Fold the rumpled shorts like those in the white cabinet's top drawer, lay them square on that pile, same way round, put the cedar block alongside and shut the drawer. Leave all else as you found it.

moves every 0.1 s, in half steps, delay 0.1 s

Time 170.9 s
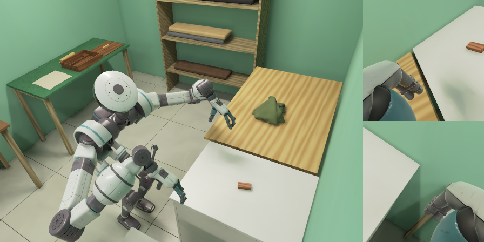C539 R464774453500600500586501449119t521486652i530630654m506630655e353767410 L539778584500600499414500551119t521513652i530370654m506370654e499795687

hold
E490499
E465496
E430493
E397489
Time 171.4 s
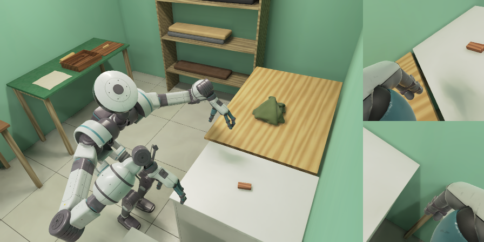C539 R464774453500600500586501449119t521486652i530630654m506630655e353767410 L539778584500600499414500551119t521513652i530370654m506370654e499795687

E377487
E375486
E392488
E426492
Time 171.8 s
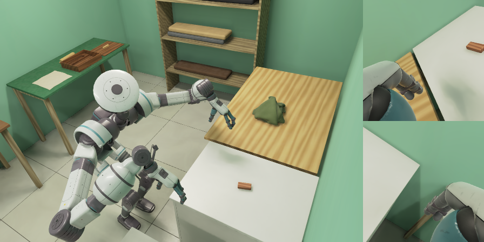C539 R464774453500600500586501449119t521486652i530630654m506630655e353767410 L539778584500600499414500551119t521513652i530370654m506370654e499795687

hold
hold
hold
hold
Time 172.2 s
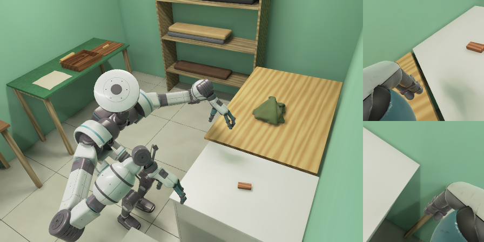C539 R464774453500600500586501449119t521486652i530630654m506630655e353767410 L539778584500600499414500551119t521513652i530370654m506370654e499795687

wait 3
E508500
E528500
E558500
E591500
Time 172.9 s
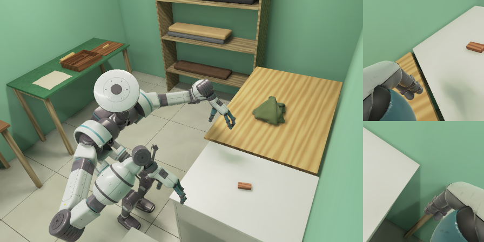C539 R464774453500600500586501449119t521486652i530630654m506630655e353767410 L539778584500600499414500551119t521513652i530370654m506370654e499795687

E621500
E644500
E661500
E668500
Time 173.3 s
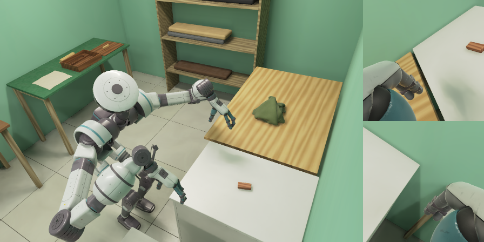C539 R464774453500600500586501449119t521486652i530630654m506630655e353767410 L539778584500600499414500551119t521513652i530370654m506370654e499795687

E667500
E657500
E638500
E612500
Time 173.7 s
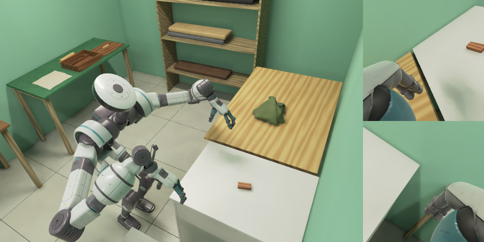C539 R464774453500600500586501449119t521486652i530630654m506630655e353767410 L539778584500600499414500551119t521513652i530370654m506370654e499795687

E580500
hold
hold
hold
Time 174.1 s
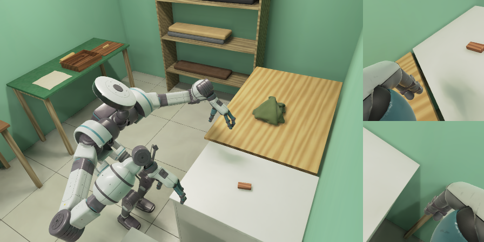C539 R464774453500600500586501449119t521486652i530630654m506630655e353767410 L539778584500600499414500551119t521513652i530370654m506370654e499795687

hold
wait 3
B499500500
B493500500
B484500500
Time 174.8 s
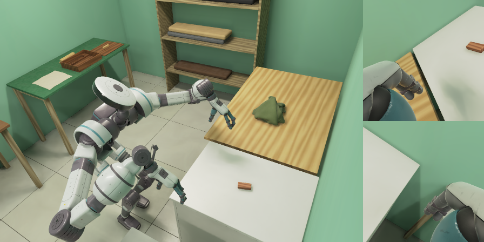C539 R464774453500600501586501449119t521486652i530630654m506630655e352767411 L539779584500600500414500551119t521513652i530370654m506370654e498795687

B472500500
B461500500
B452500500
B444500499
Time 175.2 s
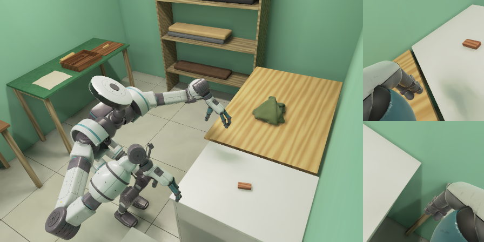C539 R454774459499600501586501449119t521486652i530630654m506630655e340767418 L529779590499600500414500551119t521513652i530370654m506370654e486795694

B438500499
B432500499
B429500500
B427500500
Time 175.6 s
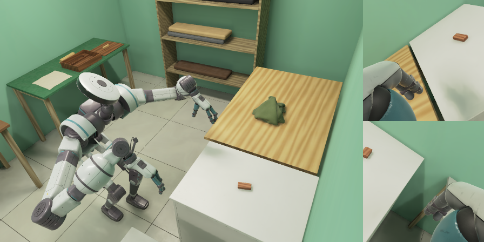C539 R432774473499600501586501448119t521486652i530630654m506630655e317767432 L507779603500600500414500551119t521513652i530370654m506370654e464795708

B428500500
B429500499
B433500499
B437500499
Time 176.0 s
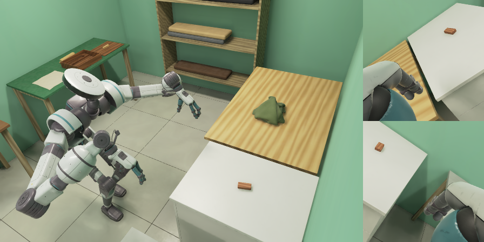C539 R404774490500600500586500448119t521486652i530630654m506630655e292767447 L479778620500600499414500552119t521513652i530370654m506370654e439795723

B444500500
B452500500
B462500500
B472500500
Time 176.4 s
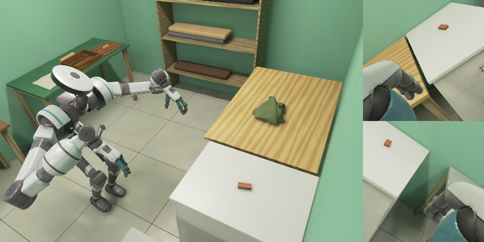C539 R387773500500600500586500448119t521486652i530630654m506630655e274767458 L462778630500600499414500552119t521514652i530370654m506370654e422795734

B482500500
hold
hold
hold
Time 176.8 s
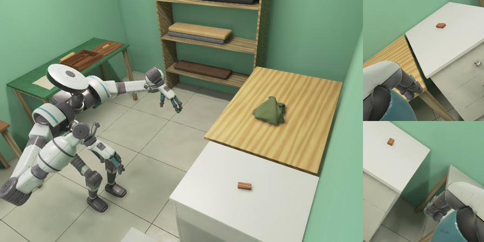C539 R382773503500600500586500448119t521486652i530630654m506630655e271767460 L457778634500600499414500552119t521514652i530370654m506370654e418795736

hold
hold
hold
hold
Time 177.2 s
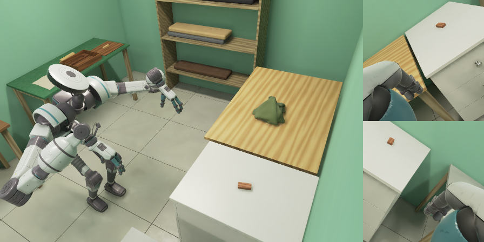C539 R383774502500600500586501448119t521486652i530630654m506630655e271767460 L458778633500600499414500552119t521513652i530370654m506370654e418795736

hold
hold
hold
hold
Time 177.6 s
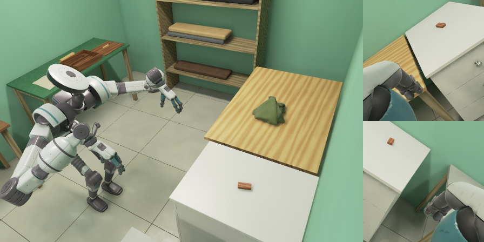C539 R382774502500600500586501448119t521486652i530630654m506630655e271767460 L458778633500600499414500552119t521513652i530370654m506370654e418795736

E490502
E465506
E432512
E402517
E387519
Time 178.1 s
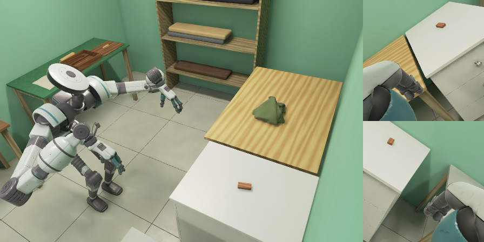C539 R383774502500600501586501448119t521486652i530630654m506630655e271767460 L458778633500600499414500552119t521513652i530370654m506370654e418795736

E393518
E420514
hold
hold
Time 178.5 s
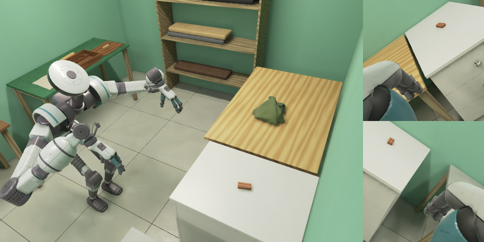C539 R383774502500600500586501448119t521486652i530630654m506630655e271767460 L458778633500600499414500552119t521513652i530370654m506370654e418795736

hold
hold
hold
hold
hold
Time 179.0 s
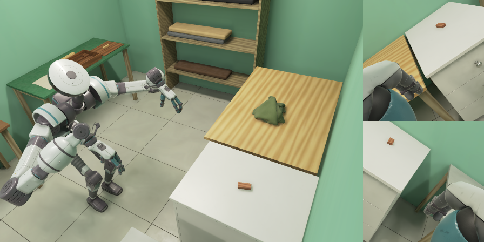C539 R382774502500600500586501448119t521486652i530630654m506630655e271767460 L458778633500600499414500552119t521513652i530370654m506370654e418795736

L495524478493500488500t500497501i500503501m500503500e484502519
L488546455487500477500t500494501i500507501m500507500e473518528
L484560444482500471500t500491501i500510501m500510500e466540522
L486560443480502471500t500490500i500510500m500511500
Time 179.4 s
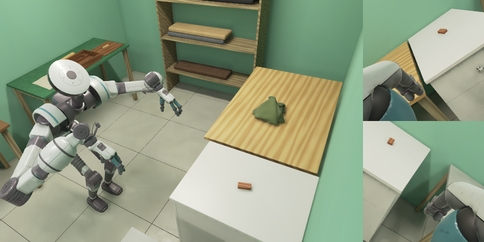C539 R382774503500600501586500448119t521486652i530630654m506630655e271767460 L457785626512599493415514551109t522507653i530378655m506377654e414798739

L486562443480502471500t500490500i500509500m500511500
L486560443482500471500t500489500i500509500m500510500
L485560441481500469500t500489500i500510500m500510500
L485562441481500469500t500489500i500510500m500510500
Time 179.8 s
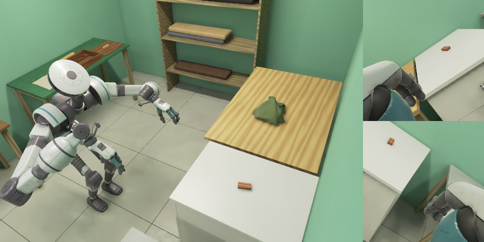C539 R382774503500600501586501448119t521486652i530630654m506630655e271768460 L455797614532593480421537548082t522493653i530391655m506390654e407812739

L485562441481502469500t500497500i500501500m500501500
L486562443480502471500t500486500i500508500m500505500
L486562443482500471500t500499500i500502500m500503500
L488564442481500469500t500498500i500503500m500505500
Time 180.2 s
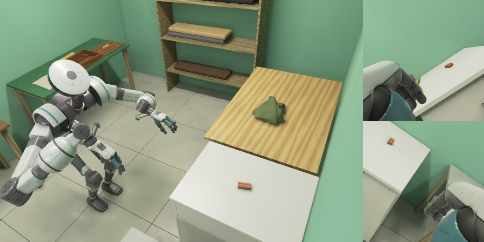C539 R383774503500600501586501448119t521486652i530630654m506630655e271768460 L453811600552580468432561541065t522484653i530399655m506398654e396830734

L488564442481500469500t500492499i500506499m500504499
L488564442481500469500t501479497i500514498m500507499e407594462
L489564442482500471500t500502500i500499500m500500501
L493564440482500471500m500498501
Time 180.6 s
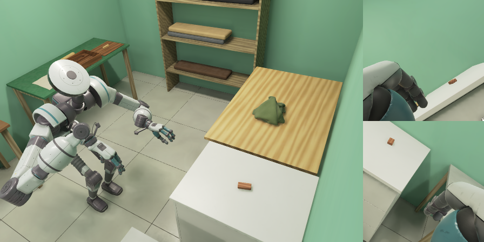C539 R383774503500600500586500448119t521486652i530630654m506630655e271767460 L452821590565565460445576534047t522472652i530407654m506402654e379849726

L507566437482500473500
L521566435482500473500i500498500e406580417
L533568433483500474500e414570405
L535568432484500476500e419562397
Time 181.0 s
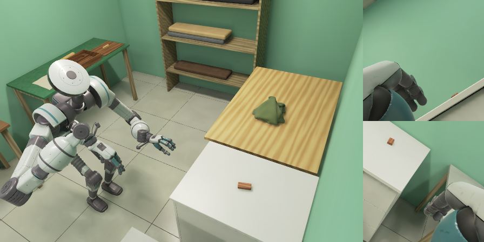C539 R382774503500600500586501448119t521486652i530630654m506630655e271767460 L456833577575547454460588524064t521484653i530400655m506400655e360865710

L531560438487500479500e420554392
L526556446488500481500e450536413
L526556446489500483500e515508453
L530560440487500479500e573486477
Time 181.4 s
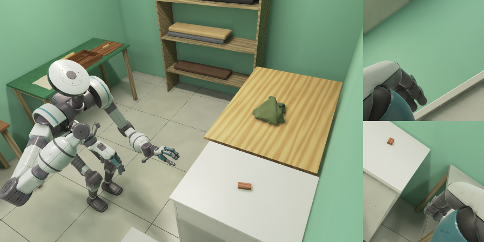C539 R382774502500600500586500448119t521486652i530630654m506630655e271767460 L462844565581532451472595517064t521484653i530400655m506400655e352872693

L535562436487500477500
L535566432486502476500
L530554440487502479500
L516530465
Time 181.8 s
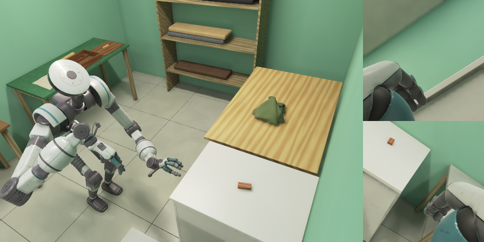C539 R383774502500600500585501448119t521486652i530630654m506630655e271767460 L469856552585513448489599507064t521484653i530400655m506400655e370868685

hold
hold
hold
L518502491
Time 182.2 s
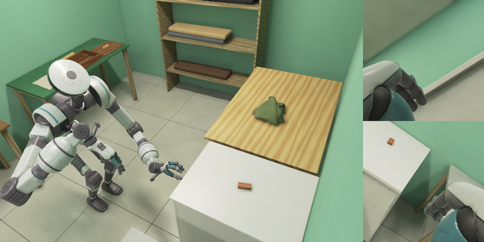C539 R382774503500600500586500448119t521486652i530630654m506630655e271767460 L470857551585512448490599506064t521484653i530400655m506400655e371867684

L533502480
L543502474
L541504475
L542502476
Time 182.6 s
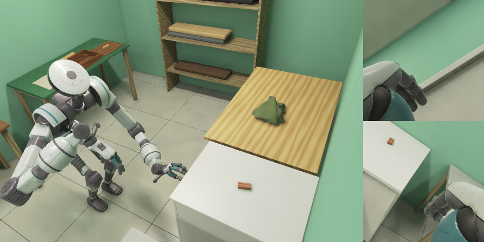C539 R383774502500600500586501448119t521486652i530630654m506630655e271767460 L477857546585512448490599506064t521484653i530400655m506400655e377865678

L542502476
L543502474
L540502475
L524502484
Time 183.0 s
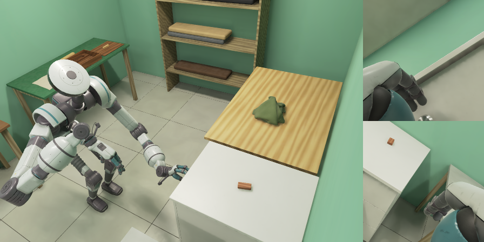C539 R383774502500600500586500448119t521486652i530630654m506630655e271767460 L486858542585512448490599506064t521484653i530400655m506400655e383862671

L509500494
hold
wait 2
Lt500496500i500503500m500503500
Lt500494500i500505500m500505500
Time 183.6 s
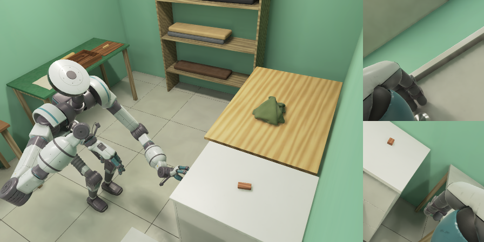C539 R382774503500600500586500448119t521486652i530630654m506630655e271767460 L487858541585512448490599506064t521484653i530400655m506400654e384862670

Lm500505500
Lt500496500i500505500m500505500
Lt500496500i500505500m500505500
Li500505500m500505500
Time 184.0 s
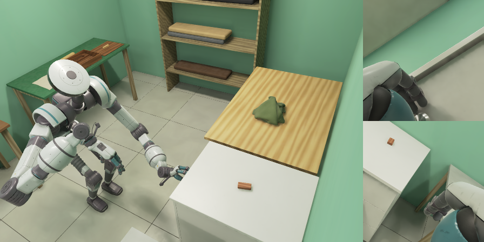C539 R382774503500600500586500448119t521486652i530630654m506630655e271767460 L487858541585512448490599506052t522478653i530405655m506406654e384862670

Lt500496500i500505500m500505500
Lt500496500i500505500m500505500
Lt500496500i500505500m500505500
Lt500496500i500505500m500505500
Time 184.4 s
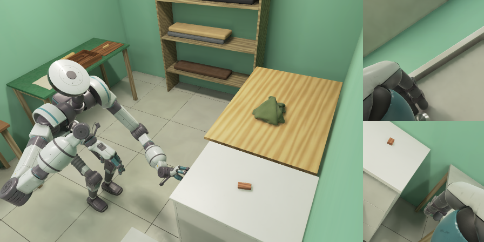C539 R382774502500600500586501448119t521486652i530630654m506630655e271767460 L487858541585512448490599506041t522473653i530411655m506413654e384862670

Lt499496500i500505500m500505500
Lt499496500i500505500m500505500
Lt500495500i500505500m500505500
Lt500499500i500505500m500505500
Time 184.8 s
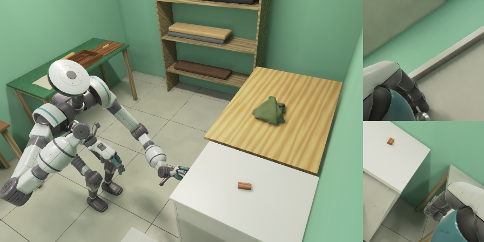C539 R383774502500600501586501448119t521486652i530630654m506630655e271767460 L487858541585512448489599507029t521469654i530418655m506420654e384862670

Lt500501500i500505500m500505500
Li500505500m500501500
Li500506500m500499500
Lt501491499i500504499m500503499
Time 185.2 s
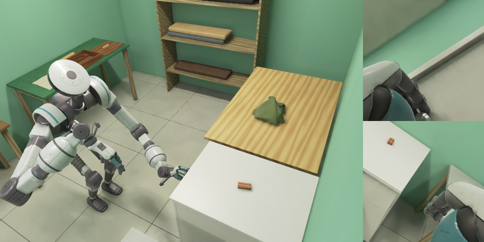C539 R382774503500600500586500448119t521486652i530630654m506630655e271767460 L487858541585512448489599506027t521470654i530423655m506423655e384862670

Lt502476494i500512495m500508497
Lt503471491i500516493m500510496
Lt503472491i500517493
Lt503470490i499519493m501510496
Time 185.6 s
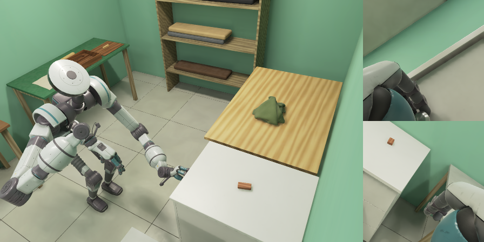C539 R383774502500600501586501448119t521486652i530630654m506630655e271767460 L487858541585513448489599507021t522465653i530424654m506425654e384862670

Lt503467488i499522491m501511495
Lt503466487i499523491
hold
Lt504466487i498522491
L493494505
L490494506
L487494510
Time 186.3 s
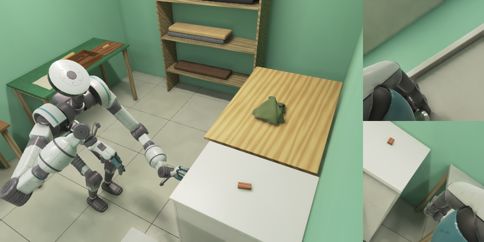C539 R383774502500600501586501448119t521486652i530630654m506630655e271767460 L487858541584514448488599507019t521464652i530424654m506425654e383862671

L483494511
L477494513
L473494518
L469494519
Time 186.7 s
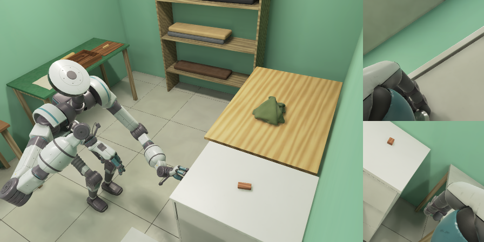C539 R383774502500600501586501448119t521486652i530630654m506630655e271767460 L485858542584514448488599507019t521464652i530424654m506425654e381863673

L466494522
L464494523
L465494525
L463494526
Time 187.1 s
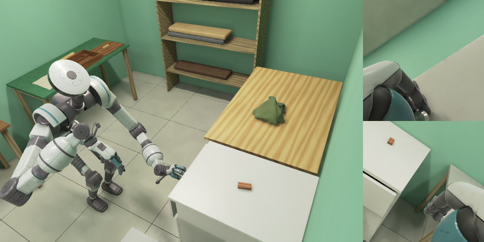C539 R383774502500600501586501448119t521486652i530630654m506630655e271767460 L478859546584514448488599508019t521464652i530424654m506425654e377865679

L461494527
L459494527
L459494527
L459496527
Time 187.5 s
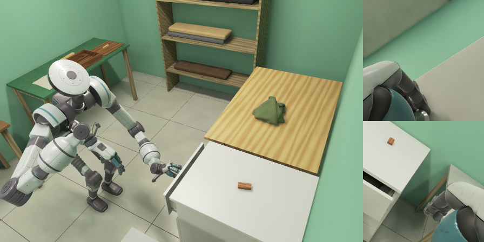C539 R383774502500600501586501448119t521486652i530630654m506630655e271767460 L471859550584514448488599508019t521464652i530424654m506425654e373867685

L460494529
L460494529
L460496529
L460496529
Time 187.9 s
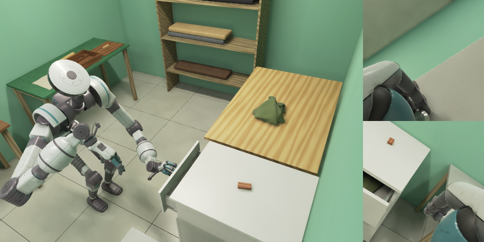C539 R383774502500600501586501448119t521486652i530630654m506630655e271767460 L463859555584514448488599508019t521464652i530424654m506425654e368868691

L462494528
L462494528
L462496528
L460496529
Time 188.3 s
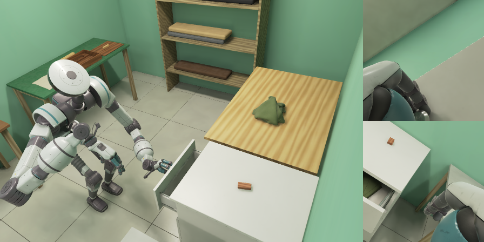C539 R383774502500600501586501448119t521486652i530630654m506630655e271767460 L455859559584514448488599508019t521464652i530424654m506425654e363868697

L460494529
L460496529
L463496530
L463496530
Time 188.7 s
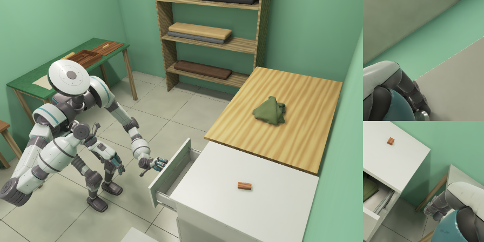C539 R383774502500600501586501448119t521486652i530630654m506630655e271767460 L448859564584514448488599508019t521464652i530424654m506425654e358868703

L463496530
L461496531
L461496531
L463496530497500499500
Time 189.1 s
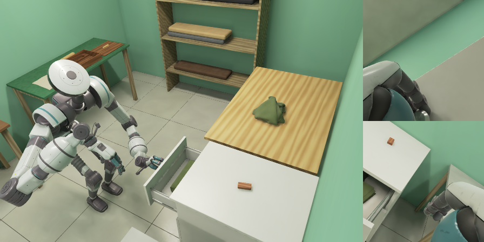C539 R383774502500600501586501448119t521486652i530630654m506630655e271767460 L440859569584514448489599508019t522464652i530424654m506425654e354867709

L466496527
L467496526
L471496525
L473496524497496497500
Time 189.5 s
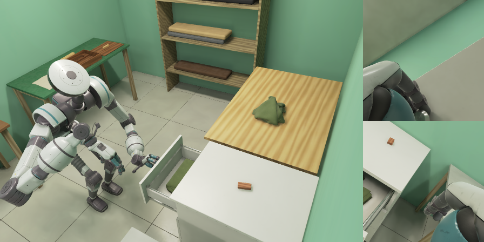C539 R383774502500600501586501448119t521486652i530630654m506630655e271767460 L433859573584514447488599508019t522464652i530424654m506425654e350866714

L474496521
L478496520
L482496518
hold
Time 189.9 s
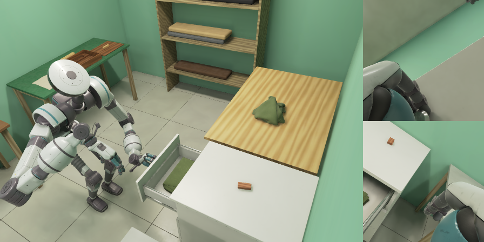C539 R383774502500600501586501448119t521486652i530630654m506630655e271767460 L428859576584514448488599507019t522464652i530424654m506425654e347866716

hold
L500496506
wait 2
L499496507
L495496509
L490496513
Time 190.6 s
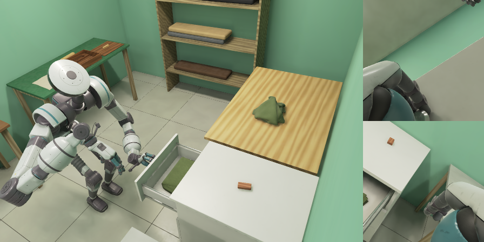C539 R383774502500600501586501448119t521486652i530630654m506630655e271767460 L427859576584514448488599507019t522464652i530424654m506425654e347866717

L488496513
L488496513
L489496511
L489496511
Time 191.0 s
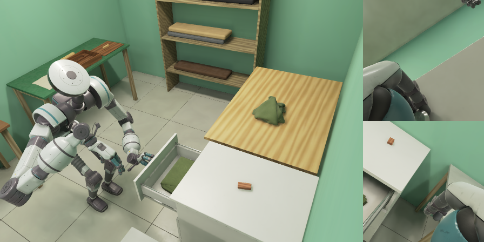C539 R383774502500600501586501448119t521486652i530630654m506630655e271767460 L425859578584514448489599507019t522464652i530424654m506425654e346865719

L487496512
L488496513
L487496512
L489496511
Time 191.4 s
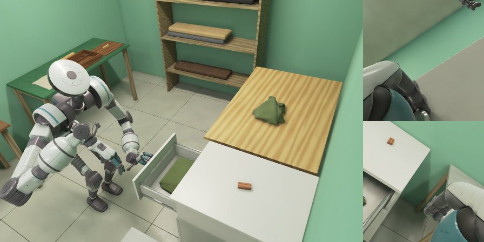C539 R383774502500600501586501448119t521486652i530630654m506630655e271767460 L422859579584514448489599507019t522464652i530424654m506425654e345865720

L489496511497498499500
L487496512
L487496512
L487496512
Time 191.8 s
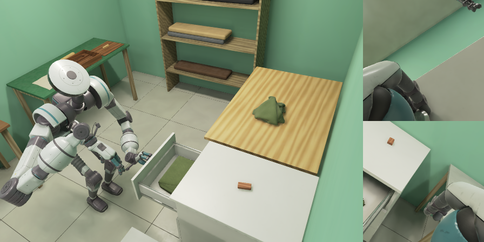C539 R383774502500600501586501448119t521486652i530630654m506630655e271767460 L420859580585514448488599507019t521464652i530424654m506425654e343864721

L487496512
L487496512
L487496512
L487496512
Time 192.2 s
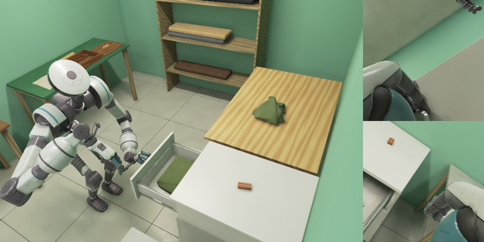C539 R383774502500600501586501448119t521486652i530630654m506630655e271767460 L418859581585514448488599507019t521464652i530424654m506425654e342864723

L487496512
L487496512
L487496512
L487496512
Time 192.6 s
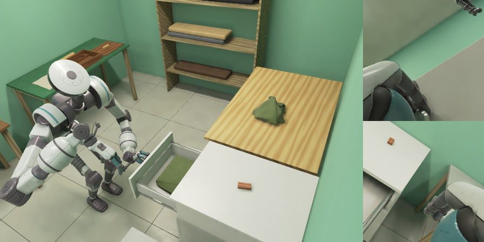C539 R383774502500600501586501448119t521486652i530630654m506630655e271767460 L416859583584514448488599507019t521464652i530424654m506425654e341863724

L489496511
L489496509
L489496509
L487496512
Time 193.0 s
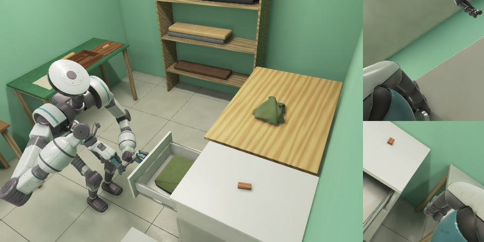C539 R383774502500600501586501448119t521486652i530630654m506630655e271767460 L414859584585514448488599507019t521464652i530424654m506425654e340863726

L487496512
L487496512
L487496510
L487496510
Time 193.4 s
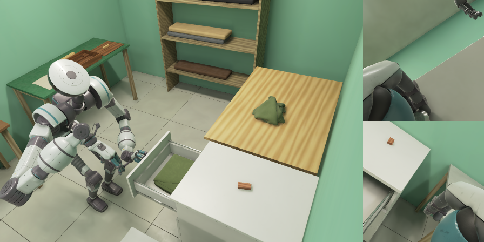C539 R383774502500600501586501448119t521486652i530630654m506630655e271767460 L412859585584514448488599507019t521464652i530424654m506425654e339862727

L487496510
L487496510
L487496510
L487496510
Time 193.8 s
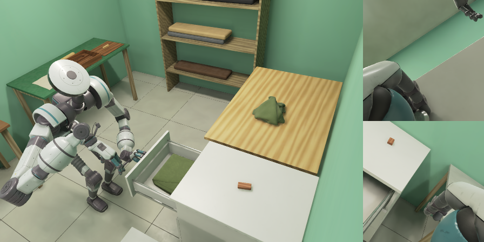C539 R383774502500600501586501448119t521486652i530630654m506630655e271767460 L410859586585514448488599507019t521464652i530424654m506425654e338861728

L487496510
L487496510
L487496510
L487496510
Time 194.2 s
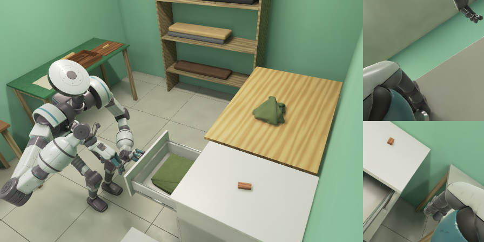C539 R383774502500600501586501448119t521486652i530630654m506630655e271767460 L407859587585514448488599507019t521464652i530424654m506425654e337861730

L487496510
L487496510
L487496510
L485496510
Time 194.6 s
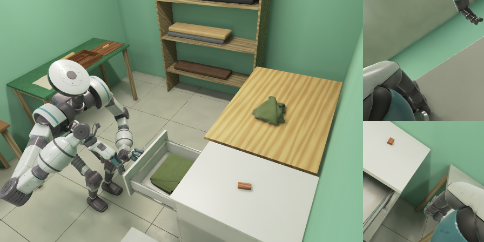C539 R383774502500600501586501448119t521486652i530630654m506630655e271767460 L405859589585514448488599507019t521464652i530424654m506425654e336860731

L485496510
L487496510
L487496510
L487496510
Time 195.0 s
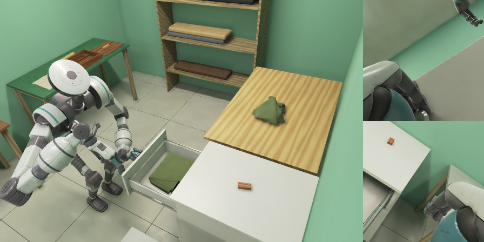C539 R383774502500600501586501448119t521486652i530630654m506630655e271767460 L403859590585514448488599507019t521464652i530424654m506425654e335859733

L487496510
L486496508
L486496508
L486496508
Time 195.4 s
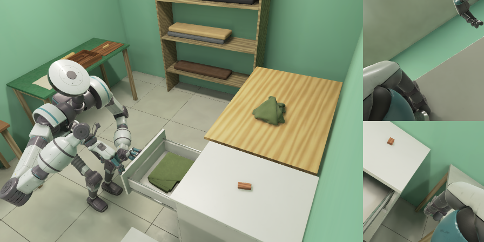C539 R383774502500600501586501448119t521486652i530630654m506630655e271767460 L401859591585514448488599507019t521464652i530424654m506425654e334859734

L487496510499498498500
L487496510
L486496508
L486496508
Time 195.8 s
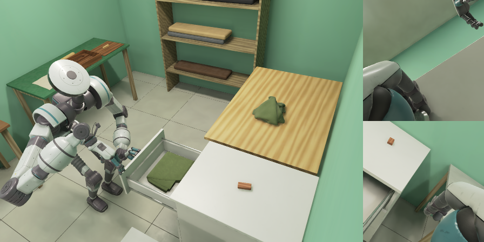C539 R383774502500600501586501448119t521486652i530630654m506630655e271767460 L399859593585514449488599507019t521464652i530424654m506425654e333858735

L486496508
L484496509
L484496509
L484496509
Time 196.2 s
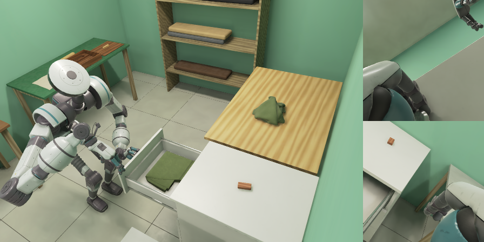C539 R383774502500600501586501448119t521486652i530630654m506630655e271767460 L397859594585514449488599507019t521464652i530424654m506425654e332857736

L486496508
L486496508
L486496508
L484496509
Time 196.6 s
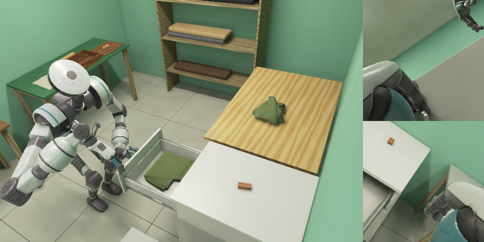C539 R383774502500600501586501448119t521486652i530630654m506630655e271767460 L394859595585514449488599507019t521464652i530424654m506425654e331856737

L484496509
L488496507
hold
hold
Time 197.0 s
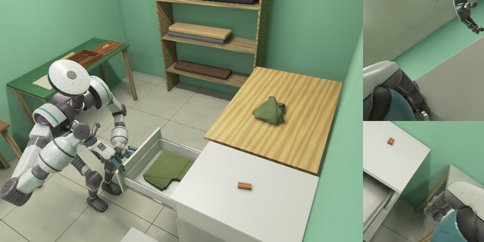C539 R383774502500600501586501448119t521486652i530630654m506630655e271767460 L392859596585514449488599507019t521464652i530424654m506425654e330856738

L496496502
hold
L500500500500500500500
hold
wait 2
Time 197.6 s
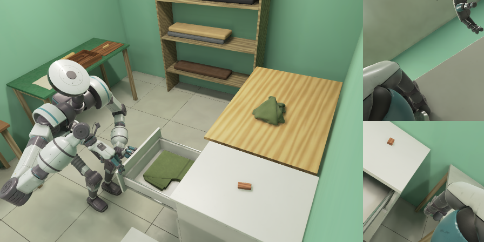C539 R383774502500600501586501448119t521486652i530630654m506630655e271767460 L392859596584514448488599507019t521464652i530424654m505425654e331855739

Lt503472491i499519493m500509496
Lt501488497i500508498m500504499
Lt500501500i501500500m501500500
Li500499500m501499500
hold
Lt500500499i499499500m500499500
Lt500502500i500497500m500498500
Lt500505500i500493500m500492499
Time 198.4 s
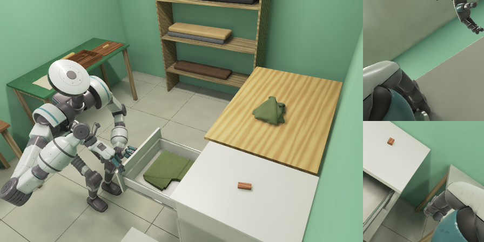C539 R382774502500600501586501448119t521486652i530630654m506630655e271767460 L392859596585514449488599507023t521466652i530422654m506424655e330856739

Lt500508500i499487500m500486499
Lt501510501i499482501m500483500
Lt501510501i499479501m500486501
Li500481500m500493500
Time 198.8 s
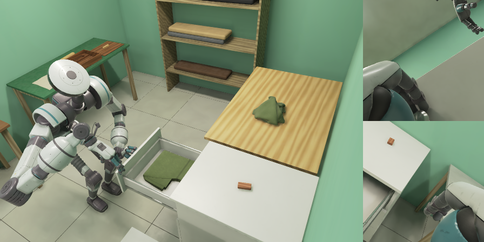C539 R382774503500600500586500448119t521486652i530630654m506630655e271767460 L392859596585514449488599507047t521476653i529410654m506408654e330856739

Lt500503500i500484500m500498500
hold
Li500494501
Li500497501
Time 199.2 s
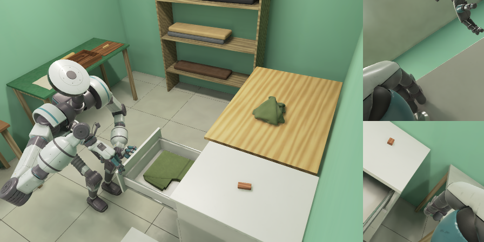C539 R382774503500600500586500448119t521486652i530630654m506630655e271767460 L392859596585513448489599507060t521480653i529396654m506403654e330856739

Li500499501
Li500500501
Li500501500
L504500498i501502500
L497500503i501503500
L480498519499498498500i501504500
L462494533i500505500
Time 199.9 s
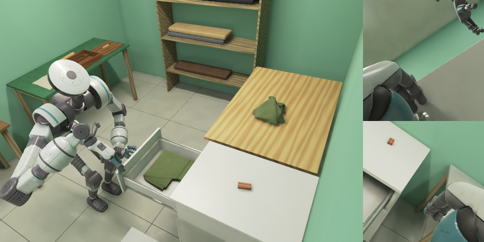C539 R383774502500600501586501448119t521486652i530630654m506630655e271767460 L391859598585513449489599507058t521480653i530400655m506403654e330855740

L453494538497500499500
L461494531
L479500517
hold
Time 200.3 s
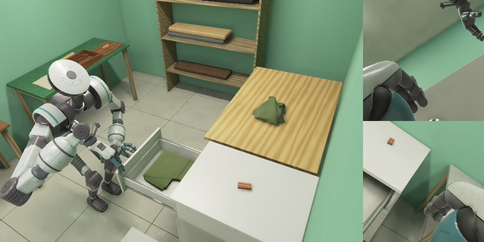C539 R382774503500600501586500448119t521486652i530630654m506630655e271767460 L383858604585512449490599506057t521480653i530403655m506403654e327851745

hold
hold
hold
R500496500 L500496500
R500486500e503494501 L500488500e510488503
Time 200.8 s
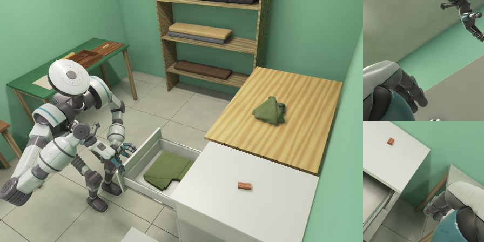C539 R382773503500600500586501448119t521486652i530630654m506630655e271767460 L383858604585512449490599506057t521480653i530403655m506403654e327851745

R500476500e503486503 L500476500e516478502
R498466501e502476504 L500466500499500498500e515466500
R498460501e500468504 L500460500e511460500
R500448500e500458506 L500450500e512454502
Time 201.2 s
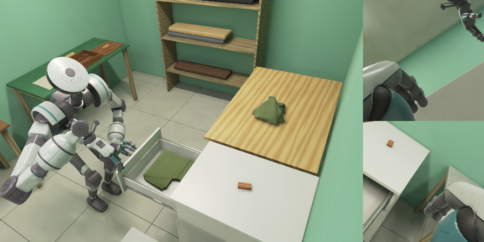C539 R382767503500600501586500448119t521486652i530630654m506630655e271763461 L383851604585511449490599505057t521480653i530403655m506403654e330845745

R500442500499500498500e504454505 L502444499e510454504
R500442500e504454505 L502442499e509456505
R500448500e503456503 L500448500e506458504
R500454500e502458504 L500454500e505458502
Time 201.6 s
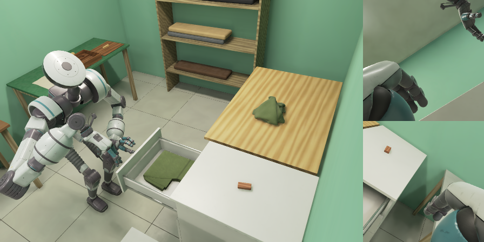C539 R382754503501600500586500448119t521486652i530630654m506630655e272754462 L383839604585511449490599505057t521480653i530403655m506403654e332836746

R500456500e502458504 L500456500e505458502
R500454500e502456504 L500454500e505458502
R500456500e500456504 L500456500e504460500
R500454500e500456504 L500456500e504460500
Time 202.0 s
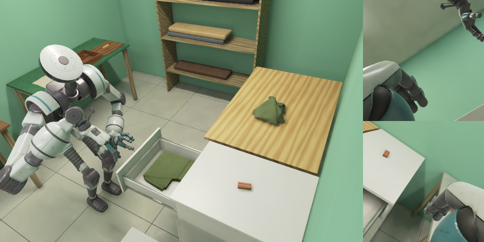C539 R382746503500600500586500448119t521486652i530630654m506630655e272745463 L383831604585511449490599505057t521480653i530403655m506403654e333828746

R500456500e499456503 L500456500e504460500
R500456500e497458503 L500458500e504460500
R500458500e497458503 L502460499e504460500
R500454500e497456503 L502456499499502498500e504458500
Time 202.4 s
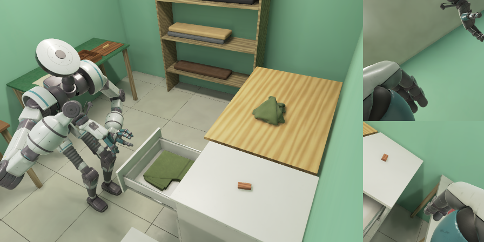C539 R382737503501600500586500448119t521486652i530630654m506630655e272736463 L383822604585511449490599505057t521480653i530403655m506403654e334819746

R500456500e495456504 L502456499e503458501
R500454500e495454504 L500454500e502458499
R498458501e493456505 L500458500e504458498
R498454501e496452506 L500454500e504456498
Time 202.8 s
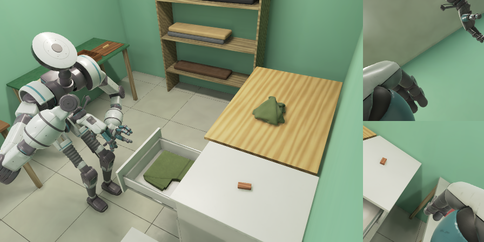C539 R382728503501600500586500448119t521486652i530630654m506630655e271727464 L384813604585510448491599505057t521480653i530403655m506403654e334811746

R500454500e494452507 L500456500e504456498
R500454500e494450507 L499454498e502456499
R500458500e492452507 L500458500e502456499
R500458500e490450508 L500458500e502456499
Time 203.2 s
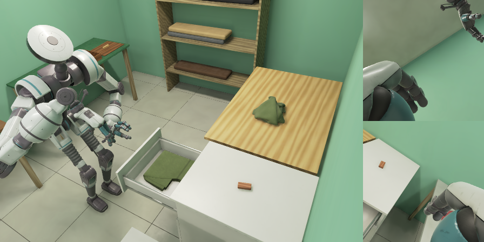C539 R382718503501600500586500448119t521486652i530630654m506630655e270717466 L384804603585510448491600505057t521480653i530403655m506403654e335802746

R500460500e489452509 L498460501e500456500
R500464500e489454511 L498462501e499456498
R500472500e486456512 L498470501e497456497
R502484499e485464510 L496482502501500502500e497462497
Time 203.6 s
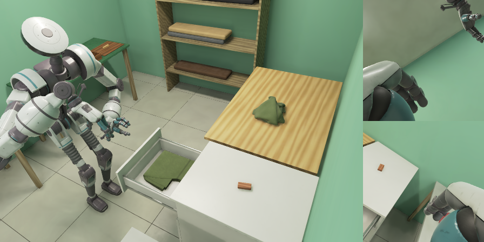C539 R382711503500600500586500448119t521486652i530630654m506630655e267708468 L383796604585510448491600505057t521480653i530403655m506403654e335793746

R502496499500500500500e490480508 Le496478500
R502508499501500502500 L496502502
L500500500501498502500
L502496499
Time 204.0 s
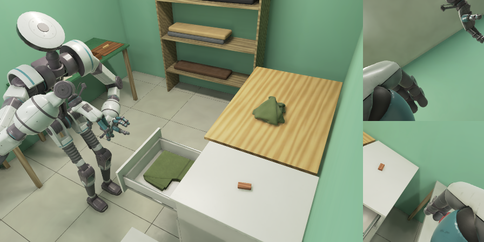C539 R383712503499600501586501448119t521486652i530630654m506630655e266706469 L383796604585511448490599506057t521480653i530403655m506403654e334790746

L502496499500500500500
hold
hold
hold
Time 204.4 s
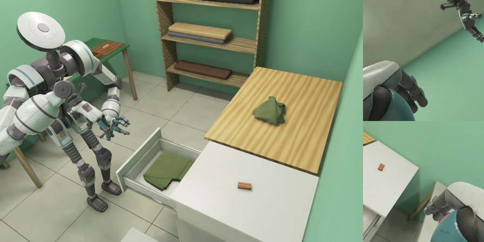C539 R383711503500600501586501448119t521486652i530630654m506630655e266705469 L383796604585512448490599506057t521480653i530403655m506403654e334790746

L506498500
L513496501499498503500e510500498
L522496502500496504500e516500496
L530494501498496505500e519500494
L537494500499494507500e523498493
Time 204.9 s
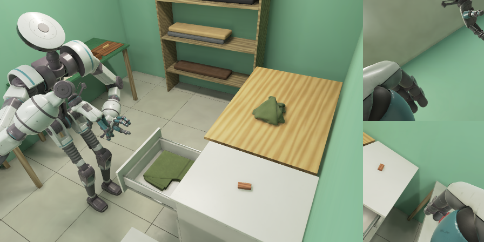C539 R383711503500600501586501448119t521486652i530630654m506630655e266706468 L386796604585513450488599505057t521480653i530403655m506403654e337790745

L543492500497494510500e527498491
L549492499498492512500e529498491
L556492501496492512500e532498489
L561490501496492512500e539494489
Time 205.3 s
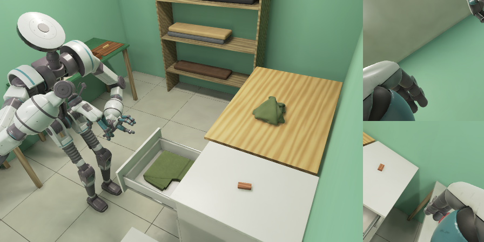C539 R383711503500600501586501448119t521486652i530630654m506630655e266706469 L395794604587518453481598502057t521480653i530403655m506403654e343790744

L565490500497490514500e542492487
L569488500498490516500e544492486
L571486499497490519500e546492486
L574488500497490520500e550490486
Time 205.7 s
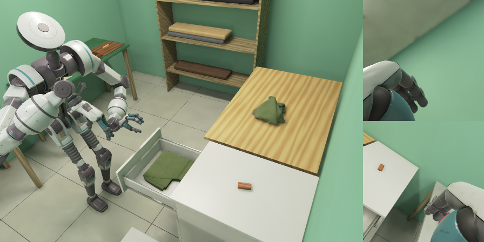C539 R383711503500600500586501448119t521486652i530630654m506630655e266706469 L409793605587526458471596498057t521480653i530403655m506403654e352788741

L575484500497488520500e553486483
L575484500498490522500e556482484
L573484499497490525500e556480484
L570484497498490527500e558478483
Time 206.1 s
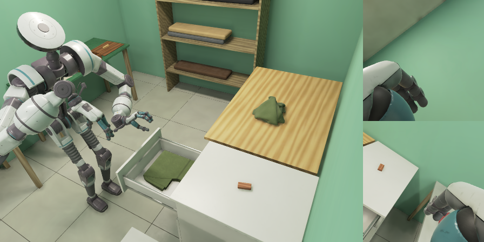C539 R383711503500600500586500448119t521486652i530630654m506630655e266706469 L424790605585538463457590494057t521480653i530403655m506403654e363784738

L568480496500492526500e560474482
L563480496500492528500e560470484
L558480494500494528500e560468484
L553474493501496530500e560464484
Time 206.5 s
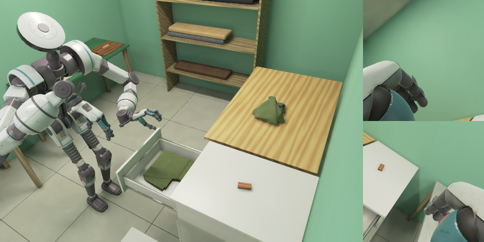C539 R383711503500600500586501448119t521486652i530630654m506630655e266705469 L438787605578553468441580489057t521480653i530403655m506403654e375779735

L547476494504496531500e559462487
L540472492504498531500e557460486
L533470491503500529500e558456488
L525470492504502531500e554454489
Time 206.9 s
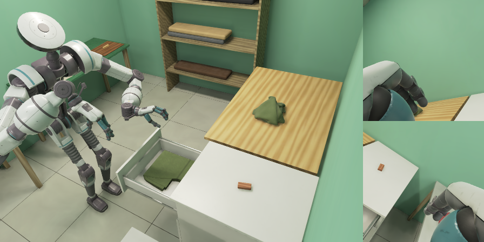C539 R383711503500600500586500448119t521486652i530630654m506630655e266705469 L446783603566568470426567489057t521480653i530403655m506403654e387771732

L517468493506502530500e552452490
L510462494506504530500e550448491
L502464495508506531500e548448491
L496464495508508531500e545448493
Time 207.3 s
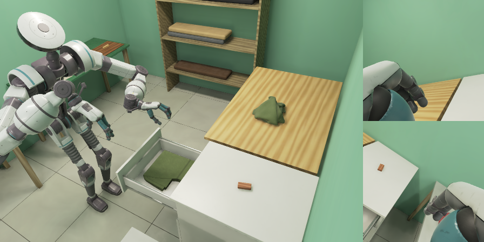C539 R383711503500600501586501448119t521486652i530630654m506630655e266706469 L449776602548583471412548493057t521480653i530404655m506403654e397761731

L490460496508508529500e541446494
L484460498508508529500e539446495
L478458500509510527500e535446497
L473460502511512526500e532448500
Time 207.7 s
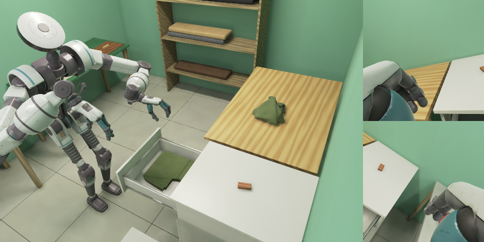C539 R383711503500600500586501448119t521486652i530630654m506630655e266705469 L446770601531591473405532500057t521480653i530403655m506403654e405750730

L469456504509512527500e529448501
L465458505508512525500e526450500
L463458509509514522500e523452504
L461460509511514521500e520454503
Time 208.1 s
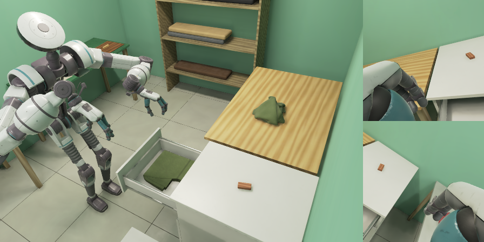C539 R383711503500600501586501448119t521486652i530630654m506630655e266705469 L438762602513596477402515509057t521480653i530404655m506403654e410740730

L461460511509514522500e518456501
L462460513508512520500e517458504
L461466516509512518500e514462503
L463466515509512516500e512464502
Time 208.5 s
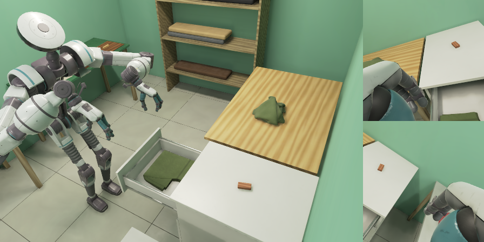C539 R383712503500600501586501448119t521486652i530630654m506630655e267706468 L429754605497598482402501519057t521480653i530404655m506403654e413732731

L464468512508512514500e510466503
L467474514506510515500e508472503
L471474514505510513500e504474505
L475478512505508511500e503478503
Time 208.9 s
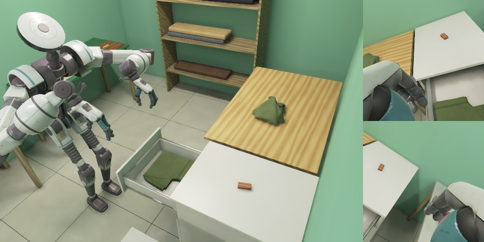C539 R383711503500600501586501448119t521486652i530630654m506630655e267706468 L421748608487598488404490526057t521480653i530404655m506403654e415726732

L479478511505506507500e504480500
L482486509505506507500e504486500
L485488506502506506500e503488501
L491492504502504506500
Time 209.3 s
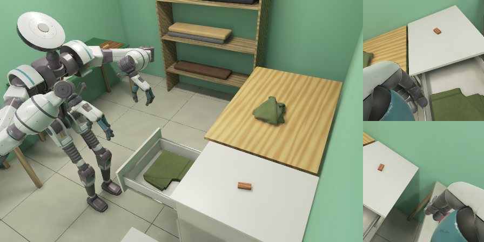C539 R383711503500600501586501448119t521486652i530630654m506630655e266706468 L416744610481598491406484531057t521480653i530403655m506403654e415723732

L494494502
hold
hold
hold
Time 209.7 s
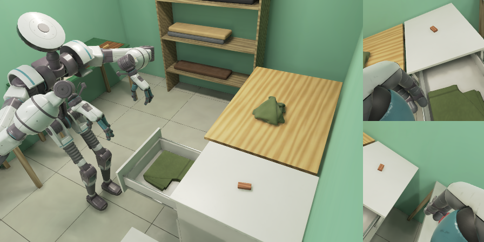C539 R383711503500600501586501448119t521486652i530630654m506630655e267706468 L415743610479598492407483532057t521480653i530403655m506403654e415722732

hold
B500502500
B500504500
L501500502 B501507500
B501509500
B501511500
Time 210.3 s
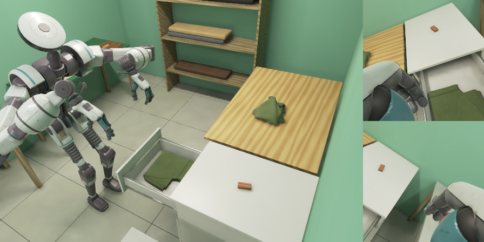C539 R384711504500600501586500448119t521486652i530630654m506630655e268706470 L417743612479598492407483532057t521480653i530403655m506403654e417722734

B501512500
B501515500
B501517500
B502519500
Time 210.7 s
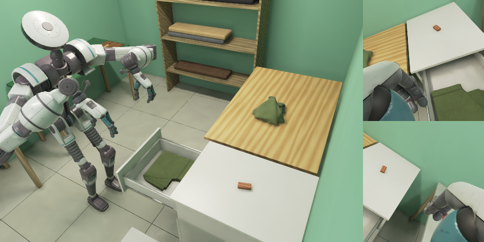C539 R387711509500600501586501448119t521486652i530630654m506630655e271706475 L420743617479598492407483532057t521480653i530403655m506403654e420722739

B502521500
B502523500
B502525500
B503527500
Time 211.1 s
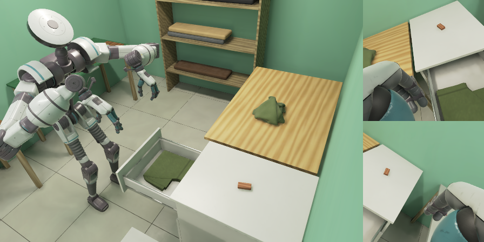C539 R393711516500600501586501448119t521486652i530630654m506630655e277706482 L426743624479598492407483532057t521480653i530403655m506403654e426722746

B503528500
B502530500
B502532500
B503533500
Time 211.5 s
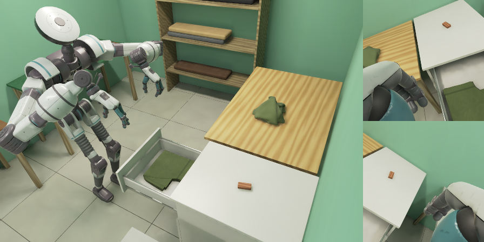C539 R400711526500600501586501448119t521486652i530630654m506630655e284706492 L433743634479598492407483531057t521480653i530403655m506403654e433722756

B503534500
B503536500
B503538500
B504538500
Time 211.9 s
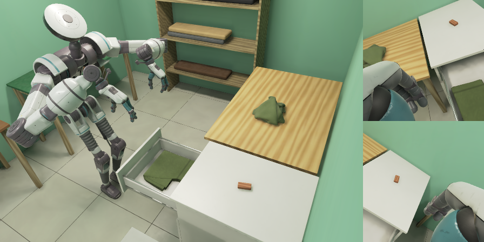C539 R409711538500600501586501448119t521486652i530630654m506630655e293706504 L441743646479598492407483532057t521480653i530403655m506403654e442722768

B504539500
B504540500
R499500498 B503541500
B503542500
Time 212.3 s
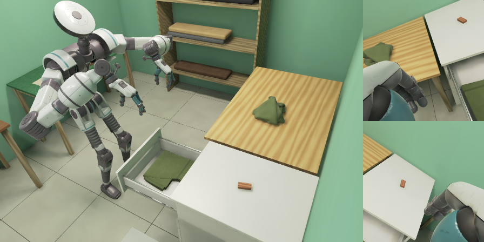C539 R419711551500600501586501448119t521486652i530630654m506630655e302706517 L451743659479598492407483532057t521480653i530403655m506403654e451722781

B504543500
B504543500
B504543500
B504543500
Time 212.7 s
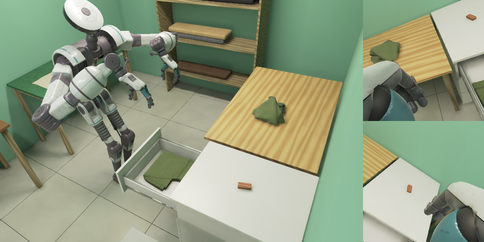C539 R429711565500600500586501448119t521486652i530630654m506630655e313706531 L462743673479597492407483532057t521480653i530403655m506403654e462722795

B504544500
B504544500
B503544500
B504543500
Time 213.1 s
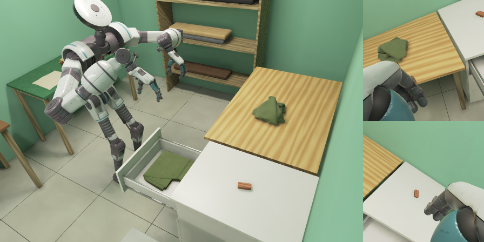C539 R439711579500600501586501448119t521486652i530630654m506630655e323705545 L472743687479598492407483532057t521480653i530403655m506403654e472722809

B504543500
B504543500
B503543499
B503542499
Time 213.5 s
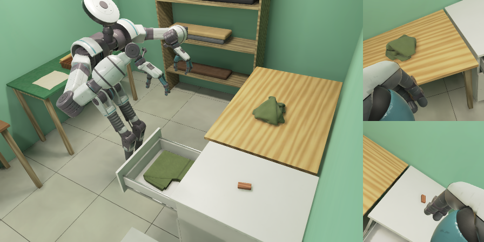C539 R450711593500600501586501448119t521486652i530630654m506630655e334706559 L483743701479598492407483532057t521480653i530403655m506403654e483722823

B504541500
B504540501
B504539500
B503538500
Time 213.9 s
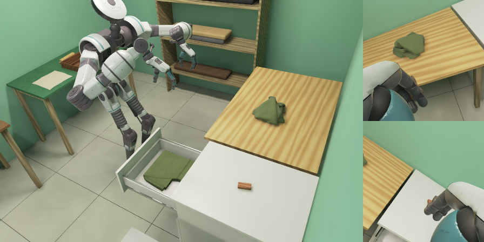C539 R460711606500600500586501448119t521486652i530630654m506630655e344705572 L493743714479597492407483532057t521480653i530403655m506403654e493722836

B503537500
B503535500
B503534500
B503533500
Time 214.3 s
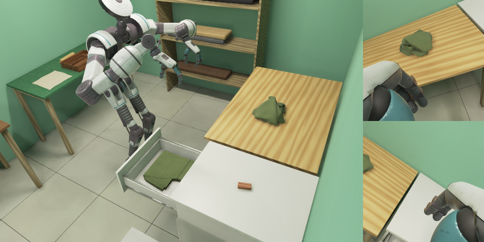C539 R469711620500600500586500448119t521486652i530630654m506630655e352705584 L502743728479598492407483532057t521480653i530403655m506403654e501722848

B503532500
B503530500
B502528500
B502526500
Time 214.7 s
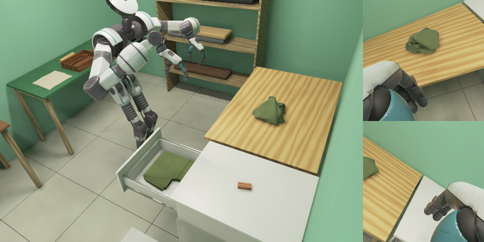C539 R476711628500600500586501448119t521486652i530630654m506630655e360705594 L509743736479597492407482532057t521480653i530403655m506403654e509722858

B502524500
B502522500
B502521500
B502519500
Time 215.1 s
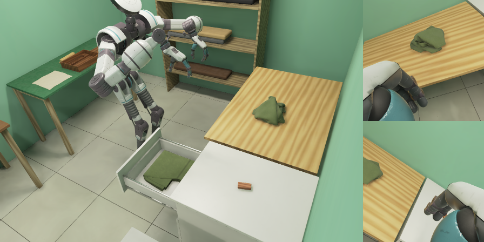C539 R481711635500600500586501448119t521486652i530630654m506630655e365705601 L514743744479597492407483532057t521480653i530403655m506403654e514722865

B501517500
B501514500
B501512500
B501510500
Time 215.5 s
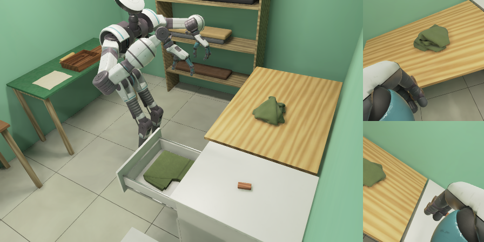C539 R485711641500600500586500448119t521486652i530630654m506630655e369705606 L518743749479597492407483532057t521480653i530403655m506403654e518722870

B501508500
B501506500
hold
B500502500
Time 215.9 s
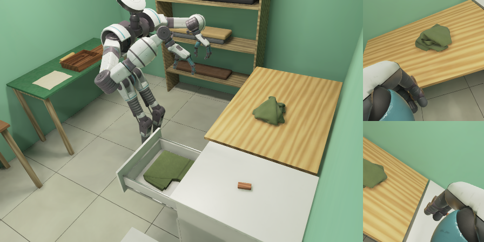C539 R487711643500600500586501448119t521486652i530630654m506630655e370705608 L520743751479597492407483532057t521480653i530403655m506403654e520722872

B504503500
B512506500
B521510500
B530514500
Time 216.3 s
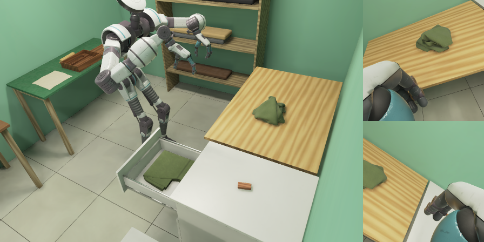C539 R490710642500600500586500448119t521486652i530630654m506630655e375705608 L523742750480598492407483532057t521480653i530404655m506403654e524722872

B537518500
B544521500
B550524500
B556526500
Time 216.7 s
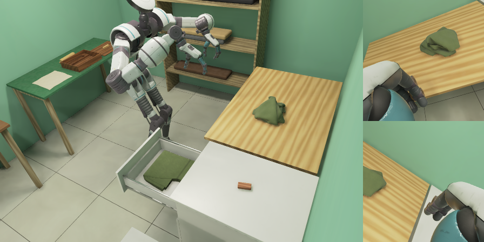C539 R510711640500600500586500448119t521486652i530630654m506630655e394706606 L542743748479598492407483532057t521480653i530403655m506403654e543722870

B561529500
B564530500
B566531500
B567532500
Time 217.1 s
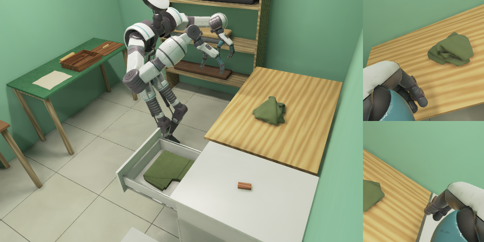C539 R538711637500600501586501448119t521486652i530630654m506630655e422706603 L571743745479598492407483532057t521480653i530403655m506403654e571722867

B568532500
B567532499
B564531500
B561529500
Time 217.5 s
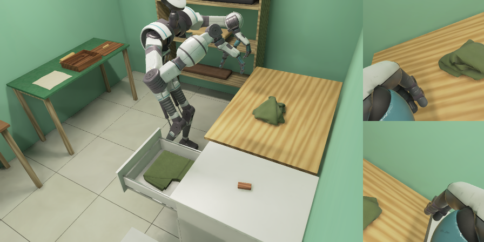C539 R568711633500600501585501448119t521486652i530630654m506630655e451705600 L601743741479597492407483532057t521480653i530403655m506403654e601722863

B557527500
B552524500
B546522500
B539518500
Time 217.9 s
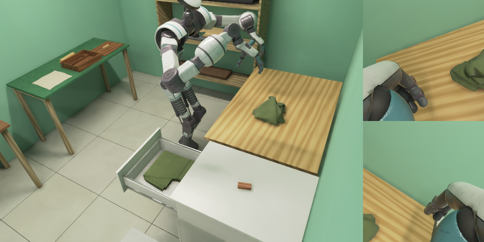C539 R592711631499600501586501448119t521486652i530630654m506630655e475705597 L625743739479597492407482532057t521480653i530403655m506403654e625722861

B531515500
B523511500
B514507500
B506503500
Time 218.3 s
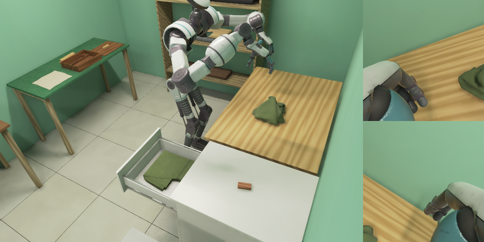C539 R604711630499600501585501448119t521486652i530630654m506630655e487705596 L637743738479597492407482532057t521480653i530403655m506403654e636722859

hold
hold
hold
hold
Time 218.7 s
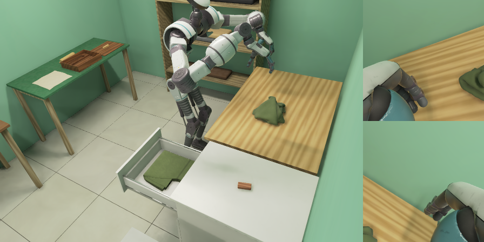C539 R602711630500600500585500448119t521486652i530630654m506630655e487705596 L635743738479598492407483532057t521480653i530404655m506403654e636722860

hold
hold
hold
hold
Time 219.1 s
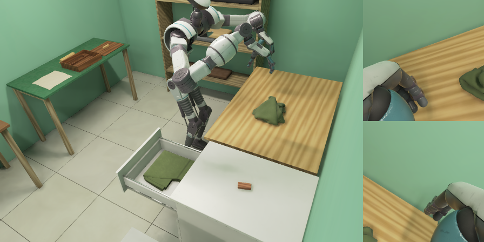C539 R603711630500600501586501448119t521486652i530630654m506630655e487706596 L636743738479597492407482532057t521480653i530403655m506403654e636722860

hold
hold
E493504
E477514
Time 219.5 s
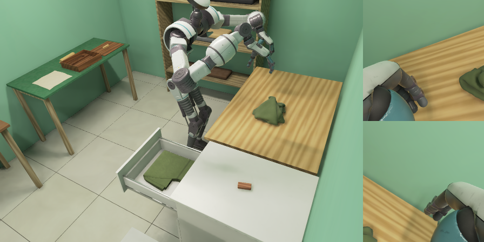C539 R603711630500600501586501448119t521486652i530630654m506630655e487706596 L636743738479598492407483532057t521480653i530403655m506403654e636722860

E460523
E457526
hold
hold
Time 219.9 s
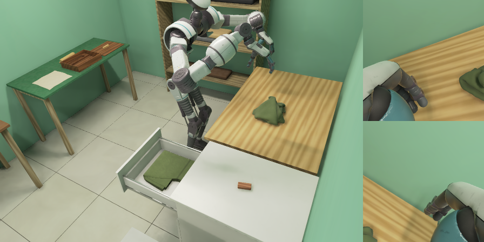C539 R603711630500600501586501448119t521486652i530630654m506630655e487705596 L636743738479598492407483532057t521480653i530403655m506403654e636722860

hold
hold
hold
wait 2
R497536511496496490500t500502501i500498501m500497500
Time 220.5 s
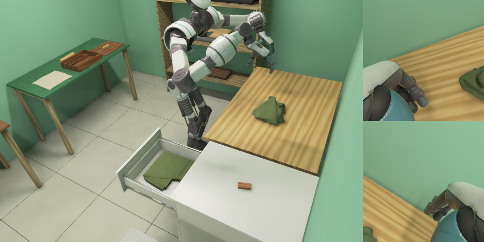C539 R603711630500600501586501448119t521486652i530630654m506630655e487705596 L636743738479598492407483532057t521480653i530403655m506403654e636722860

R496574524493490481500t500506501i500494501m500494500
R492598529491488478500t500509501i500491501m500491500
R490594530490488476500t500510501i500490500m500490500
R493596530491488475500t500510500i500491500m500489500
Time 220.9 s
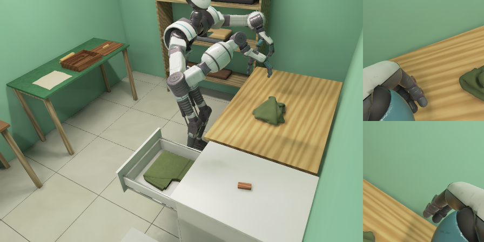C539 R603727635514599495588486455104t522496653i530619655m506621654e475713597 L636743738479597492407483532057t521480653i530403655m506403654e636722860

R494596532492488476500t500510500i500491500m500489500
R495596529492488476500t500510500i500490500m500489500
R494598528491486475500t500511500i500489500m500490500
R494598528491486475500t500501500i500501500m500499500
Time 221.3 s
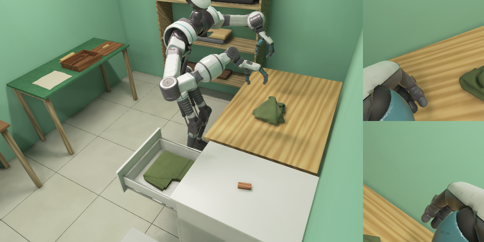C539 R602746640530595491588469463077t522509653i530606655m506607654e461721599 L636743738479597492407483532057t521480653i530403655m506403654e636722860

R492592529492488476500t500509500i500496500m500497500
R494566520495492484500t500499500i500499500
R497534511497496492500t500503500i500496500m500495500
R500514504500498496500t500502500i500496500m500496500
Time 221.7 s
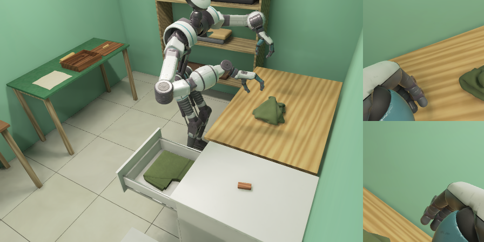C539 R601759644542590490585457470071t522512654i530604655m506603654e454727602 L636743738479598492407483532057t521480653i530403655m506403654e636722860

R501512506498498497500t500514499i500492499m500496499
R505512511498496497500t500499500i500500499m500499500e499538513
R506510513t500499500i500499500m500499500e497572525
R500514504501498497500i500502500m500500501e488592538
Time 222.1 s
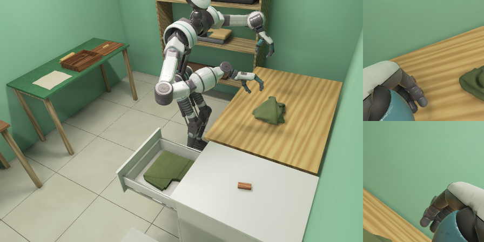C539 R602762647544589490585455472064t521516653i530601654m506601654e454734604 L636743738479597492407483532057t521480653i530403655m506403654e636722860

R495514496t500499500e480592543
R494516499498500497500e484588546
R499510503e493582545
R499514506498500497500e492576547
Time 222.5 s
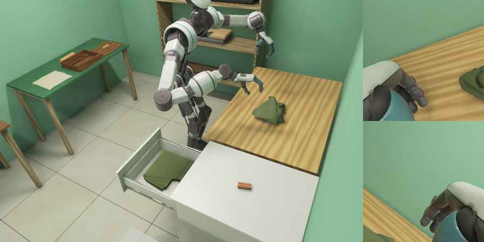C539 R602764646546588490584453473065t521516653i530601654m506600655e450751613 L636743738479598492407483532057t521480653i530403655m506403654e636722860

R498516501498500497500e490572549
R498514501498500497500e492566547
R499514503498498497500e495562545
R498512504e495558545
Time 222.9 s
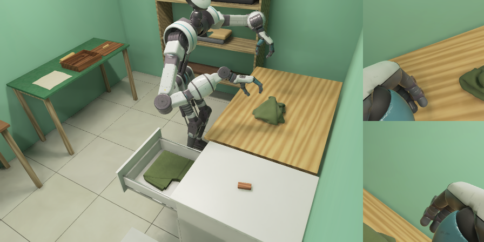C539 R602767647548587490583451474065t521515653i530601654m506600655e449765622 L636743738479597492407483532057t521480653i530403655m506403654e636722860

R499520506498498497500e493574564
R499532510497498492500e489604603
R497548514496496490500e481616632
R495554515495496489500e477600633
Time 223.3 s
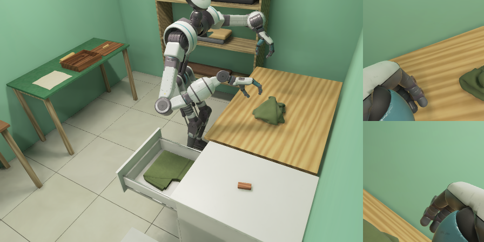C539 R602772649552585490582447477065t521515653i530601654m506600655e446783641 L636743738479597492407482532057t521480653i530403655m506403654e636722860

R495560518493494485500e470578625
R495578522491490482500e455562625
R494594528491488478500e445542612
R495598529490488476500e445520586
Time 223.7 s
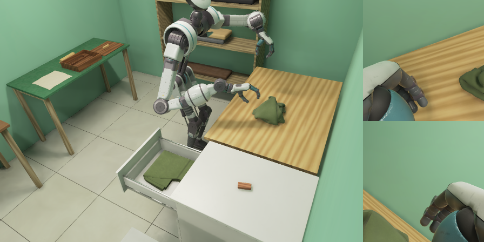C539 R601786653563577489576436485065t521515653i530601654m506600655e438795664 L636743738479597492407483532057t521480653i530403655m506403654e636722860

R494584525493492481500
R497544514
R500514504500498496500
hold
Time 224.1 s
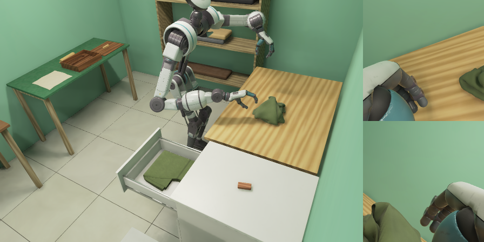C539 R601797656570571489570429490065t521515653i530601654m506600655e432796672 L636743738479598492407483532057t521480653i530403655m506403654e636722860

hold
R504510500
R509522499
R511532498
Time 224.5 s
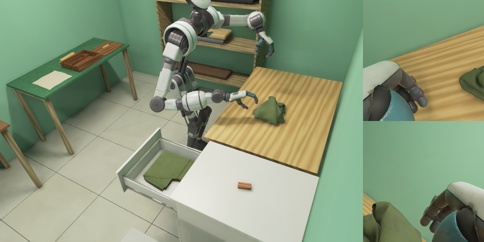C539 R602799656570570490570429490065t521515653i530601654m506600655e433797671 L636743738479598492407483532057t521480653i530403655m506403654e636722860

R511532498
R511530498501500502500
R511530498
R511530498
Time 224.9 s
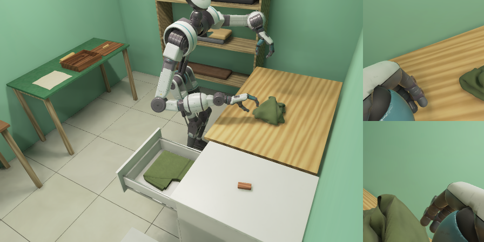C539 R604805655570571490570430489065t521515653i530601654m506600655e435798672 L636743738479598492407483532057t521480653i530403655m506403654e636722859

R512530500
R512530497
R512530497
R515524498
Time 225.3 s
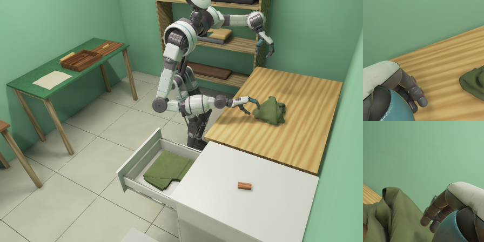C539 R606811655570571490570430489065t521515653i530601654m506600655e437799673 L636743738479598492407483532057t521480653i530403655m506403654e636722859

R521516499
R528510496
R532504494
R532504494
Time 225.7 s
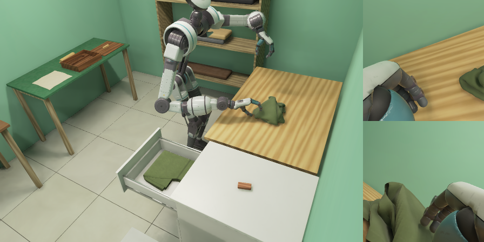C539 R611814654570571490570430489064t521516653i530601654m506600655e442801673 L636743738479598492407483532057t521480653i530403655m506403654e636722859

R530504495
R520504497
hold
hold
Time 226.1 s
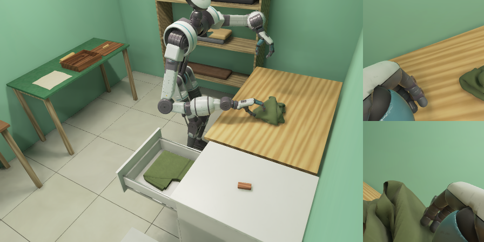C539 R615814654569571490571430489063t522517653i530601654m506600655e446802672 L636743738479598492407483532057t521480653i530403655m506403654e636722859

Rt500497500
hold
Rt500502500i500496501m500496500
Rt500504500i500495500m500494499
Rt500504500i500495500
Rt500504500i500495500m500495500
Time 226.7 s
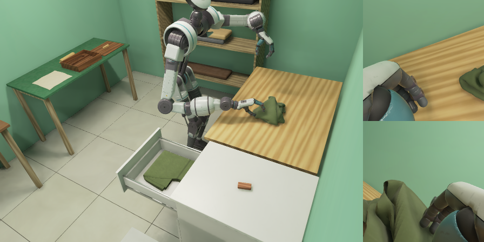C539 R615814654569571490570430489055t522520653i530596654m506595654e446802672 L636743738479597492407483532057t521480653i530403655m506403654e636722860

Rt500504500i500495500m500496500
Ri500495500m500495500
Rt500504500i500495500m500495500
Rt500504500i500495500m500495500
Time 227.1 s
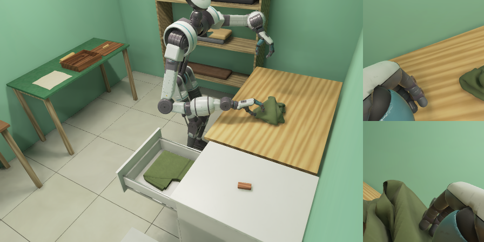C539 R615814654570571490570430489045t522524653i530590655m506589654e446802672 L636743738479598492407483532057t521480653i530403655m506403654e636722860

Rt500504500i500495500m500495500
Rt499504500i500495500m500495500
Rt499504500i500495500m500495500
Rt500505500i500495500m500495500
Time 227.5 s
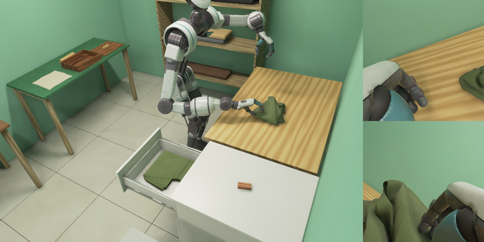C539 R615814654570571490570430489033t521530653i530583655m506582654e446802672 L636743738479598492407483532057t521480653i530403655m506403654e636722860

Rt500505500i500495500m500495500
Rt500505500i500495500m500495500
Rt500505500i500495500m500495500
Rt500505500i500495500m500495500
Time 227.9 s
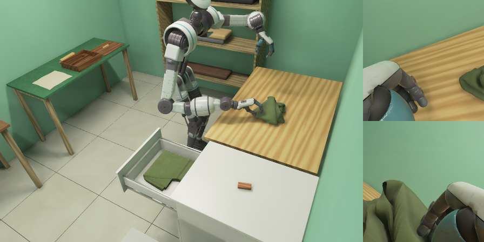C539 R615814654570571490570430489022t521535653i530578655m506577655e446802672 L636743738479598492407483532057t521480653i530403655m506403654e636722860

Rt500505500i500494500m500495500
Rt500505500i500494500m500495500
Rt500506500i500494500m500495500
Rt500506500i500494500m500495500
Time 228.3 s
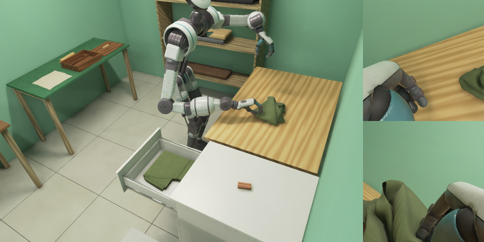C539 R615814654570571490570430489010t522541654i530571655m506571655e446802672 L636743738479598492407483532057t521480653i530403655m506403654e636722860

Rt500506500i500494500m500494500
Rt500506500i500493500m500494500
Rt500507499i500492498m500494499
Rt500504499i500495499m500498499
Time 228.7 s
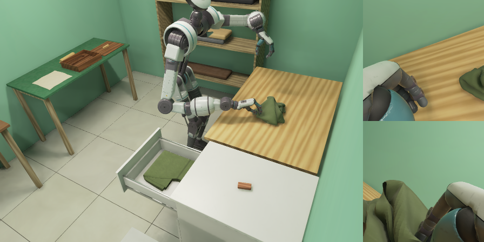C539 R615814654570571490570430489002t521544655i530566656m506566656e446802672 L636743738479598492407483532057t521480653i530403655m506403654e636722860

Rt501518494i499487495m500493496
Rt503532488i499478491m501489494
Rt505541481i498472486m501485492
Ri501472487
hold
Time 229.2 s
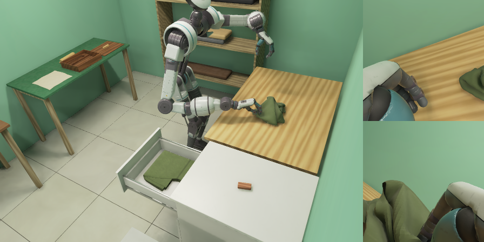C539 R615814654570571490570430489000t521545654i529565655m504564654e446802672 L636743738479598492407483532057t521480653i530403655m506403654e636722860

hold
hold
Rt504540481
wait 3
R501476497499500503500
R500454496500500504500
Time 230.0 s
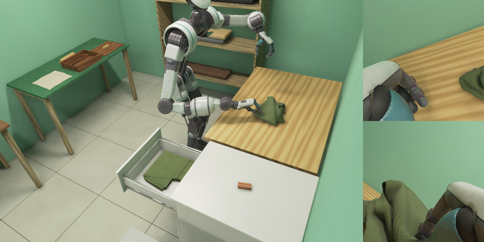C539 R615814654569571490570430489000t522546654i530565656m504562654e446802672 L636743738479598492407483532057t521480653i530403655m506403654e636722860

R500438493501500506500
R499442494503500508500e509492473
R499440494500500507500e512492474
R500440493500500507500e514490473
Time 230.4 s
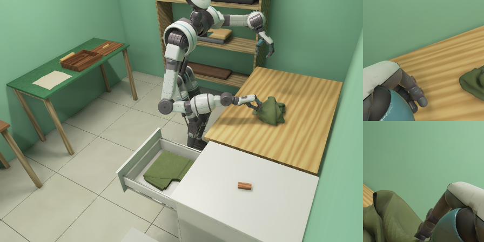C539 R615803652566574490574433489000t522546654i530565656m504561653e448800667 L636743738479598492407483532057t521480653i530403655m506403654e636722859

R498440489501500506500e513488468
R498442485e513486464
R497446480500498504500e511484460
R498446478e512480459
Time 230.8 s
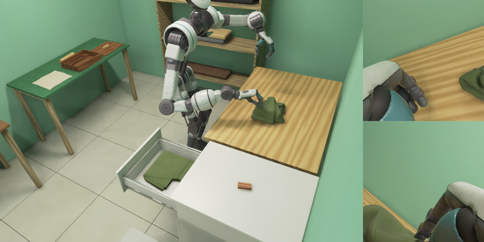C539 R615791650564577491576436489000t522546654i530565656m504561653e451798660 L636743738479597492407482532057t521480653i530403655m506403654e636722859

R497444476499500503500e509476454
R495448477502500503500e503466441
R496444474e503456430
R496444474499500503500e504456434
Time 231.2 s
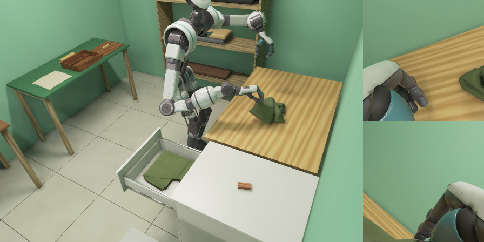C539 R614780646562578491577438489000t522546654i530565656m504561653e452791649 L636743738479597492407483532057t521480653i530403655m506403654e636722860

R496448474500500504500e507462446
R497446476e510468456
R496446474501500502500e510468459
R496448474502500503500e508466457
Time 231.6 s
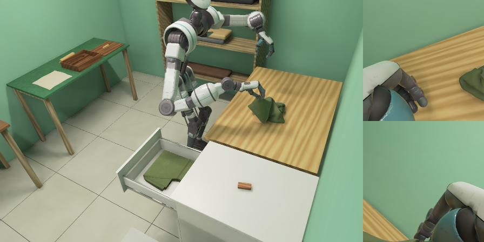C539 R613769641560580491579439489000t522546654i530565656m504561653e454784639 L636743738479598492407483532057t521480653i530403655m506403654e636722860

R496444474e505450445
R497444476499500503500e500436436
R495446477499500503500e501440441
R496444474499500503500
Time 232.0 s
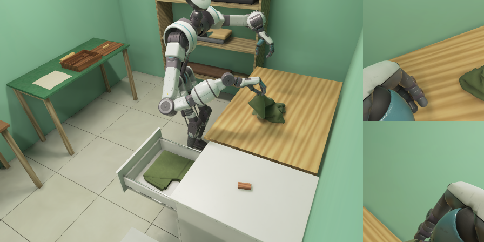C539 R612759635558581492580441489000t522546654i530565656m504561653e454773628 L636743738479598492407483532057t521480653i530403655m506403654e636722859

R493450474502500503500
R495446473501500502500
R492448472
R491450470
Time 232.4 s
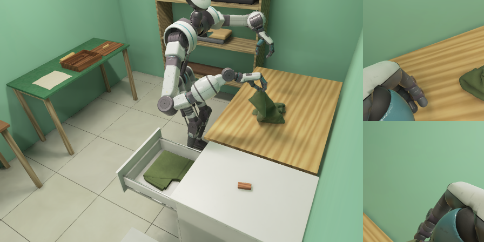C539 R611748630557582492581443488000t522546654i530565656m504561653e455765620 L636743738479598492407483532057t521480653i530403655m506403654e636722859

R488450470
R489450471
R489448471e489448471
R491448470e483434466
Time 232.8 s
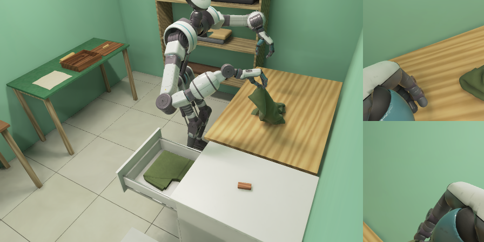C539 R609738624557582492581443488000t522546654i530565656m504561653e453756615 L636743738479598492407483532057t521480653i530403655m506403654e636722859

R491448470e483434468
R489452471
R488450470
R488448470
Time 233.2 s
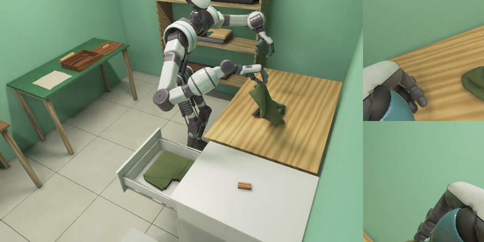C539 R607728618557582492581443488000t522546654i530565656m504561653e451745610 L636743738479598492407483532057t521480653i530403655m506403654e636722860

R489450471
R490452473
R493470481
R497486492
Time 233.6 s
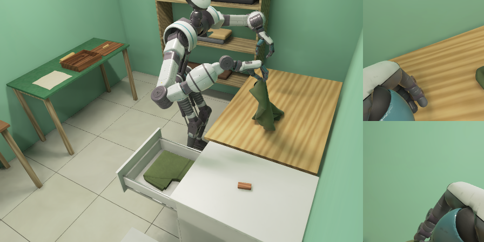C539 R605719612557582492581443489000t522546654i530565656m504561653e450738607 L636743738479598492407483532057t521480653i530403655m506403654e636722860

hold
hold
hold
hold
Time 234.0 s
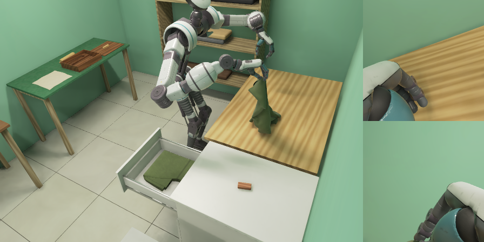C539 R605718612557582492581443488000t522546654i530565656m504561653e450738607 L636743738479597492407483532057t521480653i530403655m506403654e636722860

hold
hold
hold
hold
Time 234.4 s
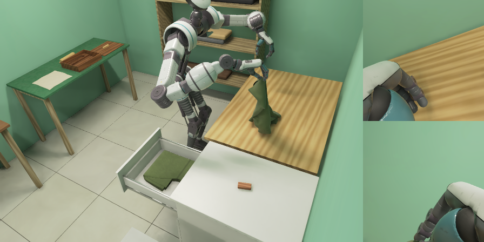C539 R605718612557582492581443488000t522546654i530565656m504561653e450738607 L636743738479598492407483532057t521480653i530403655m506403654e636722860

hold
hold
hold
hold
hold
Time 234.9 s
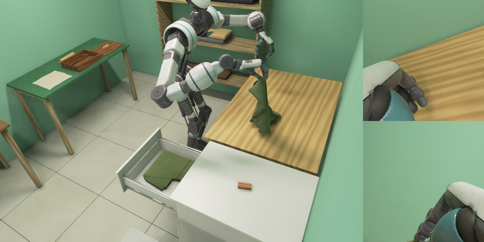C539 R605718612557582492581443488000t522546654i530565656m504561653e450738607 L636743738479598492407483532057t521480653i530403655m506403654e636722860

hold
hold
hold
hold
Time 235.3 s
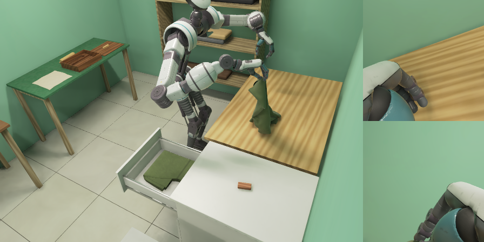C539 R605718612557582492581443488000t522546654i530565656m504561653e450738607 L636743738479597492407483532057t521480653i530403655m506403654e636722860

hold
hold
hold
hold
L495518477501504497500t500502500i500498500m500498500
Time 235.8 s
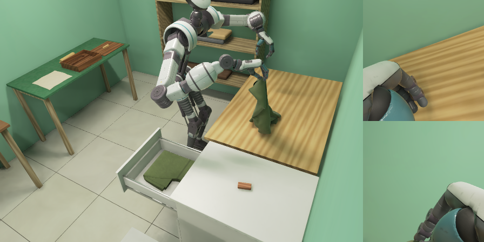C539 R605718612557582492581443488000t522546654i530565656m504561653e450738607 L636743738479598492407483532057t521480653i530403655m506403654e636722860

L491534451500508496500t500506500i500495500m500494500
L487546435501510494500i500495500
L490546435501510494500
L488546436501510494500
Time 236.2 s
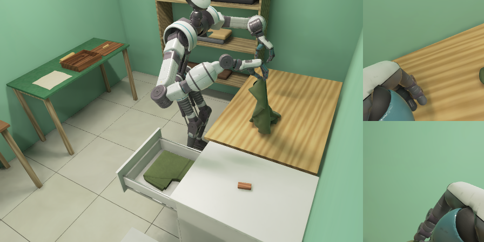C539 R605718612557582492581443488000t522546654i530565656m504561653e450738607 L634751727482598495408485537067t521486653i530399655m506398654e639729849

L488544439500510493500
L488544439499510494500
L488546439499510494500
L488546439500510493500e507526446
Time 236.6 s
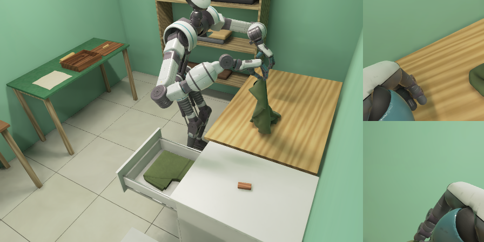C539 R605718612557582492581443488000t522546654i530565656m504561653e450738607 L632760714485599496411488544068t521486653i530398655m506398654e641736837

L488544439500510493500
L488544439499510494500
L488544439499510494500
L488544439499510494500
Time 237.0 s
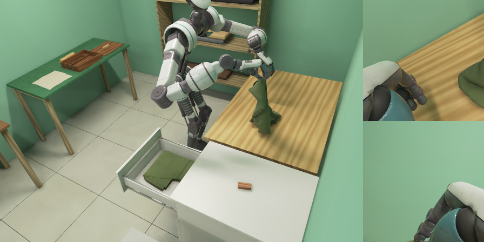C539 R605718612557582492581443488000t522546654i530565656m504561653e450738607 L631769702489599498414492550068t521486653i530398655m506398654e641742825

L488544439500510493500
L488546439500510493500e498520447
L487546437499510494500
L490544438499510494500
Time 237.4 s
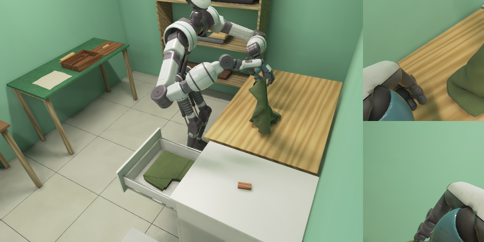C539 R605718612557582492581443488000t522546654i530565656m504561653e450738607 L628780688494600499418496556068t521486653i530398655m506398654e641746814

L488544439500510496500
L488544439499510494500
L488546439500510493500e490518450
L488546439500510493500e490514450
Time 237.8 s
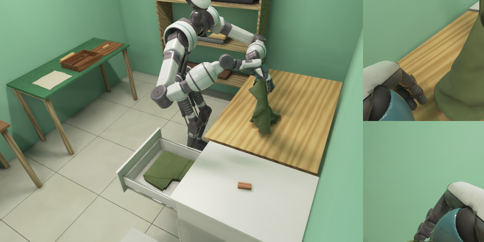C539 R605718612557582492581443488000t522546654i530565656m504561653e450738607 L627788677498600500421498562068t521486653i530398655m506398654e639751803

L490546443500508496500e489516455
L490558454498506497500e484526467
L491568468e483530480
L492572476
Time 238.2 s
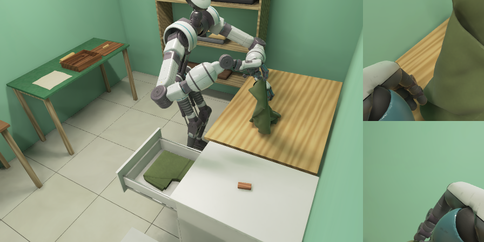C539 R605718612557582492581443488000t522546654i530565656m504561653e450738607 L625799667500600501424500565068t521486653i530398655m506398654e636755795

L493570478
L493572478
L493568478
L496546486e488514489
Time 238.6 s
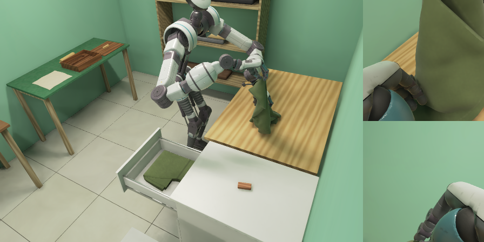C539 R605718612557582492581443488000t522546654i530565656m504561653e450738607 L624814662500600500424500565068t521486653i530398655m506398654e632762792

Le498502497
L502498499
hold
hold
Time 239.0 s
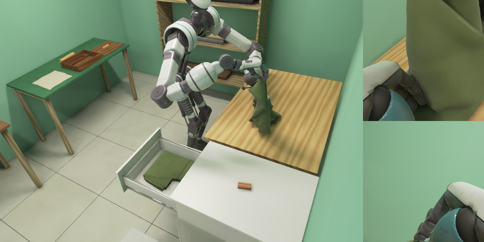C539 R605718612557582492581443489000t522546654i530565656m504561653e450738607 L624816661500600500424500565068t521486653i530398655m506398654e631762792

hold
hold
L500502500
L500504500
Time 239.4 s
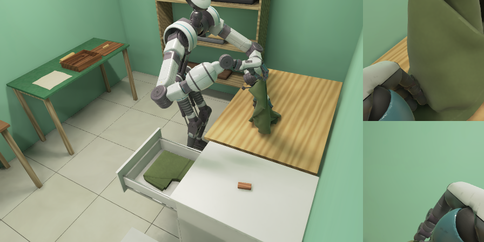C539 R605718612557582492581443488000t522546654i530565656m504561653e450738607 L624816661500600500424500565068t521486653i530398655m506398654e631762792

L498506501
L498506501
L500506500i500499500
L500506500
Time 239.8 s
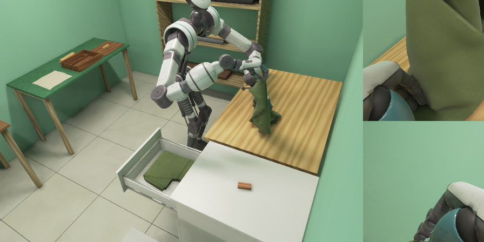C539 R605718612557582492581443488000t522546654i530565656m504561653e450738607 L624817661500600500424501565068t521486653i530398655m506398654e631763792

L500508500i499499500
hold
L500506500
hold
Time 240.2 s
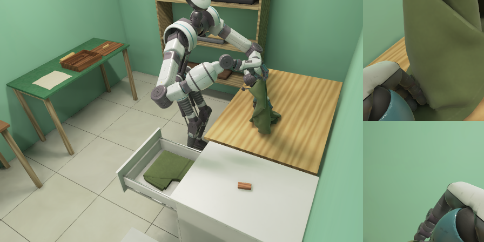C539 R605718612557582492581443488000t522546654i530565656m504561653e450738607 L624818661500600500424501565069t521486653i529398655m506398654e631763792

hold
L500502500
L500504500
hold
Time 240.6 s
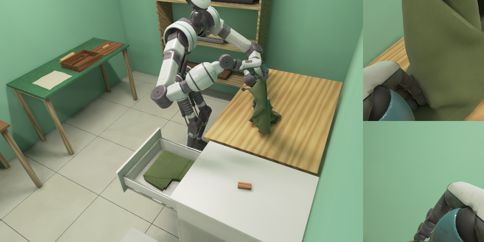C539 R605718612557582492581443488000t522546654i530565656m504561653e450738607 L623819661500600500424501565069t521486653i529397655m506398654e630763792

Li501500499
hold
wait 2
Li500500501
Li500501501
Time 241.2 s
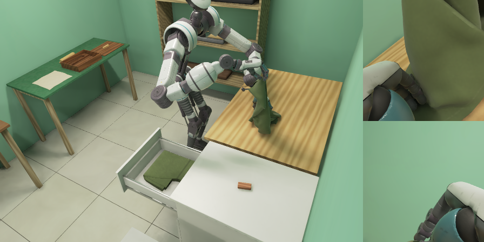C539 R605718612557582492581443488000t522546654i530565656m504561653e450738607 L624819661500600500424501565069t521486653i530397654m506398654e630763792

L500502500
L500504500
hold
L500504500
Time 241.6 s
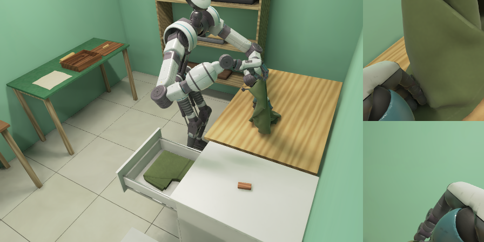C539 R605718612557582492581443488000t522546654i530565656m504561653e450738607 L624819661500600500424501565068t521486653i530398655m506398654e630764792

hold
L500504500i499500500
hold
L498504501
hold
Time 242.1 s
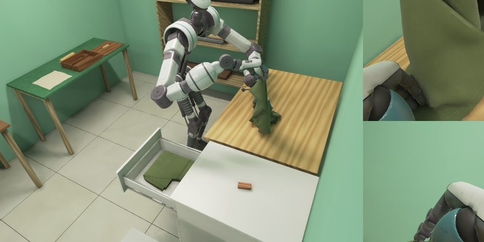C539 R605718612557582492581443488000t522546654i530565656m504561653e450738607 L623820661500600499424501565069t521486653i529397655m506398654e630764792

L501504502
hold
hold
Li501501500
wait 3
Lt500497500i500503500m500502500
Lt500495500i500505500m500505500
Lt500495500
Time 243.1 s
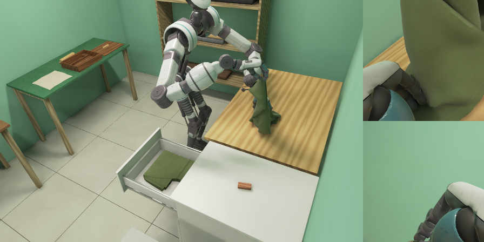C539 R605718612557582492581443488000t522546654i530565656m504561653e450738607 L624820661501600499424501565066t521485653i530398655m506399654e630764792

Lt500496500i500505500m500505500
Lt500496500i500505500m500505500
Lt500496500i500505500
Lt500496500i500505500m500504500
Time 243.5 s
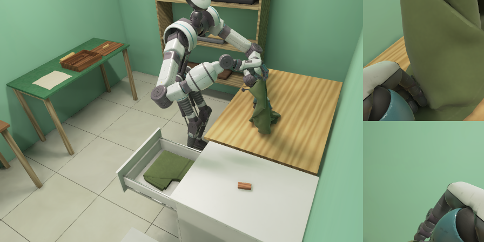C539 R605718612557582492581443488000t522546654i530565656m504561653e450738607 L624820661501600499424501565055t522480653i530403655m506405654e630764792

Lt500496500i500505500m500504500
Lt500496500i500505500m500504500
Lt500496500i500505500m500504500
Lt500496500i500505500m500504500
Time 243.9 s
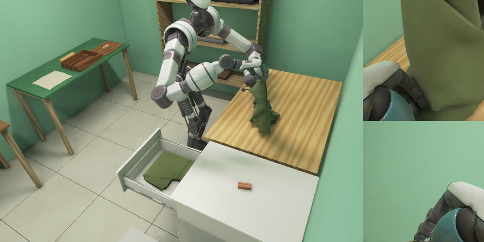C539 R605718612557582492581443488000t522546654i530565656m504561653e450738607 L624820661501600499424501565046t522475653i530407655m506410654e630764792

Lt500496500i500505500m500504500
L500504500t500496500i500506500m500504500
Lt500496500i500506500m499504500
L498506501t499496500i500506500m499504500
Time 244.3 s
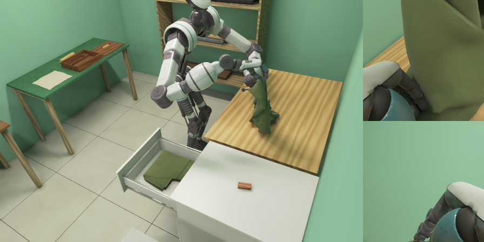C539 R605718612557582492581443488000t522546654i530565656m504561653e450738607 L624820661501600499424501565037t522470653i530412655m506415654e630764792

Lt499496500i500506500m500504500
L498504501t500496500i500507500m500505500
Lt500496500i500507499m500505500
Lt500496500i500508499m500505500
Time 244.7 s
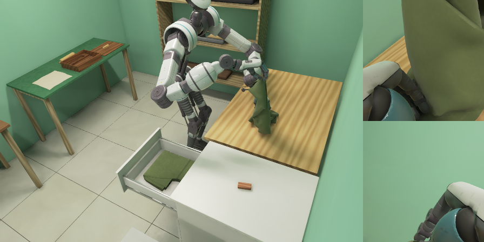C539 R605718612557582492581443488000t522546654i530565656m504561653e450738607 L624820661501600499424501565026t521466653i530418655m506420654e630764792

L500506500t500495500i500507499m500505500
Lt500495500m500505500
Lt500495500i500505500m500505500
Lt500495500i500505500m500505500
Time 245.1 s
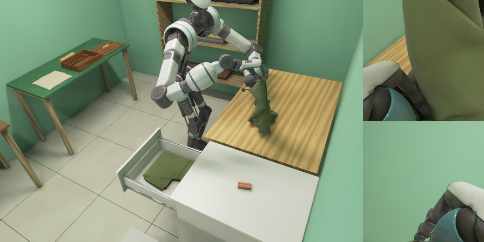C539 R605718612557582492581443488000t522546654i530565656m504561653e450738607 L624820661501600499424501565015t522460654i530424655m506426654e630764792

Lt500495500i500505500m500505500
Lt500494500i500506500m500505500
Lt499494500i500507500m500506500
L499504503t499493499i500501499m500506499
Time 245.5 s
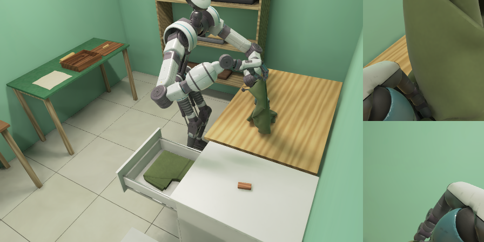C539 R605718612557582492581443489000t522546654i530565656m504561653e450738607 L624820661501600499424501565006t522456654i530428656m506432655e630764792

Lt500496499m500507499
Lt501492498i499508498m500503499
Lt503478492i499518495m501506496
Lt504465485i499526490m501510493
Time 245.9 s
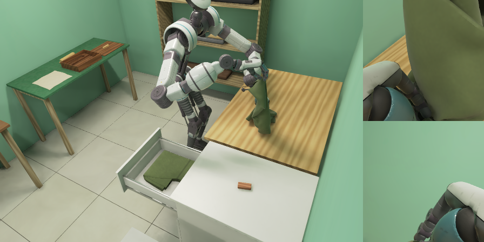C539 R605718612557582492581443488000t522546654i530565656m504561653e450738607 L624820661500600499424501565003t521455654i530428656m505436655e630764792

Lt506460481i499529487m501511493
Lt505464483m501512494
hold
L500506500
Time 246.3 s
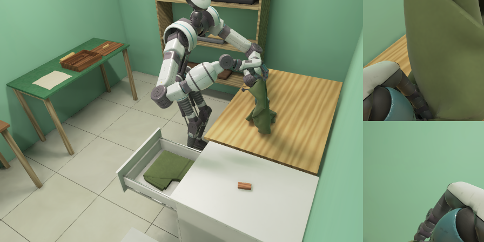C539 R605718612557582492581443489000t522546654i530565656m504561653e450738607 L624820661500600499424501565000t521450653i530433655m505436654e630764792

hold
hold
L500504500
hold
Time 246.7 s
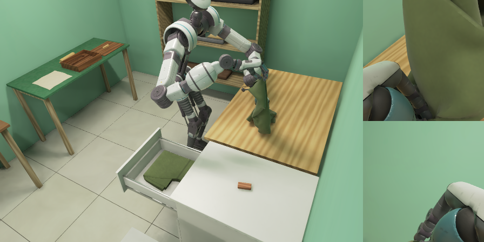C539 R605718612557582492581443489000t522546654i530565656m504561653e450738607 L623820661500600499424501565000t521450653i530433655m505436654e630764792

hold
hold
hold
hold
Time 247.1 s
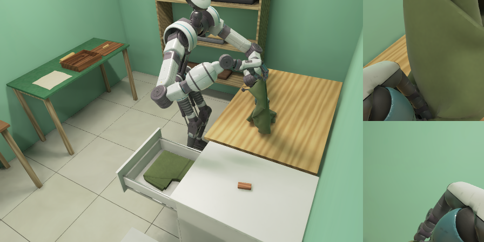C539 R605718612557582492581443489000t522546654i530565656m504561653e450738607 L623820661500600499424501565000t521450653i530433655m505436654e630764792

L500506500
hold
hold
L501504502
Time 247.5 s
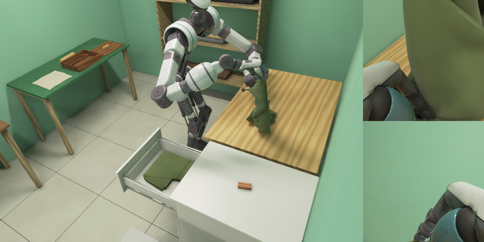C539 R605718612557582492581443489000t522546654i530565656m504561653e450738607 L623820661500600499424501565000t521450653i530433655m505436654e630764792

hold
hold
L500506500
hold
hold
L500504500
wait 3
R507492500500502500500 L502476503498500497500
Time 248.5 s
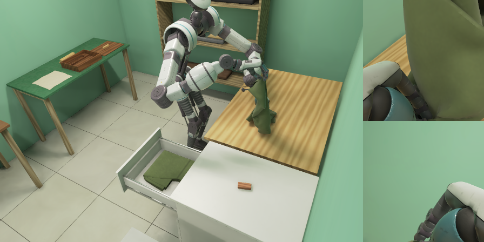C539 R605718612557582492581443489000t522546654i530565656m504561653e450738607 L623820661500600499424501565000t521450653i530433655m505436654e630764792

R515484498500504500500 L504448507493500493500
R521480499500504500500 L509428506491500489500e517478515
R521482499500504500500 L510430508491500489500e517474513
R521482499500504500500 L513430509491500489500e517474513
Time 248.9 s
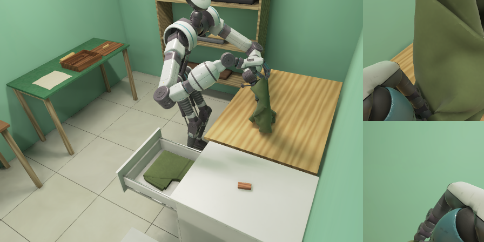C539 R608715612557582490581443486000t522546654i530565656m504561653e456740606 L625808662507600494424509565000t521450653i530433655m505436654e633761795

R520482497500504500500 L516434511492500491500e517476515
R519482500500506500500 L526438515495500492500e517476520
R520482497499506498500 L535444518496498493500e518474524
R522482501499504498500 L539442518496498493500e519472526
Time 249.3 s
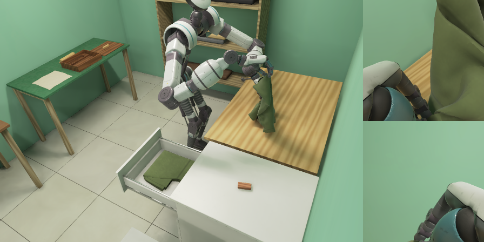C539 R612711611556582489580443484000t522546654i530565656m504561653e463741605 L630795665513599489425517564000t521450653i530433655m505436654e636756799

R521484499500504500500 L541444519494498494500e518472529
R521484499500506500500 L539444518494500494500e516472530
R520482497500506500500 L541446519496500493500e515472528
R521482499500506500500 L541444519495498492500e515472528
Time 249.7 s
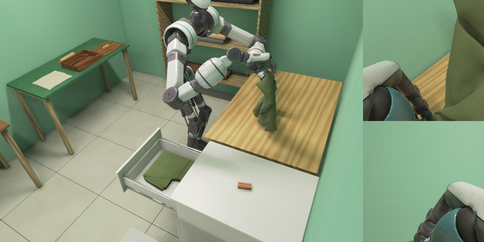C539 R617708611556582487579442481000t522546654i530565656m504561653e471742605 L638783669518597486425523562000t521450653i530433655m505436654e639750805

R521484499 L539446521495498492500e514472529
R521484499500504500500 L541444519493498493500e513472528
R520480497500506500500 L541442519494498494500
R521484499500506500500 L541446519496498493500
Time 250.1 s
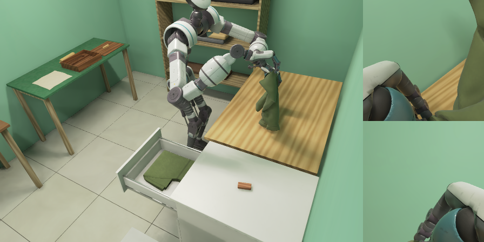C539 R621705610555582485579443478000t522546654i530565656m504561653e478741605 L647771672523596482426529560000t521450653i530433655m505436654e642744810

R521482499 L539444518496500493500
R521482499499504498500 L539444518493500493500
R521482499499506498500 L539444518493498493500e511470529
R519484500500506500500 L539446521496498493500
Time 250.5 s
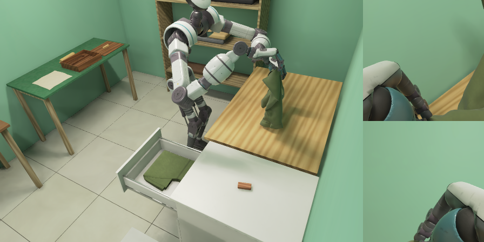C539 R625702610555582483578442476000t522546654i530565656m504561653e484741605 L655760676528594478427535558000t521450653i530433655m505437654e644739816

R519482500500504500500 L541442519496498493500
R520482497500504500500 L541444519493500493500
R520482497500506500500 L539446518493500493500
R521482499500506500500 L541444519493498493500e507470526
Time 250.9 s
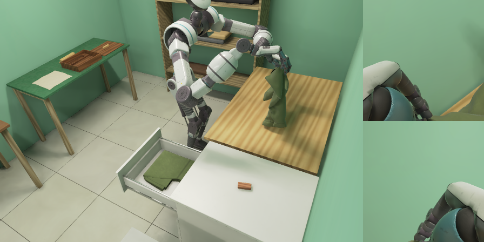C539 R629698609554582482577443473000t522546654i530565656m504561653e491740605 L663749680532591475429541557000t521450653i530433655m505437654e645734821

R521482499 L541442519495498492500
R522486498500504500500 L541444519496498493500
R522486498500504500500 L541446519496500493500
R523488495500504500500e535498507 L539444518494500494500
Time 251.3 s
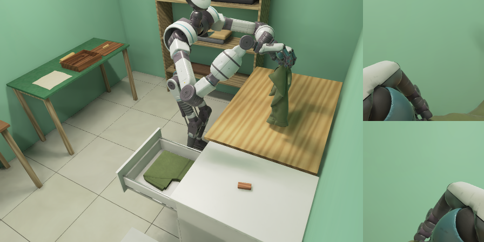C539 R634695609554582480577443471000t522546654i530565656m504561653e498738605 L672737684537589472430546554000t521450653i530433655m505437654e646728826

R522486493497504499500 L542446518494498494500
R523486495499504498500 L545448519497498495500
R523488495500504500500 L547450518498498497500
R523488495 L548448517498496497500e506470513
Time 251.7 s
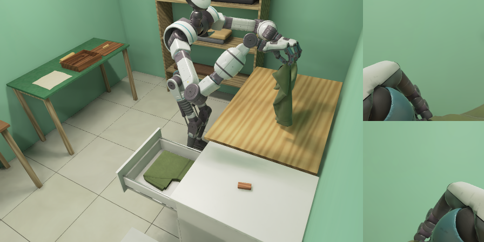C539 R639693608553582478576443469000t522546654i530565656m504561653e504737606 L681726687540587470431550552000t521450653i530433655m505437654e647724830

R521486496500502500500 L548450517e505468511
R523490495500504500500 L550450516498498497500e505472511
R523486495 L548450517498498497500e504476510
R523490495500504500500e522486501 L549450519498496497500e503476508
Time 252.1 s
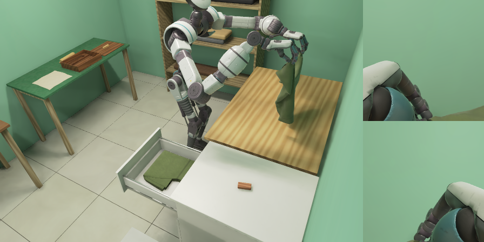C539 R643691607553582478575443467000t522546654i530565656m504561653e509736607 L691716691542586470431552550000t521450653i530433654m505437654e648718832

R523486495499504498500e514476496 L549448519
R521486496499504498500e510472494 L548448517499498498500
R520490494e513474494 L548452517498498497500
R522486493500504500500e518480498 L548448517498496497500
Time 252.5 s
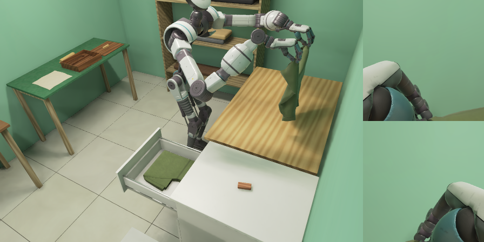C539 R648688606552582476574443466000t522546654i530565656m504561653e512731606 L701706694544585470431553549000t521450653i530433654m505437654e648713833

R523486495 L548448517498496497500
R524488497 L548450517
R523488495499504498500 L549452519498498497500
R522488493 L548448517498496497500
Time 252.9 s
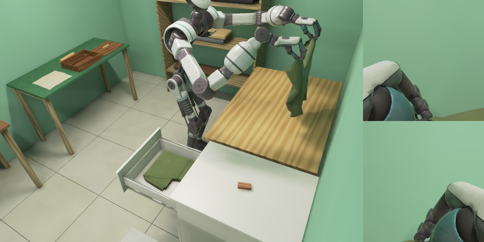C539 R653686604552582475574443464000t522546654i530565656m504561653e517728607 L711696698546584470431555547000t521450653i530433654m505437654e649709833

R521486496500504500500 L548448517
R523486495 L548448517498498497500
R521488496500504500500e514478500 L546454516498498497500e502474499
R512494497 L529472512
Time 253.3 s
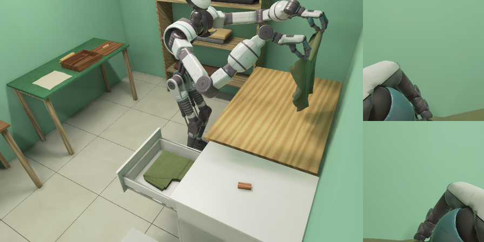C539 R658684604551582474573443462000t522546654i530565656m504561653e522725608 L720686701548583470431556545000t521450653i530433654m505437654e650704832

R503494498 L511484507
hold
hold
hold
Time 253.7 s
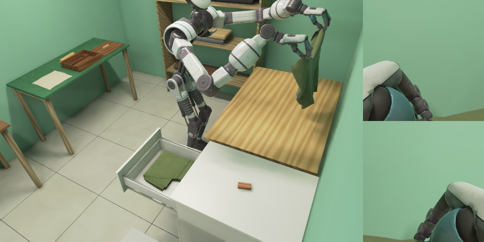C539 R658683603551582474572443462000t522546654i530565656m504561653e522724608 L722684702548582469431557544000t521450653i530433654m505437654e650703832

hold
hold
hold
hold
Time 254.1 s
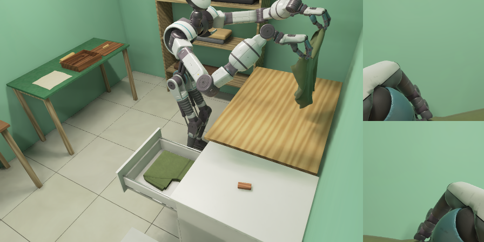C539 R658683603551582474572442462000t522546654i530565656m504561653e522724608 L722684702548582469431557544000t521450653i530433654m505437654e650703832

hold
hold
hold
hold
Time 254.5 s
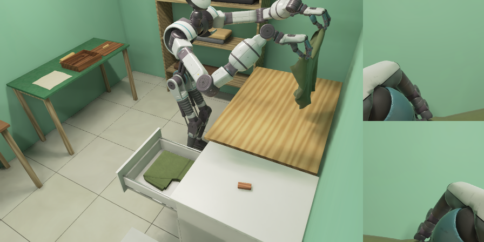C539 R658683603551582474572442462000t522546654i530565656m504561653e522724608 L722684702548582469431557544000t521450653i530433654m505437654e650703832

hold
hold
hold
hold
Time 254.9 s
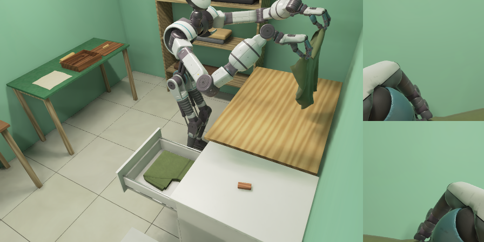C539 R658683603551582474572442462000t522546654i530565656m504561653e522724608 L722684702548582469431557544000t521450653i530433654m505437654e650703832

hold
hold
hold
hold
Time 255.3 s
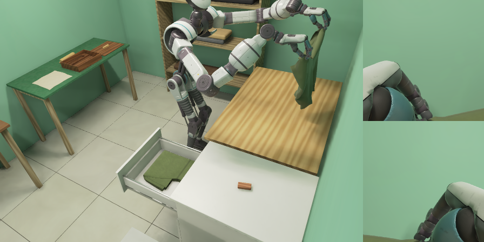C539 R658683603551582474572442462000t522546654i530565656m504561653e522724608 L722684702548582469431557544000t521450653i530433654m505437654e650703832

hold
hold
hold
hold
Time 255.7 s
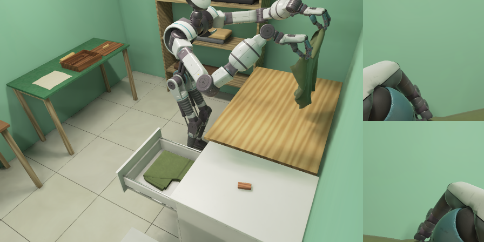C539 R658683603551582474572442462000t522546654i530565656m504561653e522724608 L722684702548582469431557544000t521450653i530433654m505437654e650703832

hold
hold
hold
hold
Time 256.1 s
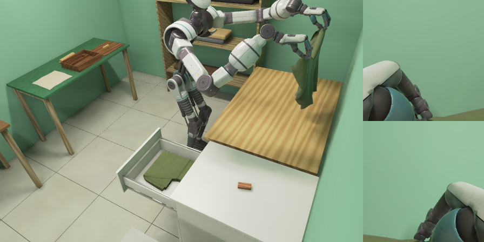C539 R658683603551582474572442462000t522546654i530565656m504561653e522724608 L722684702548582469431557544000t521450653i530433654m505437654e650703832

hold
hold
hold
hold
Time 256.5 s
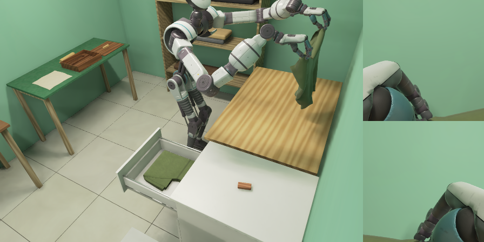C539 R658683603551582474572442462000t522546654i530565656m504561653e522724608 L722684702548582469431557544000t521450653i530433654m505437654e650703832

hold
hold
hold
hold
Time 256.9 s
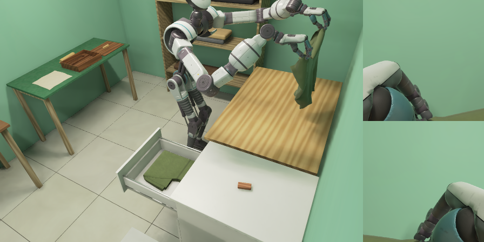C539 R658683603551582474572442462000t522546654i530565656m504561653e522724608 L722684702548582469431557544000t521450653i530433654m505437654e650703832

hold
hold
hold
hold
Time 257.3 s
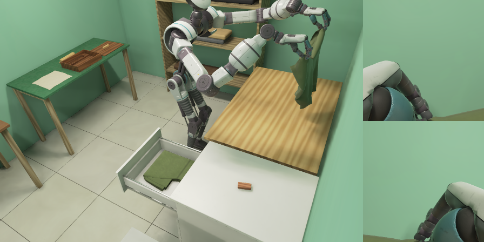C539 R658683603551582474572442462000t522546654i530565656m504561653e522724608 L722684702548582469431557544000t521450653i530433654m505437654e650703832

hold
hold
hold
hold
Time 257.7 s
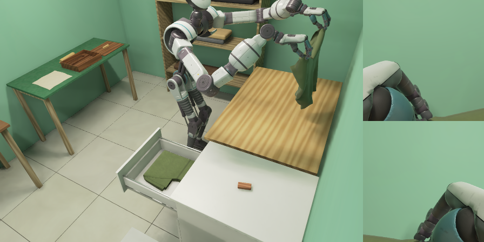C539 R658683603551582474572442462000t522546654i530565656m504561653e522724608 L722684702548582469431557544000t521450653i530433654m505437654e650703832

hold
hold
hold
hold
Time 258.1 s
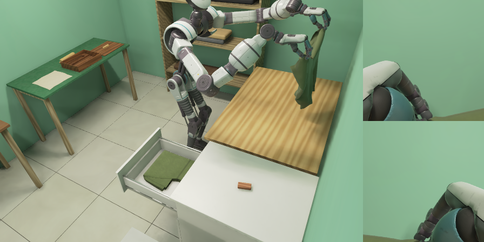C539 R658683603551582474572442462000t522546654i530565656m504561653e522724608 L722684702548582469431557544000t521450653i530433654m505437654e650703832

hold
R509526506499500503500 L497526492501498502500
R518552514 L495554484
R526572519500498504500 L495574477502500503500
R525568517 L496570479502500503500
R515564517502500503500e502530511 L490566487503500505500e497520499
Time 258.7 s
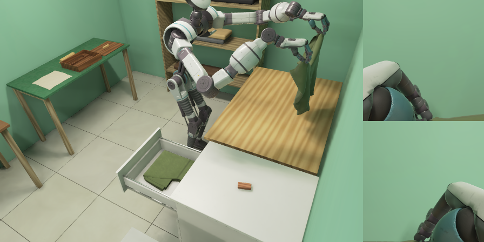C539 R662694606550583474574444462000t522546654i530565656m504561653e522729609 L721695699547583470430555545000t521450653i530433654m505437654e649709830

R502568518504500507500e496532509 L482566497504500507500e497518507
R488564519504498510500e487528506 L477564505504500507500e496518512
R480564517504498510500 L473564510505500508500
R475564516506498510500 L471564514505500508500
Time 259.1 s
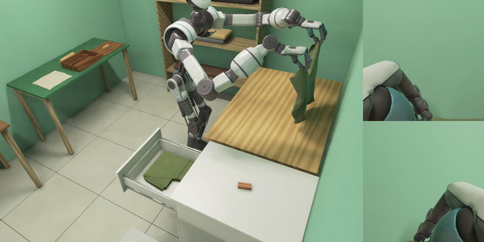C539 R661709610545586476577449462000t522546654i530565656m504561653e520735610 L717710698542587473427550546000t521450653i530433654m505437654e648713832

R472564515506498510500 L468560517505500508500
R468558520504498510500 L463556521505500508500
R464556525504498510500 L461554524507500507500
R459552525504498510500e464524499 L459554528506500506500e490510532
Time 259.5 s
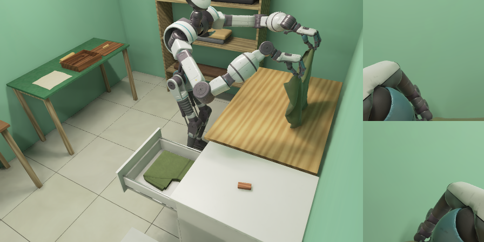C539 R655722614540589480581455461000t522546654i530565656m504560653e513739610 L710723702538590476424544548000t521450653i530433655m505437654e646717837

R458554527505498508500m502490495e464526499 L458554527504500507500e488508534
R459554525505496508500e462524500 L459554525504500507500
R461554524504498510500 L461556524505500508500
R461554524504498510500i498471487 L461552524504500507500
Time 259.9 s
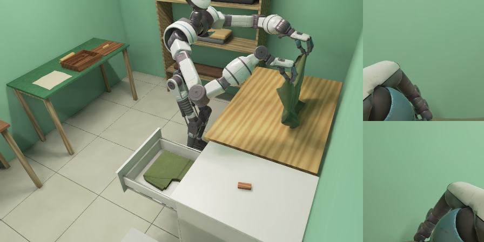C539 R647731619536592483583460462000t522546654i530565656m504560653e505744609 L702732707535591479423541549000t521450653i530433655m505437654e644720844

R460556527504498510500 L460554527504500507500
R459556525505498508500t505541481 L460554527504500507500
R459552525505498508500 L460552527505500508500
R459554525505498508500 L459554525505500508500
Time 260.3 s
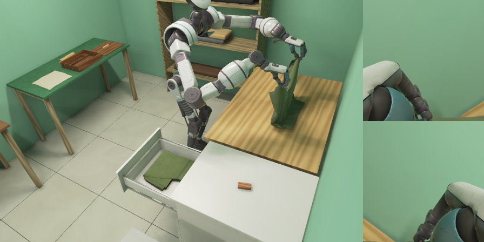C539 R639743624531594486586466461000t522545654i530564655m504559653e497747609 L694743712531593481421536550000t521450653i530433655m505437654e641723850

R461554524504498510500m503490495 L459554525504500507500e486506527
R461556524504498510500 L459554525504500507500
R459554525504498510500e465518505 L460554527504500507500
R458554527504498510500 L458554527504500507500
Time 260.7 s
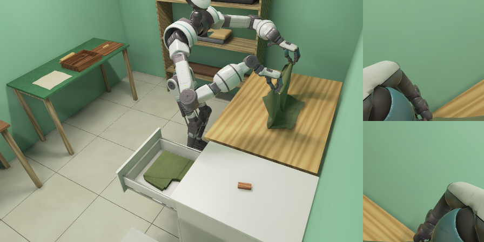C539 R630754629525596488588472462000t522545654i531564655m506560654e490750610 L686755718526595484419531550000t521450653i530433655m505437654e638725856

R458552527504496510500 L456552528504500507500
R458552527504496510500 L459550528505500508500
R458552527504498510500 L459550528505500508500
R458552527504498510500 L459550528505500508500
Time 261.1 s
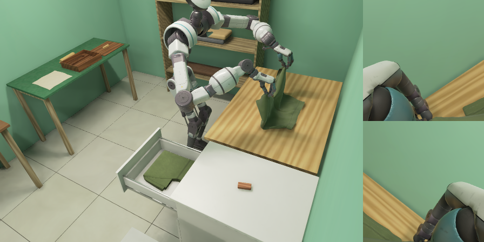C539 R621765635520598491590478463000t522545654i531564655m506560654e482753610 L677765723521597486418525551000t521450653i530433655m505437654e634727861

R457550525503498508500 L456552528504500507500
R456550528504498507500 L456552528504500507500e488502522
R456554528505496508500 L456550528504500507500
R458552527504496510500 L459548528507500507500
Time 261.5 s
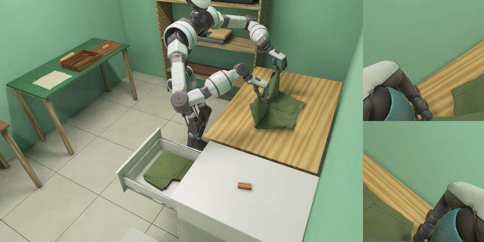C539 R612776640515599494592484464000t522545654i531564655m507560654e474754611 L668776729517598489417520552000t521450653i530433655m505437654e631728866

R457552525504498510500 L458550527505500508500
R458552527504498510500 L459554528505500508500
R458552527504498510500 L459552528504500507500
R458552527503496508500 L457550529504500507500
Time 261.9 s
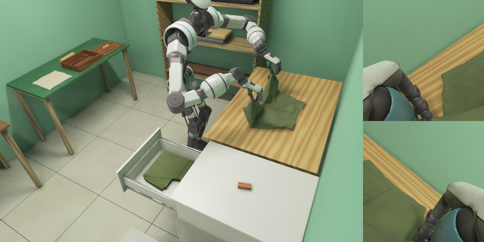C539 R602788646508600496593491465000t522545654i531564655m507560654e468755612 L658788735512599493416514552000t521450653i530433655m505437654e628730869

R456552528504496510500e467510511 L456552528505500508500
R454552529504498510500e467508511 L456550528505500508500
R456550528504498510500e470506509 L456548528504500507500
R454550529504496510500 L455548530504500507500
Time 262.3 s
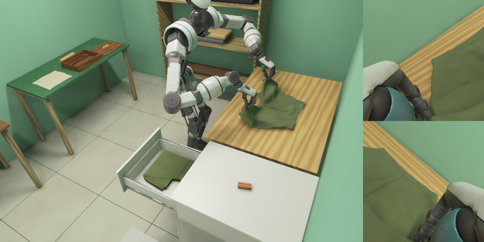C539 R594797651503600498594496467000t522545654i531564655m507560654e461756614 L650797740507600496415508553000t521450653i530433655m505437654e625731873

R454546531505496511500 L454546531504500507500
R454544531505498511500 L453542530504500507500
R453546530505498511500 L451544531504500507500e488500515
R451544531504498510500 L451544531504500507500
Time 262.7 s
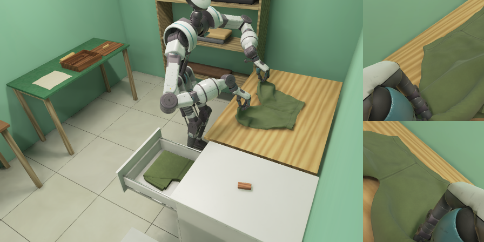C539 R584806657496600501595504469000t522545654i531564655m507560654e456757615 L640806746502600498415503553000t521450653i530433655m505436654e621733876

R449538532501498506500 L450538534
R447534536500498504500 L444532535502500503500
R447528536 L447524536
R464516522 L464514522
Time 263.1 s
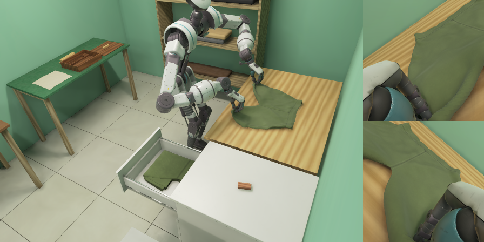C539 R573814664492600502595508470000t522545654i531564655m507560654e449756616 L630814753500600500415500553000t521450653i530433655m505436654e618733881

R485506510
R500500500 L500502500
hold
hold
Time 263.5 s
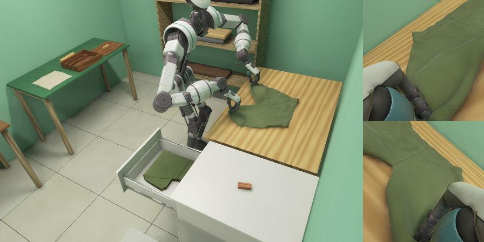C539 R570815666492600502595508470000t522545654i531564655m507560654e447756617 L627815755500600500415500553000t521450653i530433655m505436654e617733882

hold
hold
hold
hold
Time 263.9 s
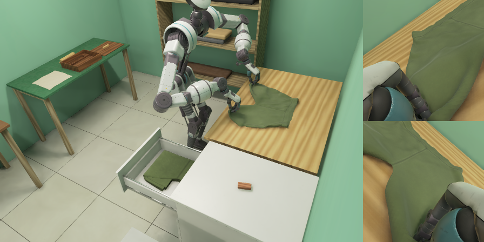C539 R570815666492600502595508470000t522545654i531564655m507560654e447756617 L627815755500600500415500553000t521450653i530433655m505436654e617733882

hold
hold
hold
Rt504541482m500490494 Li499524489m501511494
Rt502526490i498487494m500502498 Lt504480491i500511495m501500498
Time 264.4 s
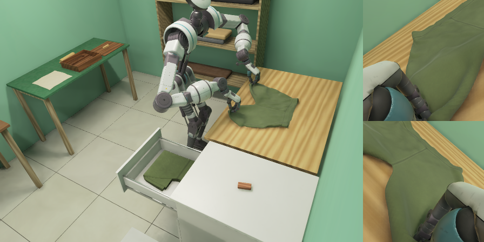C539 R570815666492600502595508470000t522545654i531564655m506560654e447756617 L627815755500600500415500553000t521450653i530433655m505436654e617733882

R500502500t500494499i499513500m500518501 Lt501510500i500487500m501485500
Rt500473500i500530500m501534502 Lt501530501i500468501m501471502
Rt500467500i500529499m501528501 Lt500536501i499470500m501474501
Rt500476500i500524499m501519500 Lt500525500i500480499m500481500
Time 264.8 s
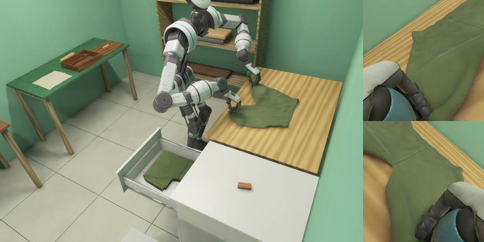C539 R570816666492600502595509470033t522531654i530585656m505585655e447756617 L627815755500600500415500553034t522468654i530412656m506415655e617733882

Rt500491499i500509499m500510500 Lt500509499i500494499m500490499
Rt500499500 Lt500501500
Lm500498500
hold
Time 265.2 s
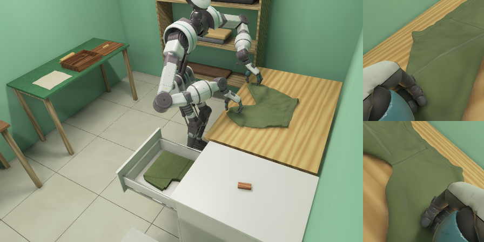C539 R570816666492600502595509470062t521516653i530599655m506599655e447756617 L627815755500600500415500553062t521483653i530401654m506401654e617733882

hold
hold
R502474499 L502476499499502498500
R503450498 L503450498
R507434496502500499500 L505434497
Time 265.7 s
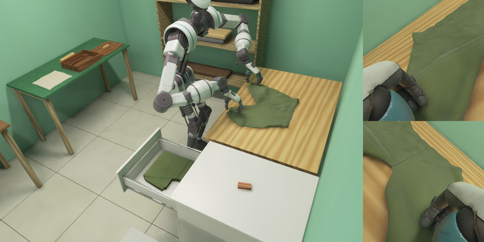C539 R571811666492600502595508470062t521517653i530599655m506599655e448754615 L627811755501600500416501554062t521483653i530401654m506401654e617731883

R506440494 L507440493
R518442487502504499500 L518446487e515478493
R528450478499508498500 L531450481
R535454473498510497500 L537454477
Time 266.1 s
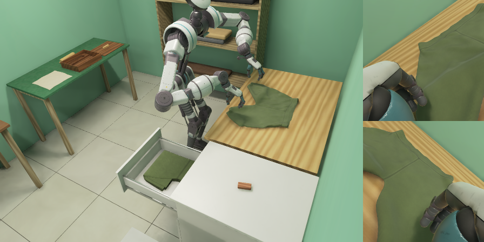C539 R574799663493600503594507468062t521517653i530599655m506599655e452752613 L630799753501600499416501554062t521483653i530401654m506401654e619726882

R535456473498510497500 L539456476
R535454473499510494500 L537454477
R535452473499510494500 L537454477
R533454474497510495500 L536454475
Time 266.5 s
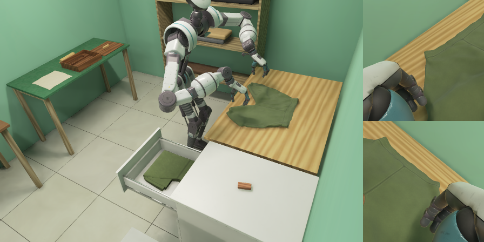C539 R581790658497600502592504461062t521517653i530599655m506599655e458752612 L638790748500600500416500554062t521483653i530401654m506401654e623725878

R533454474498510497500e536508497 L536456475502500499500
R533454474498510497500 L537454477
R532456475498508497500 L533458477
R521470485498506497500 L524470485
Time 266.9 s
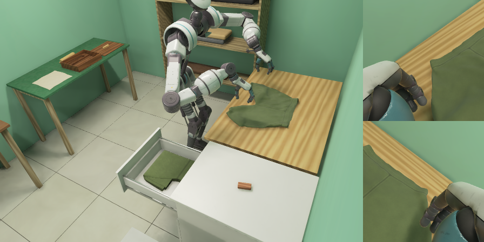C539 R588781653499600501589501455062t521517653i530599655m506599655e465752611 L645781743500600500416500554062t521483653i530401654m506401654e627724874

R508488495
hold
hold
hold
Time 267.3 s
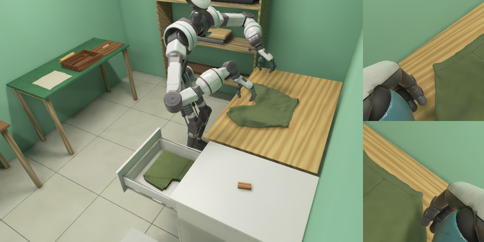C539 R589779652500600500589500454062t521517653i530599655m506599655e466752611 L646779743501600500416500554062t521483653i530401654m506401654e627724873

hold
R501502502
R500504504504500500500
R499506510509502499500
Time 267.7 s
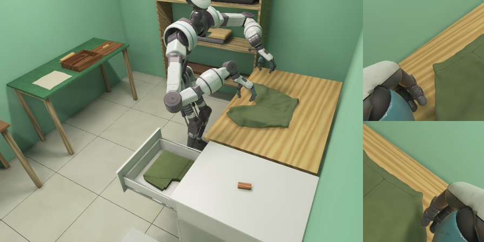C539 R589780652500600501589501454062t521517653i530599655m506599655e466753611 L646779743501600500416500554062t521483653i530401654m506401654e627724873

R499506513513504501500
R499508517517504501500e498500501
R499510522520506502500e496498500
R499510524524508501500e494500501
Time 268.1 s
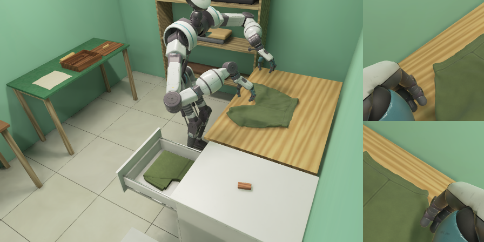C539 R589781656499599512587507452062t521517653i530599655m506599655e465753611 L646779743501600500416500554062t521483653i530401654m506401654e627724873

R499508529529508501500e495504503
R500510533532510501500e492504503
R499506536534512502500e494502501
R500502538538514504500e492502503 Le501492502
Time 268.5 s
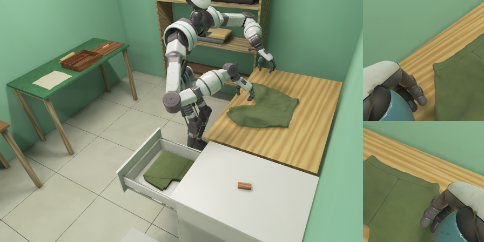C539 R589782664499594533584519448062t521517653i530599655m506599655e464753612 L646779742501600500416501554062t521483653i530401654m506401654e627724873

R499502540544516506500e490504504
R500496542546518506500e490504504
R500494545549520507500e489504505
R502486544553522509500e489504505
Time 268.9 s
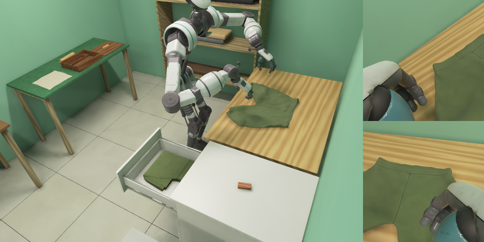C539 R588781674501579561576539448062t521517653i530599655m506599655e462755612 L646779743500600500416500554062t521483653i530401654m506401654e627724873

R503478543556524510500e489504505
R502476541558526513500e486506504
R504470537560528517500e487506506
R507460531564530519500e487504506
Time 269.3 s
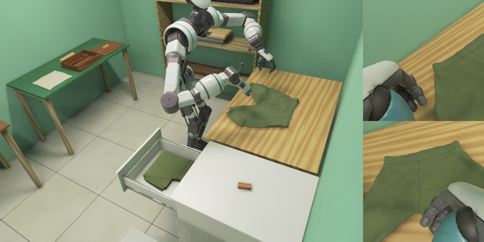C539 R590773684509545589559569458062t521517653i530599655m506599655e460755613 L646779743501600500416500554062t521483653i530401654m506401654e627724873

R511456526568532521500e485504507
R513452518569532523500e484506505
R517444508571532526500e487504506
R519444500573532530500e485506507
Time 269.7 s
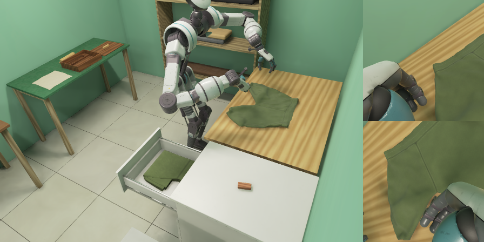C539 R593763688524508597540590482062t521517653i530599655m506599655e457756614 L646779743500600500416500554062t521483653i530401654m506401654e627724873

R521438489574534532500e485506507
R524440478576532535500e484506508
R525442468580532537500e484506508
R528442454581530539500e484506508
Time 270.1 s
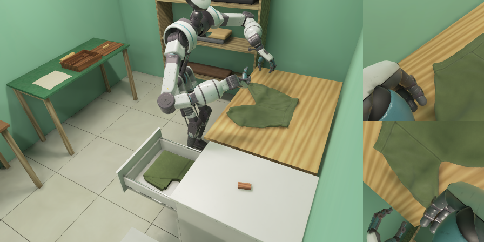C539 R599748683548469582517595526062t521517653i530599655m506599655e455757616 L646779743501600500416501554062t521483653i530401654m506401654e627723873

R526450444582528541500e482508509
R533452432585528539500e485510510
R552464425588534535500e496522517
R580490421582540526500e518542524
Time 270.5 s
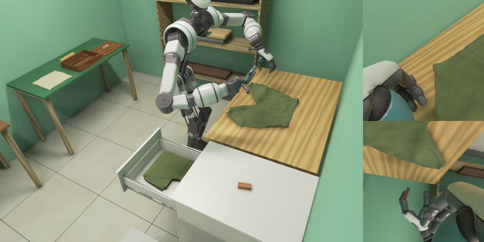C539 R607738669574449543503567574062t521517653i530599655m506599655e452759617 L646779743501600500416500554062t521483653i530401654m506401654e627724873

R599504421575544522500e536550524
R606510413573546525500e549538514
R603506405576542530500e553520505
R594508401580540533500e557508497
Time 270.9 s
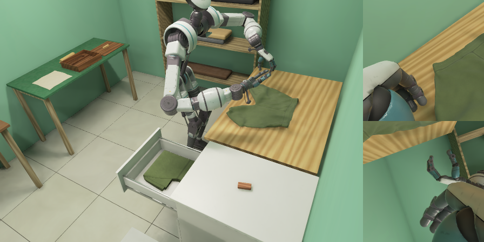C539 R629739649589456492520523595062t521517653i530599655m506599655e462766620 L646779743501600500416500554062t521483653i530401654m506401654e628724873

R587520405581536532500e558502494
R578536413581536532500e558500494
R572540419578534531500e558496494
R562550430577532532500e558496494
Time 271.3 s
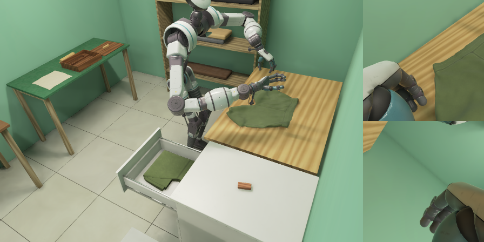C539 R646746629589493455542477588062t521517653i530599655m506599655e473766619 L646779742501600500416500554062t521483653i530401654m506401654e627723873

R556556439576532530500e557494493
R547560451573532530500e557490493
R539560461570532529500e557486493
R532564473567532529500e555486494
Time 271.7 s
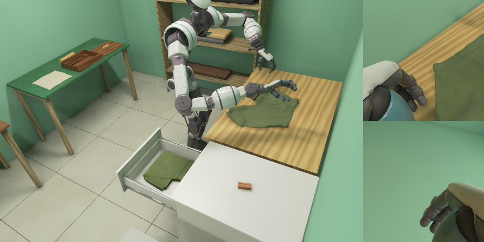C539 R655761618575538445566451556062t521517653i530599655m506599655e485765618 L646779743501600500416500554062t521483653i530401654m506401654e627724873

R528562480564532526500e553484495
R521558489559530527500e552484496
R515554493555530527500e549482495
R508552502551530525500e546482495
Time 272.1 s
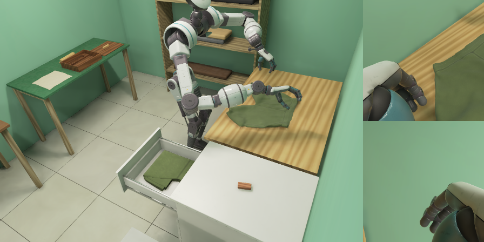C539 R659775615553572455584449518062t521517653i530599655m506599655e495762618 L646779743501600500416500554062t521483653i530401654m506401654e627724873

R505546504546530525500e545482496
R501542509543530523500e543482497
R497536511538528523500e541480498
R495532515535526523500e537482498
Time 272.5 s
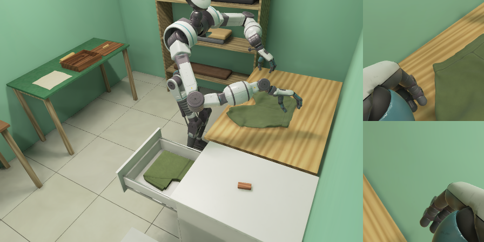C539 R658785617532591472592464486062t521517653i530599655m506599655e504759617 L646779743501600500416500554062t521483653i530401654m506401654e627724873

R492526514532524520500e536482497
R491524515527524521500e532482499
R491518515523522518500e531484500
R492512514520520516500e528484499
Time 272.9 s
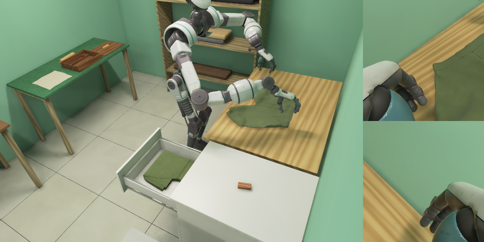C539 R655790622513598488591483463062t521517653i530599655m506599655e510755617 L646779742501600500416500554062t521483653i530401654m506401654e627723873

R490516514517518515500e523488500
R491510513516514514500e521488499
R494504509512512511500e517488501
R493506507509510511500e514490500
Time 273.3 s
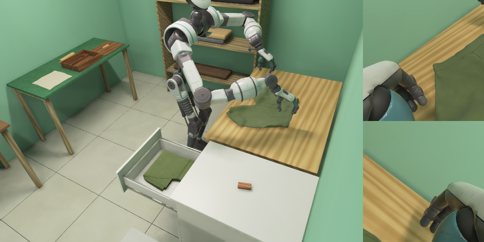C539 R653792624504600496588494454062t521517653i530599655m506599655e514753617 L646779743501600500416500554062t521483653i530401654m506401654e627724873

R493506507507508507500e512492500
R496502505505506504500
R498500504502504503500
hold
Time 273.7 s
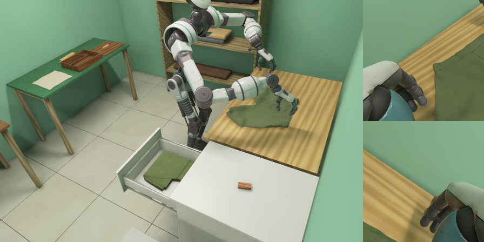C539 R652793625500600500586500449062t521517653i530599655m506599655e516752617 L646779743501600500416500554062t521483653i530401654m506401654e627724873

R500500500
hold
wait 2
R502508499 L518508479
R503516498 L535516462500502500500
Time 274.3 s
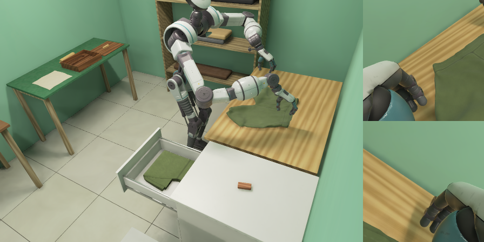C539 R652793625500600500586500449062t521517653i530599655m506599655e516752617 L646779742501600500416500554062t521483653i530401654m506401654e628724872

R505522497 L546522450
R506522494 L548522449
R507518496 L546522450
R503518498 L543520452e521518454
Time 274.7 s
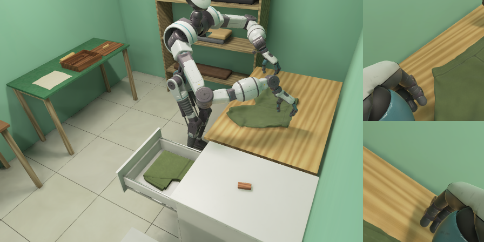C539 R653797624500600500586500449062t521517653i530599655m506599655e516753618 L656783732500600500416500554062t521483653i530401654m506401654e632730862

R503518498 L544520454499502498500
R503520498 L545520451
R505520497502500499500 L545522451
R505520497 L545522451
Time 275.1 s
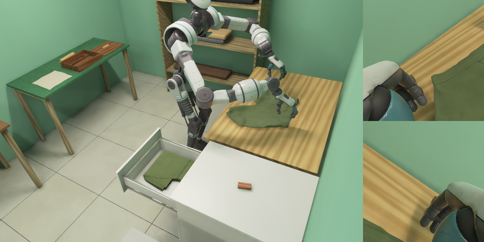C539 R654801624500600500586500449062t521517653i530599655m506599655e517755619 L665787723500600500417500555062t521483653i530401654m506401654e636734852

R503520498 L545522451
R503520501 L543520452499502498500e512512452
R502520499 L543520452e512508452
R503520498 L546520452
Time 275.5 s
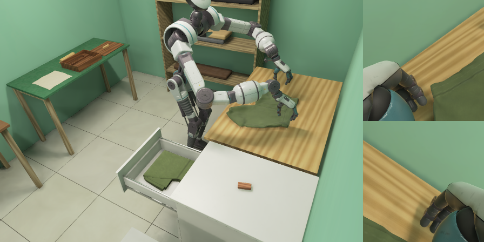C539 R655805624500600501586500449062t521517653i530599655m506599655e517756620 L674792713500600501417500556062t521483653i530401654m506401654e639737842

R503520498 L545522451
R503520498 L545522451
R502518496 L545520451
R501520497 L545520451499502498500
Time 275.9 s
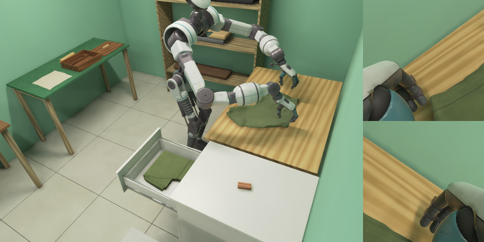C539 R655809623500600501586500449062t521517653i530599655m506599655e517758621 L683796703500600500417500556062t521483653i530401654m506401654e641740831

R500520500 L546520452e509506447
R500520500e500502500 L544520454e509504447
R500520500 L540530458
R502518499 L530544462
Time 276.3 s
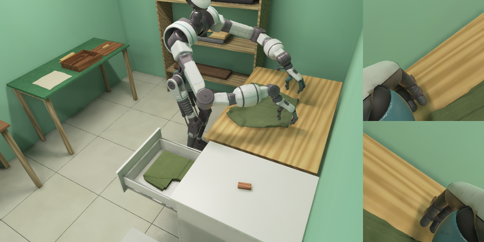C539 R655813623500600501586500449062t521517653i530599655m506599655e517758622 L692800694500600500418500557062t521483653i530401654m506401654e642741820

R501522502 L526556470
R500522500 L519560478
R500518500 L511564488
R500518500 L502564496e489522490
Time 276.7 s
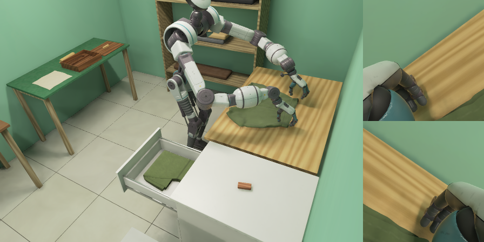C539 R656817623500600501586500449062t521517653i530599655m506599655e517760623 L697811688500600500418500557062t521483653i530401654m506401654e641747812

R501512502 L500542500
hold
R500500500 L498502501
hold
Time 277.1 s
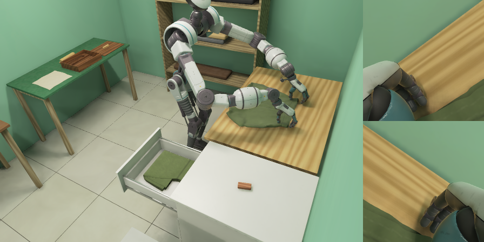C539 R656819623500600501586500449062t521517653i530599655m506599655e517761623 L698818688500600500418500557062t521483653i530401654m506401654e640748812

hold
hold
hold
R500502500 L500502500
R500506500 L500504500
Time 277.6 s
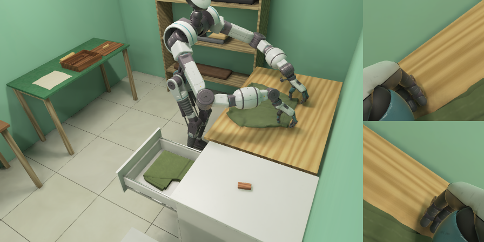C539 R656819623500600501586500449062t521517653i530599655m506599655e517761623 L698819688501600500418500557062t521483653i530401654m506401654e640748812

R500508500 L500508500
R500508500 L500508500
R500508500 L500508500
R500508500 L500506500
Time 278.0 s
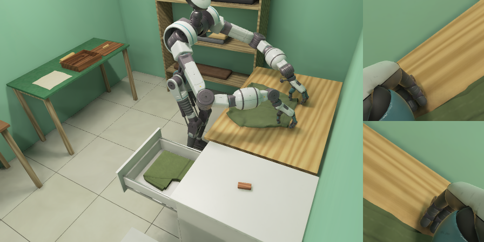C539 R656821623500600501586500449062t521517653i530599655m506599655e517761624 L698820688500600500418500557062t521483653i530401654m506401654e640749812

R500508500 L500506500
R500508500 L500508500
hold
hold
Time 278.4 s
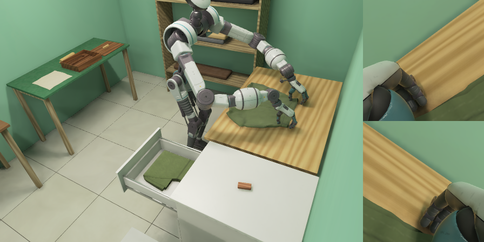C539 R656821623500600501586501449062t521517653i530599655m506599655e518761624 L697820688500600500418500557062t521483653i530401654m506401654e639749811

hold
R500508500 L502508499
hold
Lt501501500
Rt501499500
hold
Lt501501501
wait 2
Rt501503500i500496500m500496500 Lt501497500i500503500m500503500
Rt501505500i500495500m500495500 Lt501495500i500505500m500505500
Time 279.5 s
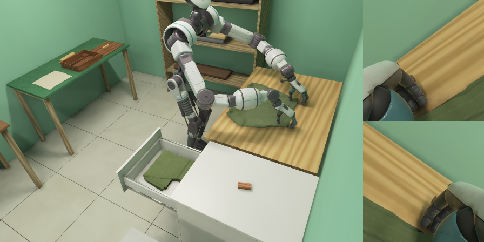C539 R656821623500600501586501449061t521517653i530598655m506598655e518761624 L697820688500600500418500557062t521483654i530401654m506402654e640749811

Ri500495500m500495500 Li500505500m500505500
Ri500495500m500495500 L501506502i500505500m500505500
Rt501504500i500495500m500495500 Lt500495500i500504500m500505500
Rt501505500i500495500m500495500 Li500504500m500505500
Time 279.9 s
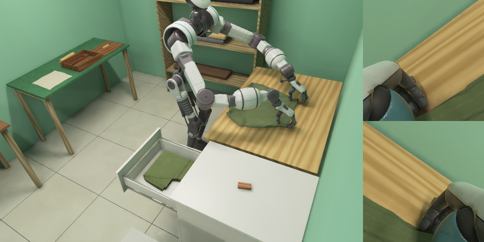C539 R655821623500600501586501450053t521519653i530592655m506592655e518761624 L697820688500600500418500557054t521481654i530407654m506408654e640749811

Ri500495500m500495500 Lt500495499i500504500m500505500
Rt500505500i500495500m500495500 Lt500494499i500504500m500505500
Rt500506500i500495500m500495500 Lt500494500i500504500m500505500
R501508497i500495500m500495500 Li500504500m500505500
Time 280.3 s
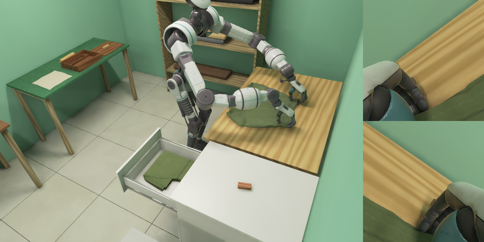C539 R656821623500600501586501449045t521521653i530586655m506586655e518761624 L697820688500600500418500557044t521478653i530412654m506414654e640749811

Rt501506500i500495500m500495500 Lt500495500i500504500m500505500
Rt501507500i500495500m500495500 L502508499t501494500i500504500m500505500
Ri500494500m500494500 Lt501494500i500504500m500505500
Rt500502500i500494500m500494500 Lt501493500i500504500m500505500
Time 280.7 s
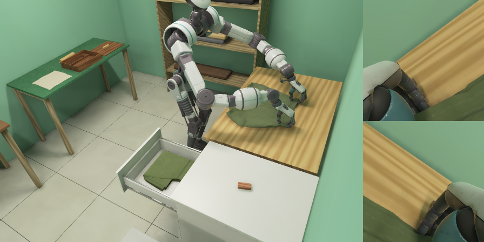C539 R656821623500600501586501449035t521524654i530580655m506580655e518761624 L697820688500600500418500557036t521475653i530417654m506420654e640749811

Ri500494500m500494500 Lt500493500i500504500m500505500
Ri500494500m500494500 Lt500496500i500504500m500505500
Ri500493499m500494499 Lt500498499i500504500m500505500
Ri500493499m500493499 Li500505500m500505500
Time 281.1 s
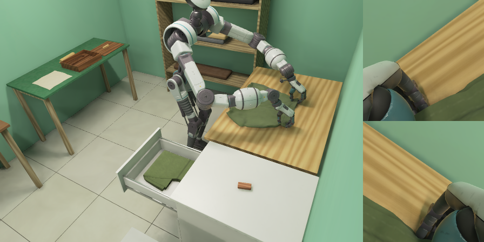C539 R656821623500600501586501449028t521524654i530573655m506572655e518761624 L697820688500600500418500557028t521472654i530422655m506426655e640749811

Ri500494500m500494500 Li500505500m500505500
Ri500495500m500495500 Li500505500m500505500
Ri500494500m500495500 Li500506500m500505500
Rt500506499i500495499 Li500506500m500506500
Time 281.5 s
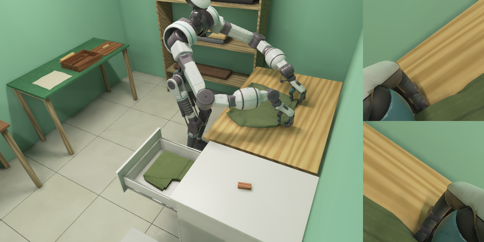C539 R656821623500600501586501449021t521524654i530566655m506565655e518761624 L697820688500600500418500557023t521473653i530426655m506432655e640749811

Rt501521497i500490496m501495498 Li500507499m500506499
Rt503535492i499483492m501491495 Li500507499
Rt504541486i499479489m501488493 L502510499i500506499
R502508499t504534487i499480490m501489494 Li500505500m500502500
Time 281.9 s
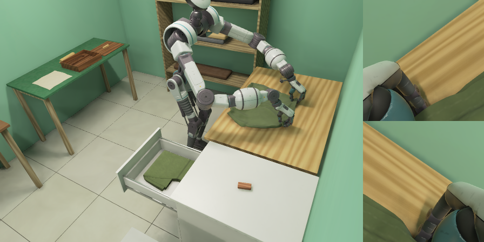C539 R656821623500600501586501449001t521537652i529558653m506560653e518761624 L697820688500600500418500557016t521472653i530434655m506438654e640749811

Rt504534487i499479490 L503508501i500504500
R501510497t504534487m500489495 L503508501t502482498i500508497m500505498
Rt504535487i499478489 Lt503468492i499517492m501510495
Rt504536486 Lt505459486i498522488m501512493
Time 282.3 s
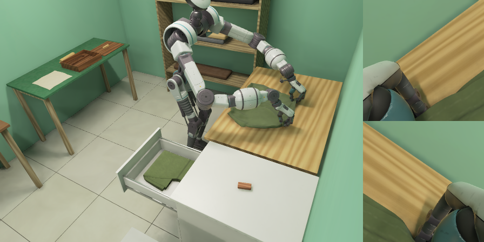C539 R656821623500600501586500449000t522537652i530557653m510559653e518761624 L697820688500600500418500557003t521465652i530442653m506441654e639749811

R500510500 L502508499t504466487
Rt504537486 Li498520490
Lt504467487i498521490
Lt504467487
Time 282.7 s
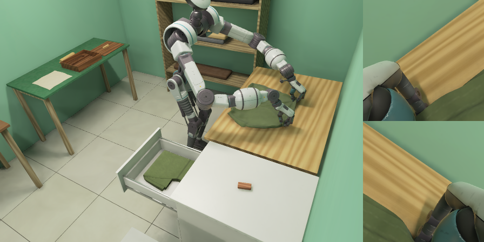C539 R656821623500600501586500449000t521537653i529557653m510558653e518762624 L697820688500600500418500557000t521459652i530442653m505446651e639749811

L503510501t504466487
Li499521489
hold
Lt505465486
L501508502
hold
L503510501
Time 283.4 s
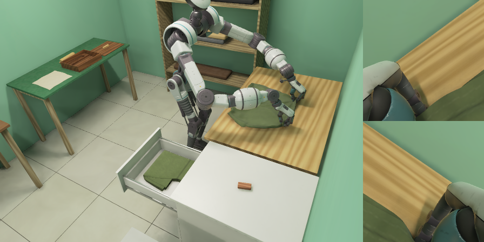C539 R656821623500600501586500449000t521537653i529558653m510558653e518762624 L697820688500600500418500557000t521459652i529442653m505445652e639749811

R499508498
hold
R500510500 L503508501
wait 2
R499484498 L501482502
R497458499 L500458504
R499436498497500499500 L500436504500500500500
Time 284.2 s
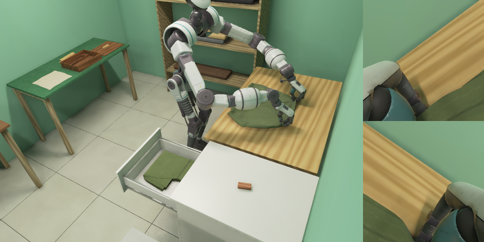C539 R655819623500600501586500449000t521537653i529558653m510559654e517761623 L697818688500600500417500557000t521458652i529442654m505445652e640748813

R498432501 L499434506
R498434501 L495436503500500500500e512472511
R497434499499500498500 L499438503499500498500e512472511
R499438498498500497500 L503436501498500497500e510472513
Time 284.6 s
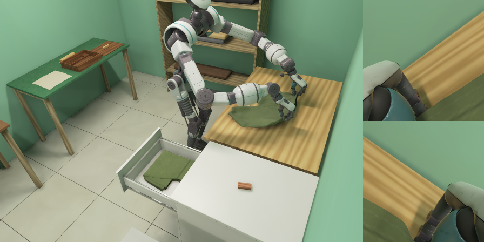C539 R655804623501600499586498449000t521537653i529558653m510559654e517757620 L697803689501600499418502557000t521458652i529441654m505445652e642743815

R499436498497500495500 L501438502498500497500e507478512
R500434500497500495500 L500436500497500495500e509478511
R500436500497502495500e500476486 L500436500495498496500e509478511
R500438500497502495500 L501438502497498495500
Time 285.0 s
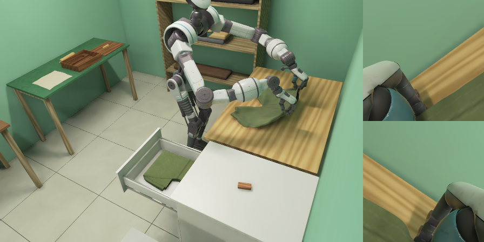C539 R655792623505600497586494449000t521538653i529558653m510559654e516752617 L697791689505600497418505556000t521458652i529441654m505445652e644738818

R502434499497500495500 L503434501497500495500
R500436500498500497500 L501438502497500495500
R500436500497500495500 L501438502497500495500
R500434500497500495500 L503436501497500495500
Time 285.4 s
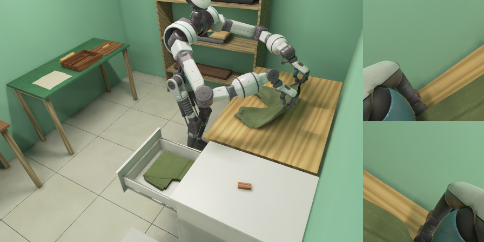C539 R656777622509599494585489449000t521538653i529558653m510559654e517748615 L698777689509599494418511556000t521458652i529441654m505445652e645734820

R500436500497500495500e503474489 L503434501497500495500e509472506
R500436500497500495500 L501438502497498495500e509472506
R499436498497502495500 L501436502497498495500e508474505
R501436497497502495500 L502438499497500495500e506478501
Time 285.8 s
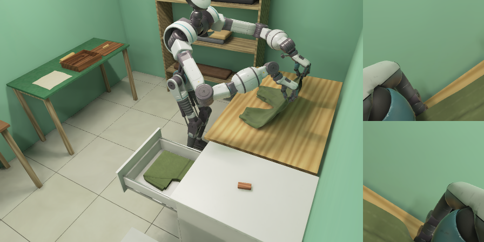C539 R656765622513599492585485449000t521538653i529558653m510559654e517744613 L698765689512599492418515555000t521458652i529441654m505445652e647729821

R503434498497500495500 L505436497497500495500e507476500
R507436493497500495500 L510436494497500495500
R511442491497500495500 L515440493497498495500
R515436490496500493500 L515438490497500495500
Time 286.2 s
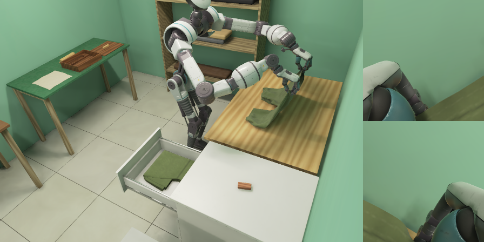C539 R657753621516598490584481449000t521538653i529558653m510559654e519739612 L700752688516598490418519554000t521458652i529441654m505445652e648725820

R515434490496500493500 L515436490496500493500
R514440492497500495500 L515440490496500493500
R515438490497500495500e518470496 L516438492496498493500e506474491
R515438490494500494500e517468497 L516436492496498493500e508470490
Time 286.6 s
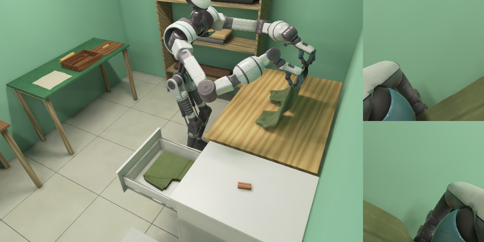C539 R660740619520597488583476449000t521538653i529558653m510559654e523734611 L703739686520597487419524553000t521458652i529441654m505445652e650720818

R515436490494500494500e517470497 L515438490496500493500e505472490
R515440493496500493500e518476498 L515440490496500493500
R515436490496502493500e518474498 L516440492497500495500
R514438489496502493500 L515438490497500495500
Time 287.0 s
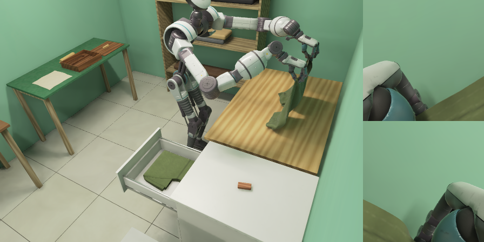C539 R663727617525596484581471450000t521538653i529558653m510559654e527729611 L706727684525596484420529552000t521458652i529441654m505445652e651715815

R514434489496500493500 L515436490496500493500
R514438492496500493500 L515438490496500493500
R514438492496500493500 L515438490496498493500
R514438492496500493500 L515436490496498493500e503472486
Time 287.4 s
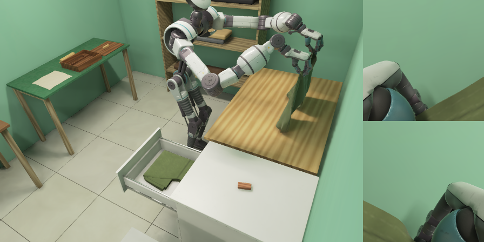C539 R667714615529594482580466450000t521538653i529558653m510559654e530724611 L710714682528594482421533551000t521458652i529441654m505445652e652711812

R515438490496500493500 L515438490496500493500e504470488
R515436490496500493500 L516438492496500493500e504472488
R515438490496500493500 L515440490496500493500e503476486
R515434490496502493500 L515438490496500493500
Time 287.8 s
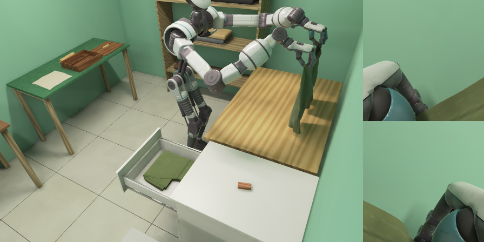C539 R670702613533592479578461451000t521538653i529558653m510559654e534718612 L713702680532592480422538550000t521458652i529441654m505445652e653705809

R512440493496502493500 L514440492496500493500
R507464496 L508464495
hold
L500496500
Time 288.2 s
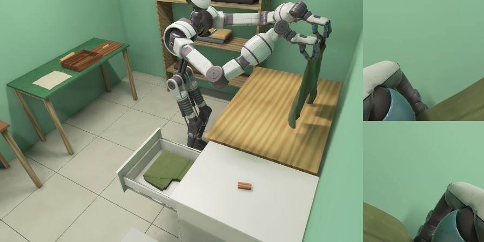C539 R672692612536591477576458451000t521538653i529558653m510559654e537714613 L715692678535591478424542549000t521458652i529441654m505445652e653702806

hold
hold
hold
hold
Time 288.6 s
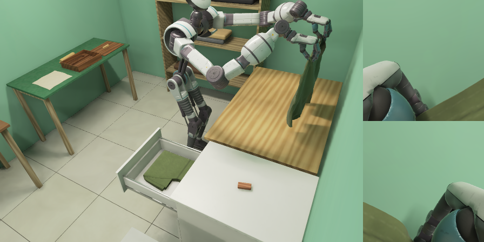C539 R673692612536591477576458451000t521538653i529558653m510559654e537714613 L715692678535591478424542549000t521458652i529441654m505445652e653702807

R498498501
hold
hold
hold
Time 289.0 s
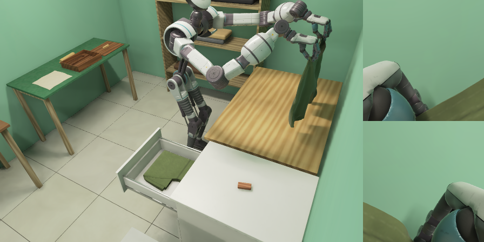C539 R672692612536591477576458451000t521538653i529558653m510559654e537714612 L715692678535591478424542549000t521458652i529441654m505445652e653702807

hold
hold
hold
hold
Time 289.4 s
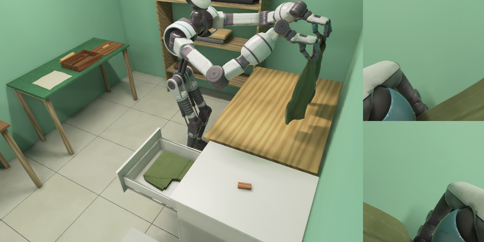C539 R672692612536591477576458451000t521538653i529558653m510559654e537714612 L715692678535591478424542549000t521458652i529441654m505445652e653702807

hold
hold
hold
hold
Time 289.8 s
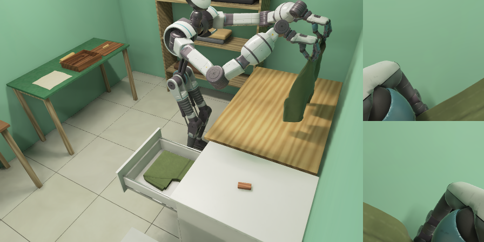C539 R672692612536591477576458451000t521538653i529558653m510559654e537714612 L715692678535591478424542549000t521458652i529441654m505445652e653702807

hold
hold
hold
hold
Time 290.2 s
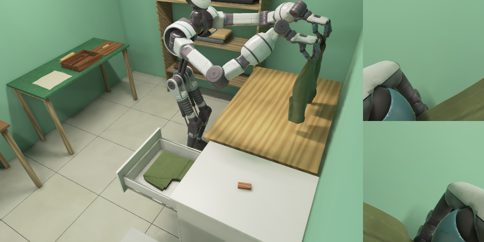C539 R672692612536591477576458451000t521538653i529558653m510559654e537714612 L715692678535591478424542549000t521458652i529441654m505445652e653702807

hold
hold
hold
hold
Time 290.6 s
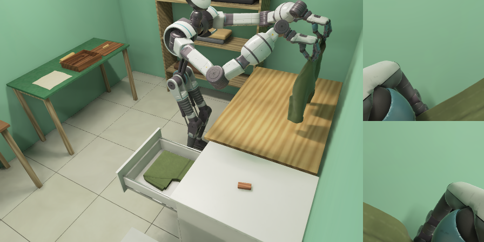C539 R672692612536591477576458451000t521538653i529558653m510559654e537714612 L715692678535591478424542549000t521458652i529441654m505445652e653702807

hold
hold
hold
hold
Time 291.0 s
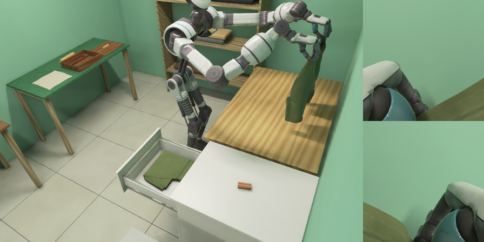C539 R672692612536591477576458451000t521538653i529558653m510559654e537714612 L715692678535591478424542549000t521458652i529441654m505445652e653702807

hold
hold
hold
hold
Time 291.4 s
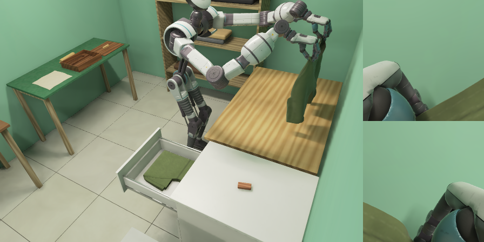C539 R672692612536591477576458451000t521538653i529558653m510559654e537714612 L715692678535591478424542549000t521458652i529441654m505445652e653702807

hold
hold
hold
hold
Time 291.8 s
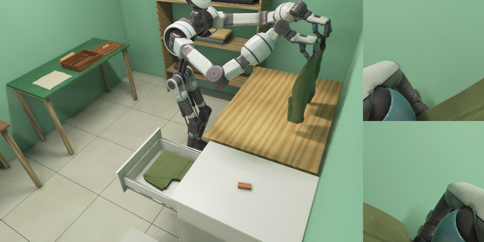C539 R672692612536591477576458451000t521538653i529558653m510559654e537714612 L715692678535591478424542549000t521458652i529441654m505445652e653702807

hold
hold
hold
hold
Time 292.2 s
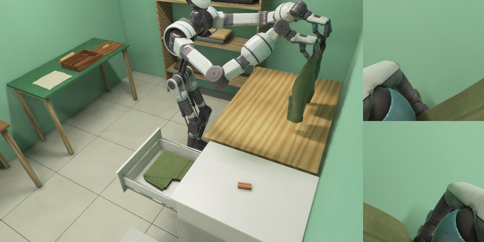C539 R672692612536591477576458451000t521538653i529558653m510559654e537714612 L715692678535591478424542549000t521458652i529441654m505445652e653702807

hold
hold
hold
hold
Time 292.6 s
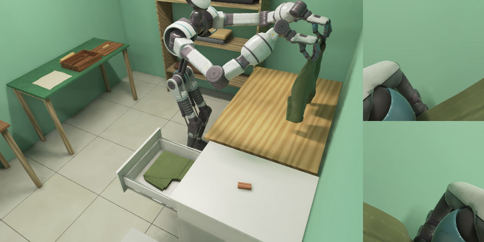C539 R672692612536591477576458451000t521538653i529558653m510559654e537714612 L715692678535591478424542549000t521458652i529441654m505445652e653702807

hold
hold
hold
hold
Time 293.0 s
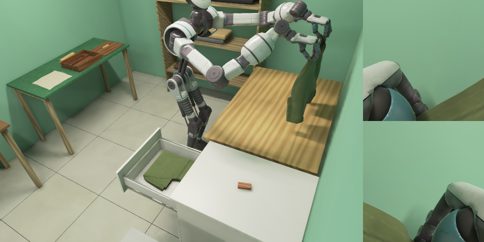C539 R672692612536591477576458451000t521538653i529558653m510559654e537714612 L715692678535591478424542549000t521458652i529441654m505445652e653702807

hold
R499500498498490504500e491490494 L499500503503510498500
R499500498495478508500 L499500503508520497500
R498500497492474510500 L501500502511524498500
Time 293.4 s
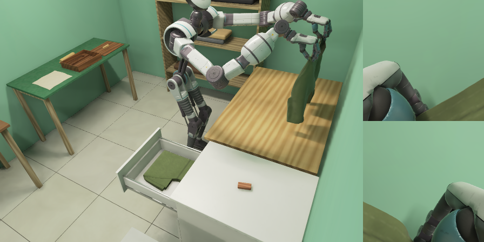C539 R672692612535591478579458455000t521538653i529558653m510559654e536713612 L715692679535591478426542553000t521458652i529441654m505445652e653701808

R499502498494474509500 L500502500509526499500
R501502497494474509500 L501504502509526499500
R501502497494472509500 L502504503511526498500
R501502497494472509500 L502500503511526498500
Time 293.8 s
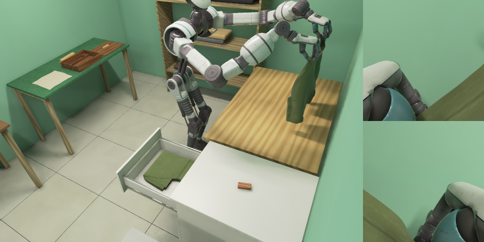C539 R672693612533592479588462472000t522538653i529558654m510559654e534711610 L715693678533592478437538568000t522458652i529441654m505445652e653700809

R500502496494474509500 L502502503511526498500
R498500497494474509500 L502502503511526498500
R498500497495474510500 L502502503511526498500t504467486
R500500496495472510500 L502502503512526500500
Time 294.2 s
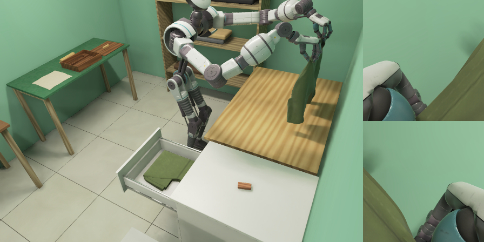C539 R673693612531593481594467491000t523538653i529559654m510559654e534709610 L715693678530593479451534581000t522457652i529440654m505445652e653699809

R499502494494472509500 L502504503512526500500
R499502494494474509500 L502502503511526498500e500486493
R499502494495474510500 L503502505511526498500
R500500496493474511500 L503500505511526498500
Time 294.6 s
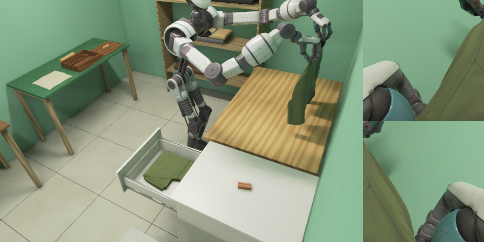C539 R673694612529594483596473509000t523539653i529560654m510559654e536707611 L715694678528594481467528590000t522457652i529440654m505445652e653697807

R498502497494474509500 L504504507511526498500
R497504495494482506500 L505504504
L505500504504506500500
R496500493
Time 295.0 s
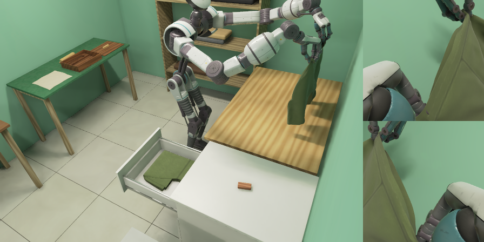C539 R673694612527595483594478524000t524539653i529561654m510559654e537705612 L715694678526595482480523595000t522456652i529439654m505445652e653696804

hold
hold
hold
hold
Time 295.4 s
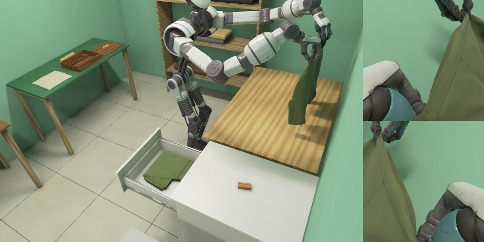C539 R673694612527595483594478524000t524539653i529561654m510559654e537705612 L715694678526595483480523595000t522456652i529439654m505445652e653696804

hold
hold
hold
hold
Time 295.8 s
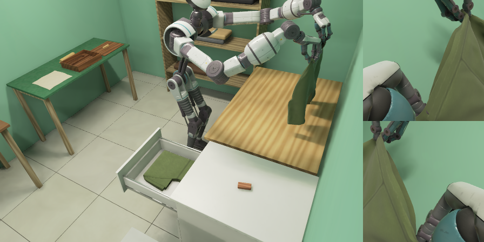C539 R673694612527595483594478524000t524539653i529561654m510559654e537705612 L715694678526595483480523595000t522456652i529439654m505445652e653696804

hold
L504500507
hold
hold
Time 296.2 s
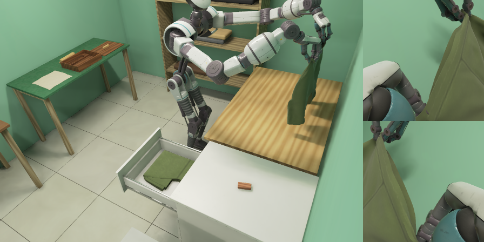C539 R673694612527595483594478524000t524539653i529561654m510559654e537705612 L715694678526595483480523595000t522456652i529439654m505445652e653696804

hold
hold
hold
hold
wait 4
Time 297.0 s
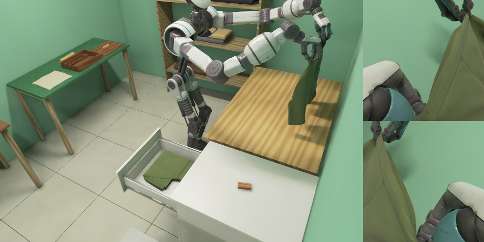C539 R673694612527595483594478524000t524539653i529561654m510559654e537705612 L715694678526595483480523595000t522456652i529439654m505445652e653696804

hold
hold
R499522494501504502500 L505522504500498500500
R500544493501506502500 L504544502500496500500
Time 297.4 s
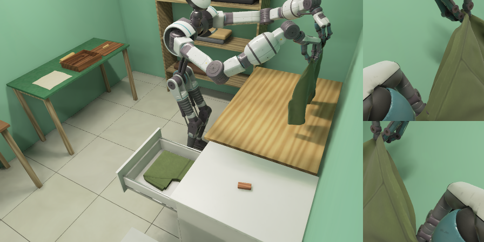C539 R673695612527595484595478523000t524539653i529561654m510559654e537706612 L715695678526595483480523595000t522456652i529439654m505445652e653697804

R502562492501508502500 L504562500500494500500
R503558493502508499500e481528493 L506556499498492501500
R501556494502508499500 L503556498498492501500
R498554497502506499500 L500554500498494501500e500522514
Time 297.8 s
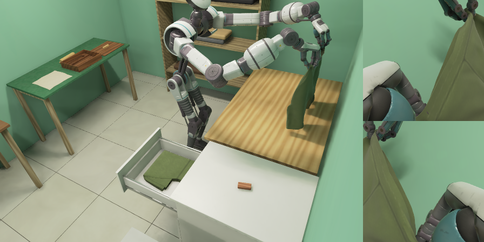C539 R674707611526595484596477517000t524539653i529560654m510559654e534712611 L716707677526595483475524594000t522456652i529439654m505445652e653703806

R490548506500506500500 L488552507501494502500
R480548513501508502500 L481546514500494504500
R473544517504508502500 L474544519500494504500
R468544517505506504500 L471542521500494504500
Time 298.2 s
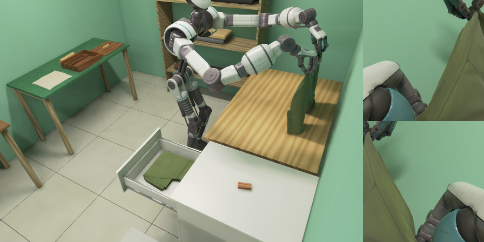C539 R671716614524596484597477512000t524539653i529560654m510559654e530718610 L712716679525596484471523593000t522456652i529439654m505445651e652707811

R469542519504506502500 L468546520500492504500
R469544519502506503500 L469544522501492506500
R469544519505506504500 L469544522501494506500
R469542519505506504500 L469540522503494505500
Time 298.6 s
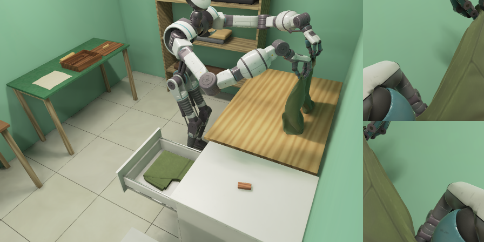C539 R664725618522596486597479507000t524539653i529560654m510559654e524724608 L706725683523596486465522591000t522456652i529439654m505445651e651712818

R468538520504506502500 L469542522503494505500
R466538521502506503500 L466540521500494504500e493512530
R465538520503506505500 L467538523500494504500
R465538520503506505500 L468536525500494504500
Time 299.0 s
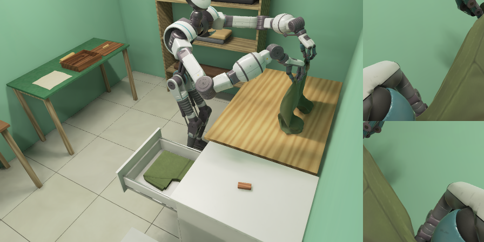C539 R658733622520597487598481502000t524539653i529560654m510559654e518728607 L699733687520597487460520590000t522456652i529439654m505445651e650715824

R468540520502504503500t502536486e470516493 L468540525503496505500
R468538520504504502500e470514493 L470542524503496505500
R467538518505506504500 L469538522502494503500
R467538518505506504500 L469536522500494504500
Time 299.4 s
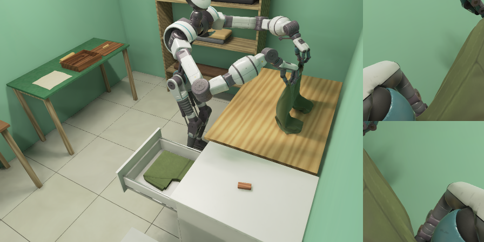C539 R651741626517598489598482498000t524539653i529560654m510559654e511732606 L693741692518598489456518588000t522456652i529439654m505445651e648719830

R465538520502506503500t502536485 L467538523501494506500
R465538520502506503500 L467538523
R466536521502504503500 L467538523502494503500
R468540520505504504500 L468538525502494503500
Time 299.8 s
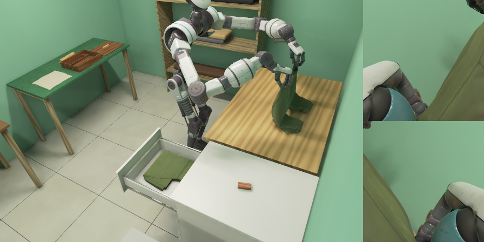C539 R644749630515598490599484493000t524539653i529560654m510559654e505736606 L686749696516598490453516587000t522456652i529439654m505445651e646723835

R467538518505506504500 L467538523503494505500e492506524
R467538518503506505500 L470540524503494505500
R467536518502506503500 L469538522501494506500
R468538520502504503500 L469538522
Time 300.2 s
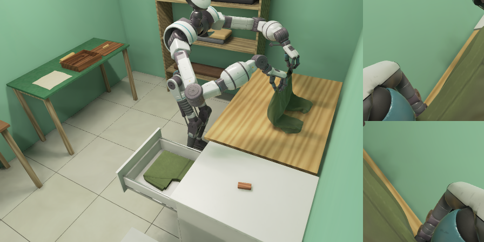C539 R637757634512599492599487489000t524539653i529560654m510559654e500740606 L679757701513599492448513585000t522456652i529439654m505445651e644725840

R479524511 L481522514501498502500
L493508507
hold
R502502499501500502500
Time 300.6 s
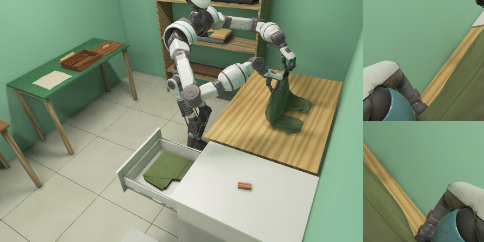C539 R634760636512599492598488488000t524539653i529560654m510559654e497741606 L676760702512599492447513584000t522456652i529439654m505445651e643726842

hold
R500498500
hold
hold
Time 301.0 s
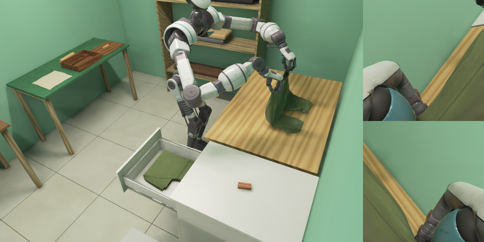C539 R634760636511599492598488488000t524539653i529560654m510559654e498741606 L677761702512599493447513584000t522456652i529439654m505445651e643726842

L503498501
hold
hold
hold
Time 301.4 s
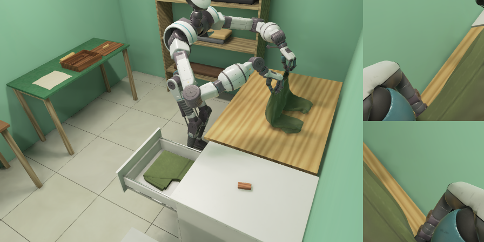C539 R634760636511599492599488488000t524539653i529560654m510559654e498741606 L677760702512599493447513584000t522456652i529439654m505445651e643726842

hold
hold
hold
hold
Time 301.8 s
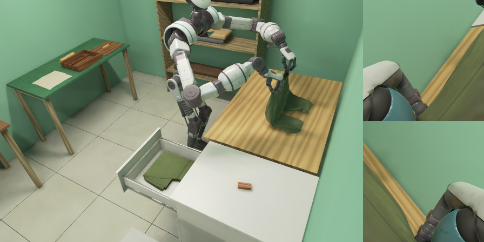C539 R634760636511599492599488488000t524539653i529560654m510559654e498741606 L677760702512599493447513584000t522456652i529439654m505445651e643726842

hold
R497478499 L499478503501500502500
R495458503501498502500 L496458505502500503500
R492442505502498503500e511468488 L494442506502502503500
R492444505503498505500 L493446504504502502500
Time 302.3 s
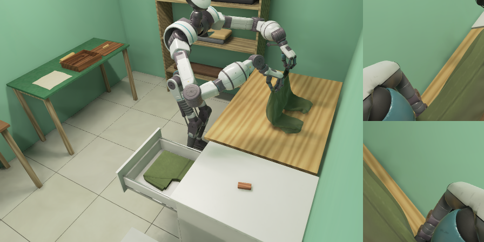C539 R633754636510599493599489488000t524539653i529560654m510559654e499738605 L676754703510599493448511584000t522456652i529439654m505445651e644724842

R493444504502498503500 L493444504502502503500
R494444506502496503500 L493444504502502503500e508468495
R494444506502496503500 L494444506502502503500
R492444505503498505500 L493444504505502504500
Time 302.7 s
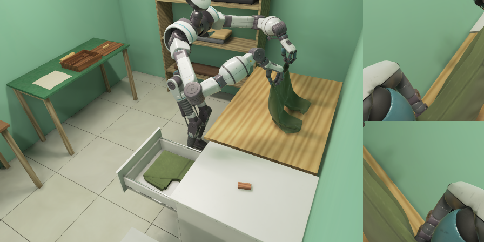C539 R632743638508600495599491490000t524539653i529560654m510559654e501733604 L674743704508599495448509585000t522456652i529439654m505445651e645718841

R492444505503498505500 L492444505
R492444505 L493444504502502503500
R493444504502498503500 L493444504502504503500
R493446507502496503500 L492446505503504505500
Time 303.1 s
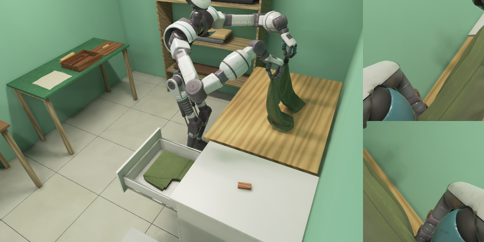C539 R630731639505600497599494491000t524539653i529560654m510559654e504728603 L672731705506600496450506586000t522456652i529439654m505445651e647714839

R489448509503496505500 L488448507
R484452512 L485452510503502505500
R478454514503498505500 L478454514
R473456517503498505500 L475456516503502505500e502472503
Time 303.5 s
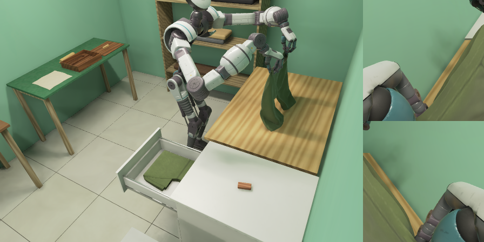C539 R627723641503600498600497493000t524539653i529560654m510559654e507724602 L669723707503600498451504587000t522456652i529439654m505445651e647710838

R472458520503496505500 L471458518505502504500
R471458521503496505500 L471456518505504504500
R471460518503496505500e501472494 L471458518503504505500
R471458518503498505500 L473458517503502505500
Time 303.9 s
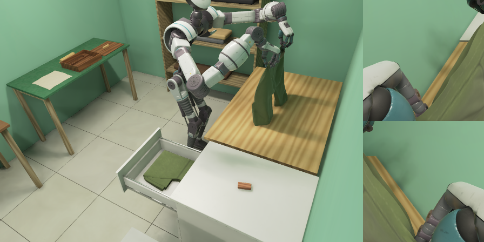C539 R621714645500600500600500495000t524539653i529560654m510559654e507719601 L663714710500600500453500588000t522456652i529439654m505445651e648705839

R472456520503498505500 L471458518503502505500
R472458520503496505500 L469460519503504505500
R473458517503496505500 L471458518503504505500
R471460518503496505500 L473458517503502505500
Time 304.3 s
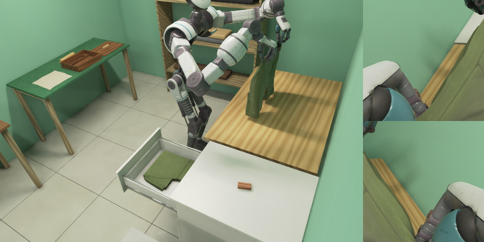C539 R615706649498600502600503497000t524539653i529560654m510559654e508715601 L657706714497600501455497589000t522456652i529439654m505445651e648701840

R472458520503498505500 L473458517503502505500
R472460520503498505500 L471460518503502505500
R469466522503498505500 L468466520503504505500
R465474524503496505500 L464474522
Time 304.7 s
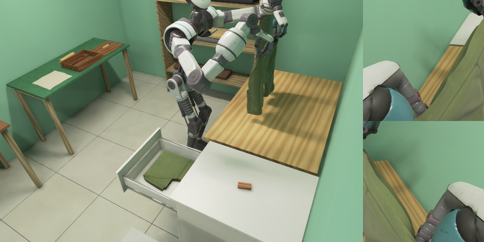C539 R609698653495600504600505498000t524539653i529560654m510559654e509710600 L651698718494600503456495590000t522456652i529439654m505445651e648698840

R459486525 L459486525504504502500e495486515
R459494528502496503500 L456494528505502504500e494488520
R456498528502496503500 L454498529503502505500
R455500530503496505500 L457500529503502505500
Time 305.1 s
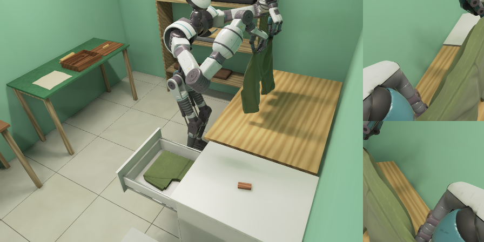C539 R601697658493600505600507501000t524539653i529560654m510559654e506710599 L642696723492600505458492590000t522456652i529439654m505445651e646696844

R457498529503498505500 L457500529502504503500
R457498529503498505500e473478491 L456498528502504503500
R457498529503498505500e464468487 L456498528503502505500
R454498529502496503500e466470491 L454498529503502505500
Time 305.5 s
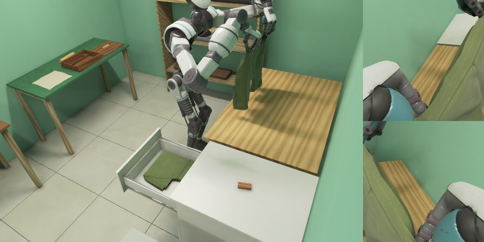C539 R590697665490599507599510503000t524539653i529560654m510559654e500706598 L632697730490599507460490591000t522456652i529439654m505445651e645696848

R454498529502496503500 L454498529502502503500
R459498528 L459498528502504503500
R476498518502498503500 L474498519
hold
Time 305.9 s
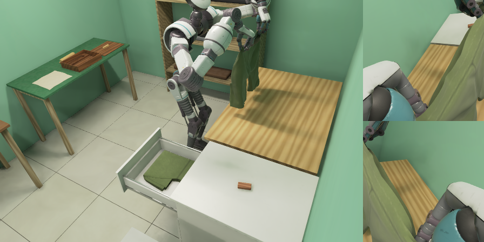C539 R583696670489599507599511505000t524539653i529560654m510559654e497704597 L624696734489599507462489592000t522456652i529439654m505445651e643695852

R502500499
hold
hold
hold
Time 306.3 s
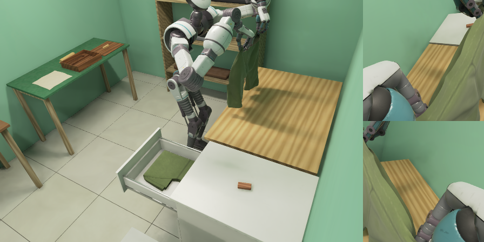C539 R584697669488599508599512505000t524539653i529560654m510559654e497704597 L625696734488599508462488592000t522456652i529439654m505445651e644695852

hold
R498498501
R500498500
hold
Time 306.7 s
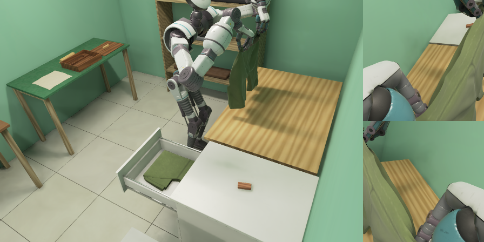C539 R583696670488599507599512505000t524539653i529560654m510559654e497704597 L625696734488599508462488592000t522456652i529439654m505445651e644695852

hold
hold
hold
hold
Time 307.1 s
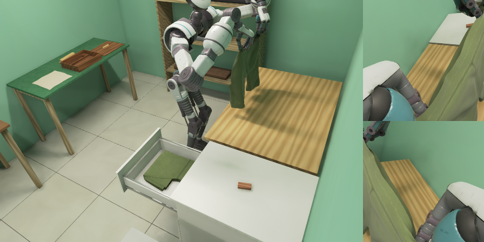C539 R583696669488599508599512505000t524539653i529560654m510559654e497704597 L625696734488599508462488592000t522456652i529439654m505445651e644695852

hold
hold
hold
hold
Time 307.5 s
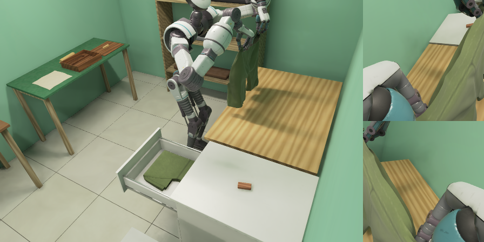C539 R583696669488599508599512505000t524539653i529560654m510559654e497704597 L625696734488599508462488592000t522456652i529439654m505445651e644695852

hold
hold
hold
hold
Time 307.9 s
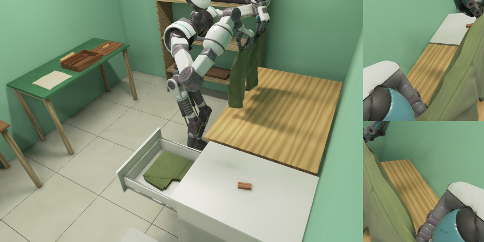C539 R583696670488599507599512505000t524539653i529560654m510559654e497704597 L625696734488599508462488592000t522456652i529439654m505445651e644695852

hold
hold
hold
hold
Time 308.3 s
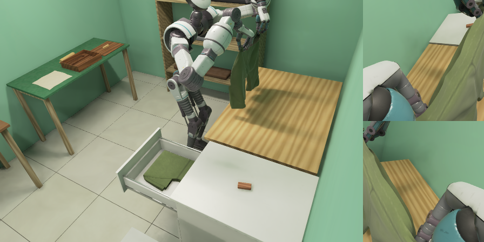C539 R583696669488599508599512505000t524539653i529560654m510559654e497704597 L625696734488599508462488592000t522456652i529439654m505445651e644695852

hold
hold
hold
hold
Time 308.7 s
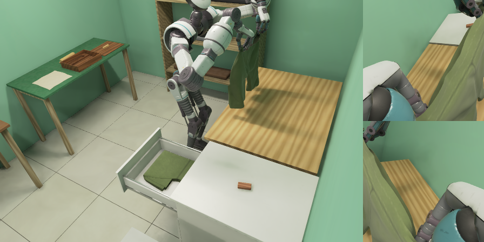C539 R583696669488599508599512505000t524539653i529560654m510559654e497704597 L625696734488599508462488592000t522456652i529439654m505445651e644695852

hold
hold
hold
hold
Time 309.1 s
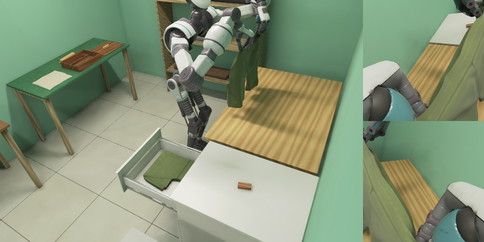C539 R583696669488599507599512505000t524539653i529560654m510559654e497704597 L625696734488599508462488592000t522456652i529439654m505445651e644695852

hold
hold
hold
hold
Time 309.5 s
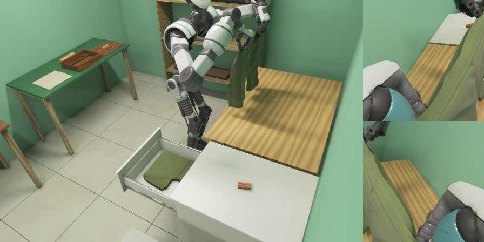C539 R583696669488599508599512505000t524539653i529560654m510559654e497704597 L625696734488599508462488592000t522456652i529439654m505445651e644695852

hold
hold
hold
hold
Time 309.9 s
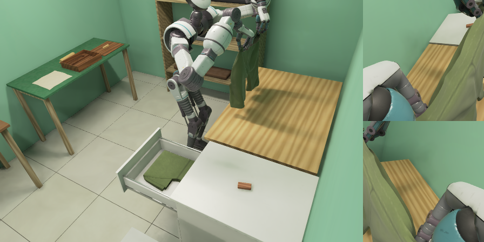C539 R583696669488599507599512505000t524539653i529560654m510559654e497704597 L625696734488599508462488592000t522456652i529439654m505445651e644695852

hold
hold
hold
hold
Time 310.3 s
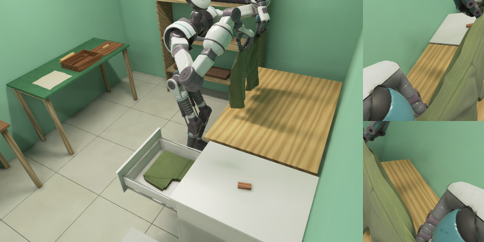C539 R583696669488599508599512505000t524539653i529560654m510559654e497704597 L625696734488599508462488592000t522456652i529439654m505445651e644695852

hold
hold
hold
hold
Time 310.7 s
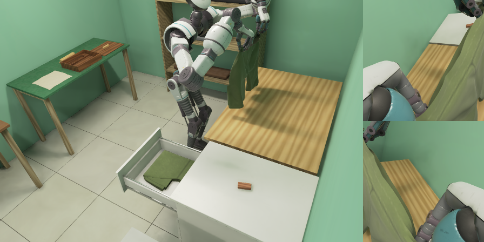C539 R583696669488599507599512505000t524539653i529560654m510559654e497704597 L625696734488599508462488592000t522456652i529439654m505445651e644695852

hold
R499528498 L500528500
R501556497 L500556500e490520522
R504574495500500500500 L503574498e488528526
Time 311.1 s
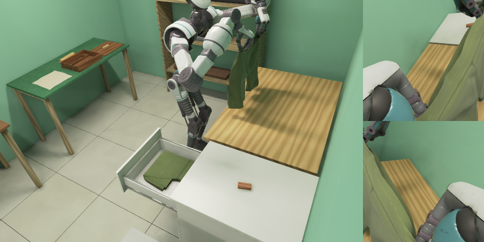C539 R583702669488599508599512505000t524539653i529560654m510559654e494707597 L625702734488599508462488592000t522456652i529439654m505445651e643697854

R509568492 L508566495498498501500
R522562482500504500500 L522562486498496501500
R536556475500506500500 L537556477500494500500
R545550470500506500500 L546548471501494497500
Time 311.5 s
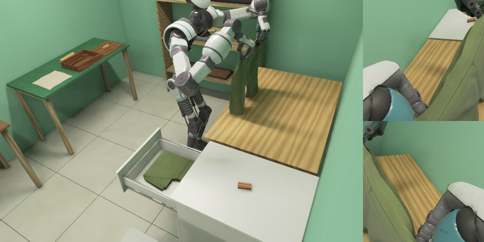C539 R587714666488599508599512503000t524539653i529560654m510559654e490714597 L629714731487599507460488591000t522456652i529439654m505445651e641703856

R546550469498506501500 L547550470502494499500
R546550469498506501500 L546550471500494500500
R545548470497506499500 L546548471499494498500
R543548471499506498500 L544548472501494497500
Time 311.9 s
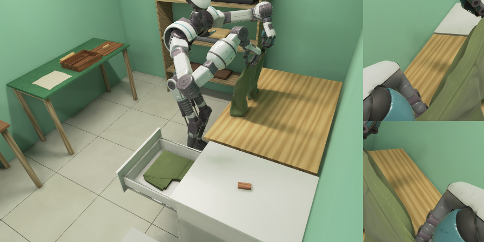C539 R597725660487599508599513498000t524539653i529560654m510559654e492719599 L638725725487599507456488589000t522456652i529439654m505445651e643708852

R543548471499506498500 L544548472501494497500e505516482
R545550470497508499500 L545548470499494498500
R545552470497508499500 L546550471498492497500
R545548470496508498500 L544550472500492496500
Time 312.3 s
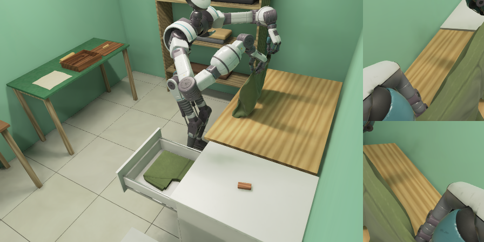C539 R606735654488599508599513493000t524539653i529560654m510559654e495724600 L648735719488599507452488587000t522456652i529439654m505445651e644712848

R545548470498506497500 L544550472500492496500
R544548472498506497500e511516507 L543548471499494498500
R545550470499508498500 L544550472499494498500
R545550470497508499500 L546548471500492496500
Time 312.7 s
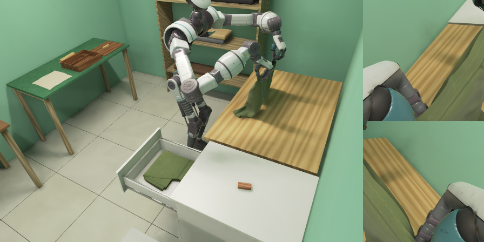C539 R615745648489599507599512488000t524539653i529560654m510559654e497728601 L657745714488599507448488585000t522456652i529439654m505445651e644717844

R545550470497508499500 L546550471500492496500
R546550471496506498500 L544550472498492497500
R545550470498506497500 L544550472499494498500e504516476
R545548470498508497500 L544548472501492497500
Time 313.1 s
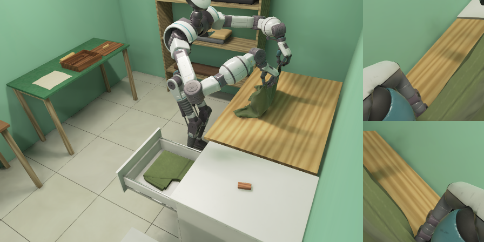C539 R625755642490599507598511484000t523539653i529560654m510559654e501732604 L666755708489599506443489582000t522456652i529439654m505445651e645721839

R543548471499508498500 L545548470500492496500
R544550472497508499500 L543550471500492496500
R545550470496508498500 L544550472498492497500
R546550471496508498500e522514512 L544548472498492497500
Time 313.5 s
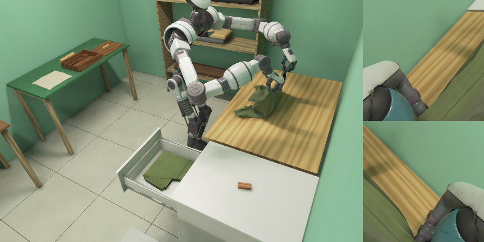C539 R634766637491599506597511478000t523539653i529560654m510559654e506737606 L675766702490599506439490578000t522456652i529439654m505445651e646725832

R545548470498508497500e521514511 L546550471498492497500
R543548471498508497500e522516512 L543550471498492497500
R543552471498508497500 L544552472500492496500
R545548470495508496500 L546548471499492494500
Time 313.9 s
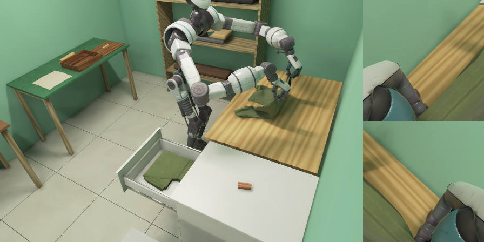C539 R643776631492600506596509473000t523539653i529560654m510559654e511740609 L684776697492600505434491575000t522456652i529440654m505445651e646730826

R546548471495508496500 L544548472497492495500
R543550471498508497500 L541550472498492497500e499516465
R543550471498508497500 L544550472498492497500
R545548470498508497500 L545548470498492497500
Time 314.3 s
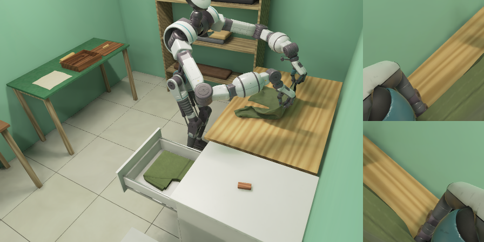C539 R652786625494600504594507467000t523539653i529560654m510559654e517743613 L694786691493600504430493571000t522456652i529440654m505445651e646733818

R546550471496508498500 L544552472500492496500
R545550470496508498500 L546550471499492494500
R545548470497510495500 L546548471497492495500
R545548470497510495500e534510521 L544550472498490497500
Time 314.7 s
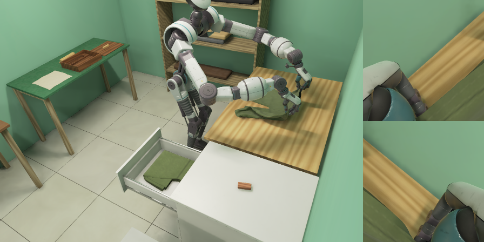C539 R661797619495600503592506462000t523539653i529560654m510559654e524747618 L703796685495600503426495567000t522456652i529440654m505445651e645738809

R546548471497508495500 L543548471498490497500
R547546470495508496500 L546546469499492494500
R546546469496508498500 L549544469497492495500e494508445
R548542468498508497500 L551544468497492495500
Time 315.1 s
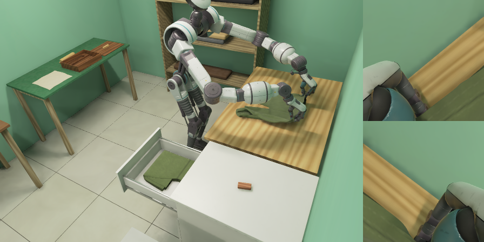C539 R670807613497600502590504457000t523539653i529560654m510559654e533749623 L712806679497600502422496563000t521456652i529440654m505445651e643741799

R551540468497508495500 L551542468497492495500
R549544469497508495500 L548544468500492496500
R546542471495508496500 L545540470500492496500
R529526479 L531522478498494497500
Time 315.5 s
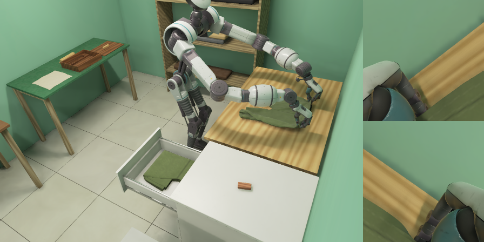C539 R680815606499600501588501452000t523539653i529560654m510559654e543749631 L722815673498600501419498559000t521456652i529440654m505445651e641742784

hold
L503498501
L498496501
hold
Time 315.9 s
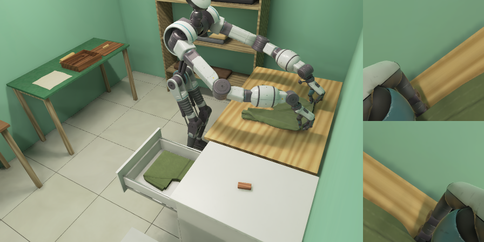C539 R681816605500600500587500451000t523539653i529560654m510559654e545749632 L724816672499600500418499558000t521456652i529440654m505445651e640743782

R502502499
hold
R503502498 L503502498
R505502497 L503500498
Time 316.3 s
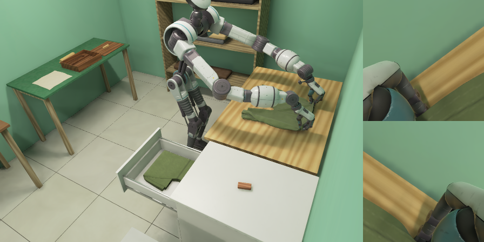C539 R682817605500600500587500451000t523539653i529560654m510559654e545749632 L724816672499600500418499558000t521456652i529440654m505445651e640743782

hold
hold
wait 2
Rt503533486i499479489m497491494 Lt504470487i499522489m502504497
Rt501517494i500499499m496504499 Lt502487495i500504497m501491501
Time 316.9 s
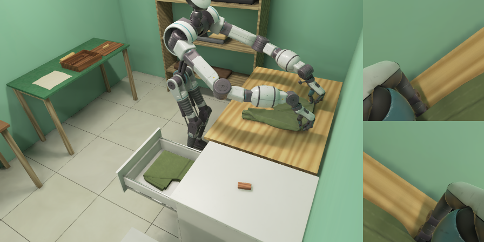C539 R682817605500600500587500451000t523539653i529560654m510559654e546749633 L724816672499600500418499558000t521456652i529440654m505445651e640743782

Rt499494499i500521501m497522501 Lt500510500i500479501m498471503
Rt499482501i500530501m499529502 Lt500522502i500470501m500467504
Rt499476502i500528500m499523500 Lt500526502i500473500m501477501
Rt499485501i500517499m499516499 Lt500515501i500483499m501486500
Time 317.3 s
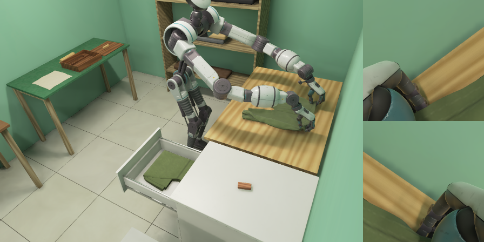C539 R682817605500600500587500451034t522530653i530584655m507584655e546749633 L724816672499600500418499558034t522470653i530416655m505415655e640743782

Rt500496500 Lt500505500i500493499
Ri500502500m499504500 Lm500496500
Lt500499500
hold
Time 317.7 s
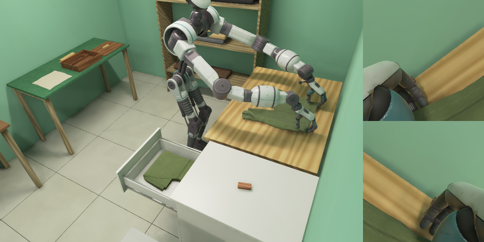C539 R682817605500600500587500451053t521521653i530595655m506594654e546749633 L724816672499600500418500558052t522478653i530405654m506406655e640743782

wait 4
R498498501 L498500501
R497498502
hold
hold
hold
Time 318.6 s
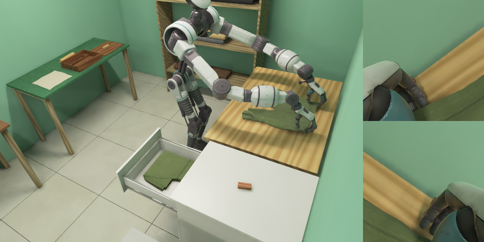C539 R682817605500600500587500451053t521521653i530595655m506594654e545749633 L724816672499600500418500558052t522478653i530405654m506406655e640743782

R500472500501500497500 L498478501498500497500
R497442499499500494500 L498456501497500495500
R488424500497498492500e467482462 L498440504496500493500e516480533
R477434505497494495500 L496444505497502495500
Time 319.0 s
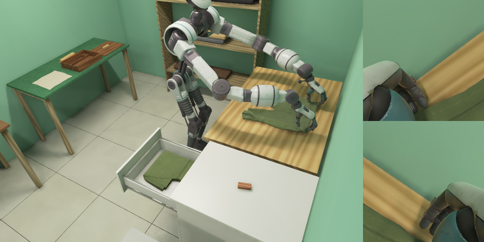C539 R682809605503600499587497451053t521522653i530595655m506594654e541747628 L724810672502600498418502558052t522478653i530405654m506405655e642741786

R460448504500488500500 L492456514498508497500
R448456504501482502500 L493462523500516500500
R441458504502480503500 L493468530501522502500
R438458506502480503500 L491466531502524503500
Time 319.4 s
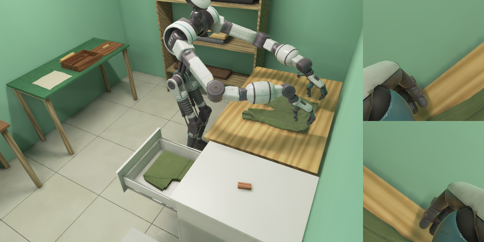C539 R673799606504600498591496459053t521522653i530595655m506594654e530745620 L723801675504600497423505563052t522478653i530405654m506405655e644738795

R438456506502480503500 L489466535502524503500
R438460506505478504500 L489466535502524503500
R438460506505478504500 L491468534502524503500
R438460506503480505500e444476467 L492468533502524503500i500501501
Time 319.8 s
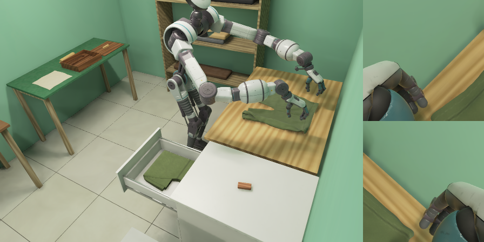C539 R661790607502600499596498473053t521522653i530595655m505594654e518743613 L721795682503600498435503576052t522478653i530405654m506405655e646735803

R439460505502480503500e445474468 L491466534502524503500
R438460506502480503500 L492466536502524503500
R435474513502480503500 L492468536502524503500
R431488517502480503500 L491474539502524503500
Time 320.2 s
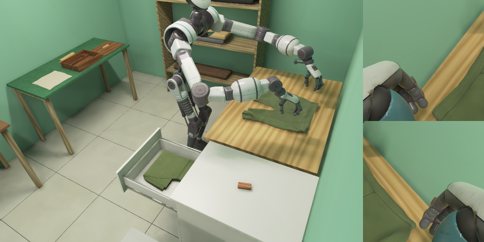C539 R646781609501600499599499488053t521522653i530595655m505594654e506738607 L719787690502600500450501587052t522478653i530406655m506405655e647732810

R429498519504480502500 L492482543502524503500
R429496518503480501500 L496488550501524502500e499488540
R427498520503480501500 L496492554499524503500
R427498520501480502500 L497490556499524503500
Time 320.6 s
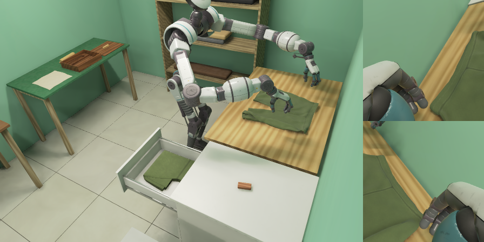C539 R634781612501600500600499500053t521522653i530595655m505594654e492737604 L717784698501600500463500593052t522478653i530406655m506405655e647730819

R427500520501480502500 L495492555501524502500
R429498519501480502500 L495492553501524502500
R429498518503480501500e435478491 L496492550501524502500
R427498520503480501500 L497492552501522502500
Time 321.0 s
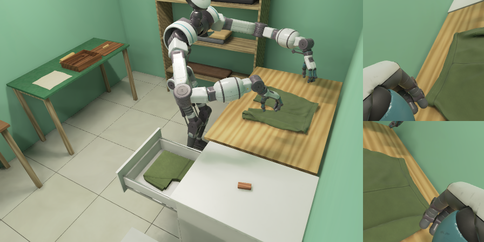C539 R619780616501600500599500514053t521522653i530595655m505594654e478734602 L716782709501600500480500598052t522478653i530406655m506405655e646730826

R427498520501480502500 L496492554501522502500
R428498521501480502500 L496492554501524502500
R430498520501480502500 L498490553501524502500
R429498518503482501500 L498492553501524502500
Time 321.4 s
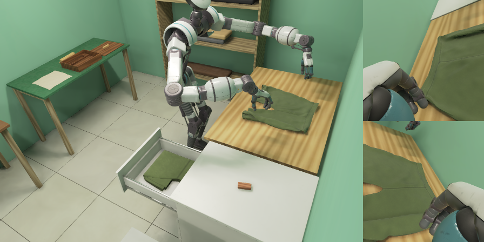C539 R604780621501600500596499527053t521522653i530595655m505594654e465730601 L715780720501600500496500600052t522478653i530406655m506405655e645729832

R427500520504482502500 L496492554501524502500
R427498520501480502500 L495490553501524502500
R427498520501480502500 L495490553501524502500e499488522
R433498518501482502500 L496494550501522502500
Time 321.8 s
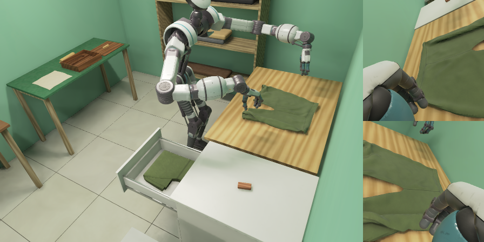C539 R590779625501600500592500540053t521522653i530595655m505594654e452724601 L714779730501600500513500599052t522478653i530406655m506405655e644728837

R457500510501488502500 L499496532501514502500
R483498503
hold
hold
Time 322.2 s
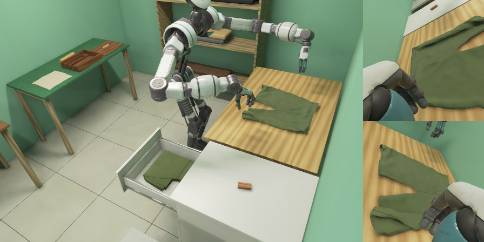C539 R582779627500600500589500546053t521522653i530595655m505594654e448721602 L713778736501600500522500598052t522478653i530406655m506405655e644727838

hold
R500500500
hold
L499500503
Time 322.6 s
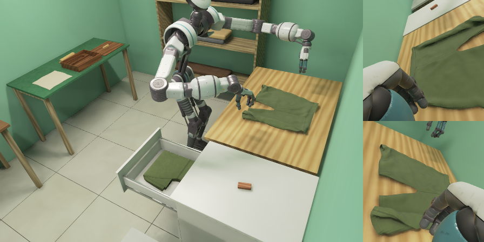C539 R582779626500600500589500546053t521522653i530595655m505594654e448722602 L713778736500600500521500598052t522478653i530406655m506405655e644727838

L498500501
hold
L500500500
hold
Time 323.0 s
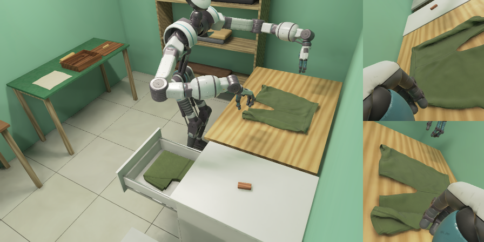C539 R582779626500600500589500546053t521522653i530595655m505594654e448722602 L713778736500600500521500598052t522478653i530406655m506405655e644727839

hold
R506512517500496500500
R512526535500494500500e518514498
R515536547500494500500
R516532544500494500500
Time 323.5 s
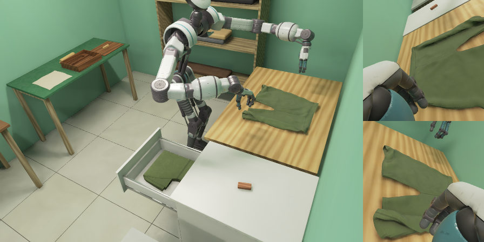C539 R584783632500600500587500549053t521522653i530595655m505594654e451724602 L713778736500600500521500598052t522478653i530406655m506405655e644728839

R517532546500492500500
R517532546500492500500
R514534545500492500500
R514532545502494499500
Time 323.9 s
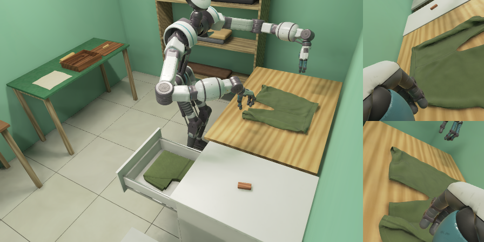C539 R587790641500600500585500553053t521522653i530595655m505594654e456730602 L713778736500600500521500598052t522478653i530406655m506405655e644727839

R516532544500494500500
R517532546500494500500
R517532546499492498500
R514534545499492498500
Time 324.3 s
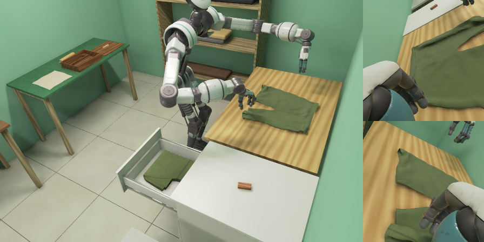C539 R590796651500600500582500557053t521522653i530595655m505594654e462736604 L713778736500600500521500598052t522478653i530406655m506405655e644727839

R516532544500492500500
R515534543500494500500
R513538539500496500500e524524508
R509544532e517522508
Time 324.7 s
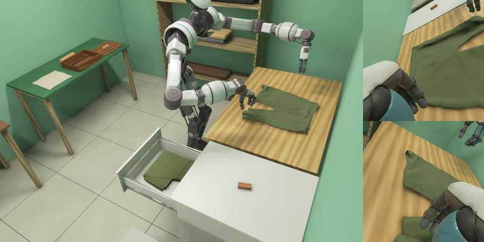C539 R593804659500600500579500561053t521522653i530595655m505594654e467742605 L713778736500600500521500598052t522478653i530406655m506405655e644727839

R508548524
R503554517
R504556510
R500554504
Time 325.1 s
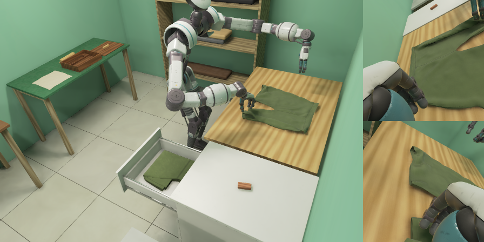C539 R594814663500600500579500561053t521522653i530595655m505594654e470747608 L713778736500600500521500598052t522478653i530406655m506405655e644727839

R500534500
R500512500
R500500500
hold
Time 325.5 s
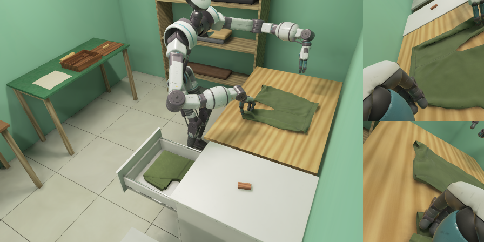C539 R594818663500600500579500561053t521522653i530595655m505594654e469749609 L713778736500600500521500598052t522478653i530406655m506405655e644727839

hold
Rt500504500i500496500m500497500
Rt500505500i500495500m500496500
Rt500505500i500495500m500496500
Rt500504500i500495500m500496500
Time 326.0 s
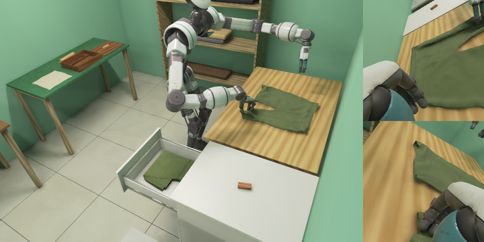C539 R594818663500600500579500561045t522525653i530591655m506591654e469749608 L713778736500600500521500598052t522478653i530406655m506405655e644727839

Rt500504500i500495500m500496500
Ri500495500m500496500
Rt500504500i500495500m500496500
Rt500504500i500495500m500496500
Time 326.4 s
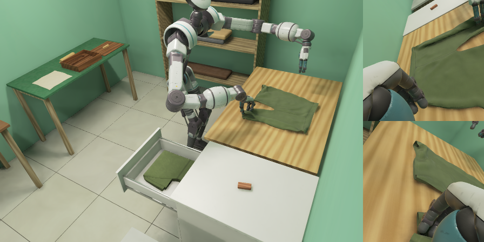C539 R594818663500600500579500561035t522529653i529584655m506586654e469749608 L713778736500600500521500598052t522478653i530406655m506405655e644727839

Ri500494500m500496500
Rt499504500i500494500m500496500
Rt499504500i500494500m500496500
Rt500504500i500494500m500496500
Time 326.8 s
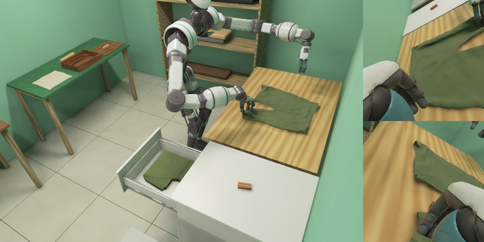C539 R594818663500600500579500561025t521534653i529577655m506581654e469749608 L713778736500600500521500598052t522478653i530406655m506405655e644727839

Rt500504500i500494500m500496500
Rt500504500i500494500m500496500
Rt500505500i500494500m500496500
Rt500505500i500494499m500496500
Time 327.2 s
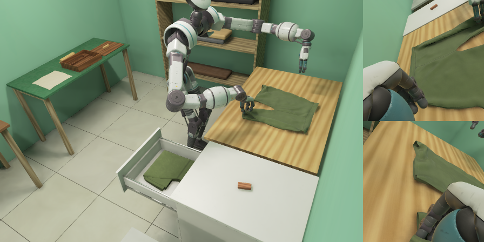C539 R594818663500600500579500561014t521539653i529570655m506576654e469749608 L713778736500600500521500598052t522478653i530406655m506405655e644727839

Rt500505500i500493499m500496500
Rt500505500i500494499m500496500
Rt500506500i500495500m500495501
Rt500506499m500495500
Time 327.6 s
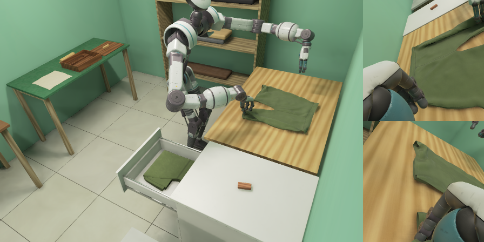C539 R594818663500600500579500561004t522543654i530564655m506571654e469749608 L713778736500600500521500598052t522478653i530406655m506405655e644727839

Rt500507499i500496499m500495500
Rt500503499i500497499m500494499
Rm500494500
Rt500504499m500497500
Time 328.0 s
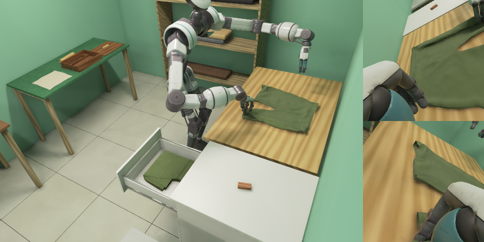C539 R594818663500600500579500561000t521544654i530564655m506565655e469749608 L713778736500600500521500598052t522478653i530406655m506405655e644727839

Rt501517495i499489496m501497498
Rt503531488i499480491m501493495
Rt505540482i498473487m501489493
hold
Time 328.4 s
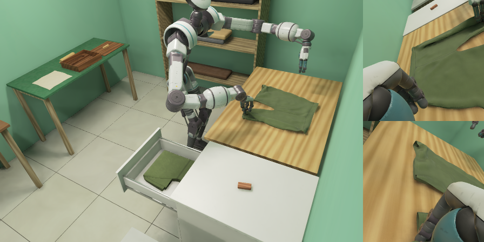C539 R594818663500600500579500561000t521547654i528564655m506563654e469749608 L713778736500600500521500598052t522478653i530406655m506405655e644727839

hold
Ri498473487
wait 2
R496486490502496496500
R491472482505492492500t505538482
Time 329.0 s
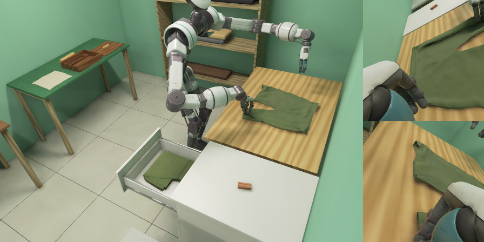C539 R594818663501600501579499562000t522548654i530563655m506562653e469749608 L713778736500600500521500598052t522478653i530406655m506405655e644727839

R487464475506492491500
R485468476507492493500
R486472474507492493500
R485476469507492493500
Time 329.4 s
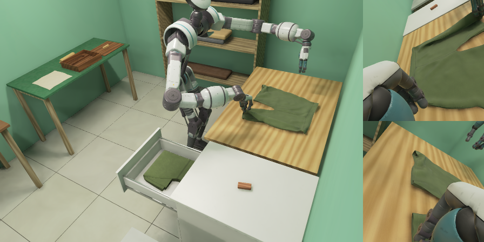C539 R592811658506600505575492566000t522548654i530563655m506561653e463744606 L713778736500600500521500598052t522478653i530406655m506405655e644727839

R482486464507492493500
R480492461507490493500
R480496461507490493500
R480498461507490493500
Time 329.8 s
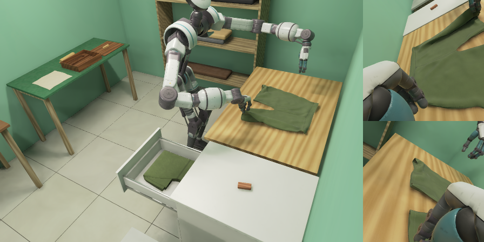C539 R588808651511599511570485570000t522548654i530563655m506561653e457740606 L713778736500600500521500598052t522478653i530406655m506405655e644727839

R480498461509492492500
R480502461509492492500
R483510461509490492500i498473487
R484516463508490495500e493502504
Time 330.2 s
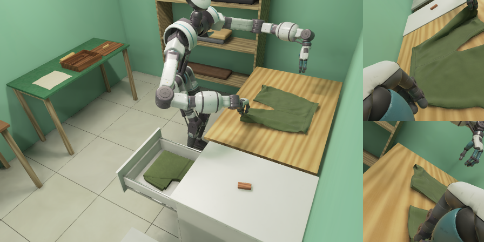C539 R585808643516597518564476573000t522548654i530563655m506561653e453740607 L713778736500600500521500598052t522478653i530406655m506405655e644727839

R486520462508490495500
R486520462510492494500
R484524463510492494500
R484520463509490492500
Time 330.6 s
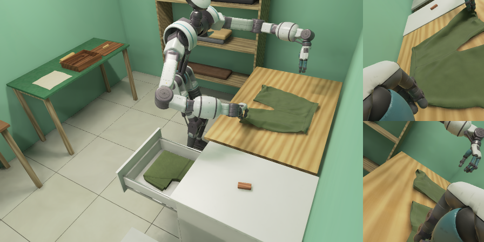C539 R582812636519595526558468575000t521547654i530563655m506561653e452742608 L713778736500600500521500598052t522478653i530406655m506405655e643727838

R484522463507490493500
R485528465508490495500
R488528465510490494500
R490526469510492494500i498473487 L500500500
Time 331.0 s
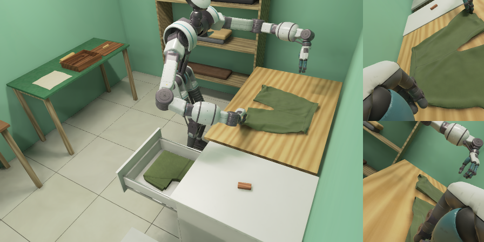C539 R579817629522592533550460577000t521547654i530563655m506561653e453747610 L713778736500600500521500598052t522478653i530406655m506405655e643727839

R493518481
hold
R499500498498498501500
Rt505539482
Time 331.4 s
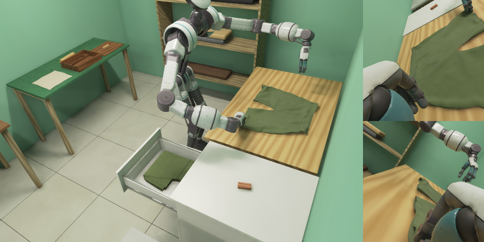C539 R578819626523590536548457577000t521547654i530563655m506561653e454749611 L713778736500600500521500598052t522478653i530406655m506405655e643727839

R500500500
R500500500m501490495
Rt504533485i498478490m501494496
R499498498498500501500t502511494i499498497m500510500
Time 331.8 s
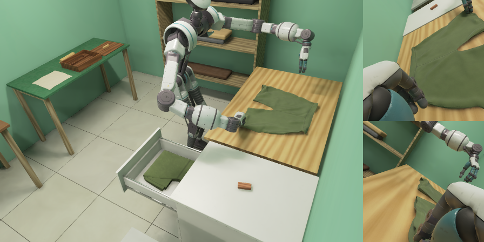C539 R578819626523591536548458577000t521547654i530563655m505561653e455749611 L713778736500600500521500598052t522478653i530406655m506405655e643727839

R500496500t500483500i500522500m500522501
R500494500497502502500t500473500i499528500m500526501
R500496500t501471501i500523499
R500496500497500502500t500485500i500514499m500513500
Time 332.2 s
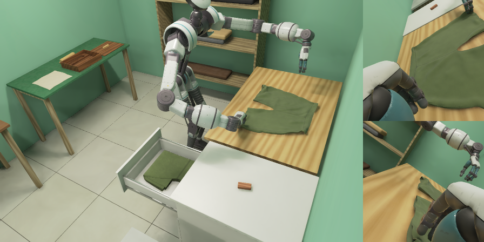C539 R578818626522592534549460577040t522528653i530589655m506588654e454747610 L713778736500600500521500598052t522478653i530406655m506405655e643727838

R500498500t500491500i500506500m500507501
R500498500499500503500t500493501e500490493
R500498500499500503500t500494500
R498498501497500502500
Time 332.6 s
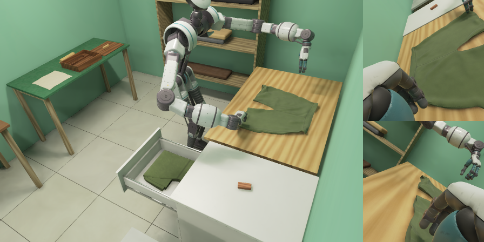C539 R578818626520592533550462578053t521521653i530595655m506594655e454746609 L713778736500600500521500598052t522478653i530406655m506405655e644728839

hold
R500498500t500500501
Rt500503501
Rt500504500
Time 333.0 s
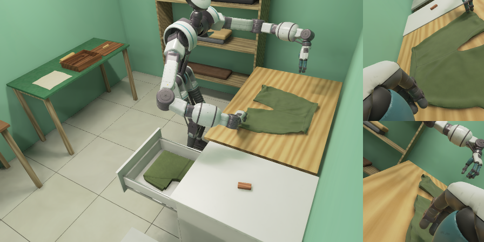C539 R578817626520593532550463578056t522518654i530595655m506594655e454745609 L713778736500600500521500598052t522478653i530406655m506405655e644727839

R500500500
R498496501498500501500
R497472502493500504500
R493444504486500508500
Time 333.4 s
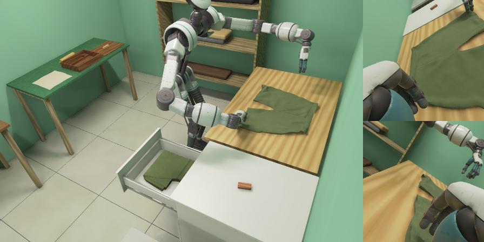C539 R578816626519594530550465579053t522521653i530595655m506594655e453744608 L713778736500600500521500598052t522478653i530406655m506405655e644727839

R494432513483502511500
R495436527486502511500
R499448543488502510500
R502454553488504507500
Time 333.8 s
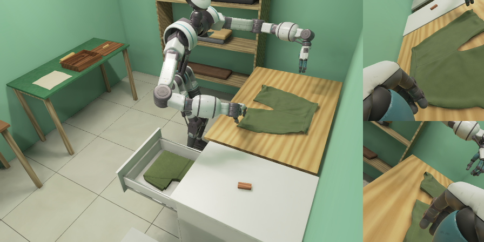C539 R576803630512597519553478582053t522521653i530595655m506594655e451735605 L713778736500600500521500598052t522478653i530406655m506405655e644727839

R503460562490504506500
R503460562490504506500e502474492
R502460563491504508500
R502458563491506508500
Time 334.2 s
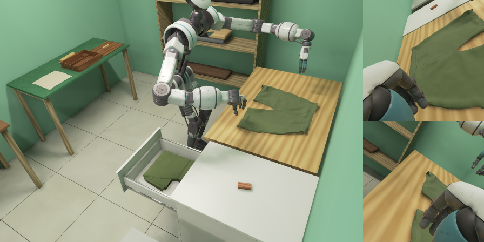C539 R577795642507599511557487581053t522521653i530595655m506594655e451730604 L713777736500600500521500598052t522478653i530406655m506405655e643727839

R503462564491504508500
R503462564490504506500
R504460563490504506500
R501464558491504508500
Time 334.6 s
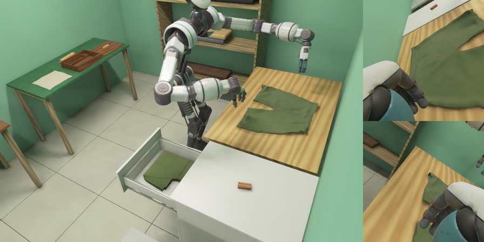C539 R576787655502600503560497580053t522521653i530595655m506594655e454729603 L713778736500600500521500598052t522478653i530406655m506405655e643727838

R502476537
R500490514498502501500
hold
R500500500500500500500
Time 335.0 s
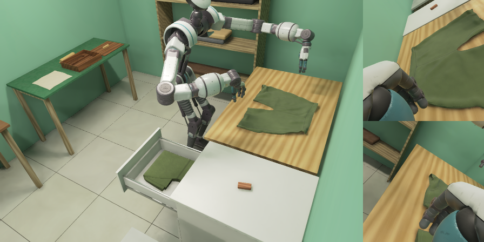C539 R576784660500600500561500579053t522521653i530595655m506594655e456730602 L713778736500600500521500598052t522478653i530406655m506405655e643727839

hold
hold
B504500500
B517500500
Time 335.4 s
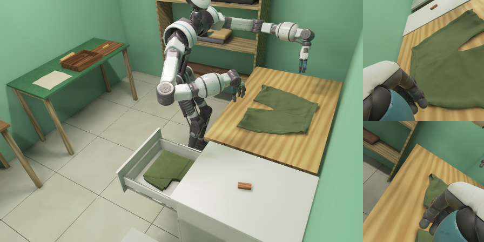C539 R577784660500600500561500579053t522521653i530595655m506594655e457730602 L713778736500600500521500598052t522478653i530406655m506405655e644727838

B533500500
B547500500
B553500500
B549500500
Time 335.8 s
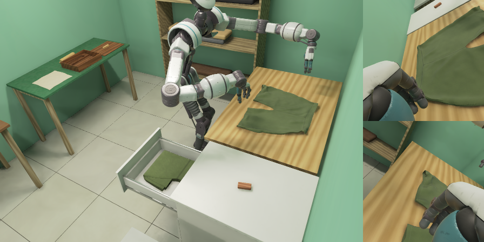C539 R591784651500600500561500579053t522521653i530595655m506594655e471730594 L727778727501600500521500598052t522478653i530406655m506405655e658727830

B537500500
B518500500
hold
hold
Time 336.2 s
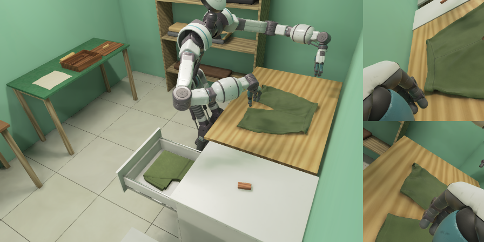C539 R600785645499600500561500579053t522521653i530595655m506594655e480730588 L737779721500600501521500598052t522478653i530406655m506405655e666727824

hold
hold
hold
hold
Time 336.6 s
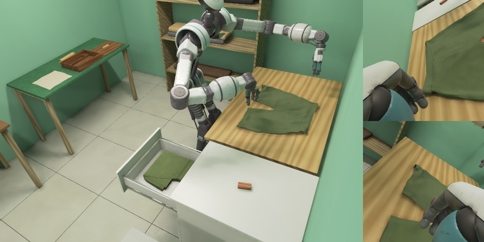C539 R599785646500600500561500579053t522521653i530595655m506594655e479730589 L736778722500600500521500598052t522478653i530406655m506405655e666727825

hold
hold
hold
hold
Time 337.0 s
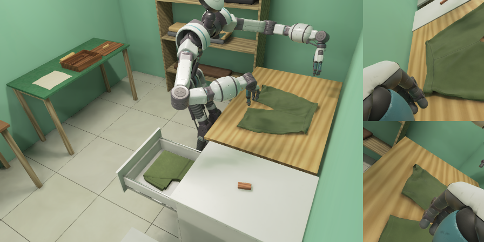C539 R599784646500600500561500579053t522521653i530595655m506594655e479730589 L735777722500600500521500598052t522478653i530406655m506405655e666727825

R502506499 L502508499e499512498
R498520501501500502500e499532503 L500524500501500502500e497546492
R497540502e500564504 L496546500e495584489
R497556502501500502500e501584506 L497564502501500502500e495608489
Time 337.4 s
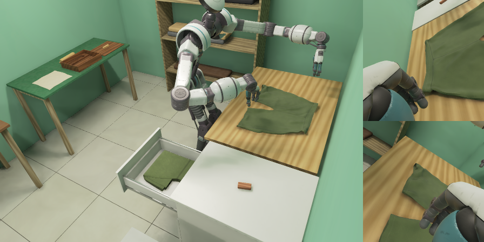C539 R598789647499600501561500579053t522521653i530595655m506594655e479736589 L735783722499600501521500598052t522478653i530406655m506405655e665736824

R500558500e500582504 L500560500e495606489
R502552499e502574503 L502550499e498592489
R500542500e503566501 L500542500e501578490
R500536500e503560501 L501532497e502568492
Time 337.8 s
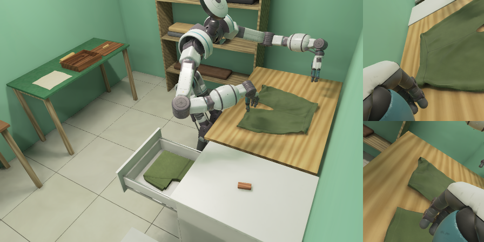C539 R598800646499600501561500579053t522521653i530595655m506594655e479751590 L735794723499600501521500598052t522478653i530406655m506405655e664755822

R500536500e503558501 L502532499e502566492
R502538499e503560501 L502534499e501568490
R502536499e504562502 L502534499e501570490
R503530498499500498500e504560502 L502526499499500498500e500568488
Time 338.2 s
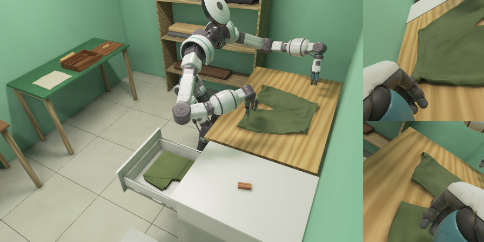C539 R598807646499600501561500579053t522521653i530595655m506594655e479764590 L735801722499600500521500598052t522478653i530406655m506405655e665769820

R503518498e504552502 L502514499e501558487
Re504530502 L501500497e500534488
Le499510491
R500498500
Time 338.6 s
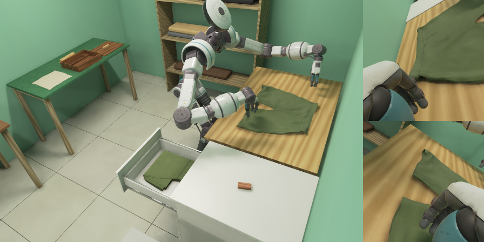C539 R599809646500600500561500579053t522521653i530595655m506594655e480770590 L736802722500600500522500598052t522478653i530406655m506405655e665777818

hold
hold
R515496528500498500500 L499502487500502500500
R530490559500496500500 L499500472500506500500
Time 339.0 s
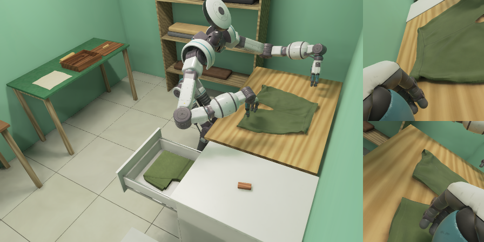C539 R600809648500600500561500579053t522521653i530595655m506594655e481771591 L735802721500600500522500598052t522478653i530406655m506405655e665777817

R539488577500494500500 L497502462500508500500
R539488574500494500500 L498504463500508500500
R538486575500494500500 L498502463500506500500
R536486577500494500500 L498498463500506500500
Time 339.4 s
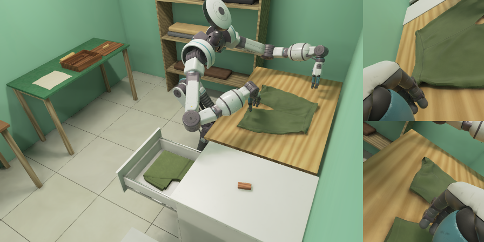C539 R607806663499600500557501582053t522521653i530595655m506594655e498781593 L735803714500600500527500596052t522478653i530406655m506405655e667777810

R538486575499494498500 L496500463502506499500
R538486573501494497500 L497500462499508498500
R537486574502494499500 L497500462499508498500
R537486574502494499500 L497500464500506500500
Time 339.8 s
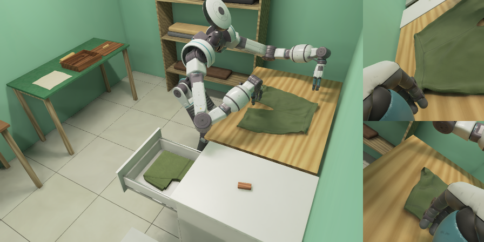C539 R615803678500600499554500584053t522521653i530595655m506594655e515789598 L735803706500600500532500595052t522478653i530406655m506405655e668776803

R538486575500494500500 L497500464500506500500
R538488575500494500500 L498500463500508500500
R538488575502494499500 L498502463500508500500
R537490574502494499500 L498502463500506500500
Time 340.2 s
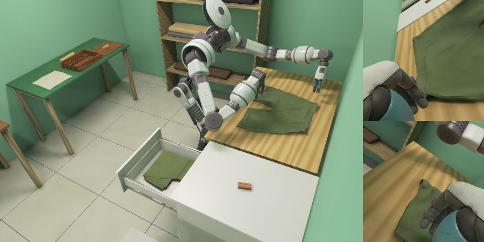C539 R622801693500600500550501586053t522521653i530595655m506594655e533793604 L734803699500600500537500593052t522478653i530406655m506405655e670775795

R538496573 L497500464500506500500
R539502574 L496500463500508500500
R541506573 L497500464500508500500
R541506573 L498500463499506498500
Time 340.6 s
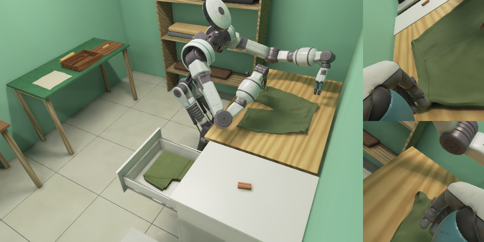C539 R630800708500600499549501587053t522521653i530595655m506594655e549797613 L733803691500600500541500591052t522478653i530406655m506405655e671774788

R541506573 L498500463499506498500
R541506573 L496502463500506500500
R541506573 L494502464500506500500
R540506572 L495506465
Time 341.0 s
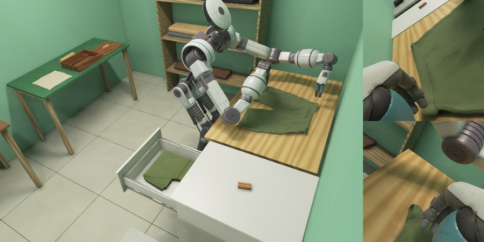C539 R638802723500600499549501587053t522521653i530595655m506594655e563799624 L733803684500600500545500589052t522478653i530406655m506405655e671772781

R541508573 L491510468
R541506573 L491514468
R541506573 L489514467
R540506567 L491514470
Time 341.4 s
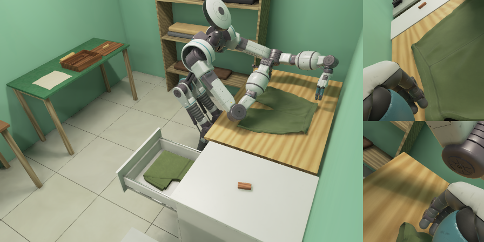C539 R647803738500600499549501587053t522521653i530595655m506594655e574800635 L731805677500600500546500589052t522478653i530406655m506405655e671773775

R525504543 L494508480
hold
hold
R497500499
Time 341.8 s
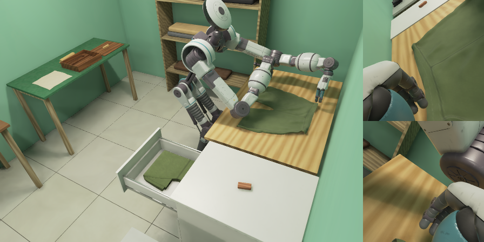C539 R650804743500600499549500587053t522521653i530595655m506594655e578800640 L731806675500600500546500589052t522478653i530406655m506405655e670773774

hold
hold
hold
hold
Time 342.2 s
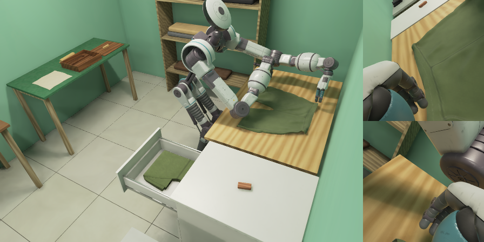C539 R650804744500600500549500587053t522521653i530595655m506594655e578800640 L731807675500600500545500589052t522478653i530406655m506405655e670773774

L500502500
hold
hold
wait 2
Re506480480
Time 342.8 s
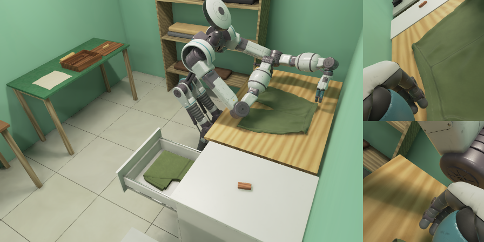C539 R650804744500600500549500587053t522521653i530595655m506594655e578800640 L731807675500600500545500589052t522478653i530406655m506405655e670773774

Re515456460
Re519442451
Re518440453
R500498500e517438456
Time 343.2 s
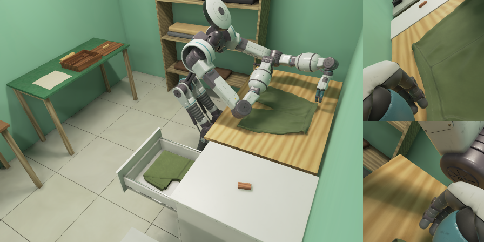C539 R650804744500600499549501587053t522521653i530595655m506594655e582790631 L731807675500600500545500589052t522478653i530406655m506405655e670773774

Re517436459
Re514438463
Re510456475
hold
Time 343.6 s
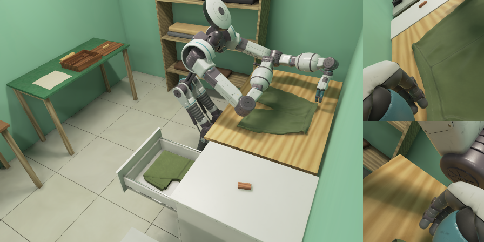C539 R649804744500600499549501587053t522521653i530595655m506594655e585778624 L731807675500600500545500589052t522478653i530406655m506405655e670773774

hold
hold
R502512503 L497508499500502500500
R503524508 L494518499
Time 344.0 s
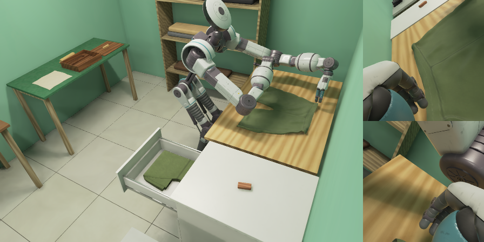C539 R650804743500600500549500587053t522521653i530595655m506594655e585778624 L731807675500600500546500589052t522478653i530406655m506405655e670773774

R502532511 L493524497
R501532509502500499500 L494524499
R501532509 L494524499
R500532507 L494524499
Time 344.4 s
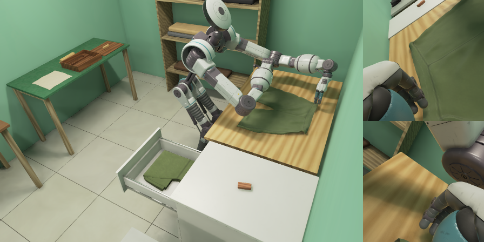C539 R650810745500600500549500587053t522521653i530595655m506594655e583782626 L729812674500600500546500589052t522478653i530406655m506405655e669776774

R501532506 L498522497
R499534503 L499524498
R501534502 L499526498e498504501
R501530502 L499524498
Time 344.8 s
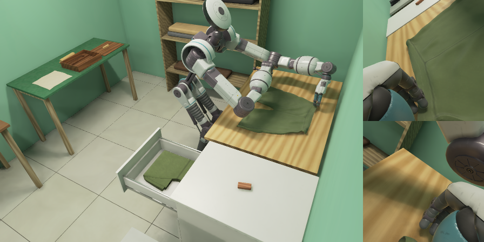C539 R650817747500600500549500587053t522521653i530595655m506594655e582785627 L729816674500600500546500589052t522478653i530406655m506405655e668777774

R501518502 L500514500
R500508500
hold
hold
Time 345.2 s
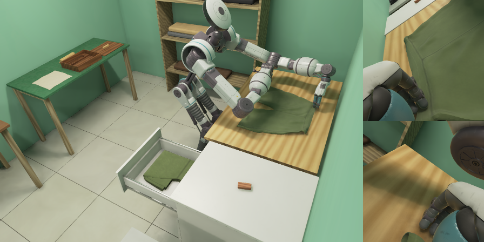C539 R650820747500600500549499587053t522521653i530595655m506594655e581786627 L729819674500600500546500589052t522478653i530406655m506405655e668778774

hold
hold
hold
L499500498
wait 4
R500502500 L500502500
R500506500 L500504500
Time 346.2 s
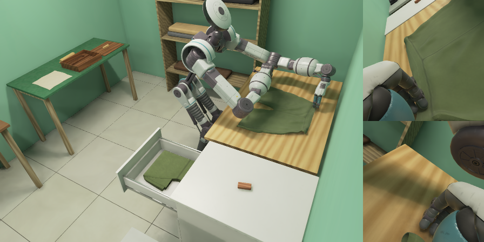C539 R650820747500600500549499587053t522521653i530595655m506594655e581786627 L729819674500600500546500589052t522478653i530406655m506405655e668778774

R500508500 L500508500
R500508500 L500508500
R500506500 L500508500
R500508500 L500506500
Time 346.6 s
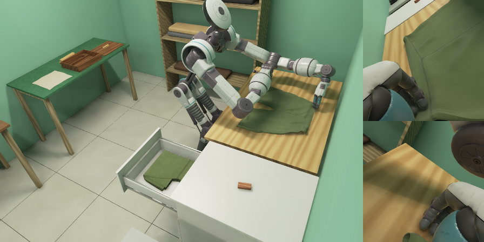C539 R650821747500600500549499587053t521521653i530595655m506594655e581787628 L729820673500600500546500589052t522478653i530406655m506406654e668778774

L500508500i500499499
hold
Rt501501501
hold
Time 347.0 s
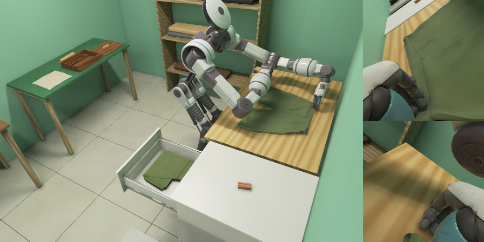C539 R650821747500600500549500587053t521521653i530595655m506594655e581787628 L728820673500600499546500589052t522478653i530406654m506406654e668778773

L500508500
Li501499501
Rt501501500 Li501498501
R502506499
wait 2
Rt500505500i500496500m500496500 Lt500497500i500502500m500503500
Rt500506500i500495500m500494500 Lt500495500i500504500m500505500
Ri500495500m500494500
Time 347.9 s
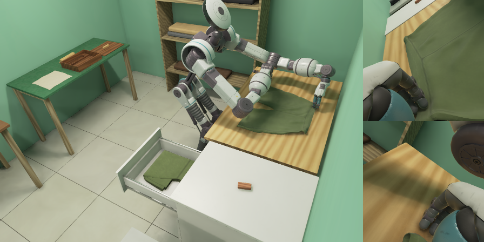C539 R650821747500600500549500587049t521523654i530592655m506592655e581787628 L728820673500600499546501589049t522477653i530407654m506407654e668779773

Rt500506500i500495500m500494500 L501508502t500496500i500504500m500505500
Rt500506500i500495500m500494500 Lt500497500i500504500m500505500
Rt501506500i500495500m500494500 Lt500497500m500505500
Rt501507500i500495500m500494500 Lt499496500i500504500m500505500
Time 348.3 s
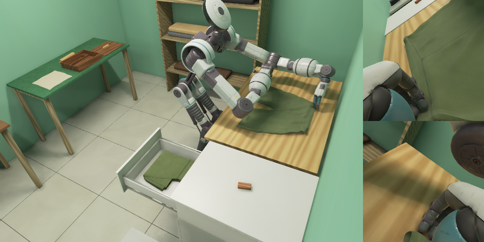C539 R650821747500600500549500587038t521527654i530586655m506584655e581787628 L728820673500600499546501589040t522472653i530410654m506413654e667779773

Rt501507499i500495500m500494500 Li500504500m500505500
Rt501508499i500495500m500494500 Lt500496500i500504500m500505500
Ri500495500m500494500 Lt500496500i500504500m500505500
Rt500505500i500495500m500494500 Lt500496500i500504500m500505500
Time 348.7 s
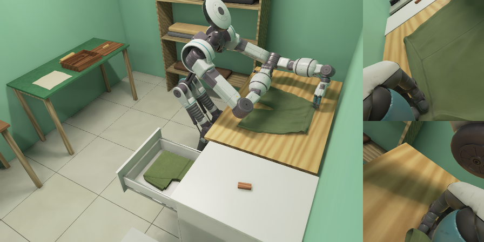C539 R650821747500600500549500587025t521533653i530579655m506577655e581787628 L728820673500600499546501589031t521468653i530413654m506419655e668779773

Rt500505500i500494500m500494500 Lt500496500i500504500m500506500
R500508500t500505500i500494500m500494500 Lt500496500i500504500m500506499
Rt501506500i500494500m500494500 Lt500496500i500504500m500506499
Rt501502500i500494500m500494500 Lt500496500i500504500m500506499
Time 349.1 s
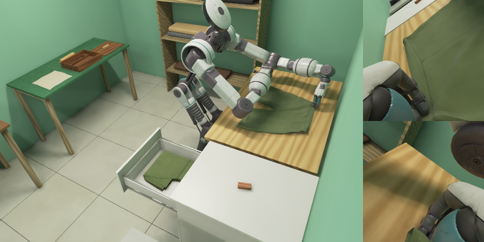C539 R650821747500600500549500587014t520536654i530572655m506569655e581787628 L728820673500600499546501589022t521463653i530417654m506425655e668779773

R503506501i500494500m500494500 Lt500496500i500505500m500505500
Ri500494499m500494499 Lt500496500i500505500m500504500
R503508501i500493499 Lt500495500i500500499m500504500
Rt501504499i500496499m500499499 Lt500495500i500499500m500505500
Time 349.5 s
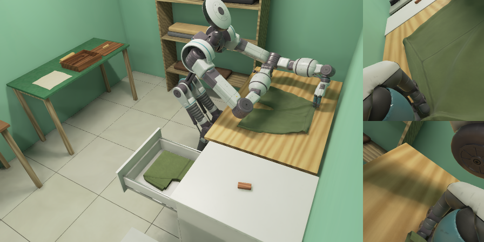C539 R650821747500600500549500587006t521537654i530565655m506562655e581787628 L728820673500600499546501589013t522458653i530419655m506431654e668778773

Rt502518496i500492497m501495498 Lt500495500m500505500
Rt504531490i499485493m501491496 Lt500495500m500505500
R502506499t505538484i499479489m501488493 Lt500495500m500506500
Rt505538484i499478489 Lt500494500
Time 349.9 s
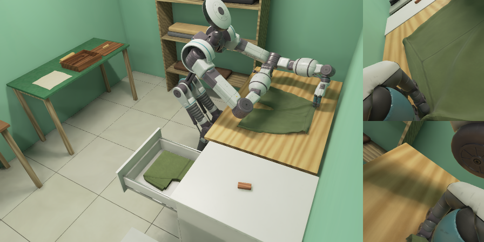C539 R650821747500600500549500587000t521542653i529561654m505560654e581787628 L728820673500600499546501589006t522454654i530418655m506436656e668778773

Lt500493499
Lm500502499
Rt505537484i499477489m503490495 Lt501483494i500510497m500508496
R503508501i499476489 Lt502471487i500518494m501512493
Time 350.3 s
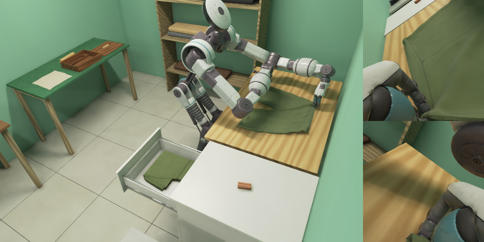C539 R650821747500600500549500587000t521543653i529562654m504558653e580787628 L728820673500600499546501589003t522451654i530419655m506436656e668778773

L501508502t504462481i499524491m502516491
R500508500t505538483 Lt503466483i499519493m502515492
hold
L503508501
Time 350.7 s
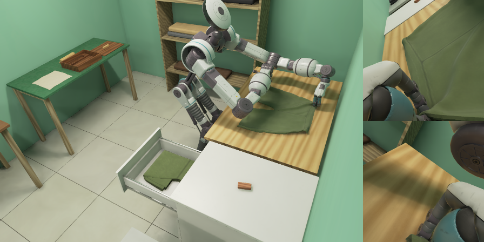C539 R650821747500600500549499587000t521542653i530561654m504558653e580787628 L728820673500600500546500589000t524445652i529425653m504439655e667779774

R502506499
Ri498476488
R502508499
Ri498476488
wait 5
R501482497 L502496499
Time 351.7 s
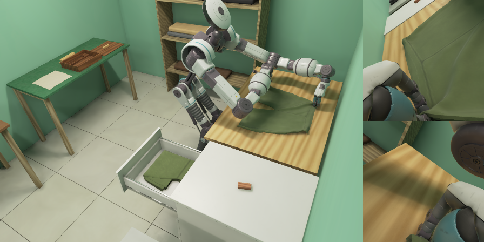C539 R650821747500600500549499587000t521542653i530561654m504558653e580787628 L728820673500600500546500589000t524445652i529425653m505439655e668779773

R500456496 L502482499
R497434492 L500468496502500499500
R491428489502500499500 L496462493
R488426481 L493460488502500499500
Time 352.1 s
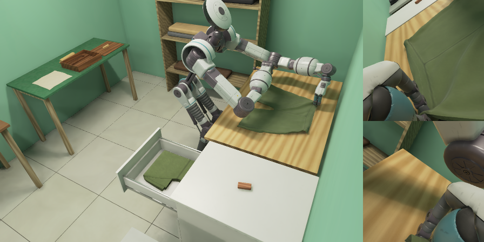C539 R650810745501600501549499587000t521542653i530561654m504557653e582782626 L728815673500600500546499589000t524445652i529425653m505439655e668777773

R485426476 L492460486
R485428472502500499500 L491460482502500499500
R483428468 L490462480
R479430463503500501500e488462462 L488462477502498499500
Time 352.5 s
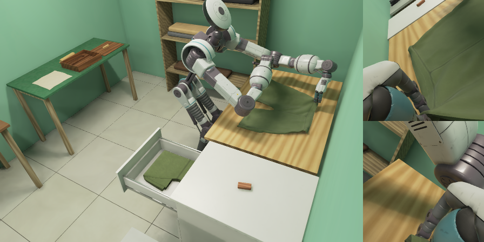C539 R646795740502600502549497587000t521542653i530561654m504557653e582776620 L726807669501600501546498589000t524445652i529425653m505439655e670774771

R476428458504500500500 L485462476504498500500
R473432453 L486464474
R471436450504498500500 L484466470
R470440448 L483468468502498499500
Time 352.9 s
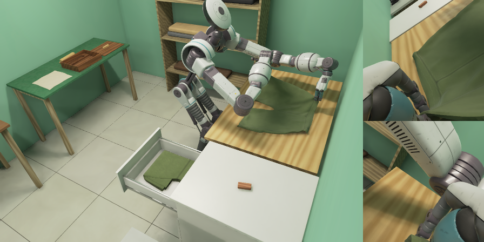C539 R641781731503600505549494587000t521542653i530561654m504557653e577769612 L723800664501600503546496589000t524445652i529425653m505439655e670771767

R469444444503500498500 L482468467503498498500
R467446440503500498500 L480470465503500498500
R462450436504500500500 L479472463503500498500
R460456433504498500500 L477476463504498500500
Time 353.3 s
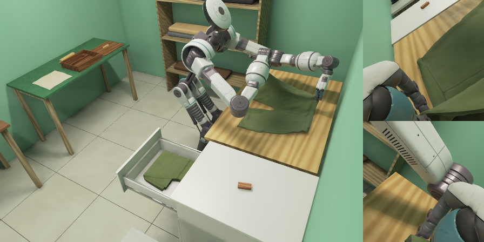C539 R635770719505600508549491587000t521542653i530561654m504557653e568764602 L720794657503600506545494589000t524445652i529425653m505439655e671768762

R460460433504498500500 L477476460503498498500
R461464430503500498500 L477480460503498498500
R459470427505500497500 L476484458505498497500
R458476425506500499500e409486456 L475486457
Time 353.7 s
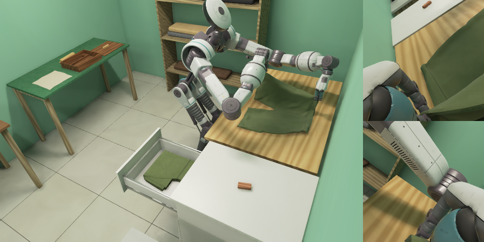C539 R627763705507599511548487587000t522542653i530561654m504557653e552762593 L715790649504600509543490590000t524445652i529425653m505439655e670765755

R457480423504498500500 L475486457503498498500e498482466
R457484423504498500500 L475490457503498498500e496482467
R457490423506500499500 L475494457505498497500e494482464
R455500424506500499500 L475500457
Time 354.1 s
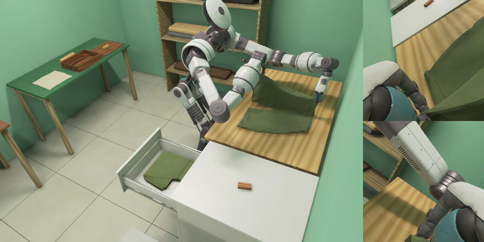C539 R618759689508598515547483586000t522543653i530561654m504557653e532759585 L710788641505599512542487590000t524445652i529425653m505439655e669762748

R456504422503500498500 L474500455503500498500
R457508423503498498500 L475502457503498498500
R457512423504498500500 L475506457505498497500
R456520426506500499500 L476508458505498497500
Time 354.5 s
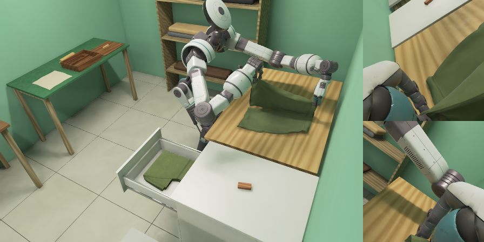C539 R609761674510598519546478586000t522543653i530561654m504557653e509758582 L705788632506599515541484590000t524445652i529425653m505439655e666760740

R457524428 L476510458
R457530428503500498500 L476516458503498498500
R461534430503498498500e400470506 L477518460503498498500
R462540432504498500500 L478520462503498498500
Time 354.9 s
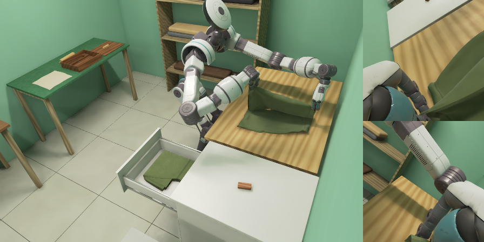C539 R601766659513597523545474585000t522543653i530561654m504557653e486754583 L701791623508598518540480590000t524445652i529425653m505439655e663758732

R461544435504498500500 L479522463503500498500
R463550438 L479526466503500498500
R466554441502500499500 L482528467503498498500
R468556445502500499500 L483528468
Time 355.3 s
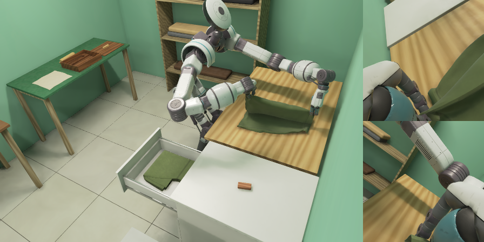C539 R594776647513596526545471585000t522543653i530561654m504557653e471747585 L697796616508597521539478589000t524445652i529425653m505439655e659758726

R470558448503500498500 L484530470503500498500
R470562453 L483532473
R472566456503500501500 L486534474502498496500
R477568460503500501500 L489536479
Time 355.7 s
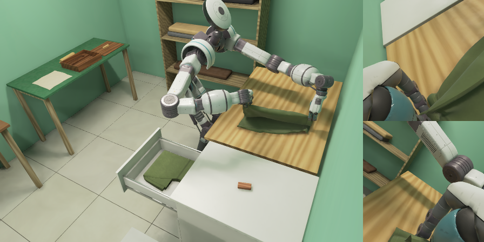C539 R588788637515595528544468584000t522543653i530562654m504557653e462742588 L693802611510597523538475589000t524445652i529425653m505439655e655758720

R480568465 L488536481e493498485
R481570469500500500500 L490538485502500499500e498488489
R484572475 L490538485e500486488
R486572481502500499500e497508502 L493538488e499490491
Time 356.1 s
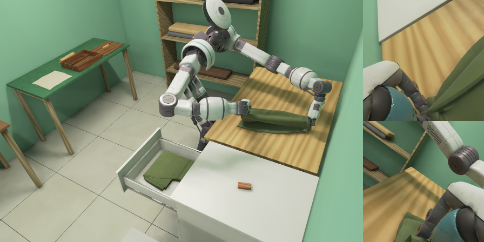C539 R585803631515594530544467583000t522543653i530562654m504557653e459742589 L691810607510596524537473589000t524445652i529425653m505439655e654757717

R489570483 L494538490e500494493
R493566488 L497536495e501494494
R496562493 L498534497e502496496
R498538497 L500520500e504494500
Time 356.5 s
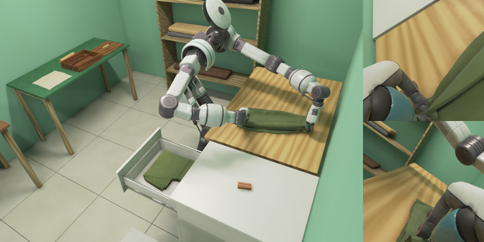C539 R583816628515594531544466583000t522543653i530562654m504557653e460746589 L691817605511596524537473589000t524445652i529425653m505439655e654755716

Le502498499
L501502502500500500500
hold
hold
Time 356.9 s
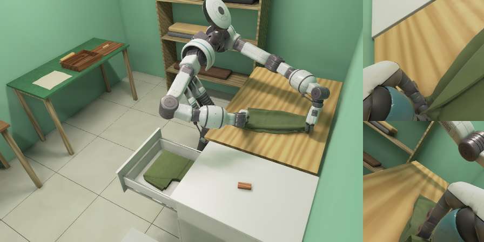C539 R583818628515594530544466583000t522543653i530562654m504557653e460747590 L691818605510596524537474589000t524445652i529425653m505439655e654755716

L500502500
R500502500
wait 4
R500500500t504533487i498480491m503495496 L500500500t502473486i500515494m502509494
R500498500t502514495i499501499m501508500 L500498500t499495495i500503498m501494498
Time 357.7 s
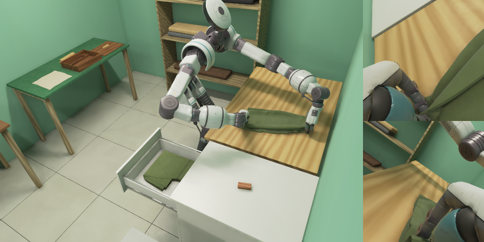C539 R583818628515594530544466583000t522543653i530562655m505558653e460747590 L691818605510596524537474589000t524445652i529425653m506438655e654755716

R500496500t500491499i499520500m500521501 L500496500t497520501i500489501m500482500e508488502
R502494499t500482501i499527500m500525502 L500496500t496530502i500485502m500477501e508486502
R502492499t500477502i500525499m501520500 L500494500t497531502i500484502m500480500e507488500
R500492500t500488501i500513500m501514500 L500494500t499515500i500489501m500486499
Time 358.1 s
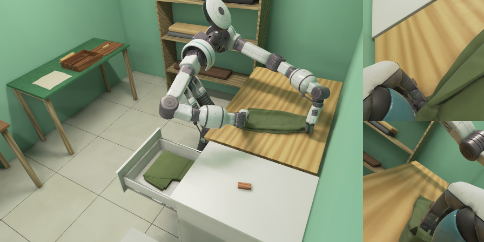C539 R583817628515594530544466583036t522529653i530587655m506584655e460746589 L691817605511596524537473589037t521471653i530411654m506416655e655753717

R500494500i500503500m500507500 L500494500t500504500i500497500m500493500
R500496500t500499500 L500494500
R500496500 L500494500i500502500
R500494500 L500494500m500501500
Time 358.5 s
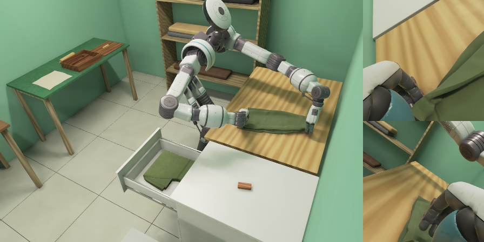C539 R583816628515594530544466583045t522525653i530591655m506590654e459746589 L691816605511596524537474589046t521475653i530408654m506409655e656752717

Lm500501500
Li500501500
hold
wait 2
R500490500 L498472501
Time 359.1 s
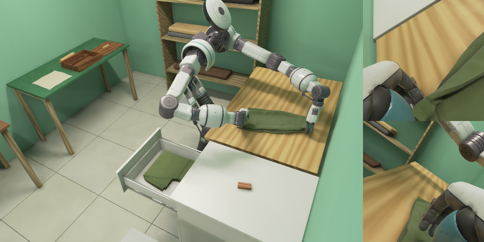C539 R583815628515594530544466583045t522525653i530591655m506590654e459746589 L691815605510596524537474589045t521475653i530410654m506410654e656752717

R499480498 L498446504
R497472499 L500434514498496501500
R497472499 L502450529497490502500
R499472498 L505460546494482501500
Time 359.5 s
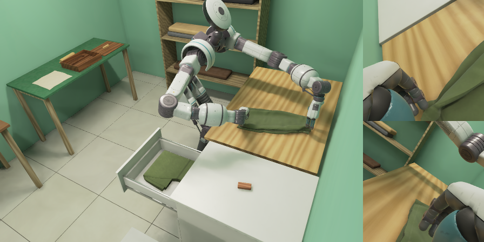C539 R583810627515594530544466583045t522525653i530591655m506590654e458743589 L690804609509597523533475591045t521475653i530410654m506410654e660749723

R500474500502498499500 L508470559492478503500
R500474500 L509476567490476504500e549518604
R499474498500500500500 L507476568489476505500e543516603
R499474494496500500500 L507474568490474504500e537514600
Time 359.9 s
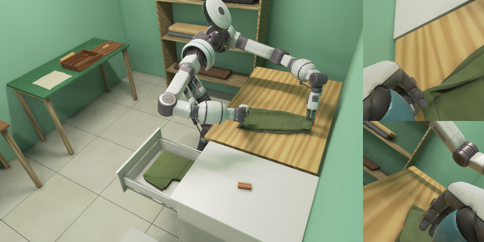C539 R583805627516594530543466583045t522525653i530591655m506590654e458740589 L692799621505598518519481596045t521475653i530410654m506410654e670753743

R496478490492500503500 L508476566490474504500e529514595
R498478485490500506500 L508476566490474504500
R498478485490500506500 L508476566490476504500
R499478487490500506500 L505480568490478504500
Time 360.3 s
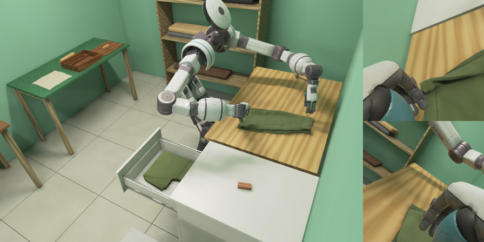C539 R582801624513596524544472585045t522525653i530591655m506590654e457737589 L693793634501599511502489599045t521475653i530410654m506410654e675755762

R497478488490500506500 L500486568492478503500
R498478485489500505500 L496488569497478502500
R498478485489498505500 L491492569498480501500
R505484485490498506500 L489496568498480501500e505500579
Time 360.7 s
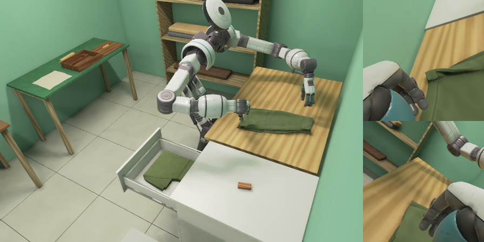C539 R581796621510598517545480587045t522525653i530591655m506590654e458735588 L692791647499600507487493599045t521475653i530410654m506410654e677758779

R514488484492498505500 L491496569497480499500
R519492486493496504500 L491494569497482499500
R521492485493496504500 L490496570497482499500
R519492486492496505500 L489496568497480499500
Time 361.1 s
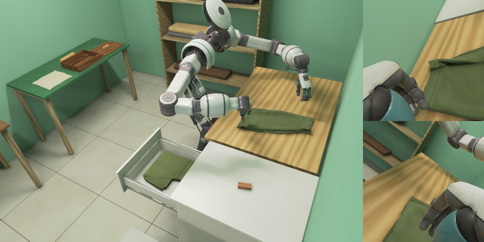C539 R584794618506599512543486589045t522525653i530591655m506590654e462741587 L690790662499600505473495596045t521475653i530410654m506410654e677758796

R518490484490496504500 L490494567498480501500
R519490486490496504500 L491496569498482501500
R521490485493496504500 L491496569498482501500
R519492486493496504500 L490496570497480499500
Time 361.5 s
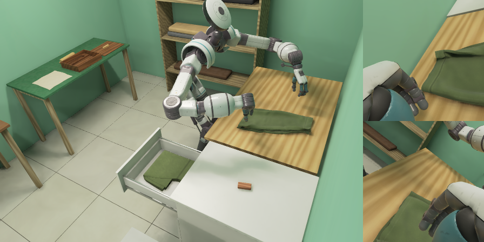C539 R588792615504600506541493591045t522525653i530591655m506590654e469747586 L688789675499600502460498592045t521475653i530410654m506410654e674758810

R519492486492496505500 L490494570499480498500e487488570
R519492486490496504500 L490494570499480498500e487484570
R518492487493496504500 L491494565498482501500
R513496490495498503500 L493498542
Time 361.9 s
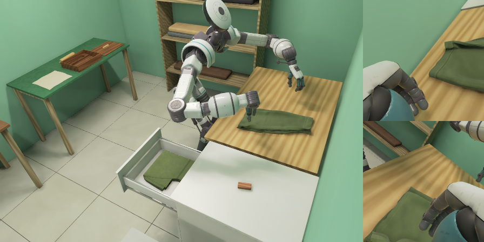C539 R592791611501600501538498592045t522525653i530591655m506590654e475751585 L686788689500600500448500585045t521475653i530410654m506410654e671756825

L498498515500496500500
hold
hold
hold
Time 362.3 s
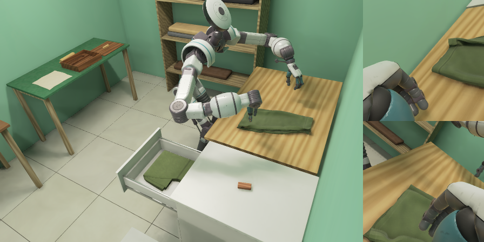C539 R593791611500600500538500592045t522525653i530591655m506590654e477752584 L685788691500600500446500584045t521475653i530410654m506410654e671756827

R515506512492496503500e521506496
R531514523484494505500
R544516529481494507500
R544518529481494507500
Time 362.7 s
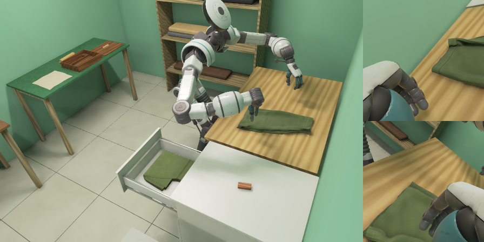C539 R599793615497599490535510593045t522525653i530591655m506590654e485755584 L685788691500600500446500584045t521475653i530410654m506410654e671756826

R543516527480494506500
R540516529480494506500
R540514529480494506500
R542516530481494507500
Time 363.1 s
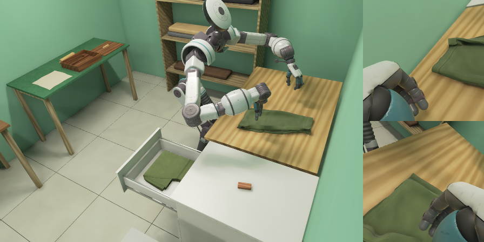C539 R606796619494597478530523592045t522525653i530591655m506591654e499761584 L685788691500600500446500584045t521475653i530410654m506410654e671756826

R541518528481494507500
R541518528483494506500
R541518528482494504500
R539518528482494504500
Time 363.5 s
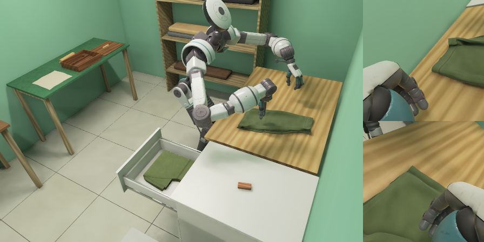C539 R614800624491593465525536590045t522525653i530590655m506591654e514766585 L685788691500600500446500584045t521475653i530410654m506410654e671756826

R527528524486496504500
R515538517
R506546513498498501500
R501548509
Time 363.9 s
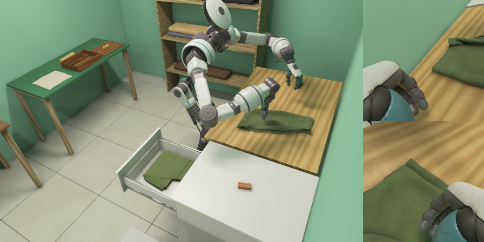C539 R618808628489591459522542588045t522525653i530591655m506591654e521770588 L685788691500600500446500584045t521475653i530410654m506410654e671756826

R498546501
R497544492
R497528492
hold
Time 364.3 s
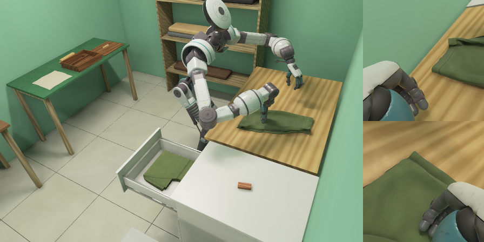C539 R618815627489591459522542588045t522525653i530591655m506591654e519772589 L685788691500600500446500584045t521475653i530410654m506410654e671756826

R499502498
hold
R500500500
R499498494
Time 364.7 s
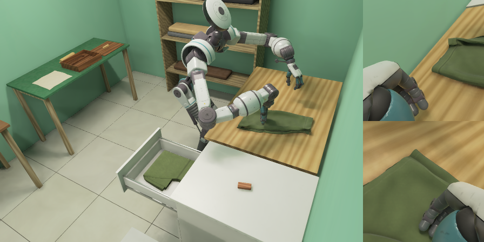C539 R617815627490591459522542588045t522525653i530591655m506591654e518772589 L685788691500600500446500584045t521475653i530410654m506410654e671756826

R497498483
R495498473
R494498471
R495498473
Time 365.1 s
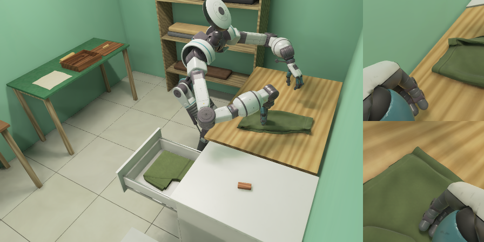C539 R616815622490591459522542588045t522525653i530591655m506591654e516771588 L685788691500600500446500584045t521475653i530410654m506410654e671756826

R495500473
R496498472
R495494473e487484491
R495488473
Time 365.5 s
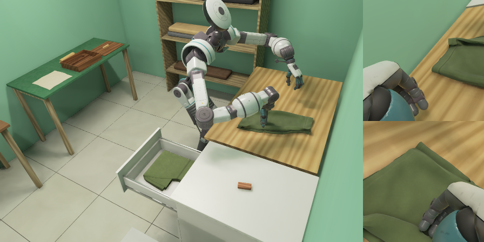C539 R615814617490591459522542588045t522525653i530591655m506591654e514769587 L685788691500600500446500584045t521475653i530410654m506410654e671756826

R495488473
R496486474 L500500500
R496488474
R495488473
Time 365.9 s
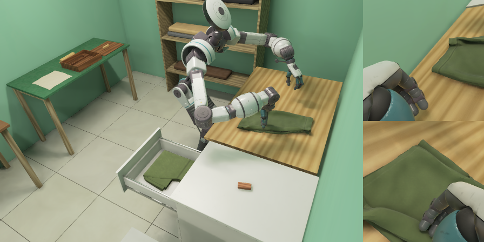C539 R615812612490591459522542588045t522525653i530591655m506591654e512767585 L685788691500600500446500584045t521475653i530410654m506410654e671756826

R495490473
R493492474
R493492474
R493494474
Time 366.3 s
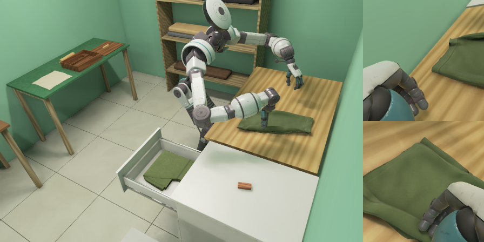C539 R614810606490591459522542588045t522525653i530591655m506591654e510765585 L685788691500600500446500584045t521475653i530410654m506410654e671756826

R495494473
R494496471
R494494471
R493492474
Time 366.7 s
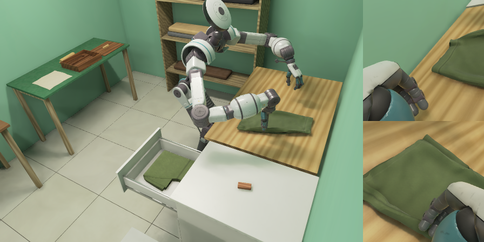C539 R612809601490591459522542588045t522525653i530590655m506591654e508763584 L685788691500600500446500584045t521475653i530410654m506410654e671756826

R493488478
R494484483
R495478484
R495474489
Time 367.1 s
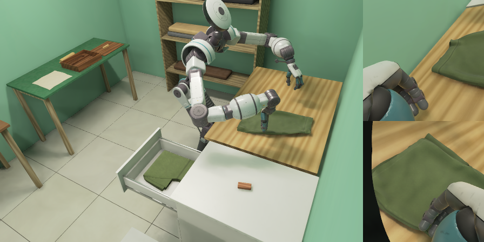C539 R611805597490591459522542588045t522525653i530591655m506591654e506761583 L685788691500600500446500584045t521475653i530410654m506410654e671756826

R495474489
R494474490
R494474490
R494472490
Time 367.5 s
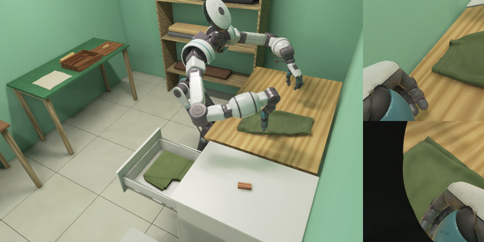C539 R610800594490591459522542588045t522525653i530591655m506591654e506759583 L685788691500600500446500584045t521475653i530410654m506410654e671756826

R495474489
R496480490
R498490497
hold
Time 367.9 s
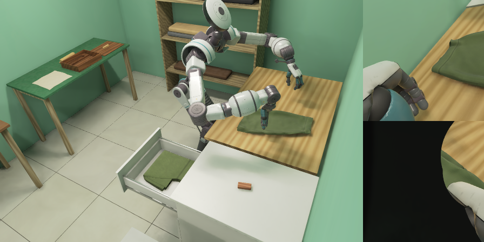C539 R609796593490591459522542588045t522525653i530590655m506591654e505758582 L685788691500600500446500584045t521475653i530410654m506410654e671756826

hold
hold
R505500504502514496500t500497500i500503500m500504500 L484504486500496500500t500503500i500496500m500496500
R509500511506526494500t500494500i500507500m500507500 L469506472500490500500t500507500i500493500m500493500
R510502513506532491500t500492500i500508500m500508500 L458510463500488500500t500508500i500492500m500492500
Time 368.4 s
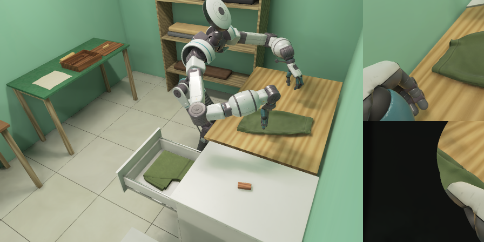C539 R610796594489591461528541587049t521523653i530592655m506593655e505758582 L684788690500600500445500583049t521476653i530407654m506407655e671758823

R510504512506532491500e484500501 L458508463500488500500
R511504514508532490500t500497500e482500502 L458508463500488500500
R513500513508532490500e482500502 L461508463500488500500
R511502514508532490500 L461508463500488500500
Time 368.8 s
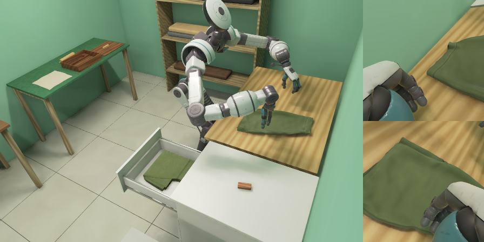C539 R612796597486594468549535580062t521517653i530599655m506599655e502758583 L675790682500600500437500578062t521483653i530401654m506401655e673761814

R511502514508532490500 L459510464502488499500
R511502514508532490500 L459508464502488499500
R510502512508532490500 L459508464500488500500e503512441
R508502514509532492500 L461508463500488500500
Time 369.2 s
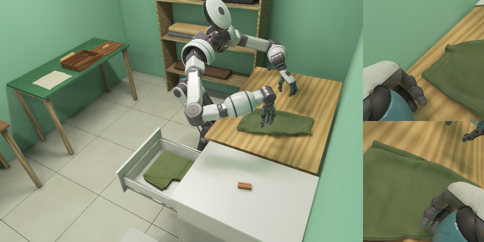C539 R614797600485596477568527568062t521517653i530599655m506599655e498759583 L667792675500600500431499572062t521483653i530401654m506401655e673765802

R510502515506532491500 L461508463500488500500
R511502514506532491500 L461508463500488500500
R511504514508532490500 L461508463500488500500
R510502512508532490500 L459510464501488497500
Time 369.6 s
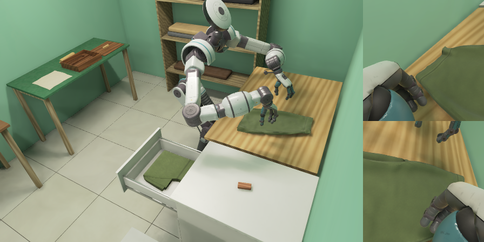C539 R617797604486598487585519549062t521517653i530599655m506599655e495760584 L658794666499600500424499565062t521483653i530401654m506401655e673769790

R508502514508532490500 L459510464502488499500e493512436
R508502514506530491500 L459508464500488500500e493510436
R508502514506530491500 L461508463500488500500e491512437
R510508515506532491500 L459512464500488500500e487516437
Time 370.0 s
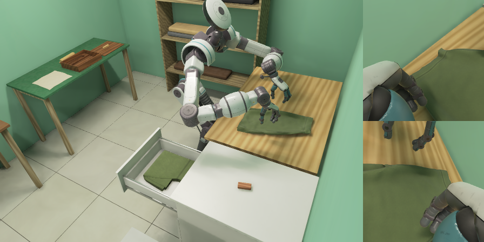C539 R618798607488599493594513532062t521517653i530599655m506599655e491761585 L651795660499600500419499559062t521483653i530401654m506401655e671772778

R508512514505532490500 L463512467500488500500
R506526513503532489500 L469526472500488500500
R506532513500532488500 L475540478502488499500
R506534513500532488500 L479546482501488497500
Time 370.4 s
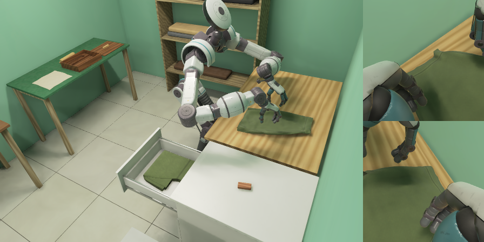C539 R620801609494600499599506510062t521517653i530599655m506599655e487763586 L644800653499600500414499552062t521483653i530401654m506401655e668776768

R505536511501530490500e484512508 L480548484499490498500
R503544508500522493500 L486552490500494500500
R503552505500514496500 L492552495e489520505
R502560503 L499554498e491516513
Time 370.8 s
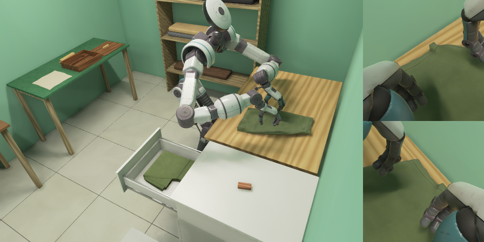C539 R622809612499600500600501492062t521517653i530599655m506599655e484767588 L641810651500600501411499546062t521483653i530401654m506401655e664782765

R501558502 L500550500e491516513
R500540500 L497534499e494514509
R500514500
L500500500
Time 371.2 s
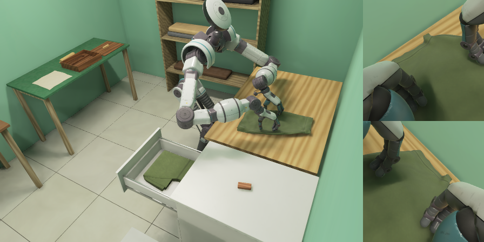C539 R622819612500600500599500490062t521517653i530599655m506599655e484769589 L641818650500600501411500546062t521483653i530401654m506401655e663784767

hold
hold
R500502500 L500502500
R500506500 L500506500
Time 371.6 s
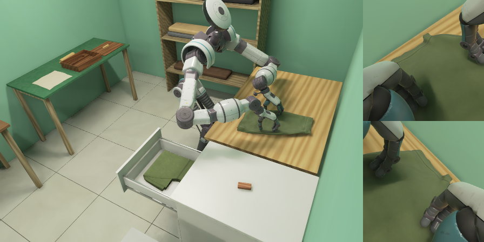C539 R622819612500600500600500490062t521517653i530599655m506599655e484769589 L641818651500600500411500546062t521483653i530401654m506401655e663784767

R500508500 L500508500
R500510500 L500508500
R500508500 L500508500
R500510500 L500508500
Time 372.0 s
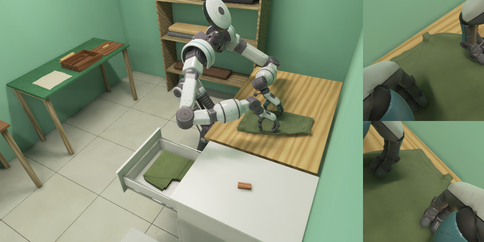C539 R622821612500600500600500490062t521517653i530599655m506600655e483770590 L641819651500600501411500546062t521483653i530401654m506401655e663785767

R500510500 L500508500
L500510500
hold
hold
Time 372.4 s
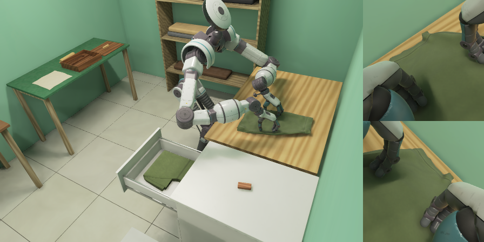C539 R622821612500600499600500490062t521517653i529599655m506600654e483770590 L641820651500600500411500546062t521483653i530401654m506401654e662785768

Ri501500500
Lt501500500
Rm500499500 L501510497
Li501500500
hold
L500508500
Ri500501500
Rt501500500 Li500499501
Rt501502500i500499500m500498500 Lt501498500i500501500m499501500
Rt500505500i500495500m500495500 Lt500495500i500505500m500505500
hold
R500510500i500495500m500495500 L500510500t500495500i500505500m500505500
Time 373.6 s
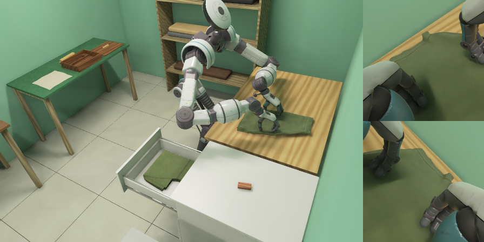C539 R622821612500600500600500490057t521518653i530596654m506596654e483770590 L641820650500600500411500546057t521482653i530404655m506405654e662785768

Rt501505500i500495500m500495500 Lt500495500i500505500m500505500
Ri500495500m500495500 Li500505500m500505500
R502508499i500495500m500495500 Lt500495500i500505500m500505500
Rt501505500i500495500m500495500 Li500505500m500505500
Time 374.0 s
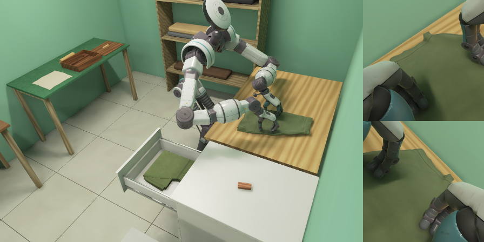C539 R622821612500600500600500490052t521520653i530592655m506592655e484770590 L641820650500600500411500546051t521480653i530408655m506409654e662785768

R502510499i500495500m500495500 L500508500t500495500i500505500m500505500
R499510498t500505500i500495500m500495500 Lt501495500i500505500m500505500
Rt500505500i500495500m500495500 L500510500t500494500i500505500m500505500
Rt500506500i500495500m500494500 Lt500494500i500506500m500505500
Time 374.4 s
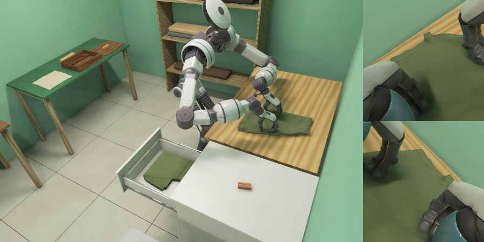C539 R622821612500600500600500490045t521522653i530588655m506587655e484770590 L641820650500600500411500546043t521477654i530412655m506414655e662785768

Rt500506500i500494500m500494500 Lt500494500i500506500m500505500
R501508497t501507500i500494500m500494500 Lt500493500i500506500m500505500
R501510497t501507500i500494500m500494500 Lt501493500i500507500m500505500
Rt501507499i500493499m500494499 L500510500t501493500i500507500m500506500
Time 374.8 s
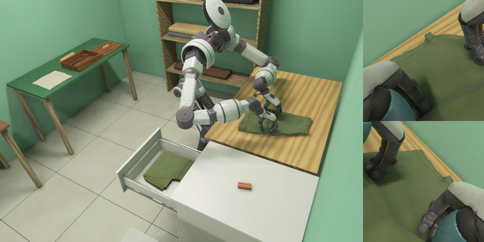C539 R622821612500600500600500490033t521527654i530582655m506580655e484770590 L641820650500600500411500547031t521471654i530418655m506421655e662785768

Rt500507499i500493499m500493499 Lt500492499i500507499m500506499
Rt500507500i500493500m500494500 Lt500492499i500508499m500506499
R499508498m500495500 Lt500493499i500507499m500506499
Rt500506500i500494500m500494500 L501508502t500494500i499506500m500505500
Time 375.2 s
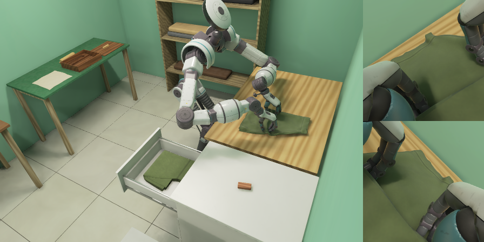C539 R622821612500600500600500490023t521532654i530576655m506574655e484770590 L640820650500600500411500547020t521465653i530424655m506427654e662785767

Rt500507499i500492499m500494499 Lt500494500i499506500m500505500
R500510496t500508499i499492499m500493499 L501510502t500494500i500506500m500505500
Ri499492499m500494499 Lt500492499i500508499m500505499
Rt500502499i499498499m500494499 Lt500497499i500503499m500506499
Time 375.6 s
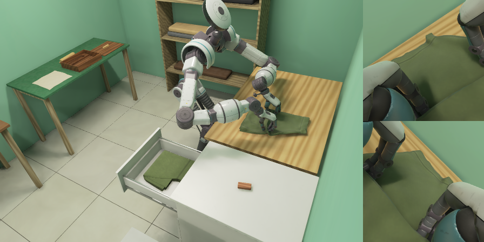C539 R622821612500600500600500490013t521536654i530570655m506569655e484770590 L640820650500600500412500547012t521462654i530429656m506431655e662785767

Rt500501500i500499499m500494499 Lm500506500
Rt501509498i500493498m500497498
Rt502523494i499484495m500493496 Lt500496499i499503499m500501499
R498510497t504535487i499477490m501489494 L501510502t502482495i499511496m500505496
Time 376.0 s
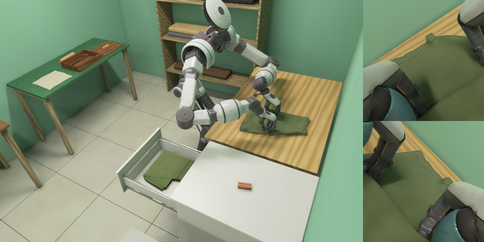C539 R622821612500600500600500490007t522539653i530567655m506566654e484770590 L641820650500600500412500547010t521463654i530430655m506434655e662785767

Rt504537485i499476489m501488494 Lt503469489i499519492m501509494
Lt505461484i499524489m501512493
Ri497477489m501487494 Lm501512494
Rt504536485i499476489
Rt504537485i499475489
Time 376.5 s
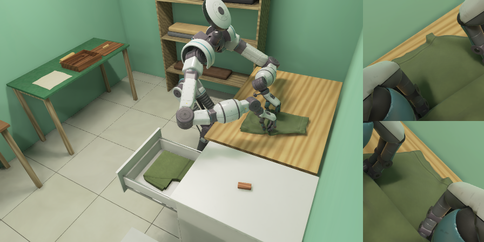C539 R622821612500600500600500490004t522541653i529565654m507566654e484770590 L640820650500600500411500547004t522458653i531433654m506434654e662785767

Rm500487494 L501510502i498523489m500513494
Ri499475488 Li498524489
Rt504538484i499474488m500486493 Lm501513494
Lt503463484
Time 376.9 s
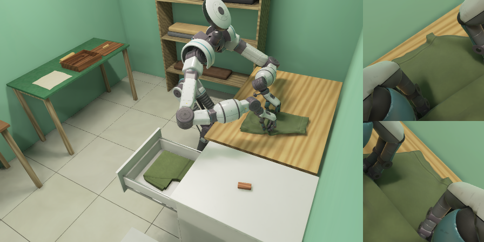C539 R622821612500600500600500490004t522540653i530564655m507565654e484770590 L640820650500600500411500546003t523458653i531433654m505435654e662785767

Rt504539484
hold
Li497524489
Rm500486494
Lm501513494
Ri499474488m500486493
Rt504540483 Li497524489
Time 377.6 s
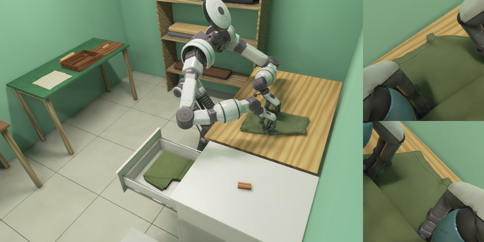C539 R622820612500600500600500490004t522540653i529564655m506564655e484770590 L641820650500600500411500546003t523458653i532433654m506435654e662785767

Rm501486492 Lt503462484m501513493
Rt505541483i499474487m502486493
Li499525488
Lm502513493
R498502497m502486493 L502502503
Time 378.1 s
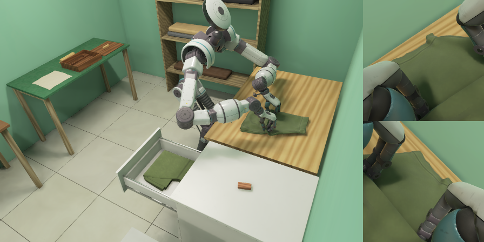C539 R622820612501600500600499490004t522539654i530563655m505563655e484770590 L640820650500600500411500547003t523458653i531433655m505436654e662785767

R498492497 L501492502
R497482495i498474487 L503482501
R497476495t505542483i498473487 L503474501500498500500
R498472497 L502472503
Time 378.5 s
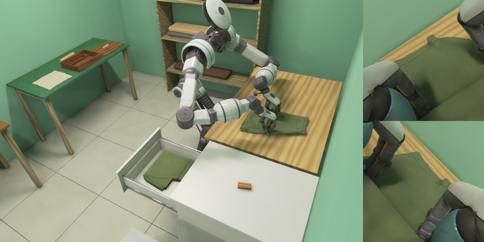C539 R622817612500600500600500490003t522539654i530563655m504562654e484769589 L641817650500600500411500546003t523457653i531433655m506436654e663785766

R499472498m503487493 L502472503
R500472496t504543482m503486493 L504472502
R500474496 L504472502
R498474497 L502474503e508484495
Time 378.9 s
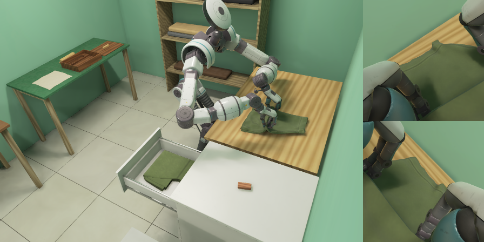C539 R622812612500600500600500490003t522539654i530563655m503562655e484767588 L641811650500600500411500546003t523457653i531433655m506436654e664783765

R498472497 L502474503e510482494
R497472495 L502472503
R497472495 L502472503
R497472495 L502472503
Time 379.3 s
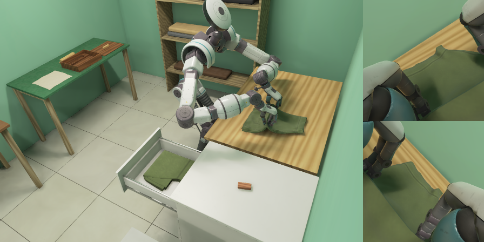C539 R622806612500600500600500490003t522539654i530563655m503562655e484766587 L641806650500600500411500546003t523457653i531433655m506436654e665780764

R500472496 L502474503m501514493
R500480496 L502480503
hold
hold
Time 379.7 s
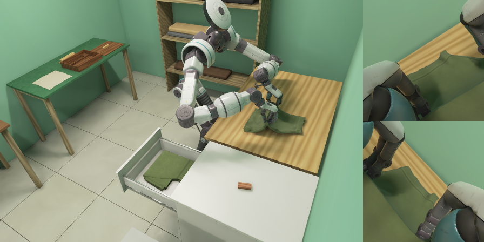C539 R622803612500600500600500490003t522539654i530563655m503562655e485765587 L641802650500600500411500546003t523457653i531433655m506435655e666779763

R497500495
hold
R497492495 L502492503
R500476496 L502476503499500498500
R500458496499500498500 L502460503498500497500
R498450497 L502452503500500496500e511474488
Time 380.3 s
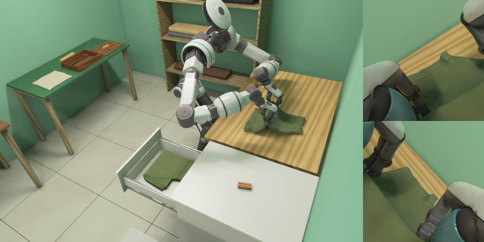C539 R622800612500600500600500490003t522539654i530563655m503562655e486764586 L641799650500600499411500546003t523457653i531433655m506435655e666777762

R498450497499500498500 L501452502e515464486
R499452498498500497500 L501452502501500497500e521448489
R501452497 L501452502498500497500e528434492
R499452498501500497500 L502452503e529426494
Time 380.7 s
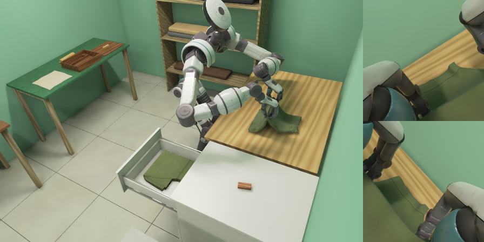C539 R622789612503600499599497490003t522539654i530563655m503562655e486761585 L641788650503600498411503546003t523457653i531433655m506435655e670768760

R499450498501500497500 L500452504501500497500e528424492
R499448498 L501450502501500497500e525422494
R499452498498500497500 L499452503500500496500e523420495
R500450500500500496500 L501452502e522418498
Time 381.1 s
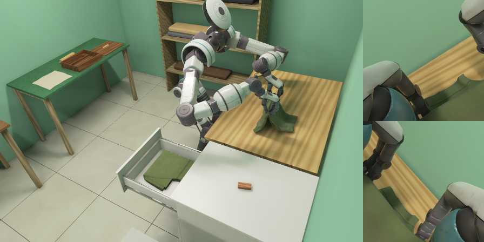C539 R622781612504600499599496490003t522539654i530563655m503562655e487758584 L641780650505600498411505546003t523457653i531433655m506435655e675753758

R499452503 L501452506499500498500e519418500
R499450506501502497500 L503450508499500498500e518418505
R501452509500502496500 L503452512499500498500e516414511
R500452512 L503454512498502497500e513416513
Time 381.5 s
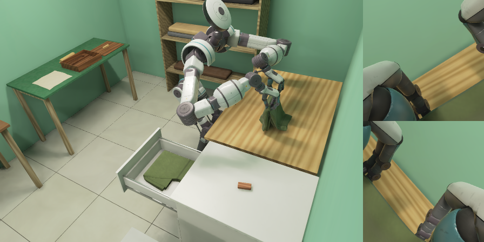C539 R622771613507600499599493490003t522539654i530563655m503562655e489756583 L641771651507600497412508546003t523457653i531433655m506435655e679736759

R500452512498502497500 L503452512e511416517
R500452512500502496500 L504452514499502498500e507416519
R500454514500502496500 L504452514499502498500e504424518
R501454513 L502454515500502496500e503438517
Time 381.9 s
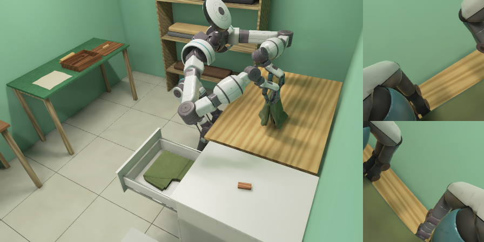C539 R622762616510599499599490489003t522539654i530563655m503562655e492754582 L642762653509599495412510547003t523457653i531433655m506435655e680720762

R501454513501502497500 L502454515500502496500e502436518
R502452511500502496500 L504454514498502497500e498432520
R501458516 L505458516e500450523
R503468527499502498500e527492495 L506466525499502498500e500472531
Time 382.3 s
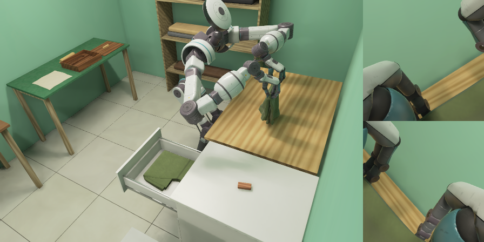C539 R623751619513599498598487487003t522539654i530563655m503562655e496752581 L642751656512599493414514548003t523457653i531433655m506435655e680708766

R507482538 L510478534
R512486542500502500500 L514482541
R513492546500502500500 L513490544500502500500
R510492546 L513492544
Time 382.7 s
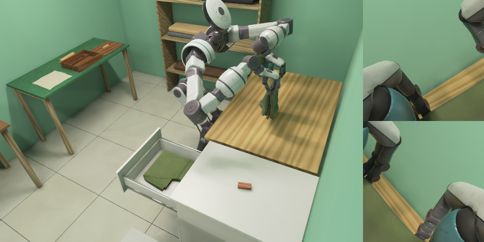C539 R624749626513599498598487486003t522539654i530563655m503562655e504753581 L644748663512599493414514549003t523457653i531433655m506435655e681707775

R510490546500502500500 L513492544
R510490546 L511490545501502502500e501496551
R511492547500502500500e549504503 L513490544e502492556
R510492546 L514490545e499492555
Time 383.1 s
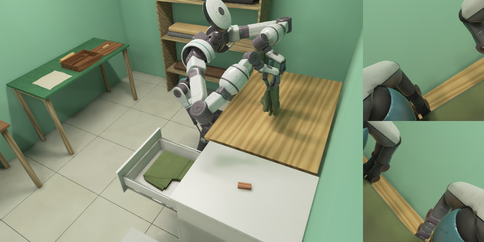C539 R626747635513599498598487485003t522539654i530563655m503562655e514755581 L647746671512599493415514550003t523457653i531433655m506435655e682707786

R510488546500502500500 L513490544500502500500
R508494547 L511496545
R510490546500502500500 L513490544502502499500
R510492546 L514490545502502499500
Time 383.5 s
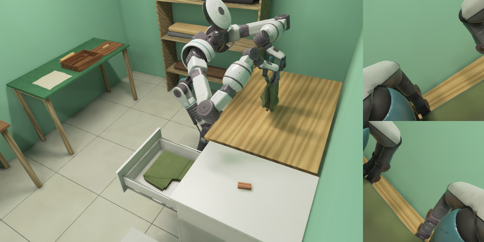C539 R628746644513599497598487484003t522539654i530563655m503562655e524754582 L649745680512599493415514551003t523457653i531433655m506435655e681707797

R510492546500502500500 L513490544
R510492546 L513492544501502502500
R508492540500502500500 L512492538
R505494523 L507496522e495494534
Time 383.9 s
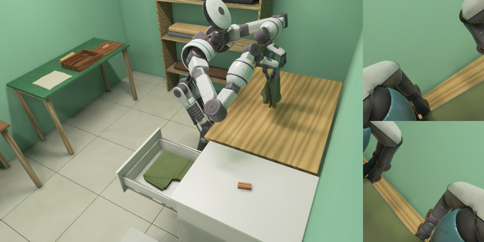C539 R630744653513599497598487483003t522539654i530563655m503562655e535754585 L652743689512599493416514553003t523457653i531433655m506435655e680708808

R501498506 L501498506e499494513
hold
hold
hold
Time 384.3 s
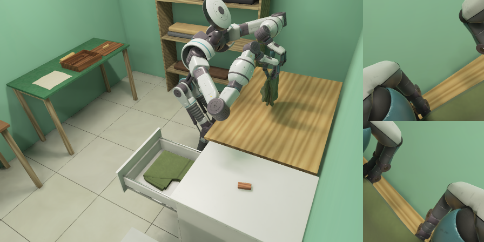C539 R630744655513599497597486482003t522539654i530563655m503562655e535754585 L652743691512599493416513553003t523457653i531433655m506435655e680707809

hold
L501498502499500498500
R501498502 L501498502
hold
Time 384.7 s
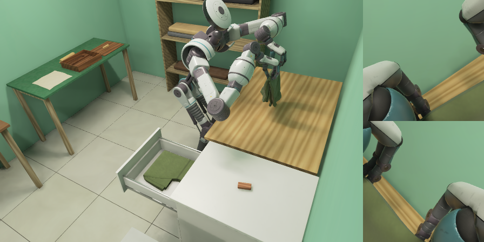C539 R630744655513599497597487482003t522539654i530563655m503562655e536754585 L652743691512599493416514553003t523457653i531433655m506435655e680707809

hold
R498500501
hold
hold
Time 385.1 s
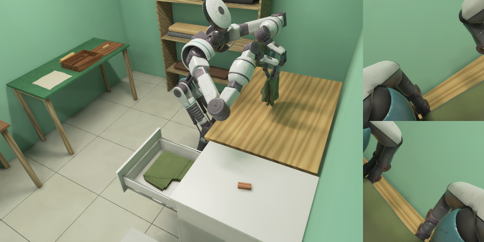C539 R630744655513599497597487482003t522539654i530563655m503562655e536754585 L653743691512599493416514553003t523457653i531433655m506435655e680707810

hold
hold
hold
B499500500
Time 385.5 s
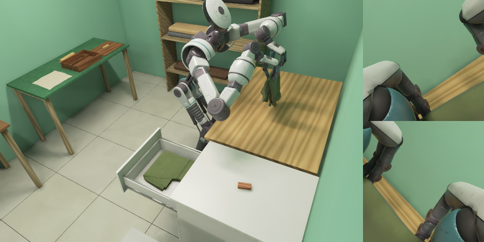C539 R630744655513599497597487482003t522539654i530563655m503562655e536754585 L653743691512599493416514553003t523457653i531433655m506435655e680707810

B495498500
B489495500
B481491500
B473488500
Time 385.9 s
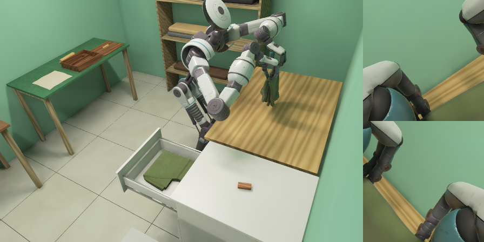C539 R628744656513599497598487482003t522539654i530563655m503562655e532754586 L650743692512599493416514553003t523457653i531433655m506435655e675707810

R493496500 B466484500
B459482500
B453479501
B448477501
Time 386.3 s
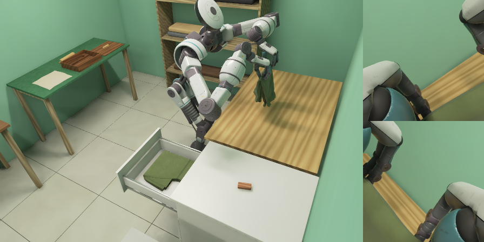C539 R612744658513599497598487482003t522539654i530563655m503562655e514754588 L634743694512599493416514553003t523457653i531433655m506435655e658707812

B444474501
B439472500
B435471500
B433470500
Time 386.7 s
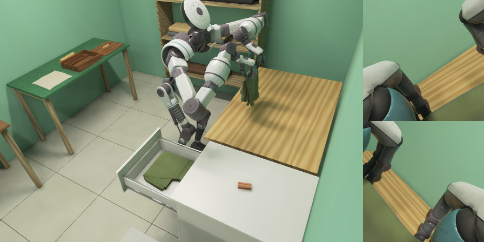C539 R587744661513599497598487482003t522539654i530563655m503562655e488754591 L609743697512599493416514553003t523457653i531433655m506435655e632707816

B431469500
B430468501
B430469501
B431469501
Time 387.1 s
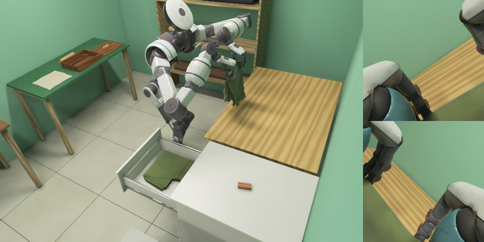C539 R556744665513599497598487483003t522539654i530563655m503562655e458754595 L578743701512599493416514553003t523457653i531433655m506435655e601707820

B433470500
B435470500
B438472500
B442474500
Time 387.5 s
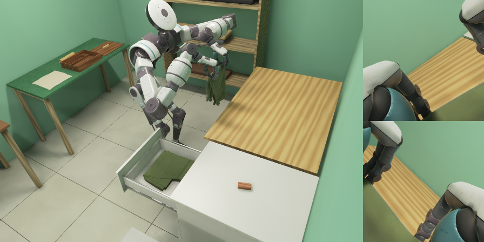C539 R526744669513599497598486483003t522539654i530563655m503562655e429754599 L548743705512599493416514552003t523457653i531433655m506435655e572707824

B447476500
B452478500
B458481501
B465484501
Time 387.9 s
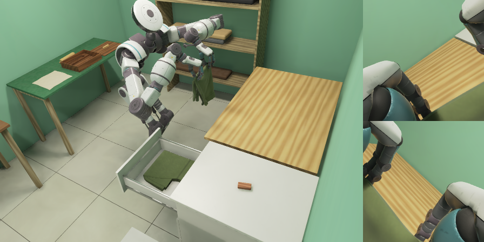C539 R503744672513599497598486483003t522539654i530563655m503562655e407754601 L525743708513599493416514552003t523457653i531433655m506435655e550707827

B472487500
B479491500
B486494500
B493497500
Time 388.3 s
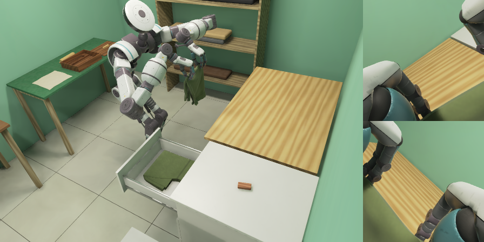C539 R491744674513599497598486483003t522539654i530563655m503562655e397754603 L513742710513599493416514552003t523457653i531433655m506435655e540707828

B498498500
B500497500
B501494500
B500491500
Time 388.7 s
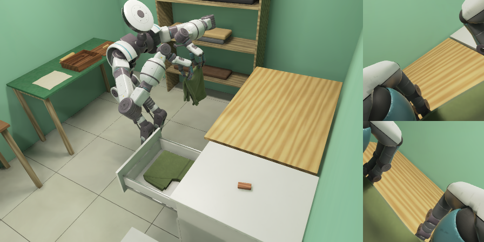C539 R491744673513599497598487483003t522539654i530563655m503562655e396754602 L513743709512599493416514552003t523457653i531433655m506435655e539707827

B500488500
B499485501
B500483501
B500480501
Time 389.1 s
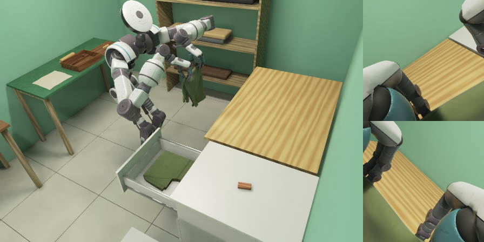C539 R488744669513599497598487483003t522539654i530563655m503562655e394754597 L510743705512599493416514552003t523457653i531433655m506435655e536707823

B500478500
B500475501
L497498499 B500473501
B500471501
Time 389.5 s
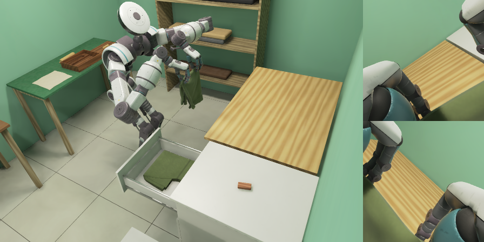C539 R484744661513599497598487483003t522539654i530563655m503562655e389754589 L505743697512599493416514552003t523457653i531433655m506435655e531707815

B500469501
B500467501
B500466501
B500464501
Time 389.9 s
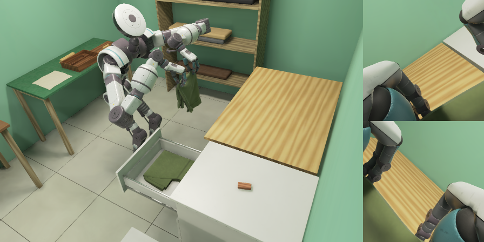C539 R476744649513599497598487483003t522539654i530563655m503562655e382754578 L498743685512599493416514552003t523457653i531433655m506435655e524707804

B500462501
B500461501
B500460501
B500459501
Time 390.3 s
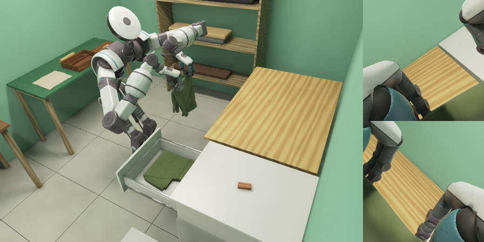C539 R470744638513599497598487484003t522539654i530563655m503562655e375754564 L491743674512599493416514552003t523457653i531433655m506435655e516707791

B500458501
B500458501
B500457502
B500457502
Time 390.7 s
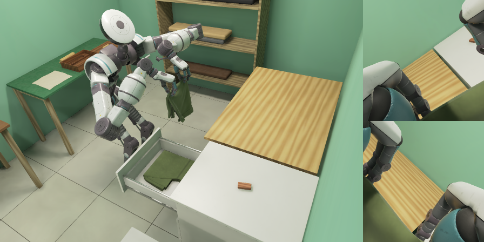C539 R461744624513599497598487484003t522539654i530563655m503562655e367754550 L483743660512599493415514551003t523457653i531433655m506435655e507707777

B500457502
B500457501
Lt503462483 B500457501
B500458501
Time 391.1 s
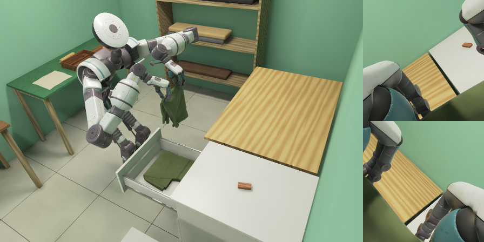C539 R452744607513599497598487484003t522539654i530563655m503562655e359754535 L473743644512599493415514551003t523457653i531433655m506435655e497707762

B500459501
B500460501
B500461501
B500462501
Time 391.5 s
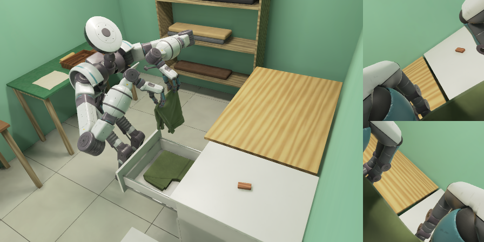C539 R445744595513599497598487485003t522539654i530563655m503562655e351754521 L466743631512599493415514551003t523457653i531433655m506435655e489707749

B500463501
B500464501
B500466501
B500468501
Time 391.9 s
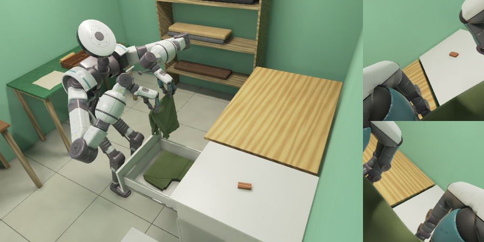C539 R437744582513599497598487485003t522539654i530563655m503562655e344754508 L458743619513599493415514550003t523457653i531433655m506435655e481707737

B500471501
B500473501
B500475501
B500477501
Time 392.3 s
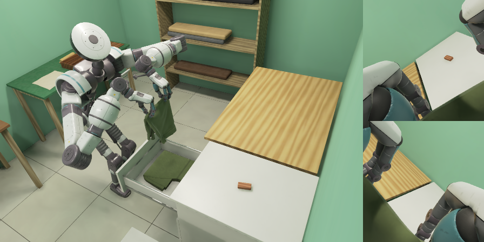C539 R432744572513599498598487485003t522539654i530563655m503562655e339754498 L453743609513599493415514550003t523457653i531433655m506435655e476707727

B500479501
B500482501
B500484500
B500487500
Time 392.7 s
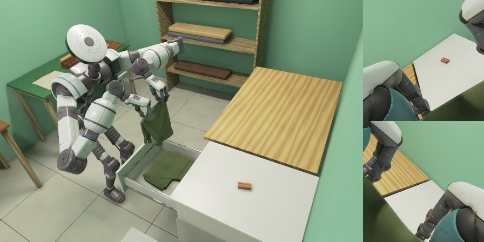C539 R428744566513599498598487485003t522539654i530563655m503562655e335754492 L449743602513599493415514550003t523457653i531433655m506435655e472707721

B500490500
B500493501
B500496500
hold
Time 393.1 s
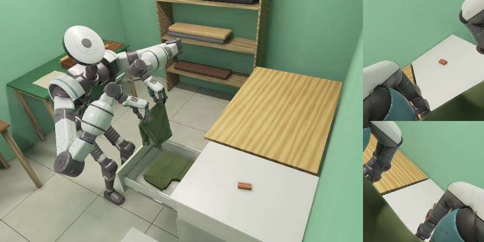C539 R426744562513599498598487486003t522539654i530563655m503562655e334754489 L447743599513599493415514550003t523457653i531433655m506435655e470707718

hold
hold
hold
E500502
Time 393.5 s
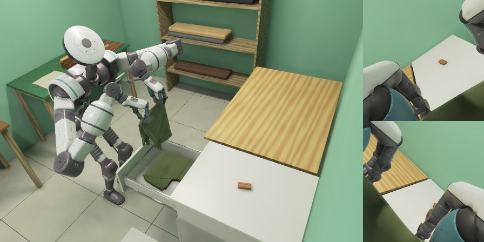C539 R426744562513599497598487485003t522539654i530563655m503562655e334754489 L447743599513599493415514550003t523457653i531433655m506435655e470707718

E500513
E500524
E500527
hold
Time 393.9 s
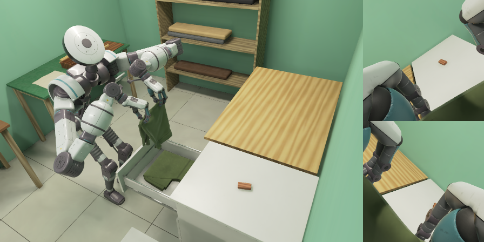C539 R426744562513599498598487485003t522539654i530563655m503562655e334754489 L447743599513599493415514550003t523457653i531433655m506435655e470707718

hold
hold
hold
hold
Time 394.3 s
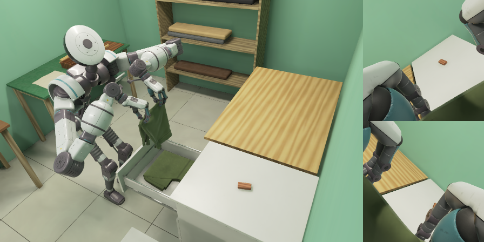C539 R426744562513599497598487485003t522539654i530563655m503562655e334754489 L447743599513599493415514550003t523457653i531433655m506435655e470707718

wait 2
R510510494 L510510494
R522520487498500501500 L522520487
R529526483 L529526483
R531524482 L531524482
R528524481497500499500 L528526484
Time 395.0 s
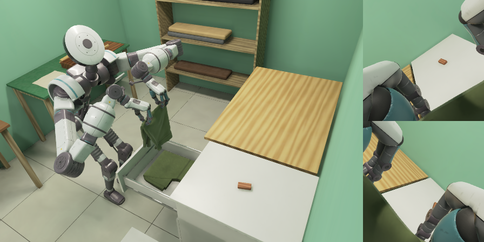C539 R430748560512599497598487486003t522539654i530563655m503562655e333756490 L451746596512599494415514550003t523457653i531433655m506435655e470711718

R525524483 L528524484
R526524485 L527524482
R528526484 L528524481498500501500e501512497
R529526483497500499500 L529526483e501512502
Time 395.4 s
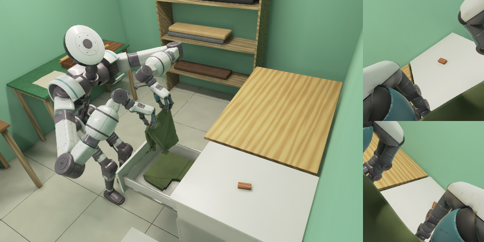C539 R436753557512599496598487486003t522539654i530563655m503562655e333759490 L457752593512599494415514550003t523457653i531433655m506435655e471714717

R529524483 L528524484e501512497
R528524484 L528526484e501516495
R527524482498502501500 L528524484e502514499
R527524482 L528524484
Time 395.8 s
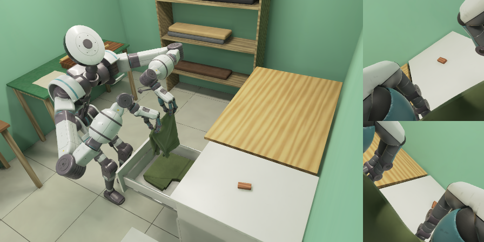C539 R442758553512599495598487486003t522539654i530563655m503562655e334761491 L463757589512599493414513550003t523457653i531433655m506435655e471717716

R528526484 L528526484
R528526484497500499500 L529524483
R528526484 L528524484
R528526484 L527526482
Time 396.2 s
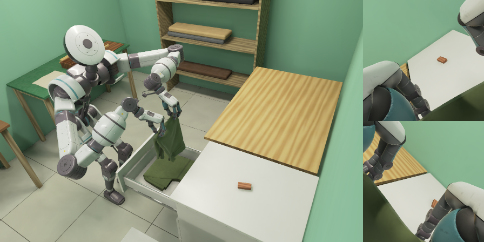C539 R448763550512599493598488486003t522539654i530563655m503562655e334763492 L469762586512599493414513550003t523457653i531433655m506435655e472720714

R526526485 L525526483
R522530487 L524530486e502512499
R520532486 L521532488e501512497
R518534487 L519534489e501516497
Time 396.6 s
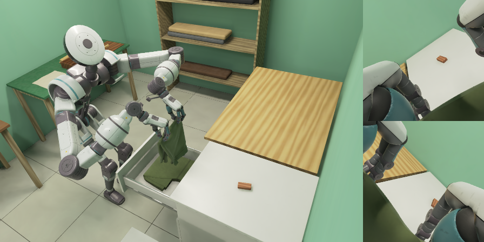C539 R453769547512599493598488486003t522539654i530563655m503562655e335766494 L474768583512599493414513550003t523457653i531433655m506435655e472723713

R518534487 L519534489e501518497
R519536489 L519534489e501518497
R519534489 L519534489e502516499
R521532488 L519534489
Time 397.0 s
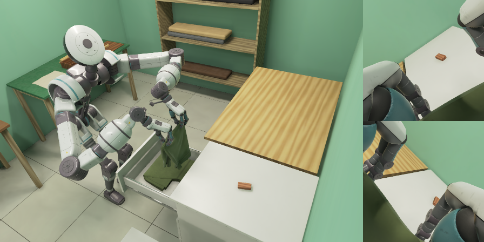C539 R457776545512599493598488486003t522539654i530563655m503562655e334769495 L478775581512599493414514550003t523457653i531433655m506435655e472727712

R518534487497500499500 L519534489
R519534489 L521532488
R519534489500500500500e499506503 L518534487
R519534489 L519536489
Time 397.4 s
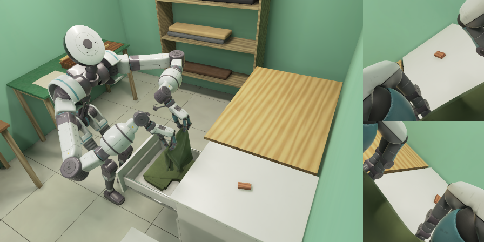C539 R461783542512599492598487486003t522539654i530563655m503562655e334772496 L482782578512599493414514550003t523457653i531433655m506435655e472730710

R518534487 L519534489
R514538492 L514536492498500501500e499514498
R509538495500500500500 L509538495e499514498
R505538497 L505540497e498516497
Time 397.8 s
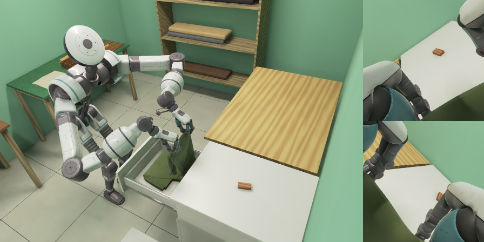C539 R465791540511599493598488486003t522539654i530563655m503562655e334774497 L485790576511599493414513550003t523457653i531433655m506435655e472734709

R505540497501500502500 L505540497501500502500
R506540494 L505540497
R504538495 L505538497
R502524499 L503524498
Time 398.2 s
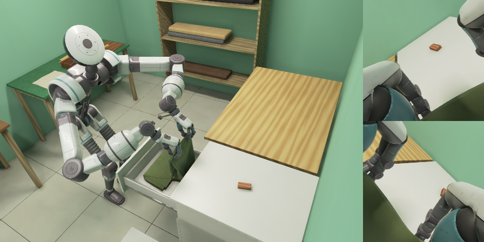C539 R466799539510599493598489486003t522539654i530563655m503562655e333777498 L487798575510599493414512550003t523457653i531434655m506435655e471738708

R500508500 L500508500
hold
hold
hold
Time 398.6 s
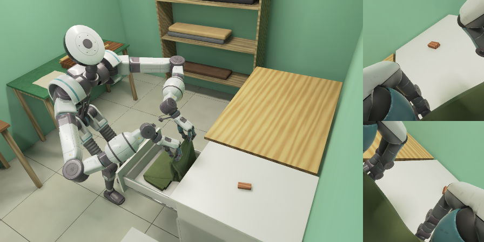C539 R466801539510599493598489486003t522539654i530563655m503562655e333778499 L487800575510599493414512550003t523457653i531434655m506435655e471739708

hold
hold
R499500498 L499500498
R498500497
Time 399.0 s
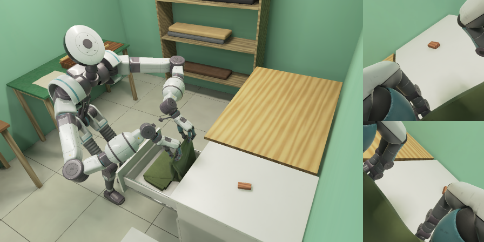C539 R466801539510599493598489486003t522539654i530563655m503562655e332778499 L487801575510599493414512550003t523457653i531434655m506435655e471739707

hold
hold
hold
hold
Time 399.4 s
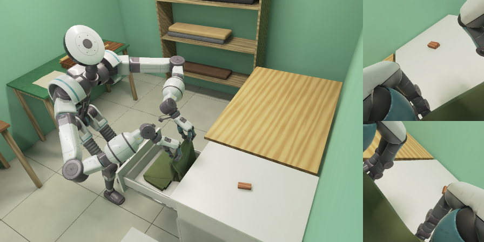C539 R466801539510599493598489486003t522539654i530563655m503562655e332778499 L487801575510599493414512550003t523457653i531434655m506435655e471739707

R500498500
hold
hold
hold
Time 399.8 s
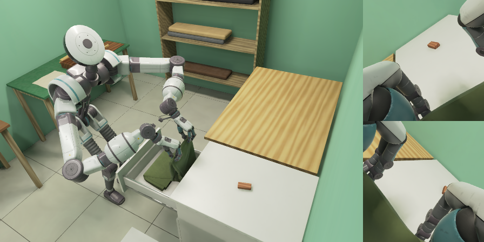C539 R466801539510599493598489486003t522539654i530563655m503562655e332778499 L487801575510599493414512550003t523457653i531434655m506435655e471739707

hold
hold
hold
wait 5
R498514501501500502500 L498512501501500502500
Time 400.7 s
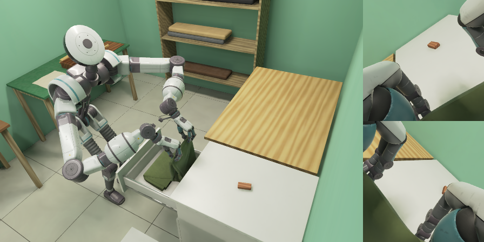C539 R466801539510599493598489486003t522539654i530563655m503562655e332778499 L487801575510599493414512550003t523457653i531434655m506435655e471739707

R499528503 L498526501
R498536504501500502500 L499536503501502502500e498512497
R498534504501500502500 L498536504501502502500e498510497
R492534507502500503500 L494532506502500503500e498510501
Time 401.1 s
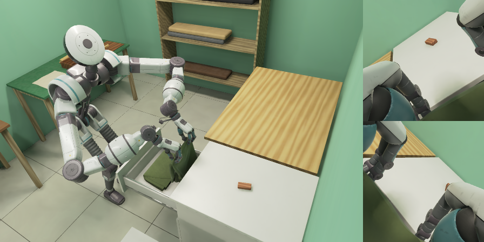C539 R465807539509599494598490485003t522539654i530563655m503562655e331780500 L487807575509599494415511551003t523457653i531434655m506435655e471741707

R489532509 L488532507e497514499
R486530508502500503500 L486530508502500503500
R486530508 L484530509
R486530508502500503500 L487528510504500502500
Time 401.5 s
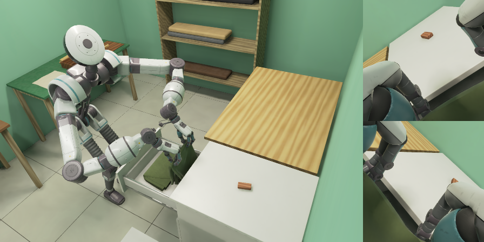C539 R463814541507600495599493485003t522539654i530563655m503562655e329782501 L484813577507600495414508551003t523457653i531434655m506435655e470744707

R484530509502500503500 L485532511504500502500
R486530508502500503500 L486530508502500503500
R484532509502500503500 L484530509502500503500
R484530509502500503500e488504500 L484528509502500503500e498508501
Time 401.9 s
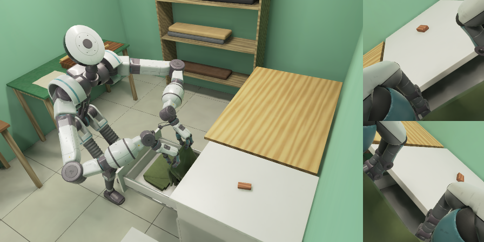C539 R460820543504600497599495485003t522539654i530563655m503562655e327785501 L481820579505600497414506551003t523457653i531434655m506436655e470747708

R483528510502500503500 L483528510502500503500
R483526510502500503500 L483526510502500503500
R481528511502500503500 L482528513502500503500
R481528511502500503500 L482528513502500503500
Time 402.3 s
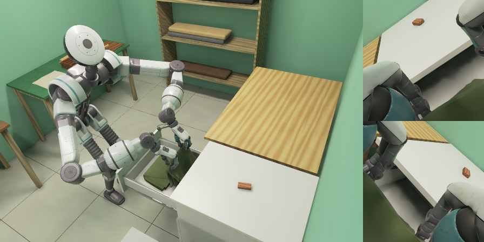C539 R456826545502600498599497485003t522539654i530563655m503562655e324786502 L478825581503600498414503551003t523458653i531434655m506436655e469749708

R481530511502500503500 L481528511502500503500
R483528510504500502500 L481528511502500503500
R483528510 L481526511502500503500e498508501
R481526511502500503500 L481526511502500503500e498506501
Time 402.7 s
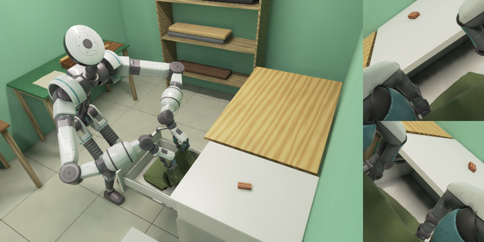C539 R453832547501600500599499485003t522539654i530563655m503562655e321788502 L474831583500600500414500551003t523458653i531434655m506436655e468752709

R478524513 L479524512502500503500e497508502
R478522513502500503500 L478522513e496510505
R476526514 L477524516502500503500
R478524513502500503500 L476524514
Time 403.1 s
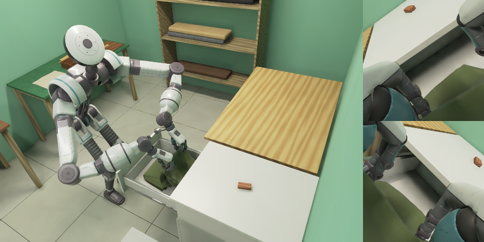C539 R448837550498600501599502485003t522539654i530563655m503562655e318790503 L469836586498600501414498551003t523458653i531434655m506436655e468754710

R479522512 L478522513502500503500
R478524513502500503500 L478522513
R477526516 L479522515504500502500
R479524515502500503500 L479524515
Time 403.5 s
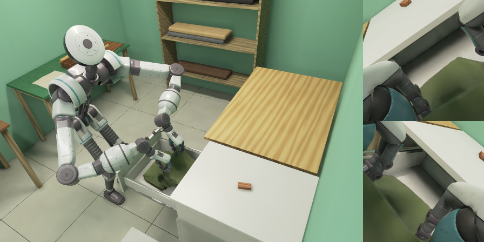C539 R443842552497600502599504485003t522539654i530563655m503562655e315792504 L464841589497600502414496551003t523458653i531434655m506436655e466757711

R478522513 L478522513502500503500
R478524513502500503500 L478522513e497508502
R478524513e486502499 L476522514502500503500e498506504
R478524513501500502500 L477522516e496508505
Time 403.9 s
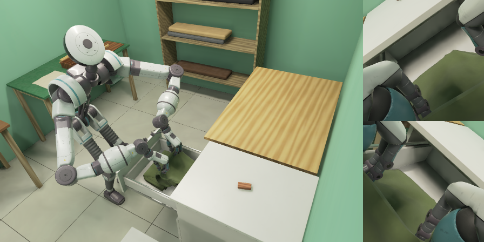C539 R439847555495600503599506485003t522539654i530563655m503561655e312793504 L460846591495600503414494551003t523458653i531434655m506436655e466759712

R478522513501500502500 L477524516502500503500
R476522514502500503500 L479522515
R476522514 L476520514502500503500
R476520514501500502500 L474520515
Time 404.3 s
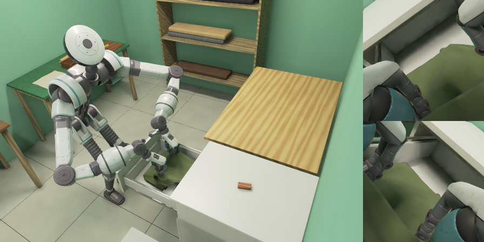C539 R434851558493600504599507485003t522539654i530563655m503561655e309794505 L455850594493600504414492551003t523458653i531434655m506436655e464762713

R474522515501500502500 L476520514
R474522515502500503500 L477520516501500502500
R475520517 L477520516502500503500e498506504
R477520516 L475520517e497506502
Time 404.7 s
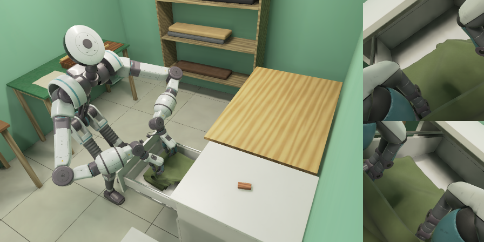C539 R429855561492600505599509485003t522539654i530563655m503561655e305796506 L450855597492600505414490551003t523458653i531434655m506436655e463764715

R478520513501500502500 L476518514
R486512508 L483512510501500502500
hold
hold
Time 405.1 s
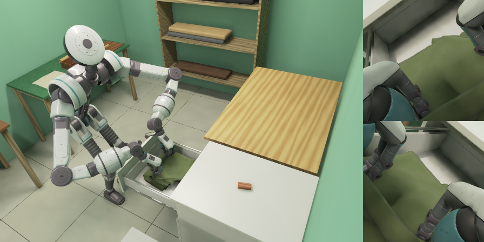C539 R426858563491599505598509485003t522539654i530563655m503561655e303797507 L447857599491599506414490551003t523458653i531434655m506436655e462766715

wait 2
L500500500
R500498500
R505488497 L507488496
R514476492499500498500 L514474492499500498500
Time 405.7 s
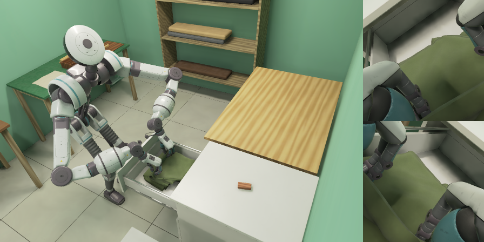C539 R426858563491599505598510485003t522539654i530563655m503561655e304796507 L447857599491599506415489551003t523458653i531434655m506436655e463766715

R519466489 L521466488
R519464489498500497500 L519466489498500497500
R519464489 L519466489e509480495
R518466487499500498500e514484488 L519466489498500497500e510478494
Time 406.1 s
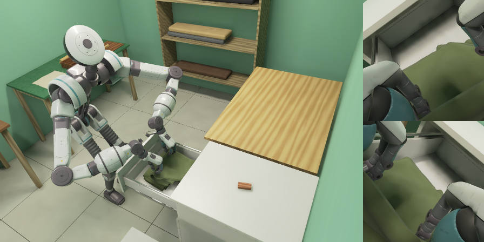C539 R429851561493600504599507485003t522539654i530563655m503561655e306795505 L451851597493600505414492551003t523458653i531434655m506436655e464762715

R520464486499500498500 L520464486
R520464486498500497500 L521466488499498498500
R521468488 L522468487499498498500
R524470486498498497500 L524470486498500497500
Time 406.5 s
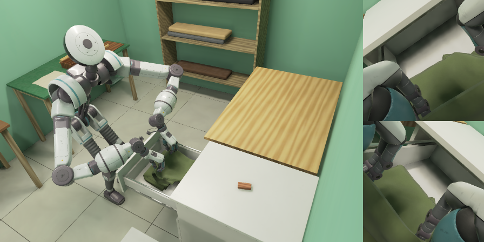C539 R433844558495600503599506485003t522539654i530563655m503561655e309792503 L455844594494600504414493550003t523458653i531434655m506436655e465759714

R528472484 L526472485
R528476484499500498500 L528476484499500498500
R529476483 L528476481499500498500e508482491
R528478484499500498500 L528476481e507482489
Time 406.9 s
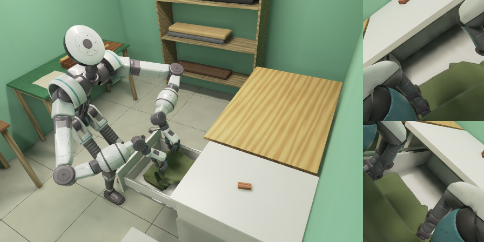C539 R439839555496600503599504486003t522539654i530563655m503561655e313791503 L460838591496600503414495551003t523458653i531434655m506436655e467756713

R527476482499500498500 L529476483498500497500e507482492
R528474481498500497500 L529476483
R528476481 L529478483
R528476484499500498500 L529476483499500498500
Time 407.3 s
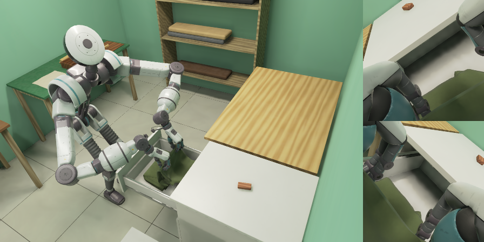C539 R445834552498600502599503486003t522539654i530563655m503561655e317789502 L466833588498600502414497551003t523458653i531434655m506436655e468753711

R529476483499500498500 L528478484498500497500
R529476483498500497500 L528476484
R529478483e520488495 L529476483e506484490
R528478481e522486494 L531476482499500498500e507482489
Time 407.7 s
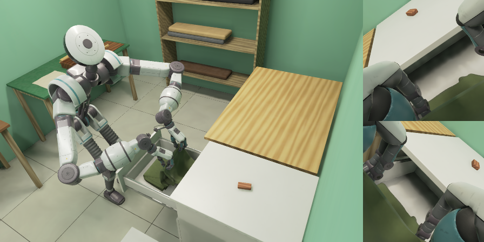C539 R451829548499600501599501486003t522539654i530563655m503561655e322787502 L472829584499600501414499551003t523458653i531434655m506436655e469751709

R530484480499502498500e524490498 L532484479e506486487
R533492481 L533494481e503494485
R536494479 L536496479e503496485
R536496479 L536496479e503496485
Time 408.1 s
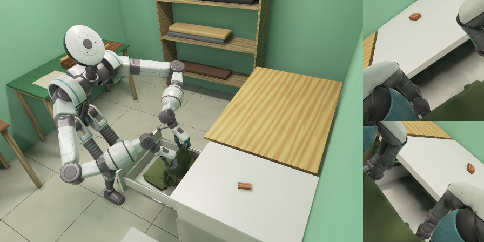C539 R457827544500600501599500485003t522539654i530563655m503561655e327785502 L478826580500600501414499551003t523458653i531434655m506436655e470749706

R534498478 L535498480e503496482
R532496479 L535496480
R522496487 L522496487
L509498495
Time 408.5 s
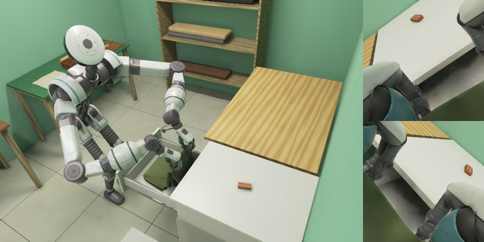C539 R464826540500600501599500485003t522539654i530563655m503561655e331785503 L486825576500600501414499551003t523458653i531434655m506436655e470748703

hold
hold
hold
hold
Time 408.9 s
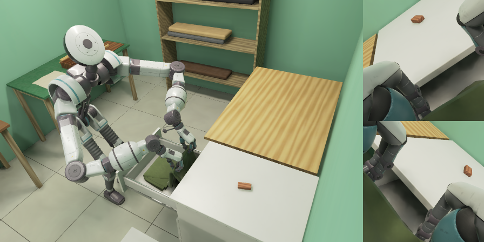C539 R465826540500600500599500485003t522539654i530563655m503561655e331785503 L486825576500600500414500551003t523458653i531434655m506436655e470748703

hold
hold
hold
hold
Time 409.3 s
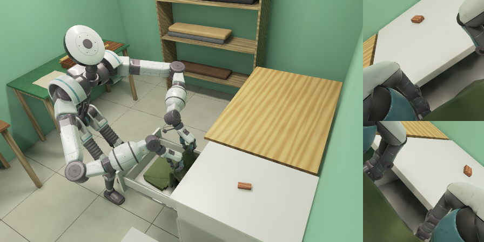C539 R465826540500600500599500485003t522539654i530563655m503561655e331785503 L486825576500600500414500551003t523458653i531434655m506436655e470748703

hold
hold
hold
hold
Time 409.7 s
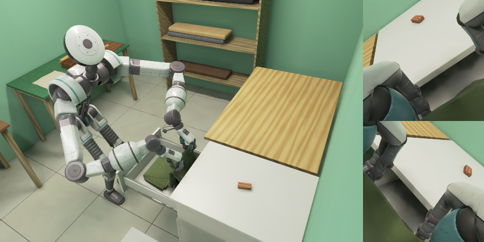C539 R465826540500600500599500485003t522539654i530563655m503561655e331785503 L486825576500600500414500551003t523458653i531434655m506436655e470748703

hold
hold
hold
hold
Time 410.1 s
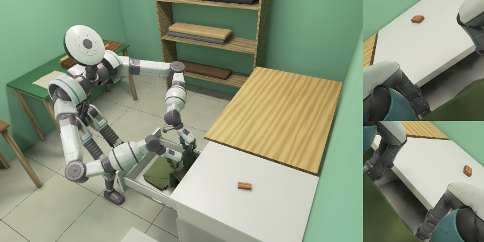C539 R465826540500600500599500485003t522539654i530563655m503561655e331785503 L486825576500600500414500551003t523458653i531434655m506436655e470748703

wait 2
R490506506 L490506506
R479512512 L479512512
R472516516 L472516516
R472514516 L474512515
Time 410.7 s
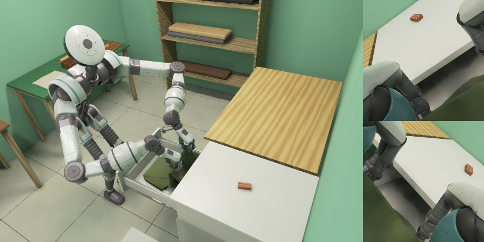C539 R461828542500600500599500485003t522539654i530563655m503561655e328786503 L483827578500600500414500551003t523458653i531434655m506436655e470750705

R474514515 L474514515e497506511
R474516515498500501500 L474516515e497506511
R474518515 L474516515500500500500e497506511
R474518515 L475516517e495510512
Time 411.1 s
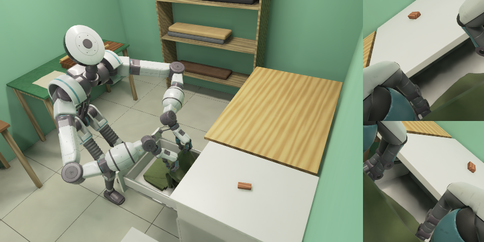C539 R456831545500600500599500485003t522539654i530563655m503561655e324788503 L478831581500600500414500551003t523458653i531434655m506436655e469751707

R478516513501500502500 L474516515e496510509
R478518513 L476518514501500502500e496510509
R478520513 L478520513e497510506
R476520514501500502500 L479518515501500502500e497508506
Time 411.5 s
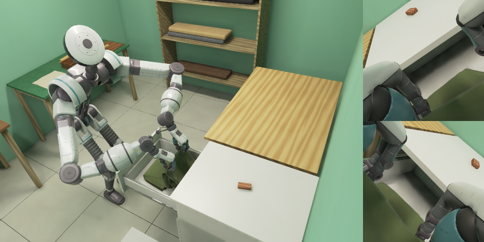C539 R451835548499600500599501485003t522539654i530563655m503561655e321789503 L473834584500600500414499551003t523458653i531434655m506436655e468753709

R476520514 L476520514502500503500
R476518514502500503500 L476518514
R478518513 L476520514
R478520513 L477518516501500502500
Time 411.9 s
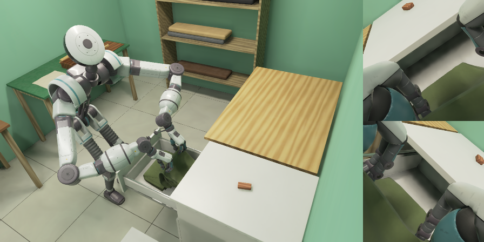C539 R446839550498600501599503485003t522539654i530563655m503561655e317791503 L468838586498600501414498551003t523458653i531434655m506436655e467756710

R476522514501500502500 L476520514
R476520514 L478518513502500503500
R478518513501498502500 L478520513
R478520513502500503500 L478518513e498506504
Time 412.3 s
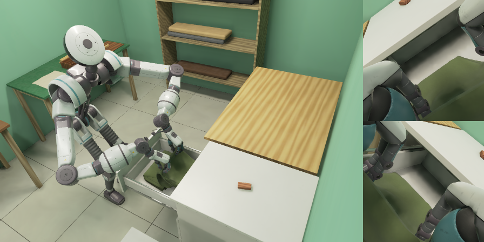C539 R442843553497600502599503486003t522539654i530563655m503561655e314792504 L463842589497600502414496551003t523458653i531434655m506436655e466758712

R478522513502500503500 L476520514502500503500e498506504
R478520513 L478518513e498506504
R478518513501500502500 L479520515e496508505
R476520514502500503500 L477520516501500502500
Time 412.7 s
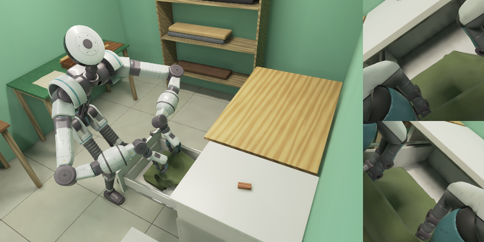C539 R437847556495600503599505486003t522539654i530563655m503561655e311794505 L458846592495600503414495551003t523458653i531434655m506436655e465760713

R478520513 L477520516502500503500
R478520513501500502500e486500499 L476520514
R478520513501500502500 L478520513502500503500
R476520514502500503500 L478518513
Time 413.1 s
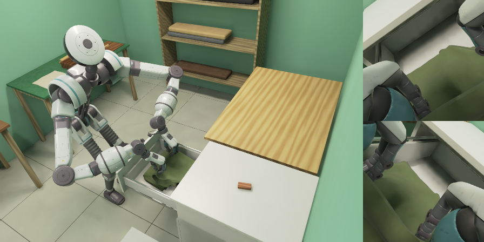C539 R432851558494600503599507485003t522539654i530563655m503561655e308794505 L453850595494600504414492551003t523458653i531434655m506436655e464762714

R475520517 L479518515
R477516516 L477518516501500502500
R476516514501500502500 L474518515502498503500
R476518514502500503500 L474516515e497506502
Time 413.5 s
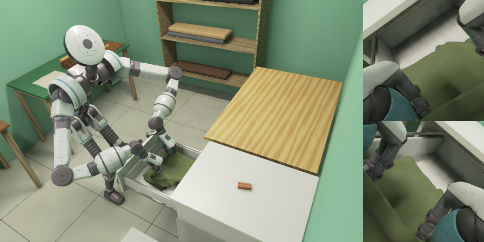C539 R427855562492600504599508486003t522539654i530563655m503561655e304796506 L449854598492600505414491550003t523458653i531434655m506436655e463765715

R476518514 L474516515504500502500
R476516514502500503500 L476516514
R474516515 L474516515502500503500
R474514515 L474514515
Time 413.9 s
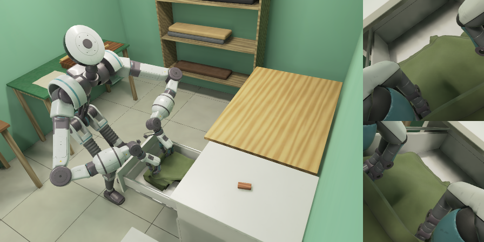C539 R422858564490599506598511486003t522539654i530563655m503561655e301797507 L444857601491599506414489550003t523458653i531434655m506436655e462767716

R472514516503500501500 L473514518502500503500
R472512516504500502500 L472510516
R472512516502500503500 L472510516502500503500e498504504
R474510515502500503500 L474510515
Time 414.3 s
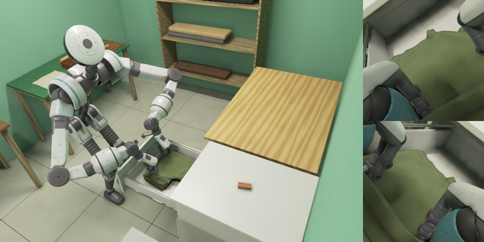C539 R417860567490599507598511486003t522539654i530563655m503561654e298797507 L438860604489599507414487550003t523458653i531434654m506436655e461769717

R481510511 L483508510
R490508506 L491504505
hold
hold
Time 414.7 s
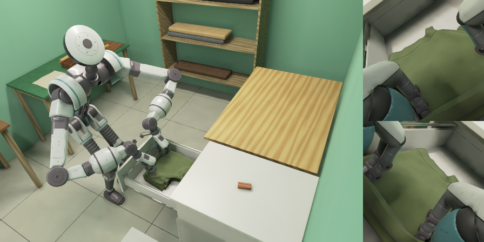C539 R415860569489599507598512486003t522538654i530563655m503561654e296797507 L436860605489599507414487550003t523458653i531434654m506436655e460769718

hold
R495506503502500503500 L497502502502500503500
R493504504503500505500 L493498504503500505500
R492504507504500507500 L494496506506502506500
R491502508504500507500 L494496506
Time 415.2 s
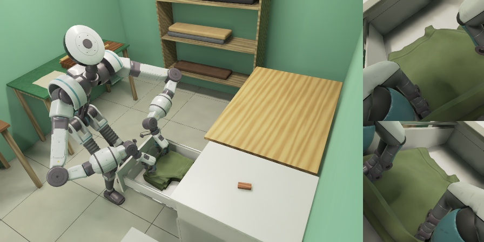C539 R414860569487599509598514486003t522538654i530563655m503561654e297797507 L435860606487599509415484550003t523458653i531434654m506436655e461769718

R490502506504500507500 L493496504503500505500
R491502505 L491496505503500505500
R495500503502500503500e506494494
hold
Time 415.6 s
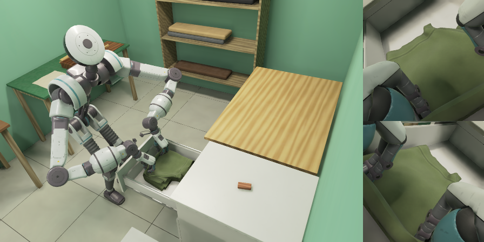C539 R412860571484598510597518486003t522538654i530563655m503561654e297797507 L434859607484598511416481550003t523458653i531434654m506436655e461768718

L500500500501500502500
hold
R500502500
Rt504540484i498477489m504491494 Lt502465486i498521490m500511494
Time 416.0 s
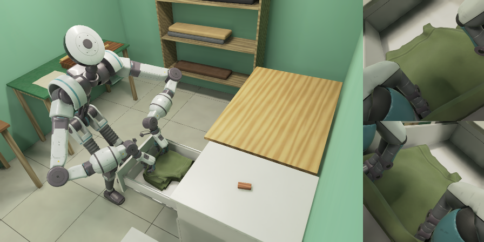C539 R412860570484598510597518486003t522538654i530563655m503561654e298796506 L434859607484598511416480550003t523458653i531434654m506436655e461768718

R500500500t502522493i499497498m502502498 L500498500t500483493i498506496m500499497
R500498500t500501498i500514500m501514500 Lt499503499i501489500m500486500
R500496500501500502500t499492499i500519500m500520501 L503496501t499511500i503483500m501482500
R500496500t499489500i500522500m501519501 L503496501t499514501i502483500m500482500
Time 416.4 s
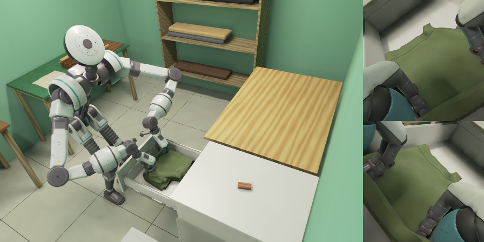C539 R412860571483598511597518486015t522539653i530575655m505574654e298796506 L434859607483598511416480550017t522461652i529424654m506423654e461768718

R502496499t499490500i500512499 L502494499i501490500m500491500
R502496499t500497500i500503499m500504500 Lt500503500i500498500m500498500
R502496499 L502496499501498502500t500499500
R500496500501500502500t500501500
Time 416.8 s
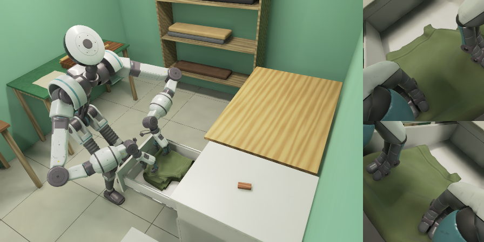C539 R413859570483598511597519486035t521530653i530586654m506585655e298796506 L434858607483598511416480550034t521470653i530415654m506415654e461767718

R500496500i500499500m500499500 L502496499t500498500i500499500
Rt500502500i500501500 L500496500t501493499i500502500m500501500
Rt501507499i500497499m500498499 Lt500499500i500499500m500500501
Rt501512498i500494499m500497499 Lt500501500i500500501
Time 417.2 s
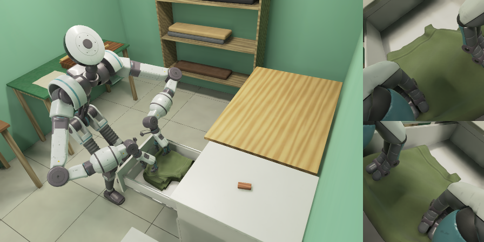C539 R413858570482598511597519486031t522533653i530585654m506584654e298796506 L434857607483598511415479549029t522465653i530416654m506416654e461767718

Rt501513497i500492499m500496499
Rt499494501i500502501m500501501
Rt499490502m500503501
hold
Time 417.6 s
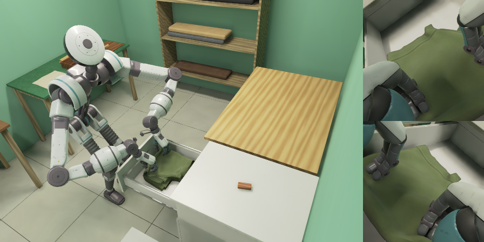C539 R413858570482598511597519486028t521535653i530583654m506583654e298796506 L434857607483598511415479549032t521468653i530415655m506415655e461767718

hold
hold
R500488500 L500488500
R502476499 L502478499e506484499
R502468499 L502470499e509478499
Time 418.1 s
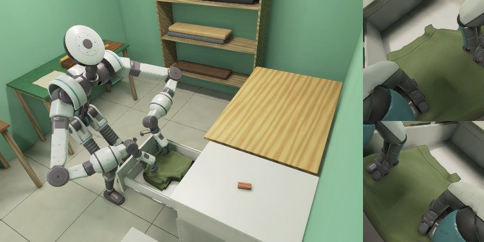C539 R413857570482598511597519486032t521532653i530584654m506584655e299795505 L434856607483598511415479549033t521468653i530415655m506415655e462766718

R502470499 L500472500
R502472499 L500470500
R502470499 L502470499
R500470500 L502470499
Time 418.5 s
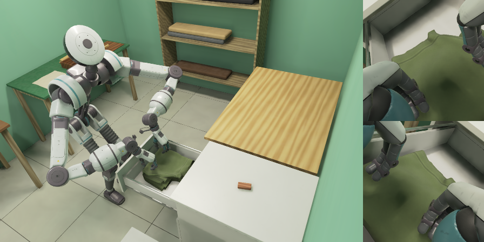C539 R413851570482598511597519486032t521532653i530584654m506584655e300793504 L434849606483598511415479549032t521468653i530415655m506415655e463763718

R500470500 L500472500
R502472499 L500472500
R502472499 L502474499
R502482499 L502482499
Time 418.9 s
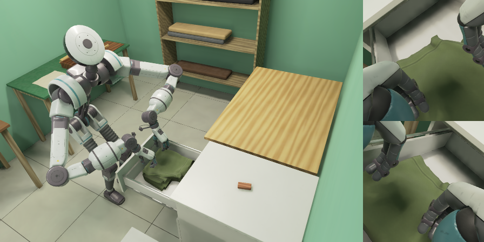C539 R413845570482598511597519486032t521532653i530584654m506584655e301792503 L434844606482598511415479549032t521468653i530415655m506415655e464761719

hold
hold
R500500500
hold
R501484497t500497500i500503500m500503500 L501488502e504486500
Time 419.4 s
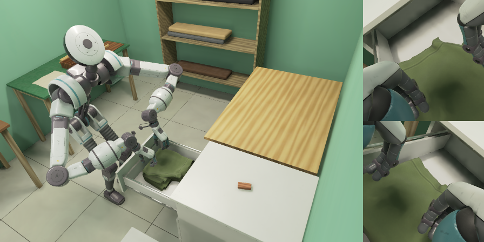C539 R413843570482598511597519486032t521532653i530584654m506584655e301792503 L434842606482598511415479549032t521468653i530415655m506415655e464760719

R505456493t500493500i500507500m500507500 L505468501
R508432486t500490500i500510500m500509500e516470479 L509450504
R508426486t500489500i500511500m500510500 L510446506
R508424486t500489500i500511500m500511500 L508446507
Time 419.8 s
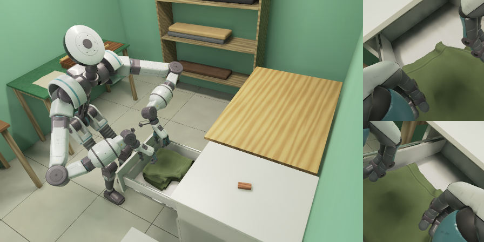C539 R414832568482598511597519486052t521522653i530595655m506594655e303787500 L436834607483598511415479549032t521468653i530415655m506415655e465755721

R507426484t500489500i500510500m500511500 L509446504
R511432475499500498500i500507500 L509446504e507466505
R517444458496502493500 L509446504e507464505
R521454444495504491500 L510444506e506466510
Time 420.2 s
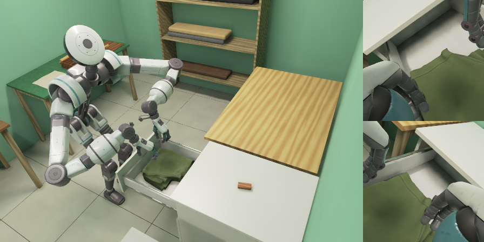C539 R417818563484598510598517486073t521512653i530605655m506605655e305782496 L437823608483598511415479549032t521468653i530415655m506415655e466749723

R521458441494504490500 L511446507e504472519
R521458441496504489500 L513446511498498501500e500470521
R521458441493502488500 L513448511497498502500e499470526
R523458440493504488500 L514448513497498502500e497470527
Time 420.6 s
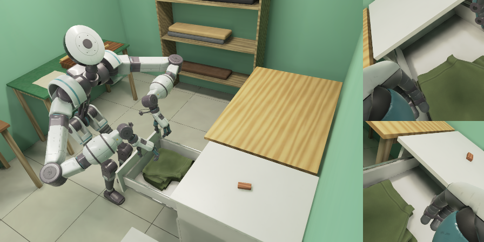C539 R422810550492599507598509483073t521511653i530605655m506605655e302776493 L440812610482598509415480549032t521468653i530415655m506415655e466743727

R522460443493504488500 L511448512498498504500e497472527
R522460443494504490500 L513446511498496504500e498468524
R521460441494504490500 L513448511498496504500
R523458440493504488500 L513448511497498502500
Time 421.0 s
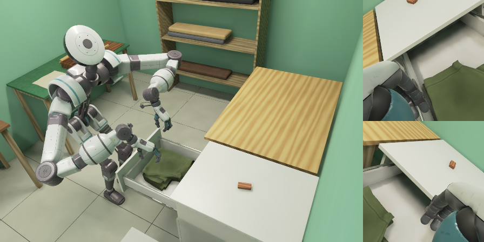C539 R427802539500600503598501480073t521511653i530605655m506605655e300771491 L442801612480598507414479547032t521468653i530415655m506415655e466737732

R521458441493504488500 L512448514497498502500
R524460442494504490500 L512448514497498502500
R530464443496504489500 L514448513497498502500
R540470449496502489500e509488495 L509448508498496504500
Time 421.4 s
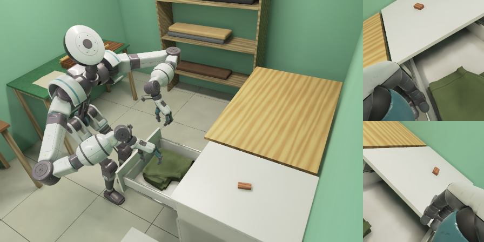C539 R432793527508600499597492478073t521511653i530605655m506605655e299767489 L445790615479598504414479547032t521468653i530415655m506415655e464732738

R547474450496504489500e517492497 L501448506498496504500
R551476452497504490500 L493448504498496504500
R552478454497504490500 L486450504496494505500
R552478454497502490500 L482448501496494505500e501474497
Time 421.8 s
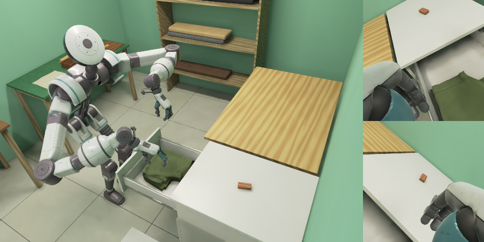C539 R443788517514599496596485476073t521511653i530605655m506605655e303767489 L443780616476597500413478544032t521468653i530415655m506415655e463728739

R554478453496504489500 L482448501499494505500e503472494
R553476451496504489500 L481448499499494505500e504474495
R552478454496504489500 L481450499497494506500e501476495
R552478454496504489500 L482450501497494506500
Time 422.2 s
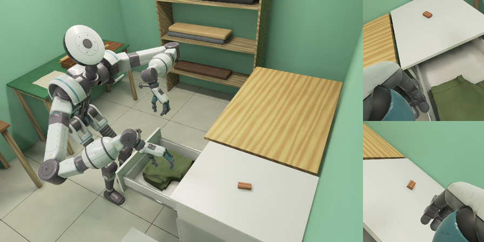C539 R454784507521598494594478474073t521511653i530605655m506605655e310767489 L439769616473596497412476541032t521468653i530415655m506415655e464723739

R554478453497504490500 L482448501497492506500
R554478453498504489500 L482448501498492504500
R552480454497502490500 L482450501498494504500
R552478454496502489500 L481450499499494505500
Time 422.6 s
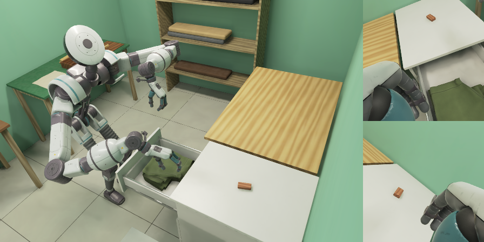C539 R465779498527596492592472472073t521511653i530605655m506605655e317768490 L435759616470595493411475537032t521468653i530415655m506415655e464718738

R553476451496504489500e534496503 L481448499497494506500
R541484463497504490500e527496503 L487460501
R521492481 L494478501499498503500
hold
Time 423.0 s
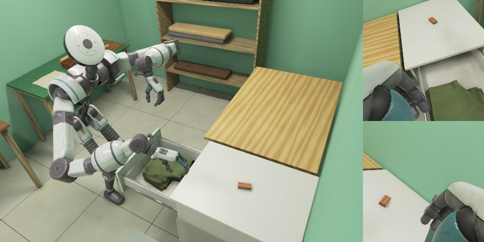C539 R474776490532594490590466471073t521511653i530605655m506605655e323767491 L432750616468594491410473535032t521468653i530415655m506415655e465715737

hold
hold
R500500500 B501500500
B508500500
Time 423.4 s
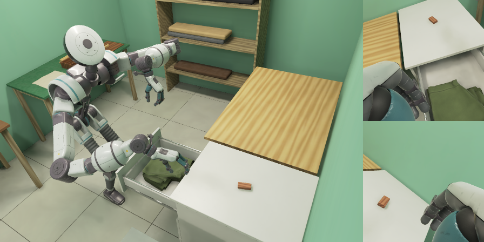C539 R474775490533594490589466471073t521511653i530605655m506605655e323768491 L432750616467594491410472535032t521468653i530415655m506415655e465715737

B522500500
B539500500
B552500500
B559500501
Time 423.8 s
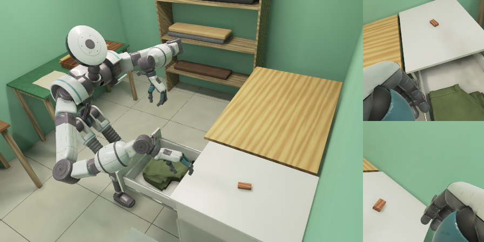C539 R484775484533594489589465471073t521511653i530605655m506605655e334768485 L443750610468594490410473535032t521468653i530415655m506415655e476715730

B560500501
B555500500
B545500500
B530500500
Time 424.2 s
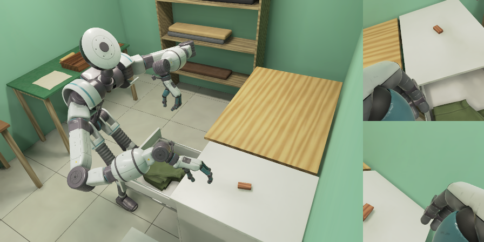C539 R506776472532594490590466471073t521511653i530605655m506605655e354767473 L464751598467594491411472535032t521468653i530415655m506415655e496715719

B514500500
hold
hold
hold
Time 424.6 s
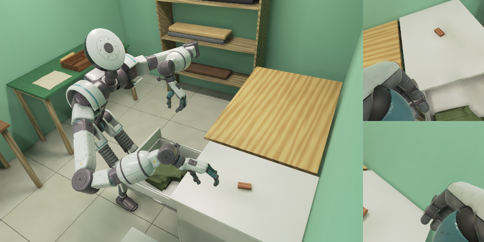C539 R508775471533594490589466471073t521511653i530605655m506605655e357767472 L466750596467594491410472535032t521468653i530415655m506415655e499715718

hold
hold
hold
hold
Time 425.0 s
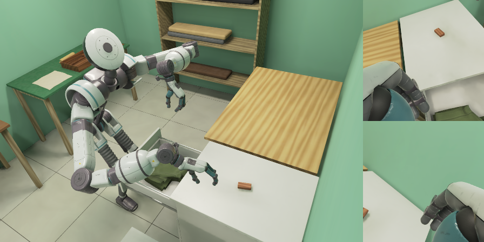C539 R508776471532594490589466471073t521511653i530605655m506605655e357768472 L467751596467594491410472535032t521468653i530415655m506415655e499715718

hold
hold
hold
R524510509499500505500t500498500i500502500m500502500
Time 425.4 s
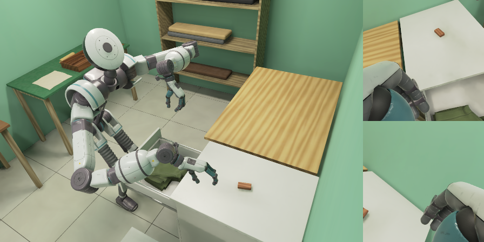C539 R508775471533594490589466471073t521511653i530605655m506605655e357767472 L466750596467594491410472535032t521468653i530415655m506415655e499715718

R546518520499498510500t500494500i500505500m500505500
R560520528498498513500t500491500i500508500m500509500
R559520526496498514500t500490500i500510500m500510500
R557520527496498514500t500491500i500509500m500509500
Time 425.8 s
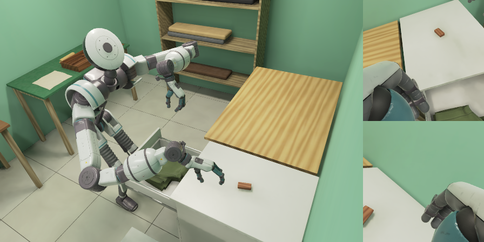C539 R518779476525596489592473473091t521502653i530614655m506614655e370768475 L467750596467594491410472535032t521468653i530415655m506415655e499715717

R556520525496498514500
R556520525496500514500
R556522525496500514500
R557520527498498513500
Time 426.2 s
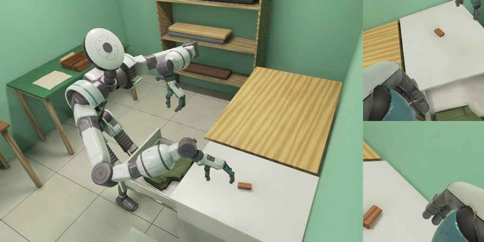C539 R529784481515598487595482474102t521497653i530619655m506619655e385766481 L466750596467594491410472535032t521468653i530415655m506415655e499715717

R559520526498498513500e568482530
R556520525496498514500
R556522525496498514500
R557522527497498511500
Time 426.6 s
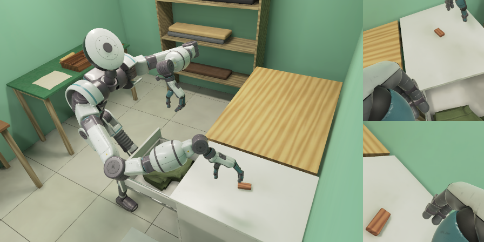C539 R540788486506599486597491476102t521497653i530619655m506619655e400762488 L466750596467594491410472535032t521468653i530415655m506415655e499715717

R557520527497500511500
R556522525496498514500
R556522525495498512500
R549530525497498506500
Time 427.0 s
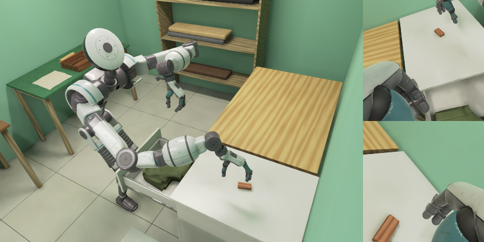C539 R551793491497599484597499477102t521497653i530619655m506619655e414758498 L467750596467594491410472535032t521468653i530415655m506415655e499715717

R541540523
R534548519
R534550519
R535550521
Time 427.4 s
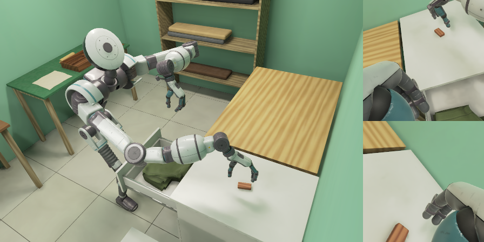C539 R559801495496599483597500477102t521497653i530619655m506619655e422759506 L466750596467594491410472535032t521468653i530415655m506415655e499715717

R534546522
R521528513
R507510505
hold
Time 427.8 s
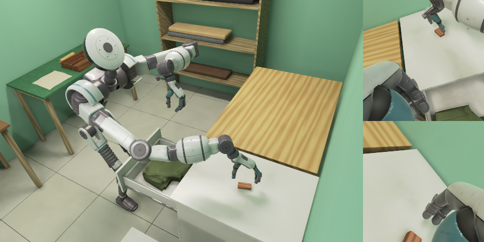C539 R564808498496598483597500477102t521497653i530619655m506619655e426760511 L467750597467594491410472535032t521468653i530415655m506415655e499715718

R500500500500500500500
hold
hold
hold
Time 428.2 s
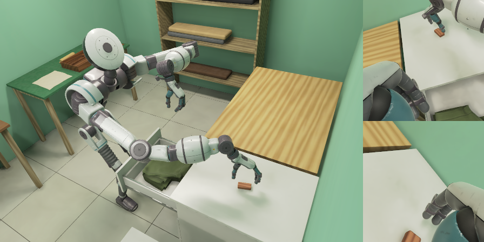C539 R564808498496598483597500477102t521497653i530619655m506619655e426760512 L467750596467594491410472535032t521468653i530415655m506415655e499715718

hold
R497508499e498498497
R497520499500502500500e496502498
R499526498
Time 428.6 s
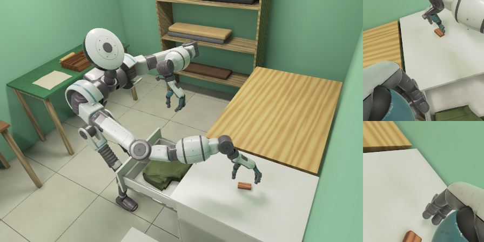C539 R563809498496598483597500477102t521497653i530619655m506619655e425760511 L466750596467594491410472535032t521468653i530415655m506415655e499715718

R500528500
R500524500500502500500
R499526498
R499526498
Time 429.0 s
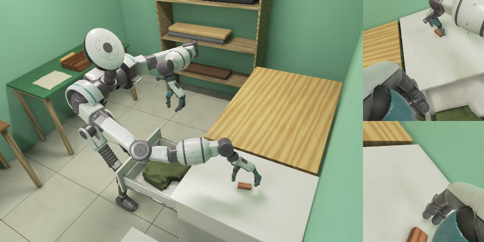C539 R563815498496598483597500476102t521497653i530619655m506619655e426762512 L467750596467594491410472535032t521468653i530415655m506415655e499715718

R499526498
R500526500500502500500
R499524498
R499516498
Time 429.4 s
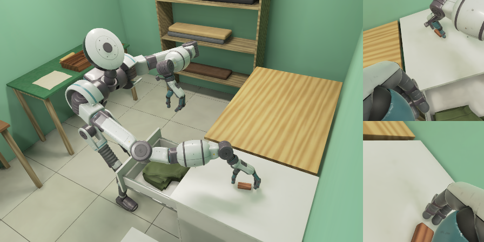C539 R563820498495598483597500475102t521497653i530619655m506619655e426764514 L467750596467594491410472535032t521468653i530415655m506415655e499715718

R499506498
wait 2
Rt501503500i500497500m500497500
Rt501505500i500495500m500495500
Ri500495500
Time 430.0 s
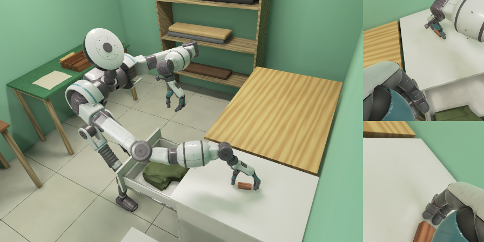C539 R563821498495598483597500475096t521500653i530616655m506616655e425765514 L467750596467594491410472535032t521468653i530415655m506415655e499715718

Rt500505500i500495500m500495500
Rt500505500i500495500m500495500
Ri500495500m500495500
Rt500504500i500495500m500495500
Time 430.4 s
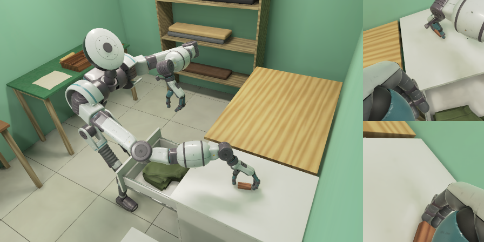C539 R563821498495598483597500475085t522505653i530610655m506611655e425765514 L467750596467594491410472535032t521468653i530415655m506415655e499715718

Rt500504500i500495500m500495500
Rt500504500i500495500m500495500
Rt500504500i500495500m500495500
Rt500504500i500495500m500495500
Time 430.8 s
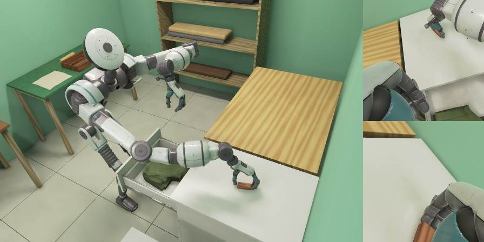C539 R563821498495598483597500475075t522509653i530604655m506605655e425765514 L467750596467594491410472535032t521468653i530415655m506415655e499715718

Rt500499500i500495500m500495500
Rt500504500i500498500m500499499
Rt500511500i500495500m500498499
Rt500519499i500492499m500497499
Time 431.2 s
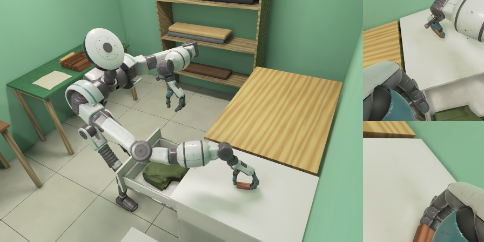C539 R563821498495598483597500475072t522509653i530601655m506602654e425765514 L467750596467594491410472535032t521468653i530415655m506415655e499715718

Ri500491499m500495499
Rt501518499i500489499m500493499
hold
hold
R500474500
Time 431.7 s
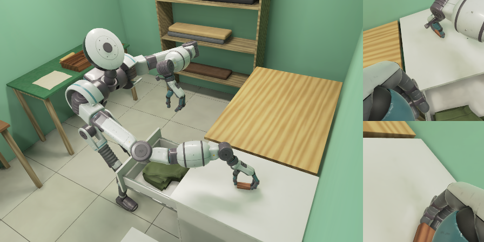C539 R563821498495598483597500475070t521511653i530601654m506602654e425765514 L467750596467594491410472535032t521468653i530415655m506415655e499715718

R497448499
R479442500501502497500
R455460503502506499500
R441474502500508500500e449514448
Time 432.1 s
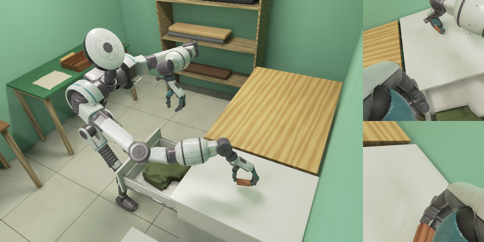C539 R559812498496599483596499473070t521511653i530601654m506602654e421764508 L467750597467594491410472535032t521468653i530415655m506415655e499715718

R438472501500506500500
R437476502501506502500
R436476505501508502500
R438474504501508502500
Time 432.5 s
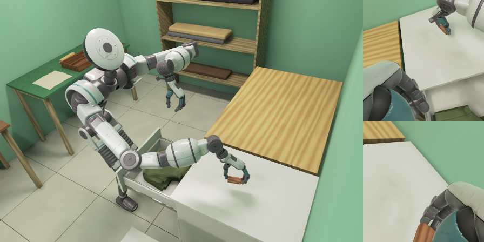C539 R546806498496599483595498468070t521511653i530601654m506602654e410767498 L467750596467594491410472535032t521468653i530415655m506415655e499715718

R438474504501506502500
R437478502502506503500
R435482503502506503500e456502468
R434488506501506502500e454504469
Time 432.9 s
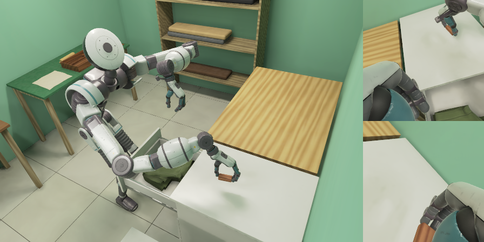C539 R533801499495599484593499464070t521511653i530601654m506602654e401769491 L467750596467594491410472535032t521468653i530415655m506415655e499715718

R432496507501506502500e451508471
R432502507501506502500
R431500505501506502500
R431502505501506502500
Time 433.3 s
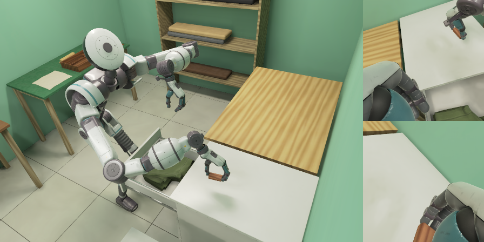C539 R520800500495599484592498460070t521511653i530601654m506602654e390771486 L467750596467594491410472535032t521468653i530415655m506415655e499715718

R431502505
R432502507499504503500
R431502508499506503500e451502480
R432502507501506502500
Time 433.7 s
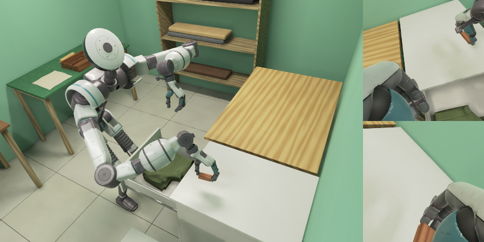C539 R506801501494599484590498457070t521511653i530601654m506602654e379773481 L467750596467594491410472535032t521468653i530415655m506415655e499715718

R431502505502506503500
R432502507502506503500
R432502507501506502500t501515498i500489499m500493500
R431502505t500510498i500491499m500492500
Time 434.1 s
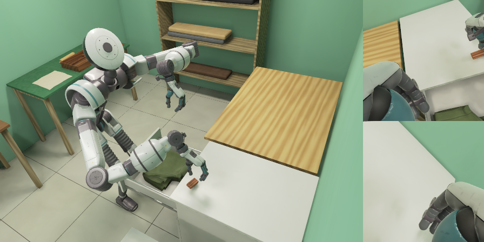C539 R492801502493599485589499454043t523529652i530590654m506595653e369774478 L467750596467594491410472535032t521468653i530415655m506415655e499715718

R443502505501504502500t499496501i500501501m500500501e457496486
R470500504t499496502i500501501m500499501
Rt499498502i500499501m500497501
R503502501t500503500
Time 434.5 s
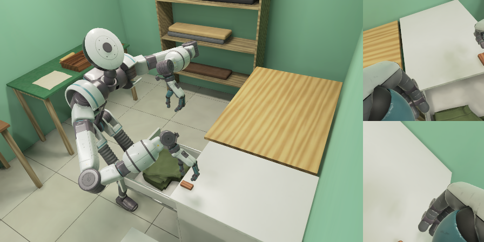C539 R484801503493599485588499452040t522529653i530587654m506591655e363774476 L466750596467594491410472535032t521468653i530415655m506415655e499715718

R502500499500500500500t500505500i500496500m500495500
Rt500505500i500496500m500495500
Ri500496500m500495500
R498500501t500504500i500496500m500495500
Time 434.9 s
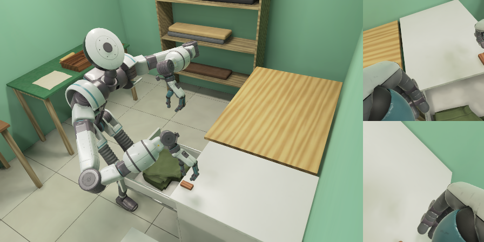C539 R485801502493599485588499452028t522534653i530582654m506584655e363774476 L466750596467594491410472535032t521468653i530415655m506415655e499715718

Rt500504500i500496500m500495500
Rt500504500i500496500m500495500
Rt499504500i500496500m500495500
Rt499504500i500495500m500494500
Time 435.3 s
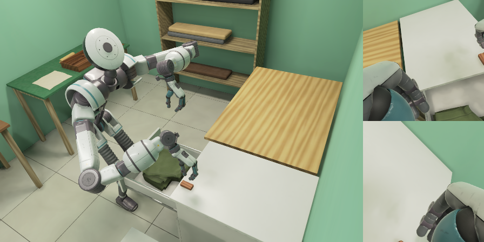C539 R484801503493599485588499452018t522539653i530577654m506578655e363774476 L467750596467594491410472535032t521468653i530415655m506415655e499715718

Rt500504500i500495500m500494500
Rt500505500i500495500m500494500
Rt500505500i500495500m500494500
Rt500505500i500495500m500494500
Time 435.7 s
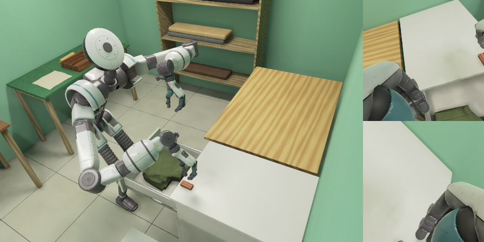C539 R484801503493599485588499452006t521544653i530571655m506570655e363774476 L467750596467594491410472535032t521468653i530415655m506415655e499715718

Rt500505500i500495500m500494500
R500502500t500497500i500504500m500504500
R498508501t500493500i500508500m500510500
R497512502500502500500t500489500i500512500m500513500
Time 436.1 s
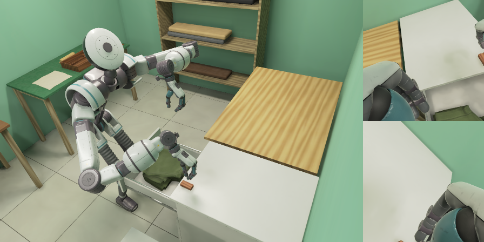C539 R484801503493599485588499452007t521544653i530571655m506571655e363774476 L467750596467594491410472535032t521468653i530415655m506415655e499715718

R497516502t500489500i500511500m500512500
R497516502t500489500i500511500m500511500
R497516502t500489500i500511500m500511500
R497514502500502500500t500489500i500511500m500511500
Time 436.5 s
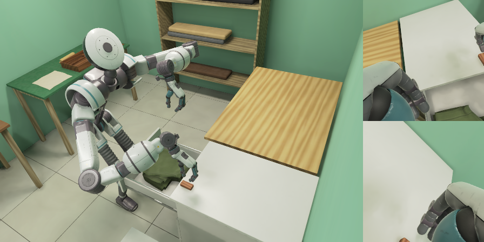C539 R484804503492599485587499451035t521531653i530586655m506587655e361775476 L467750596467594491410472535032t521468653i530415655m506415655e499715718

R497514502t500488500i500511500m500511500
R497514502498502501500t500488500i500511500m500510500
R497514502t500488500i500511500m500510500
R497516502500502500500t500489500i500511500m500510500
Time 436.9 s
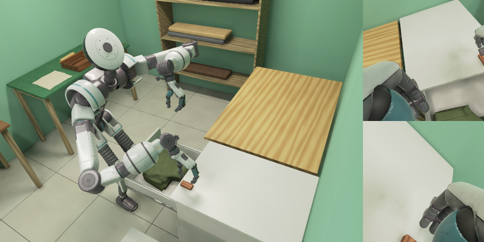C539 R483807503492598485587499450064t521516654i530600655m506600655e361777477 L467750596467594491410472535032t521468653i530415655m506415655e499715718

R497516502t500489500i500511500m500511500
R496516500501502502500t500489500i500510500m500511500
R497514502t500491500i500508500m500509500
R497514502500502500500
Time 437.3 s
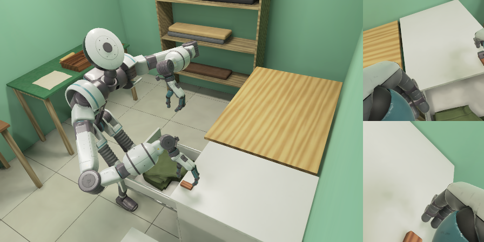C539 R482810504491599485586500449091t521502654i530614655m506614655e360778478 L467750596467594491410472535032t521468653i530415655m506415655e499715718

R497514502
R496514500
R497516502500502500500
R497514502
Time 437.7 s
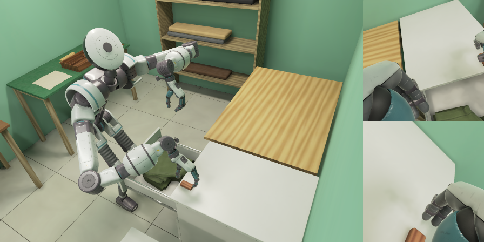C539 R481813504491599485586500448095t521500654i530615655m506616655e359779478 L466750596467594491410472535032t521468653i530415655m506415655e499715718

hold
R500502500
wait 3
R500502500
R500508500
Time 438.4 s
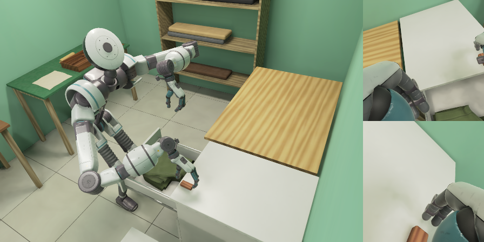C539 R481814504491599485585500448095t521500654i530615655m506616655e359780478 L467750596467594491410472535032t521468653i530415655m506415655e499715718

R500512500
R499512498e499498498
R499512498
R499512498
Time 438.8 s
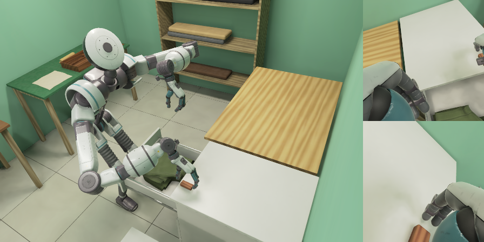C539 R481817504491599485585500448095t521500654i530615655m506616655e358780478 L467750596467594491410472535032t521468653i530415655m506415655e499715718

R500512500
R500510500498500501500
R500512500
R500512500
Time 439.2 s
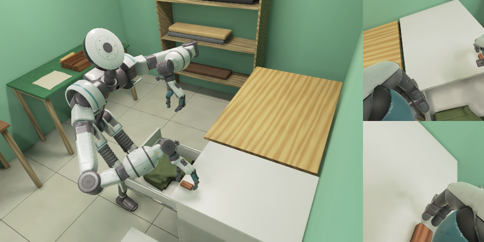C539 R481819504491598485585500448095t521500654i530615655m506616655e358781479 L467750596467594491410472535032t521468653i530415655m506415655e499715718

R500512500
R500512500
R498512501
R498512501
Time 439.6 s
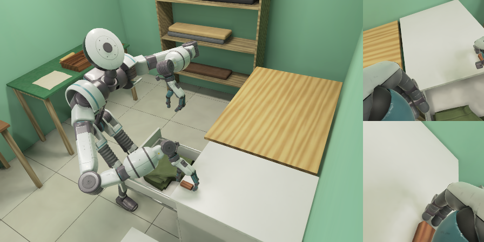C539 R481821504491598485585500448095t521500654i530615655m506616655e358782479 L467750596467594491410472535032t521468653i530415655m506415655e499715718

R500500500
hold
hold
hold
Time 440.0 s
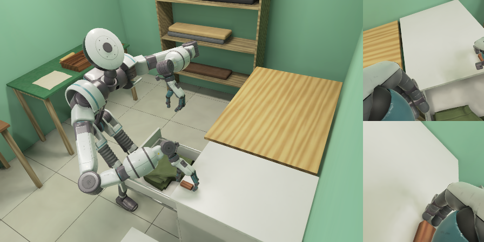C539 R481821504491598485585500448096t521500654i530616655m506616655e358782479 L467750596467594491410472535032t521468653i530415655m506415655e499715718

hold
hold
R497500499507500496500
R496500498514500492500
R495502496517500490500
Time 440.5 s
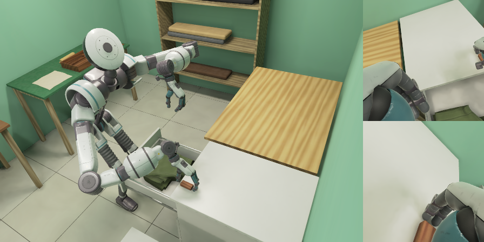C539 R481821504492599487585500448095t521500654i530616655m506616655e355782479 L467750596467594491410472535032t521468653i530415655m506415655e499715718

R495502496517500490500
R496502498512500493500
hold
hold
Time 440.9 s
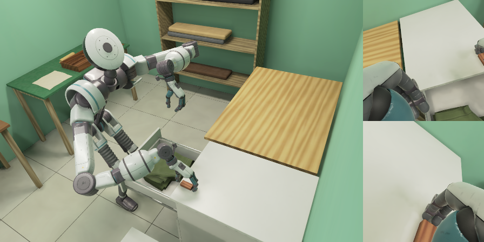C539 R480822504498600497585500448096t521500654i530616655m506616655e351783478 L466750596467594491410472535032t521468653i530415655m506415655e499715718

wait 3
Rm500500499
R500502500
hold
hold
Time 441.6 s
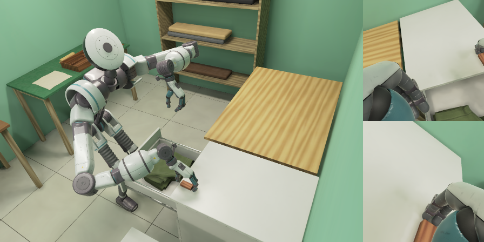C539 R480822504498600497585500448096t521500654i530616655m506616654e351783478 L467750596467594491410472535032t521468653i530415655m506415655e499715718

Ri500499500m500498501
Rt500503500i500496500m500494501
Rm500495500
Rt500503500i500496500m500495500
Rt500503500i500495500m500495500
Rt500503500m500495500
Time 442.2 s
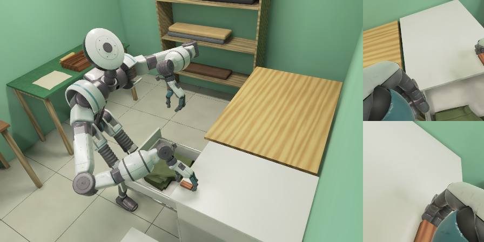C539 R480822504498600497585500448088t521503654i530612655m506610655e351783478 L467750596467594491410472535032t521468653i530415655m506415655e499715718

Rt500503500i500495500m500495500
Rt500503500i500495500m500495500
Rt500503500i500495500m500495500
Rt500503500i500495500m500495500
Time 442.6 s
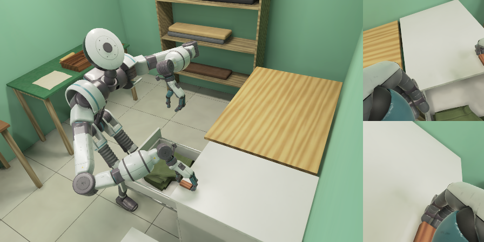C539 R480822504498600497585500448078t521507654i530607655m506604655e351783478 L467750596467594491410472535032t521468653i530415655m506415655e499715718

Rt500503500i500495500m500495500
Rt500504500i500495500m500499500
Rt500499500i500495500
Ri500495500
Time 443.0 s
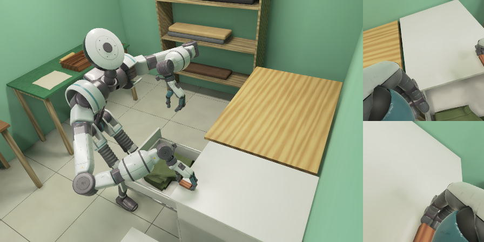C539 R480822504498600497585500448073t522509654i530603654m506601655e351783478 L467750596467594491410472535032t521468653i530415655m506415655e499715718

Ri500495500
Ri500495500
Rt500504500i500498500m500498500
Rt501515500i500492500m500495499
Rt501525498i500486498m500492498
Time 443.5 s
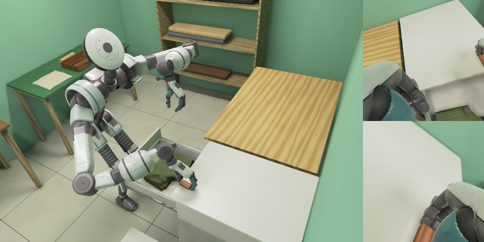C539 R480822504498600497585500448071t522509654i530601655m506600655e351783478 L467750596467594491410472535032t521468653i530415655m506415655e499715718

Rt501526498i500483498m500491498
Rt501527497i500481497m500489498
hold
hold
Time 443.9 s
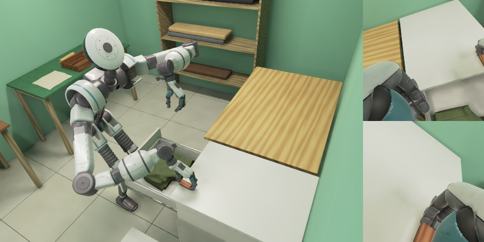C539 R480822504498600497585500448069t522510653i530600654m506599654e351783478 L467750596467594491410472535032t521468653i530415655m506415655e499715718

R500494500
R500486500
R502478499
R502476499
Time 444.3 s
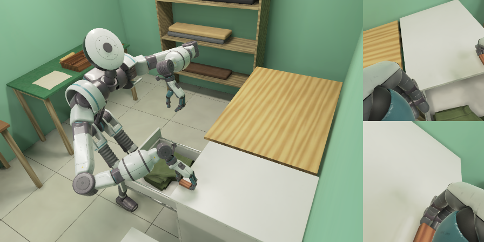C539 R480820504498600497585500448069t522510653i530600654m506599654e351782478 L467750596467594491410472535032t521468653i530415655m506415655e499715718

R500476500
R500478500501500502500
R500486500
hold
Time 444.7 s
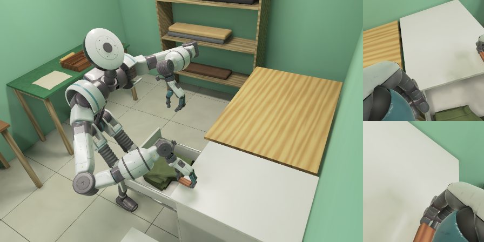C539 R480815504497600498585501448069t522510653i530600654m506599654e352781477 L467750596467594491410472535032t521468653i530415655m506415655e499715718

R500500500
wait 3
R478500510498498501500
R456500521e467492491
R443500526496500500500e459490489
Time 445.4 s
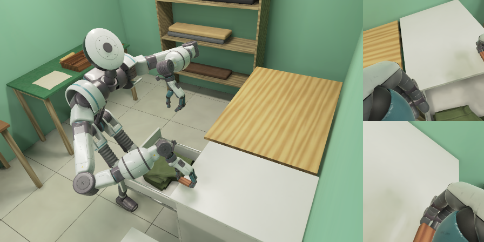C539 R478815505497600497586501449069t522510653i530600654m506599654e349780477 L467751596467594491410472535032t521468653i530415655m506415655e499715718

R443498526496500500500
R444500528497498502500
R444500528498498504500
R445500525
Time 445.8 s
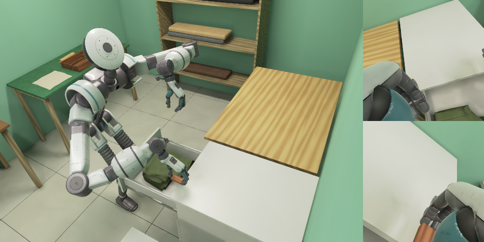C539 R466815510497600494586499449069t522510653i530600654m506599654e341779475 L466750596467594491410472535032t521468653i530415655m506415655e499715718

R445500525498500504500
R443500526497498502500
R446502527497498502500e466490494
R451512524e467490496
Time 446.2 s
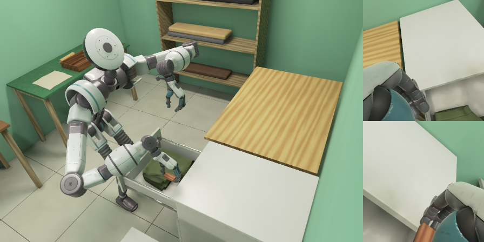C539 R455815515496600492586499450069t522510653i530600654m506599654e334778474 L467750596467594491410472535032t521468653i530415655m506415655e499715718

R460524519499500503500
R469538511
R474552508
R479558508
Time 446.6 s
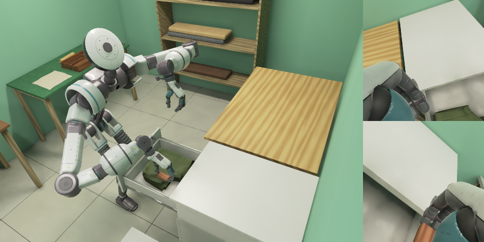C539 R447821518495599491586500450069t522510653i530600654m506599654e328778475 L467750596467594491410472535032t521468653i530415655m506415655e499715718

R479560508
R481558507
R479556508e476508507
R474554511e476506507
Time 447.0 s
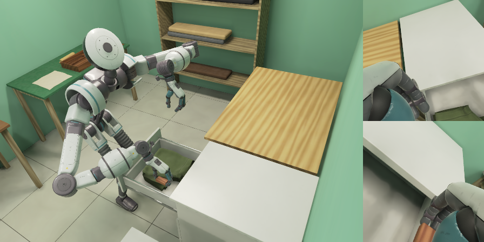C539 R443833520495599491586500450069t522510653i530600654m506599654e323781477 L467750596467594491410472535032t521468653i530415655m506415655e499715718

R471552514e474508508
R471552517e474510511
R469552518e476510511
R471550517
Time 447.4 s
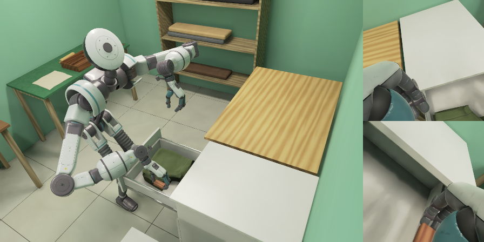C539 R437843523495599491586500450069t522510653i530600654m506599654e318783479 L467750596467594491410472535032t521468653i530415655m506415655e499715718

R469552518
R471552517
R471552517
R474554515
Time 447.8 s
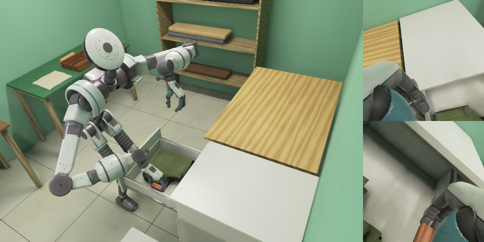C539 R431854526495599491586500449069t522510653i530600654m506599654e313786482 L467750596467594491410472535032t521468653i530415655m506415655e499715718

R479556512
R481558511e490512510
R483554510
R489534504
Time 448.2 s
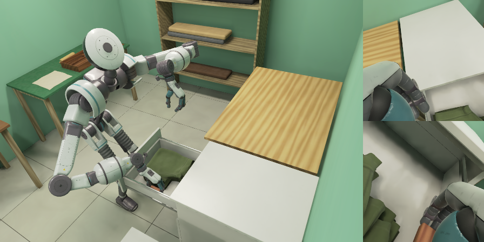C539 R427865529495599491586500449069t522510653i530600654m506599654e310788484 L467750596467594491410472535032t521468653i530415655m506415655e499715718

R495514503500498500500
hold
hold
hold
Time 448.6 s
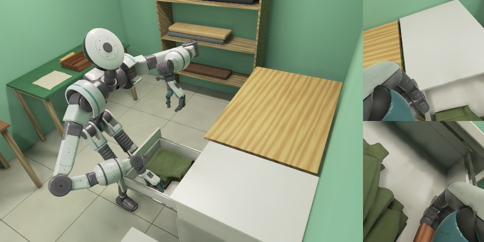C539 R426868529495599491587500450069t522510653i530599654m506599654e310789485 L467750596467594491410472535032t521468653i530415655m506415655e499715718

hold
hold
R502498499
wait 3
R500502500
R500506500
R500510500
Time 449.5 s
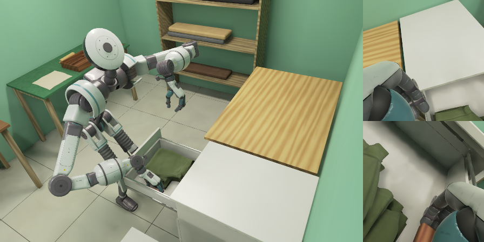C539 R426868529495599491587500450069t522510653i530599654m506599654e310789485 L467750596467594491410472535032t521468653i530415655m506415655e499715718

R498512501
R498512501
R498510501
R500510500
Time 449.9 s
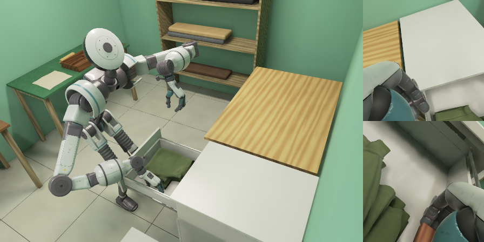C539 R426871529495599491587500450069t522510653i530599654m506599654e310790485 L467750596467594491410472535032t521468653i530415655m506415655e499715718

R500510500
R500500500
hold
hold
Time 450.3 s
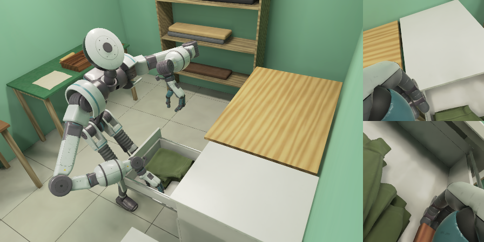C539 R425871529495599491587500450069t521510653i530599654m506599654e310790486 L466750596467594491410472535032t521468653i530415655m506415655e499715718

hold
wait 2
Rt501525498i499484499m500491499
Rt500511500i500493500m500496500
R500500500498502501500t500499500i501500500m500500499
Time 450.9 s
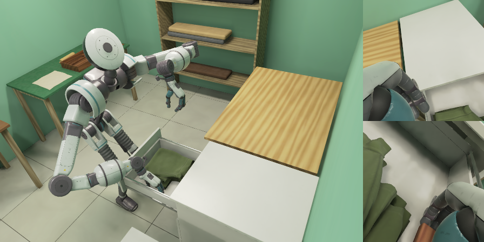C539 R426871529495599491587500450069t521510653i529599654m506599655e310790486 L467750596467594491410472535032t521468653i530415655m506415655e499715718

Ri500500499m500501500
R500500500500500500500i500501500m500501500
Rt500501500i500501500m500501500
R500500500t500499500i500502500m500502500
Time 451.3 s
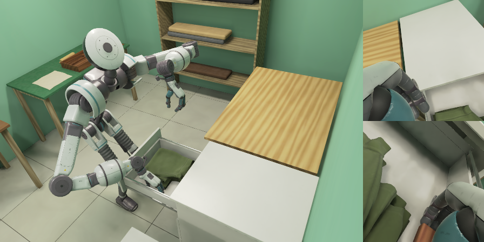C539 R425871529495599491586500450073t521507653i530601654m506601655e310790486 L467750596467594491410472535032t521468653i530415655m506415655e499715718

Rt500495500i500507500m500507500
Rt500491500i500512500m500512500
Rt500491500i500512500m500512500
Rt500496500i500507500
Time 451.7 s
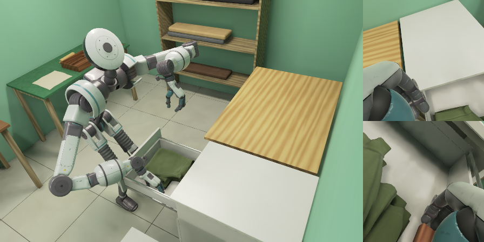C539 R425871529495599491586500450090t521500653i530611654m506610655e310790486 L467750596467594491410472535032t521468653i530415655m506415655e499715718

Rt500501500
Rt500503500
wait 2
R500480500
R501460502
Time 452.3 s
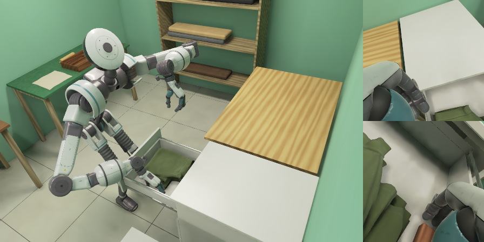C539 R425871529495599491586500450094t521500653i530616654m506615655e310790485 L467750596467594491410472535032t521468653i530415655m506415655e499715718

R503448501
R500450500
R505450497
R510450497e513484486
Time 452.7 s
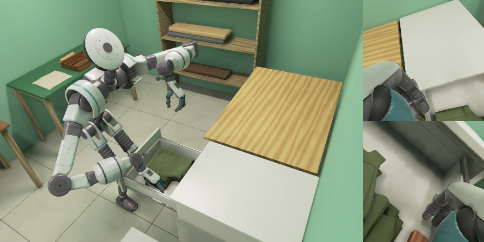C539 R426861529495599491586500450094t521501653i530616654m506615655e310787483 L467750596467594491410472535032t521468653i530415655m506415655e499715718

R513452495e517484486
R515452494
R516452491
R516452491
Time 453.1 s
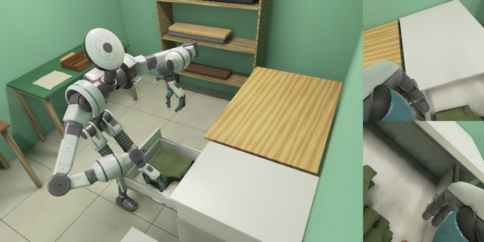C539 R428851528495599491587500450094t521501653i530616654m506615655e312784481 L467750596467594491410472535032t521468653i530415655m506415655e499715718

R516452491
R516452491
R516454491
R516452488502502499500
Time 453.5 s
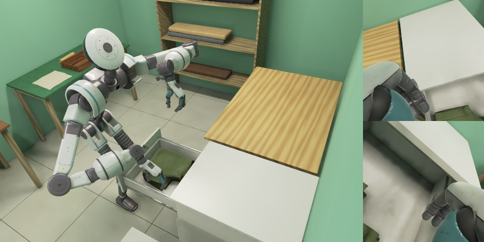C539 R431841526495599491587500450094t521501653i530616654m506615655e315782479 L467750596467594491410472535032t521468653i530415655m506415655e499715718

R516454488e514480485
R515454487502500499500
R517454486502500499500
R517454486
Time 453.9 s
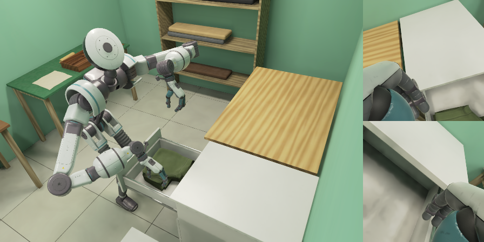C539 R435832524496600492586500450094t521501653i530616654m506615655e318778476 L467750596467594491410472535032t521468653i530415655m506415655e499715718

R517454486503500498500
R517452486
R515452487
R516454488502500499500
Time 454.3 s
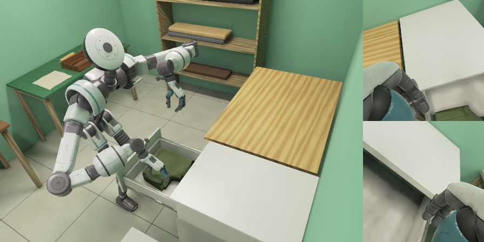C539 R438822521497600494586500449094t521501653i530616654m506615655e320775474 L467750596467594491410472535032t521468653i530415655m506415655e499715718

R518454487503500498500
R515458487
R510470490
hold
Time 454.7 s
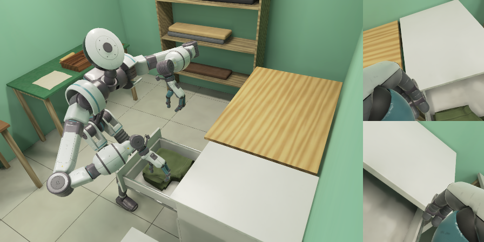C539 R441813518498600495586500450094t521501653i530616654m506615655e322773473 L467750596467594491410472535032t521468653i530415655m506415655e499715718

hold
hold
B497500500
B489500500
B476500500
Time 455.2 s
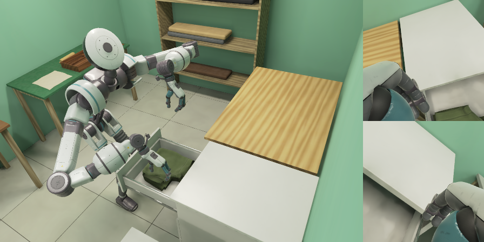C539 R441813518497600495586500450094t521501653i530616654m506615655e321773474 L466751596467594491410472535032t521468653i530415655m506415655e497715718

B462500500
B450500500
B441500500
B435500501
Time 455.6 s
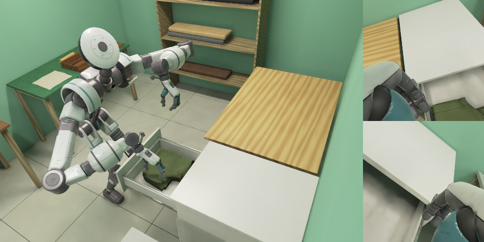C539 R424813528497600495586500450094t521501653i530616654m506615655e305773483 L449750606467594491411472535032t521468653i530415655m506415655e481715727

B432500501
B432500500
B434500500
B439500500
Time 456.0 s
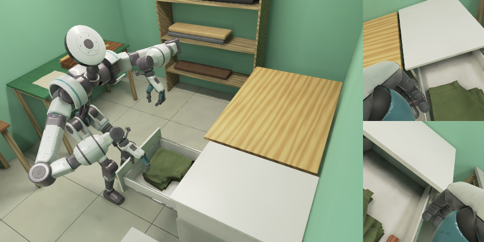C539 R403813540497600495586500450094t521501653i530616654m506615655e281773496 L428750618467594491410472535032t521468653i530415655m506415655e457715741

B446500501
B456500500
B468500500
B481500500
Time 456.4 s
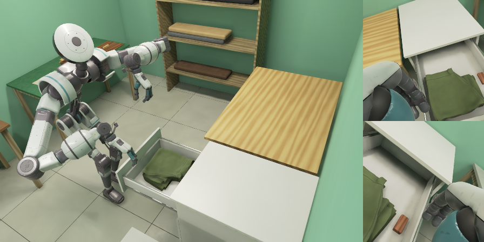C539 R385813551498600495586499450094t521501653i530616654m506615655e265773506 L409750629468594490410473534032t521468653i530415655m506415655e441715751

hold
hold
hold
hold
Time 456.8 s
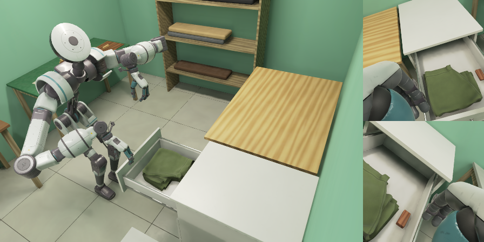C539 R383813552497600495586500450094t521501653i530616654m506615655e263773506 L408751630467594491410472534032t521468653i530415655m506415655e439715752

hold
hold
hold
hold
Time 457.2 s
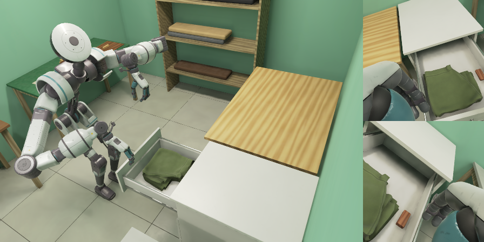C539 R383813552498600495586500450094t521501653i530616654m506615655e263773506 L407750630467594491410472534032t521468653i530415655m506415655e439715752

hold
hold
L494530490502502499500i500503499m500502499
L488560479t500496500i500506499m500506499
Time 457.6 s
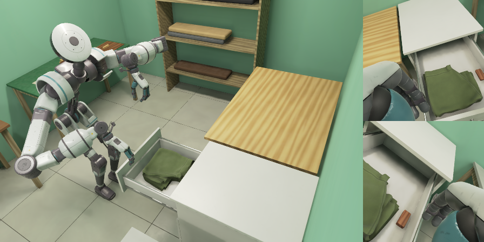C539 R383813552497600495586500450094t521501653i530616654m506615655e263773506 L408751630467594491410472534032t521468653i530415655m506416655e440715751

L486580471502504499500i500506500
L488578472502504499500t500496500m500505500
L485578474502504499500t500497500i500504500m500504500e511534466
L485576474502504499500t500497500i500505500m500504500e510532464
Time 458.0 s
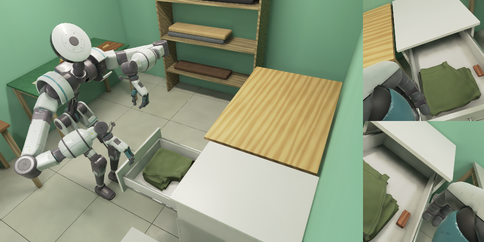C539 R383813552497600495586500450094t521501653i530616654m506615655e263773506 L405766625467594494411472536022t522464653i530422655m506422654e442723744

L485574474501504497500t500496500i500505500m500505500e509536463
L485576474502504496500t500496500i500505500m500504500e509542460
L484578477501504495500t500496500i500505500m500505500e507542464
L484578479500504493500t500496500i500505500m500505500e504544467
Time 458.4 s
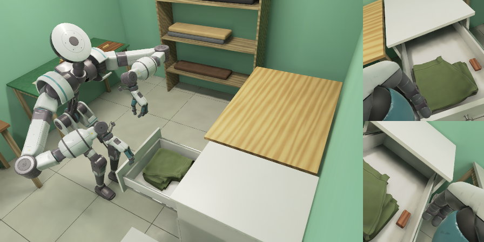C539 R383813552497600495586500450094t521501653i530616654m506615655e263773506 L402782619469595496412472538011t522459653i530428655m506428654e444731736

L482578485498504489500t500496500i500506500m500505500e502546471
L481578488496504486500t500496500i500505500m500505500e500548472
L480578489495504484500t499496500m500504500e499548470
L480578489495504484500t499496500
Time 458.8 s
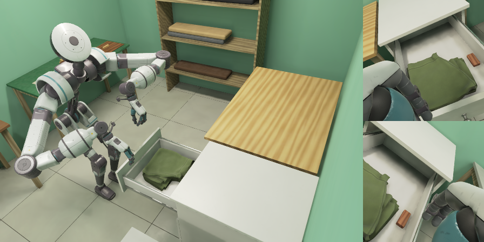C539 R383813552497600495586500450094t521501653i530616654m506615655e263773506 L399798616476597497411480541000t522455653i530434655m506434654e445741730

L480578489496506486500t500496500
L480578489496506486500t500495500e492554470
L480578489495504484500t501492498i500506498m500503499e493552467
L481576490496504481500t502481492i499514494m501507497e491554468
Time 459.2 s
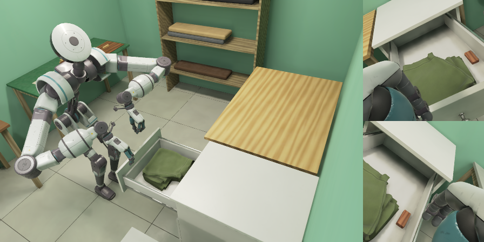C539 R383813552497600495586500450094t521501653i530616654m506615655e263773506 L396814614486599496411489545000t521450653i530435655m506436654e443751723

L483566498491504477500t502481492i499514494e487552477
L487554505488502472500t502485494i500512495m500503498
L487548510487502469500t501493498i501506498m499500500
L488546511487500469500t500501500i501501500m499498501
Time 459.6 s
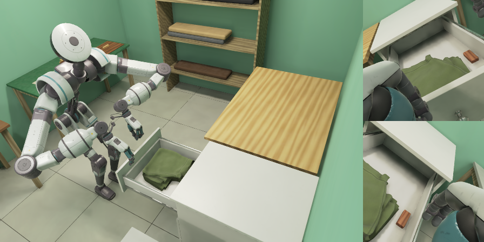C539 R383813552497600495586500450094t521501653i530616654m506615655e263773506 L393827613503599490412507547000t521448652i530436655m506439653e441762719

L487548510487502469500m500498501e481550483
L487548510487502469500e482548480
L487550510487502469500e477550481
L487550510486500471500e469564495
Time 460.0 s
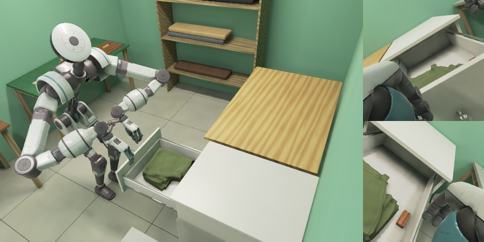C539 R383813552497600495586500450094t521501653i530616654m506615655e263773506 L392836615524595481417530546000t521450653i531435655m506437654e437772716

L496544505485500470500e462570510
L499540503485500470500t501498499e458572519
L504534500483500471500e458566524
L507534500483500471500i499502499e457560525
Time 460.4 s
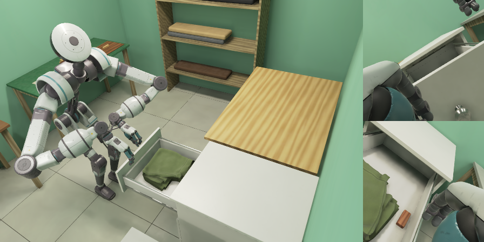C539 R383813552498600495586500450094t521501653i530616654m506615655e263773506 L392844615543586472425551543000t521450652i531436655m506437654e429786719

L509534499483500471500e455558526
L509534499483498471500e454556524
L506536499483498471500e451554523
L508536498485500470500e452550521
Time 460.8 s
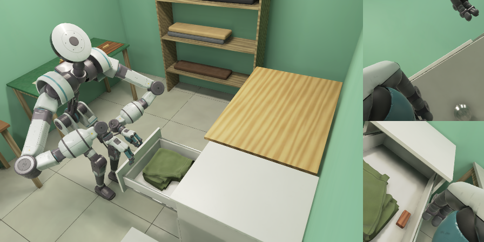C539 R383813552498600495586500450094t521501653i530616654m506615655e263773506 L394851615560572464437570535000t521450652i530436655m506437654e419797723

L508536498485500470500t501498500e452548521
L507534500484500472500e454546517
L505522501489500481500e469528511
L503510501
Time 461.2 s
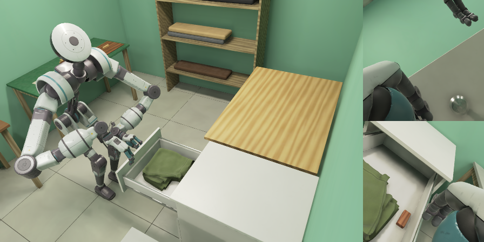C539 R383813552498600495586500450094t521501653i530616654m506615655e263773506 L396857615573554457454584527000t521450653i530436655m506437654e411806727

hold
hold
hold
L507500496e499502505
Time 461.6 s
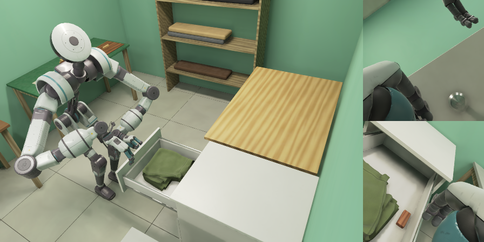C539 R383813552498600495586500450094t521501653i530616654m506615655e263773506 L396857615573553457454585527000t521450653i530436655m506437654e410806727

L512500493e494504513
L516500491e493504516
L516498491e492502514
L517500490
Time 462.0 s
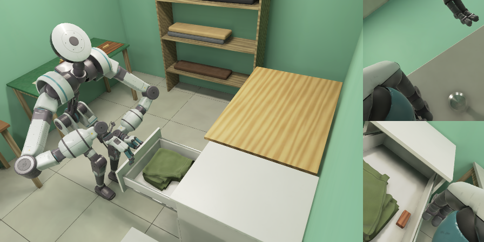C539 R383813552498600495586500450094t521501653i530616654m506615655e263773506 L399857613573553457454585527000t521450653i530436655m506437654e409807729

L518500487
L520500486
L522500485t501497500i500503499
L526500485
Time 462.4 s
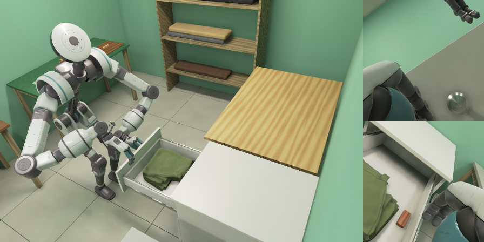C539 R383813552498600495586500450094t521501653i530616654m506615655e263773507 L403857611573553457454585527000t521451653i530437654m506438654e410806729

L531502482t501497499i500501500
L536502479e515490489
L538502478e516488488
L540502477t501498499e516488488
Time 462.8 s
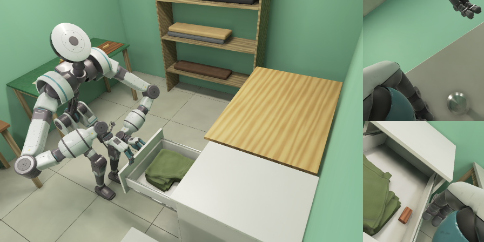C539 R383813552498600495586500450094t521501653i530616654m506615655e263773506 L409857607573553457455585527000t520451653i530437654m506438654e412805727

L542502476i500500499e514490488
L545502474e514490488
L547502473e514488488
L547502473e513488486
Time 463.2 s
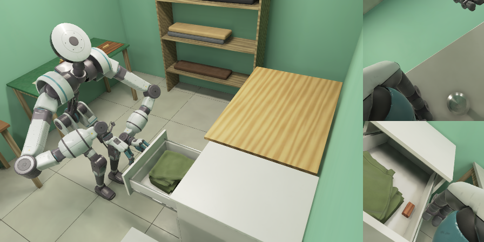C539 R383813552498600495586500450094t521501653i530616654m506615655e263773506 L416857603573553457455585527000t521451653i530436654m506438653e414803724

L546502471e513488486
L546504471e513490486
L547504473e513490486
L547502473e513490486
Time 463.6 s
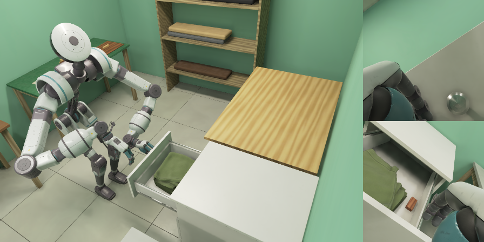C539 R383813552498600495586500450094t521501653i530616654m506615655e263773507 L425857597573553457455585527000t521451652i530436654m506438653e416801721

L549502472e512488484
L548502470e512490484
L546502471e512490484
L546502471e512490484
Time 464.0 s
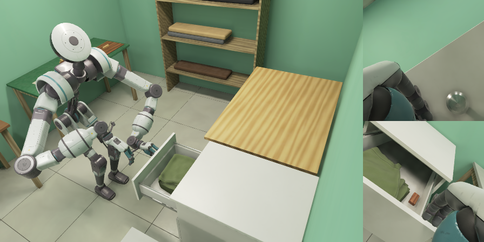C539 R383813552497600495586500450094t521501653i530616654m506615655e263773507 L434857592573553457454585526000t521451653i530436654m506438653e418800718

L547502473e511488482
L547502473e511490482
L547502473e511492482
L546502471e511492482
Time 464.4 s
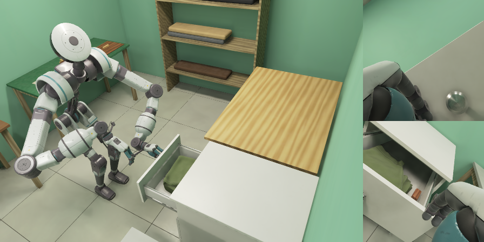C539 R383813552498600495586500450094t521501653i530616654m506615655e263773506 L442857587573553457454585526000t521451653i530436654m506438653e420798715

L548502470e510490481
L547502473e507490480
L547502473e507490480
L546502471e509492479
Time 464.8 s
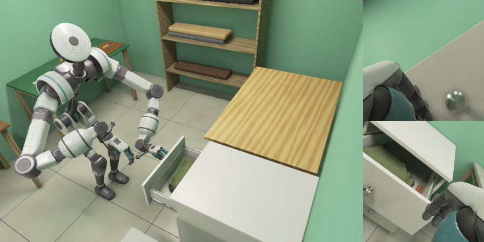C539 R383813552498600495586500450094t521501653i530616654m506615655e263773506 L451857582573553457454585526000t521451653i530437654m506438653e421796711

L546502471e509492479
L546504471e508492477
L547502473
L547502473i500500501
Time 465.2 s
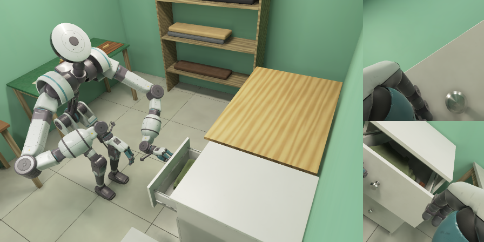C539 R383813552498600495586500450094t521501653i530616654m506615655e263773506 L459857577573553457454585526000t521451653i530436654m506438653e423795706

L546502471
L546502471e506490474
L547502473e507488473
L545502474
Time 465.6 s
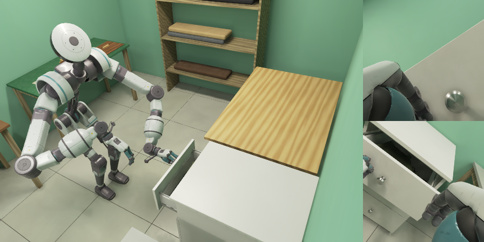C539 R383813552498600495586500450094t521501653i530616654m506615655e263773506 L468857572573553457454585526000t520452653i530437654m506438654e424794701

L543502475t500498499
L540502477
L538502478
L533502481
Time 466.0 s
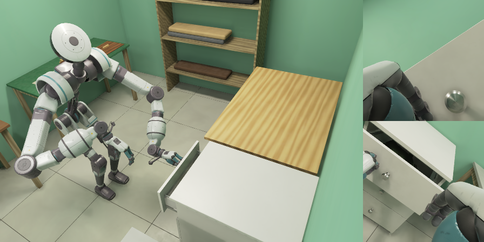C539 R383813552498600495586500450094t521501653i530616654m506615655e263773506 L476857567573553457454585526000t520452652i530437654m506438654e424794697

L531502482e503490477
L526502485
L523502487
L516502491
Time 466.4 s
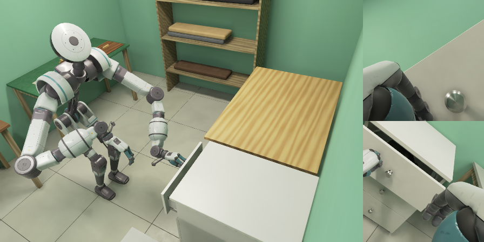C539 R383813552498600495586500450094t521501653i530616654m506615655e263773507 L480857565573553457454585526000t520452652i530437654m506438654e424793693

hold
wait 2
L505500497
L509502495
L512502493
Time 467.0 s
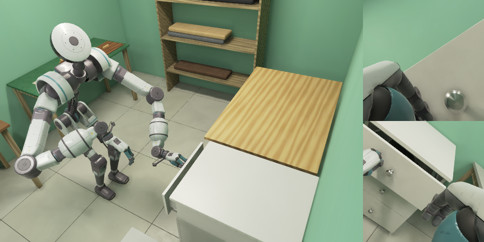C539 R383813552498600495586500450094t521501653i530616654m506615655e263773506 L481857564573553457454585526000t520452652i530438654m506438653e424793692

L516502491
L516502491
L516502491
L514502492
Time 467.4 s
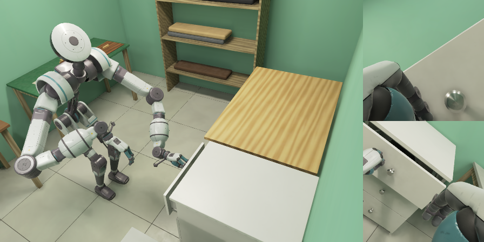C539 R383813552498600495586500450094t521501653i530616654m506615655e263773506 L484857563573553457454585526000t520452652i530437654m506438654e424793691

L514502492
L514502492i500499500
L514502492t501497500
L516502491
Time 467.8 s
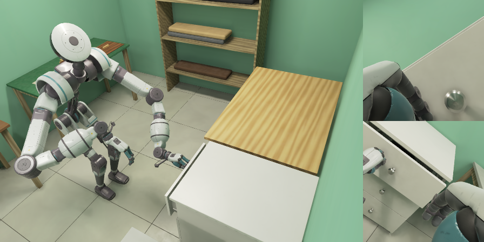C539 R383813552498600495586500450094t521501653i530616654m506615655e263773506 L486857562573553457454585526000t520452652i530437654m506438654e423792689

L516502491
L516502491
L514502492t501498499
L514502492e505492488
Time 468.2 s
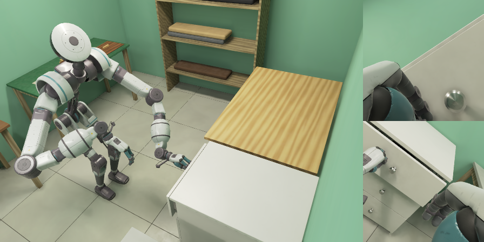C539 R383813552498600495586500450094t521501653i530616654m506615655e263773506 L488857560573553457454585526000t520451653i530437654m506438654e423792688

L514502492502502499500e504492486
L514502492
L513502490
L513502490
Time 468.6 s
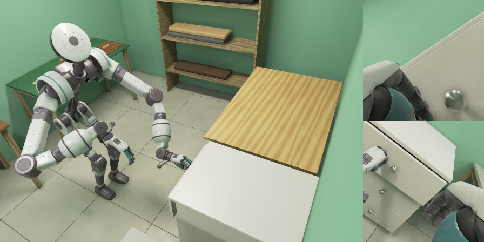C539 R383813552498600495586500450094t521501653i530616654m506615655e263773506 L490857559573553457455585527000t520451652i530437654m506438653e423791686

L513502490
L513502490
L513502490
L514502492
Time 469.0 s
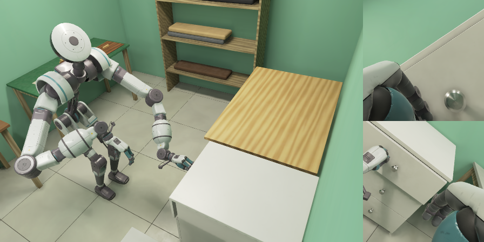C539 R383813552498600495586500450094t521501653i530616654m506615655e263773507 L492857558573553457455585527000t520451652i530437654m506438653e423791684

L514502492
L514502492
L511502491
L509502492
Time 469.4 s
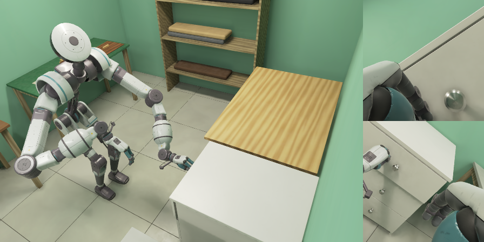C539 R383813552498600495586500450094t521501653i530616654m506615655e263773506 L494857556573553457455585527000t520451652i530437654m506438654e423791682

L508502493
L506500494
L507500496
L507500496
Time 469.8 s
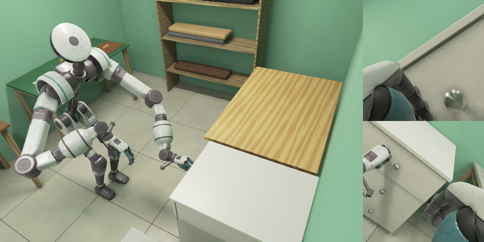C539 R383813552498600495586500450094t521501653i530616654m506615655e263773506 L496857555573553457455585527000t520451652i530436654m506437654e422791681

L509500495i500501499
L509500495
L507500496t501497500i500501500
L507502496
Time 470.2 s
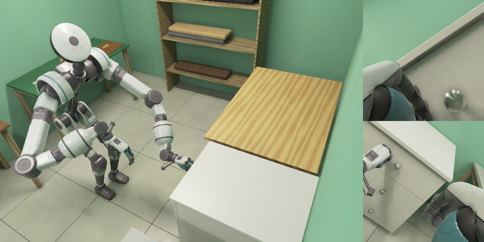C539 R383813552498600495586500450094t521501653i530616654m506615655e263773506 L497857555573553457455585527000t520451652i530437654m506438653e422791680

L509502495
L510502494
L502502499
hold
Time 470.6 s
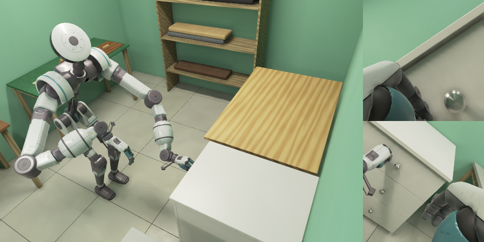C539 R382813552498600495586500450094t521501653i530616654m506615655e263773507 L497857555573553457455585527000t520452653i530438654m506438653e422791679

Lt501497499
hold
hold
hold
L484500509
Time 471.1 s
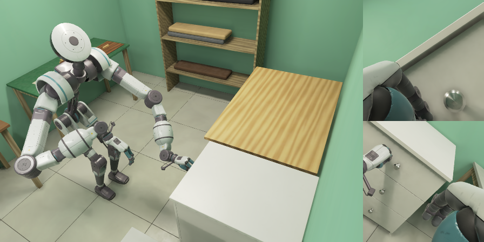C539 R383813552498600495586500450094t521501653i530616654m506615655e263773506 L497857555573553457455585527000t520451653i530437654m506438654e422791680

L466500522t501505501i501492502m500492502
L454502529t500526502i501479503m499477503
L452500530t501543501i501458502m500455501e506504538
L454500529t500540499i499458499m500464500e505502536
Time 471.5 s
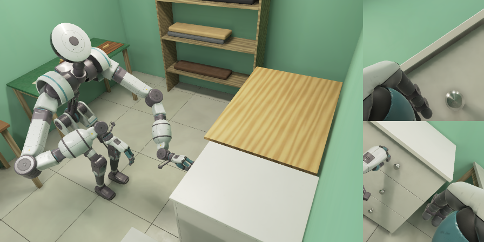C539 R383813552498600495586500450094t521501653i530616654m506615655e263773506 L489857559573553457455585527042t521475655i531413658m505412657e423793687

L455500526i499472497e504504535
L455502526i499488497m500488498e501506534
L454498529t501503500i500497499e501506534
L462492534501500502500t501501500m500495499e505498541
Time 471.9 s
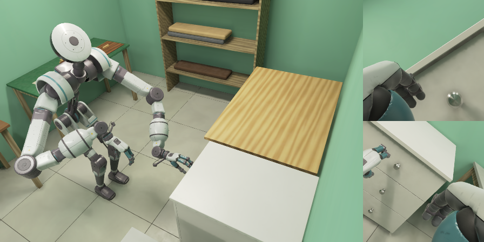C539 R383813552498600495586500450094t521501653i530616654m506615655e263773506 L480857565573553457455585527093t521499653i530386655m505386655e423793694

L465488536503500505500e510494545
L471482538503500505500e512488549
L472480539504500507500e512488549
L472478539504500507500e512486549
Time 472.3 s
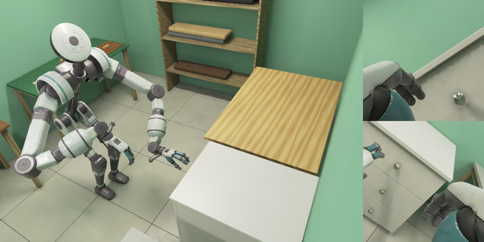C539 R383813552498600495586500450094t521501653i530616654m506615655e263773507 L473854572571556458451583529093t521499653i530386655m505385654e425791704

L473478541504500507500e512486549
L472480539503500505500e508486546
L472480539503500505500e507486544
L472480539504500507500e506486543
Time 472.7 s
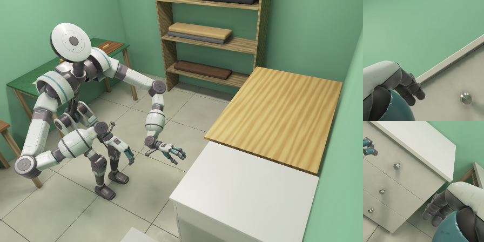C539 R383813552498600495586500450094t521501653i530616654m506615655e263773506 L467850581569561460448580531093t521499653i530386655m505385654e427788714

L472480539504500507500e507484544
L472478539504500507500e506484543
L473480541503500505500e503484542
L473480541503500505500e502484540
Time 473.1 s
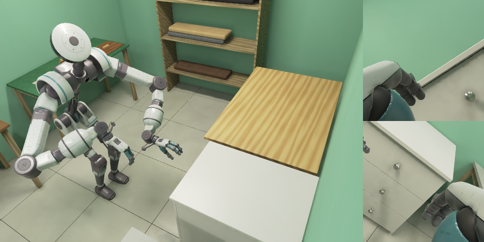C539 R383813552498600495586500450094t521501653i530616654m506615655e263773506 L461846589566565461444576533093t521499653i530386655m505385654e428785723

L472480539504500507500
L472480539504500507500
L474480538504500507500
L472480539504500507500e502484536
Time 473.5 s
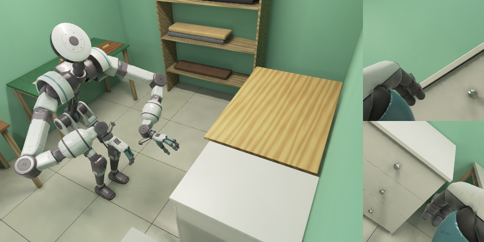C539 R383813552498600495586500450094t521501653i530616654m506615655e263773507 L455842597562569463441573535093t521499653i530386655m505385654e428782731

L475480537503498505500e503482533
L483488523502500503500
hold
hold
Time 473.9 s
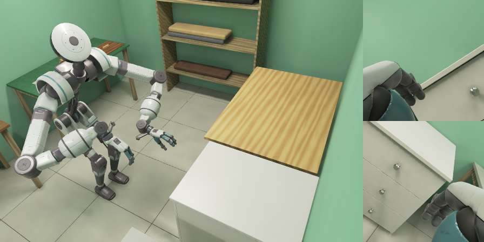C539 R383813552498600495586500450094t521501653i530616654m506615655e263773506 L451840602561571464439571536093t521499653i530386655m505385654e429780736

L499500498
hold
hold
hold
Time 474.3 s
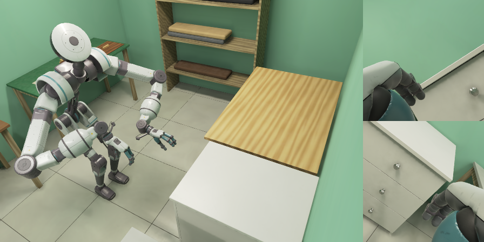C539 R383813552498600495586500450094t521501653i530616654m506615655e263773506 L451840602561571464439571536093t521499653i530386655m505385654e429780736

hold
hold
hold
hold
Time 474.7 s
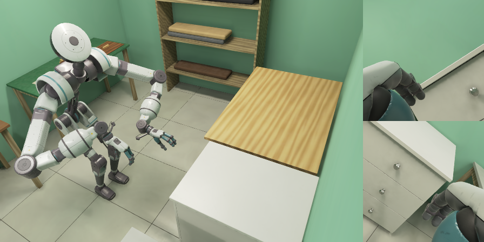C539 R383813552498600495586500450094t521501653i530616654m506615655e263773506 L451840602561571464439570536093t521499653i530386655m505385654e429780736

hold
hold
hold
hold
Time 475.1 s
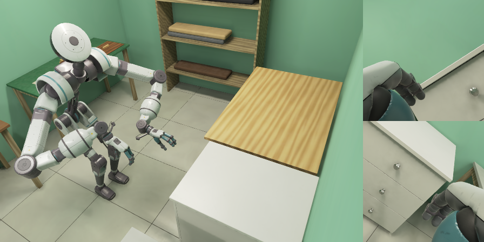C539 R383813552498600495586500450094t521501653i530616654m506615655e263773506 L451840602561571464439570536093t521499653i530386655m505385654e429780736

done
